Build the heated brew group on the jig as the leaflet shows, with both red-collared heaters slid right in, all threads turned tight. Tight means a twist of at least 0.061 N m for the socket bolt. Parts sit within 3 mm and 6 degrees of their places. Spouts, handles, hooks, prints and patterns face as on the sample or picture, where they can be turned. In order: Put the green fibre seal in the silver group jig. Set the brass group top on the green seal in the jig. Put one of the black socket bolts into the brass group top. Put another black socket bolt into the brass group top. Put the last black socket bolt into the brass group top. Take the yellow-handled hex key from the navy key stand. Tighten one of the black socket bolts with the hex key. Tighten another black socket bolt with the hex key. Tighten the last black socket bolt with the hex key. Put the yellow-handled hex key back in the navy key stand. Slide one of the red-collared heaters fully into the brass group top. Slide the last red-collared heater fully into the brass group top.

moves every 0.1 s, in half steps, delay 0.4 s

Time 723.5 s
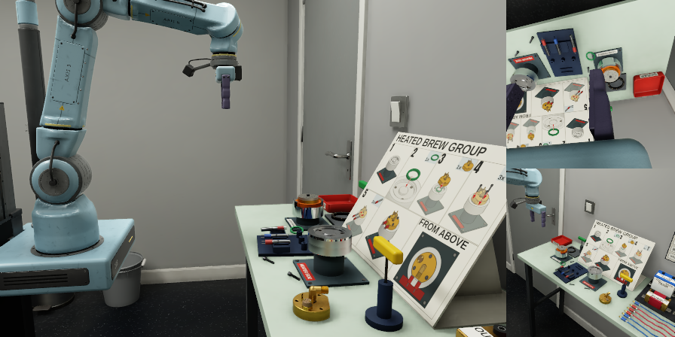C510 R482503496501600500489500599072e403445482

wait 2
R499500504 B500499500
R499500506 B500497500
R500500510 B500495500
R499500512 B500494500
R499500514 B500493500
R498500516 B500491500
R497500520 B500490500
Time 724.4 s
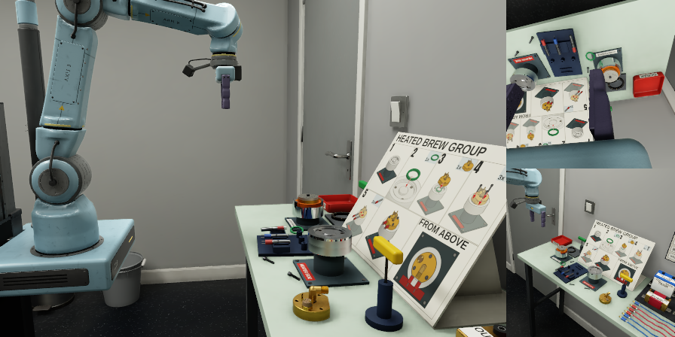C510 R482503496501600500489500599072e403445481

R497500522 B500489500
R496500524 B500488500
R498500526 B500487500
R497500528 B500487500
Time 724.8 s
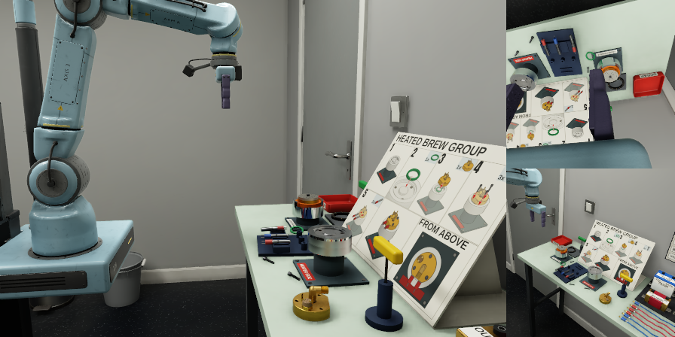C510 R482503496501600500489500599072e403445479

R497500530 B500486500
R495500530 B500485499
R497500530 B500484499
R496500534 B500483500
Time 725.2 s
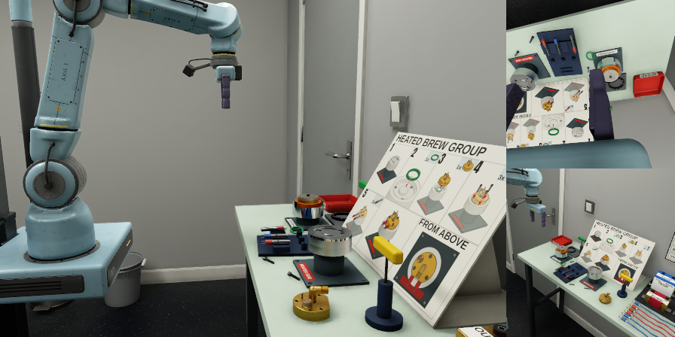C510 R482503496501600500489500599072e404445475

R496500534 B500483500
R496500534 B500483500
R496500534 B500483500
R496502534 B500483500
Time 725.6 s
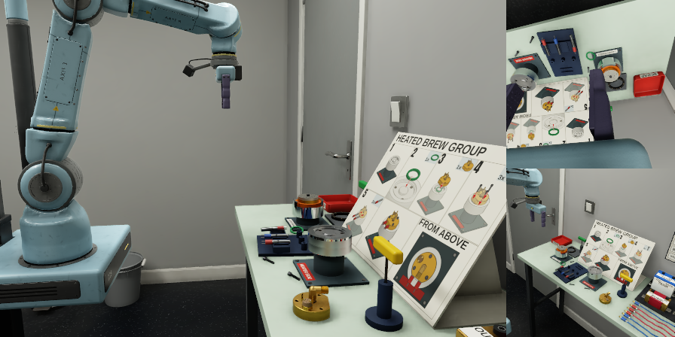C510 R482503496501600500489500599072e406445470

R496500534 B500484500
R496500534 B500484500
R496500532 B500484500
R495500528 B500485500
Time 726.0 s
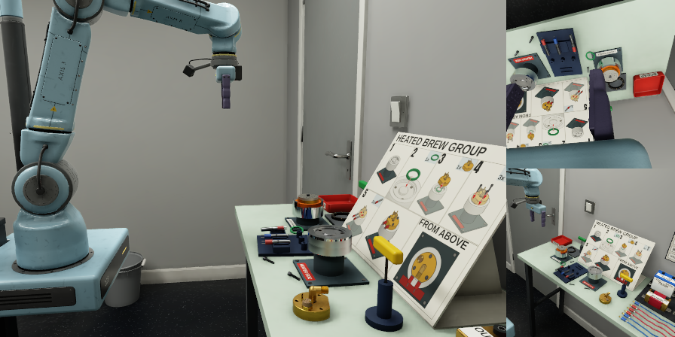C510 R482503496501600500489500599072e408446464

R495500528 B500485500
R497500528 B500486500
R498500526 B500487500
R498500524 B500489499
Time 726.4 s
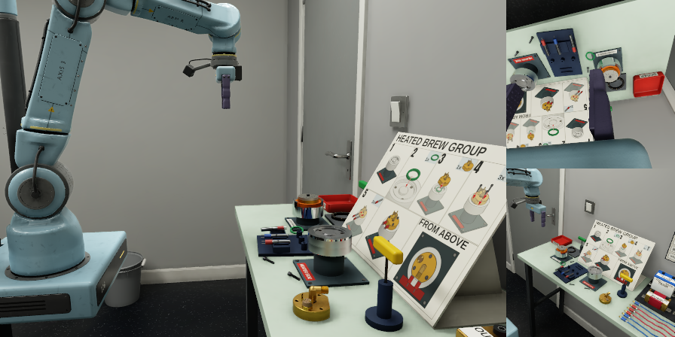C510 R482503496501600500489500599072e410446459

R497500522 B500489499
R498500518 B500490500
R498500516 B500492500
R499500514 B500493500
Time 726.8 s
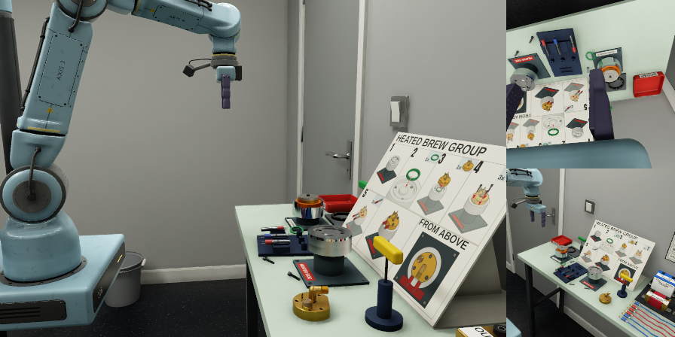C510 R482503496501600500489500599072e413447455

R497502512 B500494500
R498500508 B500496500
R499500506 B500498500
hold
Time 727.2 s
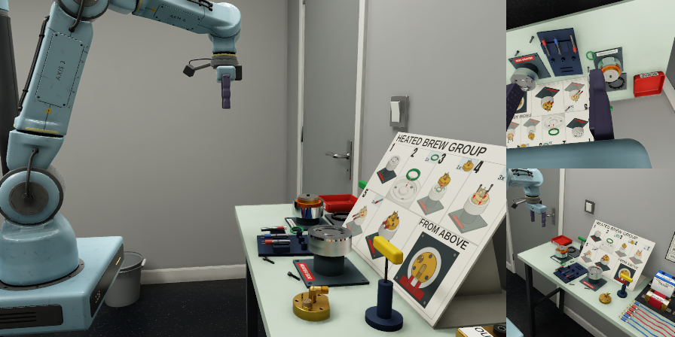C510 R482503496501600500489500599072e414447452

hold
R500500500
hold
hold
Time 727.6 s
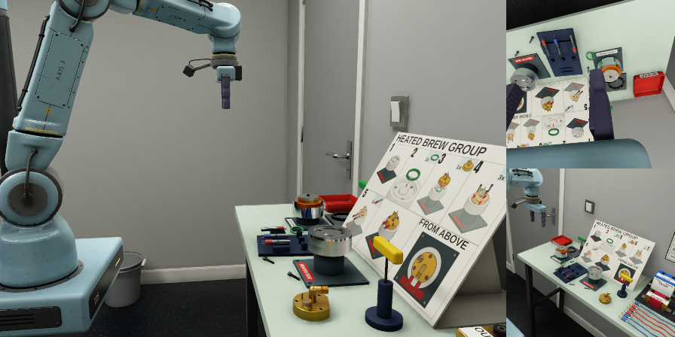C510 R482503496501600500489500599072e415448451

R502506484500498502500
R506516465500494502500
R512524441499492504500
R514532425497490503500
R517536413497488505500
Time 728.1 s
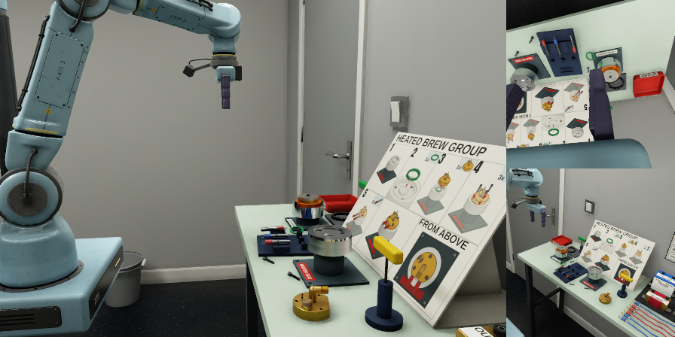C510 R482504496500600500489500599072e415448451

R518538408499488506500
R519540404499488506500
R517540403497488505500
R517540405497486505500
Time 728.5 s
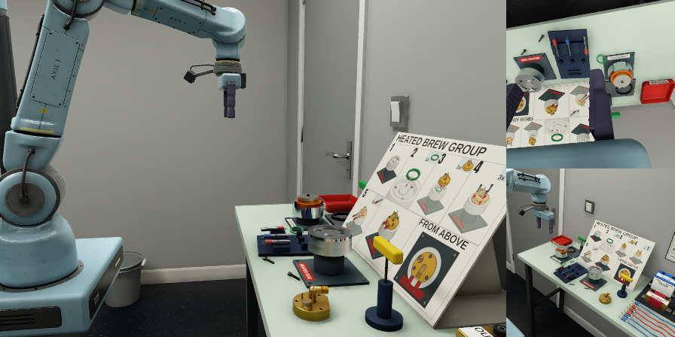C510 R484510482498600499482501598072e414447448

R518540408498486508500
R518542408498488508500
R516544407499488506500
R514542415499488506500
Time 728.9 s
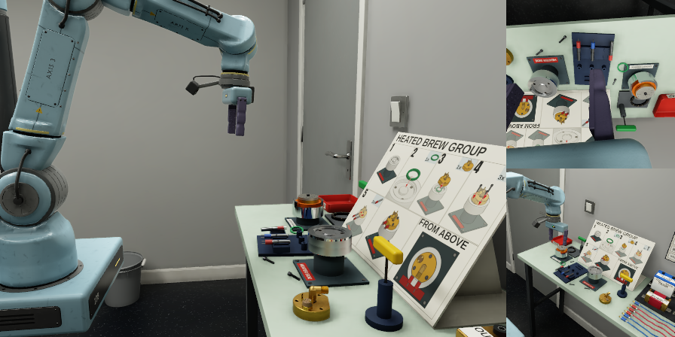C510 R488518462493600497473501596072e416447443

R513538427499490506500
R510530449497492503500
R506520466
R502510484500498500500
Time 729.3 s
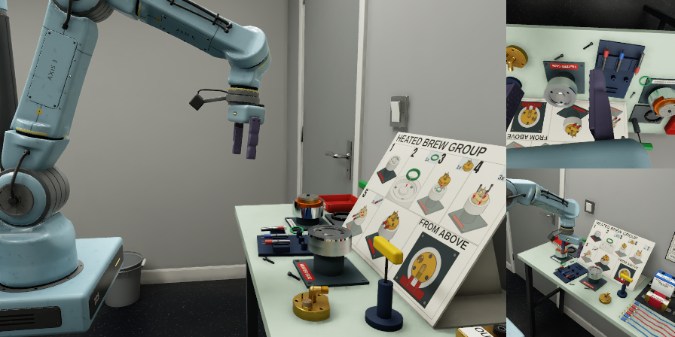C510 R492527442489599495463500593072e422449439

hold
hold
hold
R511500513500504500500
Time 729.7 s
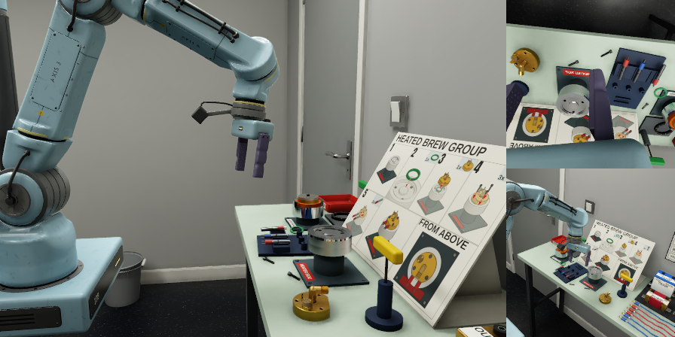C510 R494533432487599494459500591072e427451436

R522500530500510498471
R537502552502518499500
R546502565504526499500
R558502576505540497500
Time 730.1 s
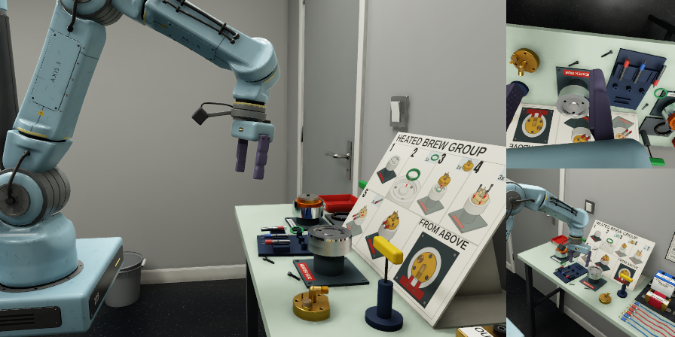C510 R494533432486599494459500591072e427451436

R563498581507554498500
R563496581511570498500
R562498577512582501500
R557502569516590504500
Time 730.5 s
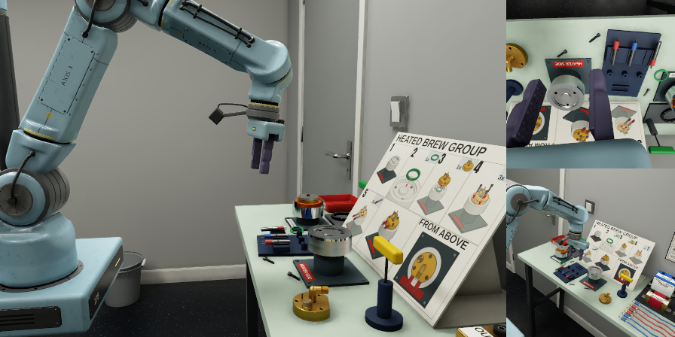C510 R502534443487599498474498597043e433453439

R553508560517594508500
R550520549517594514500
R547532546519594517500
R543550543520588521500
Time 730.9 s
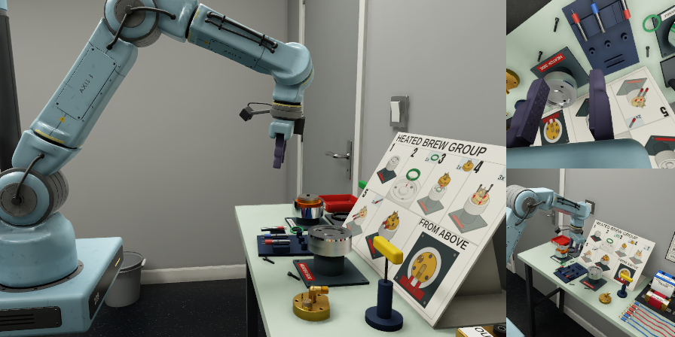C510 R516533460490599513528491596043e443460445

R537568544519580523500
R531584540514560520500
R523590541509540513500
R515594539505520505500
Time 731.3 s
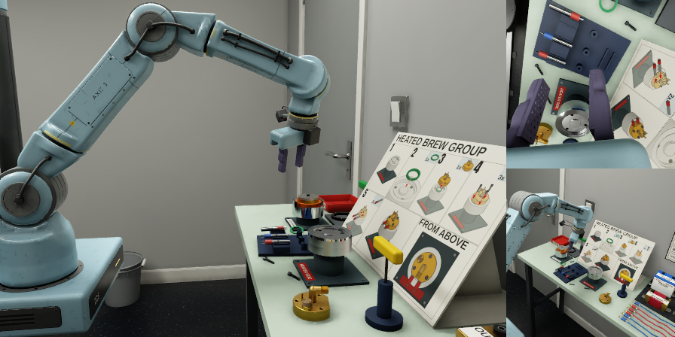C510 R527538471495595531584487553043e451466450

R510594537
R504586536
R501574531
R499552522
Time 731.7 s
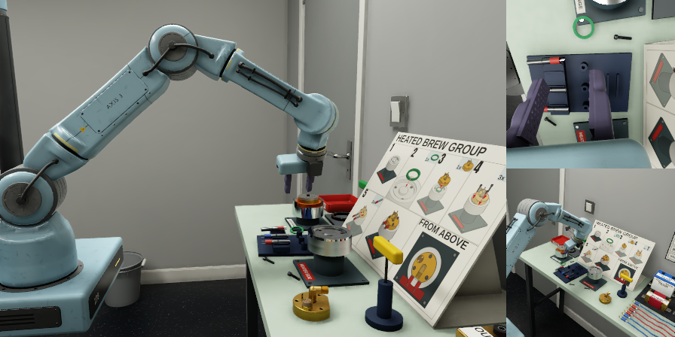C510 R533555480497591542599496515043e460475455

R499534514
R498516508
hold
hold
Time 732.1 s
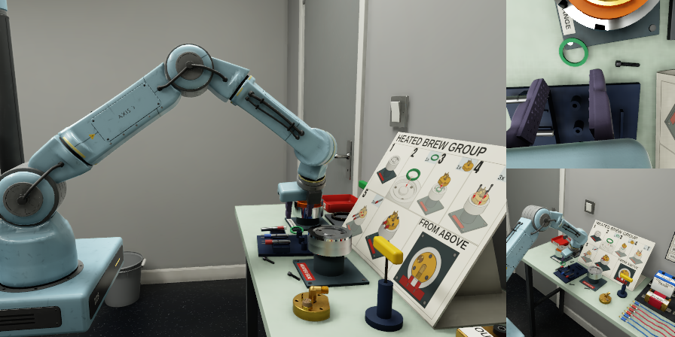C510 R534573488498591542599496515043e467484459

R500500498
hold
hold
R501516506
R499530512498500500500
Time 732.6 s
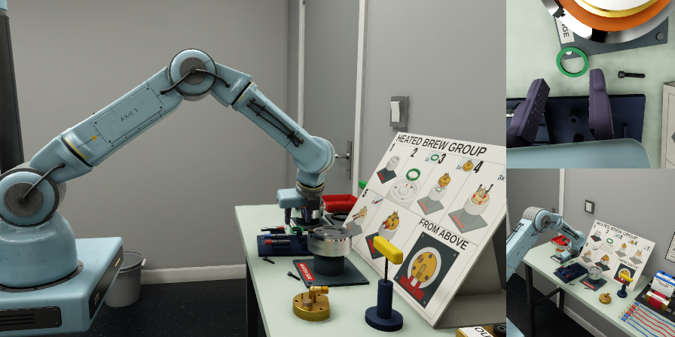C510 R534576489498591542599495515043e468486461

R498534516
R499526512
R497516505
R496506501
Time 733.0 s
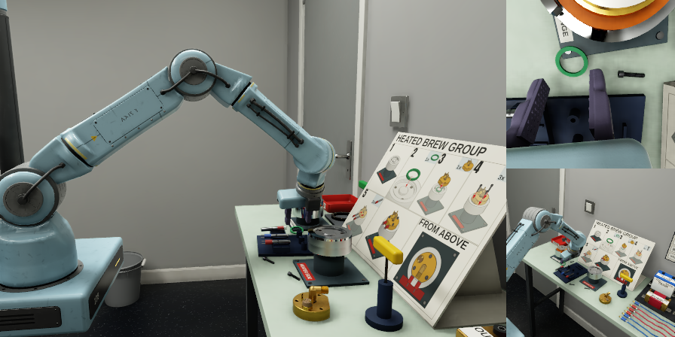C510 R534577489498591542599495515043e468487461

R494500501
hold
hold
R502500500500500500489
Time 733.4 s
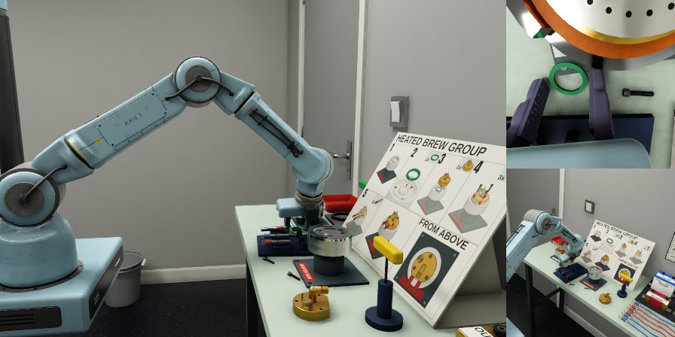C510 R534583492498591542599496515043e470490463

hold
R500500500
hold
R500500500
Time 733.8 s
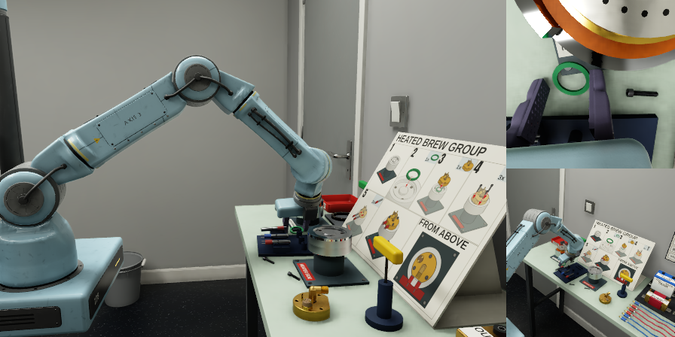C510 R533583492498591541599495515043e470489463

R500500500500500500495
hold
hold
R501484496
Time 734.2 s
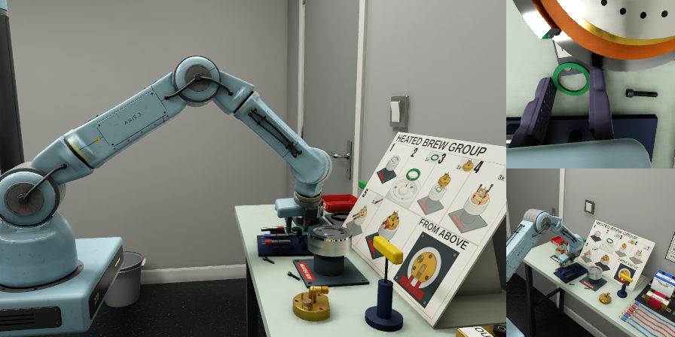C510 R533583492498591541599496515035e470489463

R501464488
R504442476
R505430464500498500500
R505428444495482495500
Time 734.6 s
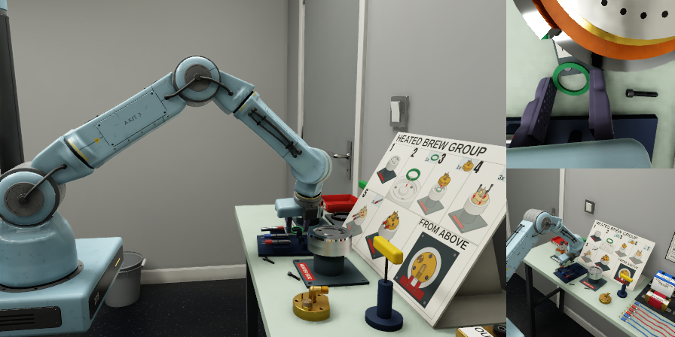C510 R533583492498591541599496515035e470489463

R508434426490462489500
R509446412484444488500
R508456405480430487500
R509464401480420487500
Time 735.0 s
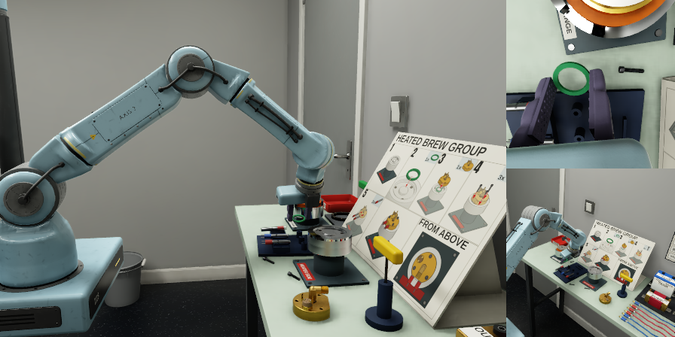C510 R534572487498591541599495516035e466484460

R510470398482416489500
R511480394482414496500
R509488393484418498500
R509502403489438502500
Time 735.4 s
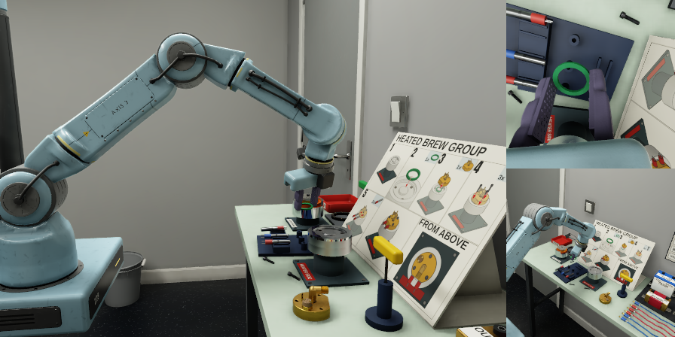C510 R535559469492595529584491553035e465480451

R507512419495462503500
R506522448498482501500
R503522472
R500516492
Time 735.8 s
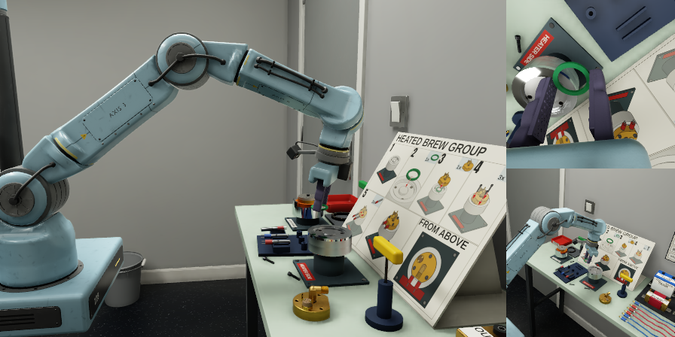C510 R537554446485598509537497593035e468481442

hold
R500500500
hold
R502500500
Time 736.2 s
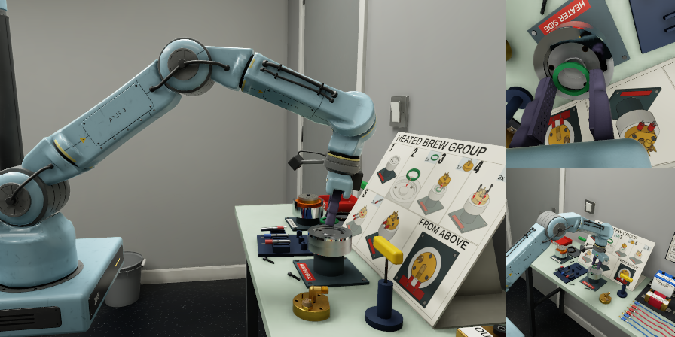C510 R538558434483598504519500598035e470485436

R502508500
R500516500
R500518500
R500514500
R500510500
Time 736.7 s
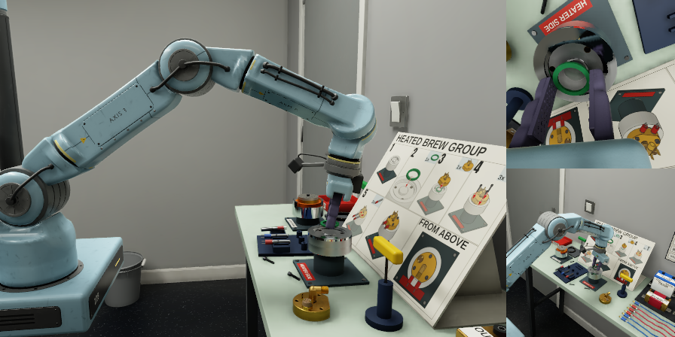C510 R538559434483598504520500598035e470485436

hold
hold
hold
R500500500500500502510
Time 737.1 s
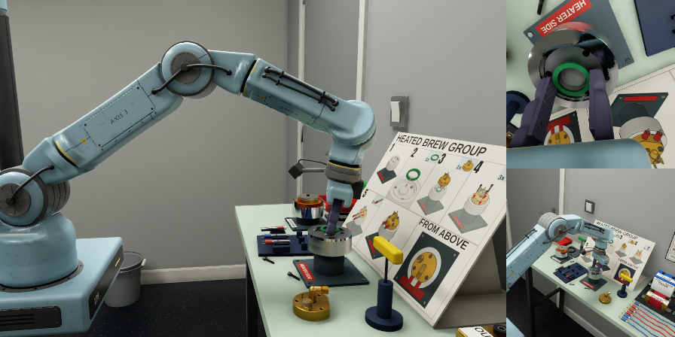C510 R539562434483598504520500598035e471486436

R500500500500500502504
hold
hold
R500500500
hold
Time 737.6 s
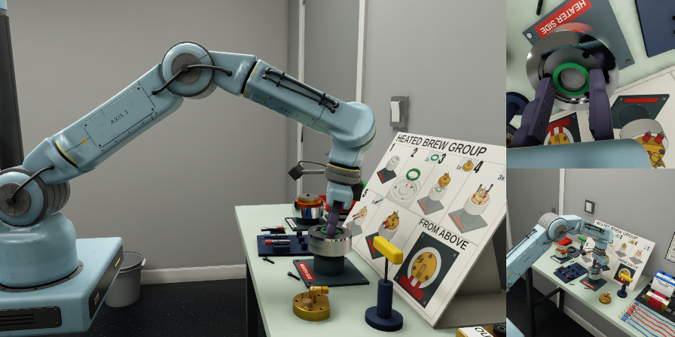C510 R539562434482598503520500598036e471486436

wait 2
R500484500498500500533
R498468493499498498500
R482462471499498494500
R466470445500496492500
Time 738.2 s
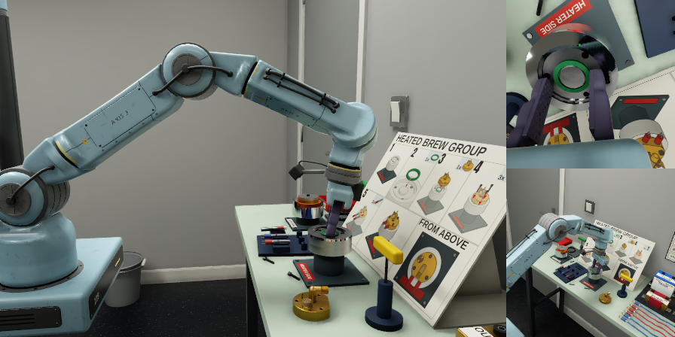C510 R539563434482598503520500598039e472487436

R454488425500494490500
R454508419498494489500
R460530416499494487500
R470546421499494487500
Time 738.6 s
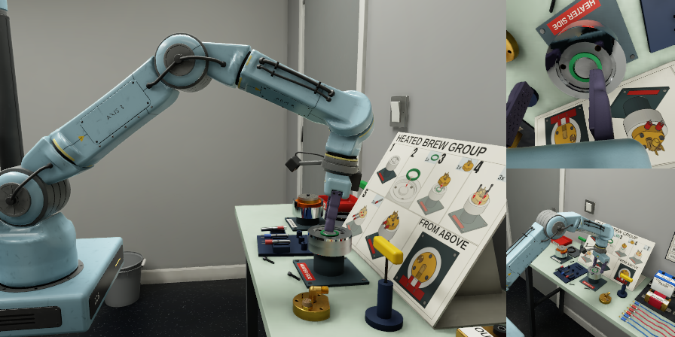C510 R536557430485599502519500598068e469483436

R481558434498494489500
R491560453498494489500
R496550472498496493500
R497536485499498496500
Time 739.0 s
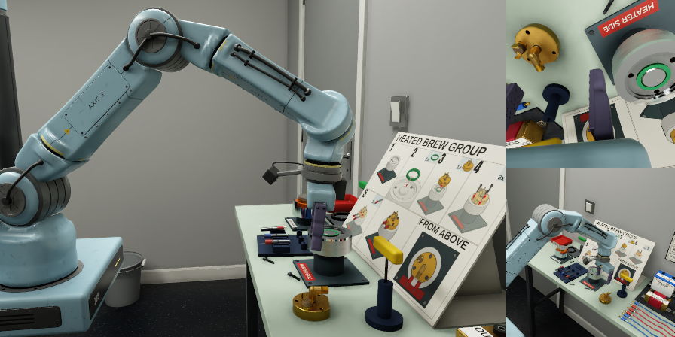C510 R527560413494600502514499599072e460474427

R499516496
R500504498
hold
hold
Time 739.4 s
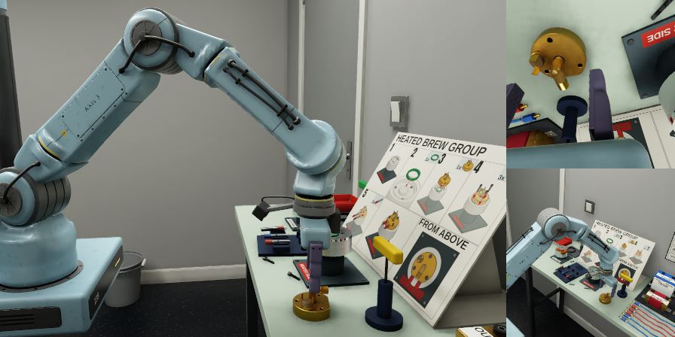C510 R525571403500600500510500599072e461475421

R500516502
R500530502498498500500
R500536502
R500534500
R500532500
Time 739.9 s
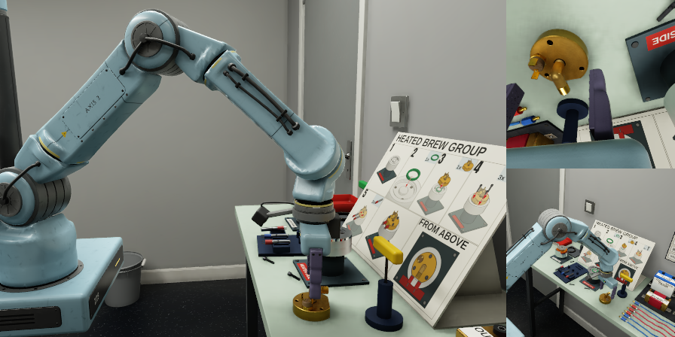C510 R525573403500600500510500599072e461476420

R500528500
R499514496
R498504491
hold
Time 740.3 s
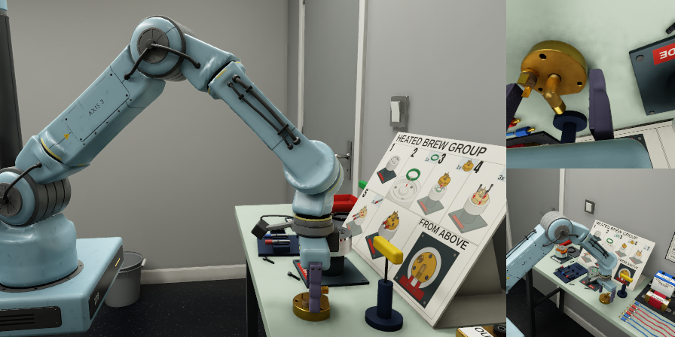C510 R525580403501600499509501600072e464479420

hold
R500500500500500500481
hold
hold
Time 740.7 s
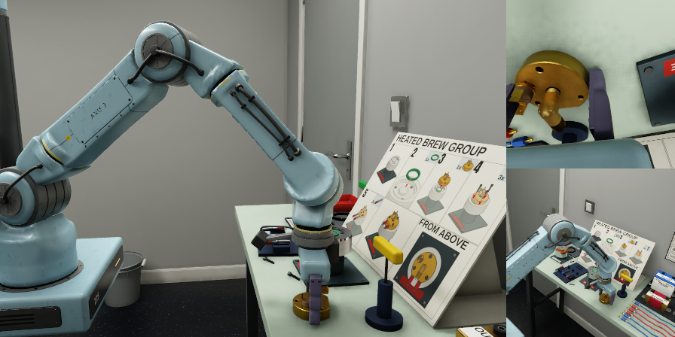C510 R525583402501600499509501600072e465481419

hold
hold
hold
hold
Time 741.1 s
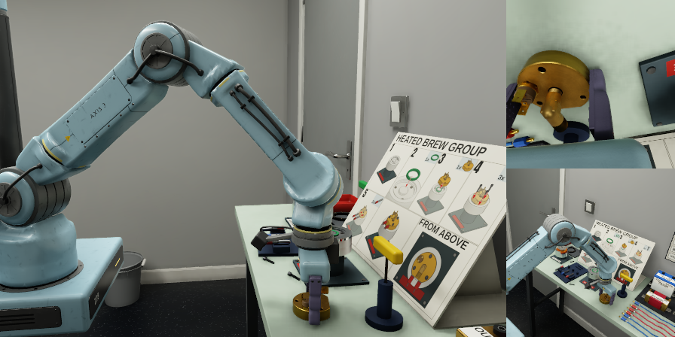C510 R525583402501600499509500600065e465481419

hold
R500484500500506500500
R501466502500516500500
R503448505500538500500
R504438509500562502500
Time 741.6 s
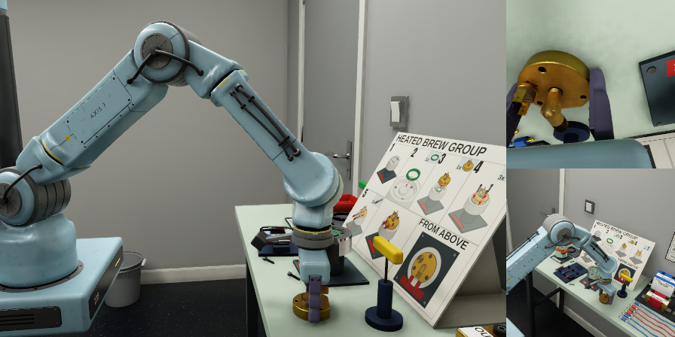C510 R525583402501600499509500600063e465481419

R505436515497582503500
R505438522497594503500
R508444525498598501500
R512450526498600501500
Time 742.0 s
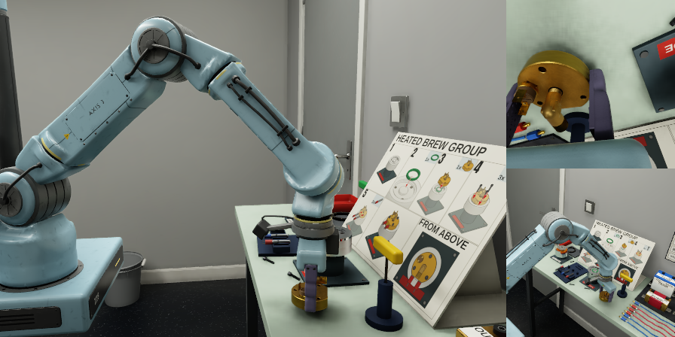C510 R525578403501600500524500597063e463478421

R514456526497602503500
R516464528495602503500
R520470527495600503500
R522478530495600503500
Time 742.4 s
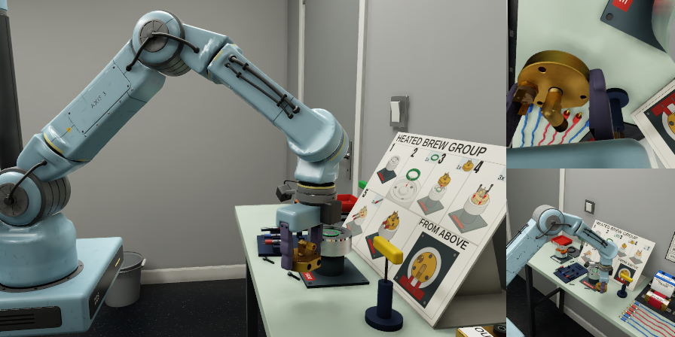C510 R526565407499600500579501561063e461474431

R524486528495602503500
R524490528495602503500
R523496524495598503500
R523504522493594502500
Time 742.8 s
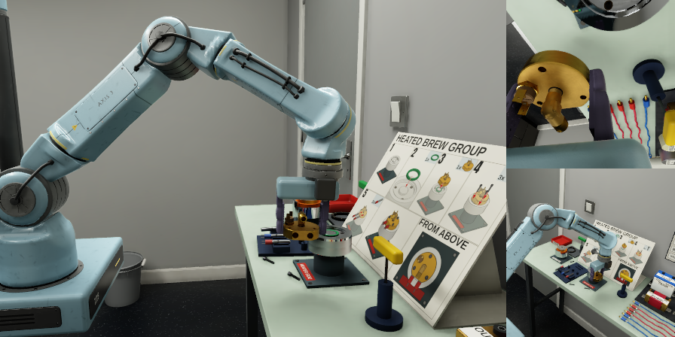C510 R530557413497600500599503490063e463476442

R520510519494584501500
R513512515496568501500
R506510508498548501500
R503510503498532501500
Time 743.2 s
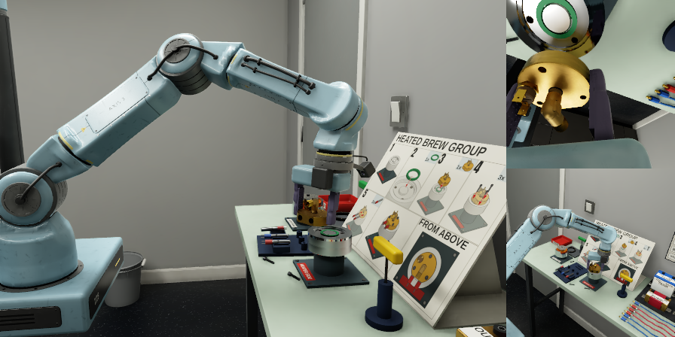C510 R535555418494600500565504424063e467482451

R500506500498516500500
hold
hold
R500496500502498500500
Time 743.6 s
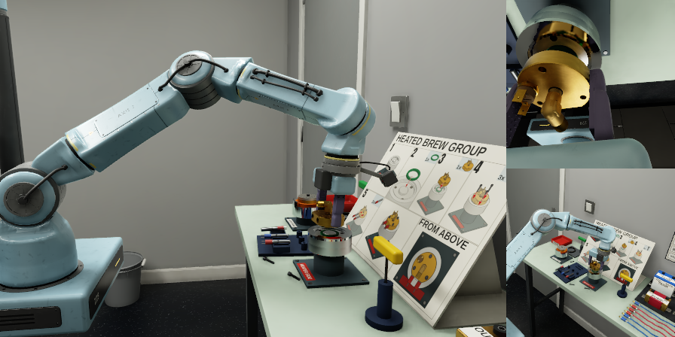C510 R538557422493600500518501402063e471489457

hold
R500496500502500500500
R500498500
hold
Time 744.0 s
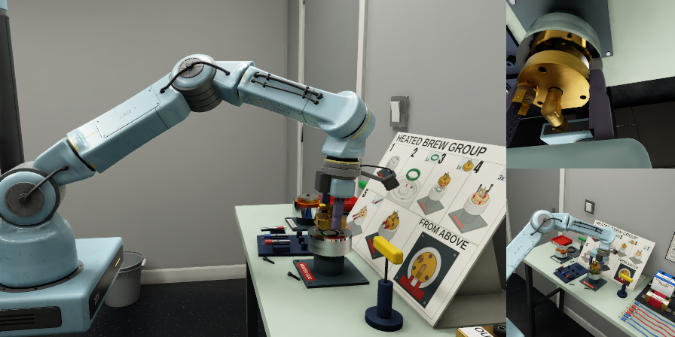C510 R539558422493600499511500401063e472490458

R498504500
R498510500502498500500
R498512500
R499510498
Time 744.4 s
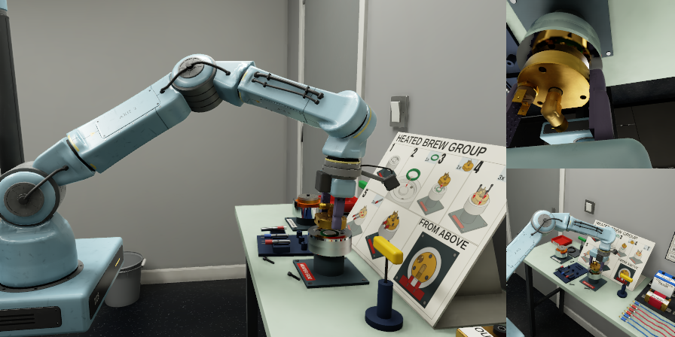C510 R539558422493600500511501401063e472490458

R502506499
R504502501
R504500501501500496500
R504500501
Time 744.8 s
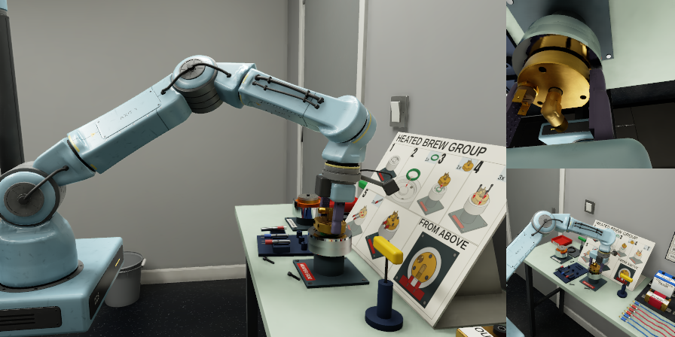C510 R538561422493600500512501401063e472491458

R502500500501500494500
R502500500502500492500
R502502500502500490500
R500502500502500492500
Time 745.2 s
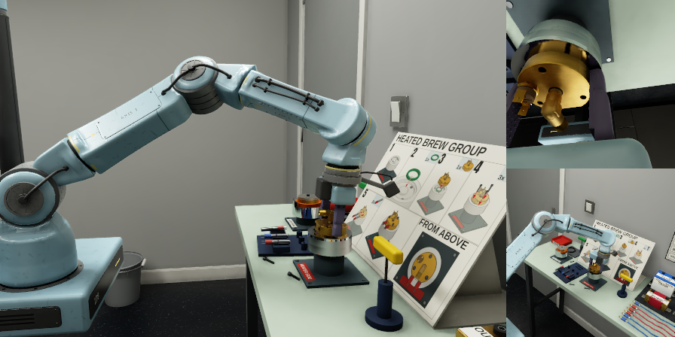C510 R539562422494600500512501401063e472492458

hold
R498500500
hold
hold
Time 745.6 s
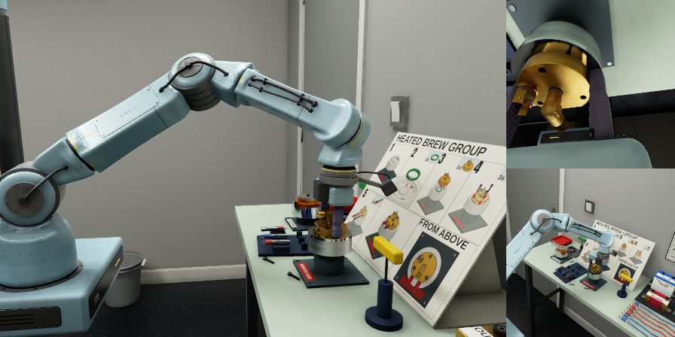C510 R539562422500600501513501401063e471490458

hold
R500502500500500500510
hold
hold
hold
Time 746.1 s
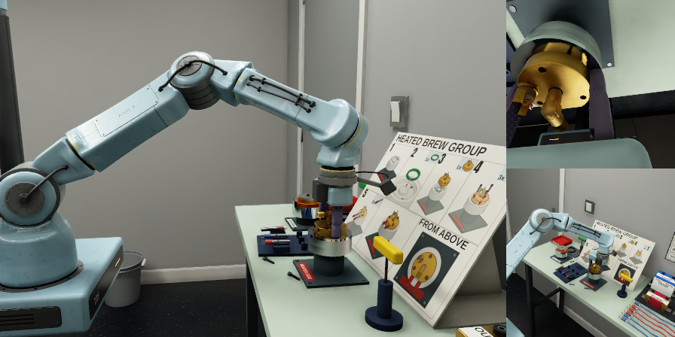C510 R539562421500600501512501401063e471489459

hold
R499500496
hold
R501500496
hold
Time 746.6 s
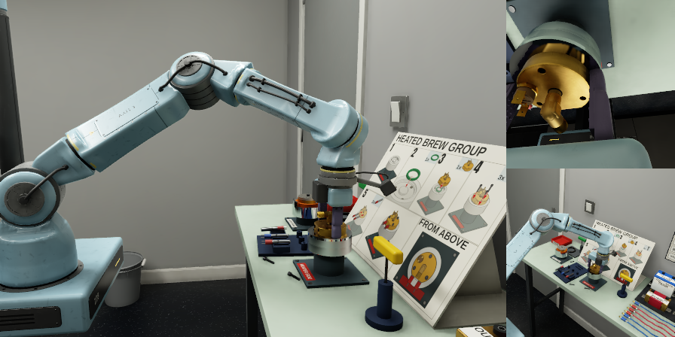C510 R539562421500600501512501401072e471489459

hold
hold
R500484500
R500466500
R500452500499500498500
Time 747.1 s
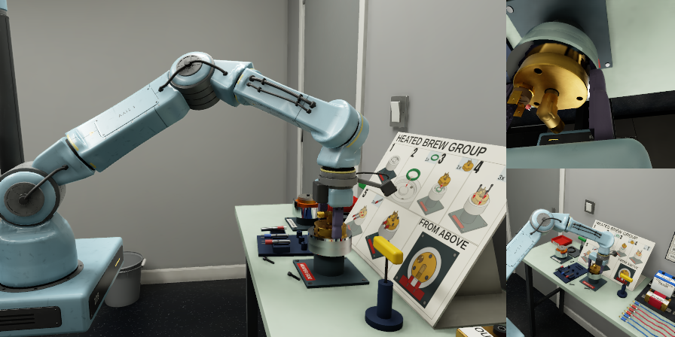C510 R539562421500600501512501401072e471489458

R495446503499504498460
R475450510492518492460
R452458519485532484460
R432476533485538478460e422456592
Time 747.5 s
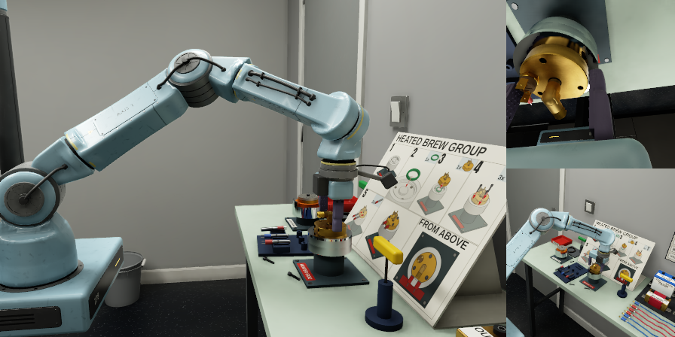C510 R539558421501600501512501401072e470488458

R423494539485540476468e417466599
R419512544485540476500
R423526547488540474500
R433542546488538472500
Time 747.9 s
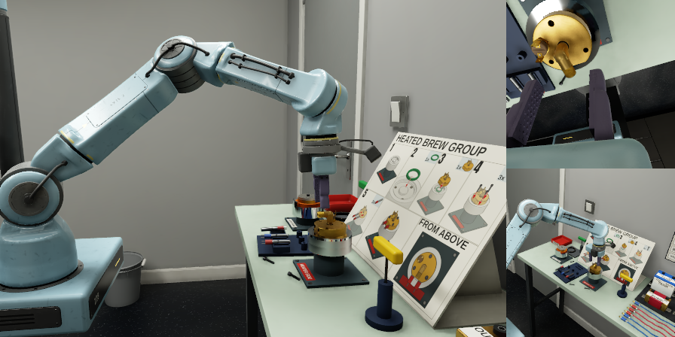C510 R532548424509599494496494400042e462480465

R442556546490538473500
R452566544492536471500
R462572538492534471500e465572594
R472572532494532472500e476592593
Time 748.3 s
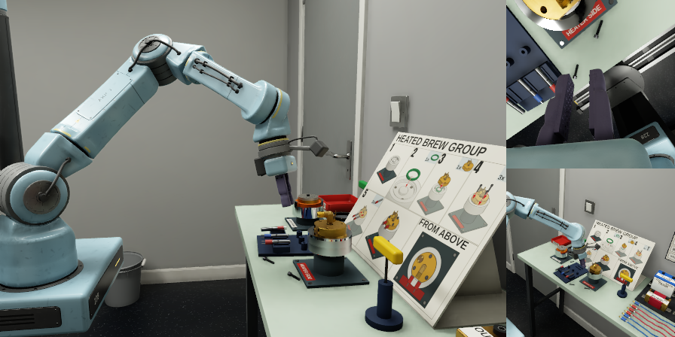C510 R515552433523595480465489407017e444475486

R484566525496526474500
R493552511496518481500
R500536502499512487500
R502520499499506494500
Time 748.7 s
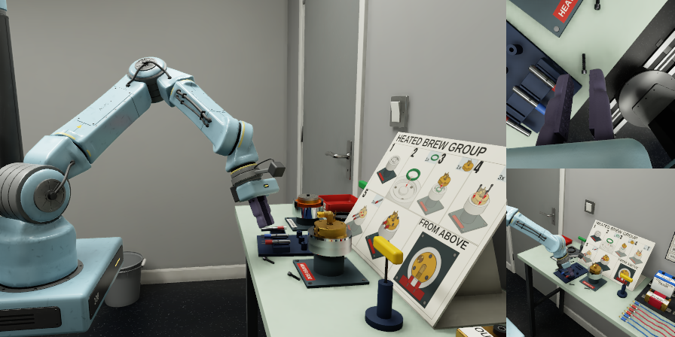C510 R505567442535587466439494421017e433485506

R502506500
hold
hold
R502514499
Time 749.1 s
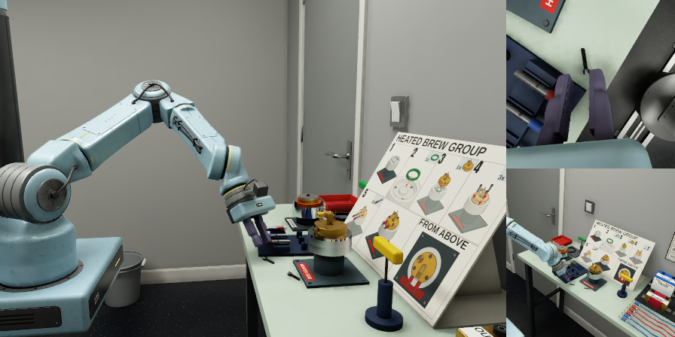C510 R504576444541582460429501430017e432499517

R505528495
R508532492502500500500
R508528494
R506516499
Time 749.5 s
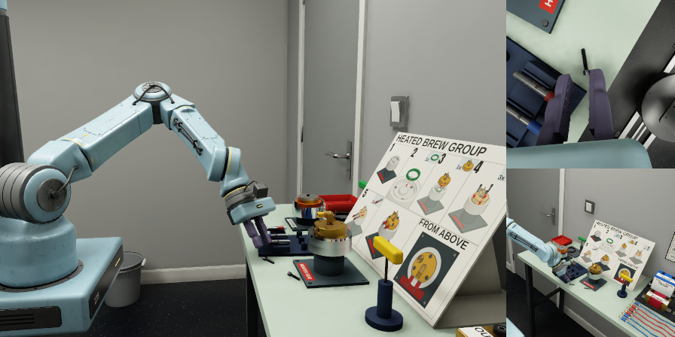C510 R504577444541582459429501430017e432500517

R505506505
hold
hold
hold
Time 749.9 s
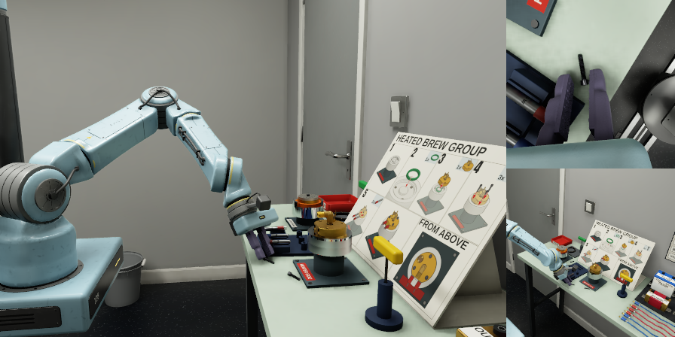C510 R506583443541582460429501430017e436503517

R500500500500500500490
hold
hold
hold
R500500500500500500497
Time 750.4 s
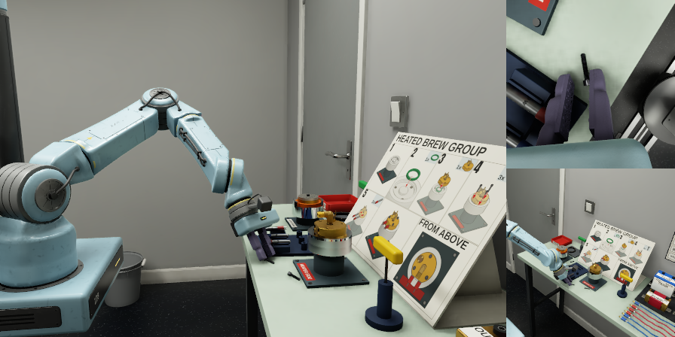C510 R506583443541582460429501430017e436504517

hold
hold
hold
R498486501498496501500
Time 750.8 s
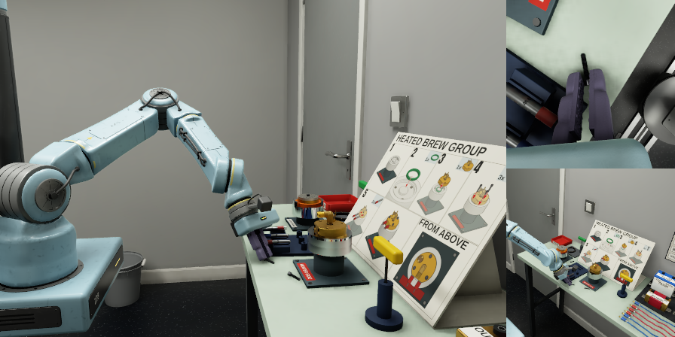C510 R506583443541582460429501430008e436504517

R497472503495488505500
R503462503483470512500
R513458497471452520500
R520454494460436528500
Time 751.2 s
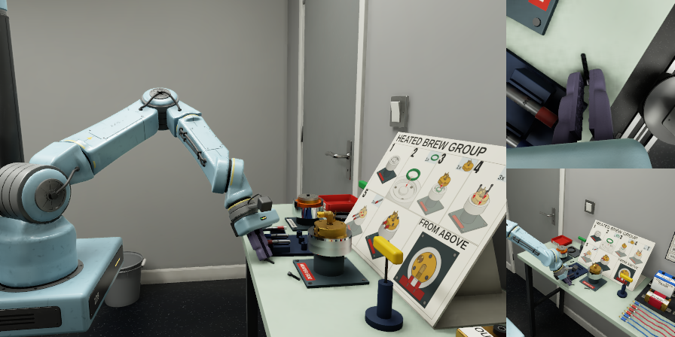C510 R506583443541582460429501430007e436504517

R527450492455426534500
R533450491452424538500
R535452490450424537500
R536454488450424537500
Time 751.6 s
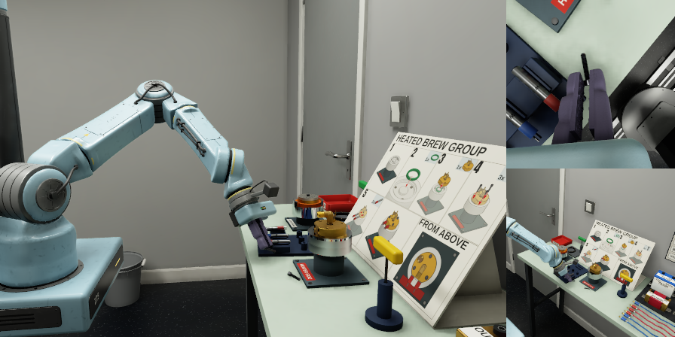C510 R507576444543581459446486417007e433498515

R538456488447424539500
R538458488447426541500
R537462490447428541500
R537464490445428542500
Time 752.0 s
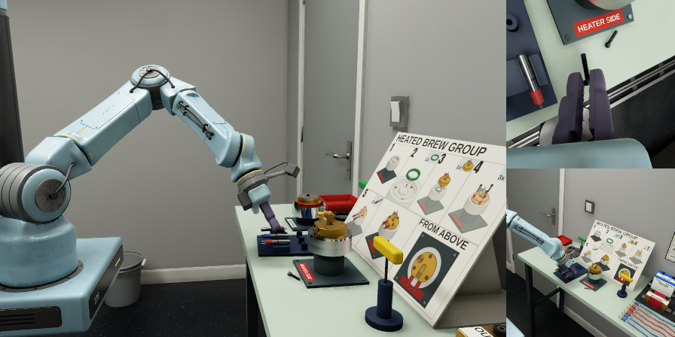C510 R513565442546577456506448415007e433489509

R537468490443428542500
R537472490442430544500
R534476488444432544500
R531484491445436542500
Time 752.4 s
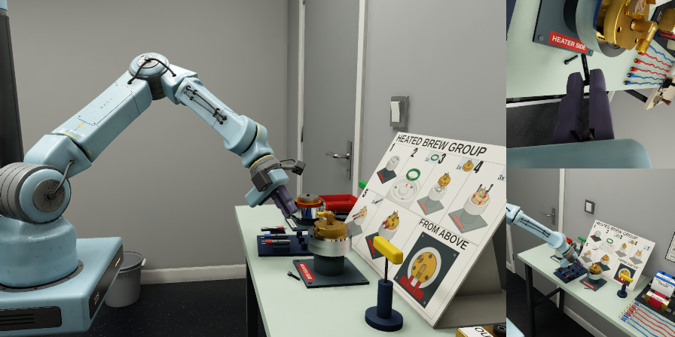C510 R521556439549573453562432460007e435483503

R527490492447438541500
R519502496454450536500
R511510497465462527500
R506520499478476515500
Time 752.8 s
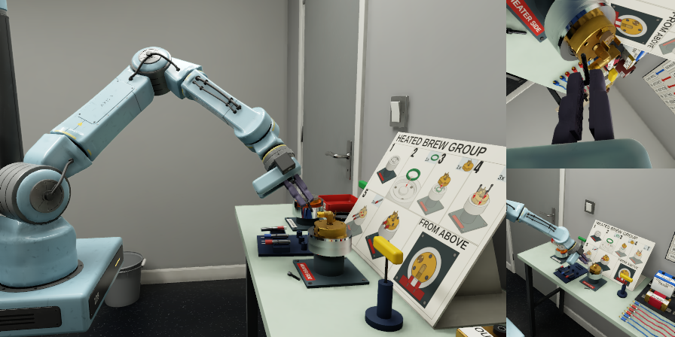C510 R529550437552569450585454526007e438480497

R502520499490490508500
R500514500
hold
R498500500500500500500
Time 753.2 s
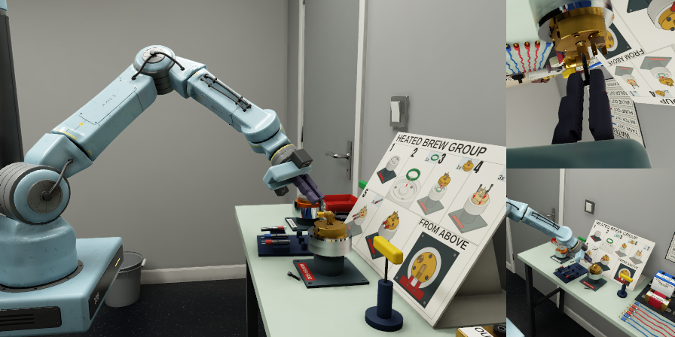C510 R534550436555565448573492567007e441480495

hold
R500500500
R500502500
R498504500498498500500
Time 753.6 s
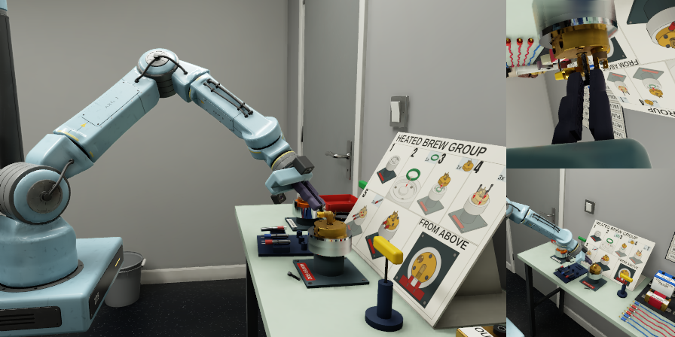C510 R534553436555565447570498571007e443482496

R498504500
R500506500500500500500
R500508498
R500508500
hold
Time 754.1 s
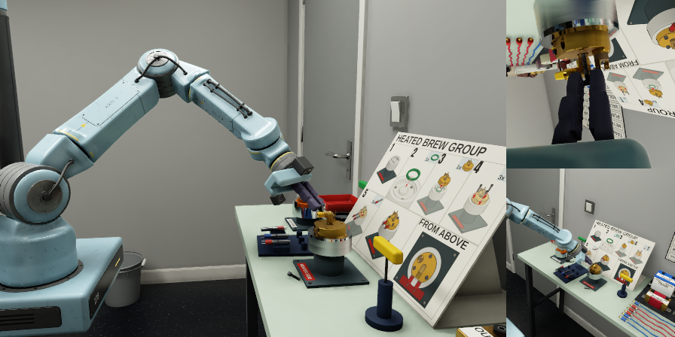C510 R534553436555564447570499572007e442482496

hold
hold
R500508500
R500516500
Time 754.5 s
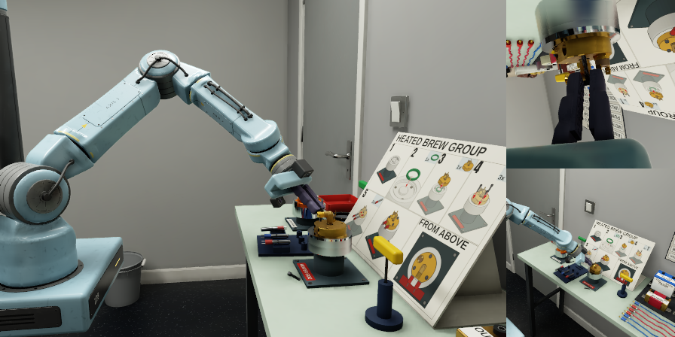C510 R534555436555564447570499571007e443483496

R500514500
R500506500500500500507
hold
hold
hold
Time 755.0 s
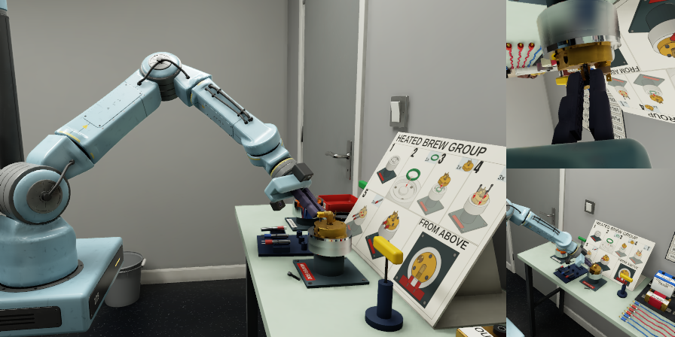C510 R534557436555564447570499571007e444484497

hold
hold
R502500500
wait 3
R489488510
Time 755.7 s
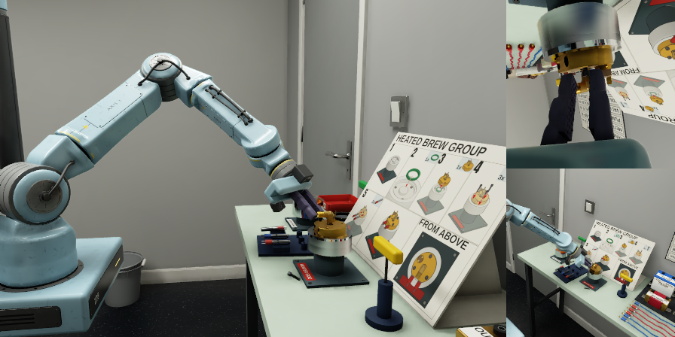C510 R534557436555564447570499571014e444484497

R482478524504500499525
R484482548522508501500
R498498567544518506500
R519514583561526511500
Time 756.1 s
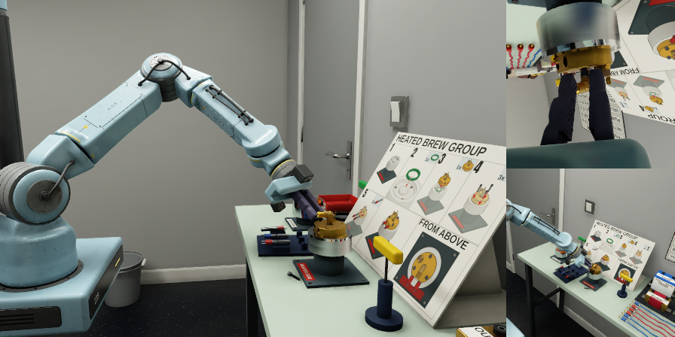C510 R534557436555564447570499571014e444484497

R533526592572532515500
R543538595573536520500
R545544595572538524500
R545550593571542529500
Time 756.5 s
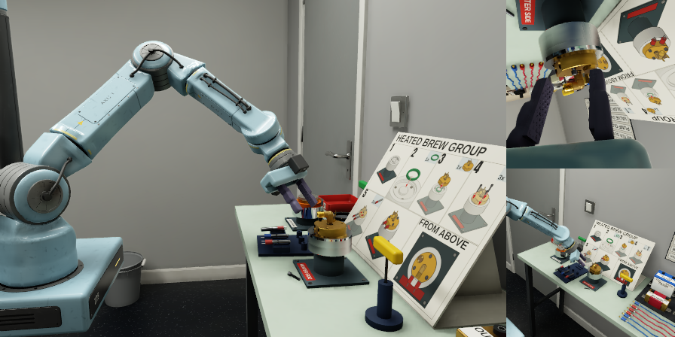C510 R532555447549576458576486563039e440478494

R547554587568542533500
R541556578560538535500
R534554566552534533500
R522546544537526527500
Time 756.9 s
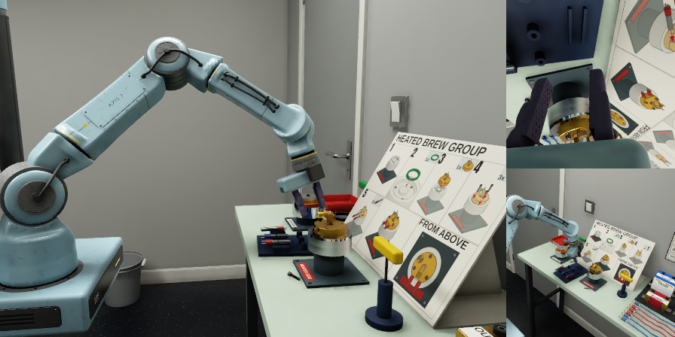C510 R541562468530595494592473528039e451478481

R510534525524516518500
R503518513512508509500
hold
hold
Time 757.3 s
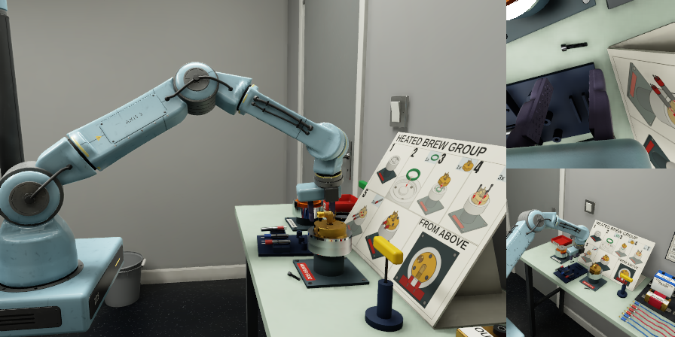C510 R549573483509596527600492494039e468493473

hold
R501516502502500500500
R502530507
R504534509
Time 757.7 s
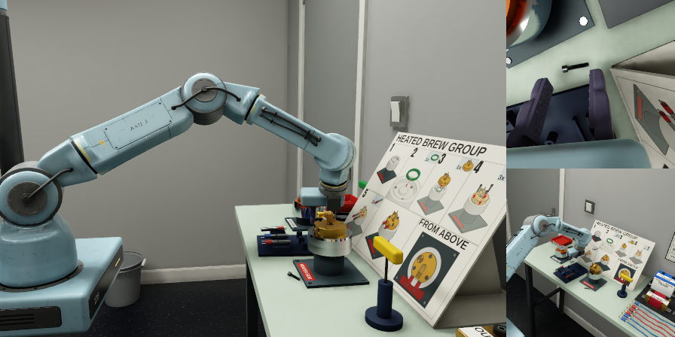C510 R550576486505594534599499489039e473499470

R502526511
R496516507
R493506502500502500500
R494500501
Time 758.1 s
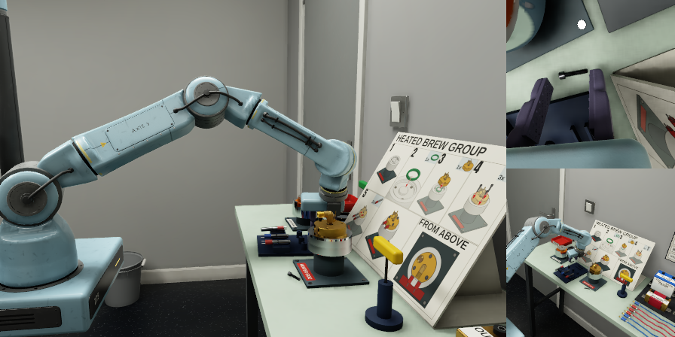C510 R550581487504594535599500489039e474501470

hold
hold
R500500500500500500487
hold
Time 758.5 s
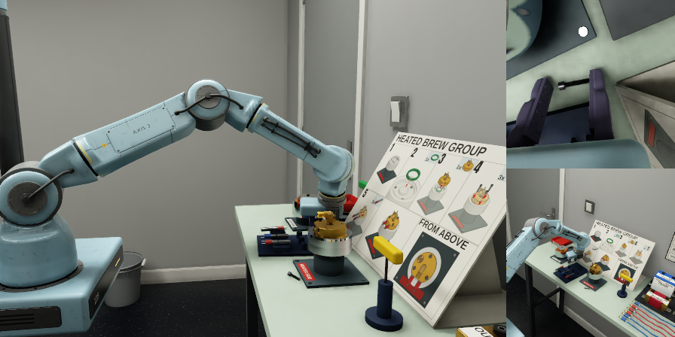C510 R550583488505594535599499488039e474502471

hold
hold
hold
R500500500500500500496
hold
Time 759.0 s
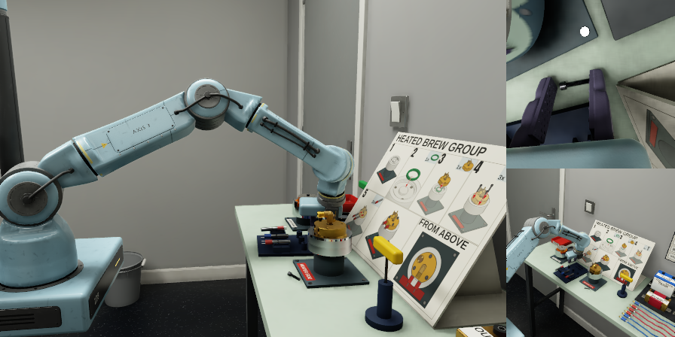C510 R550583488505594535599499488030e474502471

hold
R497482495500496500500
R489464493498488500500
R461454499494466499500
R428456509492446498500
R404468514494436499500
R391482515496434501500
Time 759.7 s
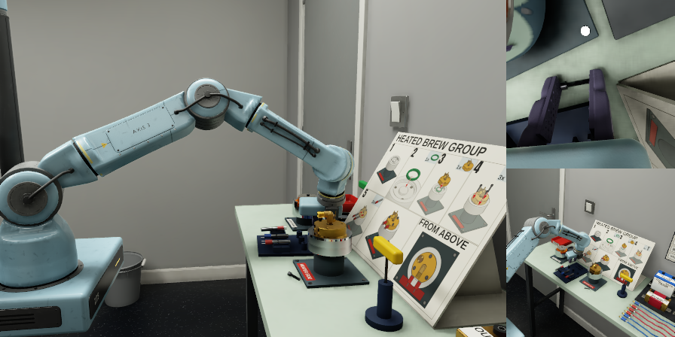C510 R549582488504594535599499489030e474501471

R387496516497432503500
R389506517499432504500
R398520515503436505500
R415530510505442505500
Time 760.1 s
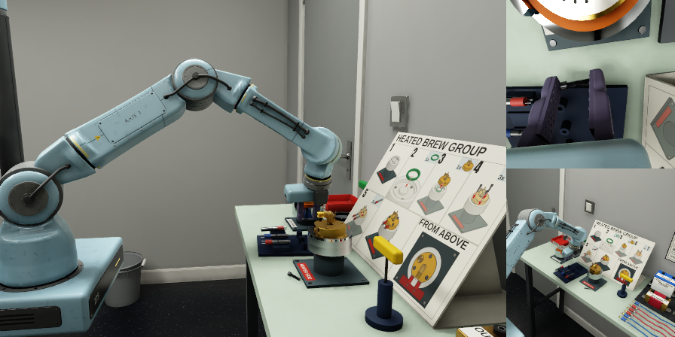C510 R536573489495595531597498523030e466489471

R445536507503456505500
R474534504501474502500
R492530500
R498522500
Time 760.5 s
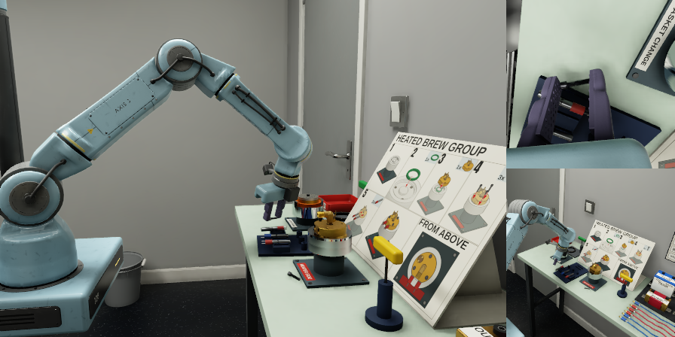C510 R512575492480595524575499566030e458479471

R500512500500500500500
hold
hold
R500500500500500500510
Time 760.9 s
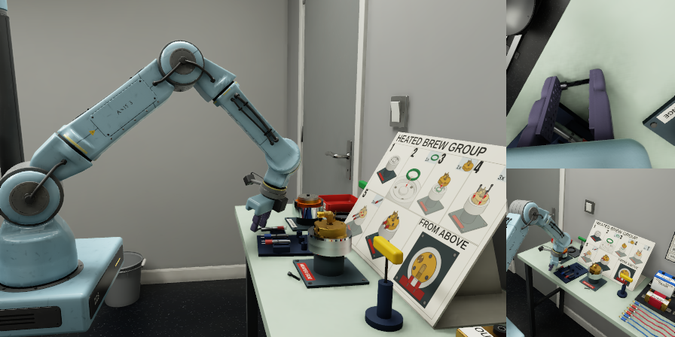C510 R505582493473594520558499581030e459481471

R500500500
hold
hold
hold
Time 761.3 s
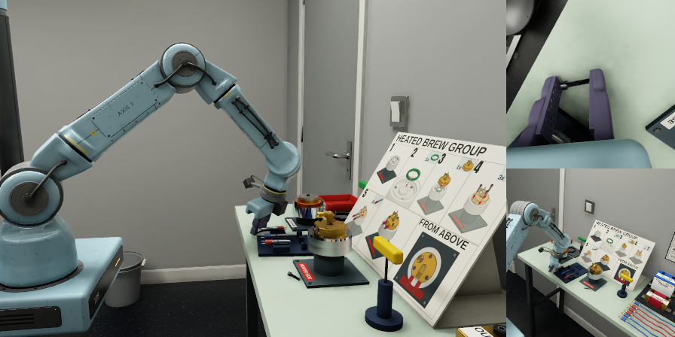C510 R505583493473594520558499581030e460481471

R501500502
R503500505
hold
hold
hold
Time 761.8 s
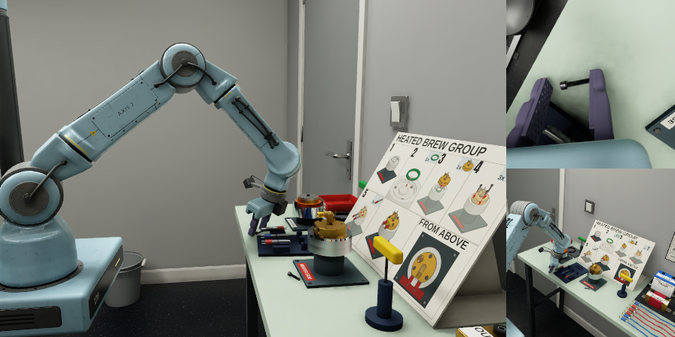C510 R505583493473594520558499581040e460481471

R505484497
R508468492500504500500
R498466483501528494500
R485476478502554490477
R470482472505574489500
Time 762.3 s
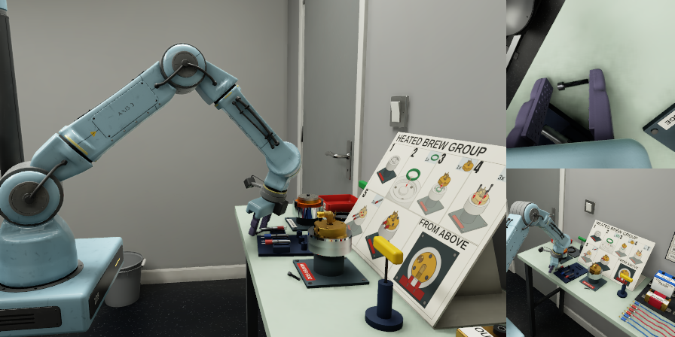C510 R505583494473594520558499581040e460482472

R466486471509584490500
R472490473514582491500
R481494477518576494500
R490498481521570499500
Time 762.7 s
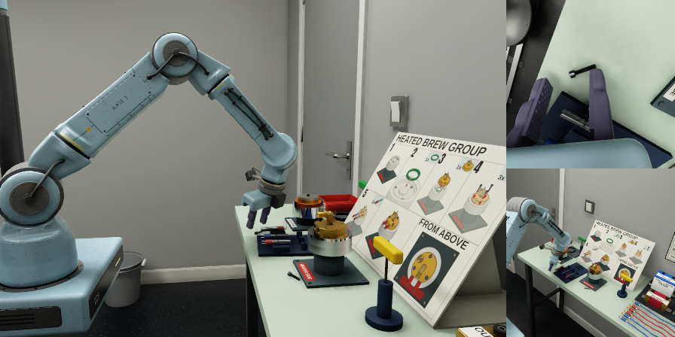C510 R505578491479595524569497572040e455475469

R499500487523562499500
R505500489525558500500
R510504492526556502500
R515506497530556503500
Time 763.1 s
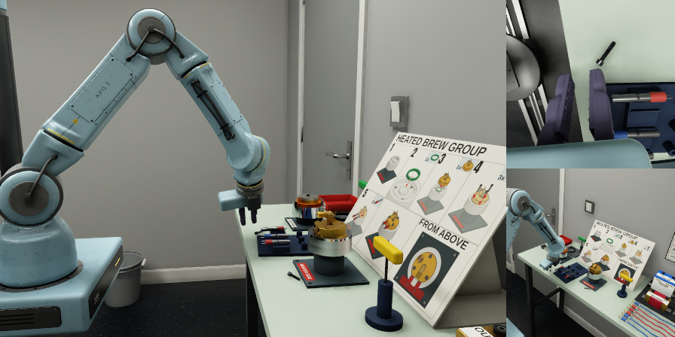C510 R498575485507592539598487514017e446465463

R516510502530548503500
R514510503524534504500
R509506504514520501500
hold
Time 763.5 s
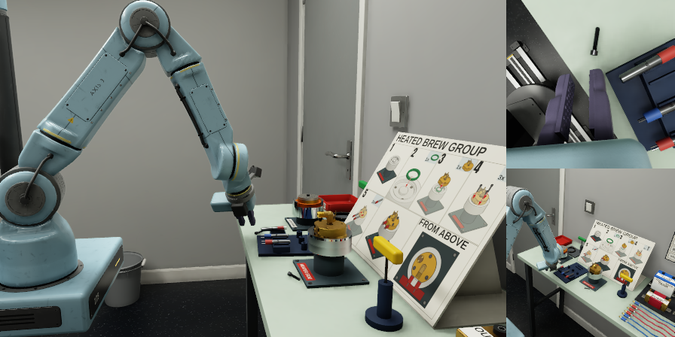C510 R499576482526584547594489467017e446463456

hold
hold
R504512507500498500500
R508522516
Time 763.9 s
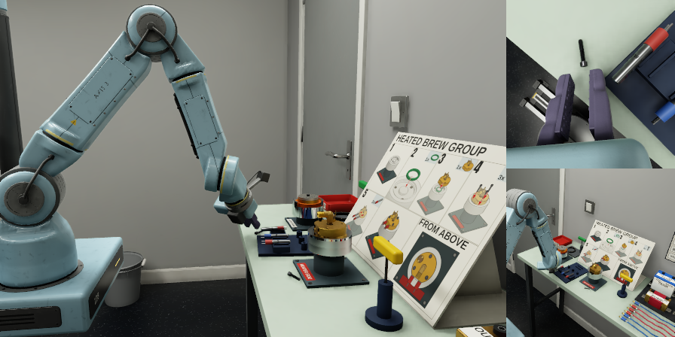C510 R501578483538576553582500442017e449465457

R512526519500498502500
R508522516
R503512511
R499504506
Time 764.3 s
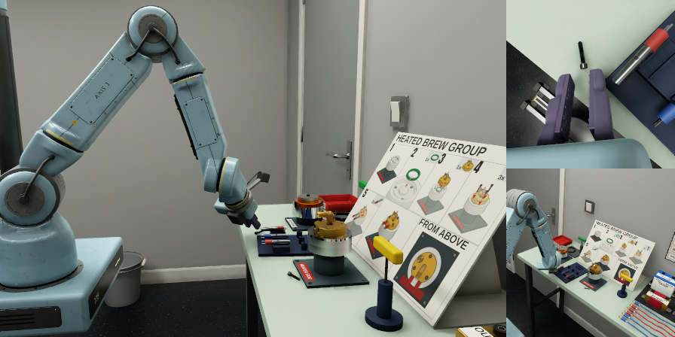C510 R502579483538576553582500442017e450466457

hold
R498500500
R498500501500500498490
hold
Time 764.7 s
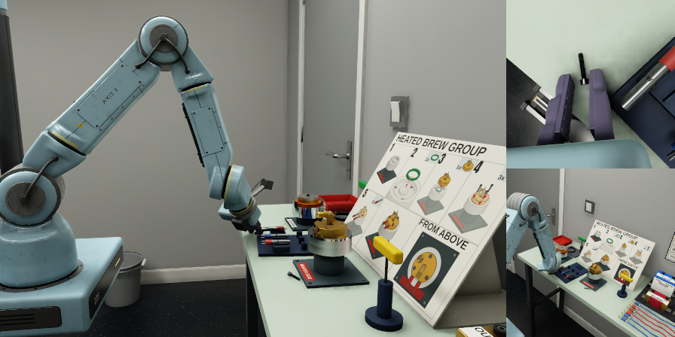C510 R504583487537576553582500443017e453470460

R500500500
hold
hold
R500500500500500502497
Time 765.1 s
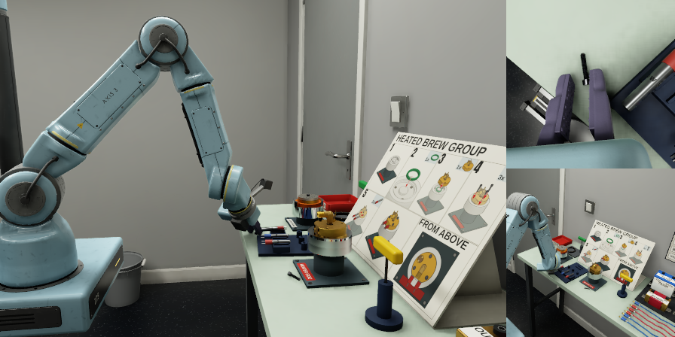C510 R503583487537576553582500443016e453470461

hold
hold
R495484495
R493462488
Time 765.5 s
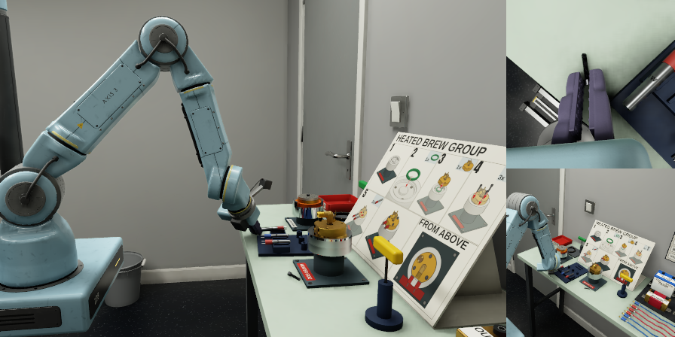C510 R503583487537576553582500443008e453470461

R491434486
R491414487
R487400485
R484396480
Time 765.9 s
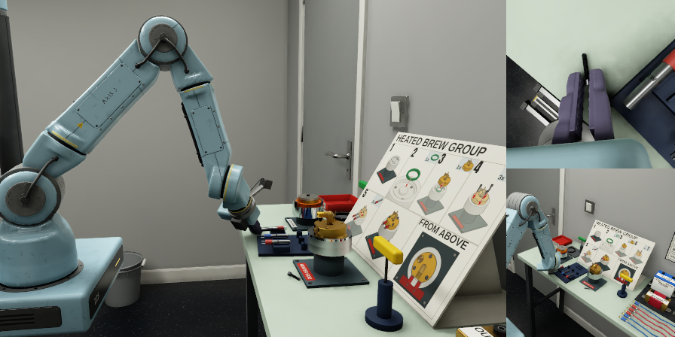C510 R503582487537576553582500443007e452469460

R481394477
R480396473500498498500
R479398468497492495500
R478400464492484490500
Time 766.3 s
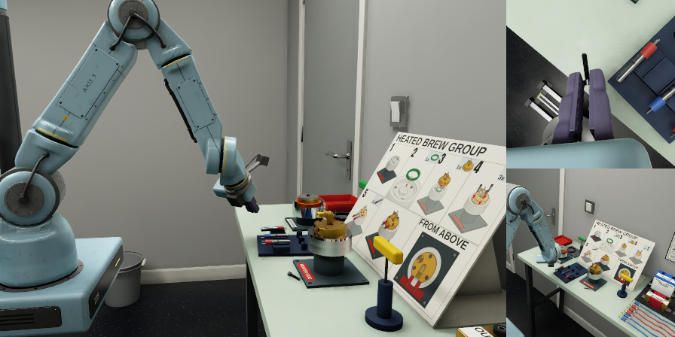C510 R500565483537576553582500443007e439458452

R476400461490474483500
R477402458487468478500
R480404454484462473500
R485406451481454469500
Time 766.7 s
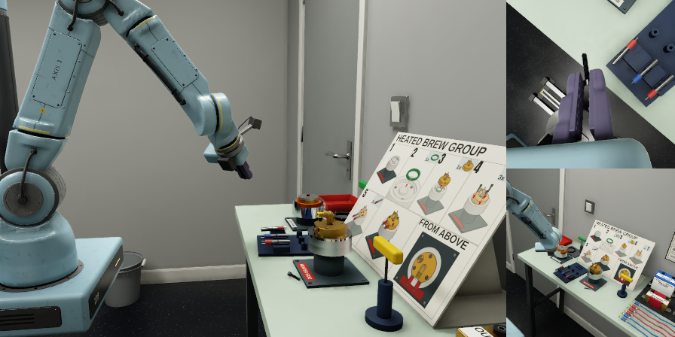C510 R496542477537576554583498445007e419448445

R491408444478444464500
R496416439475438459500
R508432440474436455500
R518450443474434453500
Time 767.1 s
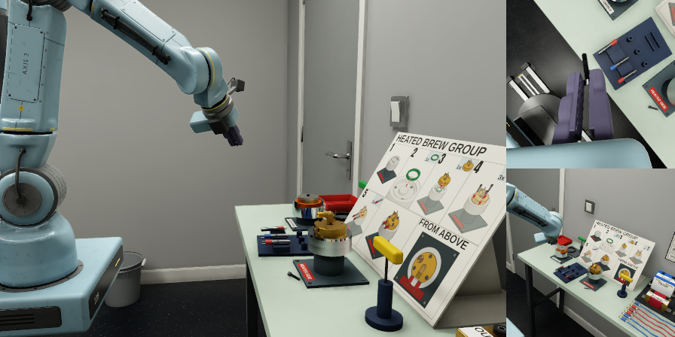C510 R491521468537575555592479466007e401444438

R527468447474436453500
R533484450476440455500
R537498456478442456500
R546510455476442455500
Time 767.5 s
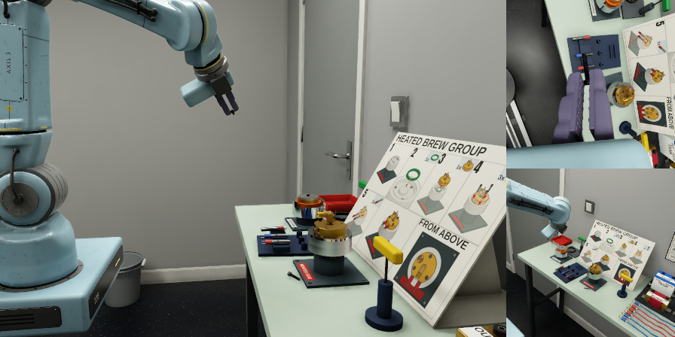C510 R489503456536574557586450512007e394443435

R552524457476442455500
R555534458478442456500
R561546461478442454500
R565554462477442451500
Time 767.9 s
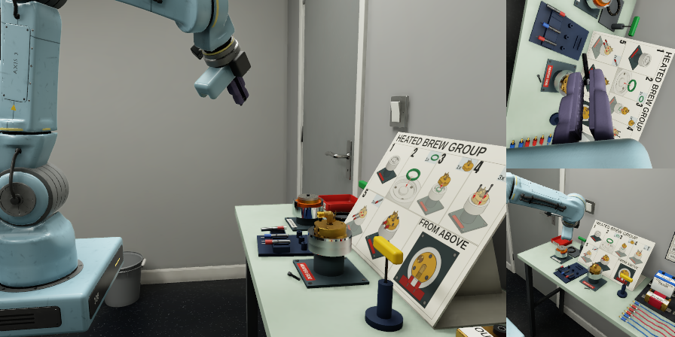C510 R496498445534573559549433555007e403444435

R566566464477442451500
R566576466476444453500
R565584470478446454500
R560588473480448456500
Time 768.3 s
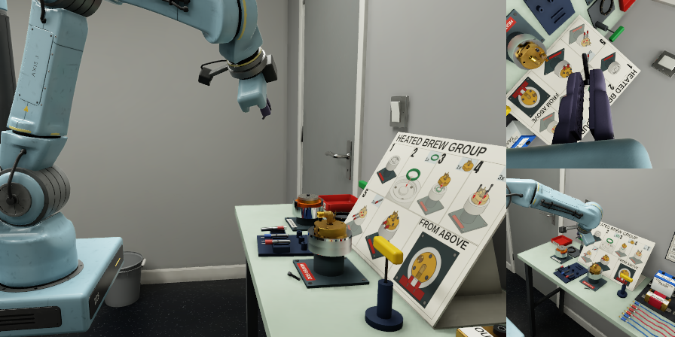C510 R508505436533572561497437577007e419448433

R553594478481452458500
R545598482483456461500
R534594488486462464500
R520588493489468471500
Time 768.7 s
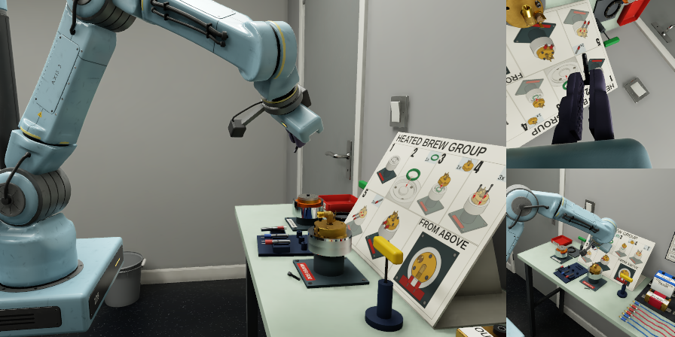C510 R522520428532572562445461574007e437456427

R509568498490478481500
R504548499494490490500
R500526500
R498510500500500498500
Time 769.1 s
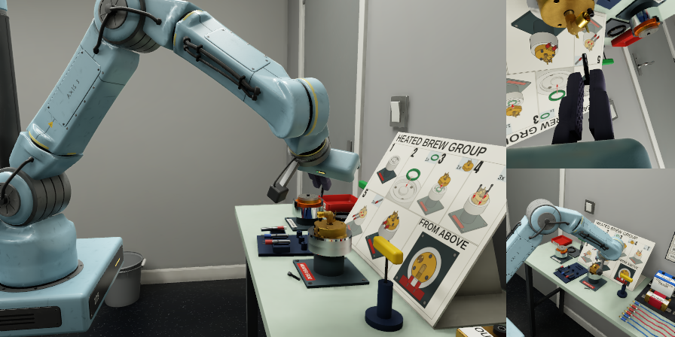C510 R533541424532571563416490553007e451467419

hold
hold
R500500500498500500500
R502502500497500497500
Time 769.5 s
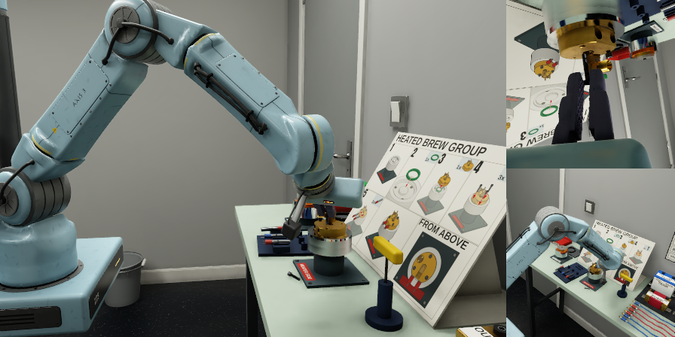C510 R534552424532571563411500545007e455471415

R501504502495500495500
R501506502495500495500
R500506500
R500506500
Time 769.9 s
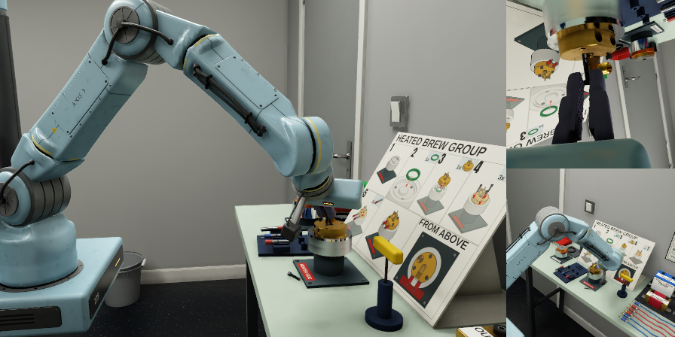C510 R534552424532570563410501545007e455471415

R500506500
R500504500
hold
hold
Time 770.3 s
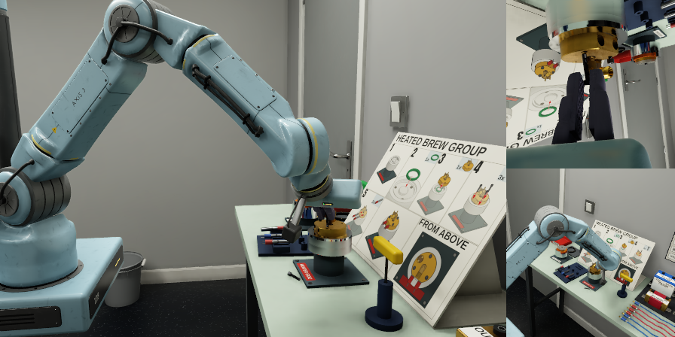C510 R534553424534571561411505544007e455471416

hold
R500510500
R500518500
R500516500
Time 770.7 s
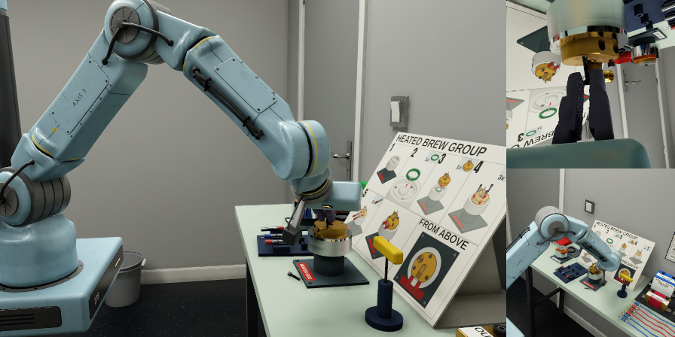C510 R534554424534571561411505544007e455471415

R500506500500500500507
hold
R502500500
hold
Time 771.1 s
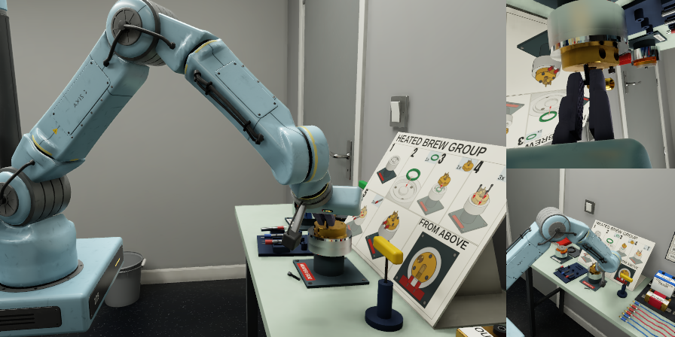C510 R534556424534571561411505544007e456472415

R500500500
hold
R498500501
hold
R500500500
hold
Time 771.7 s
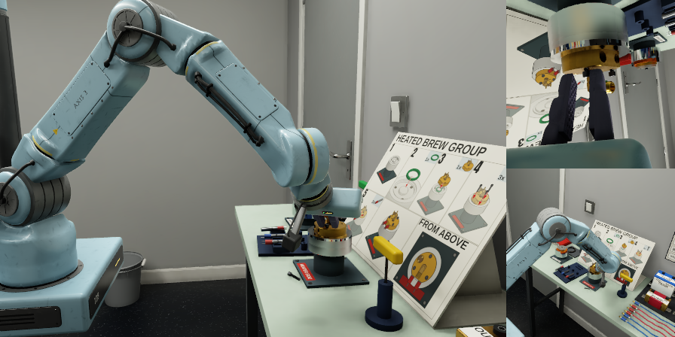C510 R534557424534571561410505544014e456472415

hold
R493488488
R485476478496500499503
R472478479478494491500
R460492488457484483500
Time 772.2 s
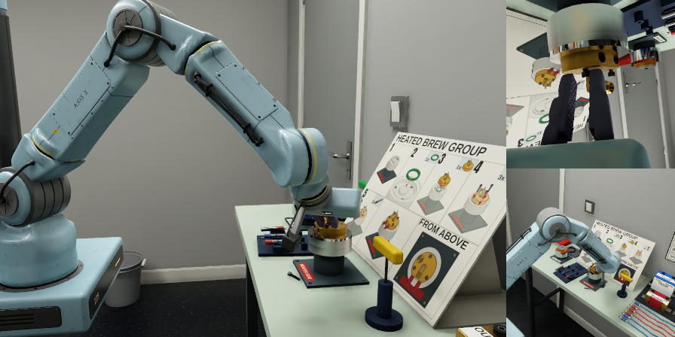C510 R534557424534571561411505544014e456472415

R452508503440476477500
R450520511429472477500
R451528517423468479500
R457532518423468486500
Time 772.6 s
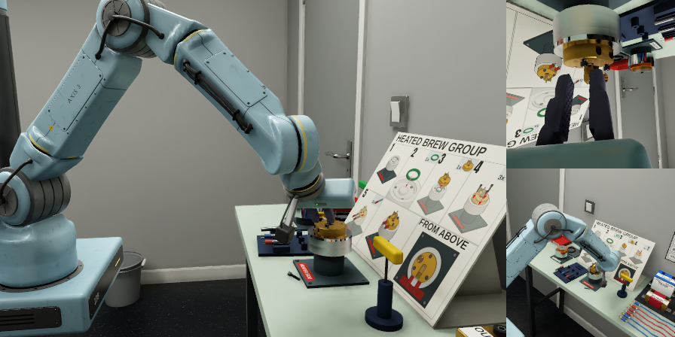C510 R530553420536576554410514540017e452468415

R469532517434472490500
R480530516448478496500
R485528513455482498500e506506569
R488526514457482500500e510512578
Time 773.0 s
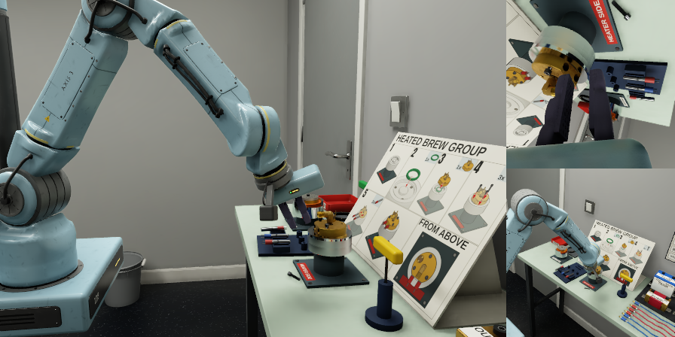C510 R520557422541588523409539511017e442459427

R491528512461482501500
R493528513460484503500
R493528511460486503500
R495528511458484502500
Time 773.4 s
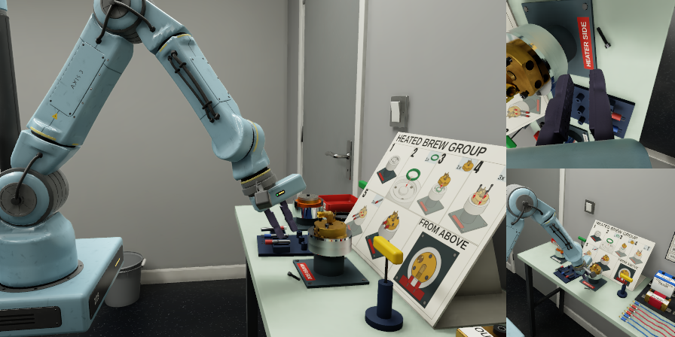C510 R514564425544589490412540475017e441458442

R499534506453482505500
R501538504449482508500
R504532501455486508500
R505522495466490506500
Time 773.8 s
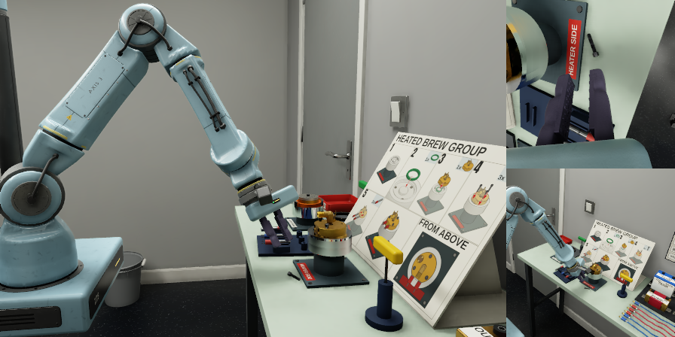C510 R513570428545584470416528455017e444464463

R504512493481494504500
hold
hold
R506514491
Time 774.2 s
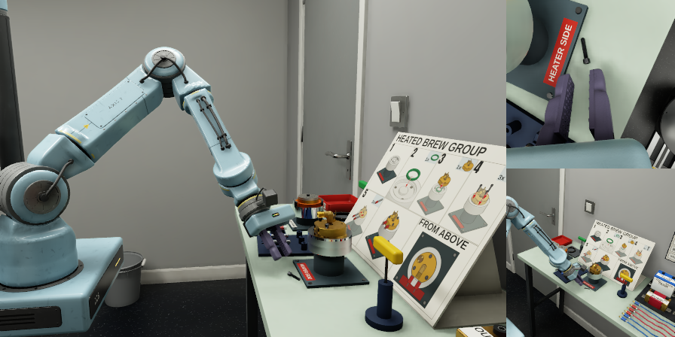C510 R513577428545573449421506439017e447482491

R514524485500498502500
R517526481
R512520484
R510512494
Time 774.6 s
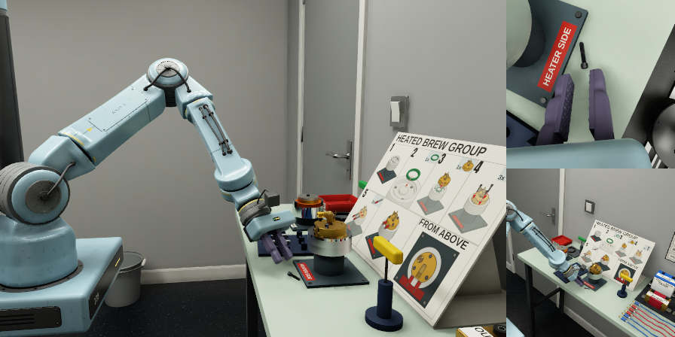C510 R514578428545571446422502437017e447488497

R508504500
R506500501500500500489
hold
R502502500
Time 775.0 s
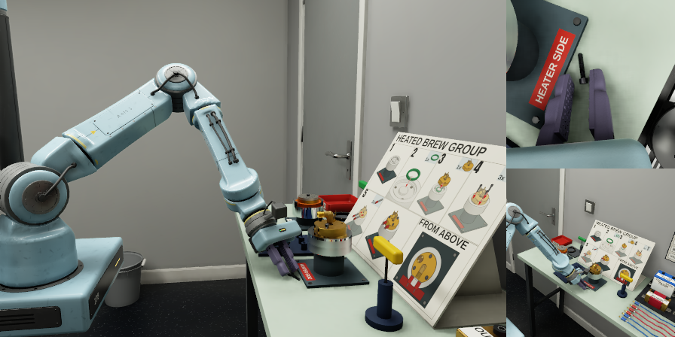C510 R517583424545571446423501437017e453491494

hold
hold
R500500500500500500497
hold
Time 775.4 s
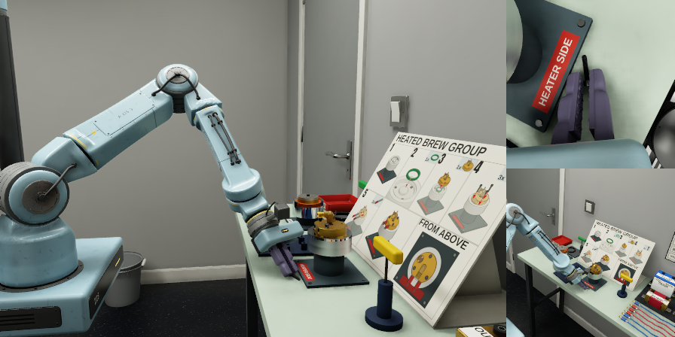C510 R518583424545571446423501437008e454492494

hold
R492488508504500501500
R486474517510502502500
R487456520523504506500
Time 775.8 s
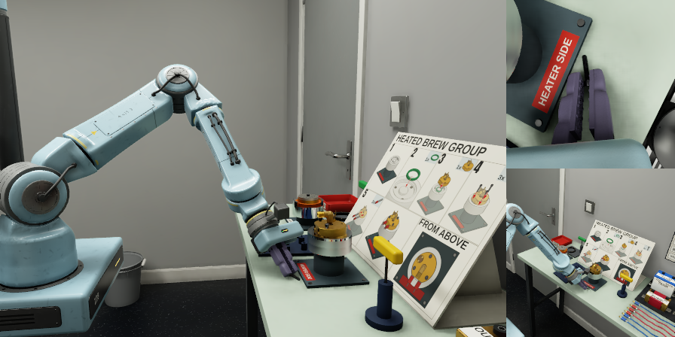C510 R518583424545571446423501437007e453492494

R494442515535508508500
R500426508543510510500
R506416508549512512500e462402359
R516410504550512514500
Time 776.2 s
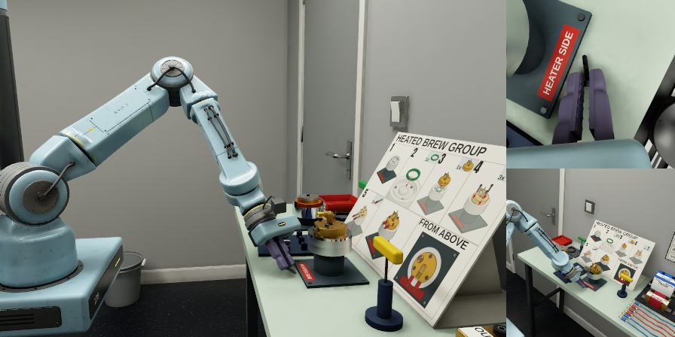C510 R516580427544574449422503437007e451487493

R524410502552514516500
R531414501553514519500
R537426501553514521500
R545432501553516521500
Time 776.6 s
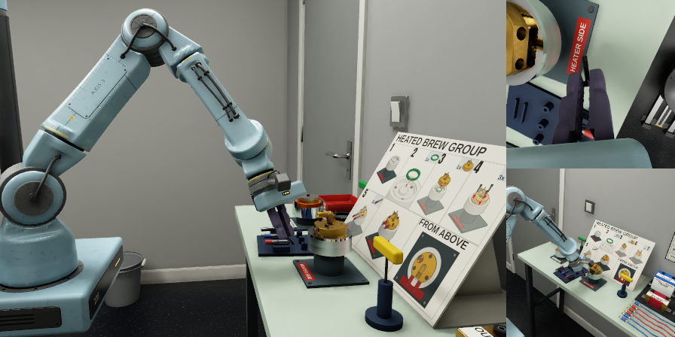C510 R516564429535590473417516446007e444465468

R551448500552516525500
R558460499553516527500
R564482499555516530500e583570419
R566510499558516532500
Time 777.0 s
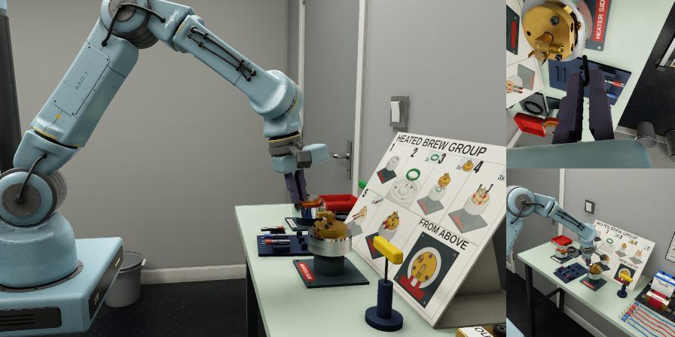C510 R523546429521598506410521462007e442459446

R560538498554516533500e591610413
R541558500539512526500e566594431
R518558500525506516500
R504546501513504507500
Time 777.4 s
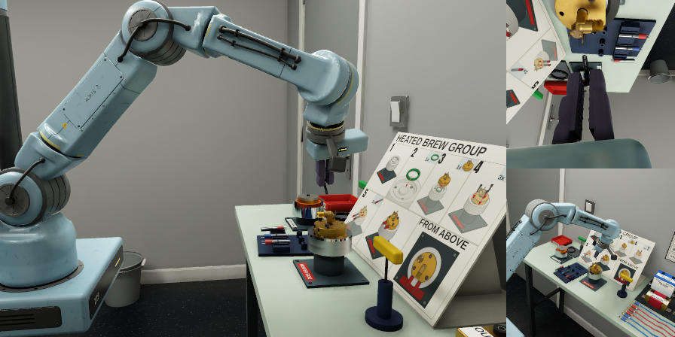C510 R535539430504591541403513480007e456469432

R502532500505502503500
R500516500
hold
R500500500
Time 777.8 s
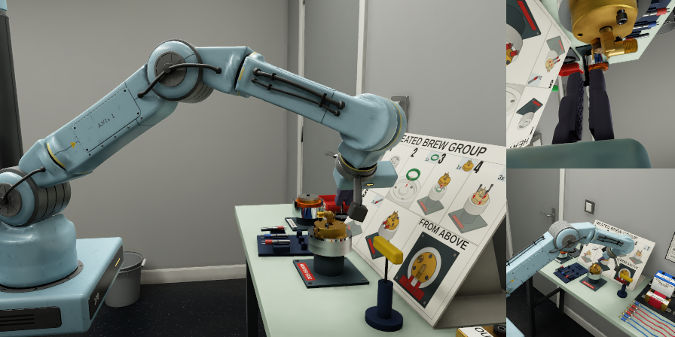C510 R543549430493577563401501488007e471488418

hold
R500500500499500498500
R500500500499500496500
R500502500499498494500
R500504500
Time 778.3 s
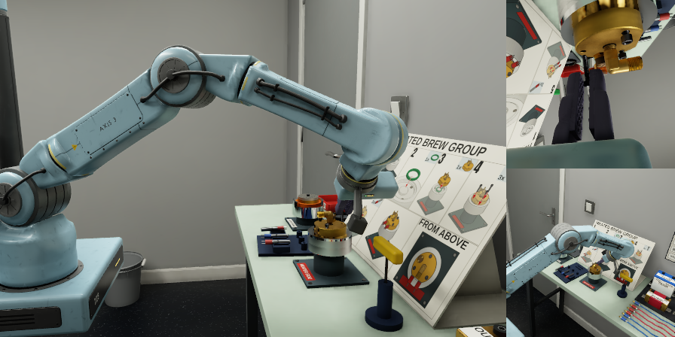C510 R543552430493576564401500489007e472491417

R500506500
R500508500
R500508500
hold
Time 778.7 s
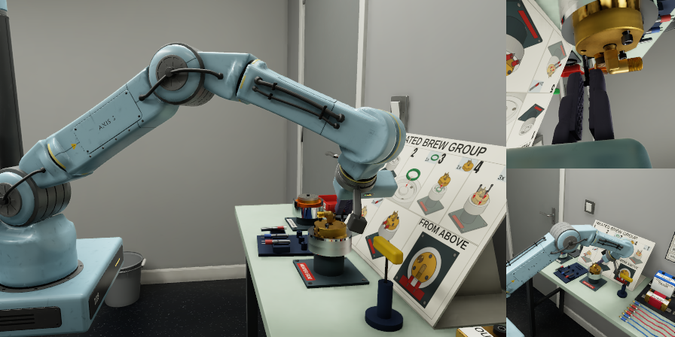C510 R543552430495577564401503489007e471489417

hold
hold
R500510500
R500518500
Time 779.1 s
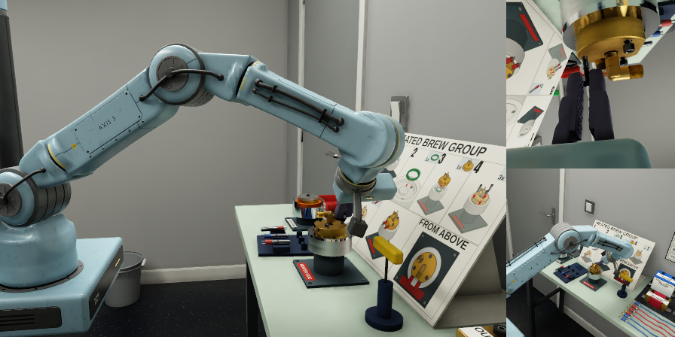C510 R543554430495577564401503488007e471490417

R500514500
R500506500500500500507
hold
hold
hold
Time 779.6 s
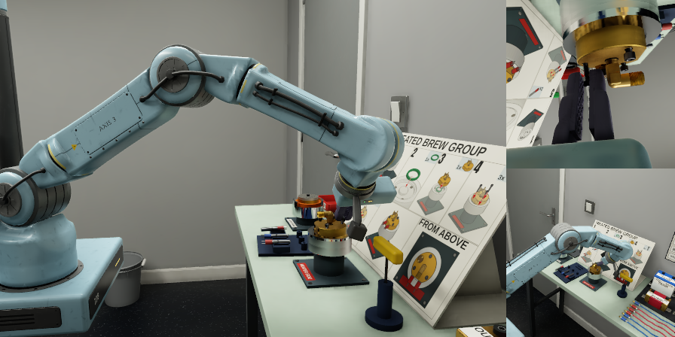C510 R543556430495577564401503488007e472490417

hold
R498500500
hold
hold
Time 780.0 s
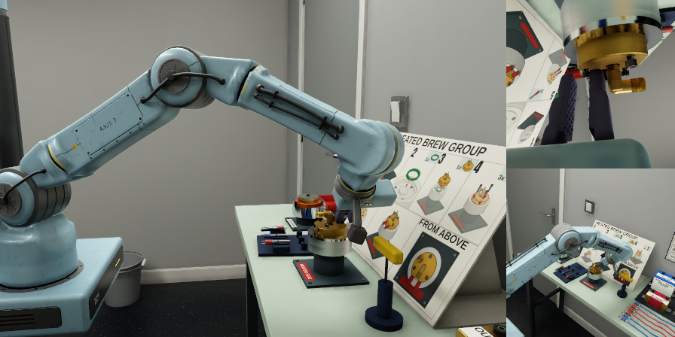C510 R543557430495577564401503488014e472491417

hold
R501486488
R500470475496500499514
R495458460486502499500
R490454446473502500500
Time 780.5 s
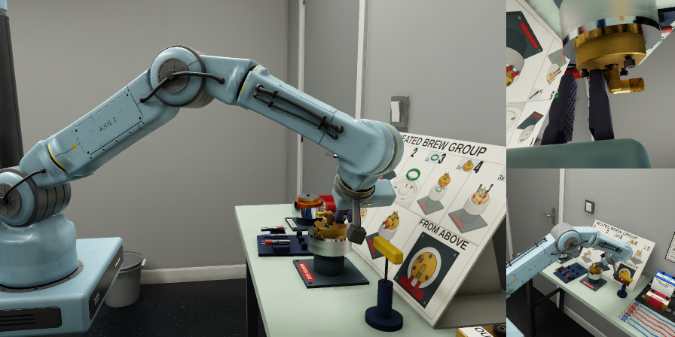C510 R543557430495577564401503488014e472491417

R488460423464500497500
R489472401455500498500
R500486389451502497500e499496506
R516496391451502497500e513514505
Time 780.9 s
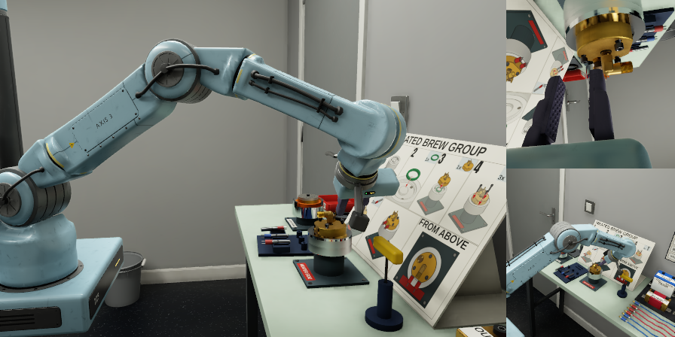C510 R542550423496581558401503489028e470488416

R528510402455500498500e525532500
R534520418460500496500
R528526445469500499500
R515526471478500499500
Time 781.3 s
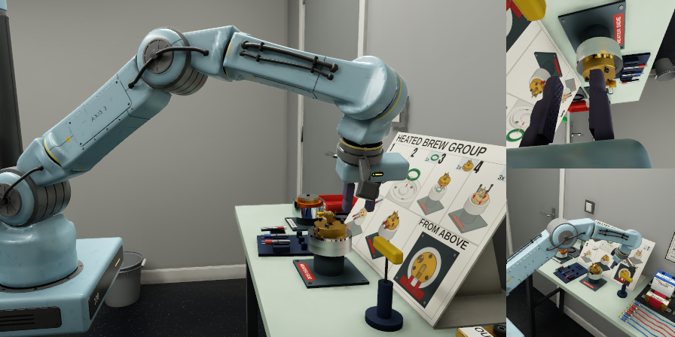C510 R541545402499596529401502489028e467484417

R507518489
R502508499496500499500
hold
hold
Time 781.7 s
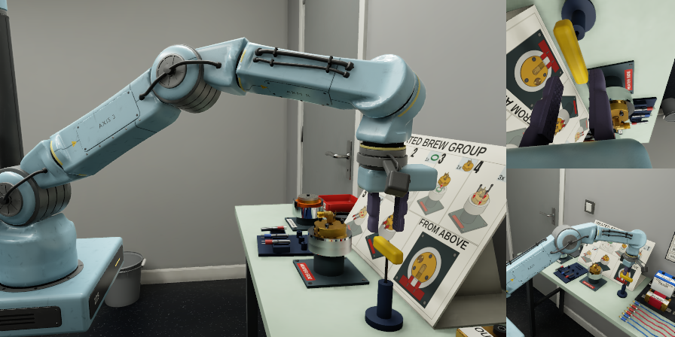C510 R547548386500600503401500490028e472491417

R500512500
R500526500500498498500
R498534501
R498534501
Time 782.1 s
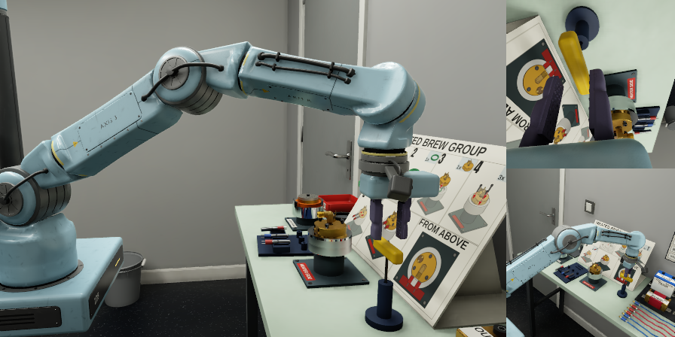C510 R547550386501600500401500490028e473492418

R500534500
R502532500
R500526500
R500522500
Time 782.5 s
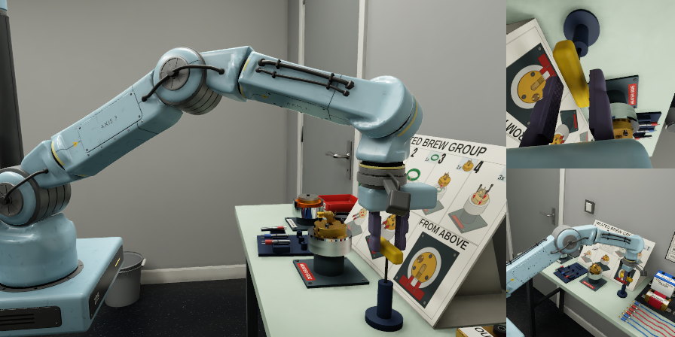C510 R547555386501600500401501489028e473492418

R506514501
R510506500
R508500502
hold
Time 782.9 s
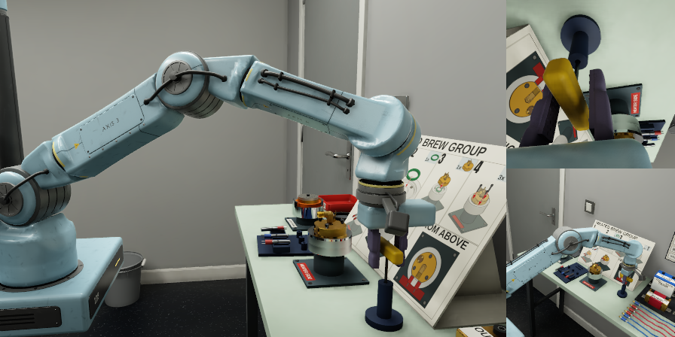C510 R547562386501600500401501489028e474494418

hold
R500500500500500500481
hold
hold
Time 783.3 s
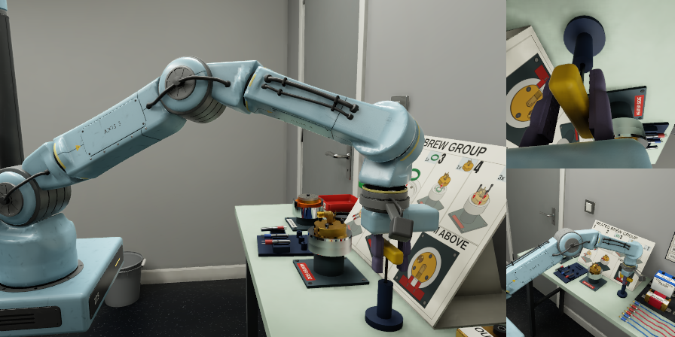C510 R549563386501600500401501489028e475496418

hold
hold
hold
hold
hold
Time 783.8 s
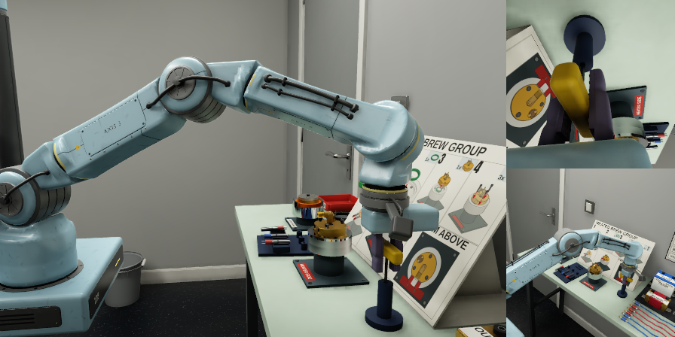C510 R549563386501600500401501489016e475496418

R500484498
R500464498
R498448500
R500442500
R500440502500496500500
R496438509500492500500
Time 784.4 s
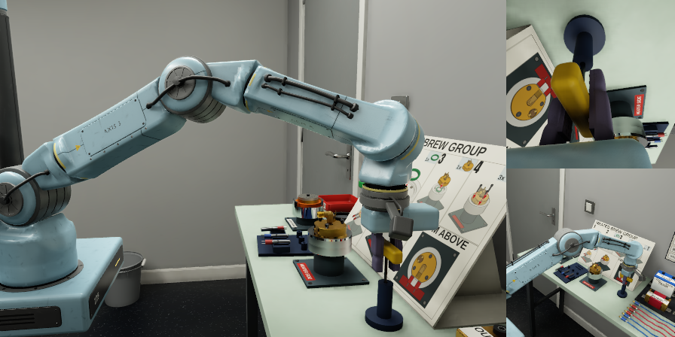C510 R549562386501600500401501489015e475496417

R487434530500486500500
R479436555500480500500
R473440572500474502500
R466446580500472502500e461442552
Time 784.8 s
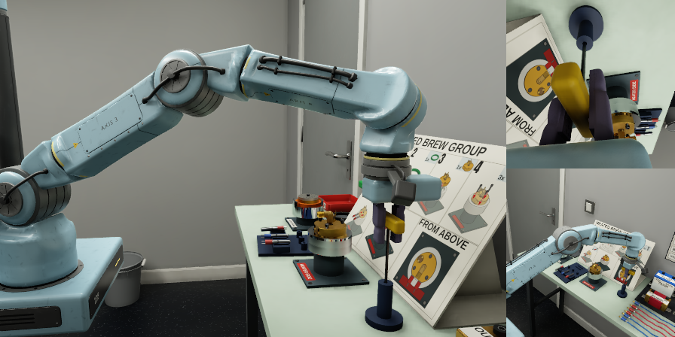C510 R549550386502600500401502488015e473493417

R465456584500472500500e456442553
R464464588500472500500
R465478586500472502500
R466494580500472502500
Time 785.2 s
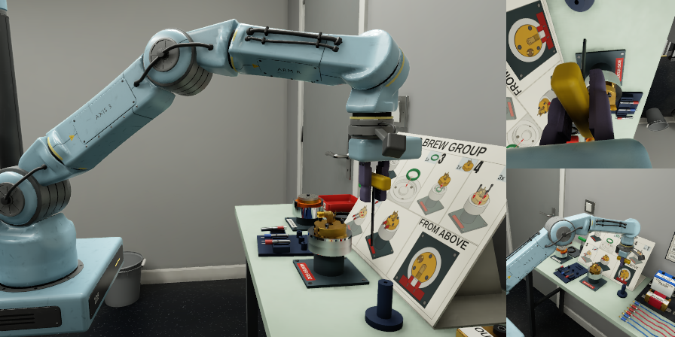C510 R544536396502600500404501474015e467482423

R477518554500478500500
R490534526500486500500
R498538510
R499532504502498500500
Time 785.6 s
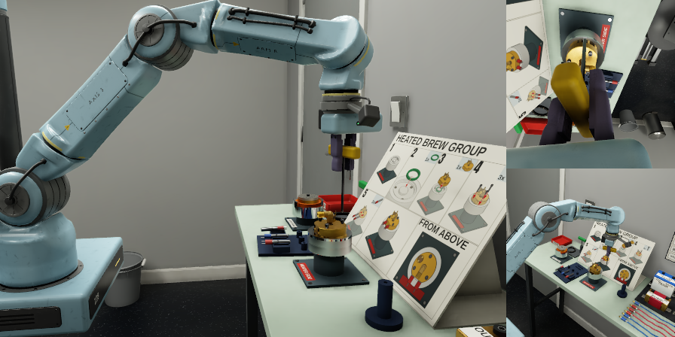C510 R536529415501600500411501454015e458471434

R500518500
hold
hold
hold
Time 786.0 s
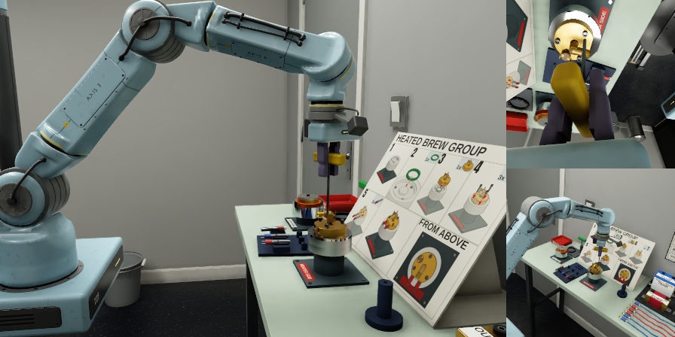C510 R533535423501600499417500444015e455468437

R500502498
R500506498
R500510500
R500510502500504500500
R500506502500524500500
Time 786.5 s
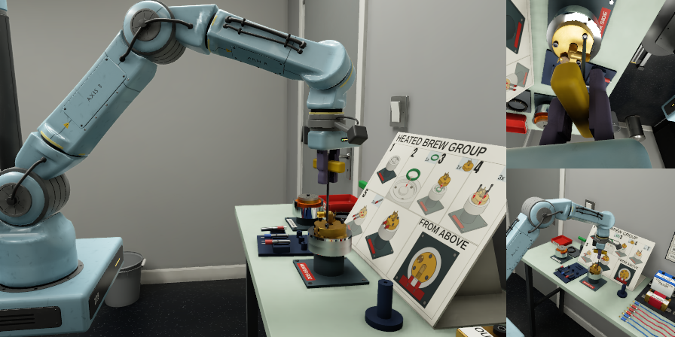C510 R533537423501600500418501443015e455468436

R500504502500550500500
R499504504500578502500e506506528
R499504506500600502500
R501504506498608500500
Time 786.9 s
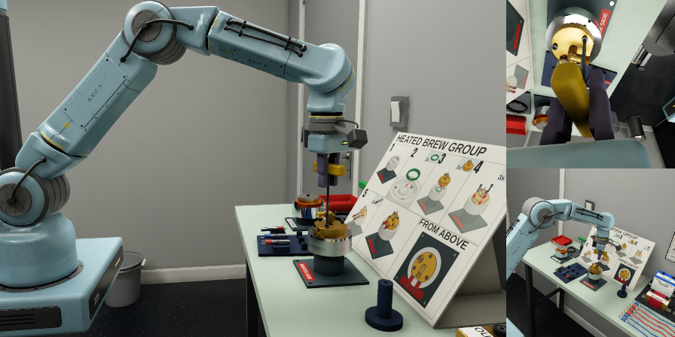C510 R533539423501600500417501444015e456469436

R502504507498612500500
R503504505500614502500e511514540
R505504505500616500500
R505504505500618500500
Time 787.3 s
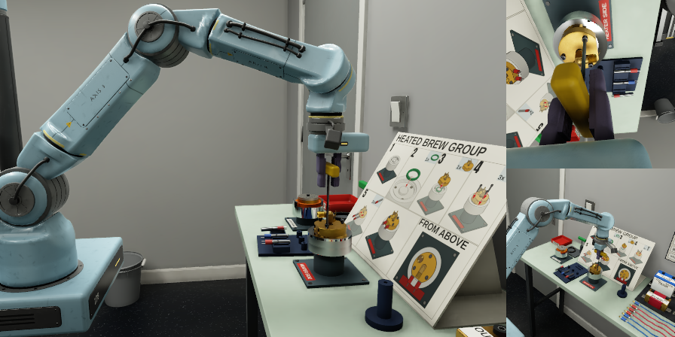C510 R533539424501600501400501495015e456469441

R507504504500618502500
R508502502500618502500e517528539
R506502499500614500500e517530539
R507502498500616500500
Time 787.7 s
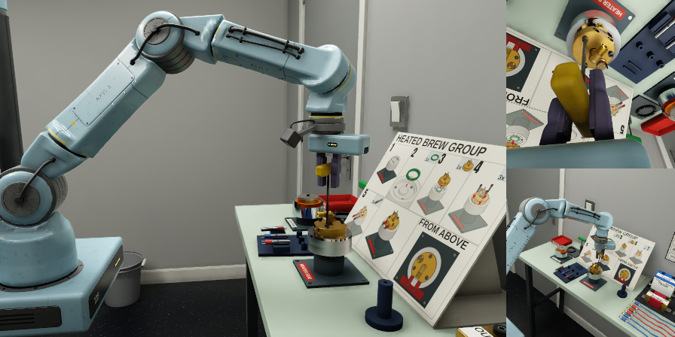C510 R534539425501600501430500571015e458471449

R507502498500616502500
R507502496500616502500
R505500495500616500500e521536532
R504502493500616500500
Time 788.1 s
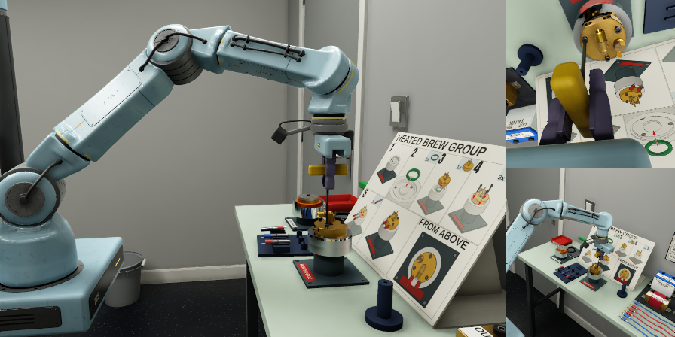C510 R535539425502600501509499600015e461477457

R502502492500618500500
R500502492500616500500e520542527
R498502493500614500500e520546527
R498502493498614501500
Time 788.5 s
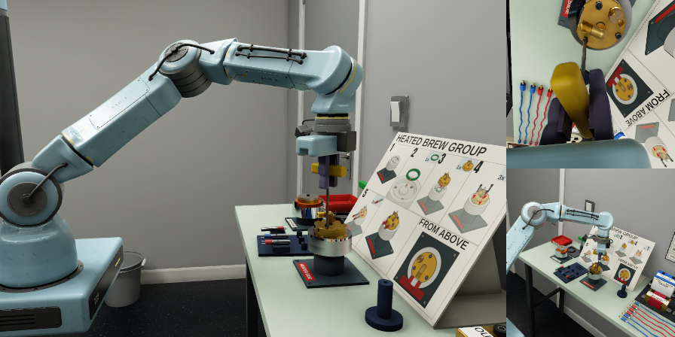C510 R537539424501600501582498557015e465484463

R496502493500616502500
R495502495500616500500
R493502494500616500500e520552519
R493502496500616500500e521556517
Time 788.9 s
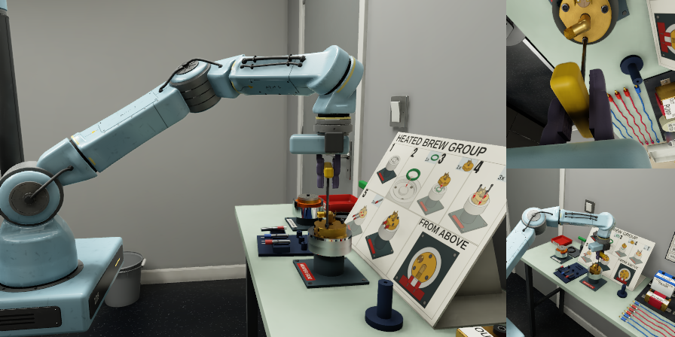C510 R537539423502600501596498474015e469492469

R492502498500614500500e520554513
R494502501498596500500
R496502501498572500500
R498502500500542500500
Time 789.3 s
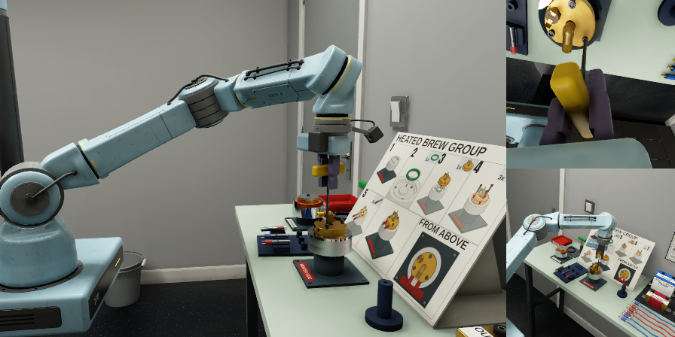C510 R536539422502600501552500414015e474502473

hold
hold
R500494500500490500500
R500486498500480500500
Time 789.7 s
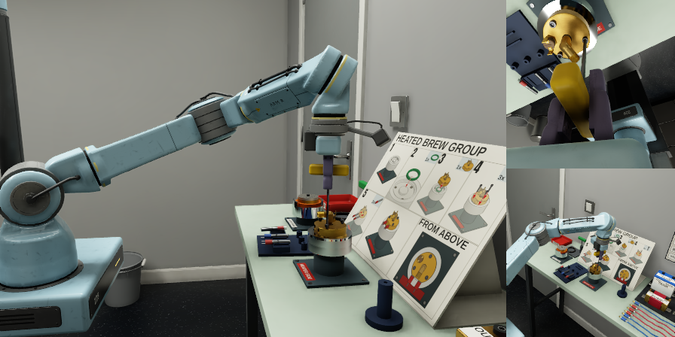C510 R534539422502600500472501404015e477512475

R502488499500464500500
R502496499500446500500
R506500499500418500500
R506498501500394500500e484458490
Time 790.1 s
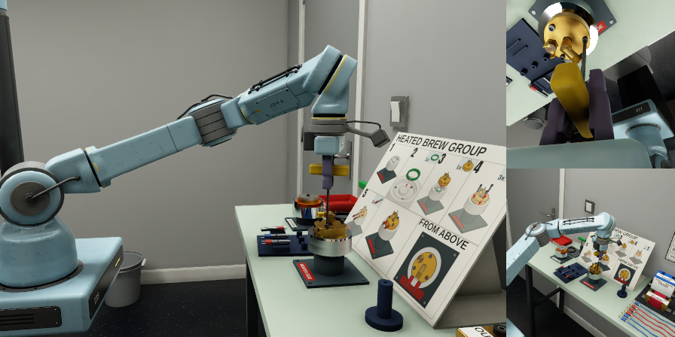C510 R534539422501600500468501405015e477512475

R506498501500386500500
R507500504500384500500
R505498505500384500500
R504498507500384500500e482456481
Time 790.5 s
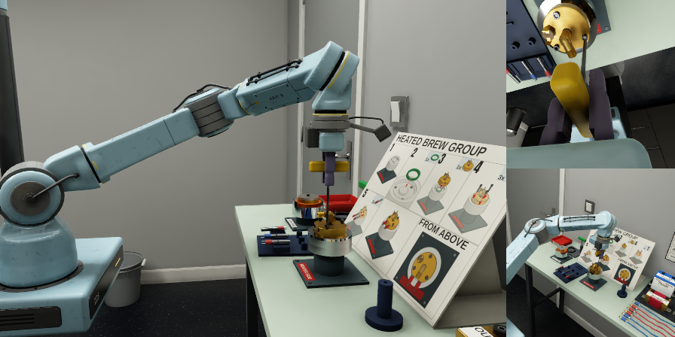C510 R535537421501600501509500400015e475505473

R502498507500384500500
R502500507500384500500
R499500506500384500500
R498500508498384500500e481466477
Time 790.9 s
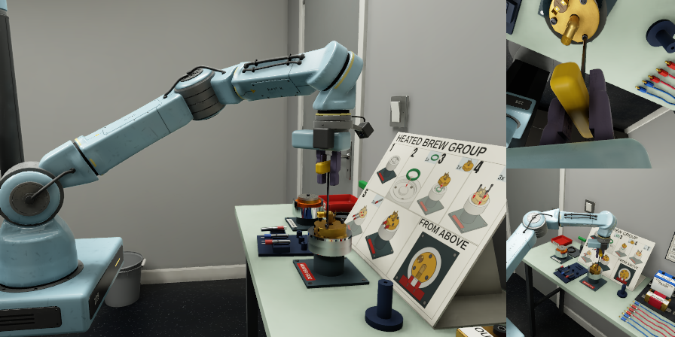C510 R536537422502600501582499442015e470494469

R496500507498384500500e483470477
R494500507500384500500e484470473
R495498503500384500500
R493498502500384500500
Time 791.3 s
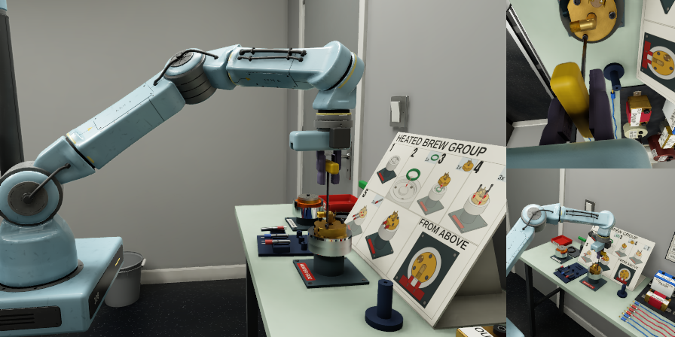C510 R537537424501600501597498525015e466485464

R491500502500386500500
R492500500500384500500
R494500499498384500500e486480472
R495500497498384500500
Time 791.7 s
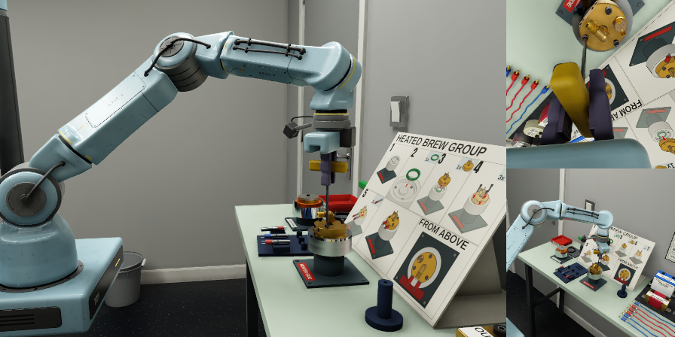C510 R536537425501600501542498591015e462478458

R493500496500384500500
R494498492500386500500
R498498493500388500500e493488470
R499500494500390500500
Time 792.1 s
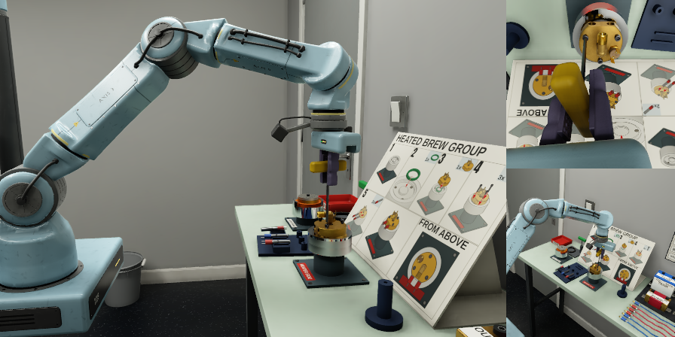C510 R534537425501600501458500591015e459473451

R499502496502410500500
R499504496500432500500
R500508498500460500500
R500512500500488500500
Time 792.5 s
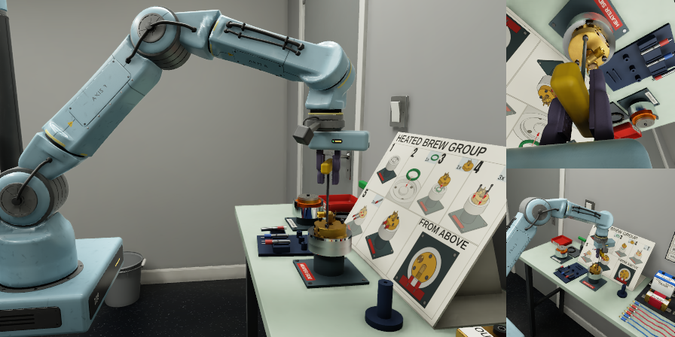C510 R533537424501600500404501527015e456470443

R500508500500520500500
R500504502500546500500
R501500504500574500500e506506528
R501500506500598500500
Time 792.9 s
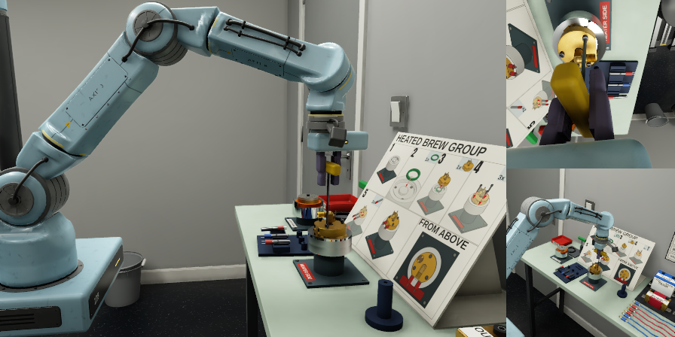C510 R533538423501600500403501475015e456469439

R502500507498608500500
R502500507498610500500
R505500505500610500500
R505500503500610500500e514520536
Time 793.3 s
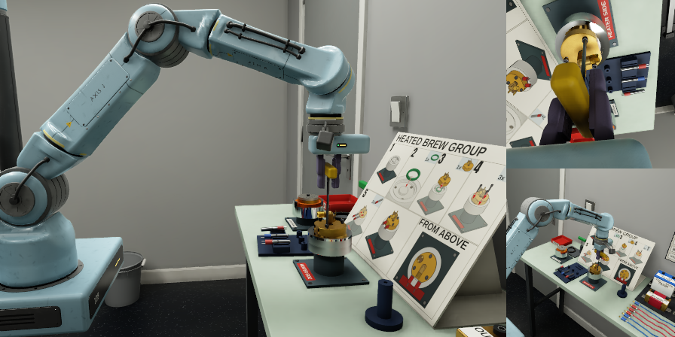C510 R533539424501600501400501507015e457469442

R508500502500612500500
R508502502500610502500
R506502499500608500500e516526535
R507502498498610500500
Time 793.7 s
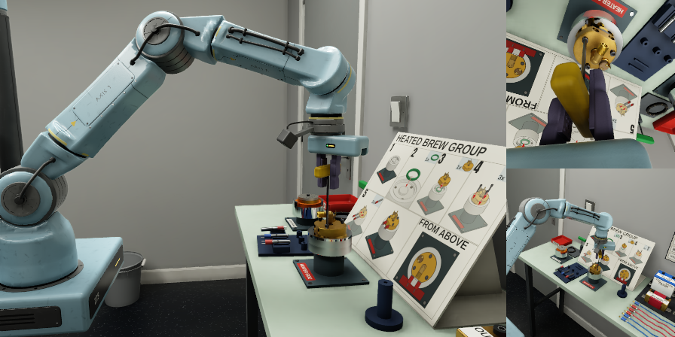C510 R534539425501600500436500577015e458472449

R507500498498612500500
R505500495500610500500
R504500493500610500500e520534529
R504502493500610500500e522538530
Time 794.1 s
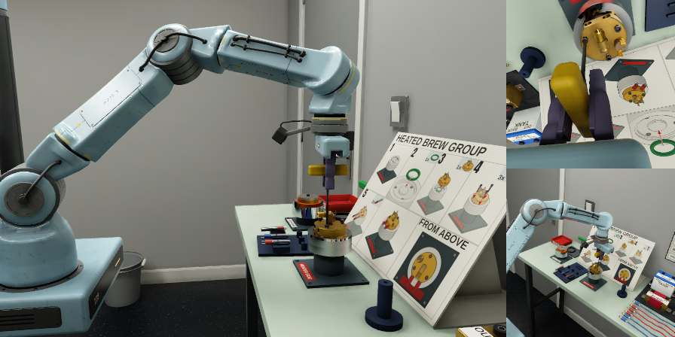C510 R535539425501600501513499599015e461477456

R502502492500610500500e520538527
R500502492500610500500e519540525
R499502494500610502500e519542523
R498502493498610501500
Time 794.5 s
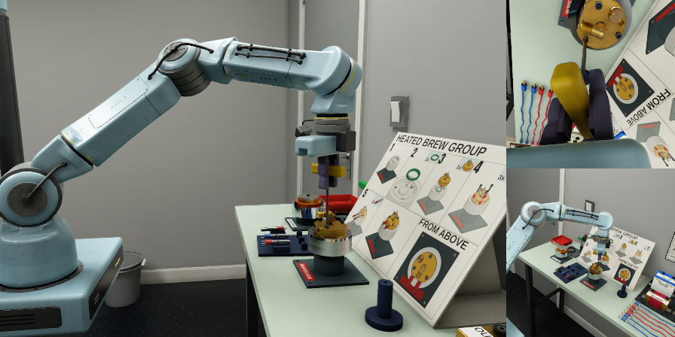C510 R536539424501600501582498557015e465483463

R498502493498610500500
R496502493498610500500
R493502494500612500500e518548519
R493502496500610500500e518552519
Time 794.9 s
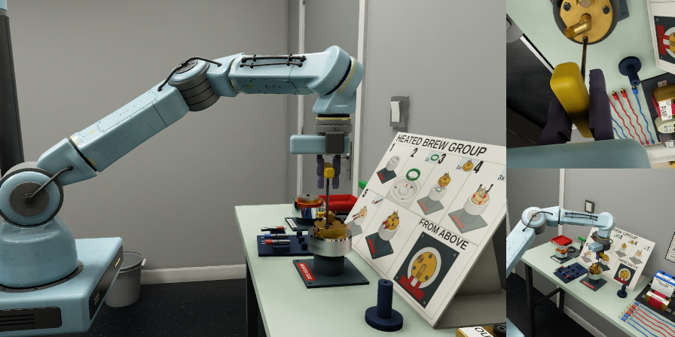C510 R537539423501600501597499477015e469492468

R492502498498608500500e519552517
R494502501498608500500e518550512
R494502501500590500500
R496502499500566500500
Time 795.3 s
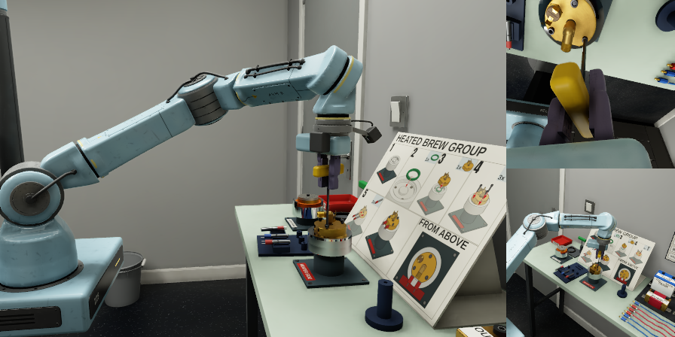C510 R536539422501600501549500413015e473501472

R498502500500536500500
R500502500498512500500
hold
hold
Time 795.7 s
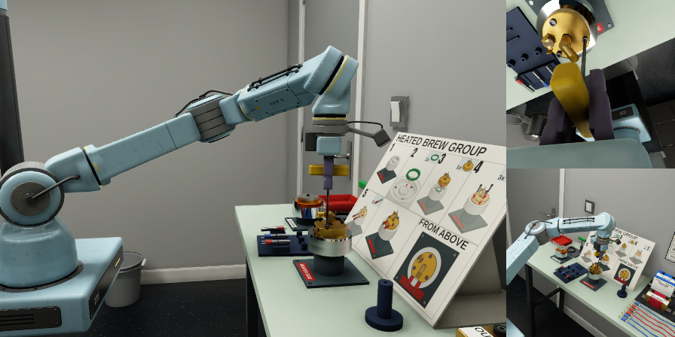C510 R534539422501600500475501403015e476510475

R500494498500490500500
R500486498500480500500
R502488499500462500500
R504496499500444500500
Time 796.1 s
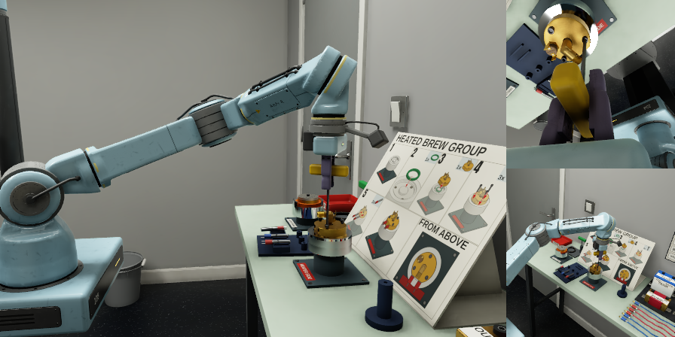C510 R534539422501600500459500409015e477513475

R506500499500418500500e489466493
R506498501500398500500
R506498501500386500500
R505498503502384500500e482452481
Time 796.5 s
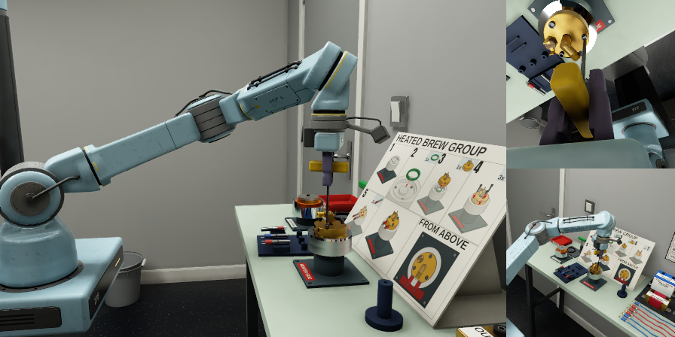C510 R534537422501600500474500404015e476509474

R505500503500384500500
R507500506500384500500
R504498507500386502500
R502498507500386502500e481462477
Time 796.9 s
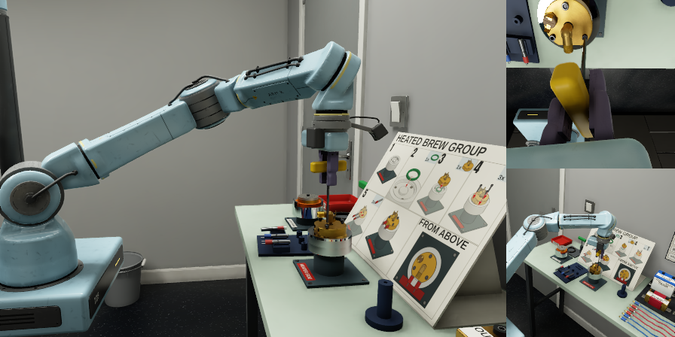C510 R536537422502600500544499410015e473500472

R498500508500384500500
R498500508500382500500
R497498505500384500500
R497500505500384500500e483470475
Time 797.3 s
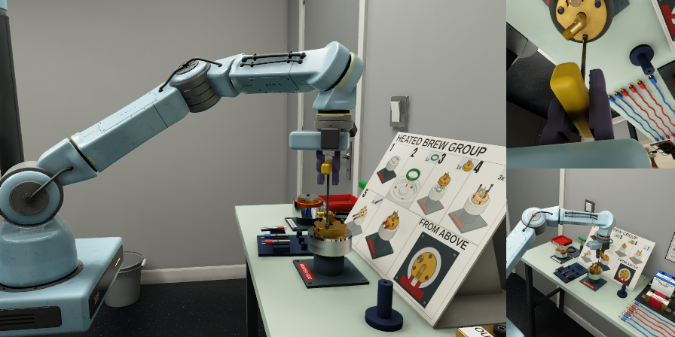C510 R537537423501600501597499476015e469490467

R495500505500384500500
R493500504500386500500
R491498502500384500500
R492500500500384500500
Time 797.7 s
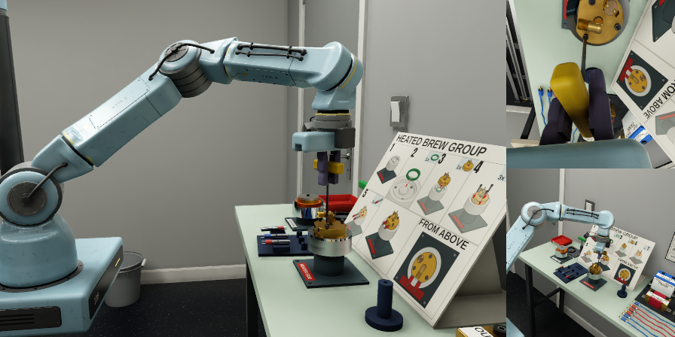C510 R537537424501600501581499559015e464481461

R494500499500384500500e487480470
R495500497500382500500
R493498496500384500500
R493500494500384500500
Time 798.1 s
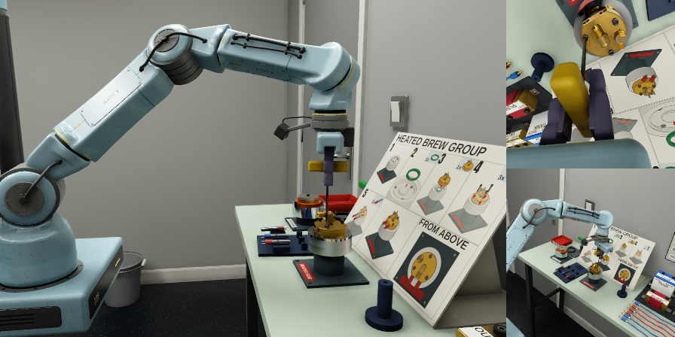C510 R535537425501600501507499600015e460475454

R495500495500386500500e491488471
R498500493500390500500
R499500494500410500500
R499504494500432498500
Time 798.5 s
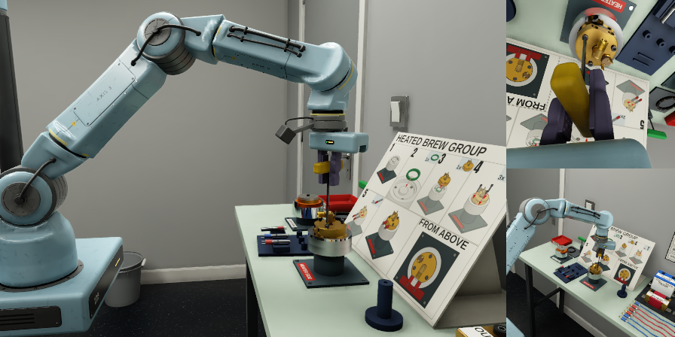C510 R534538425500600501428500570015e458471447

R500510498502462500500
R500510500
R501508502500518500500
R500504502498546500500
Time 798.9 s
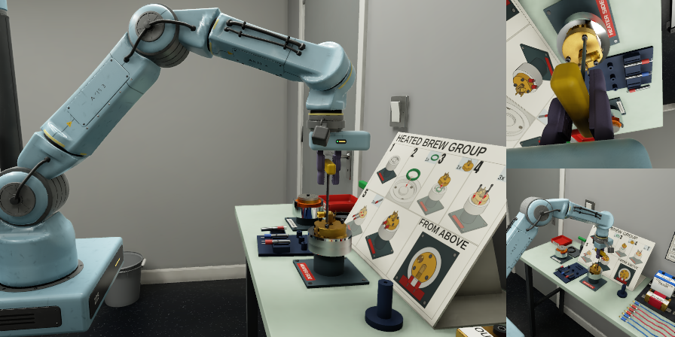C510 R533537424500600500400500498015e456469441

R501500504498576500500
R501500504500598500500e506508534
R503500505500608500500
R503500505498610500500
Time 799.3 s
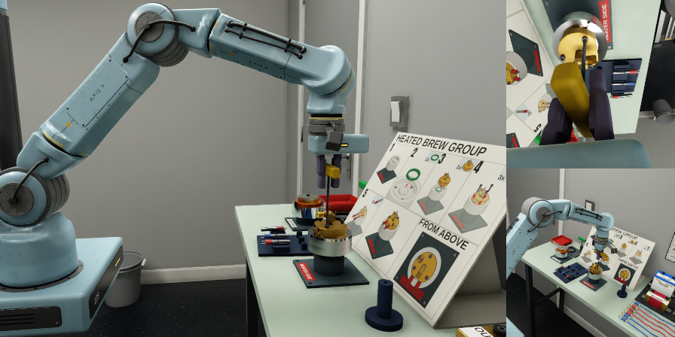C510 R533539424500600501401501487015e456469439

R505500505498608501500
R505500503498610501500e513520538
R506502501498610500500
R506502501498610500500
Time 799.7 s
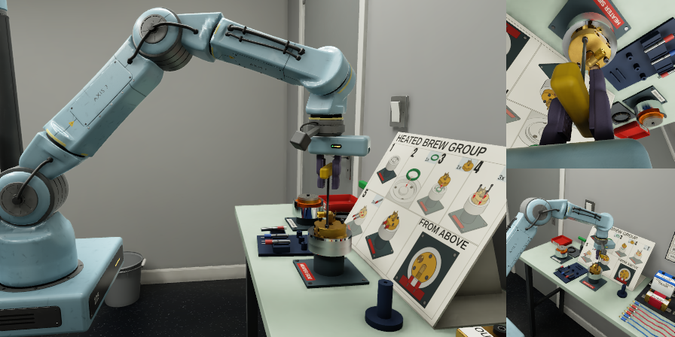C510 R533539425501600501414500552015e457471445

R506502499500612500500
R507502498500612502500e519532533
R507500496500610500500
R505500495500610500500
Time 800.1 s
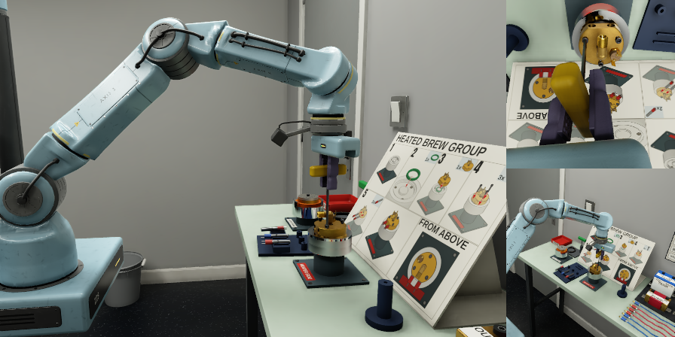C510 R535539425501600500479500598015e460474453

R504500493498610500500e519534531
R504502493498610500500e521538532
R502502492500610500500e520540527
R500502492500610500500
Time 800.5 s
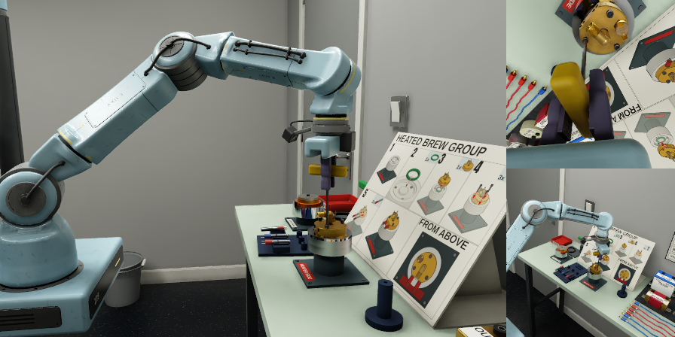C510 R536539425501600501558499581015e463480460

R498502493498610500500
R498502493498610500500
R496502493500610500500e520546521
R496502493500610500500
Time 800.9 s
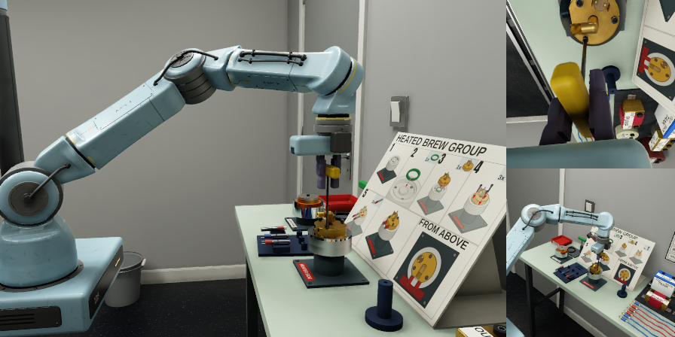C510 R537539424501600501599499512015e467487466

R495502497500610500500
R493502496498610500500
R492502498498610500500e519552517
R494502501498608500500e520554513
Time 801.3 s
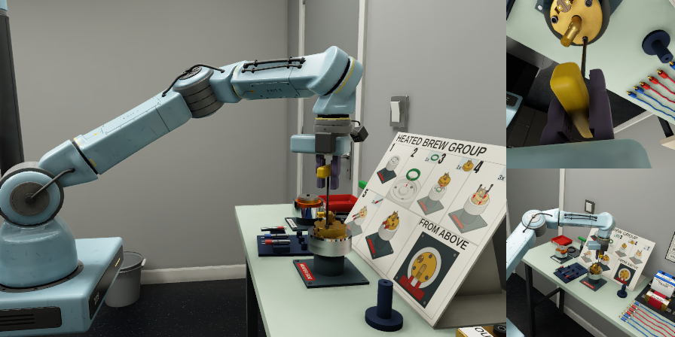C510 R536539422501600500576499435015e471496470

R494502501500590500500
R496502499500566498500
R498502500498538500500
hold
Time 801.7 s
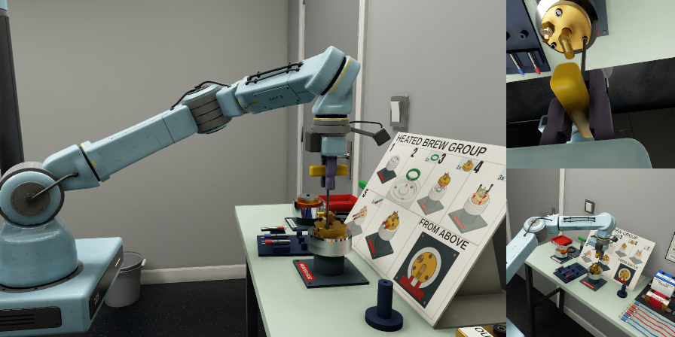C510 R535539422501600500504500400015e475506474

hold
hold
R500494498500490500500
R500486498500480500500
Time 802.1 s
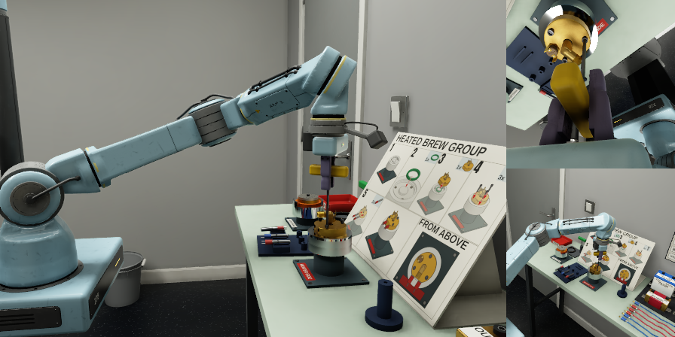C510 R534539422501600500454501411015e477513475

R502488499500464500500
R502496499500446500500
R504500499500418500500e489466493
R506498499502396500500
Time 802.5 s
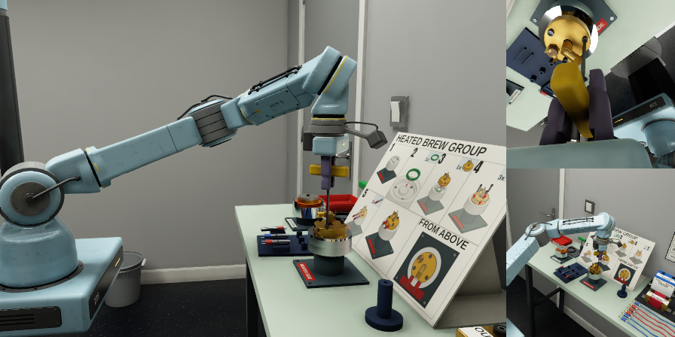C510 R534539422501600500456500410015e477512475

R508498502502386500500
R508498502500384500500e482452481
R505500505500384500500e483458484
R506500508500384500500
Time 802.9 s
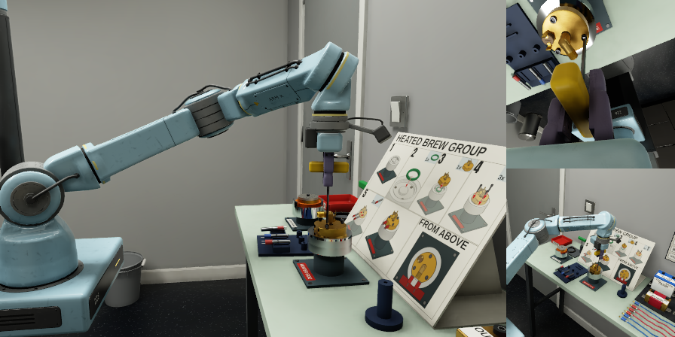C510 R535538421501600500496500400015e475506474

R505498505500384500500
R502498507500384500500
R501500506500384500500e481462475
R498500508500384500500
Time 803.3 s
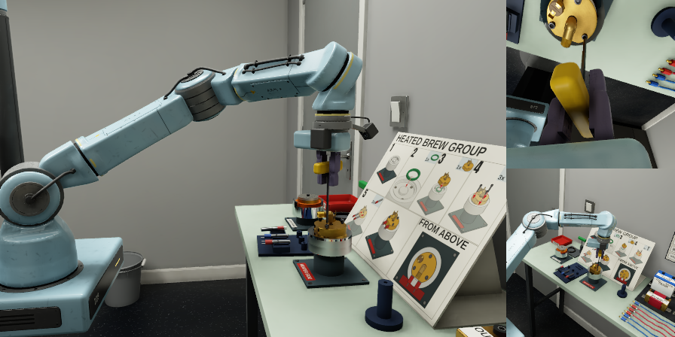C510 R536538422501600501573499432015e471495470

R498500508500384502500
R497498505500384500500e482468473
R495498505500386500500
R493500504498384500500
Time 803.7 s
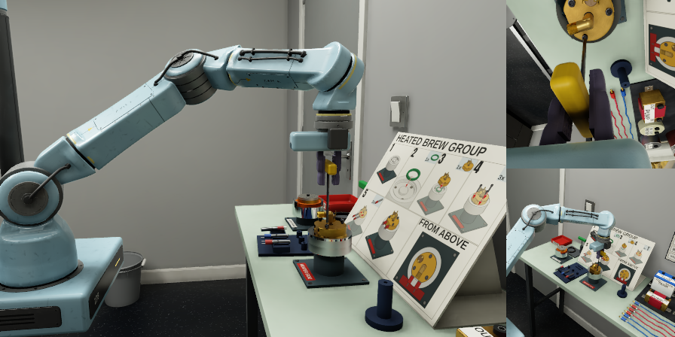C510 R537538423502600501599498512015e466486464

R493500502498384500500
R491500502500382500500e485476470
R492500498500382500500e487480470
R493500496500384500500e487480468
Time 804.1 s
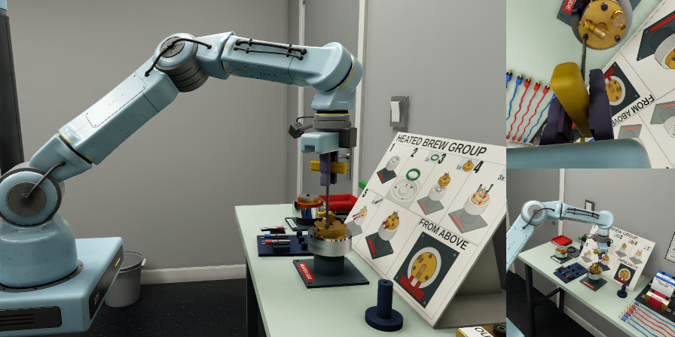C510 R536538425501600501555499584015e463479458

R495498497500384500500e488482464
R495500497500384500500
R495500495500386500500
R496500493500392500500
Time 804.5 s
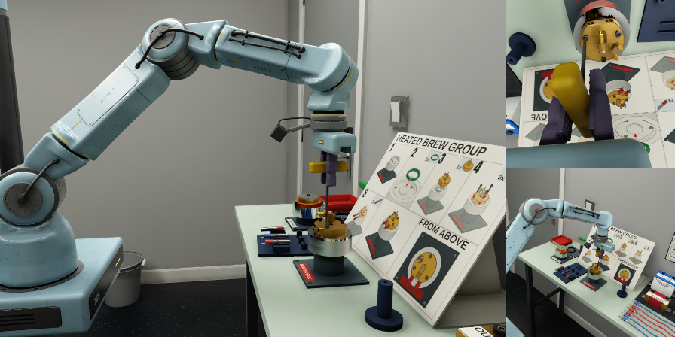C510 R534538425501600500471500596015e459473452

R499500494500410500500
R501504496500432500500
R500508498500462500500
R498510500500490500500
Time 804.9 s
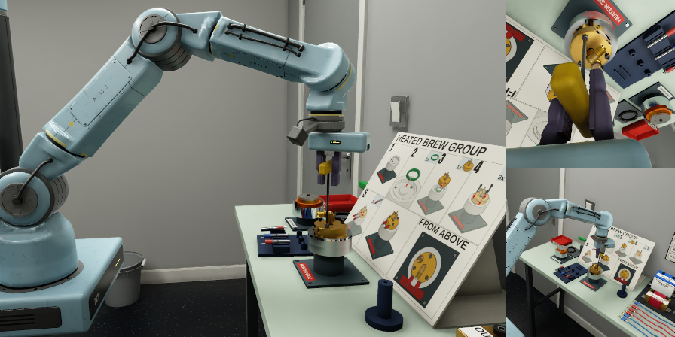C510 R533538424501600500408501539015e457470444

R500508502502520500500e505504514
R500504502500546500500
R501502504498574500500
R503502505498596500500
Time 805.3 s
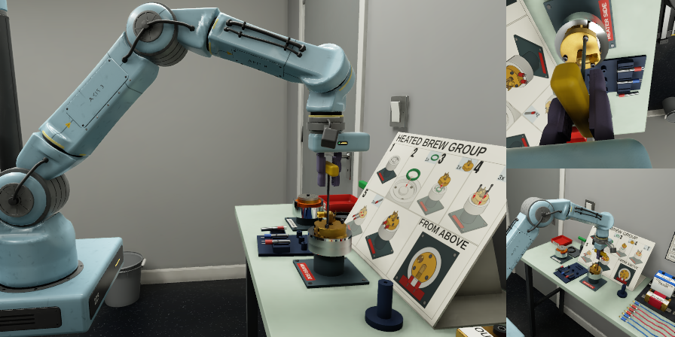C510 R533539424501600500401501489015e456469439

R503502505500606502500
R505500505500610500500
R505500503498612500500e512516538
R505500503498610501500
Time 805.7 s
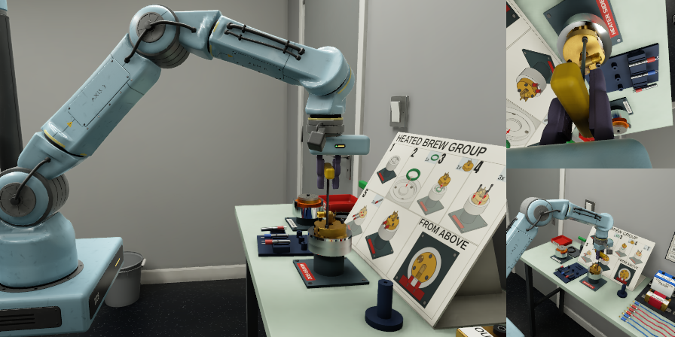C510 R533539424501600500402501521015e456470443

R508500502500610500500
R506502499500610500500e514524534
R507502498500610500500
R507502498498612501500
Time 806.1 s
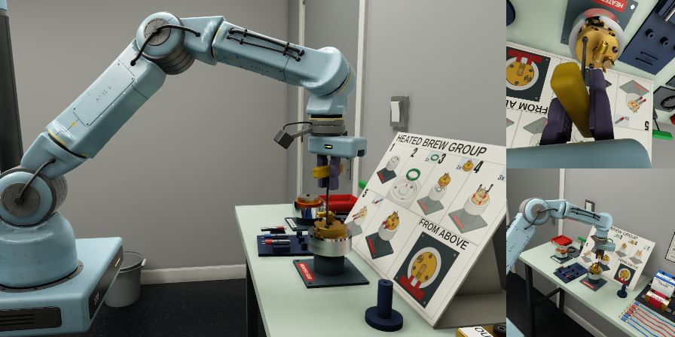C510 R534540425501600501448500585015e458472449

R505502495500610500500e519530533
R505502495500612500500
R503502495498610500500
R503502495498610500500
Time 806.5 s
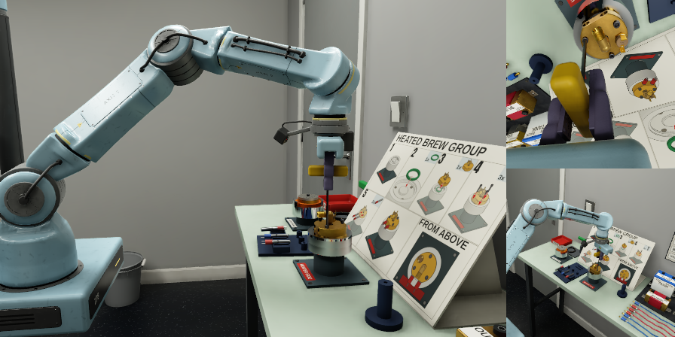C510 R535540425501600501528499596015e461477456

R502502492500610500500e519540525
R500502492500610500500e521542526
R498502491500610500500e519542525
R496502493500610500500e519542523
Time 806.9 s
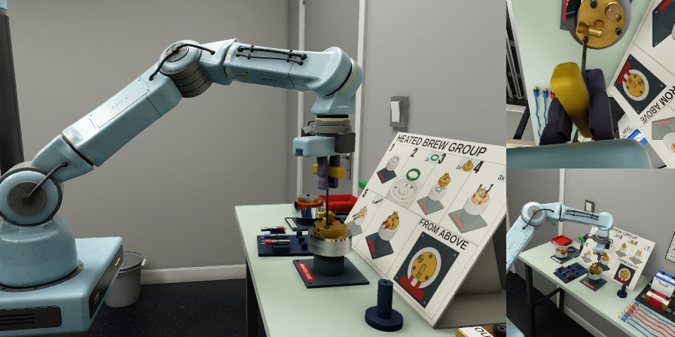C510 R537540424501600500589499545015e465483463

R496502493500612500500
R495502495498612500500
R493502496498610500500
R492502498500610500500e519550517
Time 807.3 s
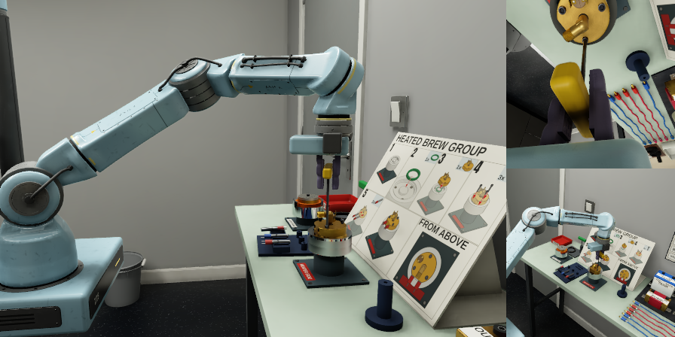C510 R537540423501600500593499464015e469492468

R492502498500610500500e519554515
R494502501498606500500e520552511
R494502501498590500500
R496502501500564500500
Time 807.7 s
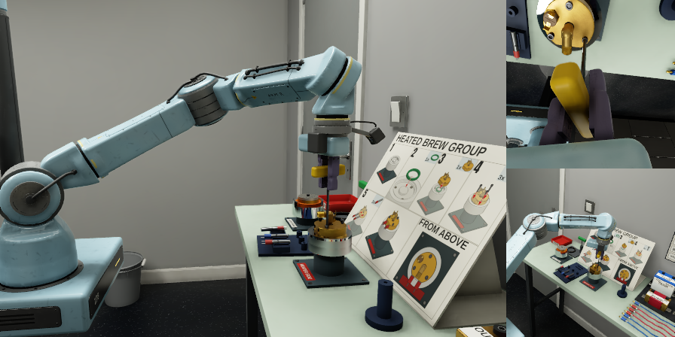C510 R536539422501600500537500407015e473501473

R498502500500536500500
R500500500500514500500
hold
hold
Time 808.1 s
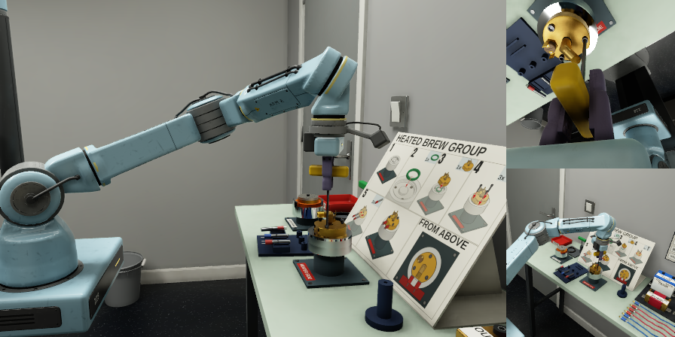C510 R534539422501600500468500405015e476511475

R500494498500490500500
R500486498500478500500
R502488499500464500500
R502496499500446500500
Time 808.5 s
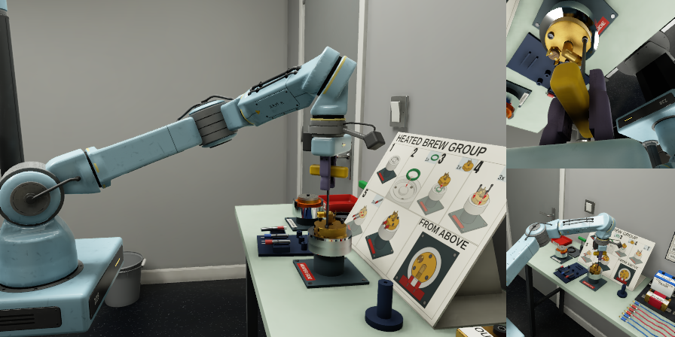C510 R534539422501600500447501415015e477513475

R504500499500418500500
R506498499500396500500e486458488
R508498500500386500500
R508500502500384500500
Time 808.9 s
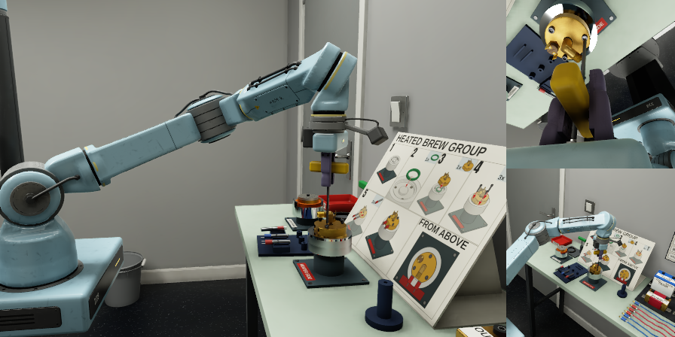C510 R534538422501600500461501408015e476509474

R505498503500384500500
R505498505500384500500e482458479
R504500507500384500500
R502500507500384500500
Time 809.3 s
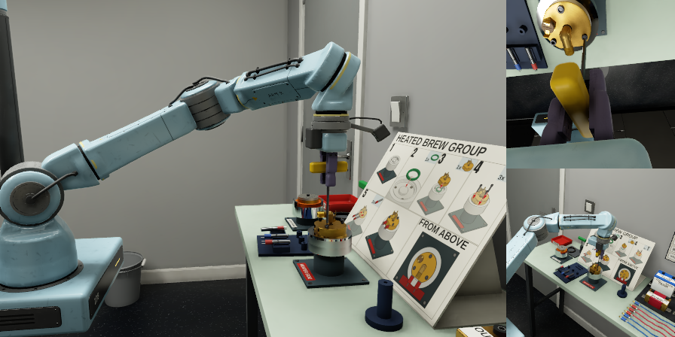C510 R536538421501600500530500405015e473501472

R501498506500384500500
R500500508500384500500e483464475
R498500508498384500500e485470478
R496500507498386501500e484470473
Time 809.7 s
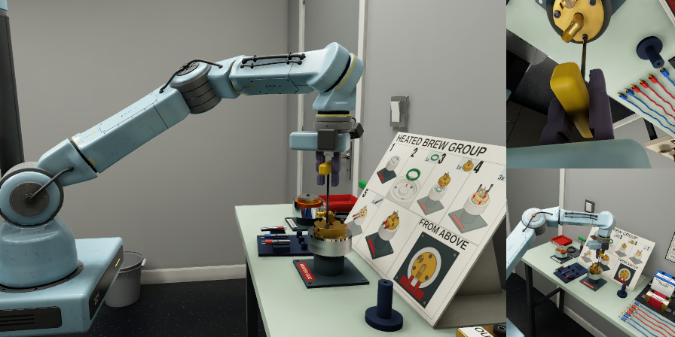C510 R537538422502600501588499452015e469491468

R495498505500384502500e483468469
R495498503500384500500
R493500502500384500500
R493500502500384500500
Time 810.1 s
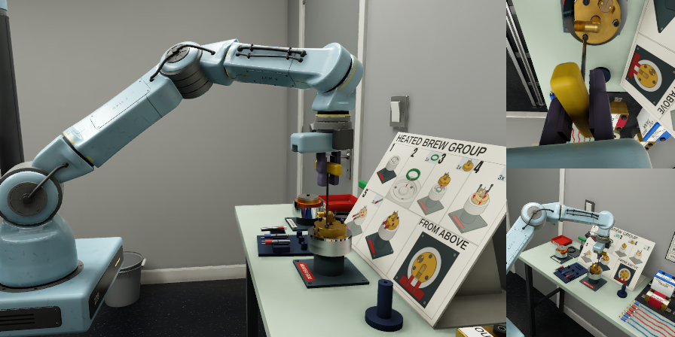C510 R537538424502600501588498547015e465482462

R494500501500384500500e485480470
R492500498500384500500
R492500498500384500500
R493498494500386500500
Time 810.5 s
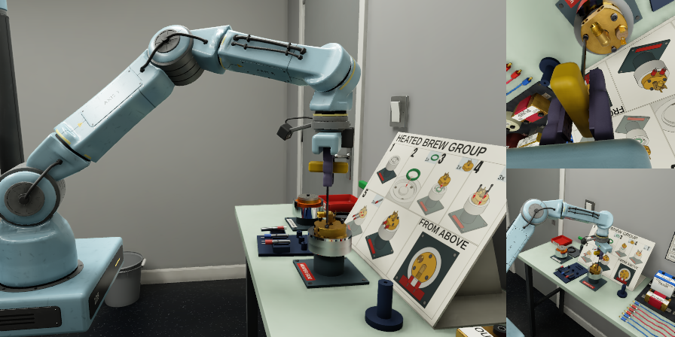C510 R535538425501600501521499598015e461476455

R495498495500386500500
R498500493500390500500e494490474
R498502493500408500500
R499506496500432500500
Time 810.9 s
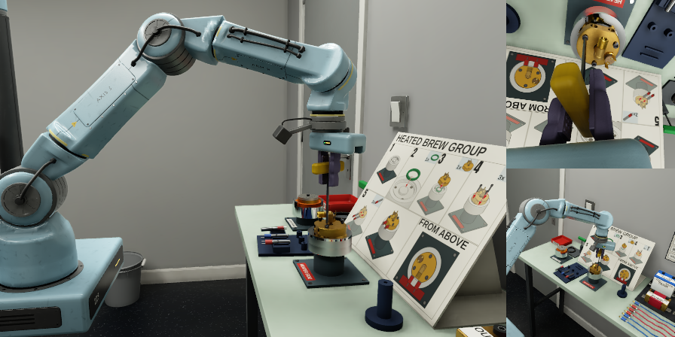C510 R534538425501600500438500579015e458471447

R500508498500462500500
R500510500502490500500
R500508502500520500500
R500504502500546500500
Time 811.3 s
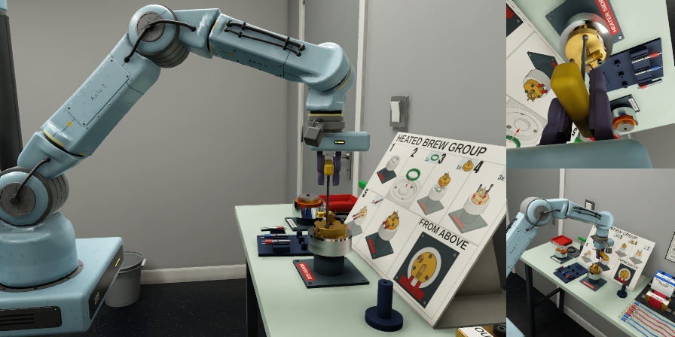C510 R533538424501600500401501512015e456469441

R501500504500574500500
R503500505500598500500
R504500507498608501500e509514539
R505500505498608501500
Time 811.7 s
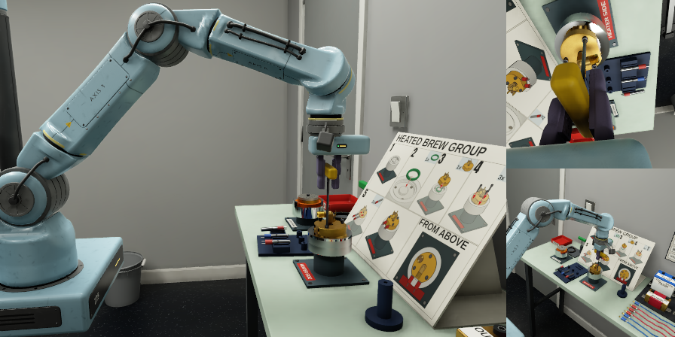C510 R533540424501600500400501501015e456469440

R505500503498610500500
R506500501500610500500
R506500501500612500500e514522536
R506502499498610501500
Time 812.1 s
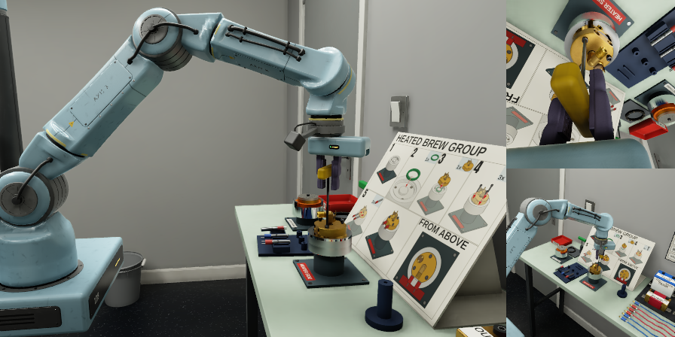C510 R534540425501600501422500562015e458471446

R506502499498610501500
R507502496500610500500
R505500495500610500500e517530533
R505500495500610500500
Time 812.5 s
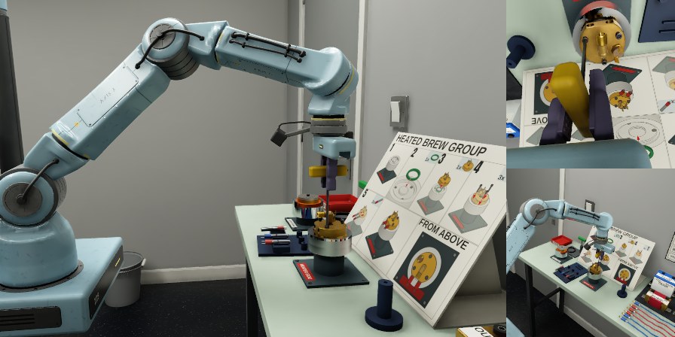C510 R535540425501600501494499600015e460474453

R503502495498610500500
R502502492498610500500
R500502492500610500500e520538527
R500500492500610500500e520542527
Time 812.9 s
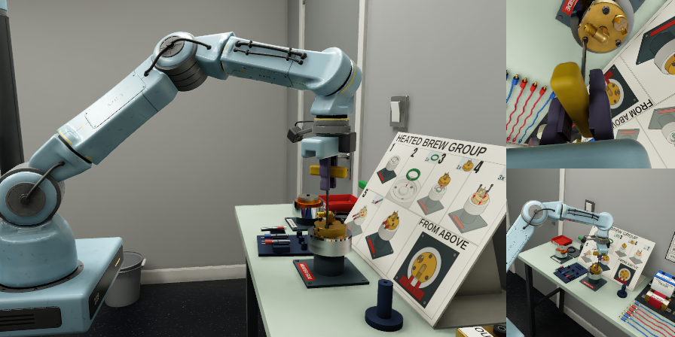C510 R536540425501600501569499572015e463480460

R498500493500610500500e519542525
R496502493498610500500
R495502495498610500500
R495502495500610500500
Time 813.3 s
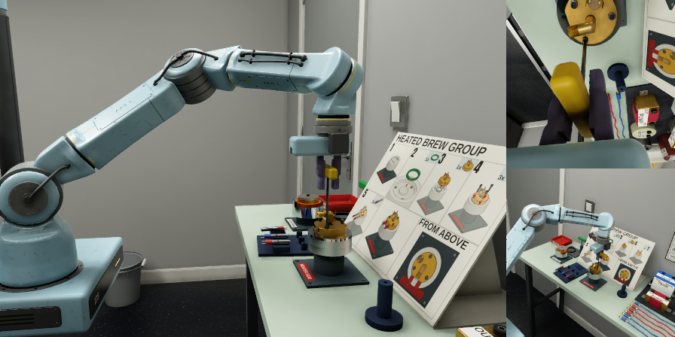C510 R537540424501600500600499508015e467487466

R493502496500610500500e518548519
R492502498498612500500e518552521
R494502501498610500500e519552517
R494502501500608500500
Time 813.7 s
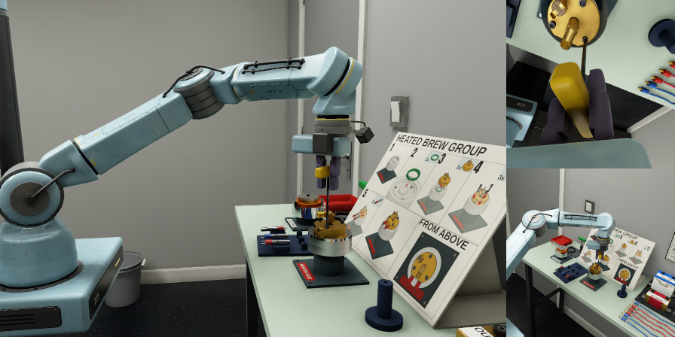C510 R536540422501600500573499432015e471496471

R494502501500590500500
R496502501498570500500
R498502500500540500500
R498502500500516500500
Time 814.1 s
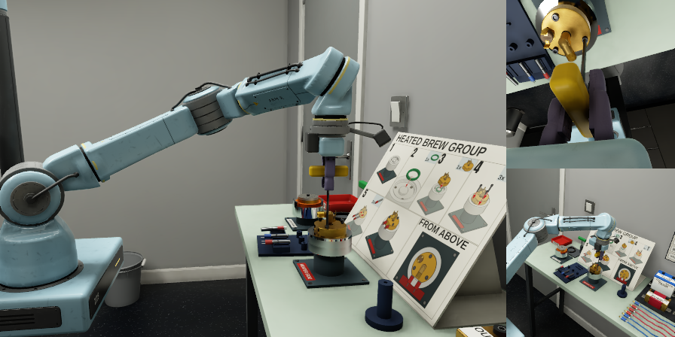C510 R535540422501600500490500401015e475506474

hold
R500502500
R500500500500502500500
R500494498500486500500
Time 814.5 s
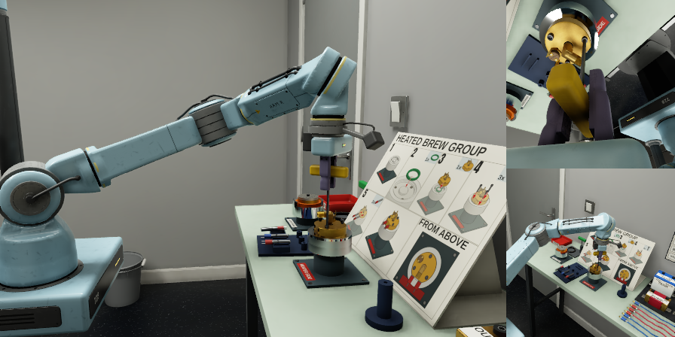C510 R534539422501600500444500417016e477512475

R502486499500466500500
R502480499500452500500
R502478499500444500500e491464487
R504484499500426500500e487458487
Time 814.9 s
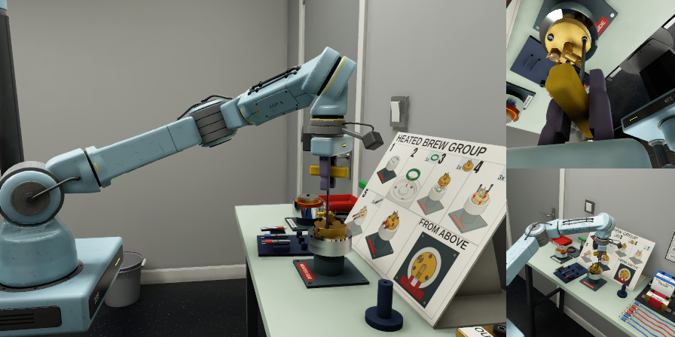C510 R534539422501600500443501418016e477513476

R506484499502404500500e484450482
R506482499502392500500
R508484502500390500500
R507484506500388500500
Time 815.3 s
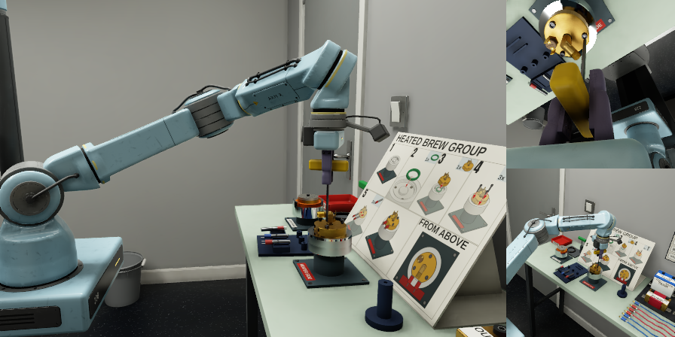C510 R534536422501600500472500404015e475506474

R506486508500388500500
R512492509500390500500e486466474
R513498513500390502500e490476475
R513500515500392500500e490476475
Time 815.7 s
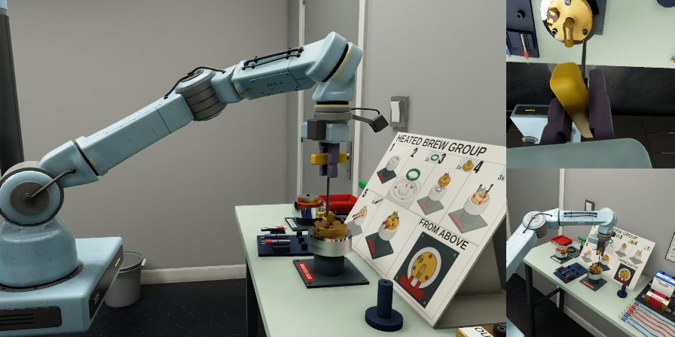C510 R536533421501600501546500411015e471495470

R511498515500392500500e490476475
R511498515500390500500e492478475
R511500515500390500500e492480475
R509500514500390500500e492482475
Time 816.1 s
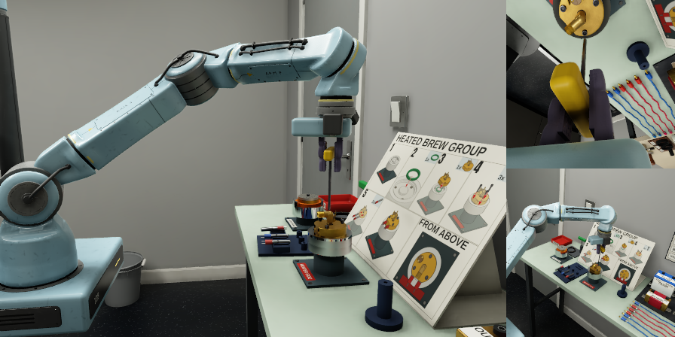C510 R538531424501600501597499476015e467487464

R505500514500390500500e491484477
R505500514500390500500
R505498512500392500500
R504500509500390500500
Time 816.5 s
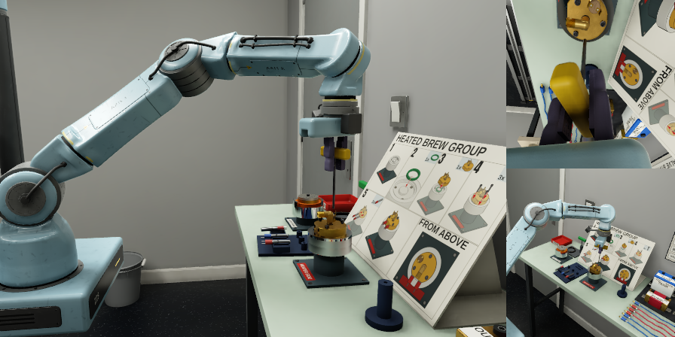C510 R540531427501600501584499555015e465482458

R504500509500390500500
R504500507500390500500
R503502503500390500500e496494481
R500506498500390500500
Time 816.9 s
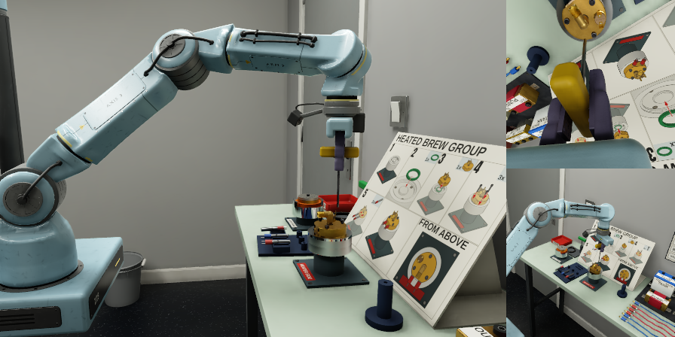C510 R542531430501600501516499599015e464479453

R497510497500388500500
R496512493500390500500
R498512493500390500500
R499512494500390500500
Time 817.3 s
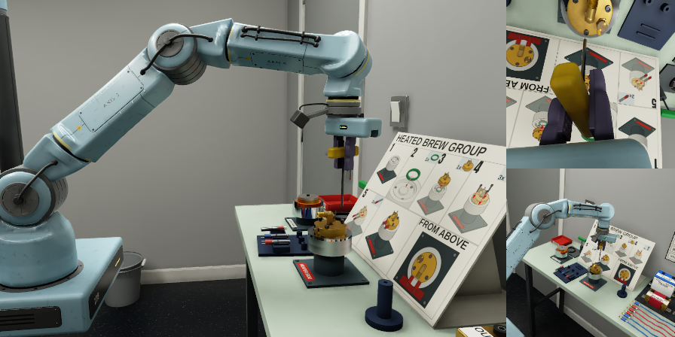C510 R542532431500600500439500579015e463477447

R502510492502392500500
R501510494502410500500e500502482
R501512496500434500500
R500508500500464500500
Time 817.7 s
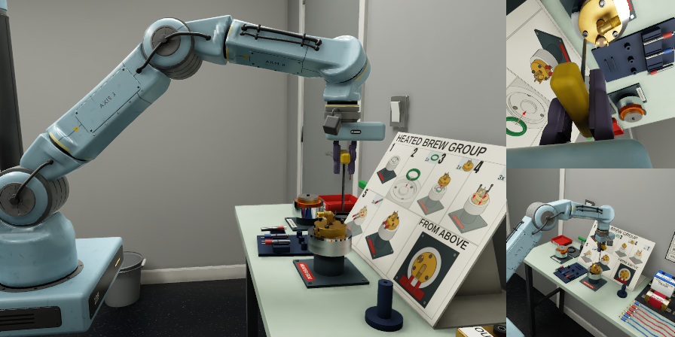C510 R542534431500600500400500508015e462475441

hold
R500500498500498500500
hold
hold
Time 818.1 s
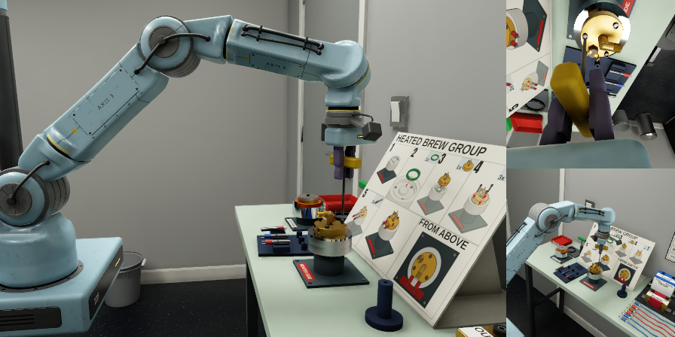C510 R542536429501600500417500444015e462475437

R500502500
R500506502500500498500
R500510502
R500510500500504500500
R500508500500522500500
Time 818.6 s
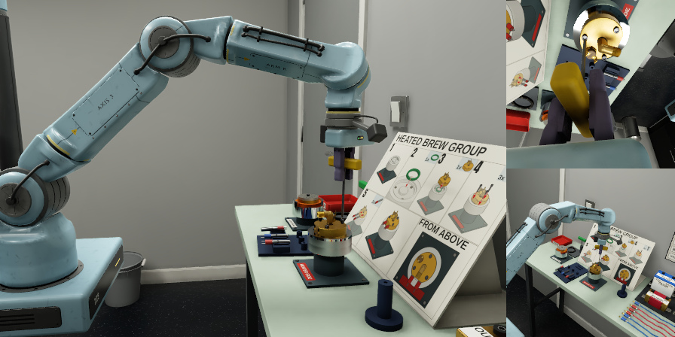C510 R542537429501600500420500439015e462475436

R499504504500546500500
R499504506500576500500
R499504506500598500500
R501504506500610500500
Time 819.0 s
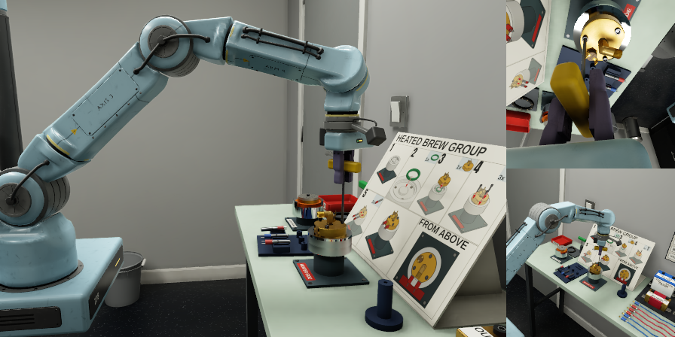C510 R542538429501600500420501440015e462475437

R502504507500612500500
R504504507500612502500e508512537
R504504507500612502500
R505506505500612500500
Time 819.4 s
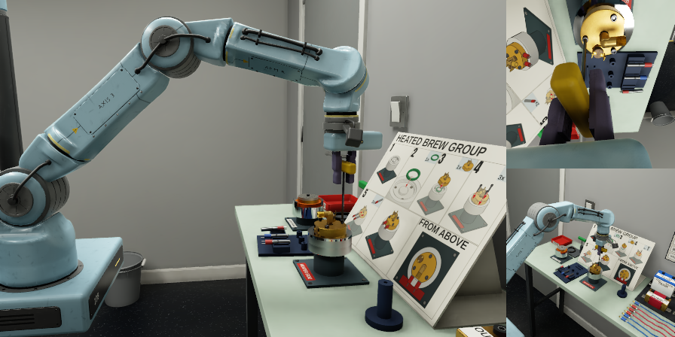C510 R542538430502600500401502488015e462475440

R505506503500616500500
R508506502500618502500e514526534
R508506502500618502500e516528535
R508506500500618502500e515528530
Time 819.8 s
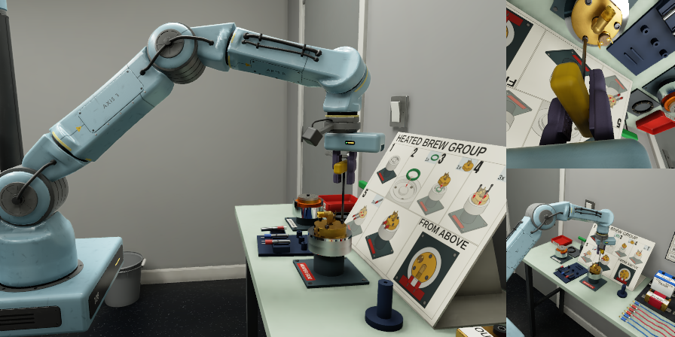C510 R542538432501600500424500565015e464477447

R507506498500618502500e516528528
R507506498500618502500
R505506495500618500500
R503506495500618500500
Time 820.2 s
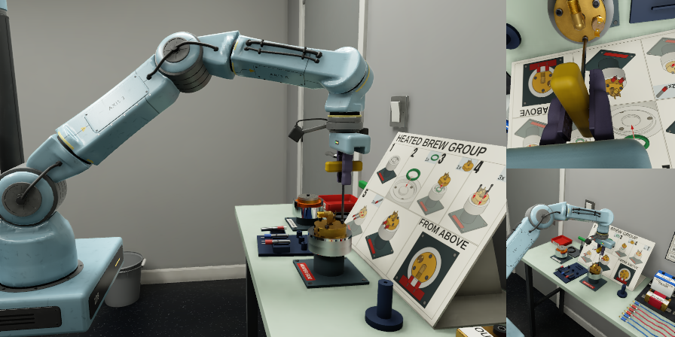C510 R544538432501600501489499599015e466481453

R504506493500618502500
R502506492500618502500e517538525
R500506492500618500500e514538526
R498506493500618500500e512534526
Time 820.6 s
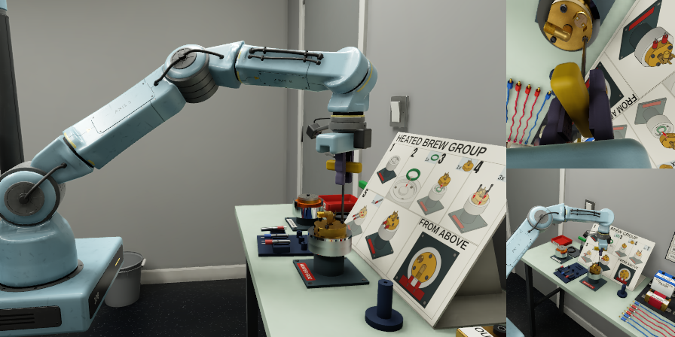C510 R545538431501600501576499565015e469486458

R496506493500618500500
R495506495500618500500
R495506497500618500500
R494506499500618502500e513546524
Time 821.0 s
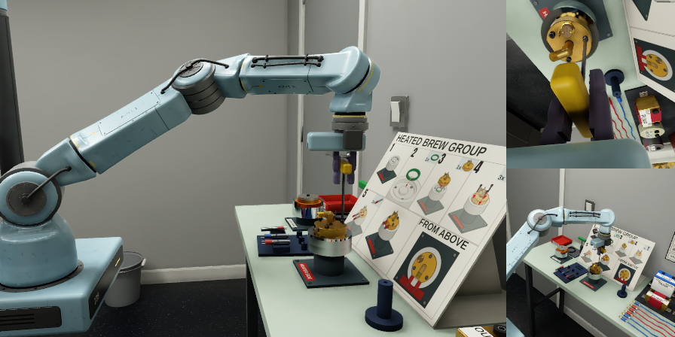C510 R546538430501600501599499484015e472493463

R492506498500618502500
R494504501500604500500
R496502501500578500500
R498502501498546500500
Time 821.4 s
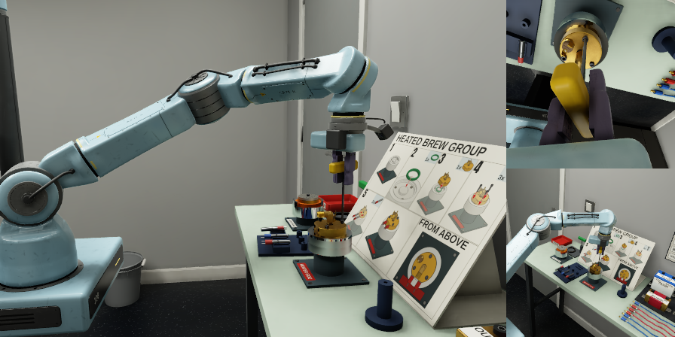C510 R545538428502600501551500414015e474499467

R498502501498520500500
R500502500
hold
hold
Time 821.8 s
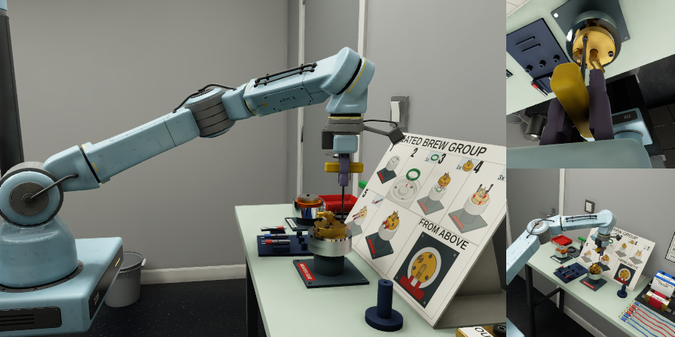C510 R543539428502600501479501402015e476507471

R500496500500494500500
R500490500500486500500
R502486499500470500500
R502492499500454500500e496482491
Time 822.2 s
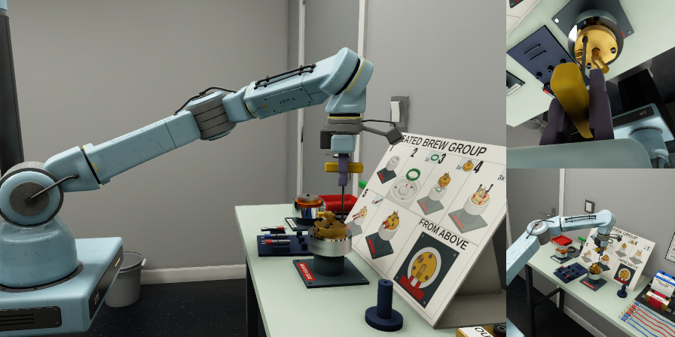C510 R543539428502600500470501405015e477508472

R504498499500430500500e495478488
R506500501502404500500
R508498502502388500500
R507498504500384500500
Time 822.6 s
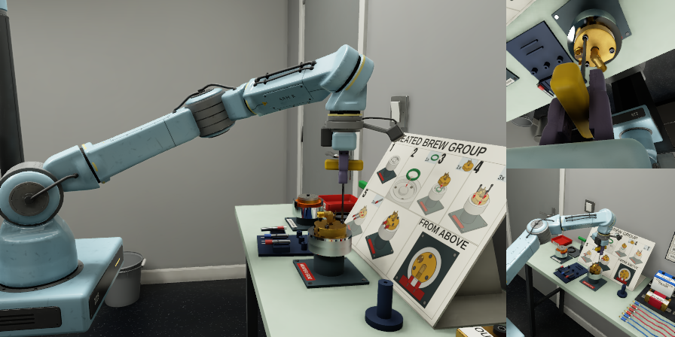C510 R543537428502600500482501402015e476506471

R505500503498384500500e490468483
R505500505500384500500
R504500507500384500500
R502498507500384500500
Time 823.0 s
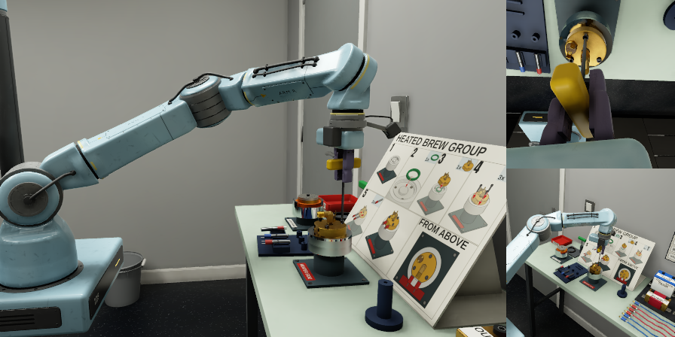C510 R544537428501600501546501411015e474499467

R498498508500384500500e490476481
R498500508500384500500
R496500507498386500500
R495498505498386500500
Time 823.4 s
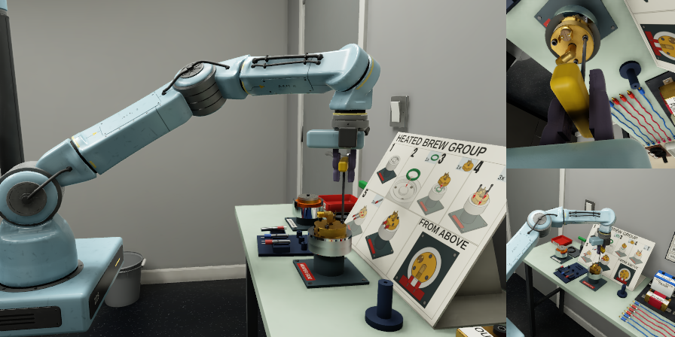C510 R546537429501600501598499479015e471492462

R495500505500384500500
R495500503500382502500
R494500501500384500500e488480481
R492500500500384500500
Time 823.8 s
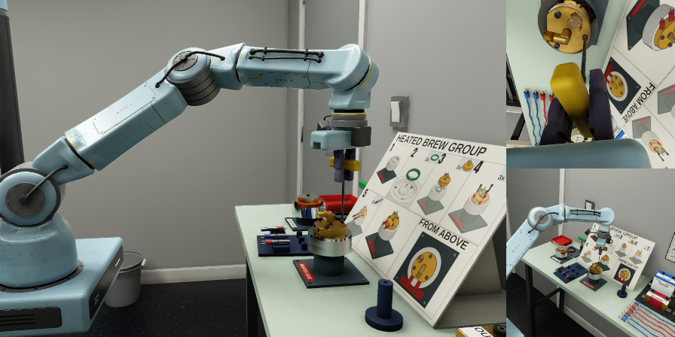C510 R545537431501600501579499561015e469486458

R492500500500386500500
R492498498500384500500
R495500497500384500500
R495500495500386498500
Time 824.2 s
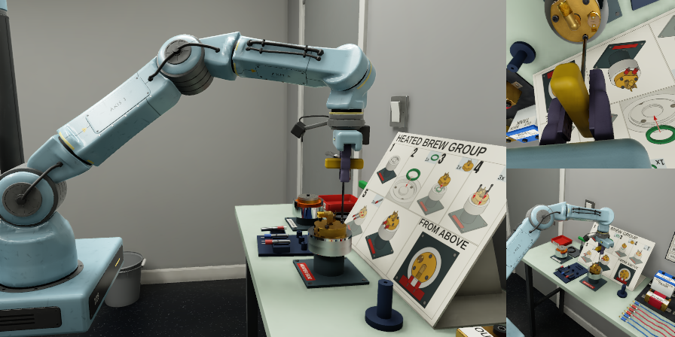C510 R544537432500600500515500599015e466481453

R496500493500390498500
R498498493500390500500e493492476
R499502494500398500500
R501504496500420500500
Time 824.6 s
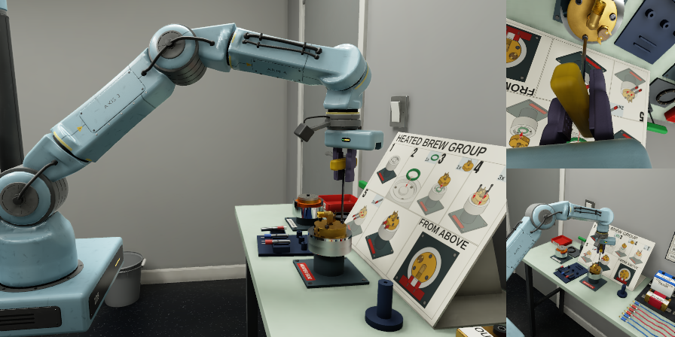C510 R542537432500600500426500568015e464477446

R499504496500448500500
R500508498500476500500
R500510500500504500500
R500506502500532500500
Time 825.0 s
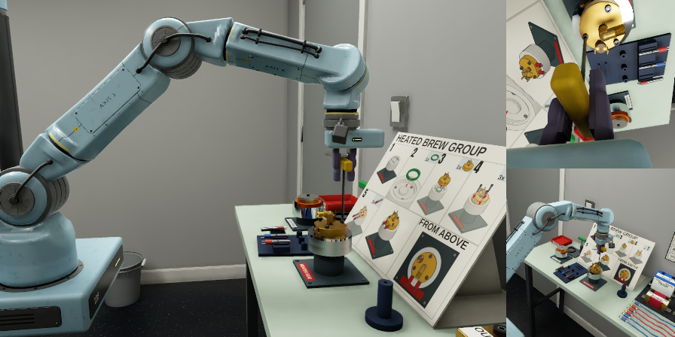C510 R542537431501600500400501502015e462475441

R499502504500558500500
R501500506500586500500
R502500507500604500500
R502500507500610500500e508512537
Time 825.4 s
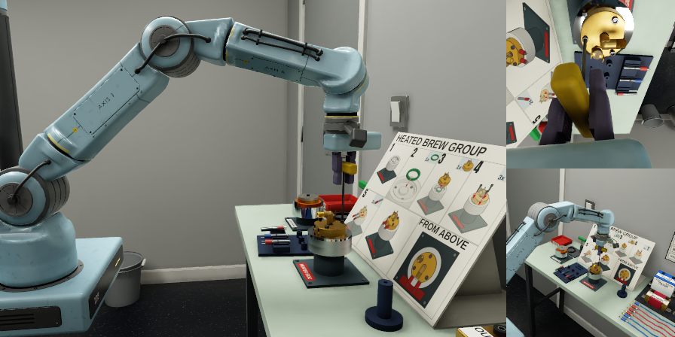C510 R542539430501600500404501473015e462475439

R505500505500612500500
R505502505500612502500
R505502503500610502500
R505502503498610500500
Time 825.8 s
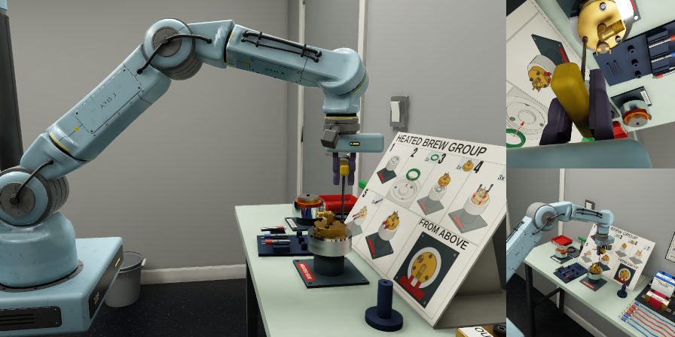C510 R542539431501600500405501531015e463476443

R506502501498610500500
R506502499500610502500e516526528
R507502498501610502500
R507502496500610500500
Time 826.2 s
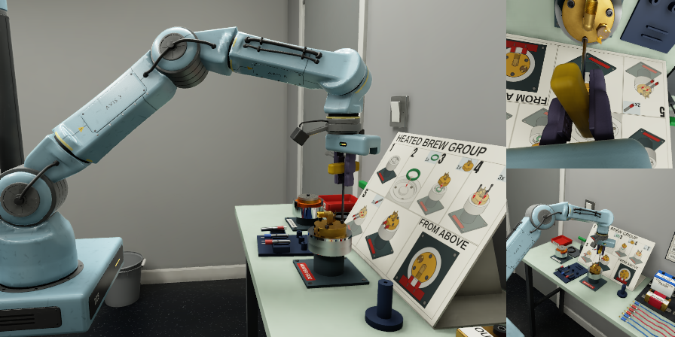C510 R543539432501600501459500591015e465479450

R505502495500610500500
R503502495500610500500e513528524
R502502492500610500500
R502502492500608500500
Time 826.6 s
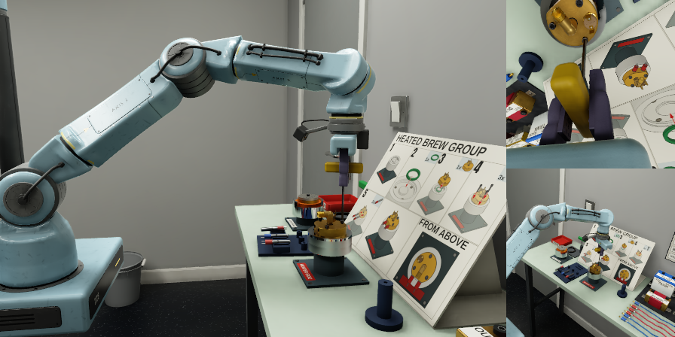C510 R545539432501600500539499592015e467483455

R500502492500610500500
R498502493500610500500e513530524
R498502493500610500500
R495502495500610502500
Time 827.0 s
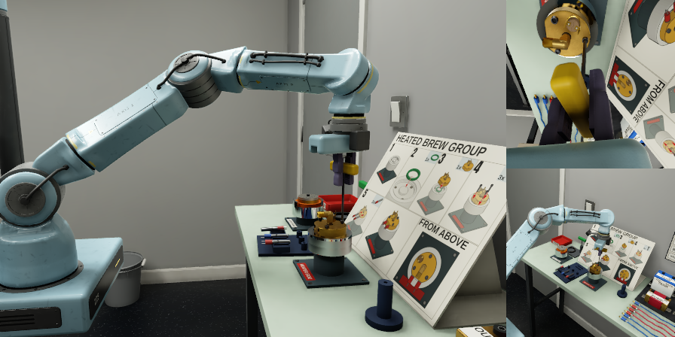C510 R546539431501600501591499542015e470489460

R495502495500610500500
R493502496500610500500e513536524
R493502496500610500500e513540524
R492502498500610500500e511540521
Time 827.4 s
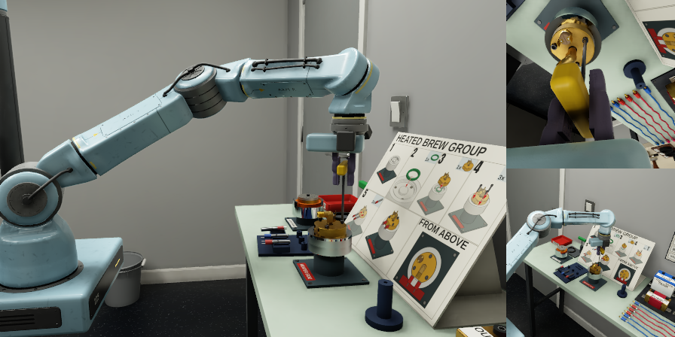C510 R545539429501600501588499453015e472495465

R494502501500600500500e510538517
R496502501500578500500
R496502501500550500500
R498502500500524500500
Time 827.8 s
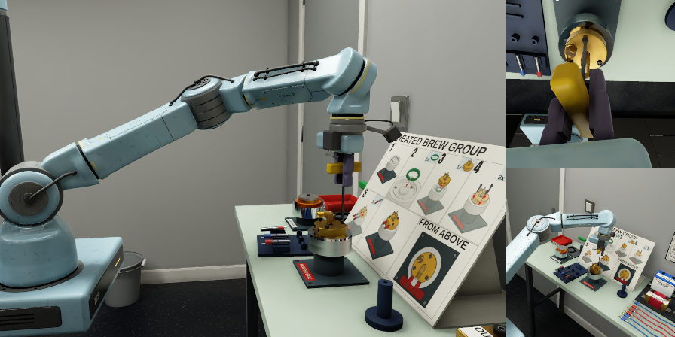C510 R544539428502600501525501403015e475502469

hold
hold
R500494500500490500500
R500486500500478500500
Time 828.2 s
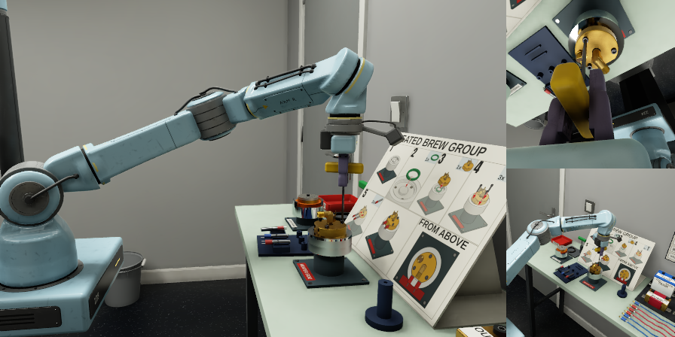C510 R543539428502600501466502406015e477508472

R502488499500462500500
R504496499500446500500
R506500499500420500500
R506498499500396500500e490466481
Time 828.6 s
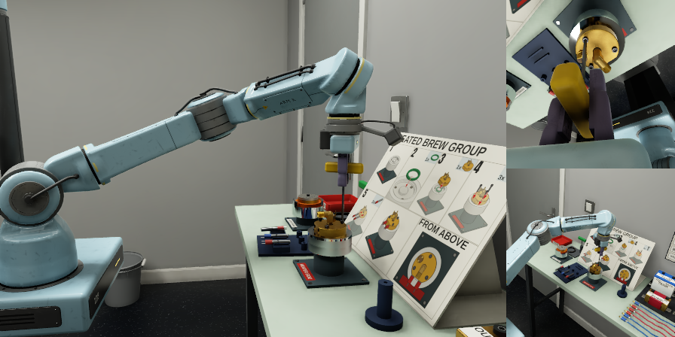C510 R543539428502600501466501406015e477508472

R506498501500386500500
R507500504500384500500
R505498505500382500500
R505498505500382500500e491472479
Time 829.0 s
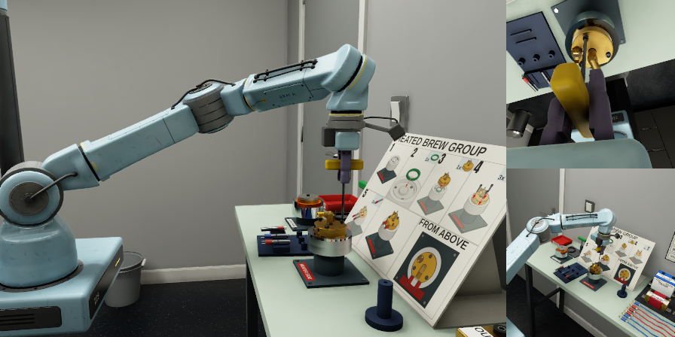C510 R544537428502600501507501400015e475503469

R504500507500386500500
R502500507498386501500
R499498506498384500500
R498498508500384500500
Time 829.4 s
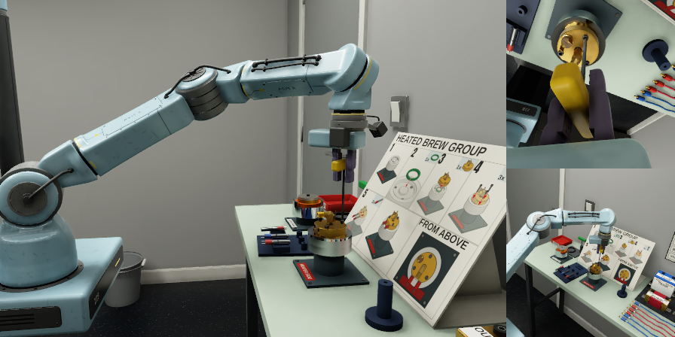C510 R545537429502600501581499441015e472494464

R496500507500384500500
R496500507500384500500e488478481
R493500504500384500500e488480483
R493500502500384500500
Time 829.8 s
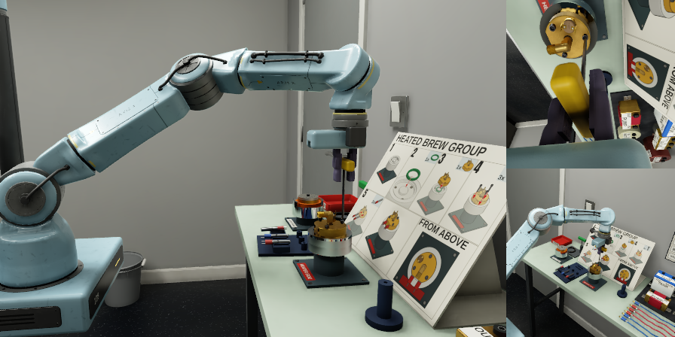C510 R546537430501600501597499523015e470489460

R492500500498384500500
R492500500498384500500
R494500501500382500500
R494498499500384500500
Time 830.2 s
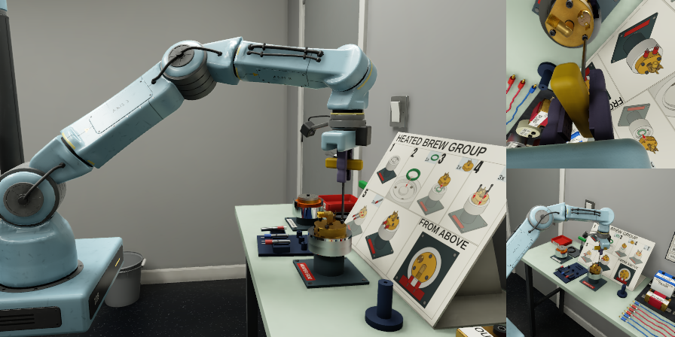C510 R545537432501600501545499590015e467483455

R495498497500386500500
R493500494500388500500e493488478
R496500493500390500500
R498500493500392500500
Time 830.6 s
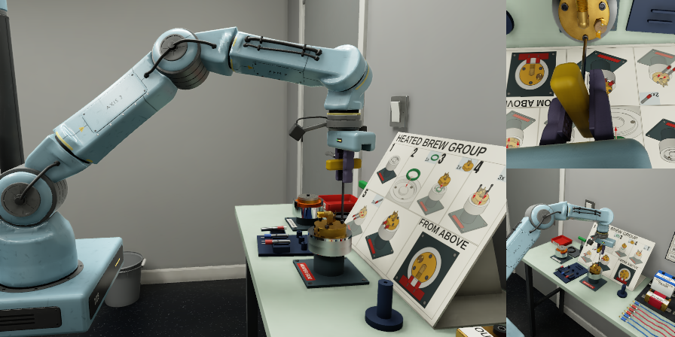C510 R543538432501600500460500592015e464478449

R499502494500408500500
R501504496500428500500
R500508498500458500500
R499510498
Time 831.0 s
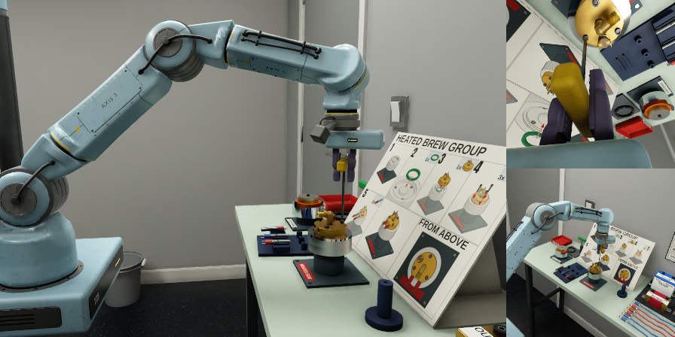C510 R542537431501600500405501531015e463476443

R500508500500516500500
R499504504500542500500
R501500506500572500500
R502500507500596500500
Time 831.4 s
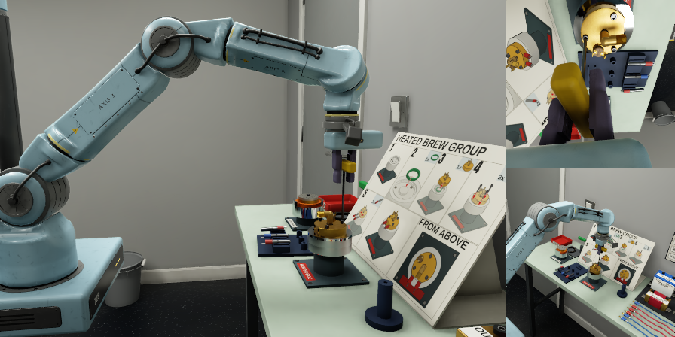C510 R542538430501600500403501477015e462475439

R502500507500606500500
R504500507500610500500e508512537
R505500505500612500500
R507500506500610500500
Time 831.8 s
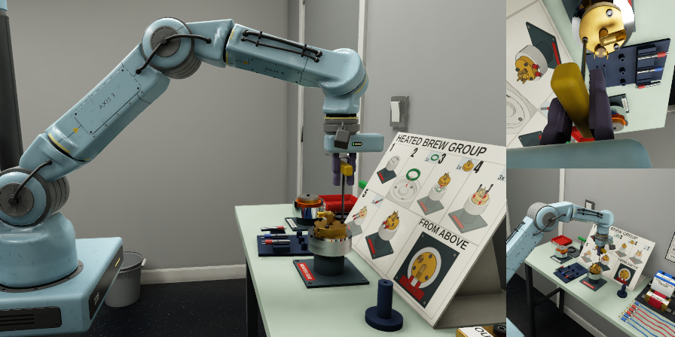C510 R542539431501600500400501507015e462475441

R505502503500612500500
R508502502500610500500
R506502499500610500500
R507502498500610500500e514526528
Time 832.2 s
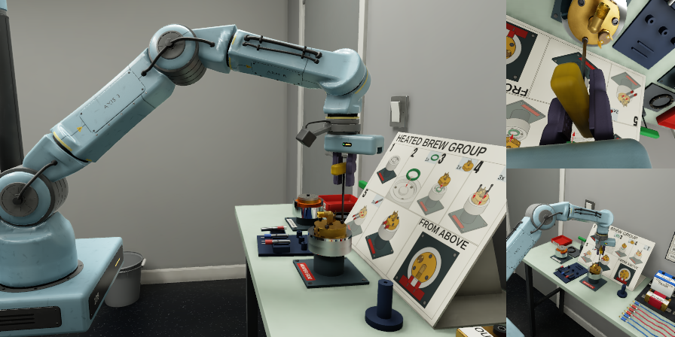C510 R543539432501600500436500577015e464478448

R507502498500610500500
R505502495500610502500
R503502495500612500500
R504502493500610500500
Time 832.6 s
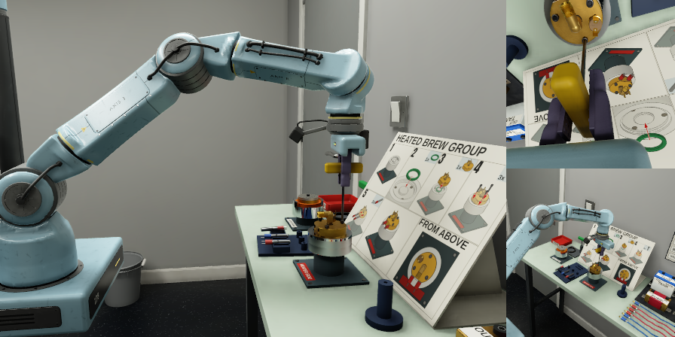C510 R544539432501600501514499599015e466481453

R502502492500610500500e515528522
R500502492502610500500e515532524
R498502493500612500500
R498502493500610500500
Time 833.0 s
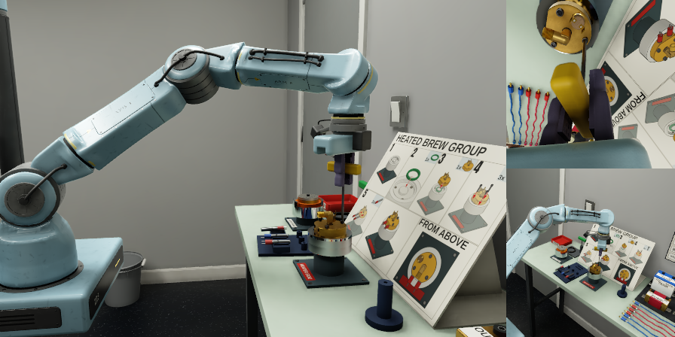C510 R545539431501600501583499556015e469487458

R497502495500610500500
R495502495500610500500
R493502496500610500500e513536524
R493502496500610500500e515540522
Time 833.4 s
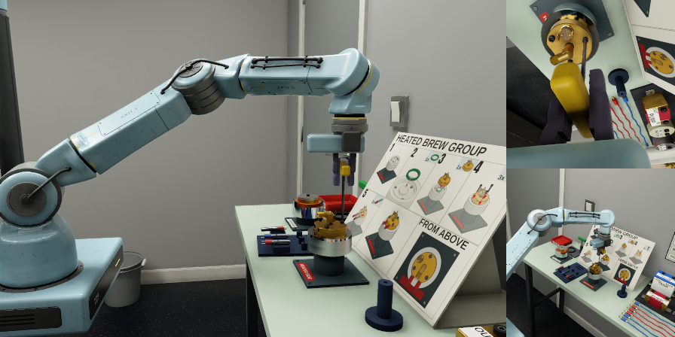C510 R546539429501600501597499477015e471493463

R492502498500612500500e513540522
R492502500500608500500e512538519
R494502501500592500500e511536513
R496502501500568500500
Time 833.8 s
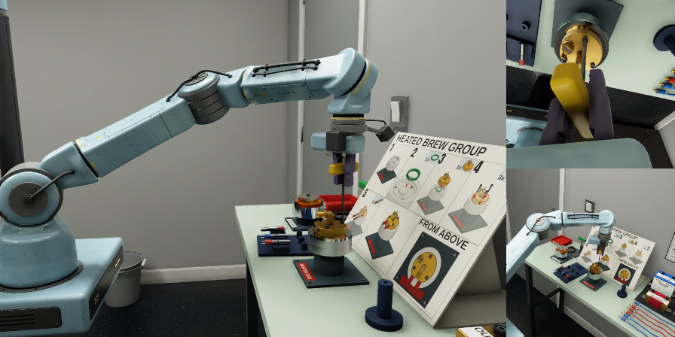C510 R545539428502600501549500413015e474499468

R498502500500540500500
hold
R500502500
hold
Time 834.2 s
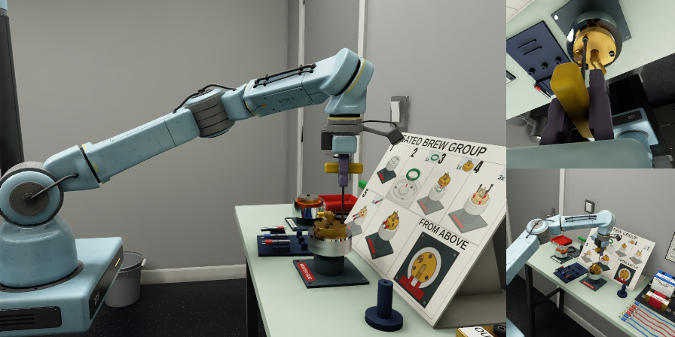C510 R543539428502600501474501403015e476507472

R500500500
R500496498500492500500
R500488498500482500500
R502486499500468500500
R504494499500450500500
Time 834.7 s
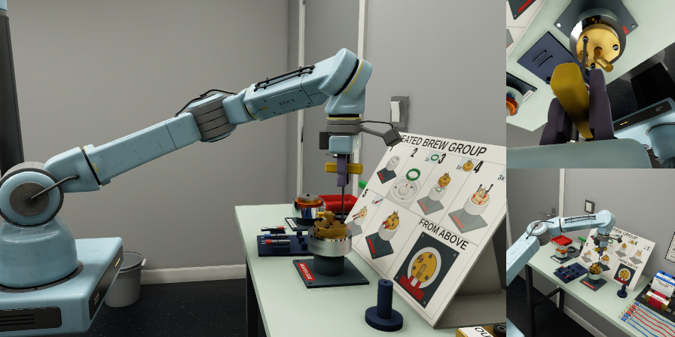C510 R543539428502600500457501410015e477509472

R504500499500424500500
R506500499500400502500
R508498502500388500500e491464479
R508498502500384500500e491466479
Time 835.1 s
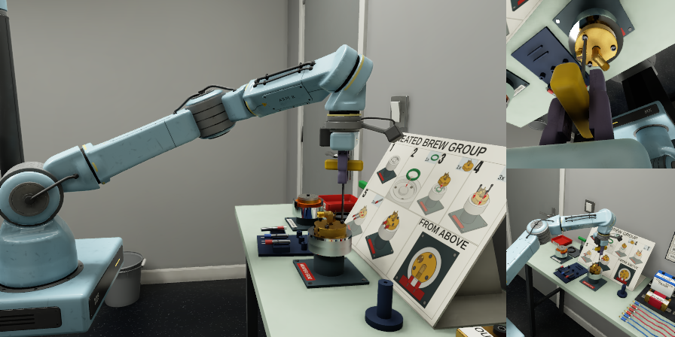C510 R543537428502600500470501405015e476507471

R505500505500384500500e491466477
R505500505500384500500
R504500507500384500500
R502498507500384500500
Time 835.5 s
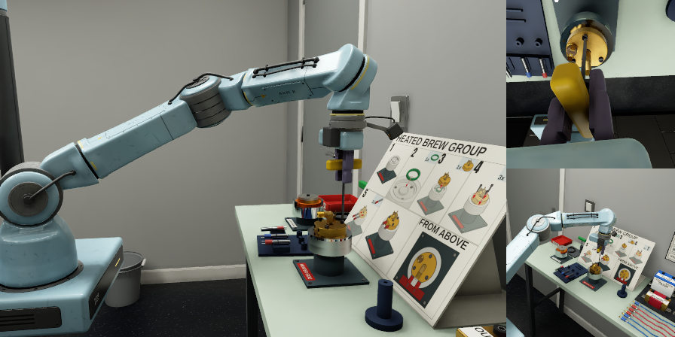C510 R545537428502600501537500407015e474499468

R501498506500386502500e491476479
R498498508500386502500
R498500508500384500500
R497500505500384500500
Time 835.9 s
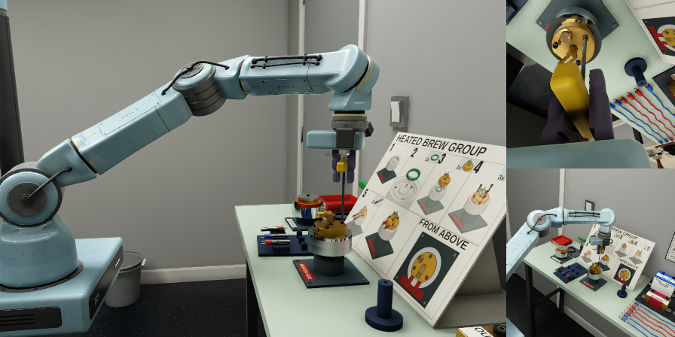C510 R545538429502600501591499459015e471492463

R495500505500384500500
R495500505500384500500e486478482
R493498502500384500500
R493500502500384500500
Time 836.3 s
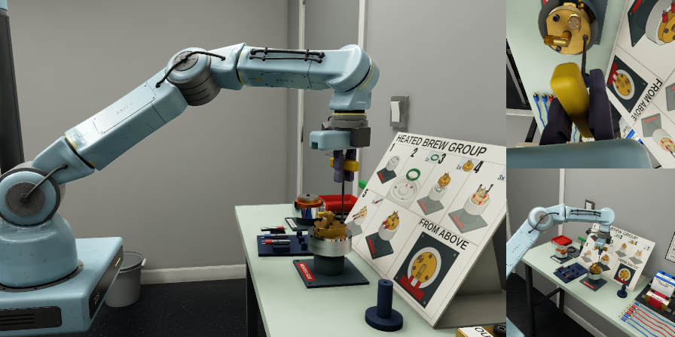C510 R545537431501600501585499553015e469486458

R492500498500384500500
R492500498500384498500
R493500496500386498500e487484476
R493498494500388500500e491488477
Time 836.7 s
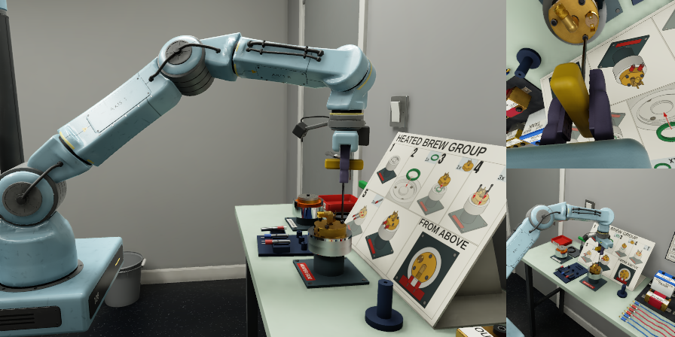C510 R544537432500600501514499599015e466481453

R495498495498388500500
R498500493500388500500
R497502495500404500500
R501504496500426500500
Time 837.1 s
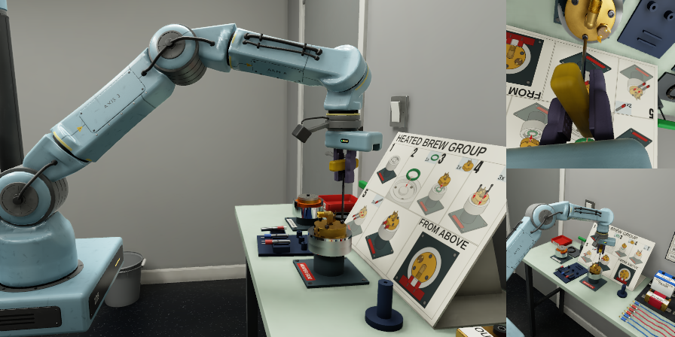C510 R543538432501600500434500575015e464477447

R499506498500452500500
R500510498
R500510500500510500500
R500504502500536500500
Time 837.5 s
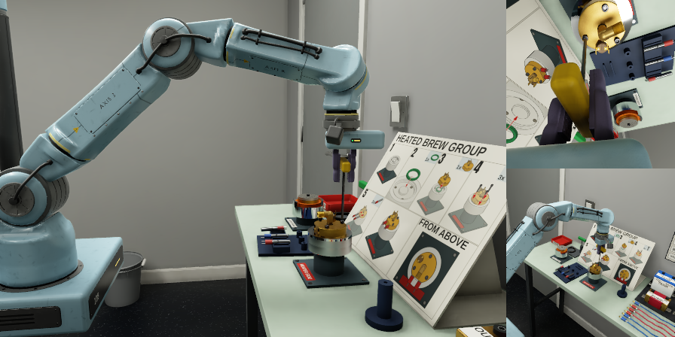C510 R542538431501600500400501505015e462475441

R501500504500566500500
R502500507500592500500
R502500507500606500500e506510536
R504500507500610500500
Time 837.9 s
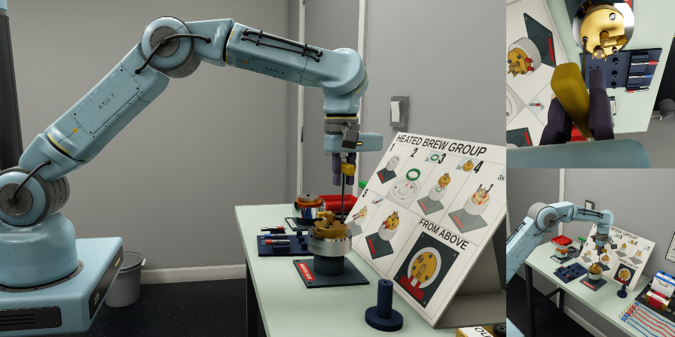C510 R542539430501600500401501485015e462475439

R505502505500610500500
R505502503500610500500
R506500501500612500500
R508502502498612501500
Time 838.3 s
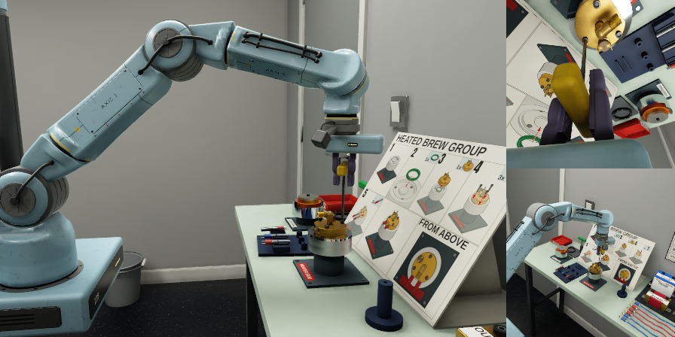C510 R542539431501600500412501547015e463476444

R506502499500610502500e515524530
R507502498500610500500
R505502497500610500500
R505502495500610500500
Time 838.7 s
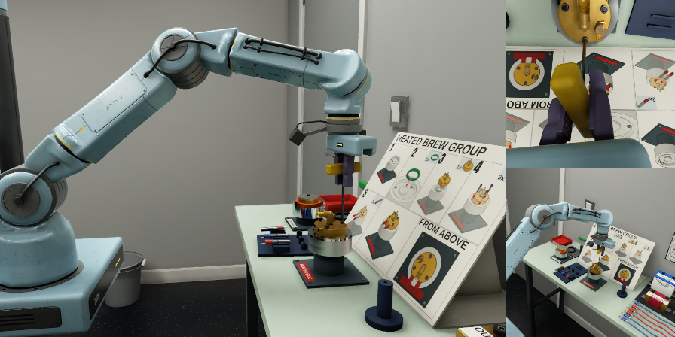C510 R543539432501600501466500594015e465479450

R503502495500610500500
R504502493500610502500e515532522
R502502492500612502500e515534524
R500502492500610500500e513530522
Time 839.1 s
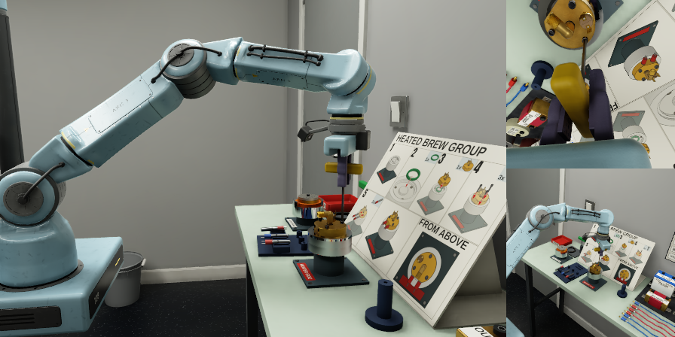C510 R545539432501600500555499583015e467484456

R498502493500610500500e509526523
R498502493500610500500
R495502495500610500500
R495502495500610500500
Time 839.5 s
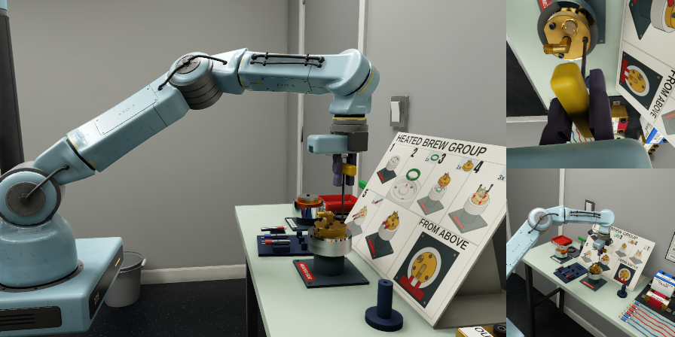C510 R546539430501600501599499515015e471490461

R495502497500610500500e513538522
R493502496500610500500
R492502498500610500500
R492502500500610500500
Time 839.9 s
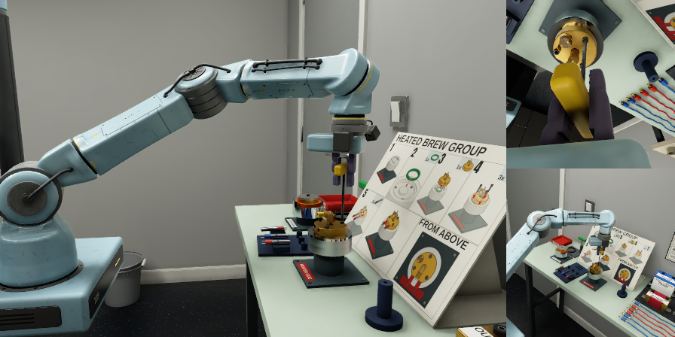C510 R545539429501600501578499438015e473495465

R494502501500598500500e512540517
R496502501500574500500
R498502501500544500500
R498502501500518500500
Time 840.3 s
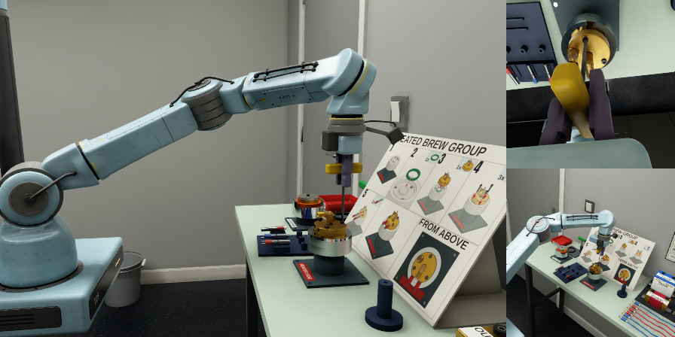C510 R544539428502600501508501400015e475503470

hold
hold
R500494500500490502500
R500486498500478502500
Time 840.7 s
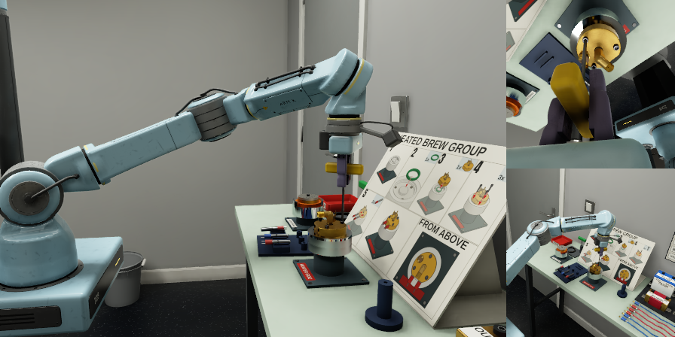C510 R543539428502600501453502412015e477509472

R502488499500462500500
R504496499500446500500
R506500499500420500500
R505498497500398500500
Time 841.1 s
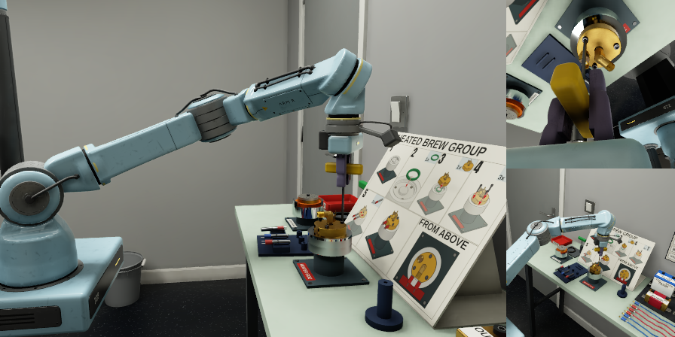C510 R543539428502600500453501412015e477509472

R506498499502386500500e487464478
R507500504500384500500
R507500504500384500500
R505498505500386500500
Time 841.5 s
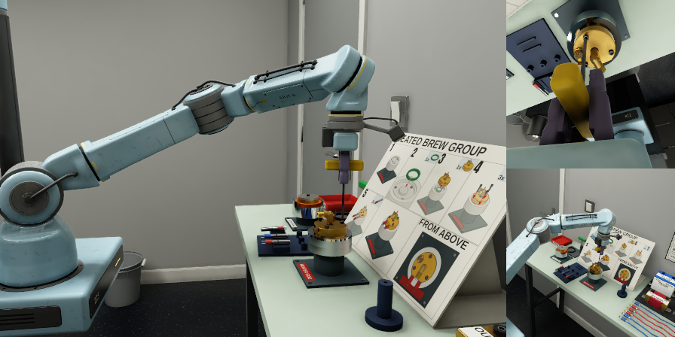C510 R544538428501600500493500400015e475503470

R505498505500384502500e490472475
R502500507500384502500
R500500508500384500500
R498498508500384500500e488474483
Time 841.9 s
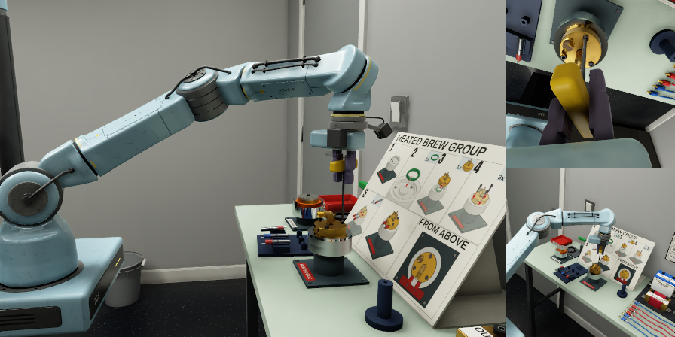C510 R545538429502600501571499430015e472495465

R498498508500384500500e490478483
R498500508500384500500
R495500505500384500500
R493500504500384500500
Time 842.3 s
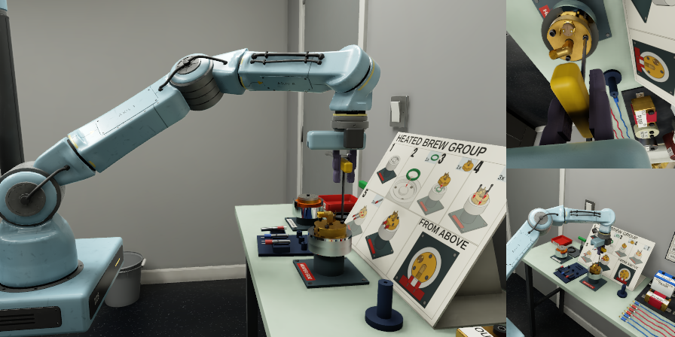C510 R546538430501600501600499509015e470489460

R493500502500384500500
R494498501500384500500
R494500501500384500500e489482479
R492500498500384500500
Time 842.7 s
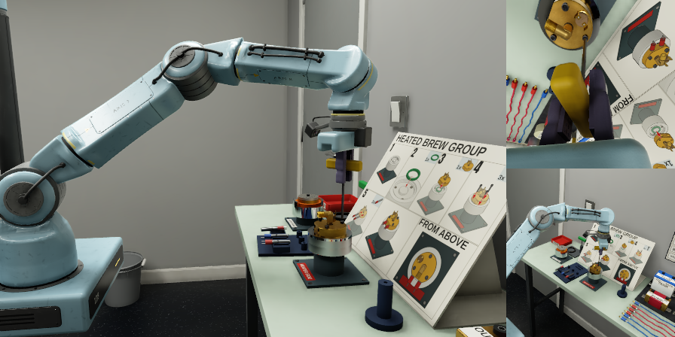C510 R545538432501600501557499582015e467483455

R493500496500386500500
R493498494500388500500
R495500495500390500500
R497500495500392498500
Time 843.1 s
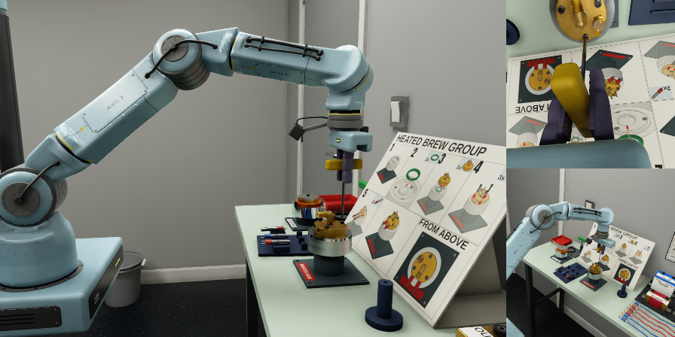C510 R543538432500600500473500596015e465479449

R498502493500406500500
R499504494500430500500e499500487
R500508498500460500500
R500510500
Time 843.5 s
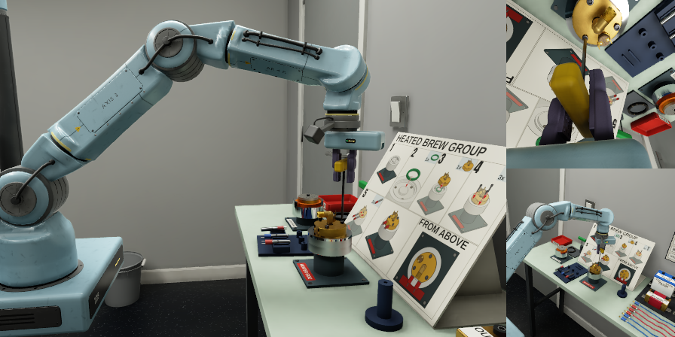C510 R542538431501600500410501544015e463476443

R500508500500516500500
R500504502500542500500
R501500504500572500500
R502500507500596500500
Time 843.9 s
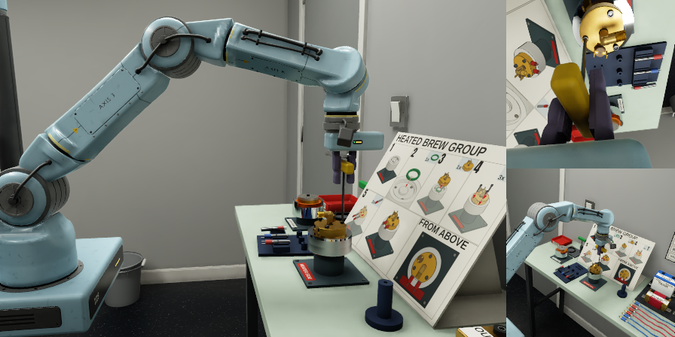C510 R542539430501600500400501492015e462475440

R504500507500608500500
R505500505498610500500
R505500503500610500500
R505500503500610500500e510518533
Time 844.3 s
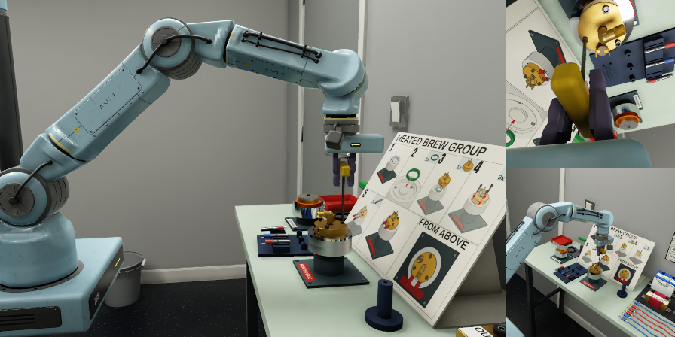C510 R542540431501600500402501521015e463475442

R508500502500612500500
R508502502498612501500
R507502498500608502500
R505502497500610500500
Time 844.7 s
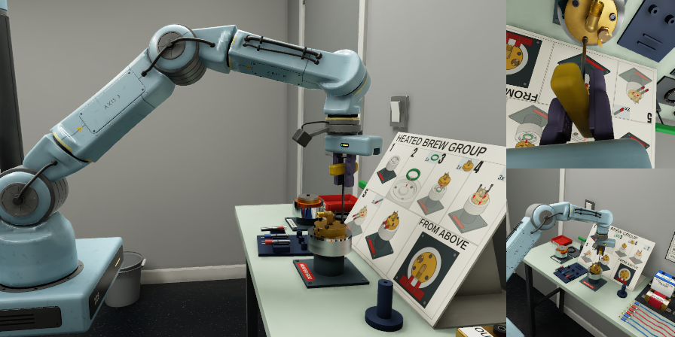C510 R543540432501600500448500585015e464478447

R505500495500610500500e512524526
R505500495500612500500
R503502495500610500500
R501502494500610500500
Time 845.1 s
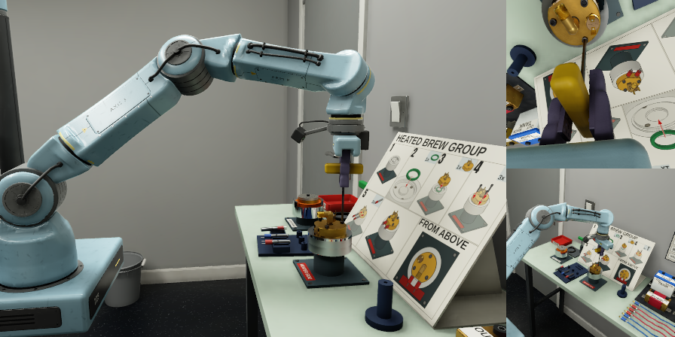C510 R544540432501600500527500596015e467482453

R500502492500610500500e513528524
R500502492500612502500e515534524
R498502493500610500500
R498502493500610500500
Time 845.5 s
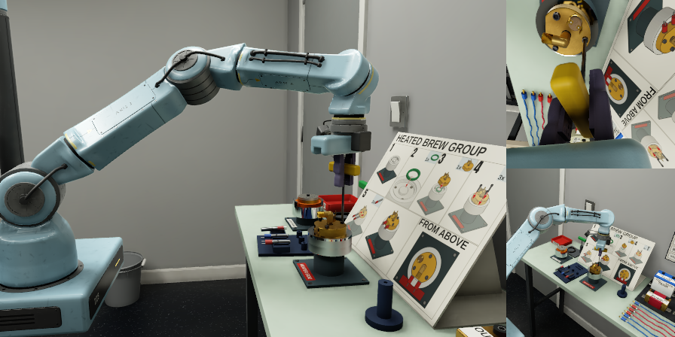C510 R546540431501600501589499545015e469487459

R495502495500610500500
R495502495500610500500
R493500496500610500500e510538525
R492500498498610500500
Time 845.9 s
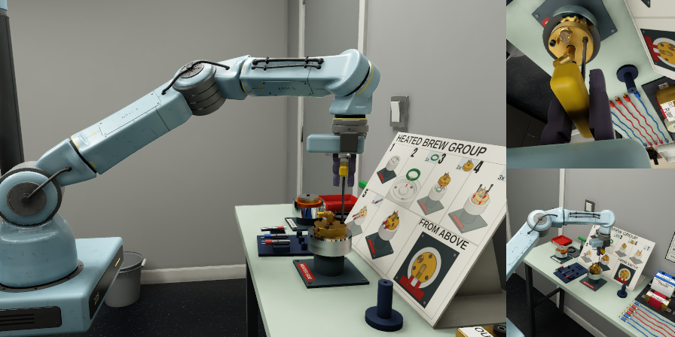C510 R546540429501600501593499464015e472493463

R492502500498610500500
R492502500500610500500
R494502501500592500500
R496502501500570500500
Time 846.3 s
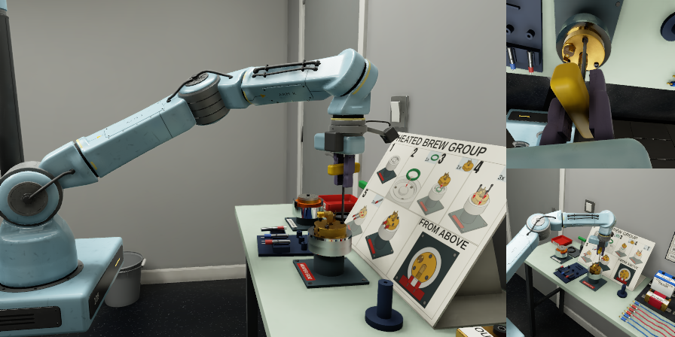C510 R544539428502600501536501407015e474500468

R498502501500542500500
hold
hold
R500494500500490500500
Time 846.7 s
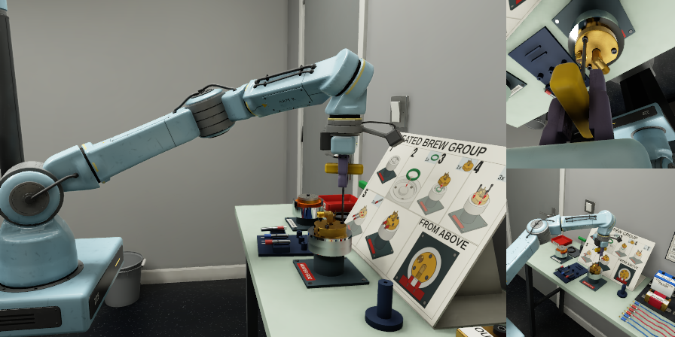C510 R543539428502600501462501408015e476507472

R502486499500476500500
R502480499500460500500
R502482499500446500500e493474488
R504484499500422500500e492468482
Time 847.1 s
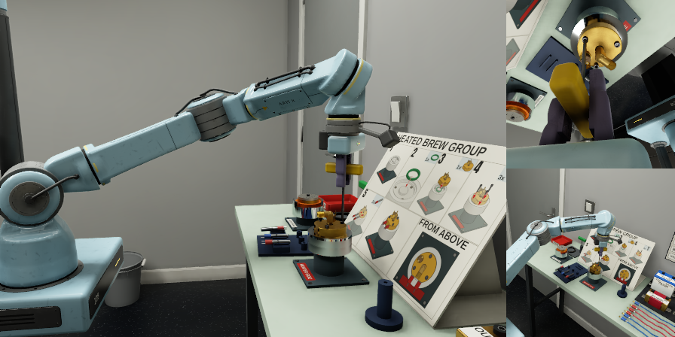C510 R543539428502600500446501416015e477509472

R506484499502400500500e490458475
R506482499500388500500e486452472
R508482502500386500500e487458470
R505484503500388500500e489464471
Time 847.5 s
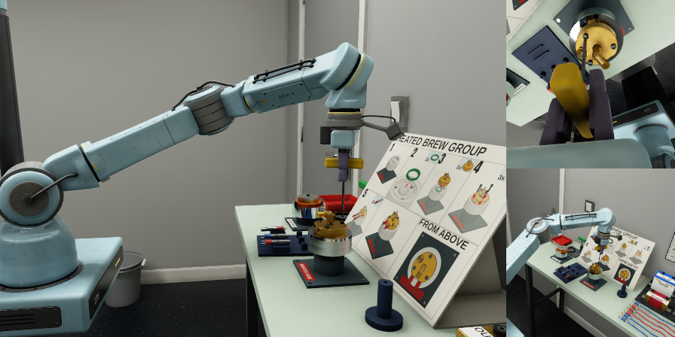C510 R543536428502600500472501404015e475504470

R503488505500386500500e488466474
R496492509500388500500
R491498512500388502500
R488500514500386502500
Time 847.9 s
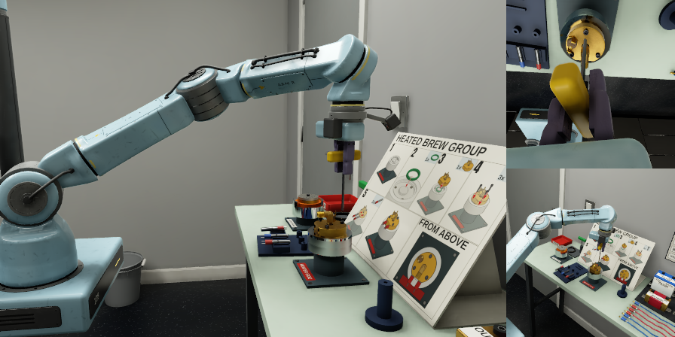C510 R545533428502600501549500413015e473495465

R487500511500388500500
R485498511500388500500
R485498513500388500500e477468492
R483500512500386500500e477470492
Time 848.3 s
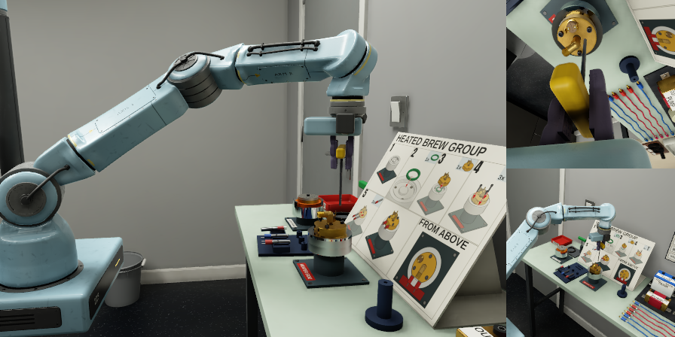C510 R544531430501600501598499479015e469487460

R481500512500388500500
R479500509500386500500
R480498507500386500500
R480500506498388500500
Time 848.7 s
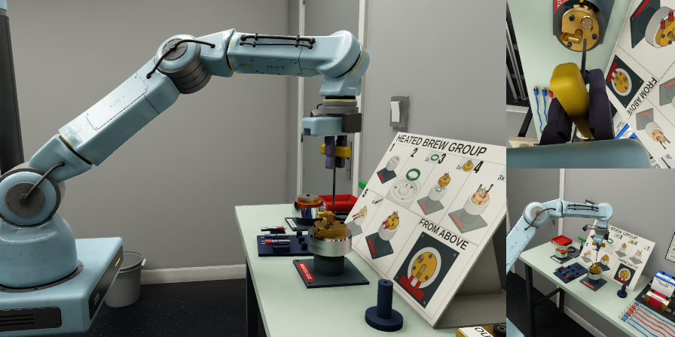C510 R541531433501600501580499560015e464480458

R481500504498388500500
R481500504500386500500
R483502502500388500500e483480477
R488506497500386500500e487486476
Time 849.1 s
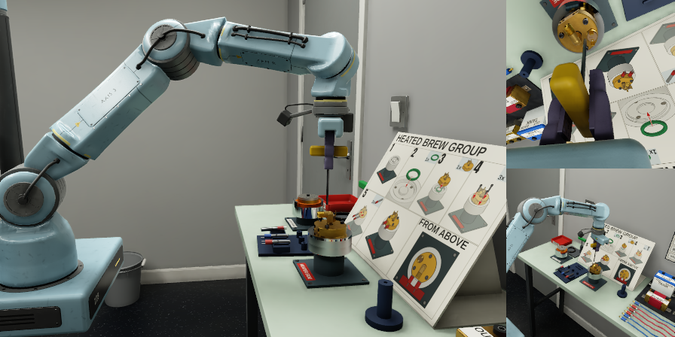C510 R537531435500600501508499600015e458473454

R495510495500386500500e494492472
R498512491500388500500e497494468
R498510493500388500500e499496469
R499510494500390500500e499498471
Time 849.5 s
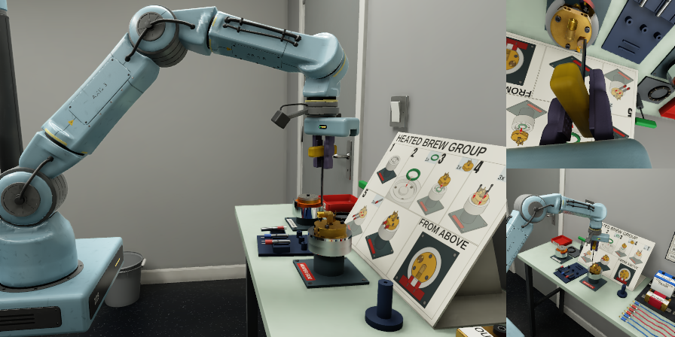C510 R533532436501600500431501572015e454468448

R501512494500394500500e503500472
R501512494500410500500e504502476
R501510496502432500500
R500506498502462500500
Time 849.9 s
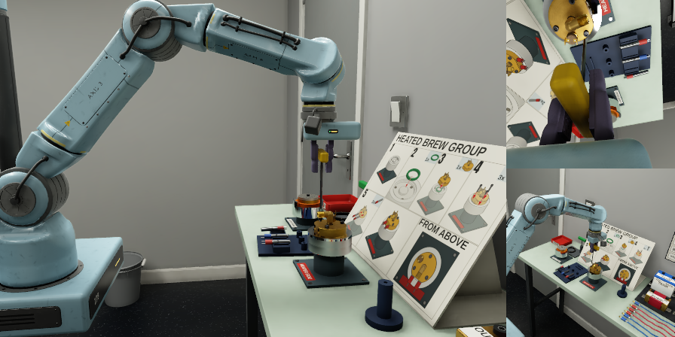C510 R532534435501600500400501495015e453466442

hold
hold
R502504500
R502508500500502500500
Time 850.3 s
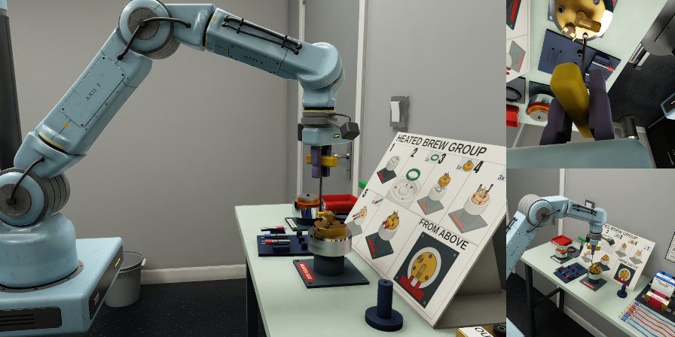C510 R532536434501600500424501435015e453467437

R500512500
R500512500500506500500
R500508502500524500500
R499504504500550500500
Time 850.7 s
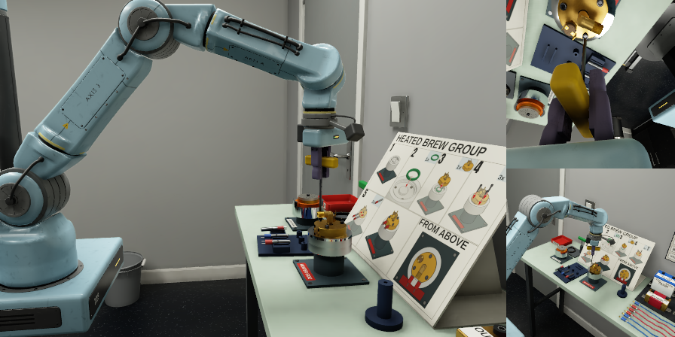C510 R532537434501600500428501430015e453467436

R499504506500578500500
R499504506500600500500
R501504506500610500500
R501504506500612500500
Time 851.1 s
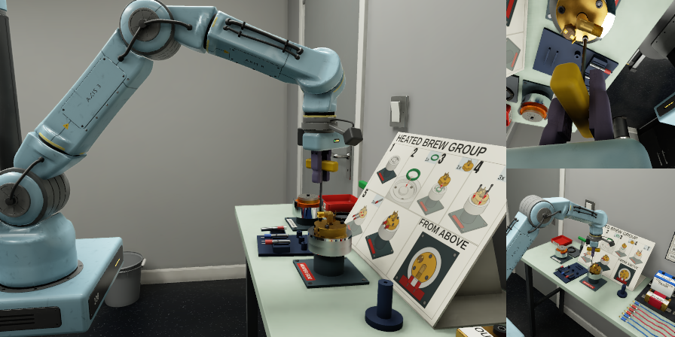C510 R532539434501600500423501436015e454467437

R502506507498612500500e505508540
R504506507498612500500
R505506505500614502500
R507506504500616500500
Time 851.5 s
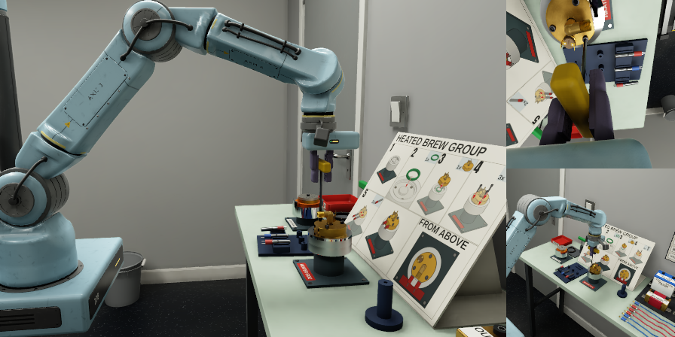C510 R532539435501600501400501499015e454467441

R507506504500618500500
R508506502500618500500e513520542
R508504500500618500500
R508506500500618502500
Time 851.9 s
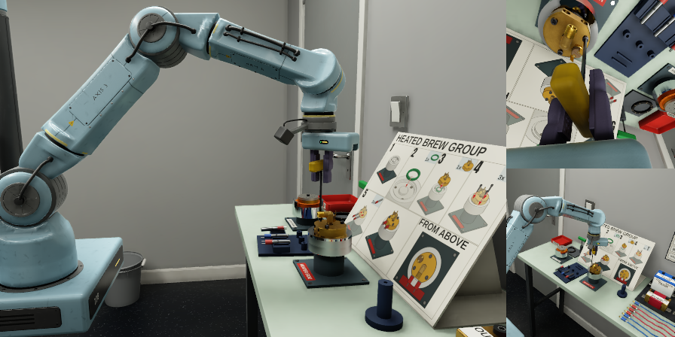C510 R532539436501600500432501573015e455469449

R507506498500616500500
R505506495500618500500
R503506495500618500500e518532537
R504506493500618500500
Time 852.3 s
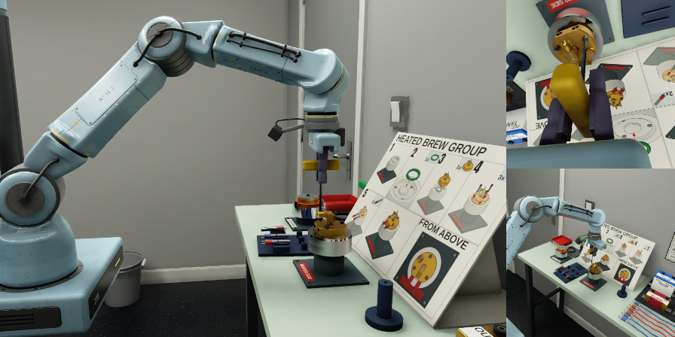C510 R534539436501600500513500599015e457472457

R502506492500616500500
R500506492500618500500
R499506494500618500500e518540535
R498506493500618500500
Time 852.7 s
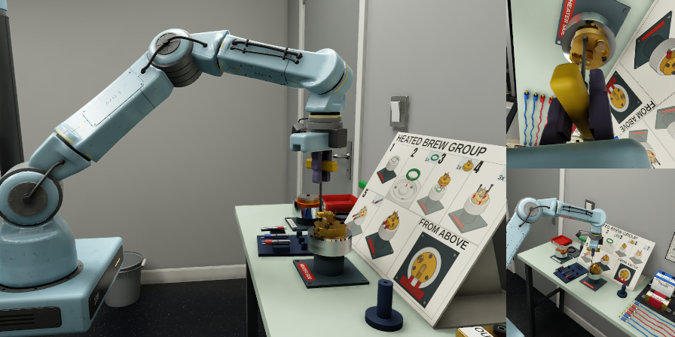C510 R535539435501600500584499554015e460478464

R497506495500618500500
R495506495500618500500
R495506497500618500500e519550533
R492506498500618500500
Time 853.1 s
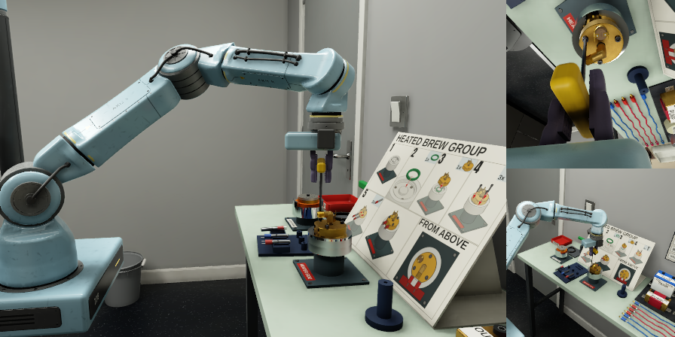C510 R535539434501600501596499471015e463485470

R494506501500602500500
R496506501500576500500
R498504501500544500500
R500504500500518500500
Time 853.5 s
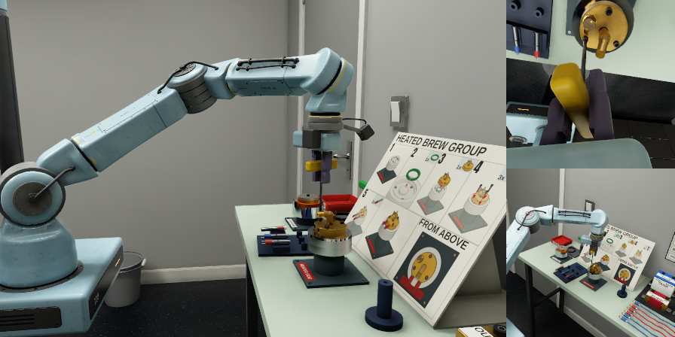C510 R534539432501600501540501408015e466493477

R500504500
R500504500500502500500
hold
R500500500500494500500
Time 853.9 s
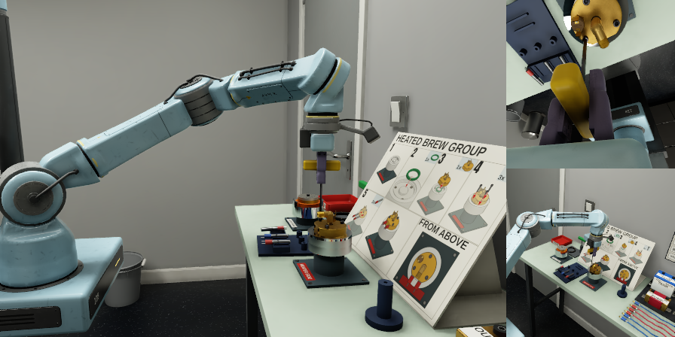C510 R533539432501600501484501401015e469500480

R502492500500484500500
R502490500500470500500
R502492499500454500500
R504498499500426500500e492472484
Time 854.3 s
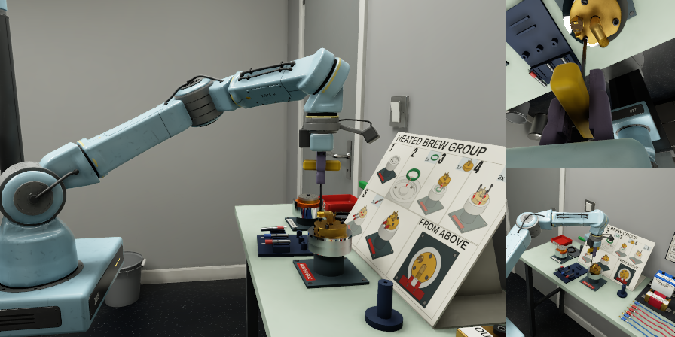C510 R533539432501600501481501402015e469501481

R506500501500402500500
R507500504500388500500
R507498504500384500500
R505498505500384502500e487462470
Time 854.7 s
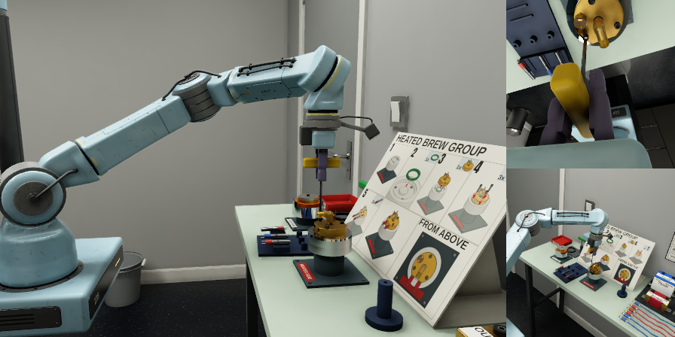C510 R534537432501600501503501400015e467497479

R502498507500386502500
R502500507500384500500
R501500506500382500500
R498500508500384500500e486472472
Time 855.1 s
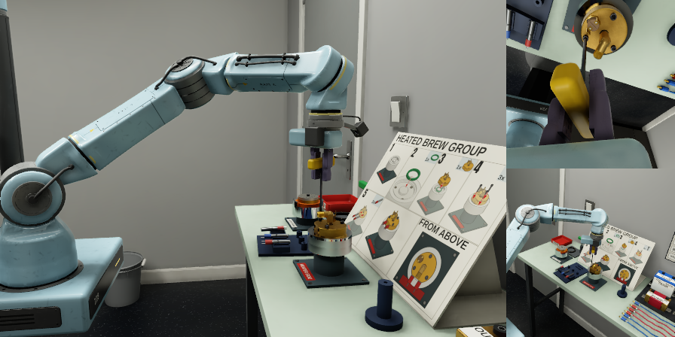C510 R535538433501600501574500433015e464488473

R498500508500384500500e488476474
R497500505500386500500
R495498505500386500500
R493498504500384500500
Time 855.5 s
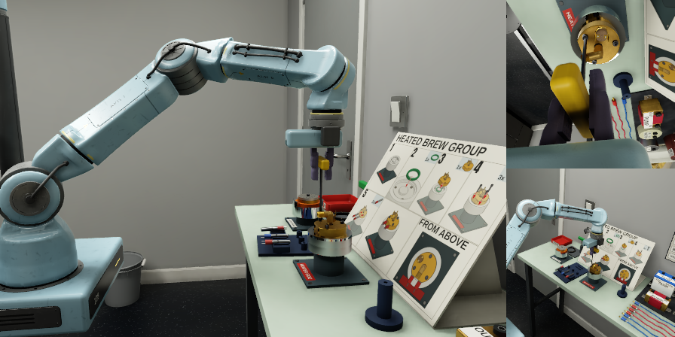C510 R535537434501600500599499514015e461480466

R493500502500384500500
R494500501500384500500
R494500501500382500500e488484472
R492500498500386500500
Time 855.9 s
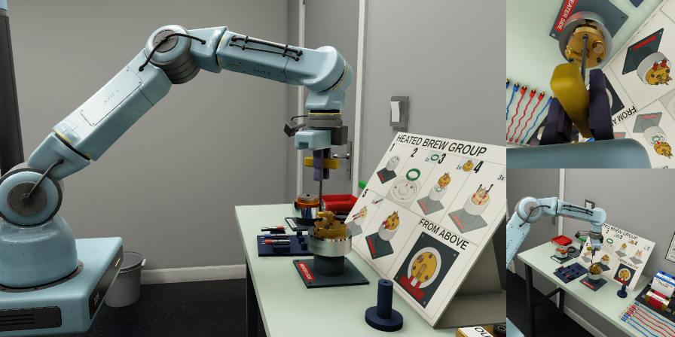C510 R535537436501600500554499584015e458475460

R492500498500388500500
R493498494500390500500
R495500495500390500500
R498500493500388500500
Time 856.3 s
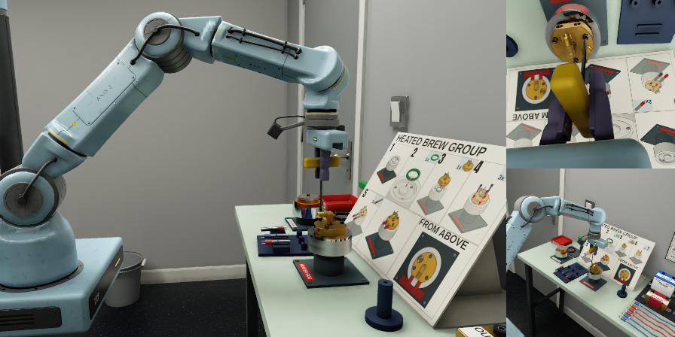C510 R533537436501600500470500595015e456470452

R500500492500390500500
R499500494500398500500
R501504496500420500500e500498484
R501506496500446500500
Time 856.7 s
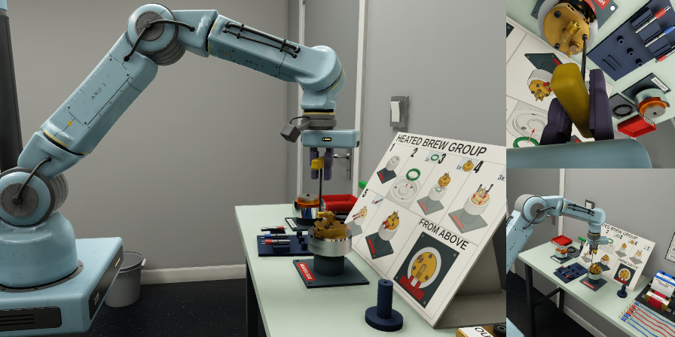C510 R532537436501600500409501541015e454467445

R500510498
R500510500500506500500
R500506502500532500500
R499504504500558500500
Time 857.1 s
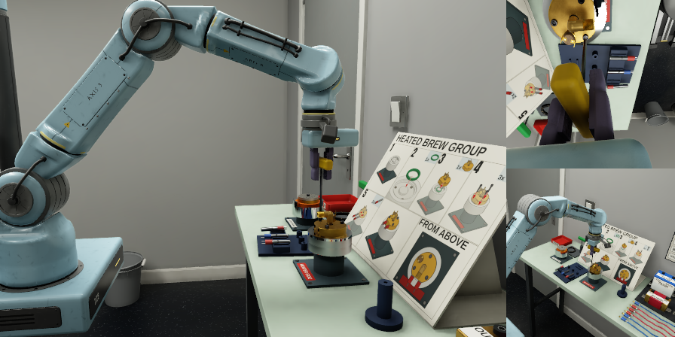C510 R532538434501600500405501470015e453467439

R501504506500586500500
R501504506500606500500
R502504507500612500500
R504504507500612500500e507510541
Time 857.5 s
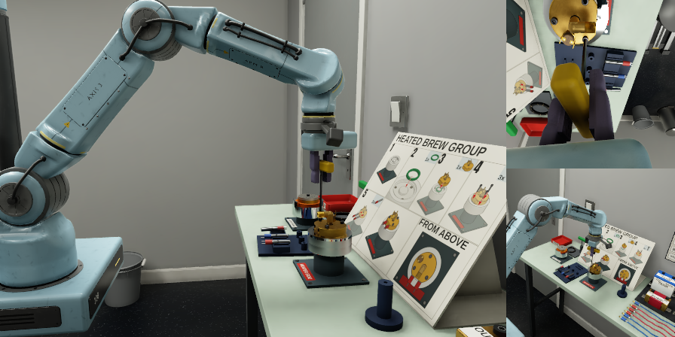C510 R532539434501600500405501470015e454467439

R504504507500614500500
R507504506498612500500
R507504504500612500500
R508502502500612500500
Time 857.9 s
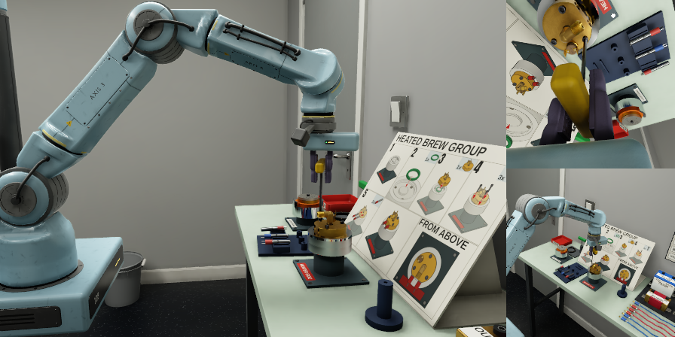C510 R532539435501600500404501529015e454467445

R508502500500612500500
R506502499500612500500e513524538
R507502498500612500500
R507502498500610500500
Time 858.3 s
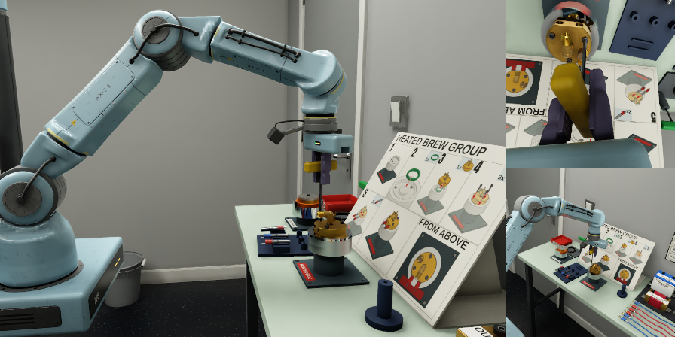C510 R533539436501600500467500594015e456470452

R505502495500610502500
R503502495500612500500
R501502494500612500500e514532534
R501502494500610500500
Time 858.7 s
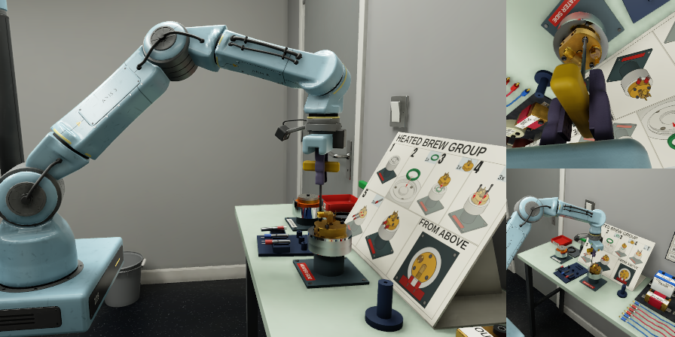C510 R535539436501600500548499588015e458475460

R499502494500610500500
R498502493500610500500
R498502493500610500500e517538533
R495502495500612500500
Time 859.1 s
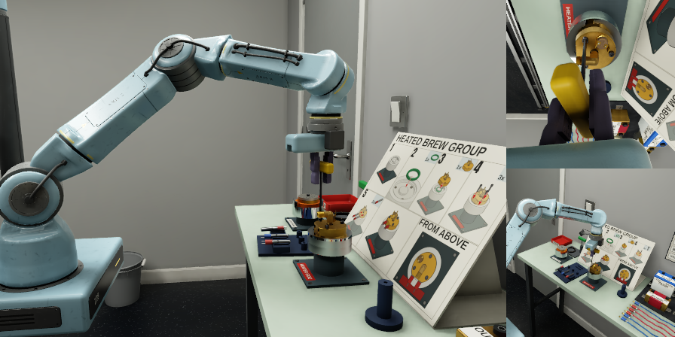C510 R535539435501600501597499524015e461480466

R495502497500610500500
R493502496500610500500
R492502498500610500500e516548527
R494502499500600500500e514548526
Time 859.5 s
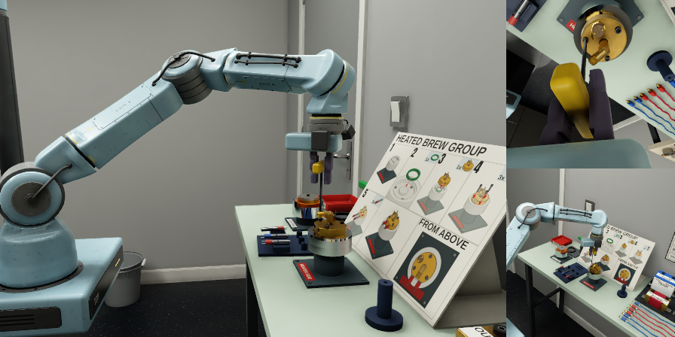C510 R535539433501600501583500444015e464487473

R496502501500578500500
R496502501500552500500
R498502501500524500500
hold
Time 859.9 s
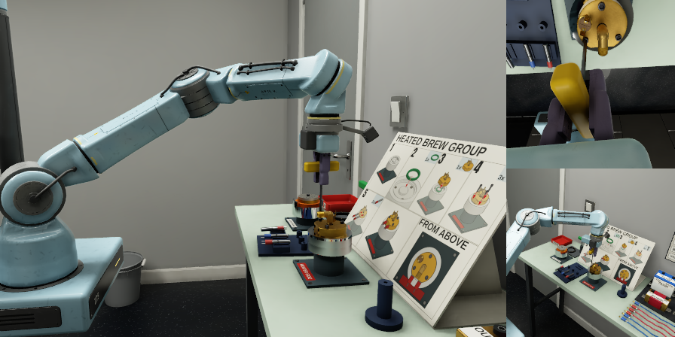C510 R534539432501600501515501401015e467496479

R500502500
hold
R500498500500494500500
R500490500500486500500
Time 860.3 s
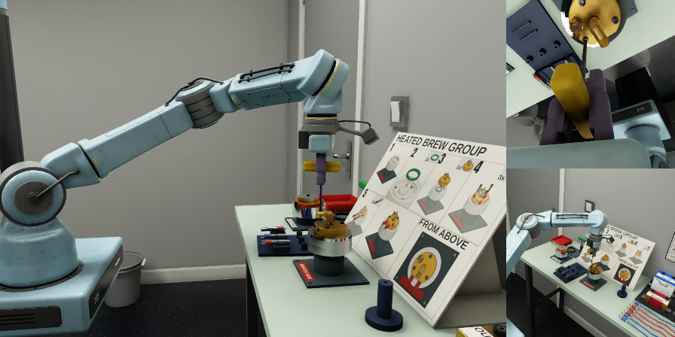C510 R533539433502600501474501403015e469502481

R502486499500474500500
R502492499502458500500
R504498499500434500500
R506500499500408500500
R506498501500392500500e486460474
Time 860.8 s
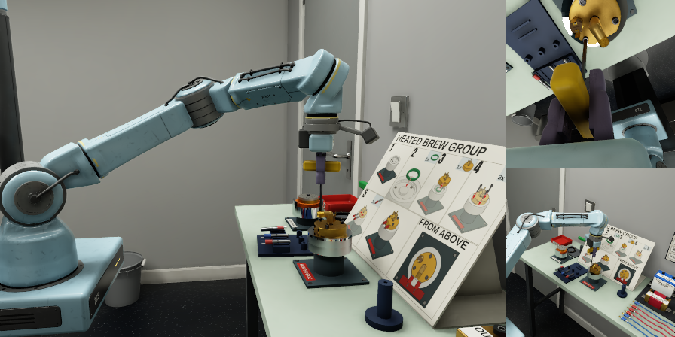C510 R533539433502600501478501402015e469501481

R507498504500384500500
R507500506500382502500
R505500505500384502500
R502500507500384500500
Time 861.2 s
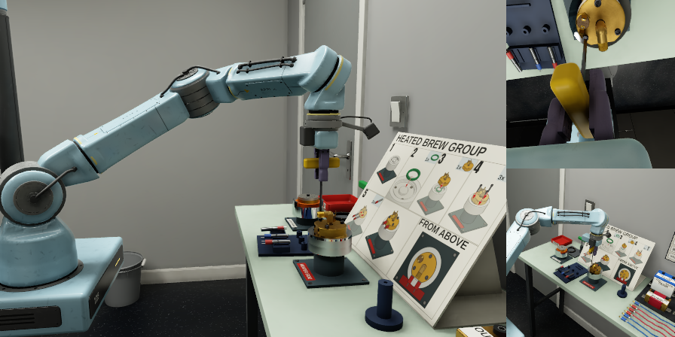C510 R534538432501600501525501403015e467494477

R500498508500386500500e486468474
R500498508500384500500e488472474
R500500508500384500500e487472470
R497500505500382500500e485472468
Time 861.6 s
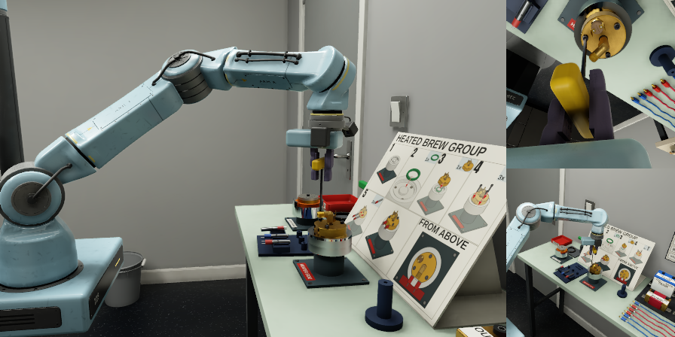C510 R535538433500600501591500458015e463485470

R495498505500384500500
R495500505500384500500
R493500504500384500500
R491500502500384500500
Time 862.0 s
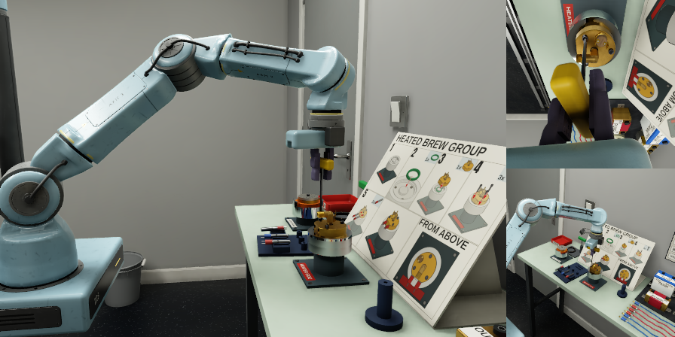C510 R535538435501600501591499542015e460478464

R492500500500384500500e488482472
R494498499500384500500
R495500497500384500500
R493500494500384500500
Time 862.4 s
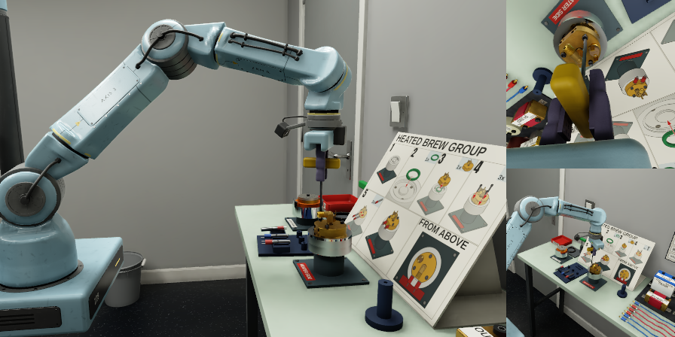C510 R534538436501600500526499597015e457473456

R493500494500386500500
R497500495500390500500
R498498493500390500500
R499500494500396500500e496496474
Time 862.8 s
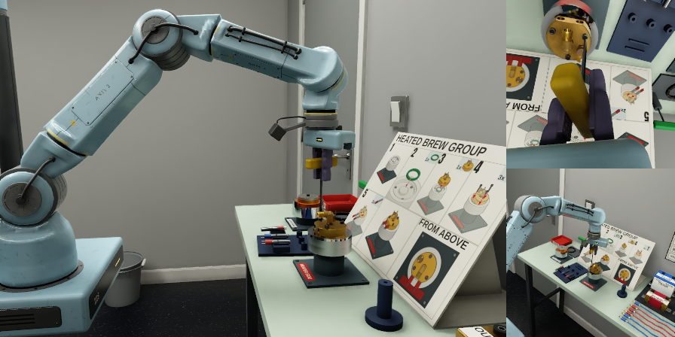C510 R533538436501600500443500582015e455469450

R499504494500416500500
R501506496500440500500
R500508498500470500500
R500510500500498500500
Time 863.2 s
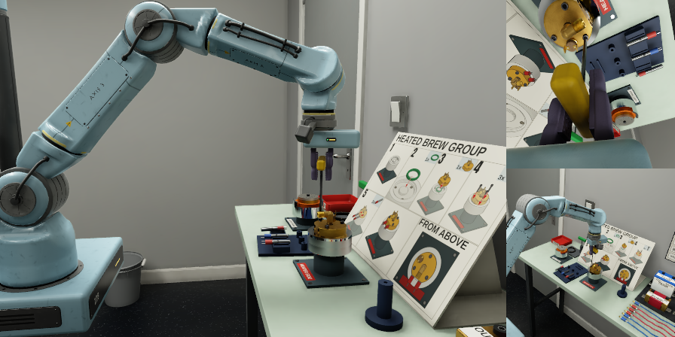C510 R532538435501600500401501512015e454467442

R500508502500526500500
R499502504500554500500
R501502506500582500500
R501500506500602500500
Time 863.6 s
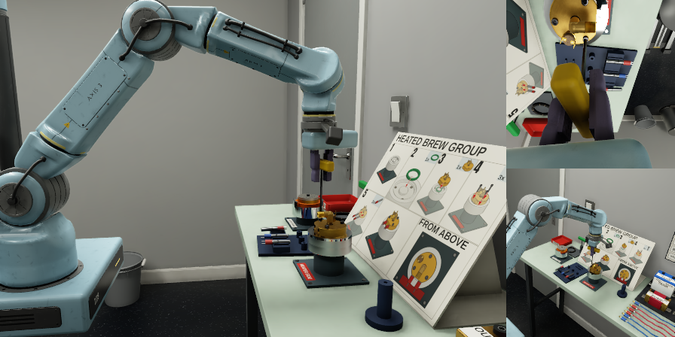C510 R532539434501600500406501466015e454467439

R502500507500610500500e503506538
R504500507500610500500
R504502507498612500500
R505502505498612500500
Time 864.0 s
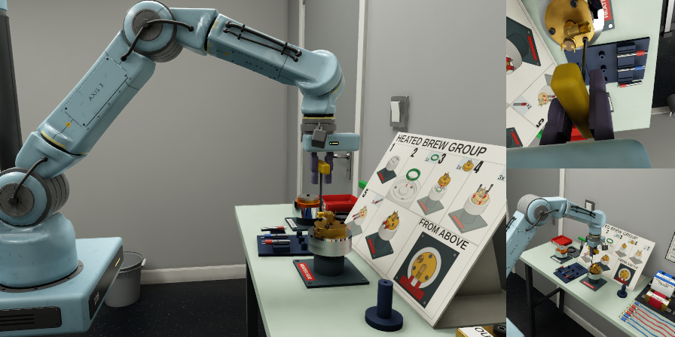C510 R532539435501600500400501493015e454467441

R507500504500610500500
R508500502500610500500e512518536
R506502499500610500500e512520538
R507502498500610500500
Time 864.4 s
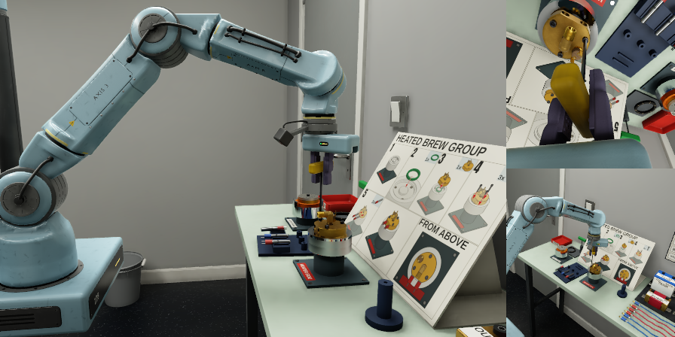C510 R532540436501600500434501575015e455469449

R507502498500610500500
R505502495500610500500
R505502495500610500500
R504502493500610500500e515530532
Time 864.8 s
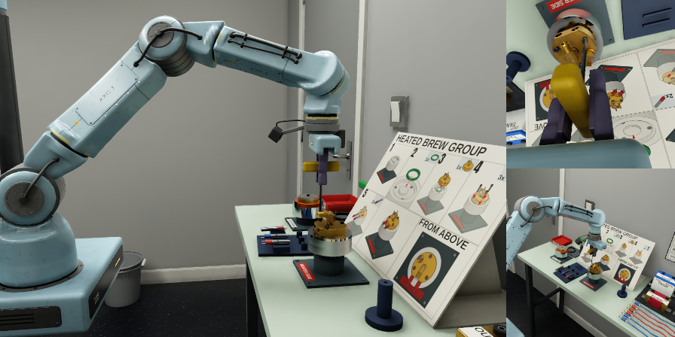C510 R534540436501600500512500599015e457472456

R501502494500610500500e516532535
R499502494500612500500
R499502494500610500500
R498502493500610500500
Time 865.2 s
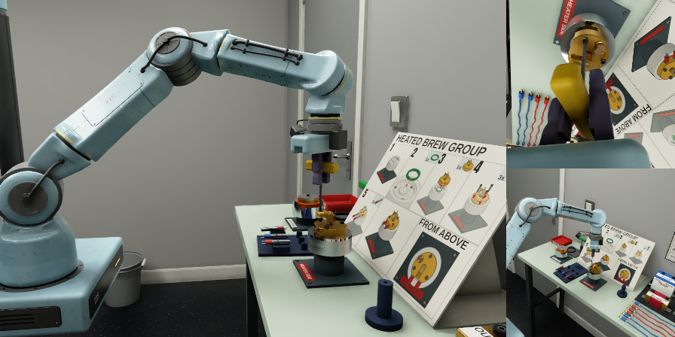C510 R535540435501600501581499559015e460477462

R498502493500610500500e515538530
R495502495500612500500
R495502495500610500500
R493502496500610500500
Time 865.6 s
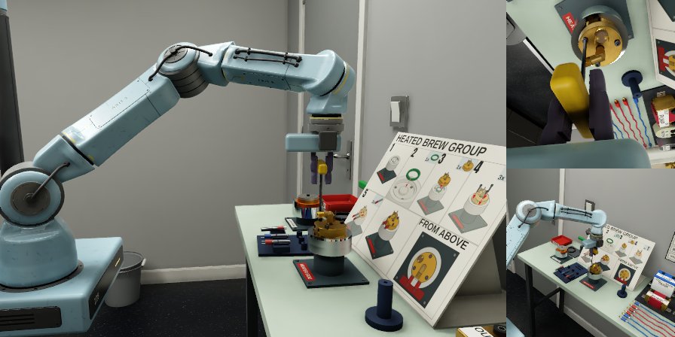C510 R535540434501600501598499480015e463483469

R492502498500612500500e516548528
R492502500500604500500e516550528
R494502501500580500500
R496502501500556500500
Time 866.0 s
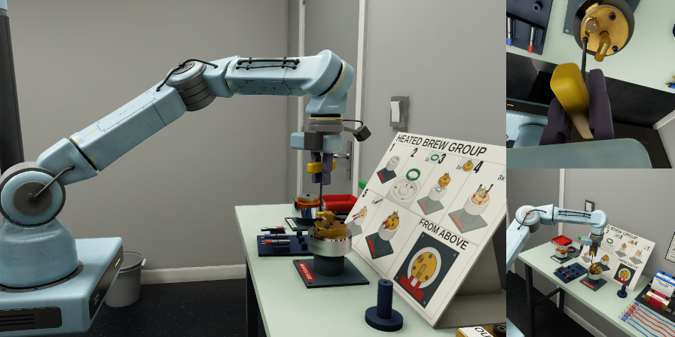C510 R535540433501600501552500414015e466491476

R498502500500528502500
hold
R500502500500500500500
hold
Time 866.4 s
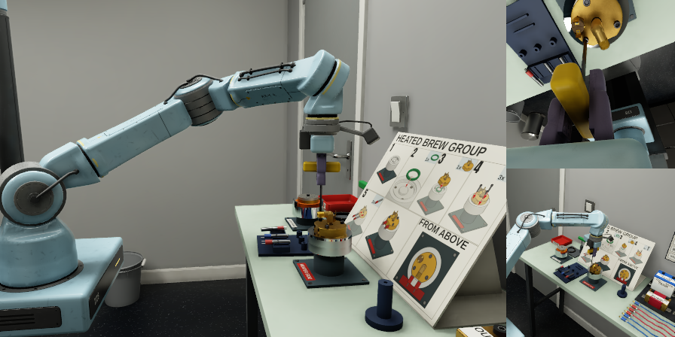C510 R533539433502600501480502402015e469501481

hold
R500494500500492500500
R502488500500480500500
R502488499500462500500
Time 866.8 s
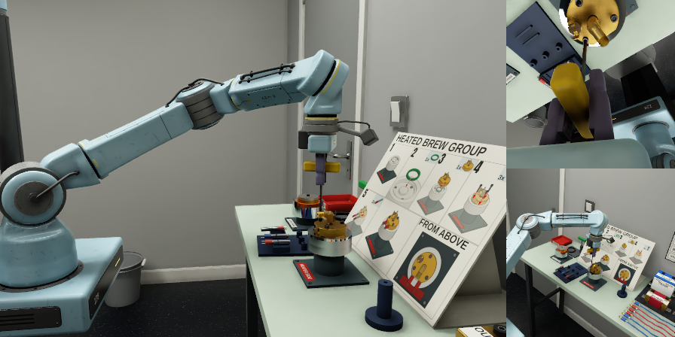C510 R533539433502600501468501405015e469502482

R503494497500446500500
R504498499500420500500
R506500501500396500500
R508500502500384502500e487458470
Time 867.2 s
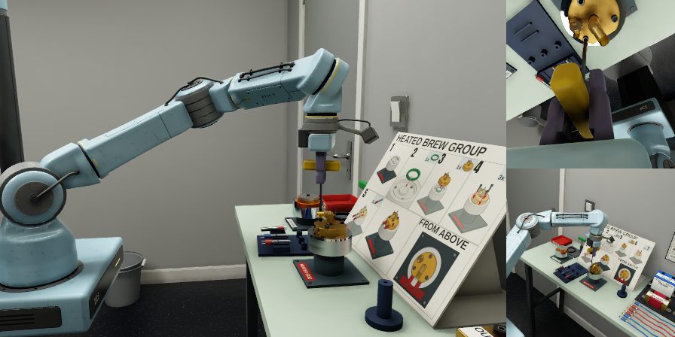C510 R533538433502600501474501403015e469501481

R507498504500384502500e489462471
R507498506500384500500e487462468
R503498505502384500500e485462468
R502500507500384500500
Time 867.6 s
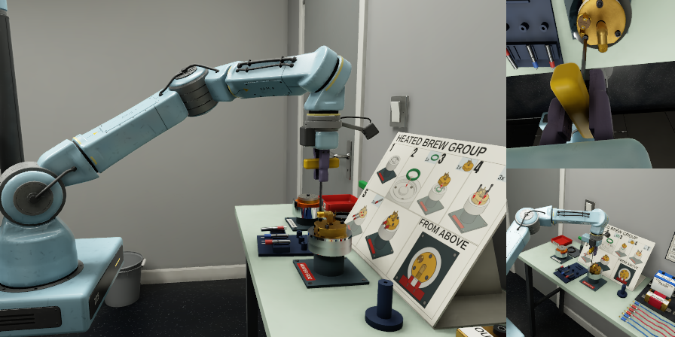C510 R534538433502600501532500405015e466492477

R502500507500386500500
R500500508500386500500
R498498508500384500500
R496498507498384500500
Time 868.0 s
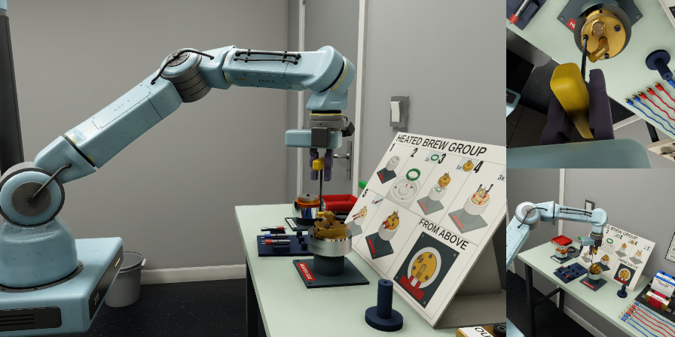C510 R535538434501600501593500464015e463484470

R495500505498384500500e488478474
R493500504500384502500
R493500502500384502500
R492500500500384500500
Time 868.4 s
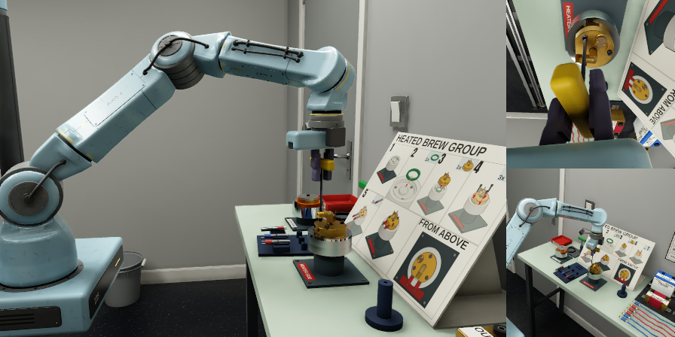C510 R535538435501600501588499547015e460477463

R492500500500384500500
R494498501500384500500
R494500499500384500500e491488471
R493500494500386500500
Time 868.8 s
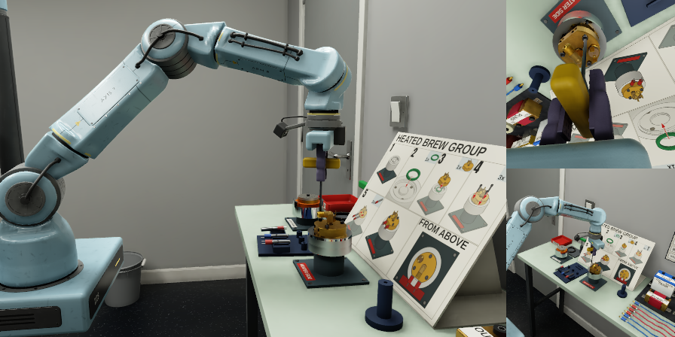C510 R534538436500600500520500598015e457472456

R495500495500388500500
R498498493500390500500
R498500493500392500500
R499502494502408500500
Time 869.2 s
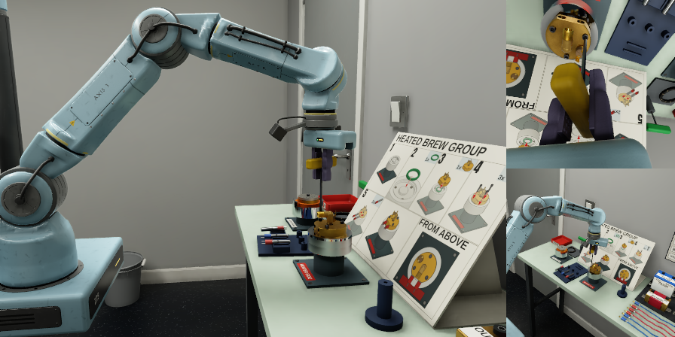C510 R533538436501600500438501578015e455469449

R499504494502430500500
R500508498500458500500e503500497
R500510500
R500510502500516500500
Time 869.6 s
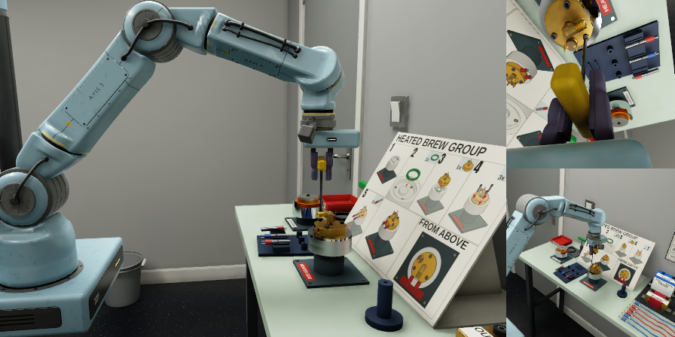C510 R532538435501600499400501507015e453467441

R500504502500542500500
R501500504500572500500
R501502506500596500500
R502502507500606500500
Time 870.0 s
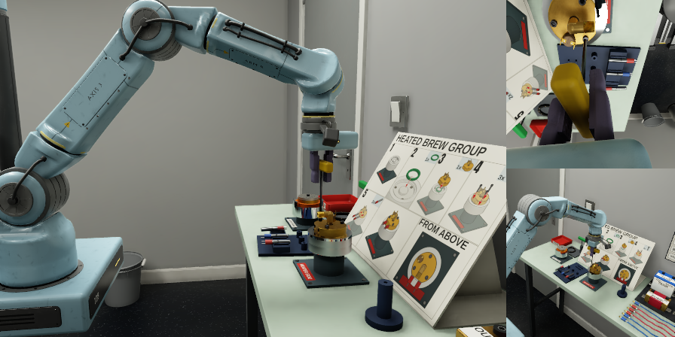C510 R532539434501600500404501473015e454467439

R504502507498610500500
R505502505498610500500
R505502505500610500500e507514539
R507500504500610500500
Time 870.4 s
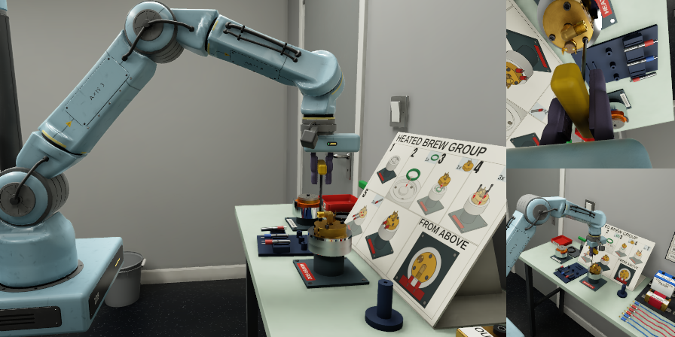C510 R532540435501600500401501513015e454467443

R508502502500612500500
R506502499500610500500
R507502498500610500500
R507502498500612500500
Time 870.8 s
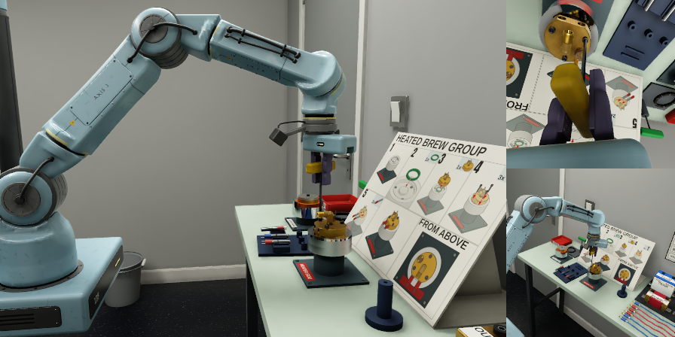C510 R533540436501600500450501586015e455469450

R505502495500610500500e514526536
R505502495500608500500
R503502495500610502500
R501502494500612500500
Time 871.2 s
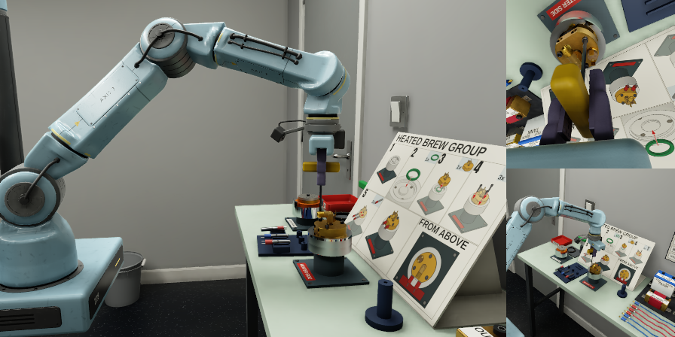C510 R534540436501600500531500595015e458473457

R501502494500610500500
R499502494500610500500e515534532
R498502493500610500500
R496502493500610500500
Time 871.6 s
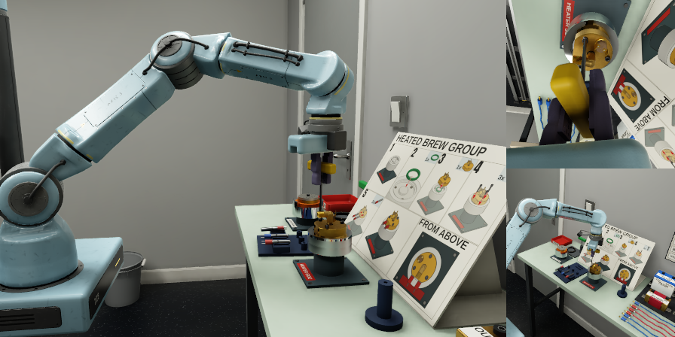C510 R535540435501600500591499542015e460479464

R495502495500612500500
R495502495500610500500e515542532
R493502496500610500500
R492502498500610500500
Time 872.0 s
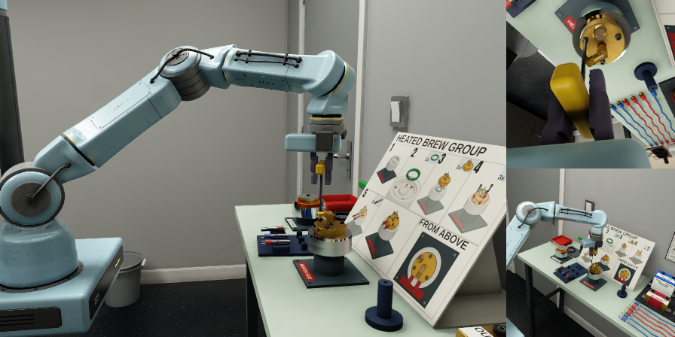C510 R535540434501600501592500462015e463485471

R492502500500610500500
R494502501500592500500
R496502501500566500500e513536515
R498502501500538500500
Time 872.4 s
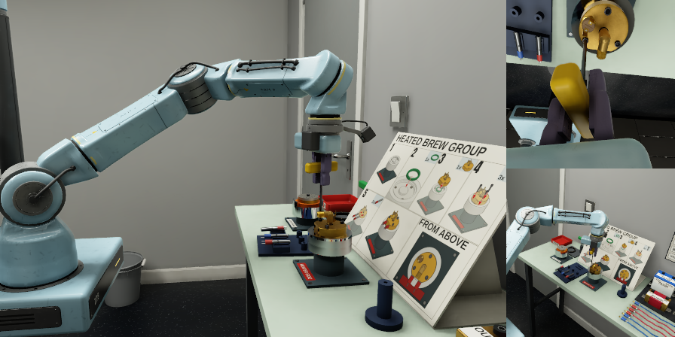C510 R534540433501600501534501406015e466493477

R500502500498514500500
R500502500500502500500
hold
hold
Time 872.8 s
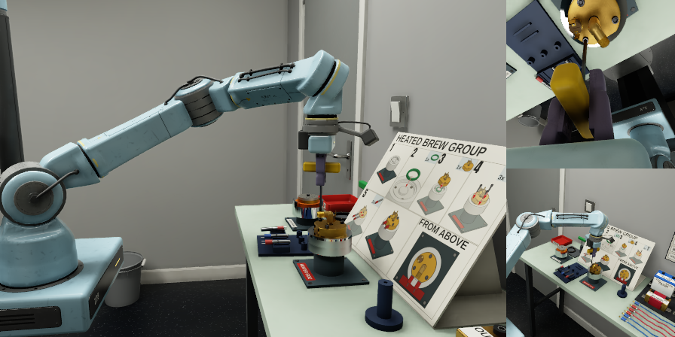C510 R533540433502600501467502406015e469502481

R500496500500492500500
R500488500500484500500
R502486499500468500500
R504494499500450500500
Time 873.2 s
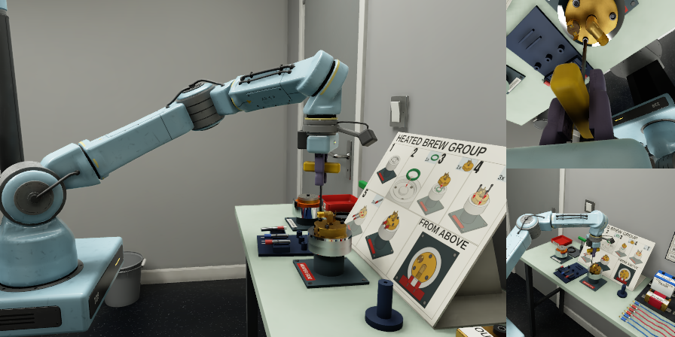C510 R533540433502600501461502408015e469503482

R506500499500424500500
R506498499500400500500
R506498499500388500500
R506498501500384502500e487460470
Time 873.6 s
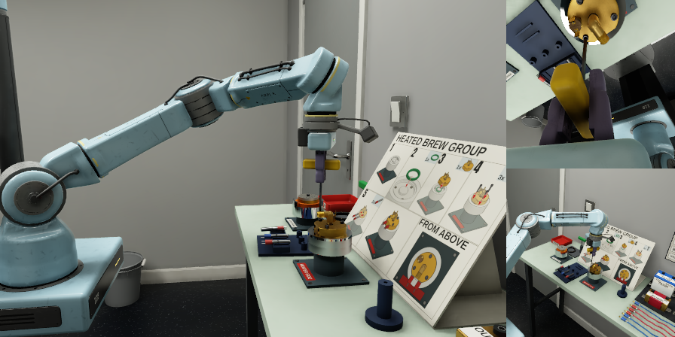C510 R533538433502600501473501404015e468500481

R505500505500384502500
R505500505500382500500
R504498507502384500500
R502498507500386500500
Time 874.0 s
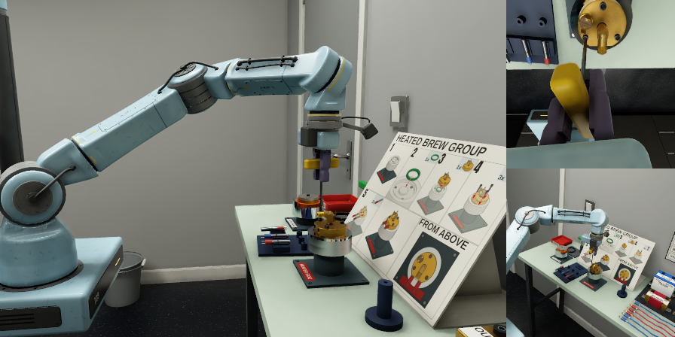C510 R534538432501600501541500409015e465491476

R500500508500384500500e486472472
R498500508500384500500e488476472
R499500506500384500500e489476471
R497498505500384500500
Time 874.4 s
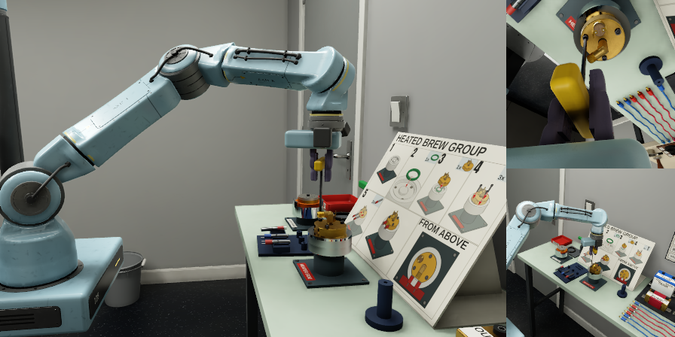C510 R535538434501600501596500473015e462483469

R495498505498384500500
R493500504498384500500
R491500504500384500500
R492500500500384502500
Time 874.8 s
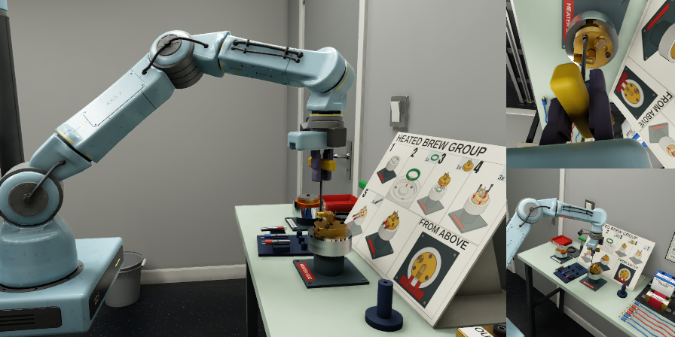C510 R535538435501600501582499557015e460477462

R494500499500384500500
R494500499500384500500e491486471
R493498496500386500500
R493500496500388500500
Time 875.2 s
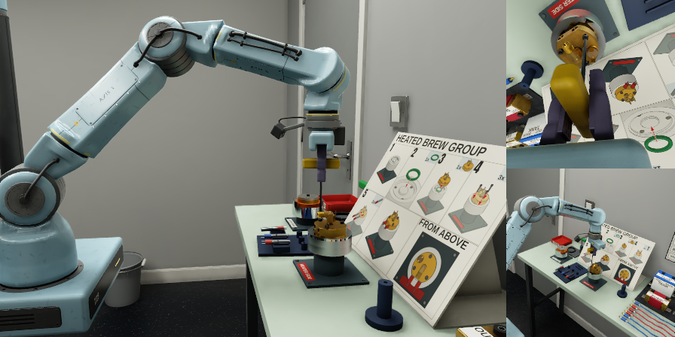C510 R534538436501600500510500600015e456471455

R496500493500390500500
R498500493500390500500
R499502494500404500500
R499504494500424500500
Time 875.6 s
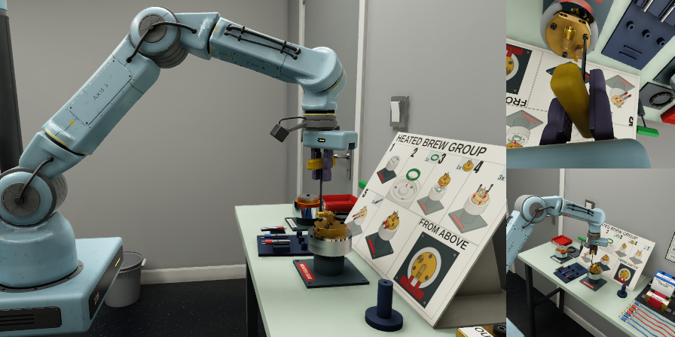C510 R532538436501600500430501572015e454468448

R499506496500452500500
R500510498500480500500
R501510502500510500500e503504511
R500504502500538500500
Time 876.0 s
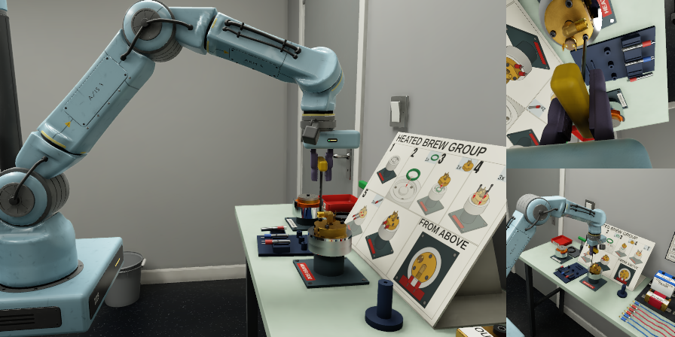C510 R532538435501600500400501501015e453467441

R501500504500566500500
R501500506500592500500
R502502507500606500500
R504502507498608500500
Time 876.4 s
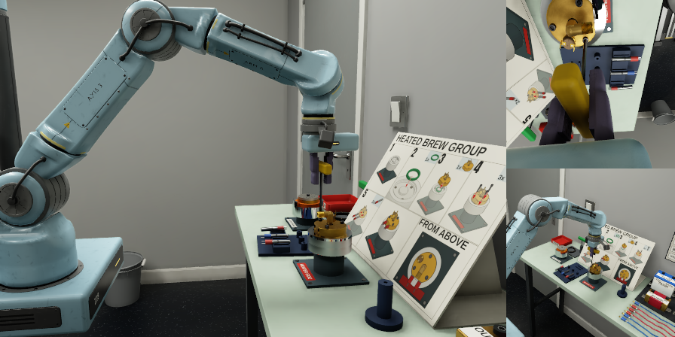C510 R532540434501600500401501483015e454467440

R505500505500608500500
R507500506500610500500e509512539
R507500504500612498500e509514539
R508502502498612500500e510518537
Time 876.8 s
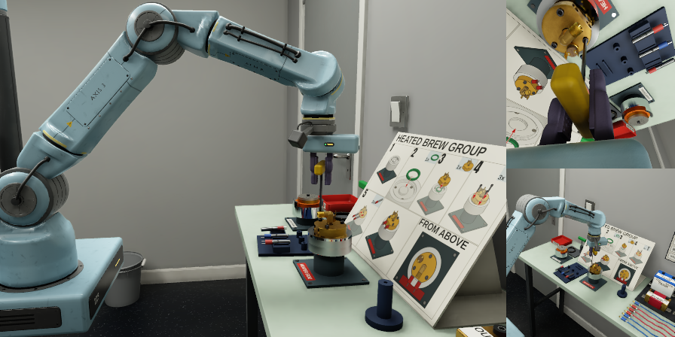C510 R532540435501600500411501545015e454468445

R508500500500610500500e511520531
R507500498500610500500e513520532
R507502498500610500500
R505502495500610500500
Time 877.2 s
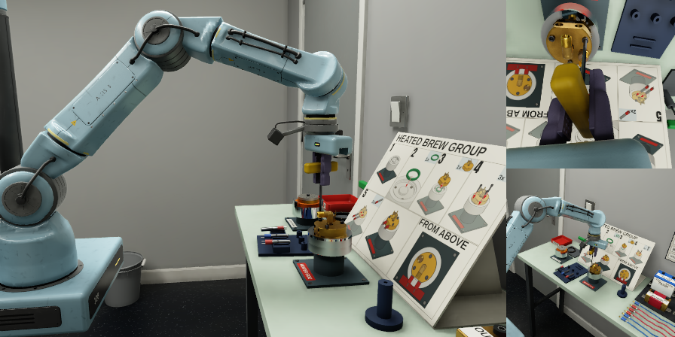C510 R533540436501600500472500596015e456470452

R505502495500610500500
R503500495500610500500
R501500494500610500500e514530534
R500502492500610500500
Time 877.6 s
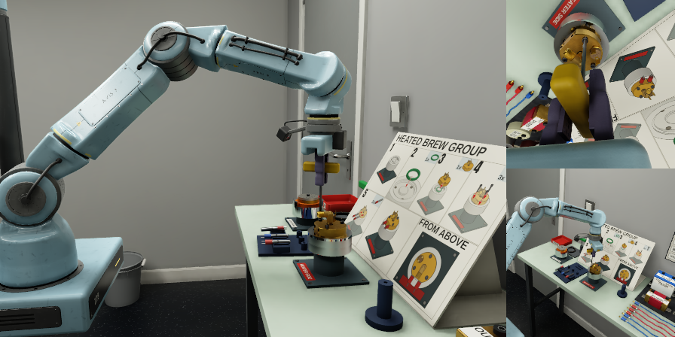C510 R535540436501600500552499585015e458475459

R499502494500612500500
R498502493500610500500
R496502493500610500500
R495502495500610500500e515540532
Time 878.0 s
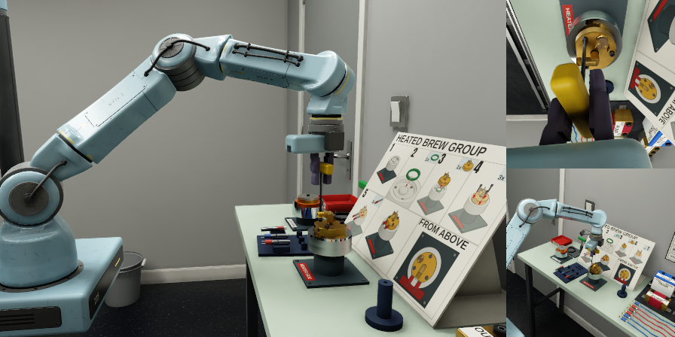C510 R536540435501600501598499520015e461480466

R495502497500610500500
R494500499500610500500
R492502498500610500500
R492502500500610500500
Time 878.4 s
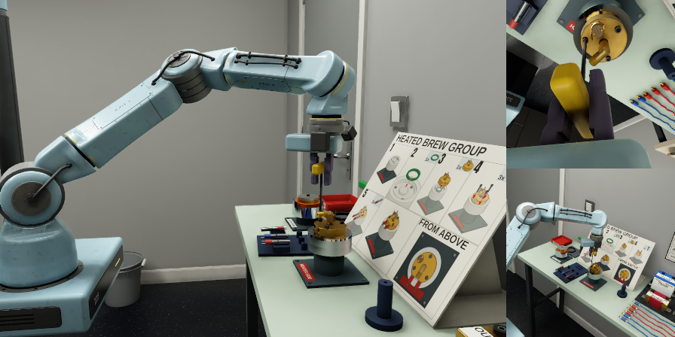C510 R535540433501600501581500441015e464486472

R494502501500596500500e515548524
R496502501500574500500
R498502501500546500500
R498502501500520500500
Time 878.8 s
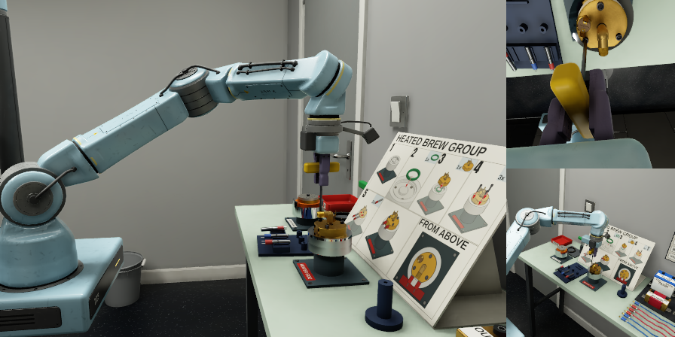C510 R534540432501600501511501401015e467495478

R500502500500506500500
hold
hold
R500496500500494500500
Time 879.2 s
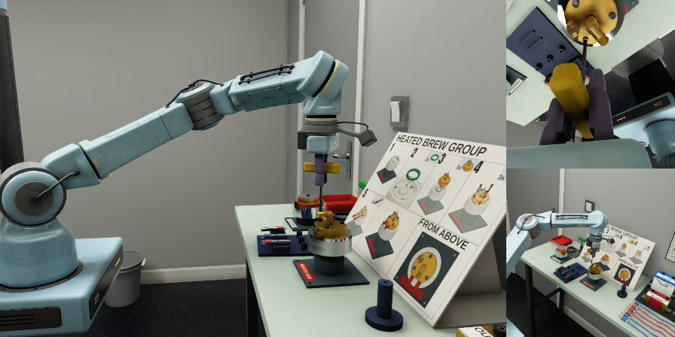C510 R533540433502600501457502410015e469503482

R500488500500484500500
R500476500500480500500
R500466498500482500500
R503462495500470500500
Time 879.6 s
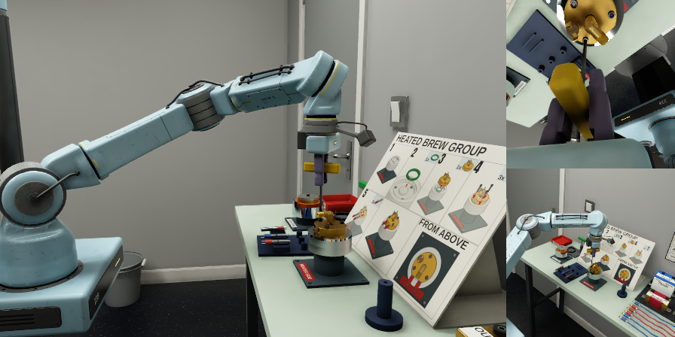C510 R533540433502600501456501410015e469503482

R502460492500446500500
R504464484500422500500
R508468477500406500500
R511476470500398500500
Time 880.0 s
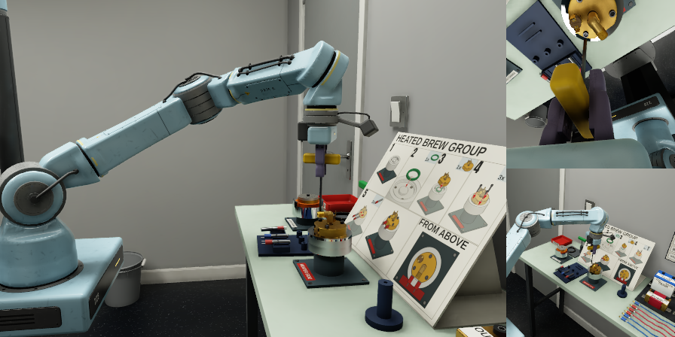C510 R533534432501600501470501405015e468499480

R510482467500396500500e495464445
R512488468500396500500e499474446
R512494466500396500500e501478445
R513498464500396500500
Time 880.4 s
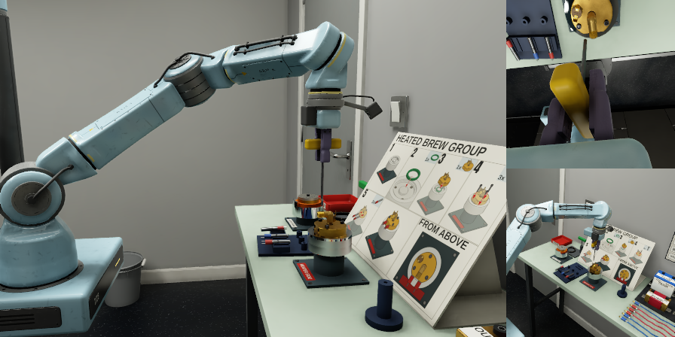C510 R534527429501600501530500405015e465488472

R513502462500396500500
R513504462500396500500
R512506460500394500500
R511508462498396500500
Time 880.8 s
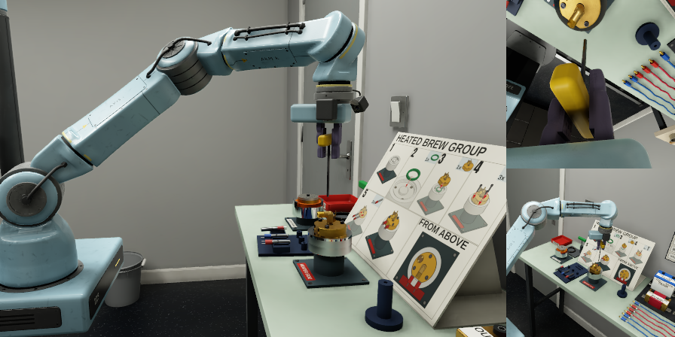C510 R537525421501600501589499454015e464481460

R513510462498396500500
R513512462500394500500
R514514460500394500500e511510455
R514516460500394500500e512514458
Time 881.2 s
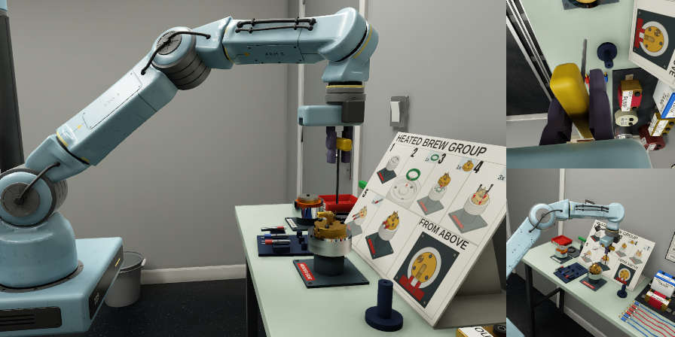C510 R539526413501600501595499530015e465479447

R513518462500396500500
R513518462500396500500
R513520464500396498500
R513524464500394498500
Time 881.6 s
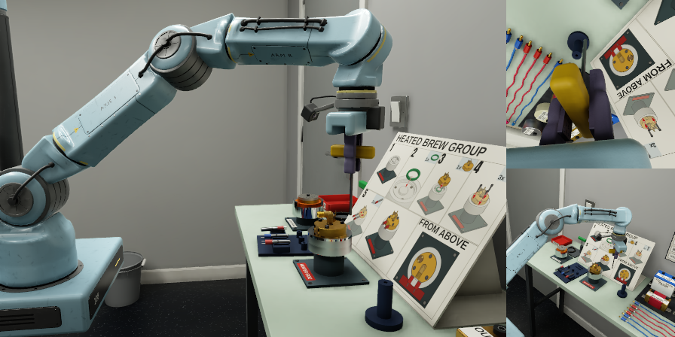C510 R542529405501600500546499589015e467480436

R511522464498396500500
R510524465498394500500
R512528468500396500500
R509528471500400500500
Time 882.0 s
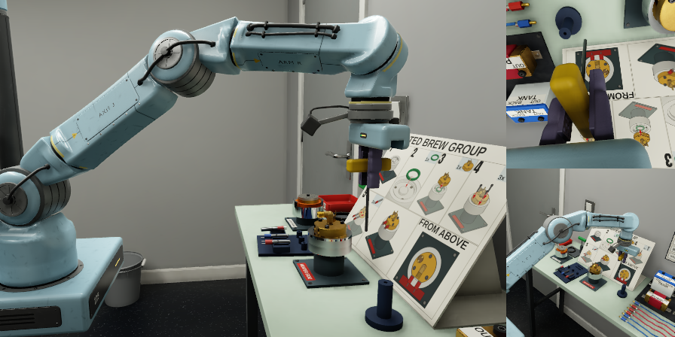C510 R545533397501600501470500595015e469484426

R508528477500404500500
R506526485500418500500
R505524489500436498500
R501524496500462498500
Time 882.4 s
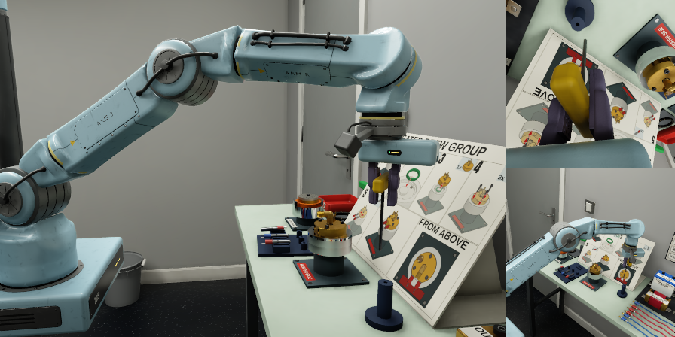C510 R548539389501600500411501546015e471488417

R500526500500484500500
R500522500
hold
hold
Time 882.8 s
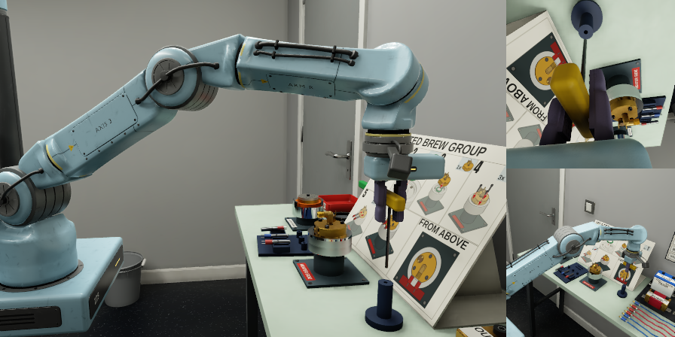C510 R549544386502600500400501492015e471491412

hold
hold
R500504500
R502508500
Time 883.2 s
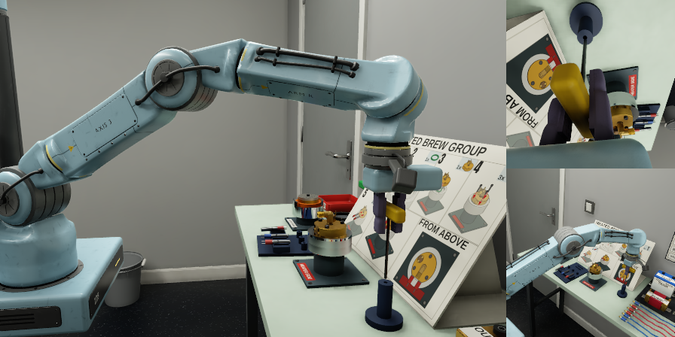C510 R549548386501600500401501488015e471492412

R502512500
R500512500
hold
R500502500
hold
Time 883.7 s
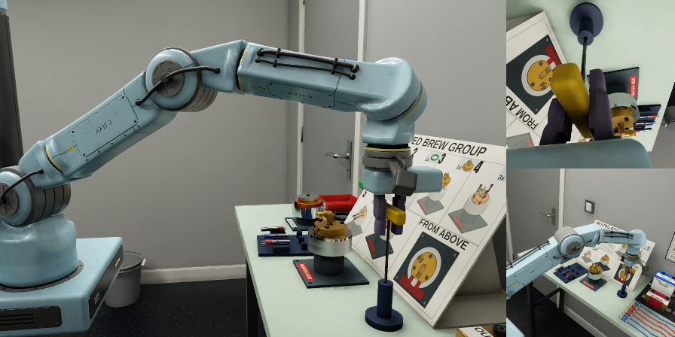C510 R549549386501600500401501489015e472492412

hold
R500514500
R500530500
R500544500
R500544500
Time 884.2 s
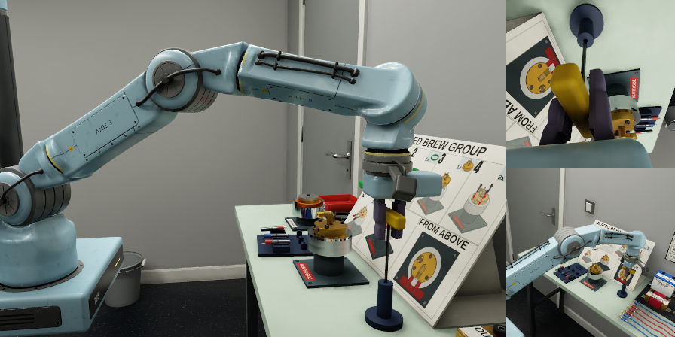C510 R549550386501600500401501489015e472492412

R500540500e507510506
R500532500
R500518500
R500506500500500500513
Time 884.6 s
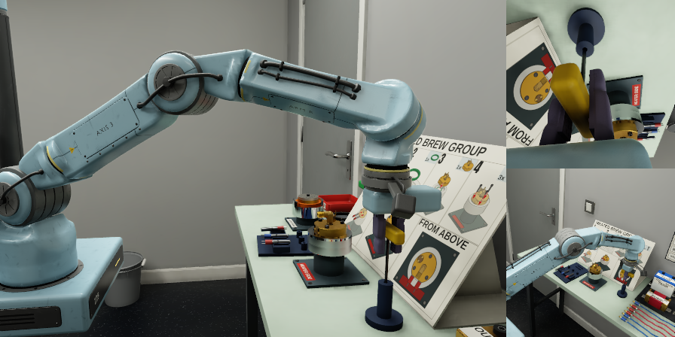C510 R549557386501600500401501489015e472493411

hold
hold
hold
hold
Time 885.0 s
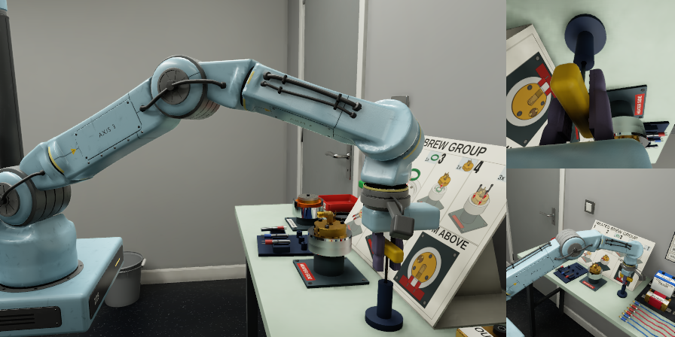C510 R549563386501600500401501489015e474495412

R494500499
R490500498
hold
hold
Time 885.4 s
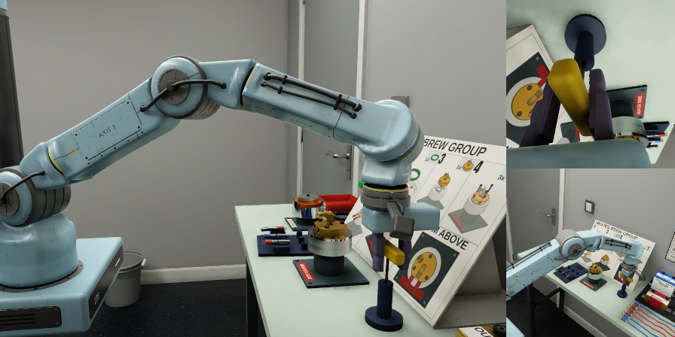C510 R549563386501600500401501489028e474495412

hold
R500482500
R500462500
R500446500
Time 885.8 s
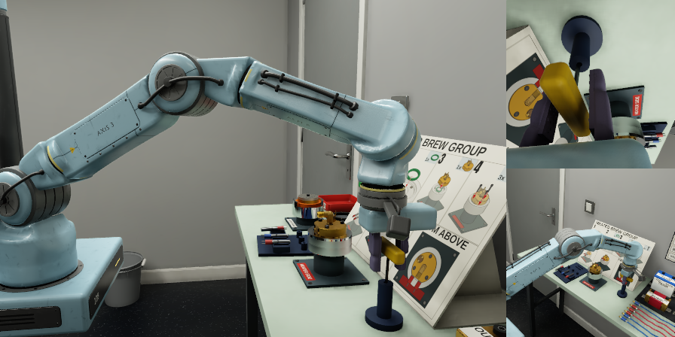C510 R548563386501600500401501489028e473494412

R497442503500504500491
R485450519498526500500
R470464538494552499500
R454480563492568498500
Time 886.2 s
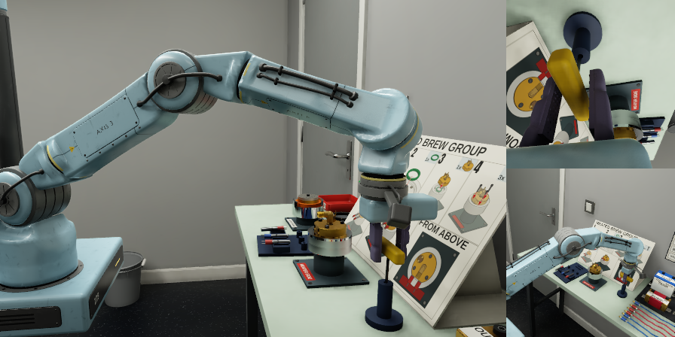C510 R548559386501600500401501489028e472493412

R442496579493574496500
R438506586495572497500
R438512588495570497500
R442516589495566497500
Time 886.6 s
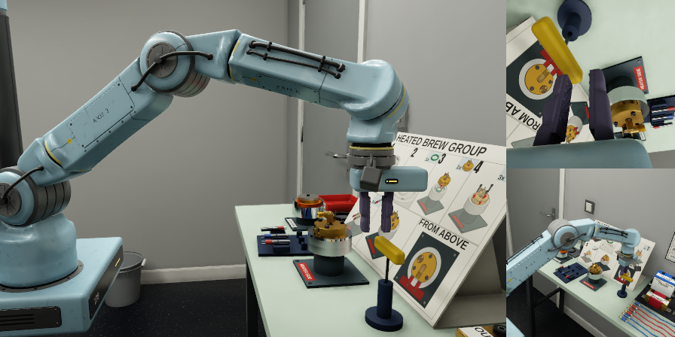C510 R543548392502600497401502515019e468485417

R445518592493564494500
R449522593493562494500e466478582
R451526593495560495500e470486581
R455530594495558495500
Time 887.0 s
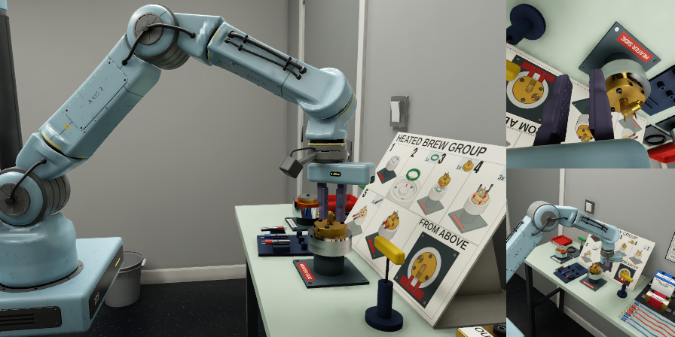C510 R530550410502600492422506563019e458471433

R458530591496556493500
R461534594496552493500
R465538592495546495500
R472544584497532497500
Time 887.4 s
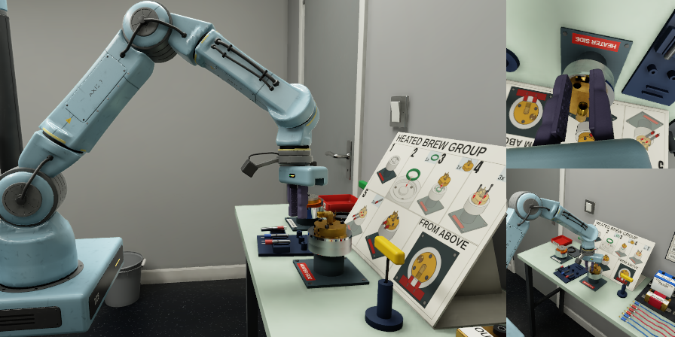C510 R519555430501599488459511590019e451466450

R477546571499516498500
R485540546
R492532525
R498518508
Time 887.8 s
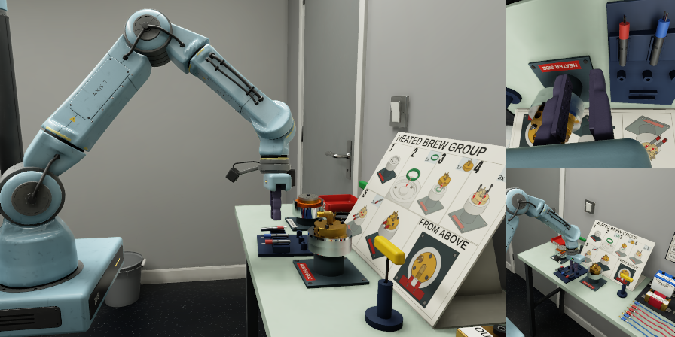C510 R511563450501599485494515599019e446466466

hold
hold
hold
R500510498
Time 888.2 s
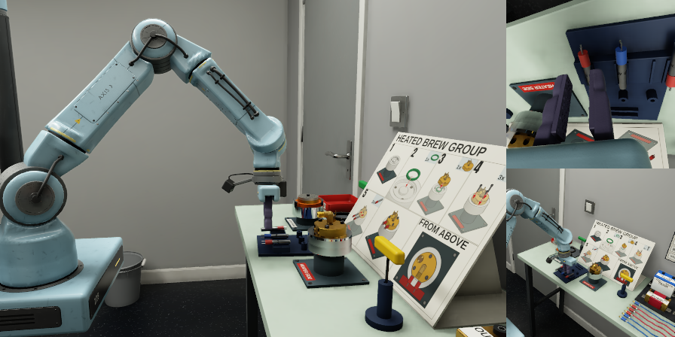C510 R508571459501599484498516599019e446469473

R501522496500502500500
R501528496
R499526496
R499524496
R501520496
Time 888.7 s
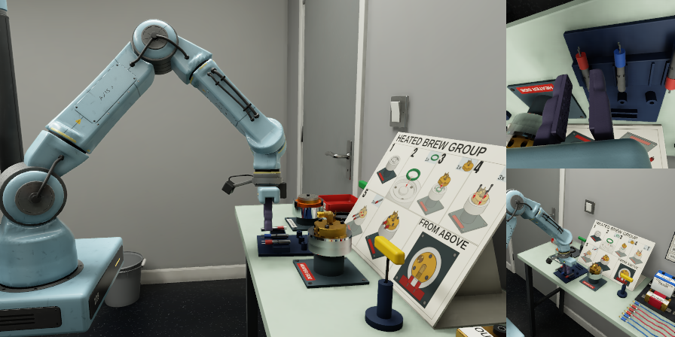C510 R508572459501599484498516599019e446470474

R501510494
R500502492
hold
hold
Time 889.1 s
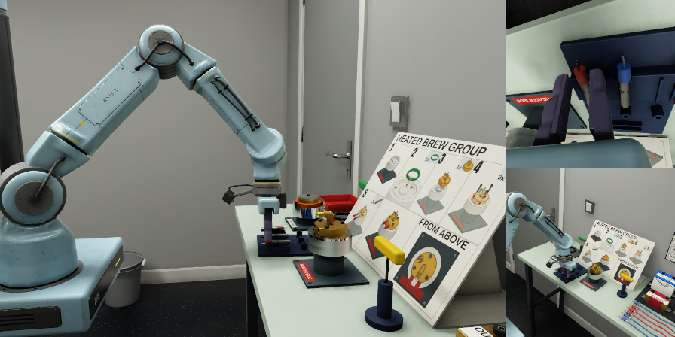C510 R508578458501599484499516599019e449472474

R500500500500500500487
hold
hold
hold
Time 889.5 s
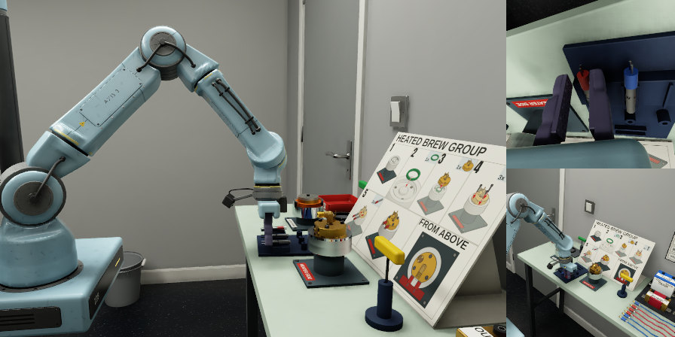C510 R508579456501599484499516599019e450473474

hold
hold
hold
hold
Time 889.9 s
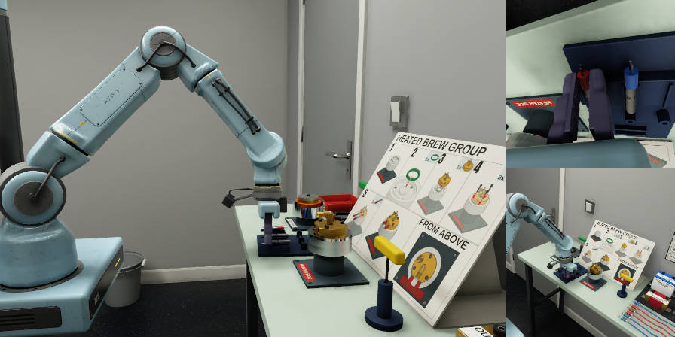C510 R508579456501599484499516599010e450473474

R501486502
R500470502502498500500
R498458483506496501500
R500454457510496502500
R501458435512494501500
R502466422512492501500e497476437
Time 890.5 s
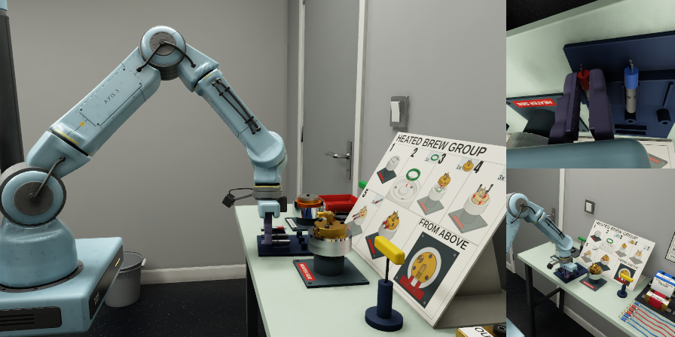C510 R508578457501599484499516599010e450472473

R507472417512492501500
R516474424512494501500
R525478440510494500500
R531482464506496499500
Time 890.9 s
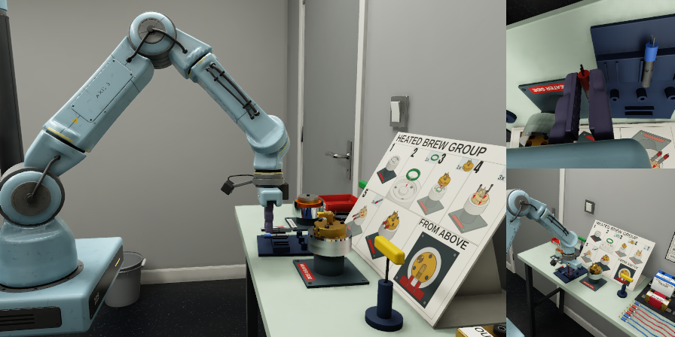C510 R508569449501600490495510599010e447466464

R532492487
R525498498
R514500503
hold
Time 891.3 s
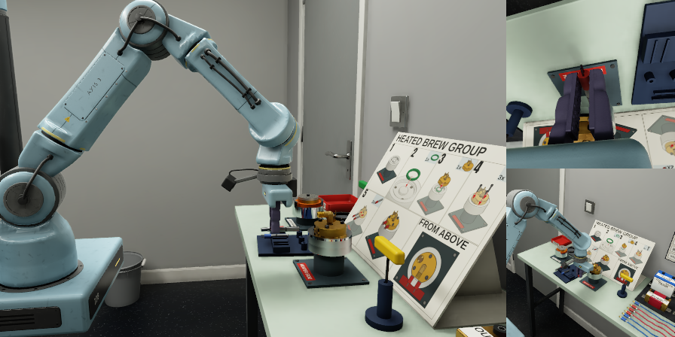C510 R510564434501600498491502600010e449464451

R500500500502498500500
hold
R500500500500500500500
hold
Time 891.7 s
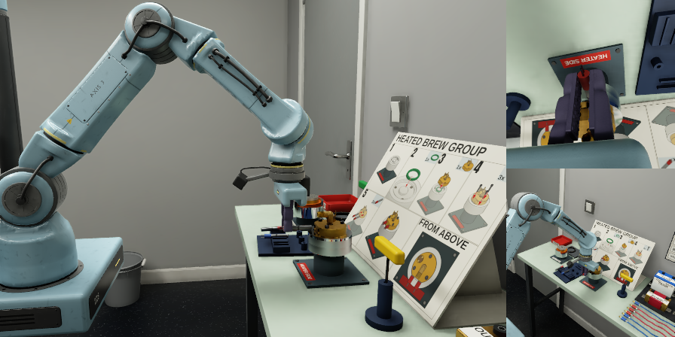C510 R516562431501600500489500599010e452466450

R500500500
hold
R504500499
R506500499
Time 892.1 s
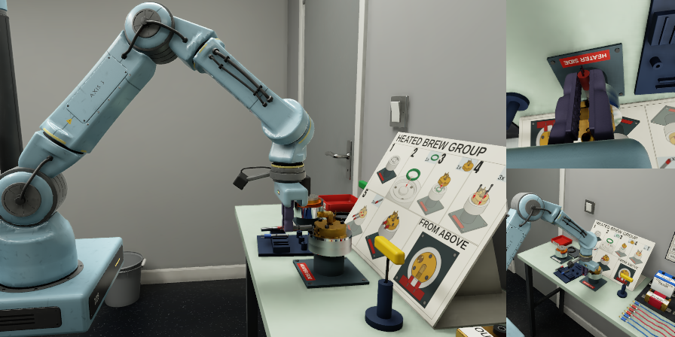C510 R517562431501600500489500599010e452466449

R512500501
R514500501
R510500502
R504500501
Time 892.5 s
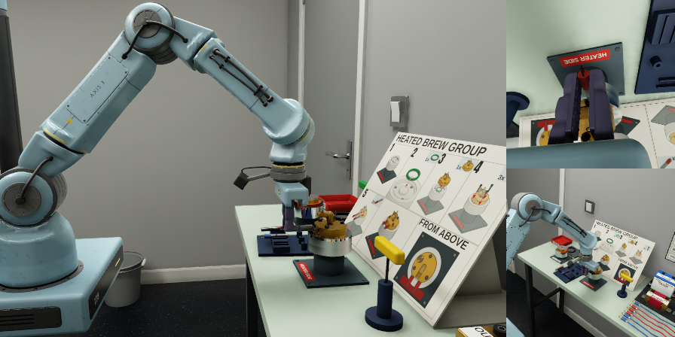C510 R517562431501600500489500599010e452467449

hold
hold
R510500500
R522500503
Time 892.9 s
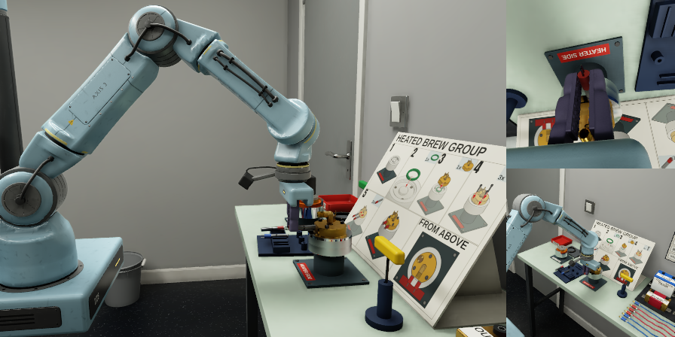C510 R519562432500600500489500599010e453468450

R528500503
R528500503
R526500502
R524500504
R518500502
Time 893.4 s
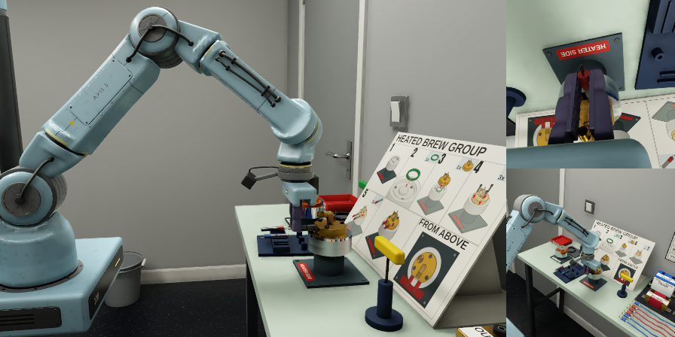C510 R521562432500600500489500599010e455469450

R514500501
R510500500
hold
R508500500
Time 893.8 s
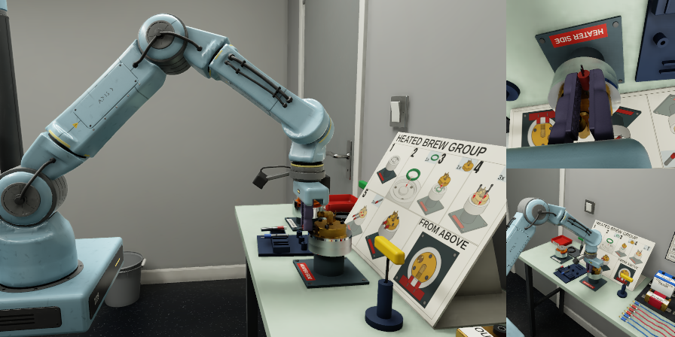C510 R527562433500600500489500599010e458472450

hold
hold
hold
R504500501
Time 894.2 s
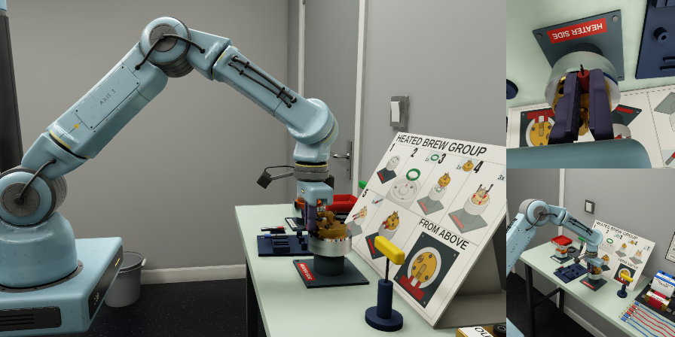C510 R528562433500600500489500599010e459473450

R502500500500500498510
R502500500500500498506
R500500498
hold
hold
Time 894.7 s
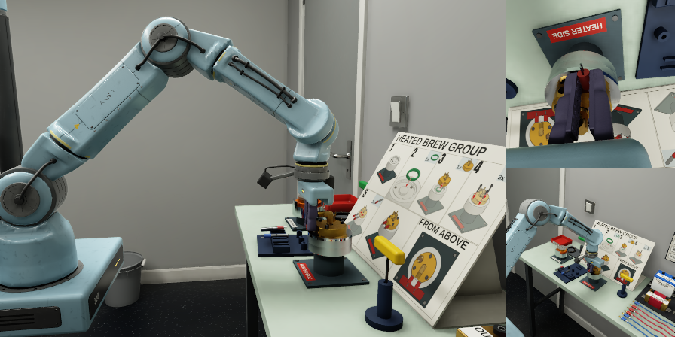C510 R528562433500600500489500599010e459473450

R500500500
hold
R500500502
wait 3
R496484499
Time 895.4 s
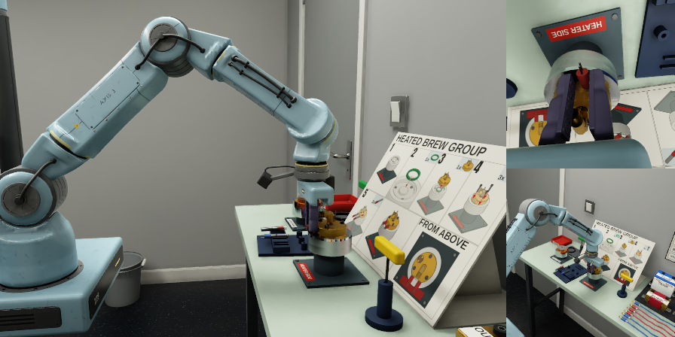C510 R528562433501600500489500599016e459473450

R492468500500504500503
R489466512500526498500
R488474526500552498500
R486482540500576498500
R485488546500590498500e482498559
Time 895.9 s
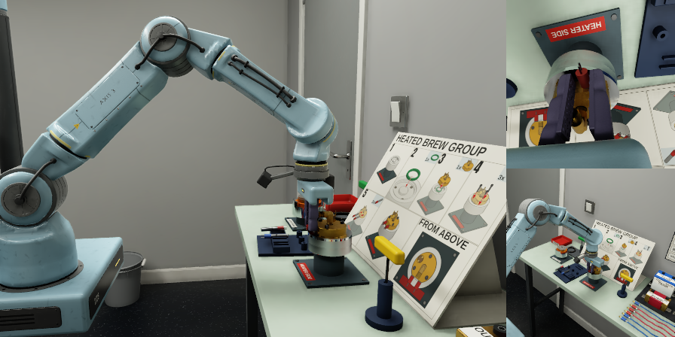C510 R528561433500600500489500599016e458472450

R484496552502598499500e482504568
R485502554502600499500
R485506554502602499500
R487508554502600499500
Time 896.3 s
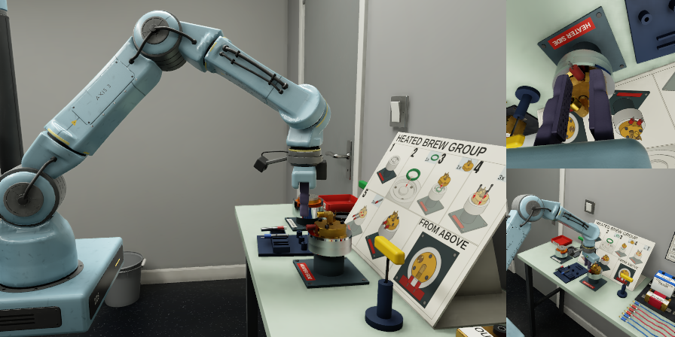C510 R525555438502600501524499597019e454469455

R489512555504600499500
R489514553504602499500
R489518553504602499500
R488520551504600499500e484540576
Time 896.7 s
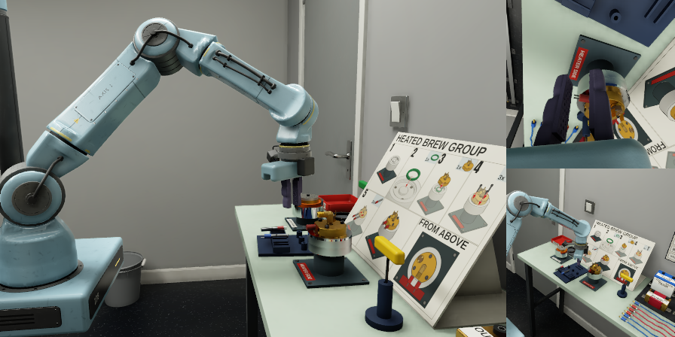C510 R522555449504600501584496555019e450471469

R488522549505598497500
R490526549505600497500
R491528545504600499500
R495530540506594499500
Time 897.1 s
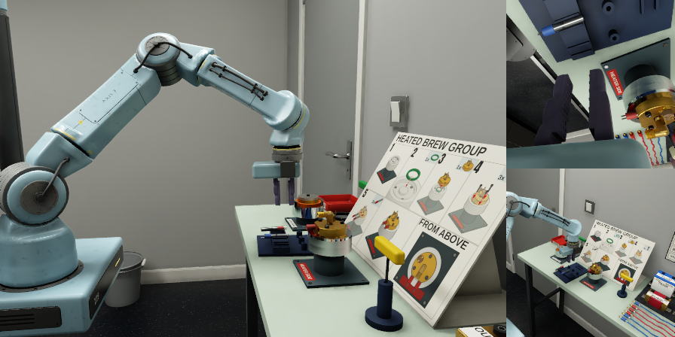C510 R520558461505600501598496482019e447476484

R497532530505582497500
R497530520505568497500
R497524512504548499500
R499516504502530500500
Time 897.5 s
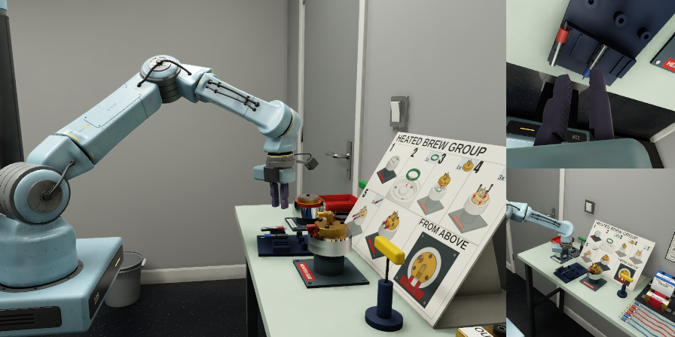C510 R517563471506600501560497420019e443487500

R500510502500516500500
hold
hold
hold
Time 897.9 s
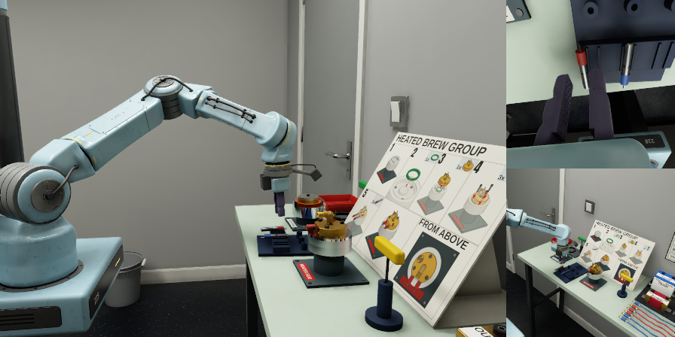C510 R517569476508600501513500401019e442497509

R500512498
R502522499502500500500
R502528499
R502528500e508524508
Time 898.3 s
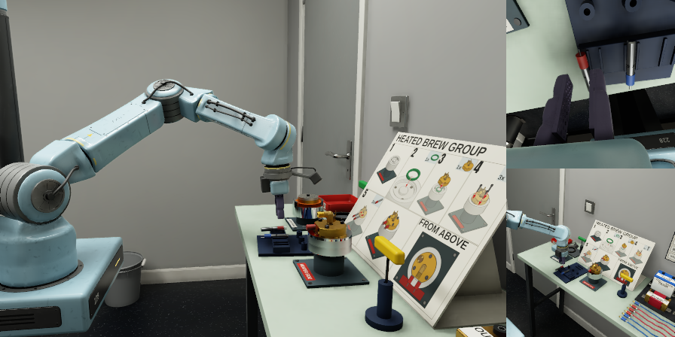C510 R517570476508600501506500400019e442499510

R502526500
R501520502
R499510504
R498504508
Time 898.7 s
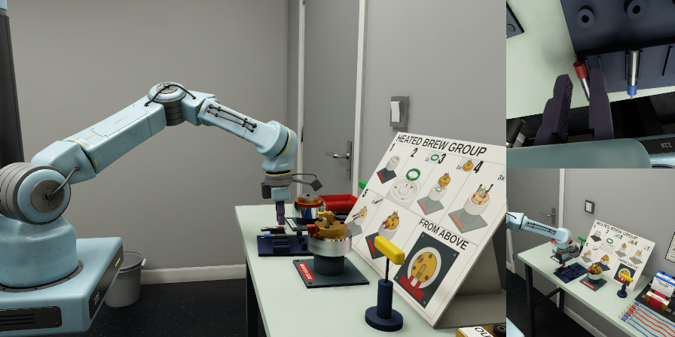C510 R517575476507600502505501400019e444501510

hold
hold
R501502504500500500488
hold
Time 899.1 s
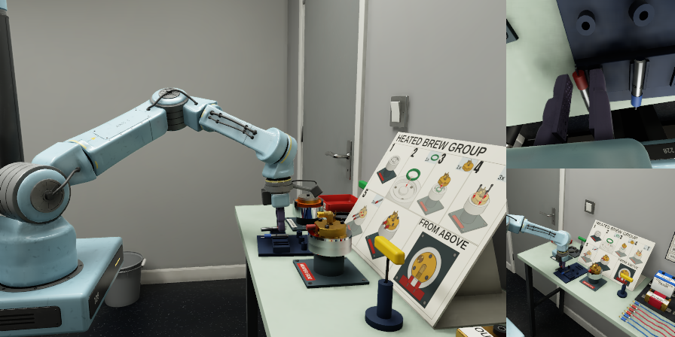C510 R518578476508600502505501400019e445504511

hold
hold
hold
hold
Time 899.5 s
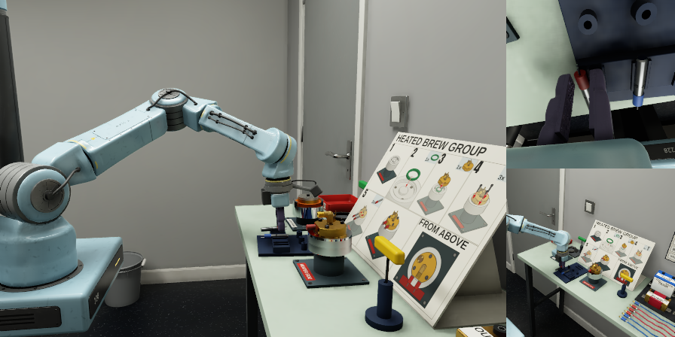C510 R517578477508600501505501400013e444505512

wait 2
R499488504502494500500
R498472501502486500500
R495464488498464500500
R494468474496438501500
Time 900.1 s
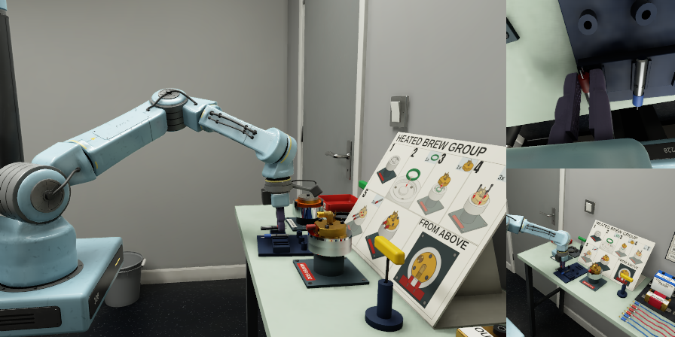C510 R517578477508600501505500400010e444505512

R491472459498416501500
R488476446498404501500
R486480437498400501500
R485484435496396501500
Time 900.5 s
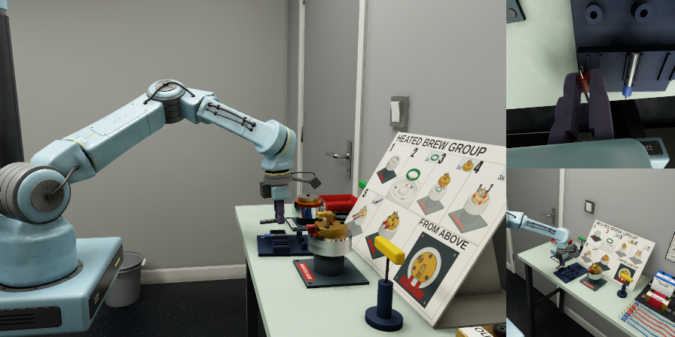C510 R517573475507600502525500403010e443499509

R488486431498396500500
R488488429498396500500
R489490427498398500500e512458416
R490492430498398500500e511466420
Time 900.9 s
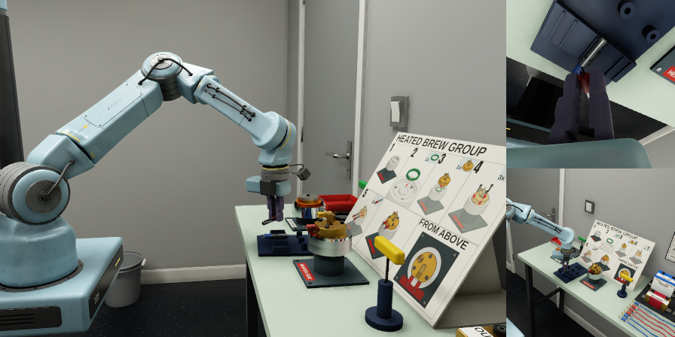C510 R514568464505600504582498443010e445484495

R494492431500398498500e509470418
R494492431500396498500
R495492433500396498500
R500492438501396496500
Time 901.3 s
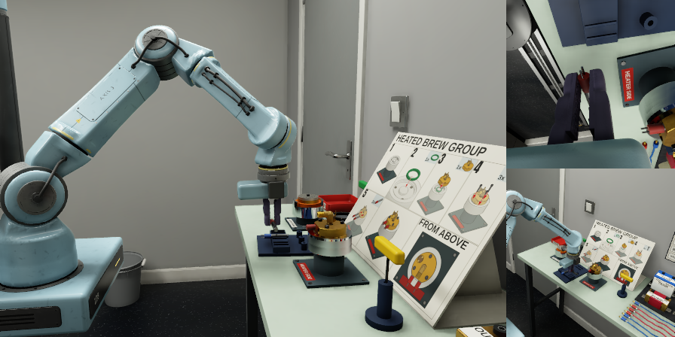C510 R511566448503600505598496517010e448472477

R507492444501400496500
R513492454503408497500
R518492469503426497500
R521492482501442496500
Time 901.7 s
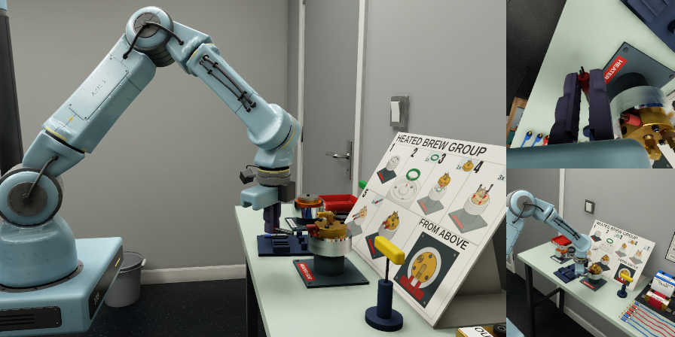C510 R510564434501600507558494581010e450467459

R524494495501468496500
R526498502500488498500
R518500502
hold
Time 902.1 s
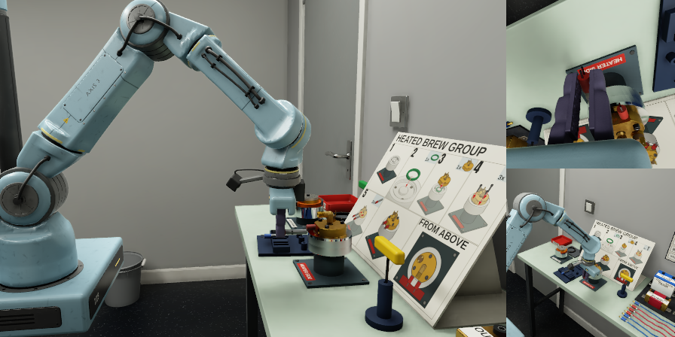C510 R513562425499600508499492600010e451465445

hold
hold
R500502502
R501504502
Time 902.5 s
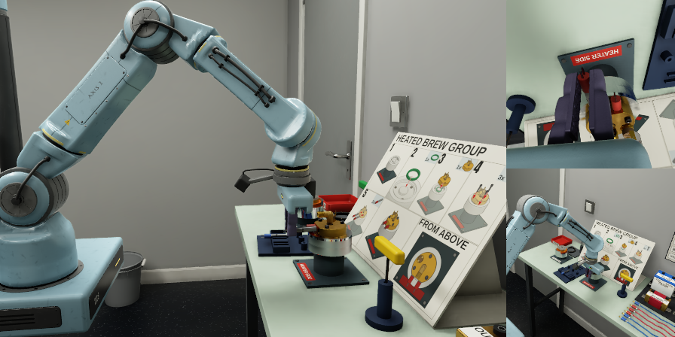C510 R518562425500600508488492599010e454467443

R507502504
R514500503
hold
hold
R500500500e499500506
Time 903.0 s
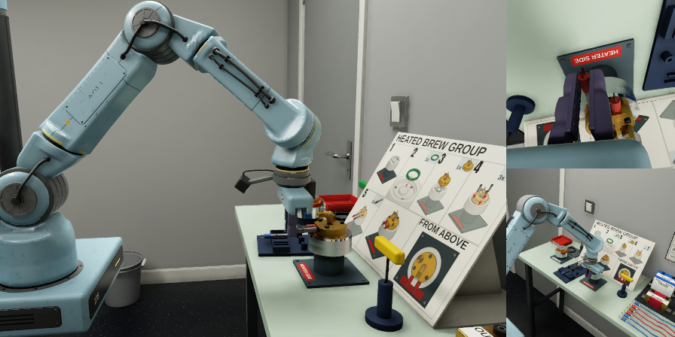C510 R518562425500600508489492599010e454467443

R494500499e495496505
R492500498e496496501
hold
R506502501
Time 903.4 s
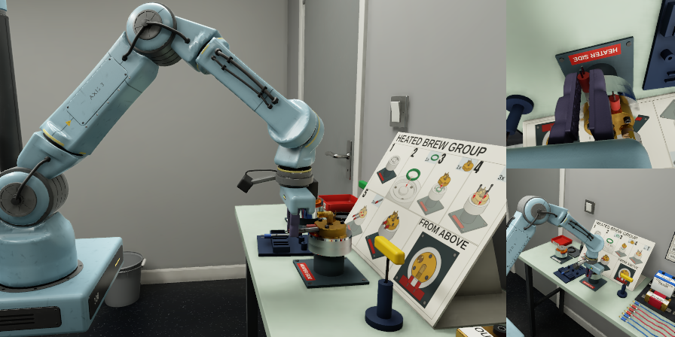C510 R519562426499600508489492599010e455468443

R512502503
R510500500
hold
hold
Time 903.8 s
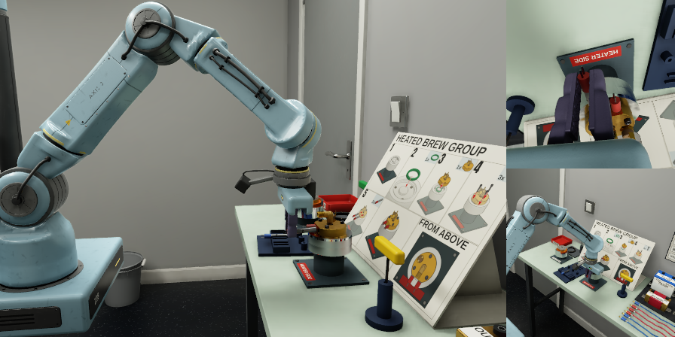C510 R518562425500600508489492599010e454468444

R500500500
R494500499
R492496498
R494494499
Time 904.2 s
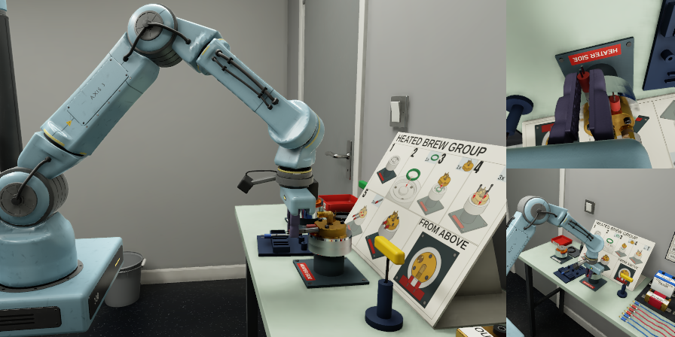C510 R519562426499600508489492599010e455469444

R504496501
R512498501
R512500501
hold
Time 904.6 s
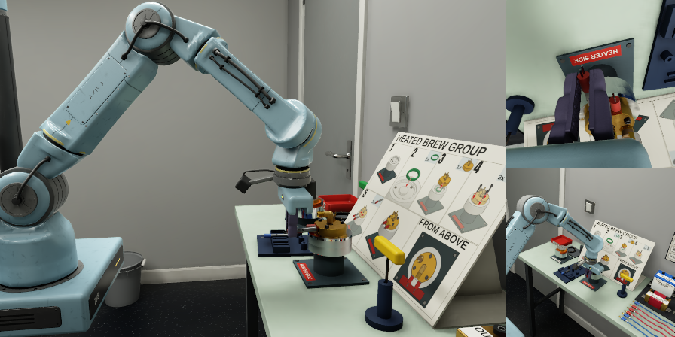C510 R518562425500600508489492599010e454468444

hold
R498500500
R492500498
R490500498
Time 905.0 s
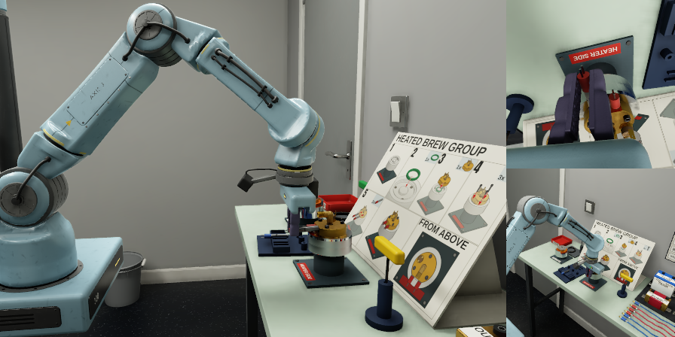C510 R519562426499600508489492599010e455468444

R497502497
R507502498
R514502501
hold
hold
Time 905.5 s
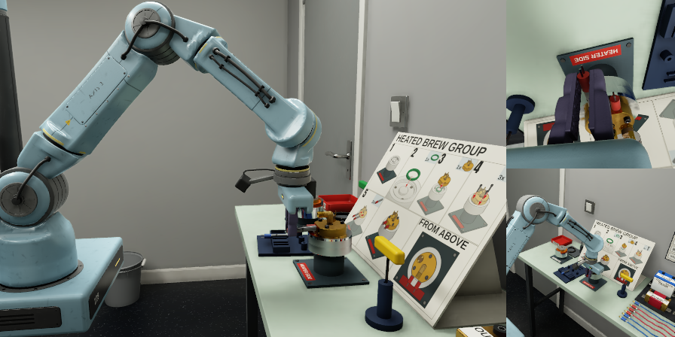C510 R518562425500600508489492599010e454467444

hold
R514498501
R526498504
R534500504
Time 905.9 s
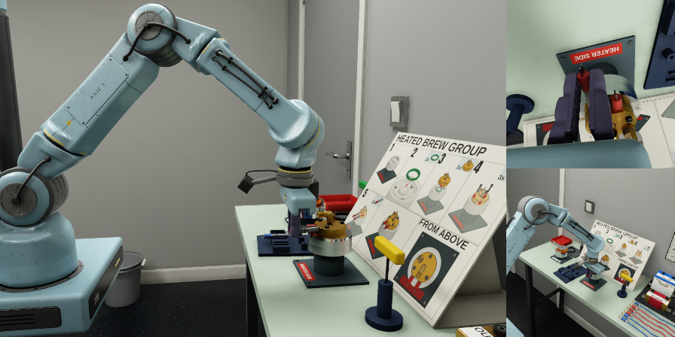C510 R519562425499600508489492599010e455468444

R534502506500500498500
R532500506
R530500505
R526498504
R520498503500500498496
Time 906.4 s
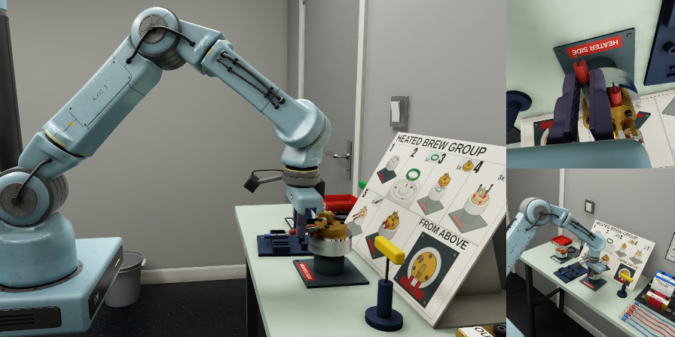C510 R522562426499600508489492599011e457470444

R516498504
R512498503
R512498503
hold
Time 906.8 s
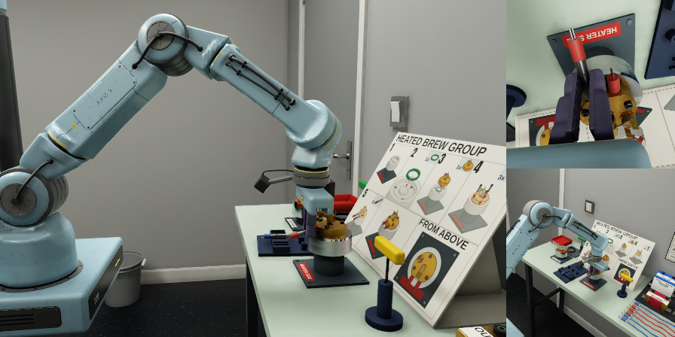C510 R527562426499600508489492599009e460473444

hold
R512498503
R514498503
R514498503
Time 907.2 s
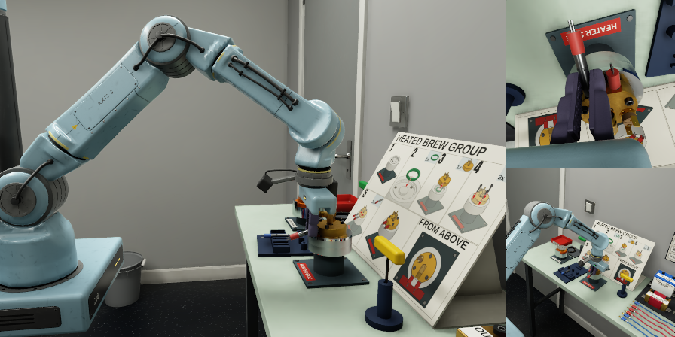C510 R528562426499600508490492599008e461474444

R514498503
hold
hold
hold
R505498503
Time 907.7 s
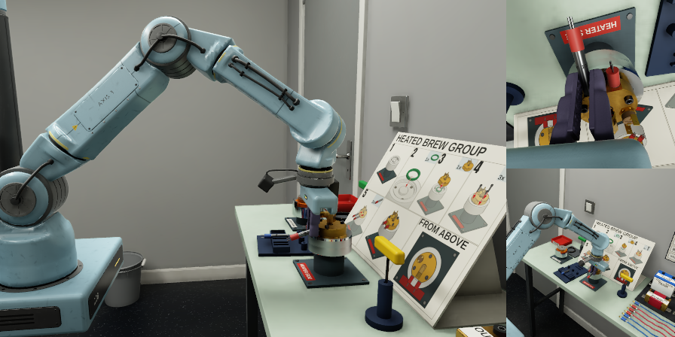C510 R528562426499600508490492599009e461474444

R501498502500498498510
R501498502500498498507
R500498502500500498500
hold
hold
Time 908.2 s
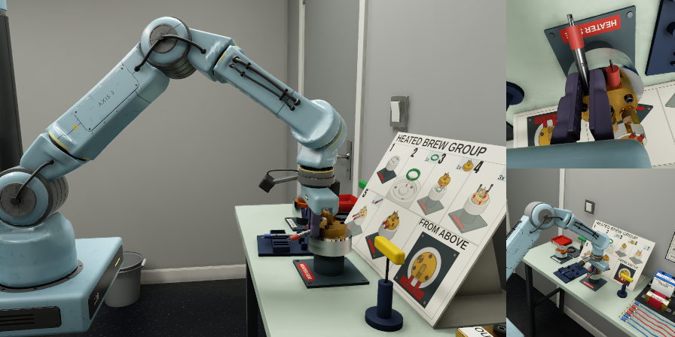C510 R529562426499600508490492599008e461474444

hold
R501500502
hold
hold
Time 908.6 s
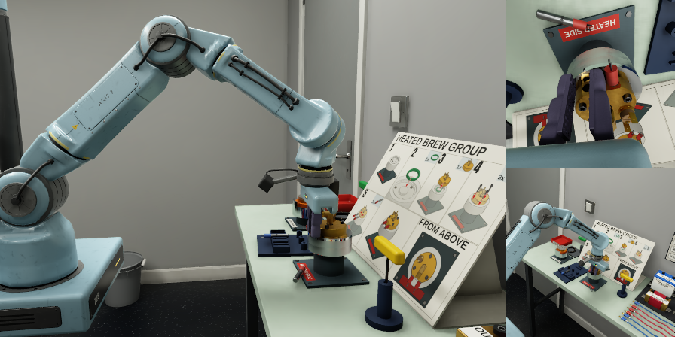C510 R529562427500600508489492599015e461474444

hold
hold
hold
hold
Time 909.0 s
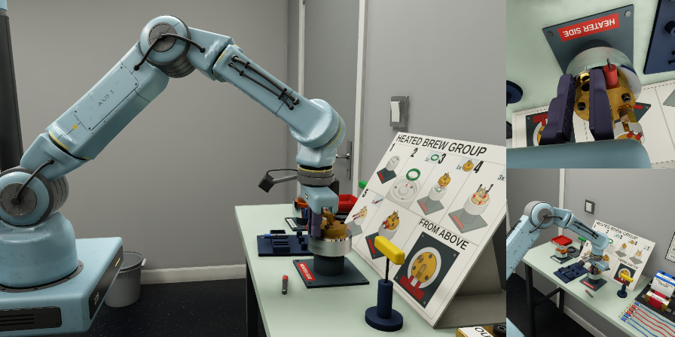C510 R529562427500600508489492599015e461474444

R496484499500500500504
R490468498500504500500
R482470496498530501500
R477488492498558501500
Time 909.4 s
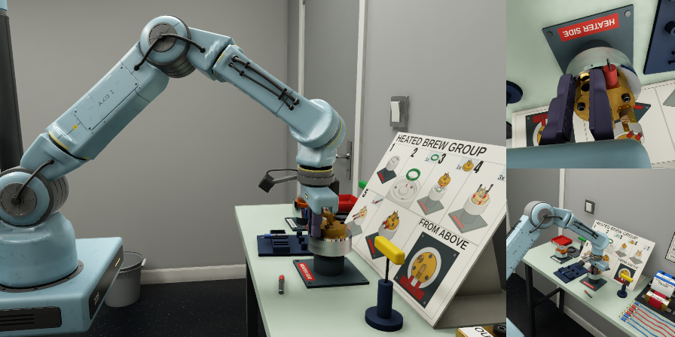C510 R529562427500600508489492599015e461474444

R471506491498582501500e486490534
R468514486498596500500e488496542
R472524489498600500500
R474532488500602500500
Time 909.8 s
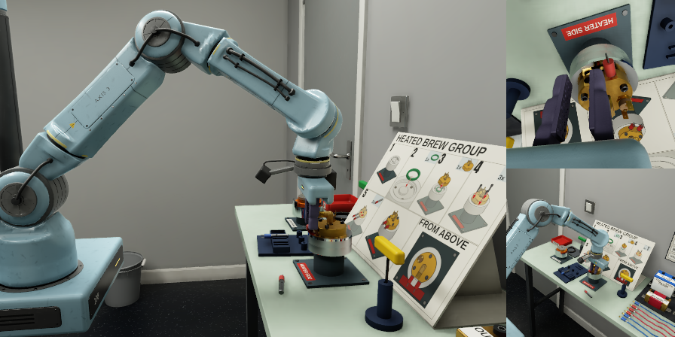C510 R527557426500600508498492600019e458471445

R476538488500604500500
R478544489502602499500
R483546492503588497500
R489546493502572499500
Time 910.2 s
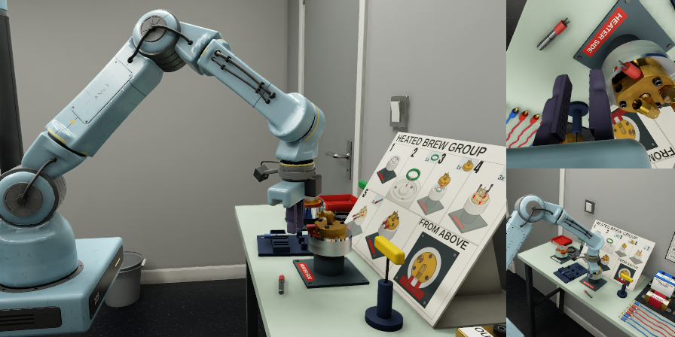C510 R520560424504600506561493579019e455470453

R495540497502552499500
R498530500500534498500e516526520
R500516500500516500500e511516515
R500506502500504500500
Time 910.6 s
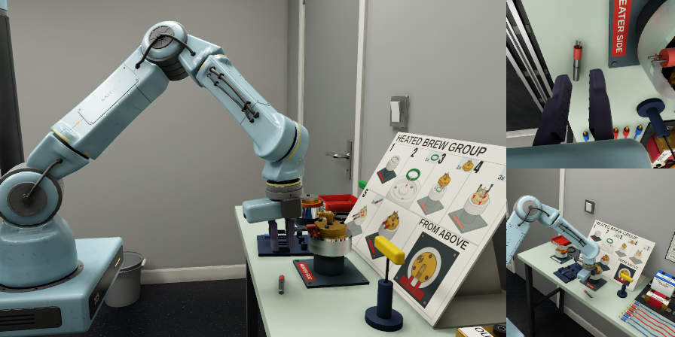C510 R516569422509600503598491517019e457474461

hold
hold
R501508494500498500500
R502518490
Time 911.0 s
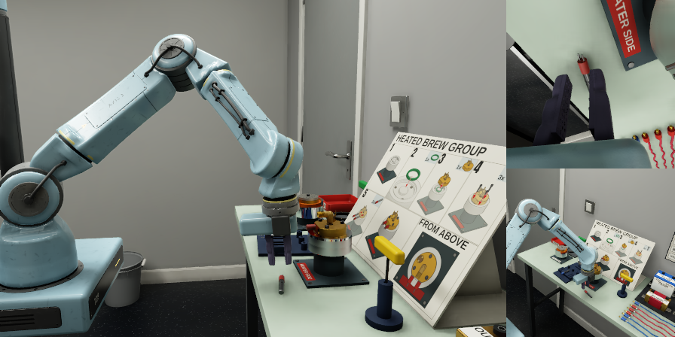C510 R515576421510600501599490489019e461479465

R502526490500498500500
R501526494
R501524496500498500500
R500520500
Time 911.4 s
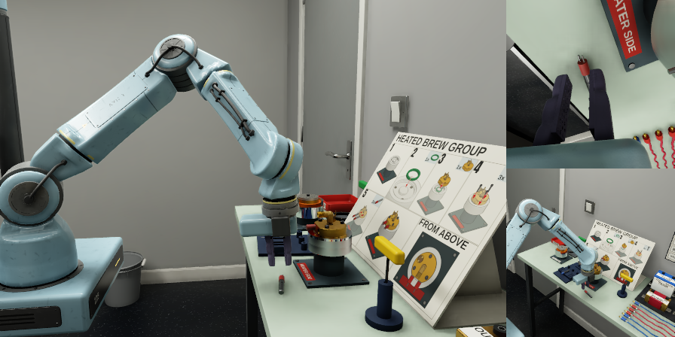C510 R515577421510599501599490489019e461479465

R498512501
R494504501
hold
hold
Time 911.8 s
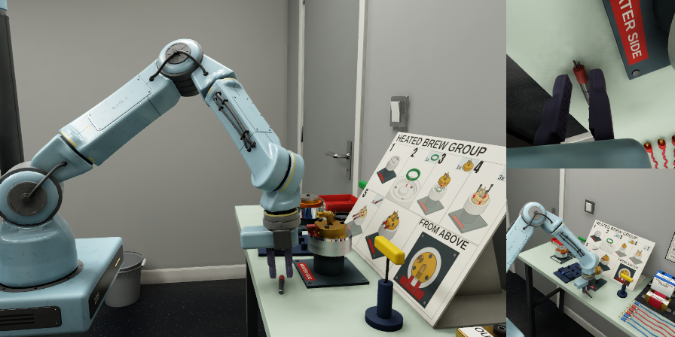C510 R516582419510599501599490490019e464482463

R500500500500500500487
hold
hold
hold
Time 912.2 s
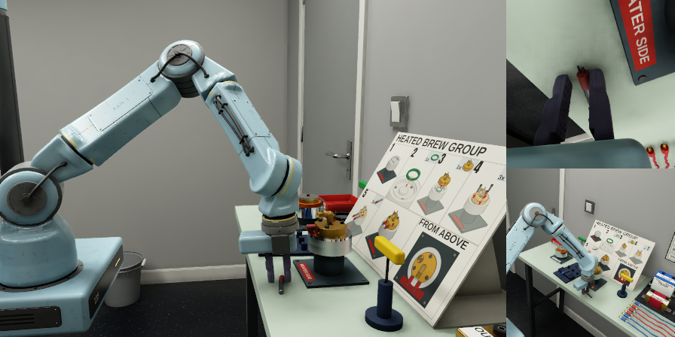C510 R515584420510599501599490491019e465483463

hold
hold
hold
hold
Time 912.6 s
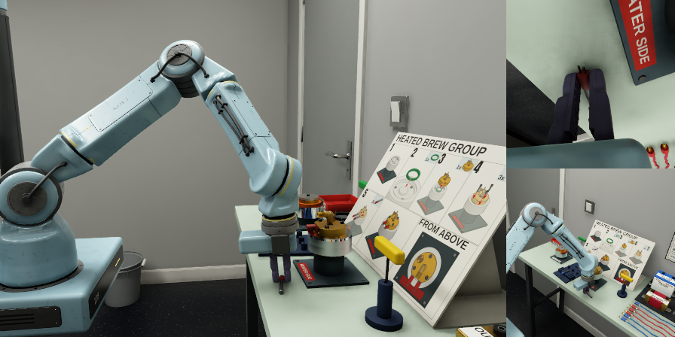C510 R515584420510599501599490491010e465483463

R498484500504496501500
R496466501508486502500
R493452502518464500500
R490446508529440499500
R484440506538424495500
R484440508544418490500e478466402
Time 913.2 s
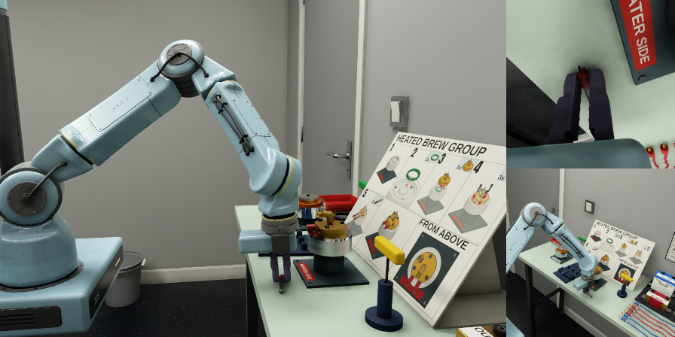C510 R515583420510600502599490491010e464482462

R486448507545418482500
R487458509549420475500
R490472508549426467500
R494484507551430461500
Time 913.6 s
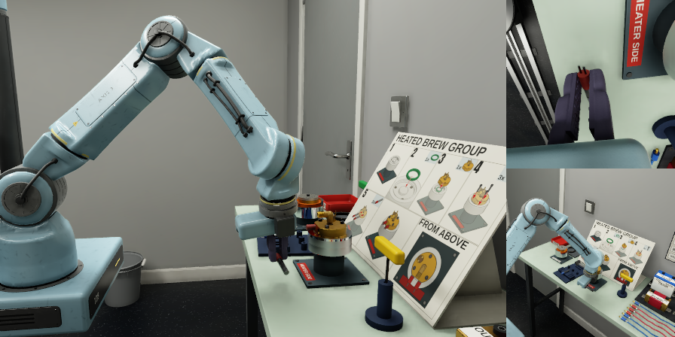C510 R512571421506597524595487529010e459472446

R502494509552436457500
R510500509550442452500
R520500509546452453500
R527496507538466462500
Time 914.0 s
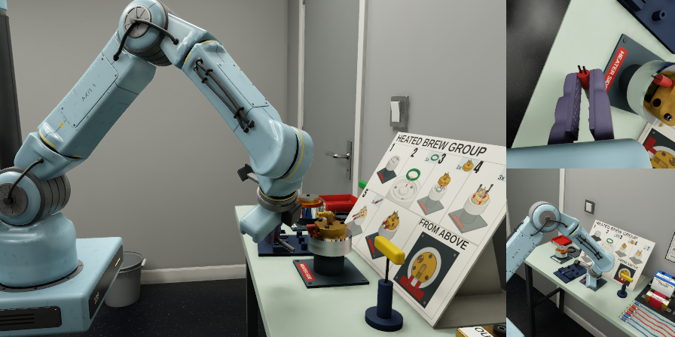C510 R510562422499585553565460565010e456470426

R532494506522480477500
R530496505509492490500
R520500503
hold
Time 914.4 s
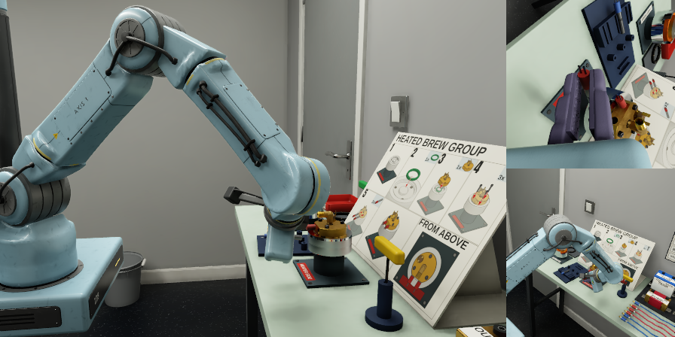C510 R512561424492559580508420560010e460479408

hold
hold
R502500500502500499500
R506500499506500499500
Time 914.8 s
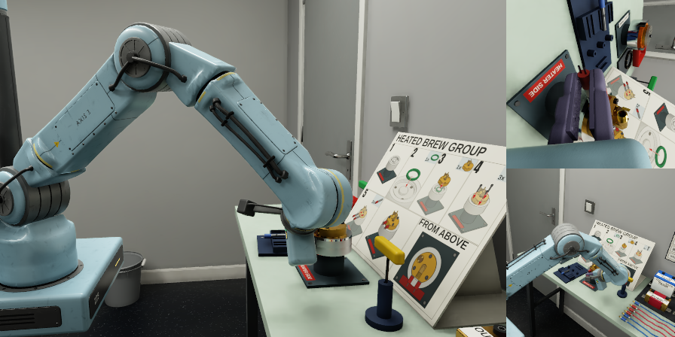C510 R517560425490552585494415552010e463484403

R511500498
R512500501
R508500502
hold
hold
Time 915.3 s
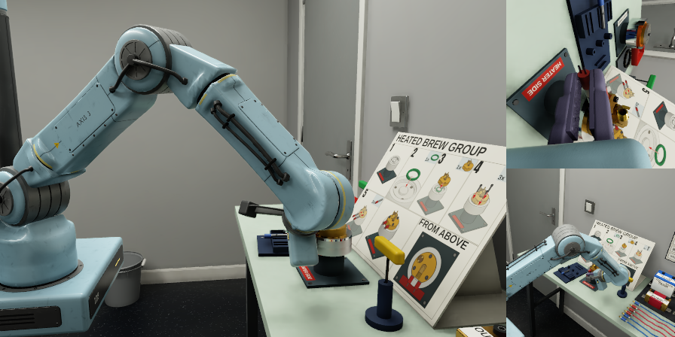C510 R518560425490550586494414550010e463485402

R510500502
R518500502e512510509
R522500503
R519500505
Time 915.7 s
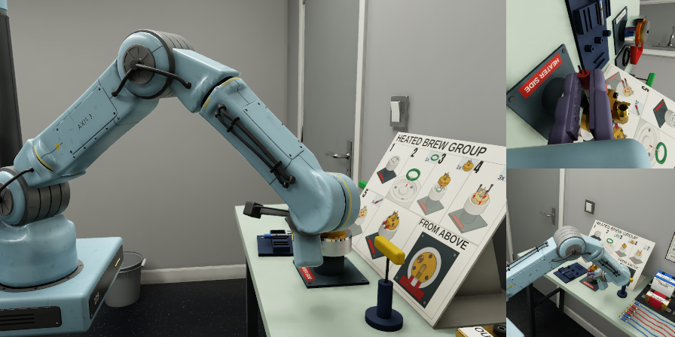C510 R520560425490550586494413549010e464487402

R514500503
R508500502
hold
hold
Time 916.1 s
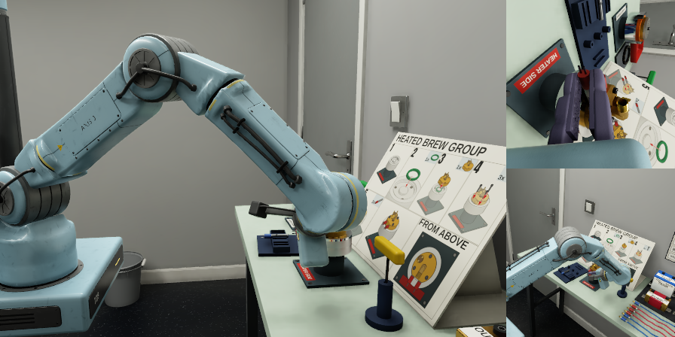C510 R523560426490550586494413549010e466488403

hold
R500500500500500500510
R500500500500500500506
R500498500
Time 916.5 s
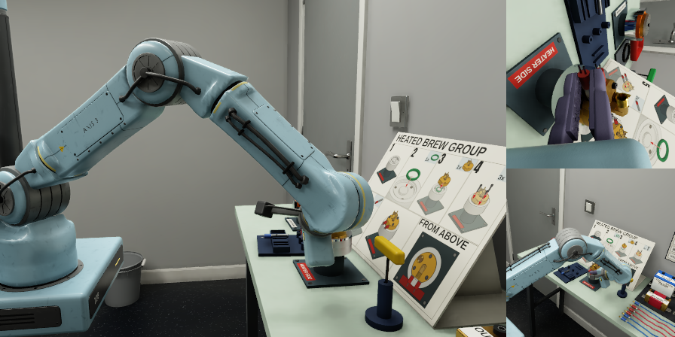C510 R525560426490550586494413549010e467489403

R500498502
R500498502492500498500
R500500502482500498500
R500502502474500496500
R500502502468500496500
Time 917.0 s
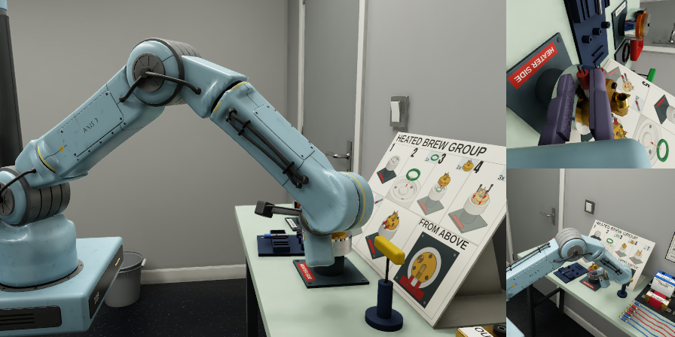C510 R525560426490550586494413549016e467489403

R500502500462500495500
R500500500460500495500
R500502500462500495500
R500502500460500495500
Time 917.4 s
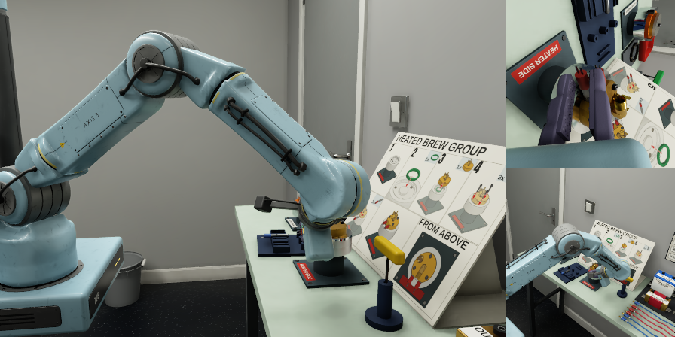C510 R525560426491557582493418557016e466486408

R500502502460500496500
R500502502462500497500
R500504500462500495500
R500502500460500495500
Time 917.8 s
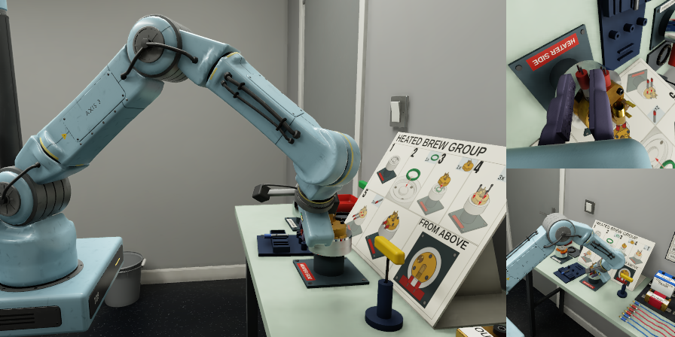C510 R525560426494579561490439579016e463478418

R500502502460500495500
R502502500462500495500
R500502500466500496500
R500500500472500497500
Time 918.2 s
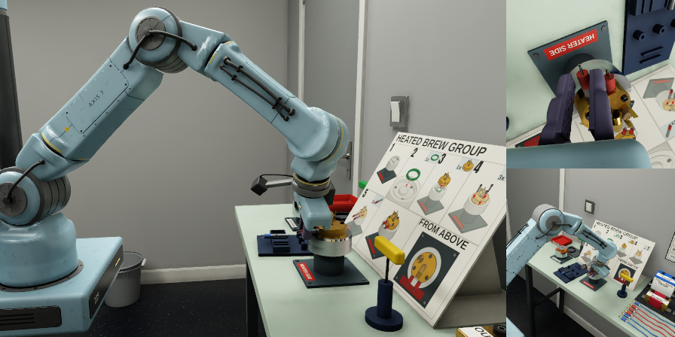C510 R524561426497593535489465593016e460473430

R500500498482500498500
hold
hold
hold
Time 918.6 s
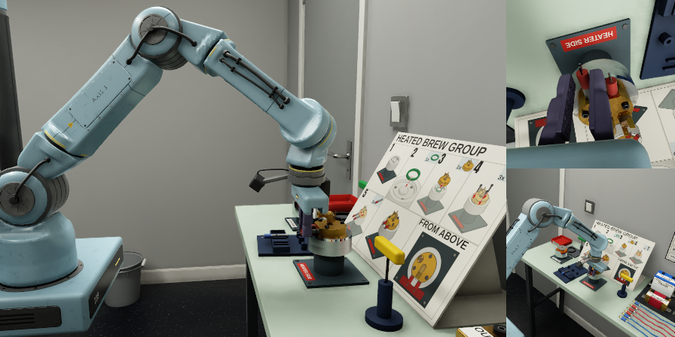C510 R524561426501600508488492599016e458470442

R500502500500500500491
hold
R500500500
hold
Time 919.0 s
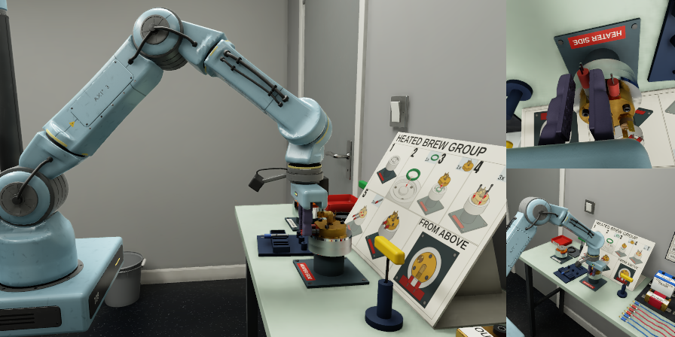C510 R524561426502600501489500599016e457470445

hold
hold
hold
hold
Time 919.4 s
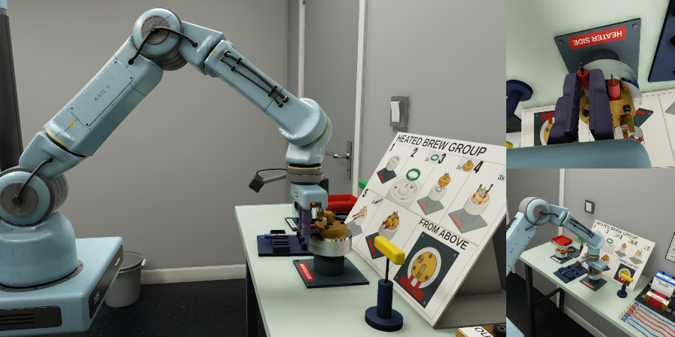C510 R525562426502600500489500599010e457470445

R508500502496500501500
R516500504492500500500
R518500504492500500500
R516500502492500498500
R516500502496500499500
R514500501
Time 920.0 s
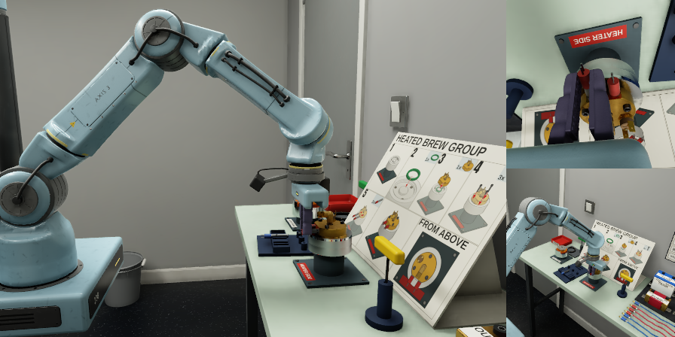C510 R525562426501600498489502599010e457471446

R510500500
R508500502
hold
hold
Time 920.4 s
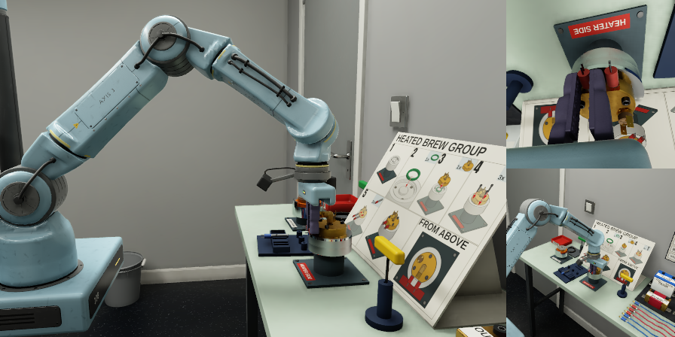C510 R529562427501600494489506599010e459473449

R502500500
R500500500500500498510
R500500500500500498506
hold
hold
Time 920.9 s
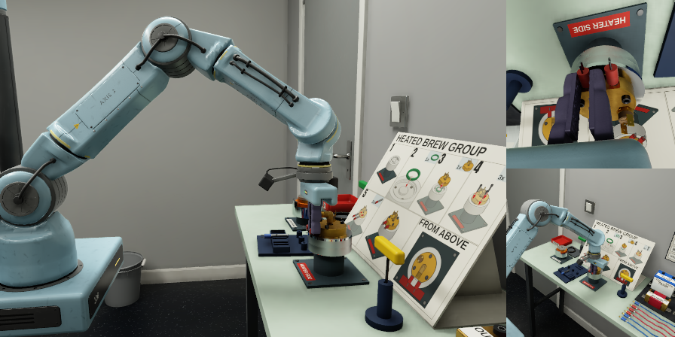C510 R529562427501600494489506599010e460474448

hold
R500500502
hold
hold
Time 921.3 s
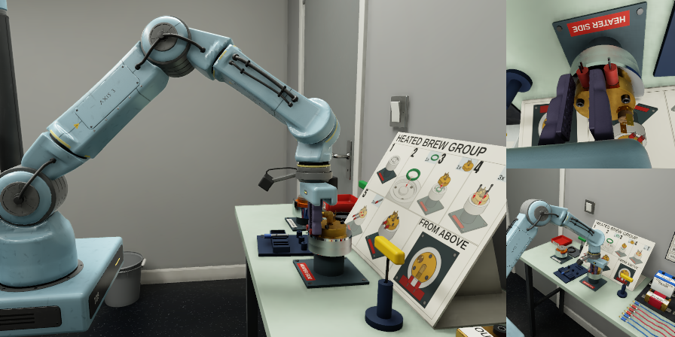C510 R529562427502600494489506599016e460473448

hold
R496488499
R492472500
R482456498
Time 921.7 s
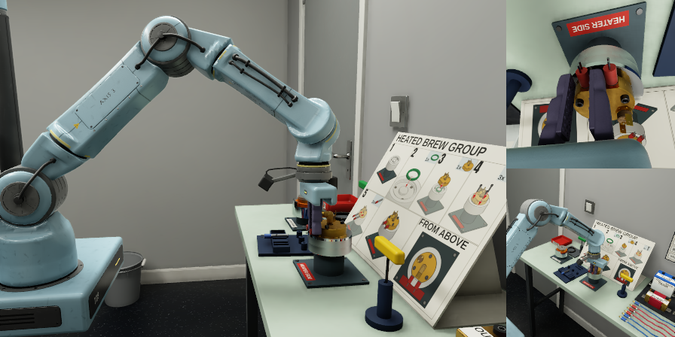C510 R529562427502600494489506599016e460473448

R474448496
R466440496
R462438495
R462442495e454468501
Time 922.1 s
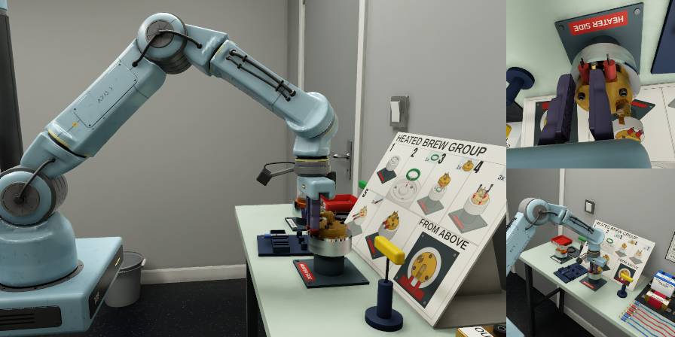C510 R528558427502600494489506599016e458472448

R468448496
R476462498
R484474496
R494488499
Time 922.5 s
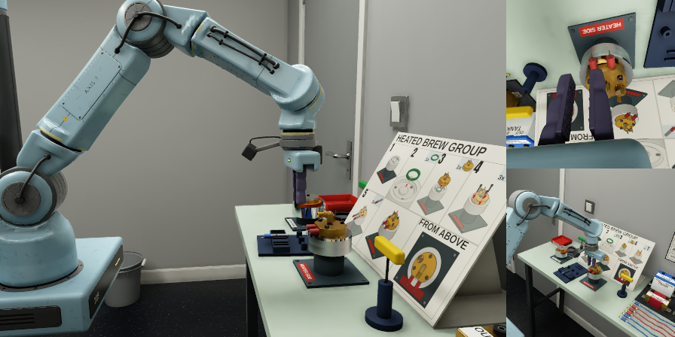C510 R520545426502600494489506599016e449464447

hold
R500500500
hold
hold
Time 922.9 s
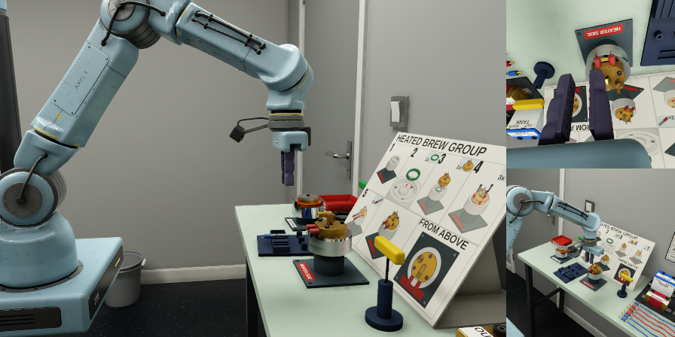C510 R516538425502600495489506599016e442459447

hold
hold
hold
hold
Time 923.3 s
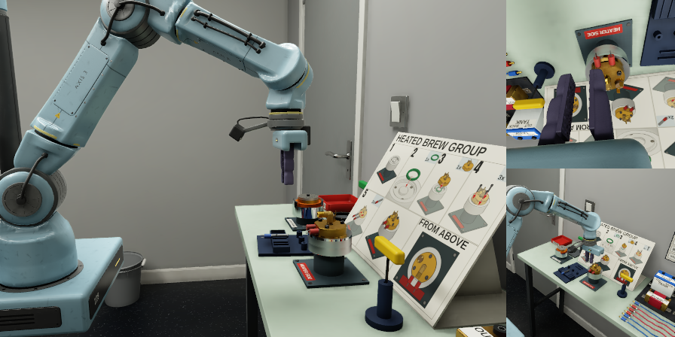C510 R515537425502600495489506599016e442459447

hold
hold
hold
hold
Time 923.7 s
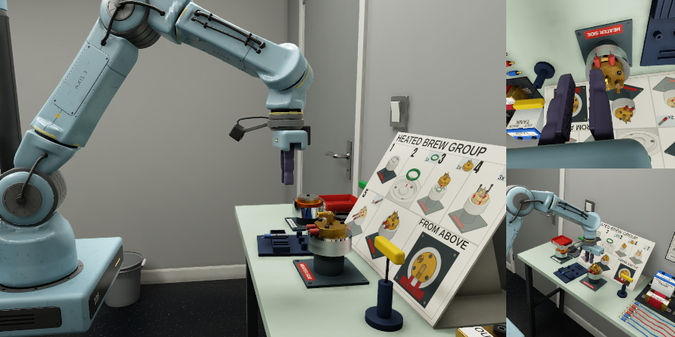C510 R515537425502600495489506599016e442459447

done
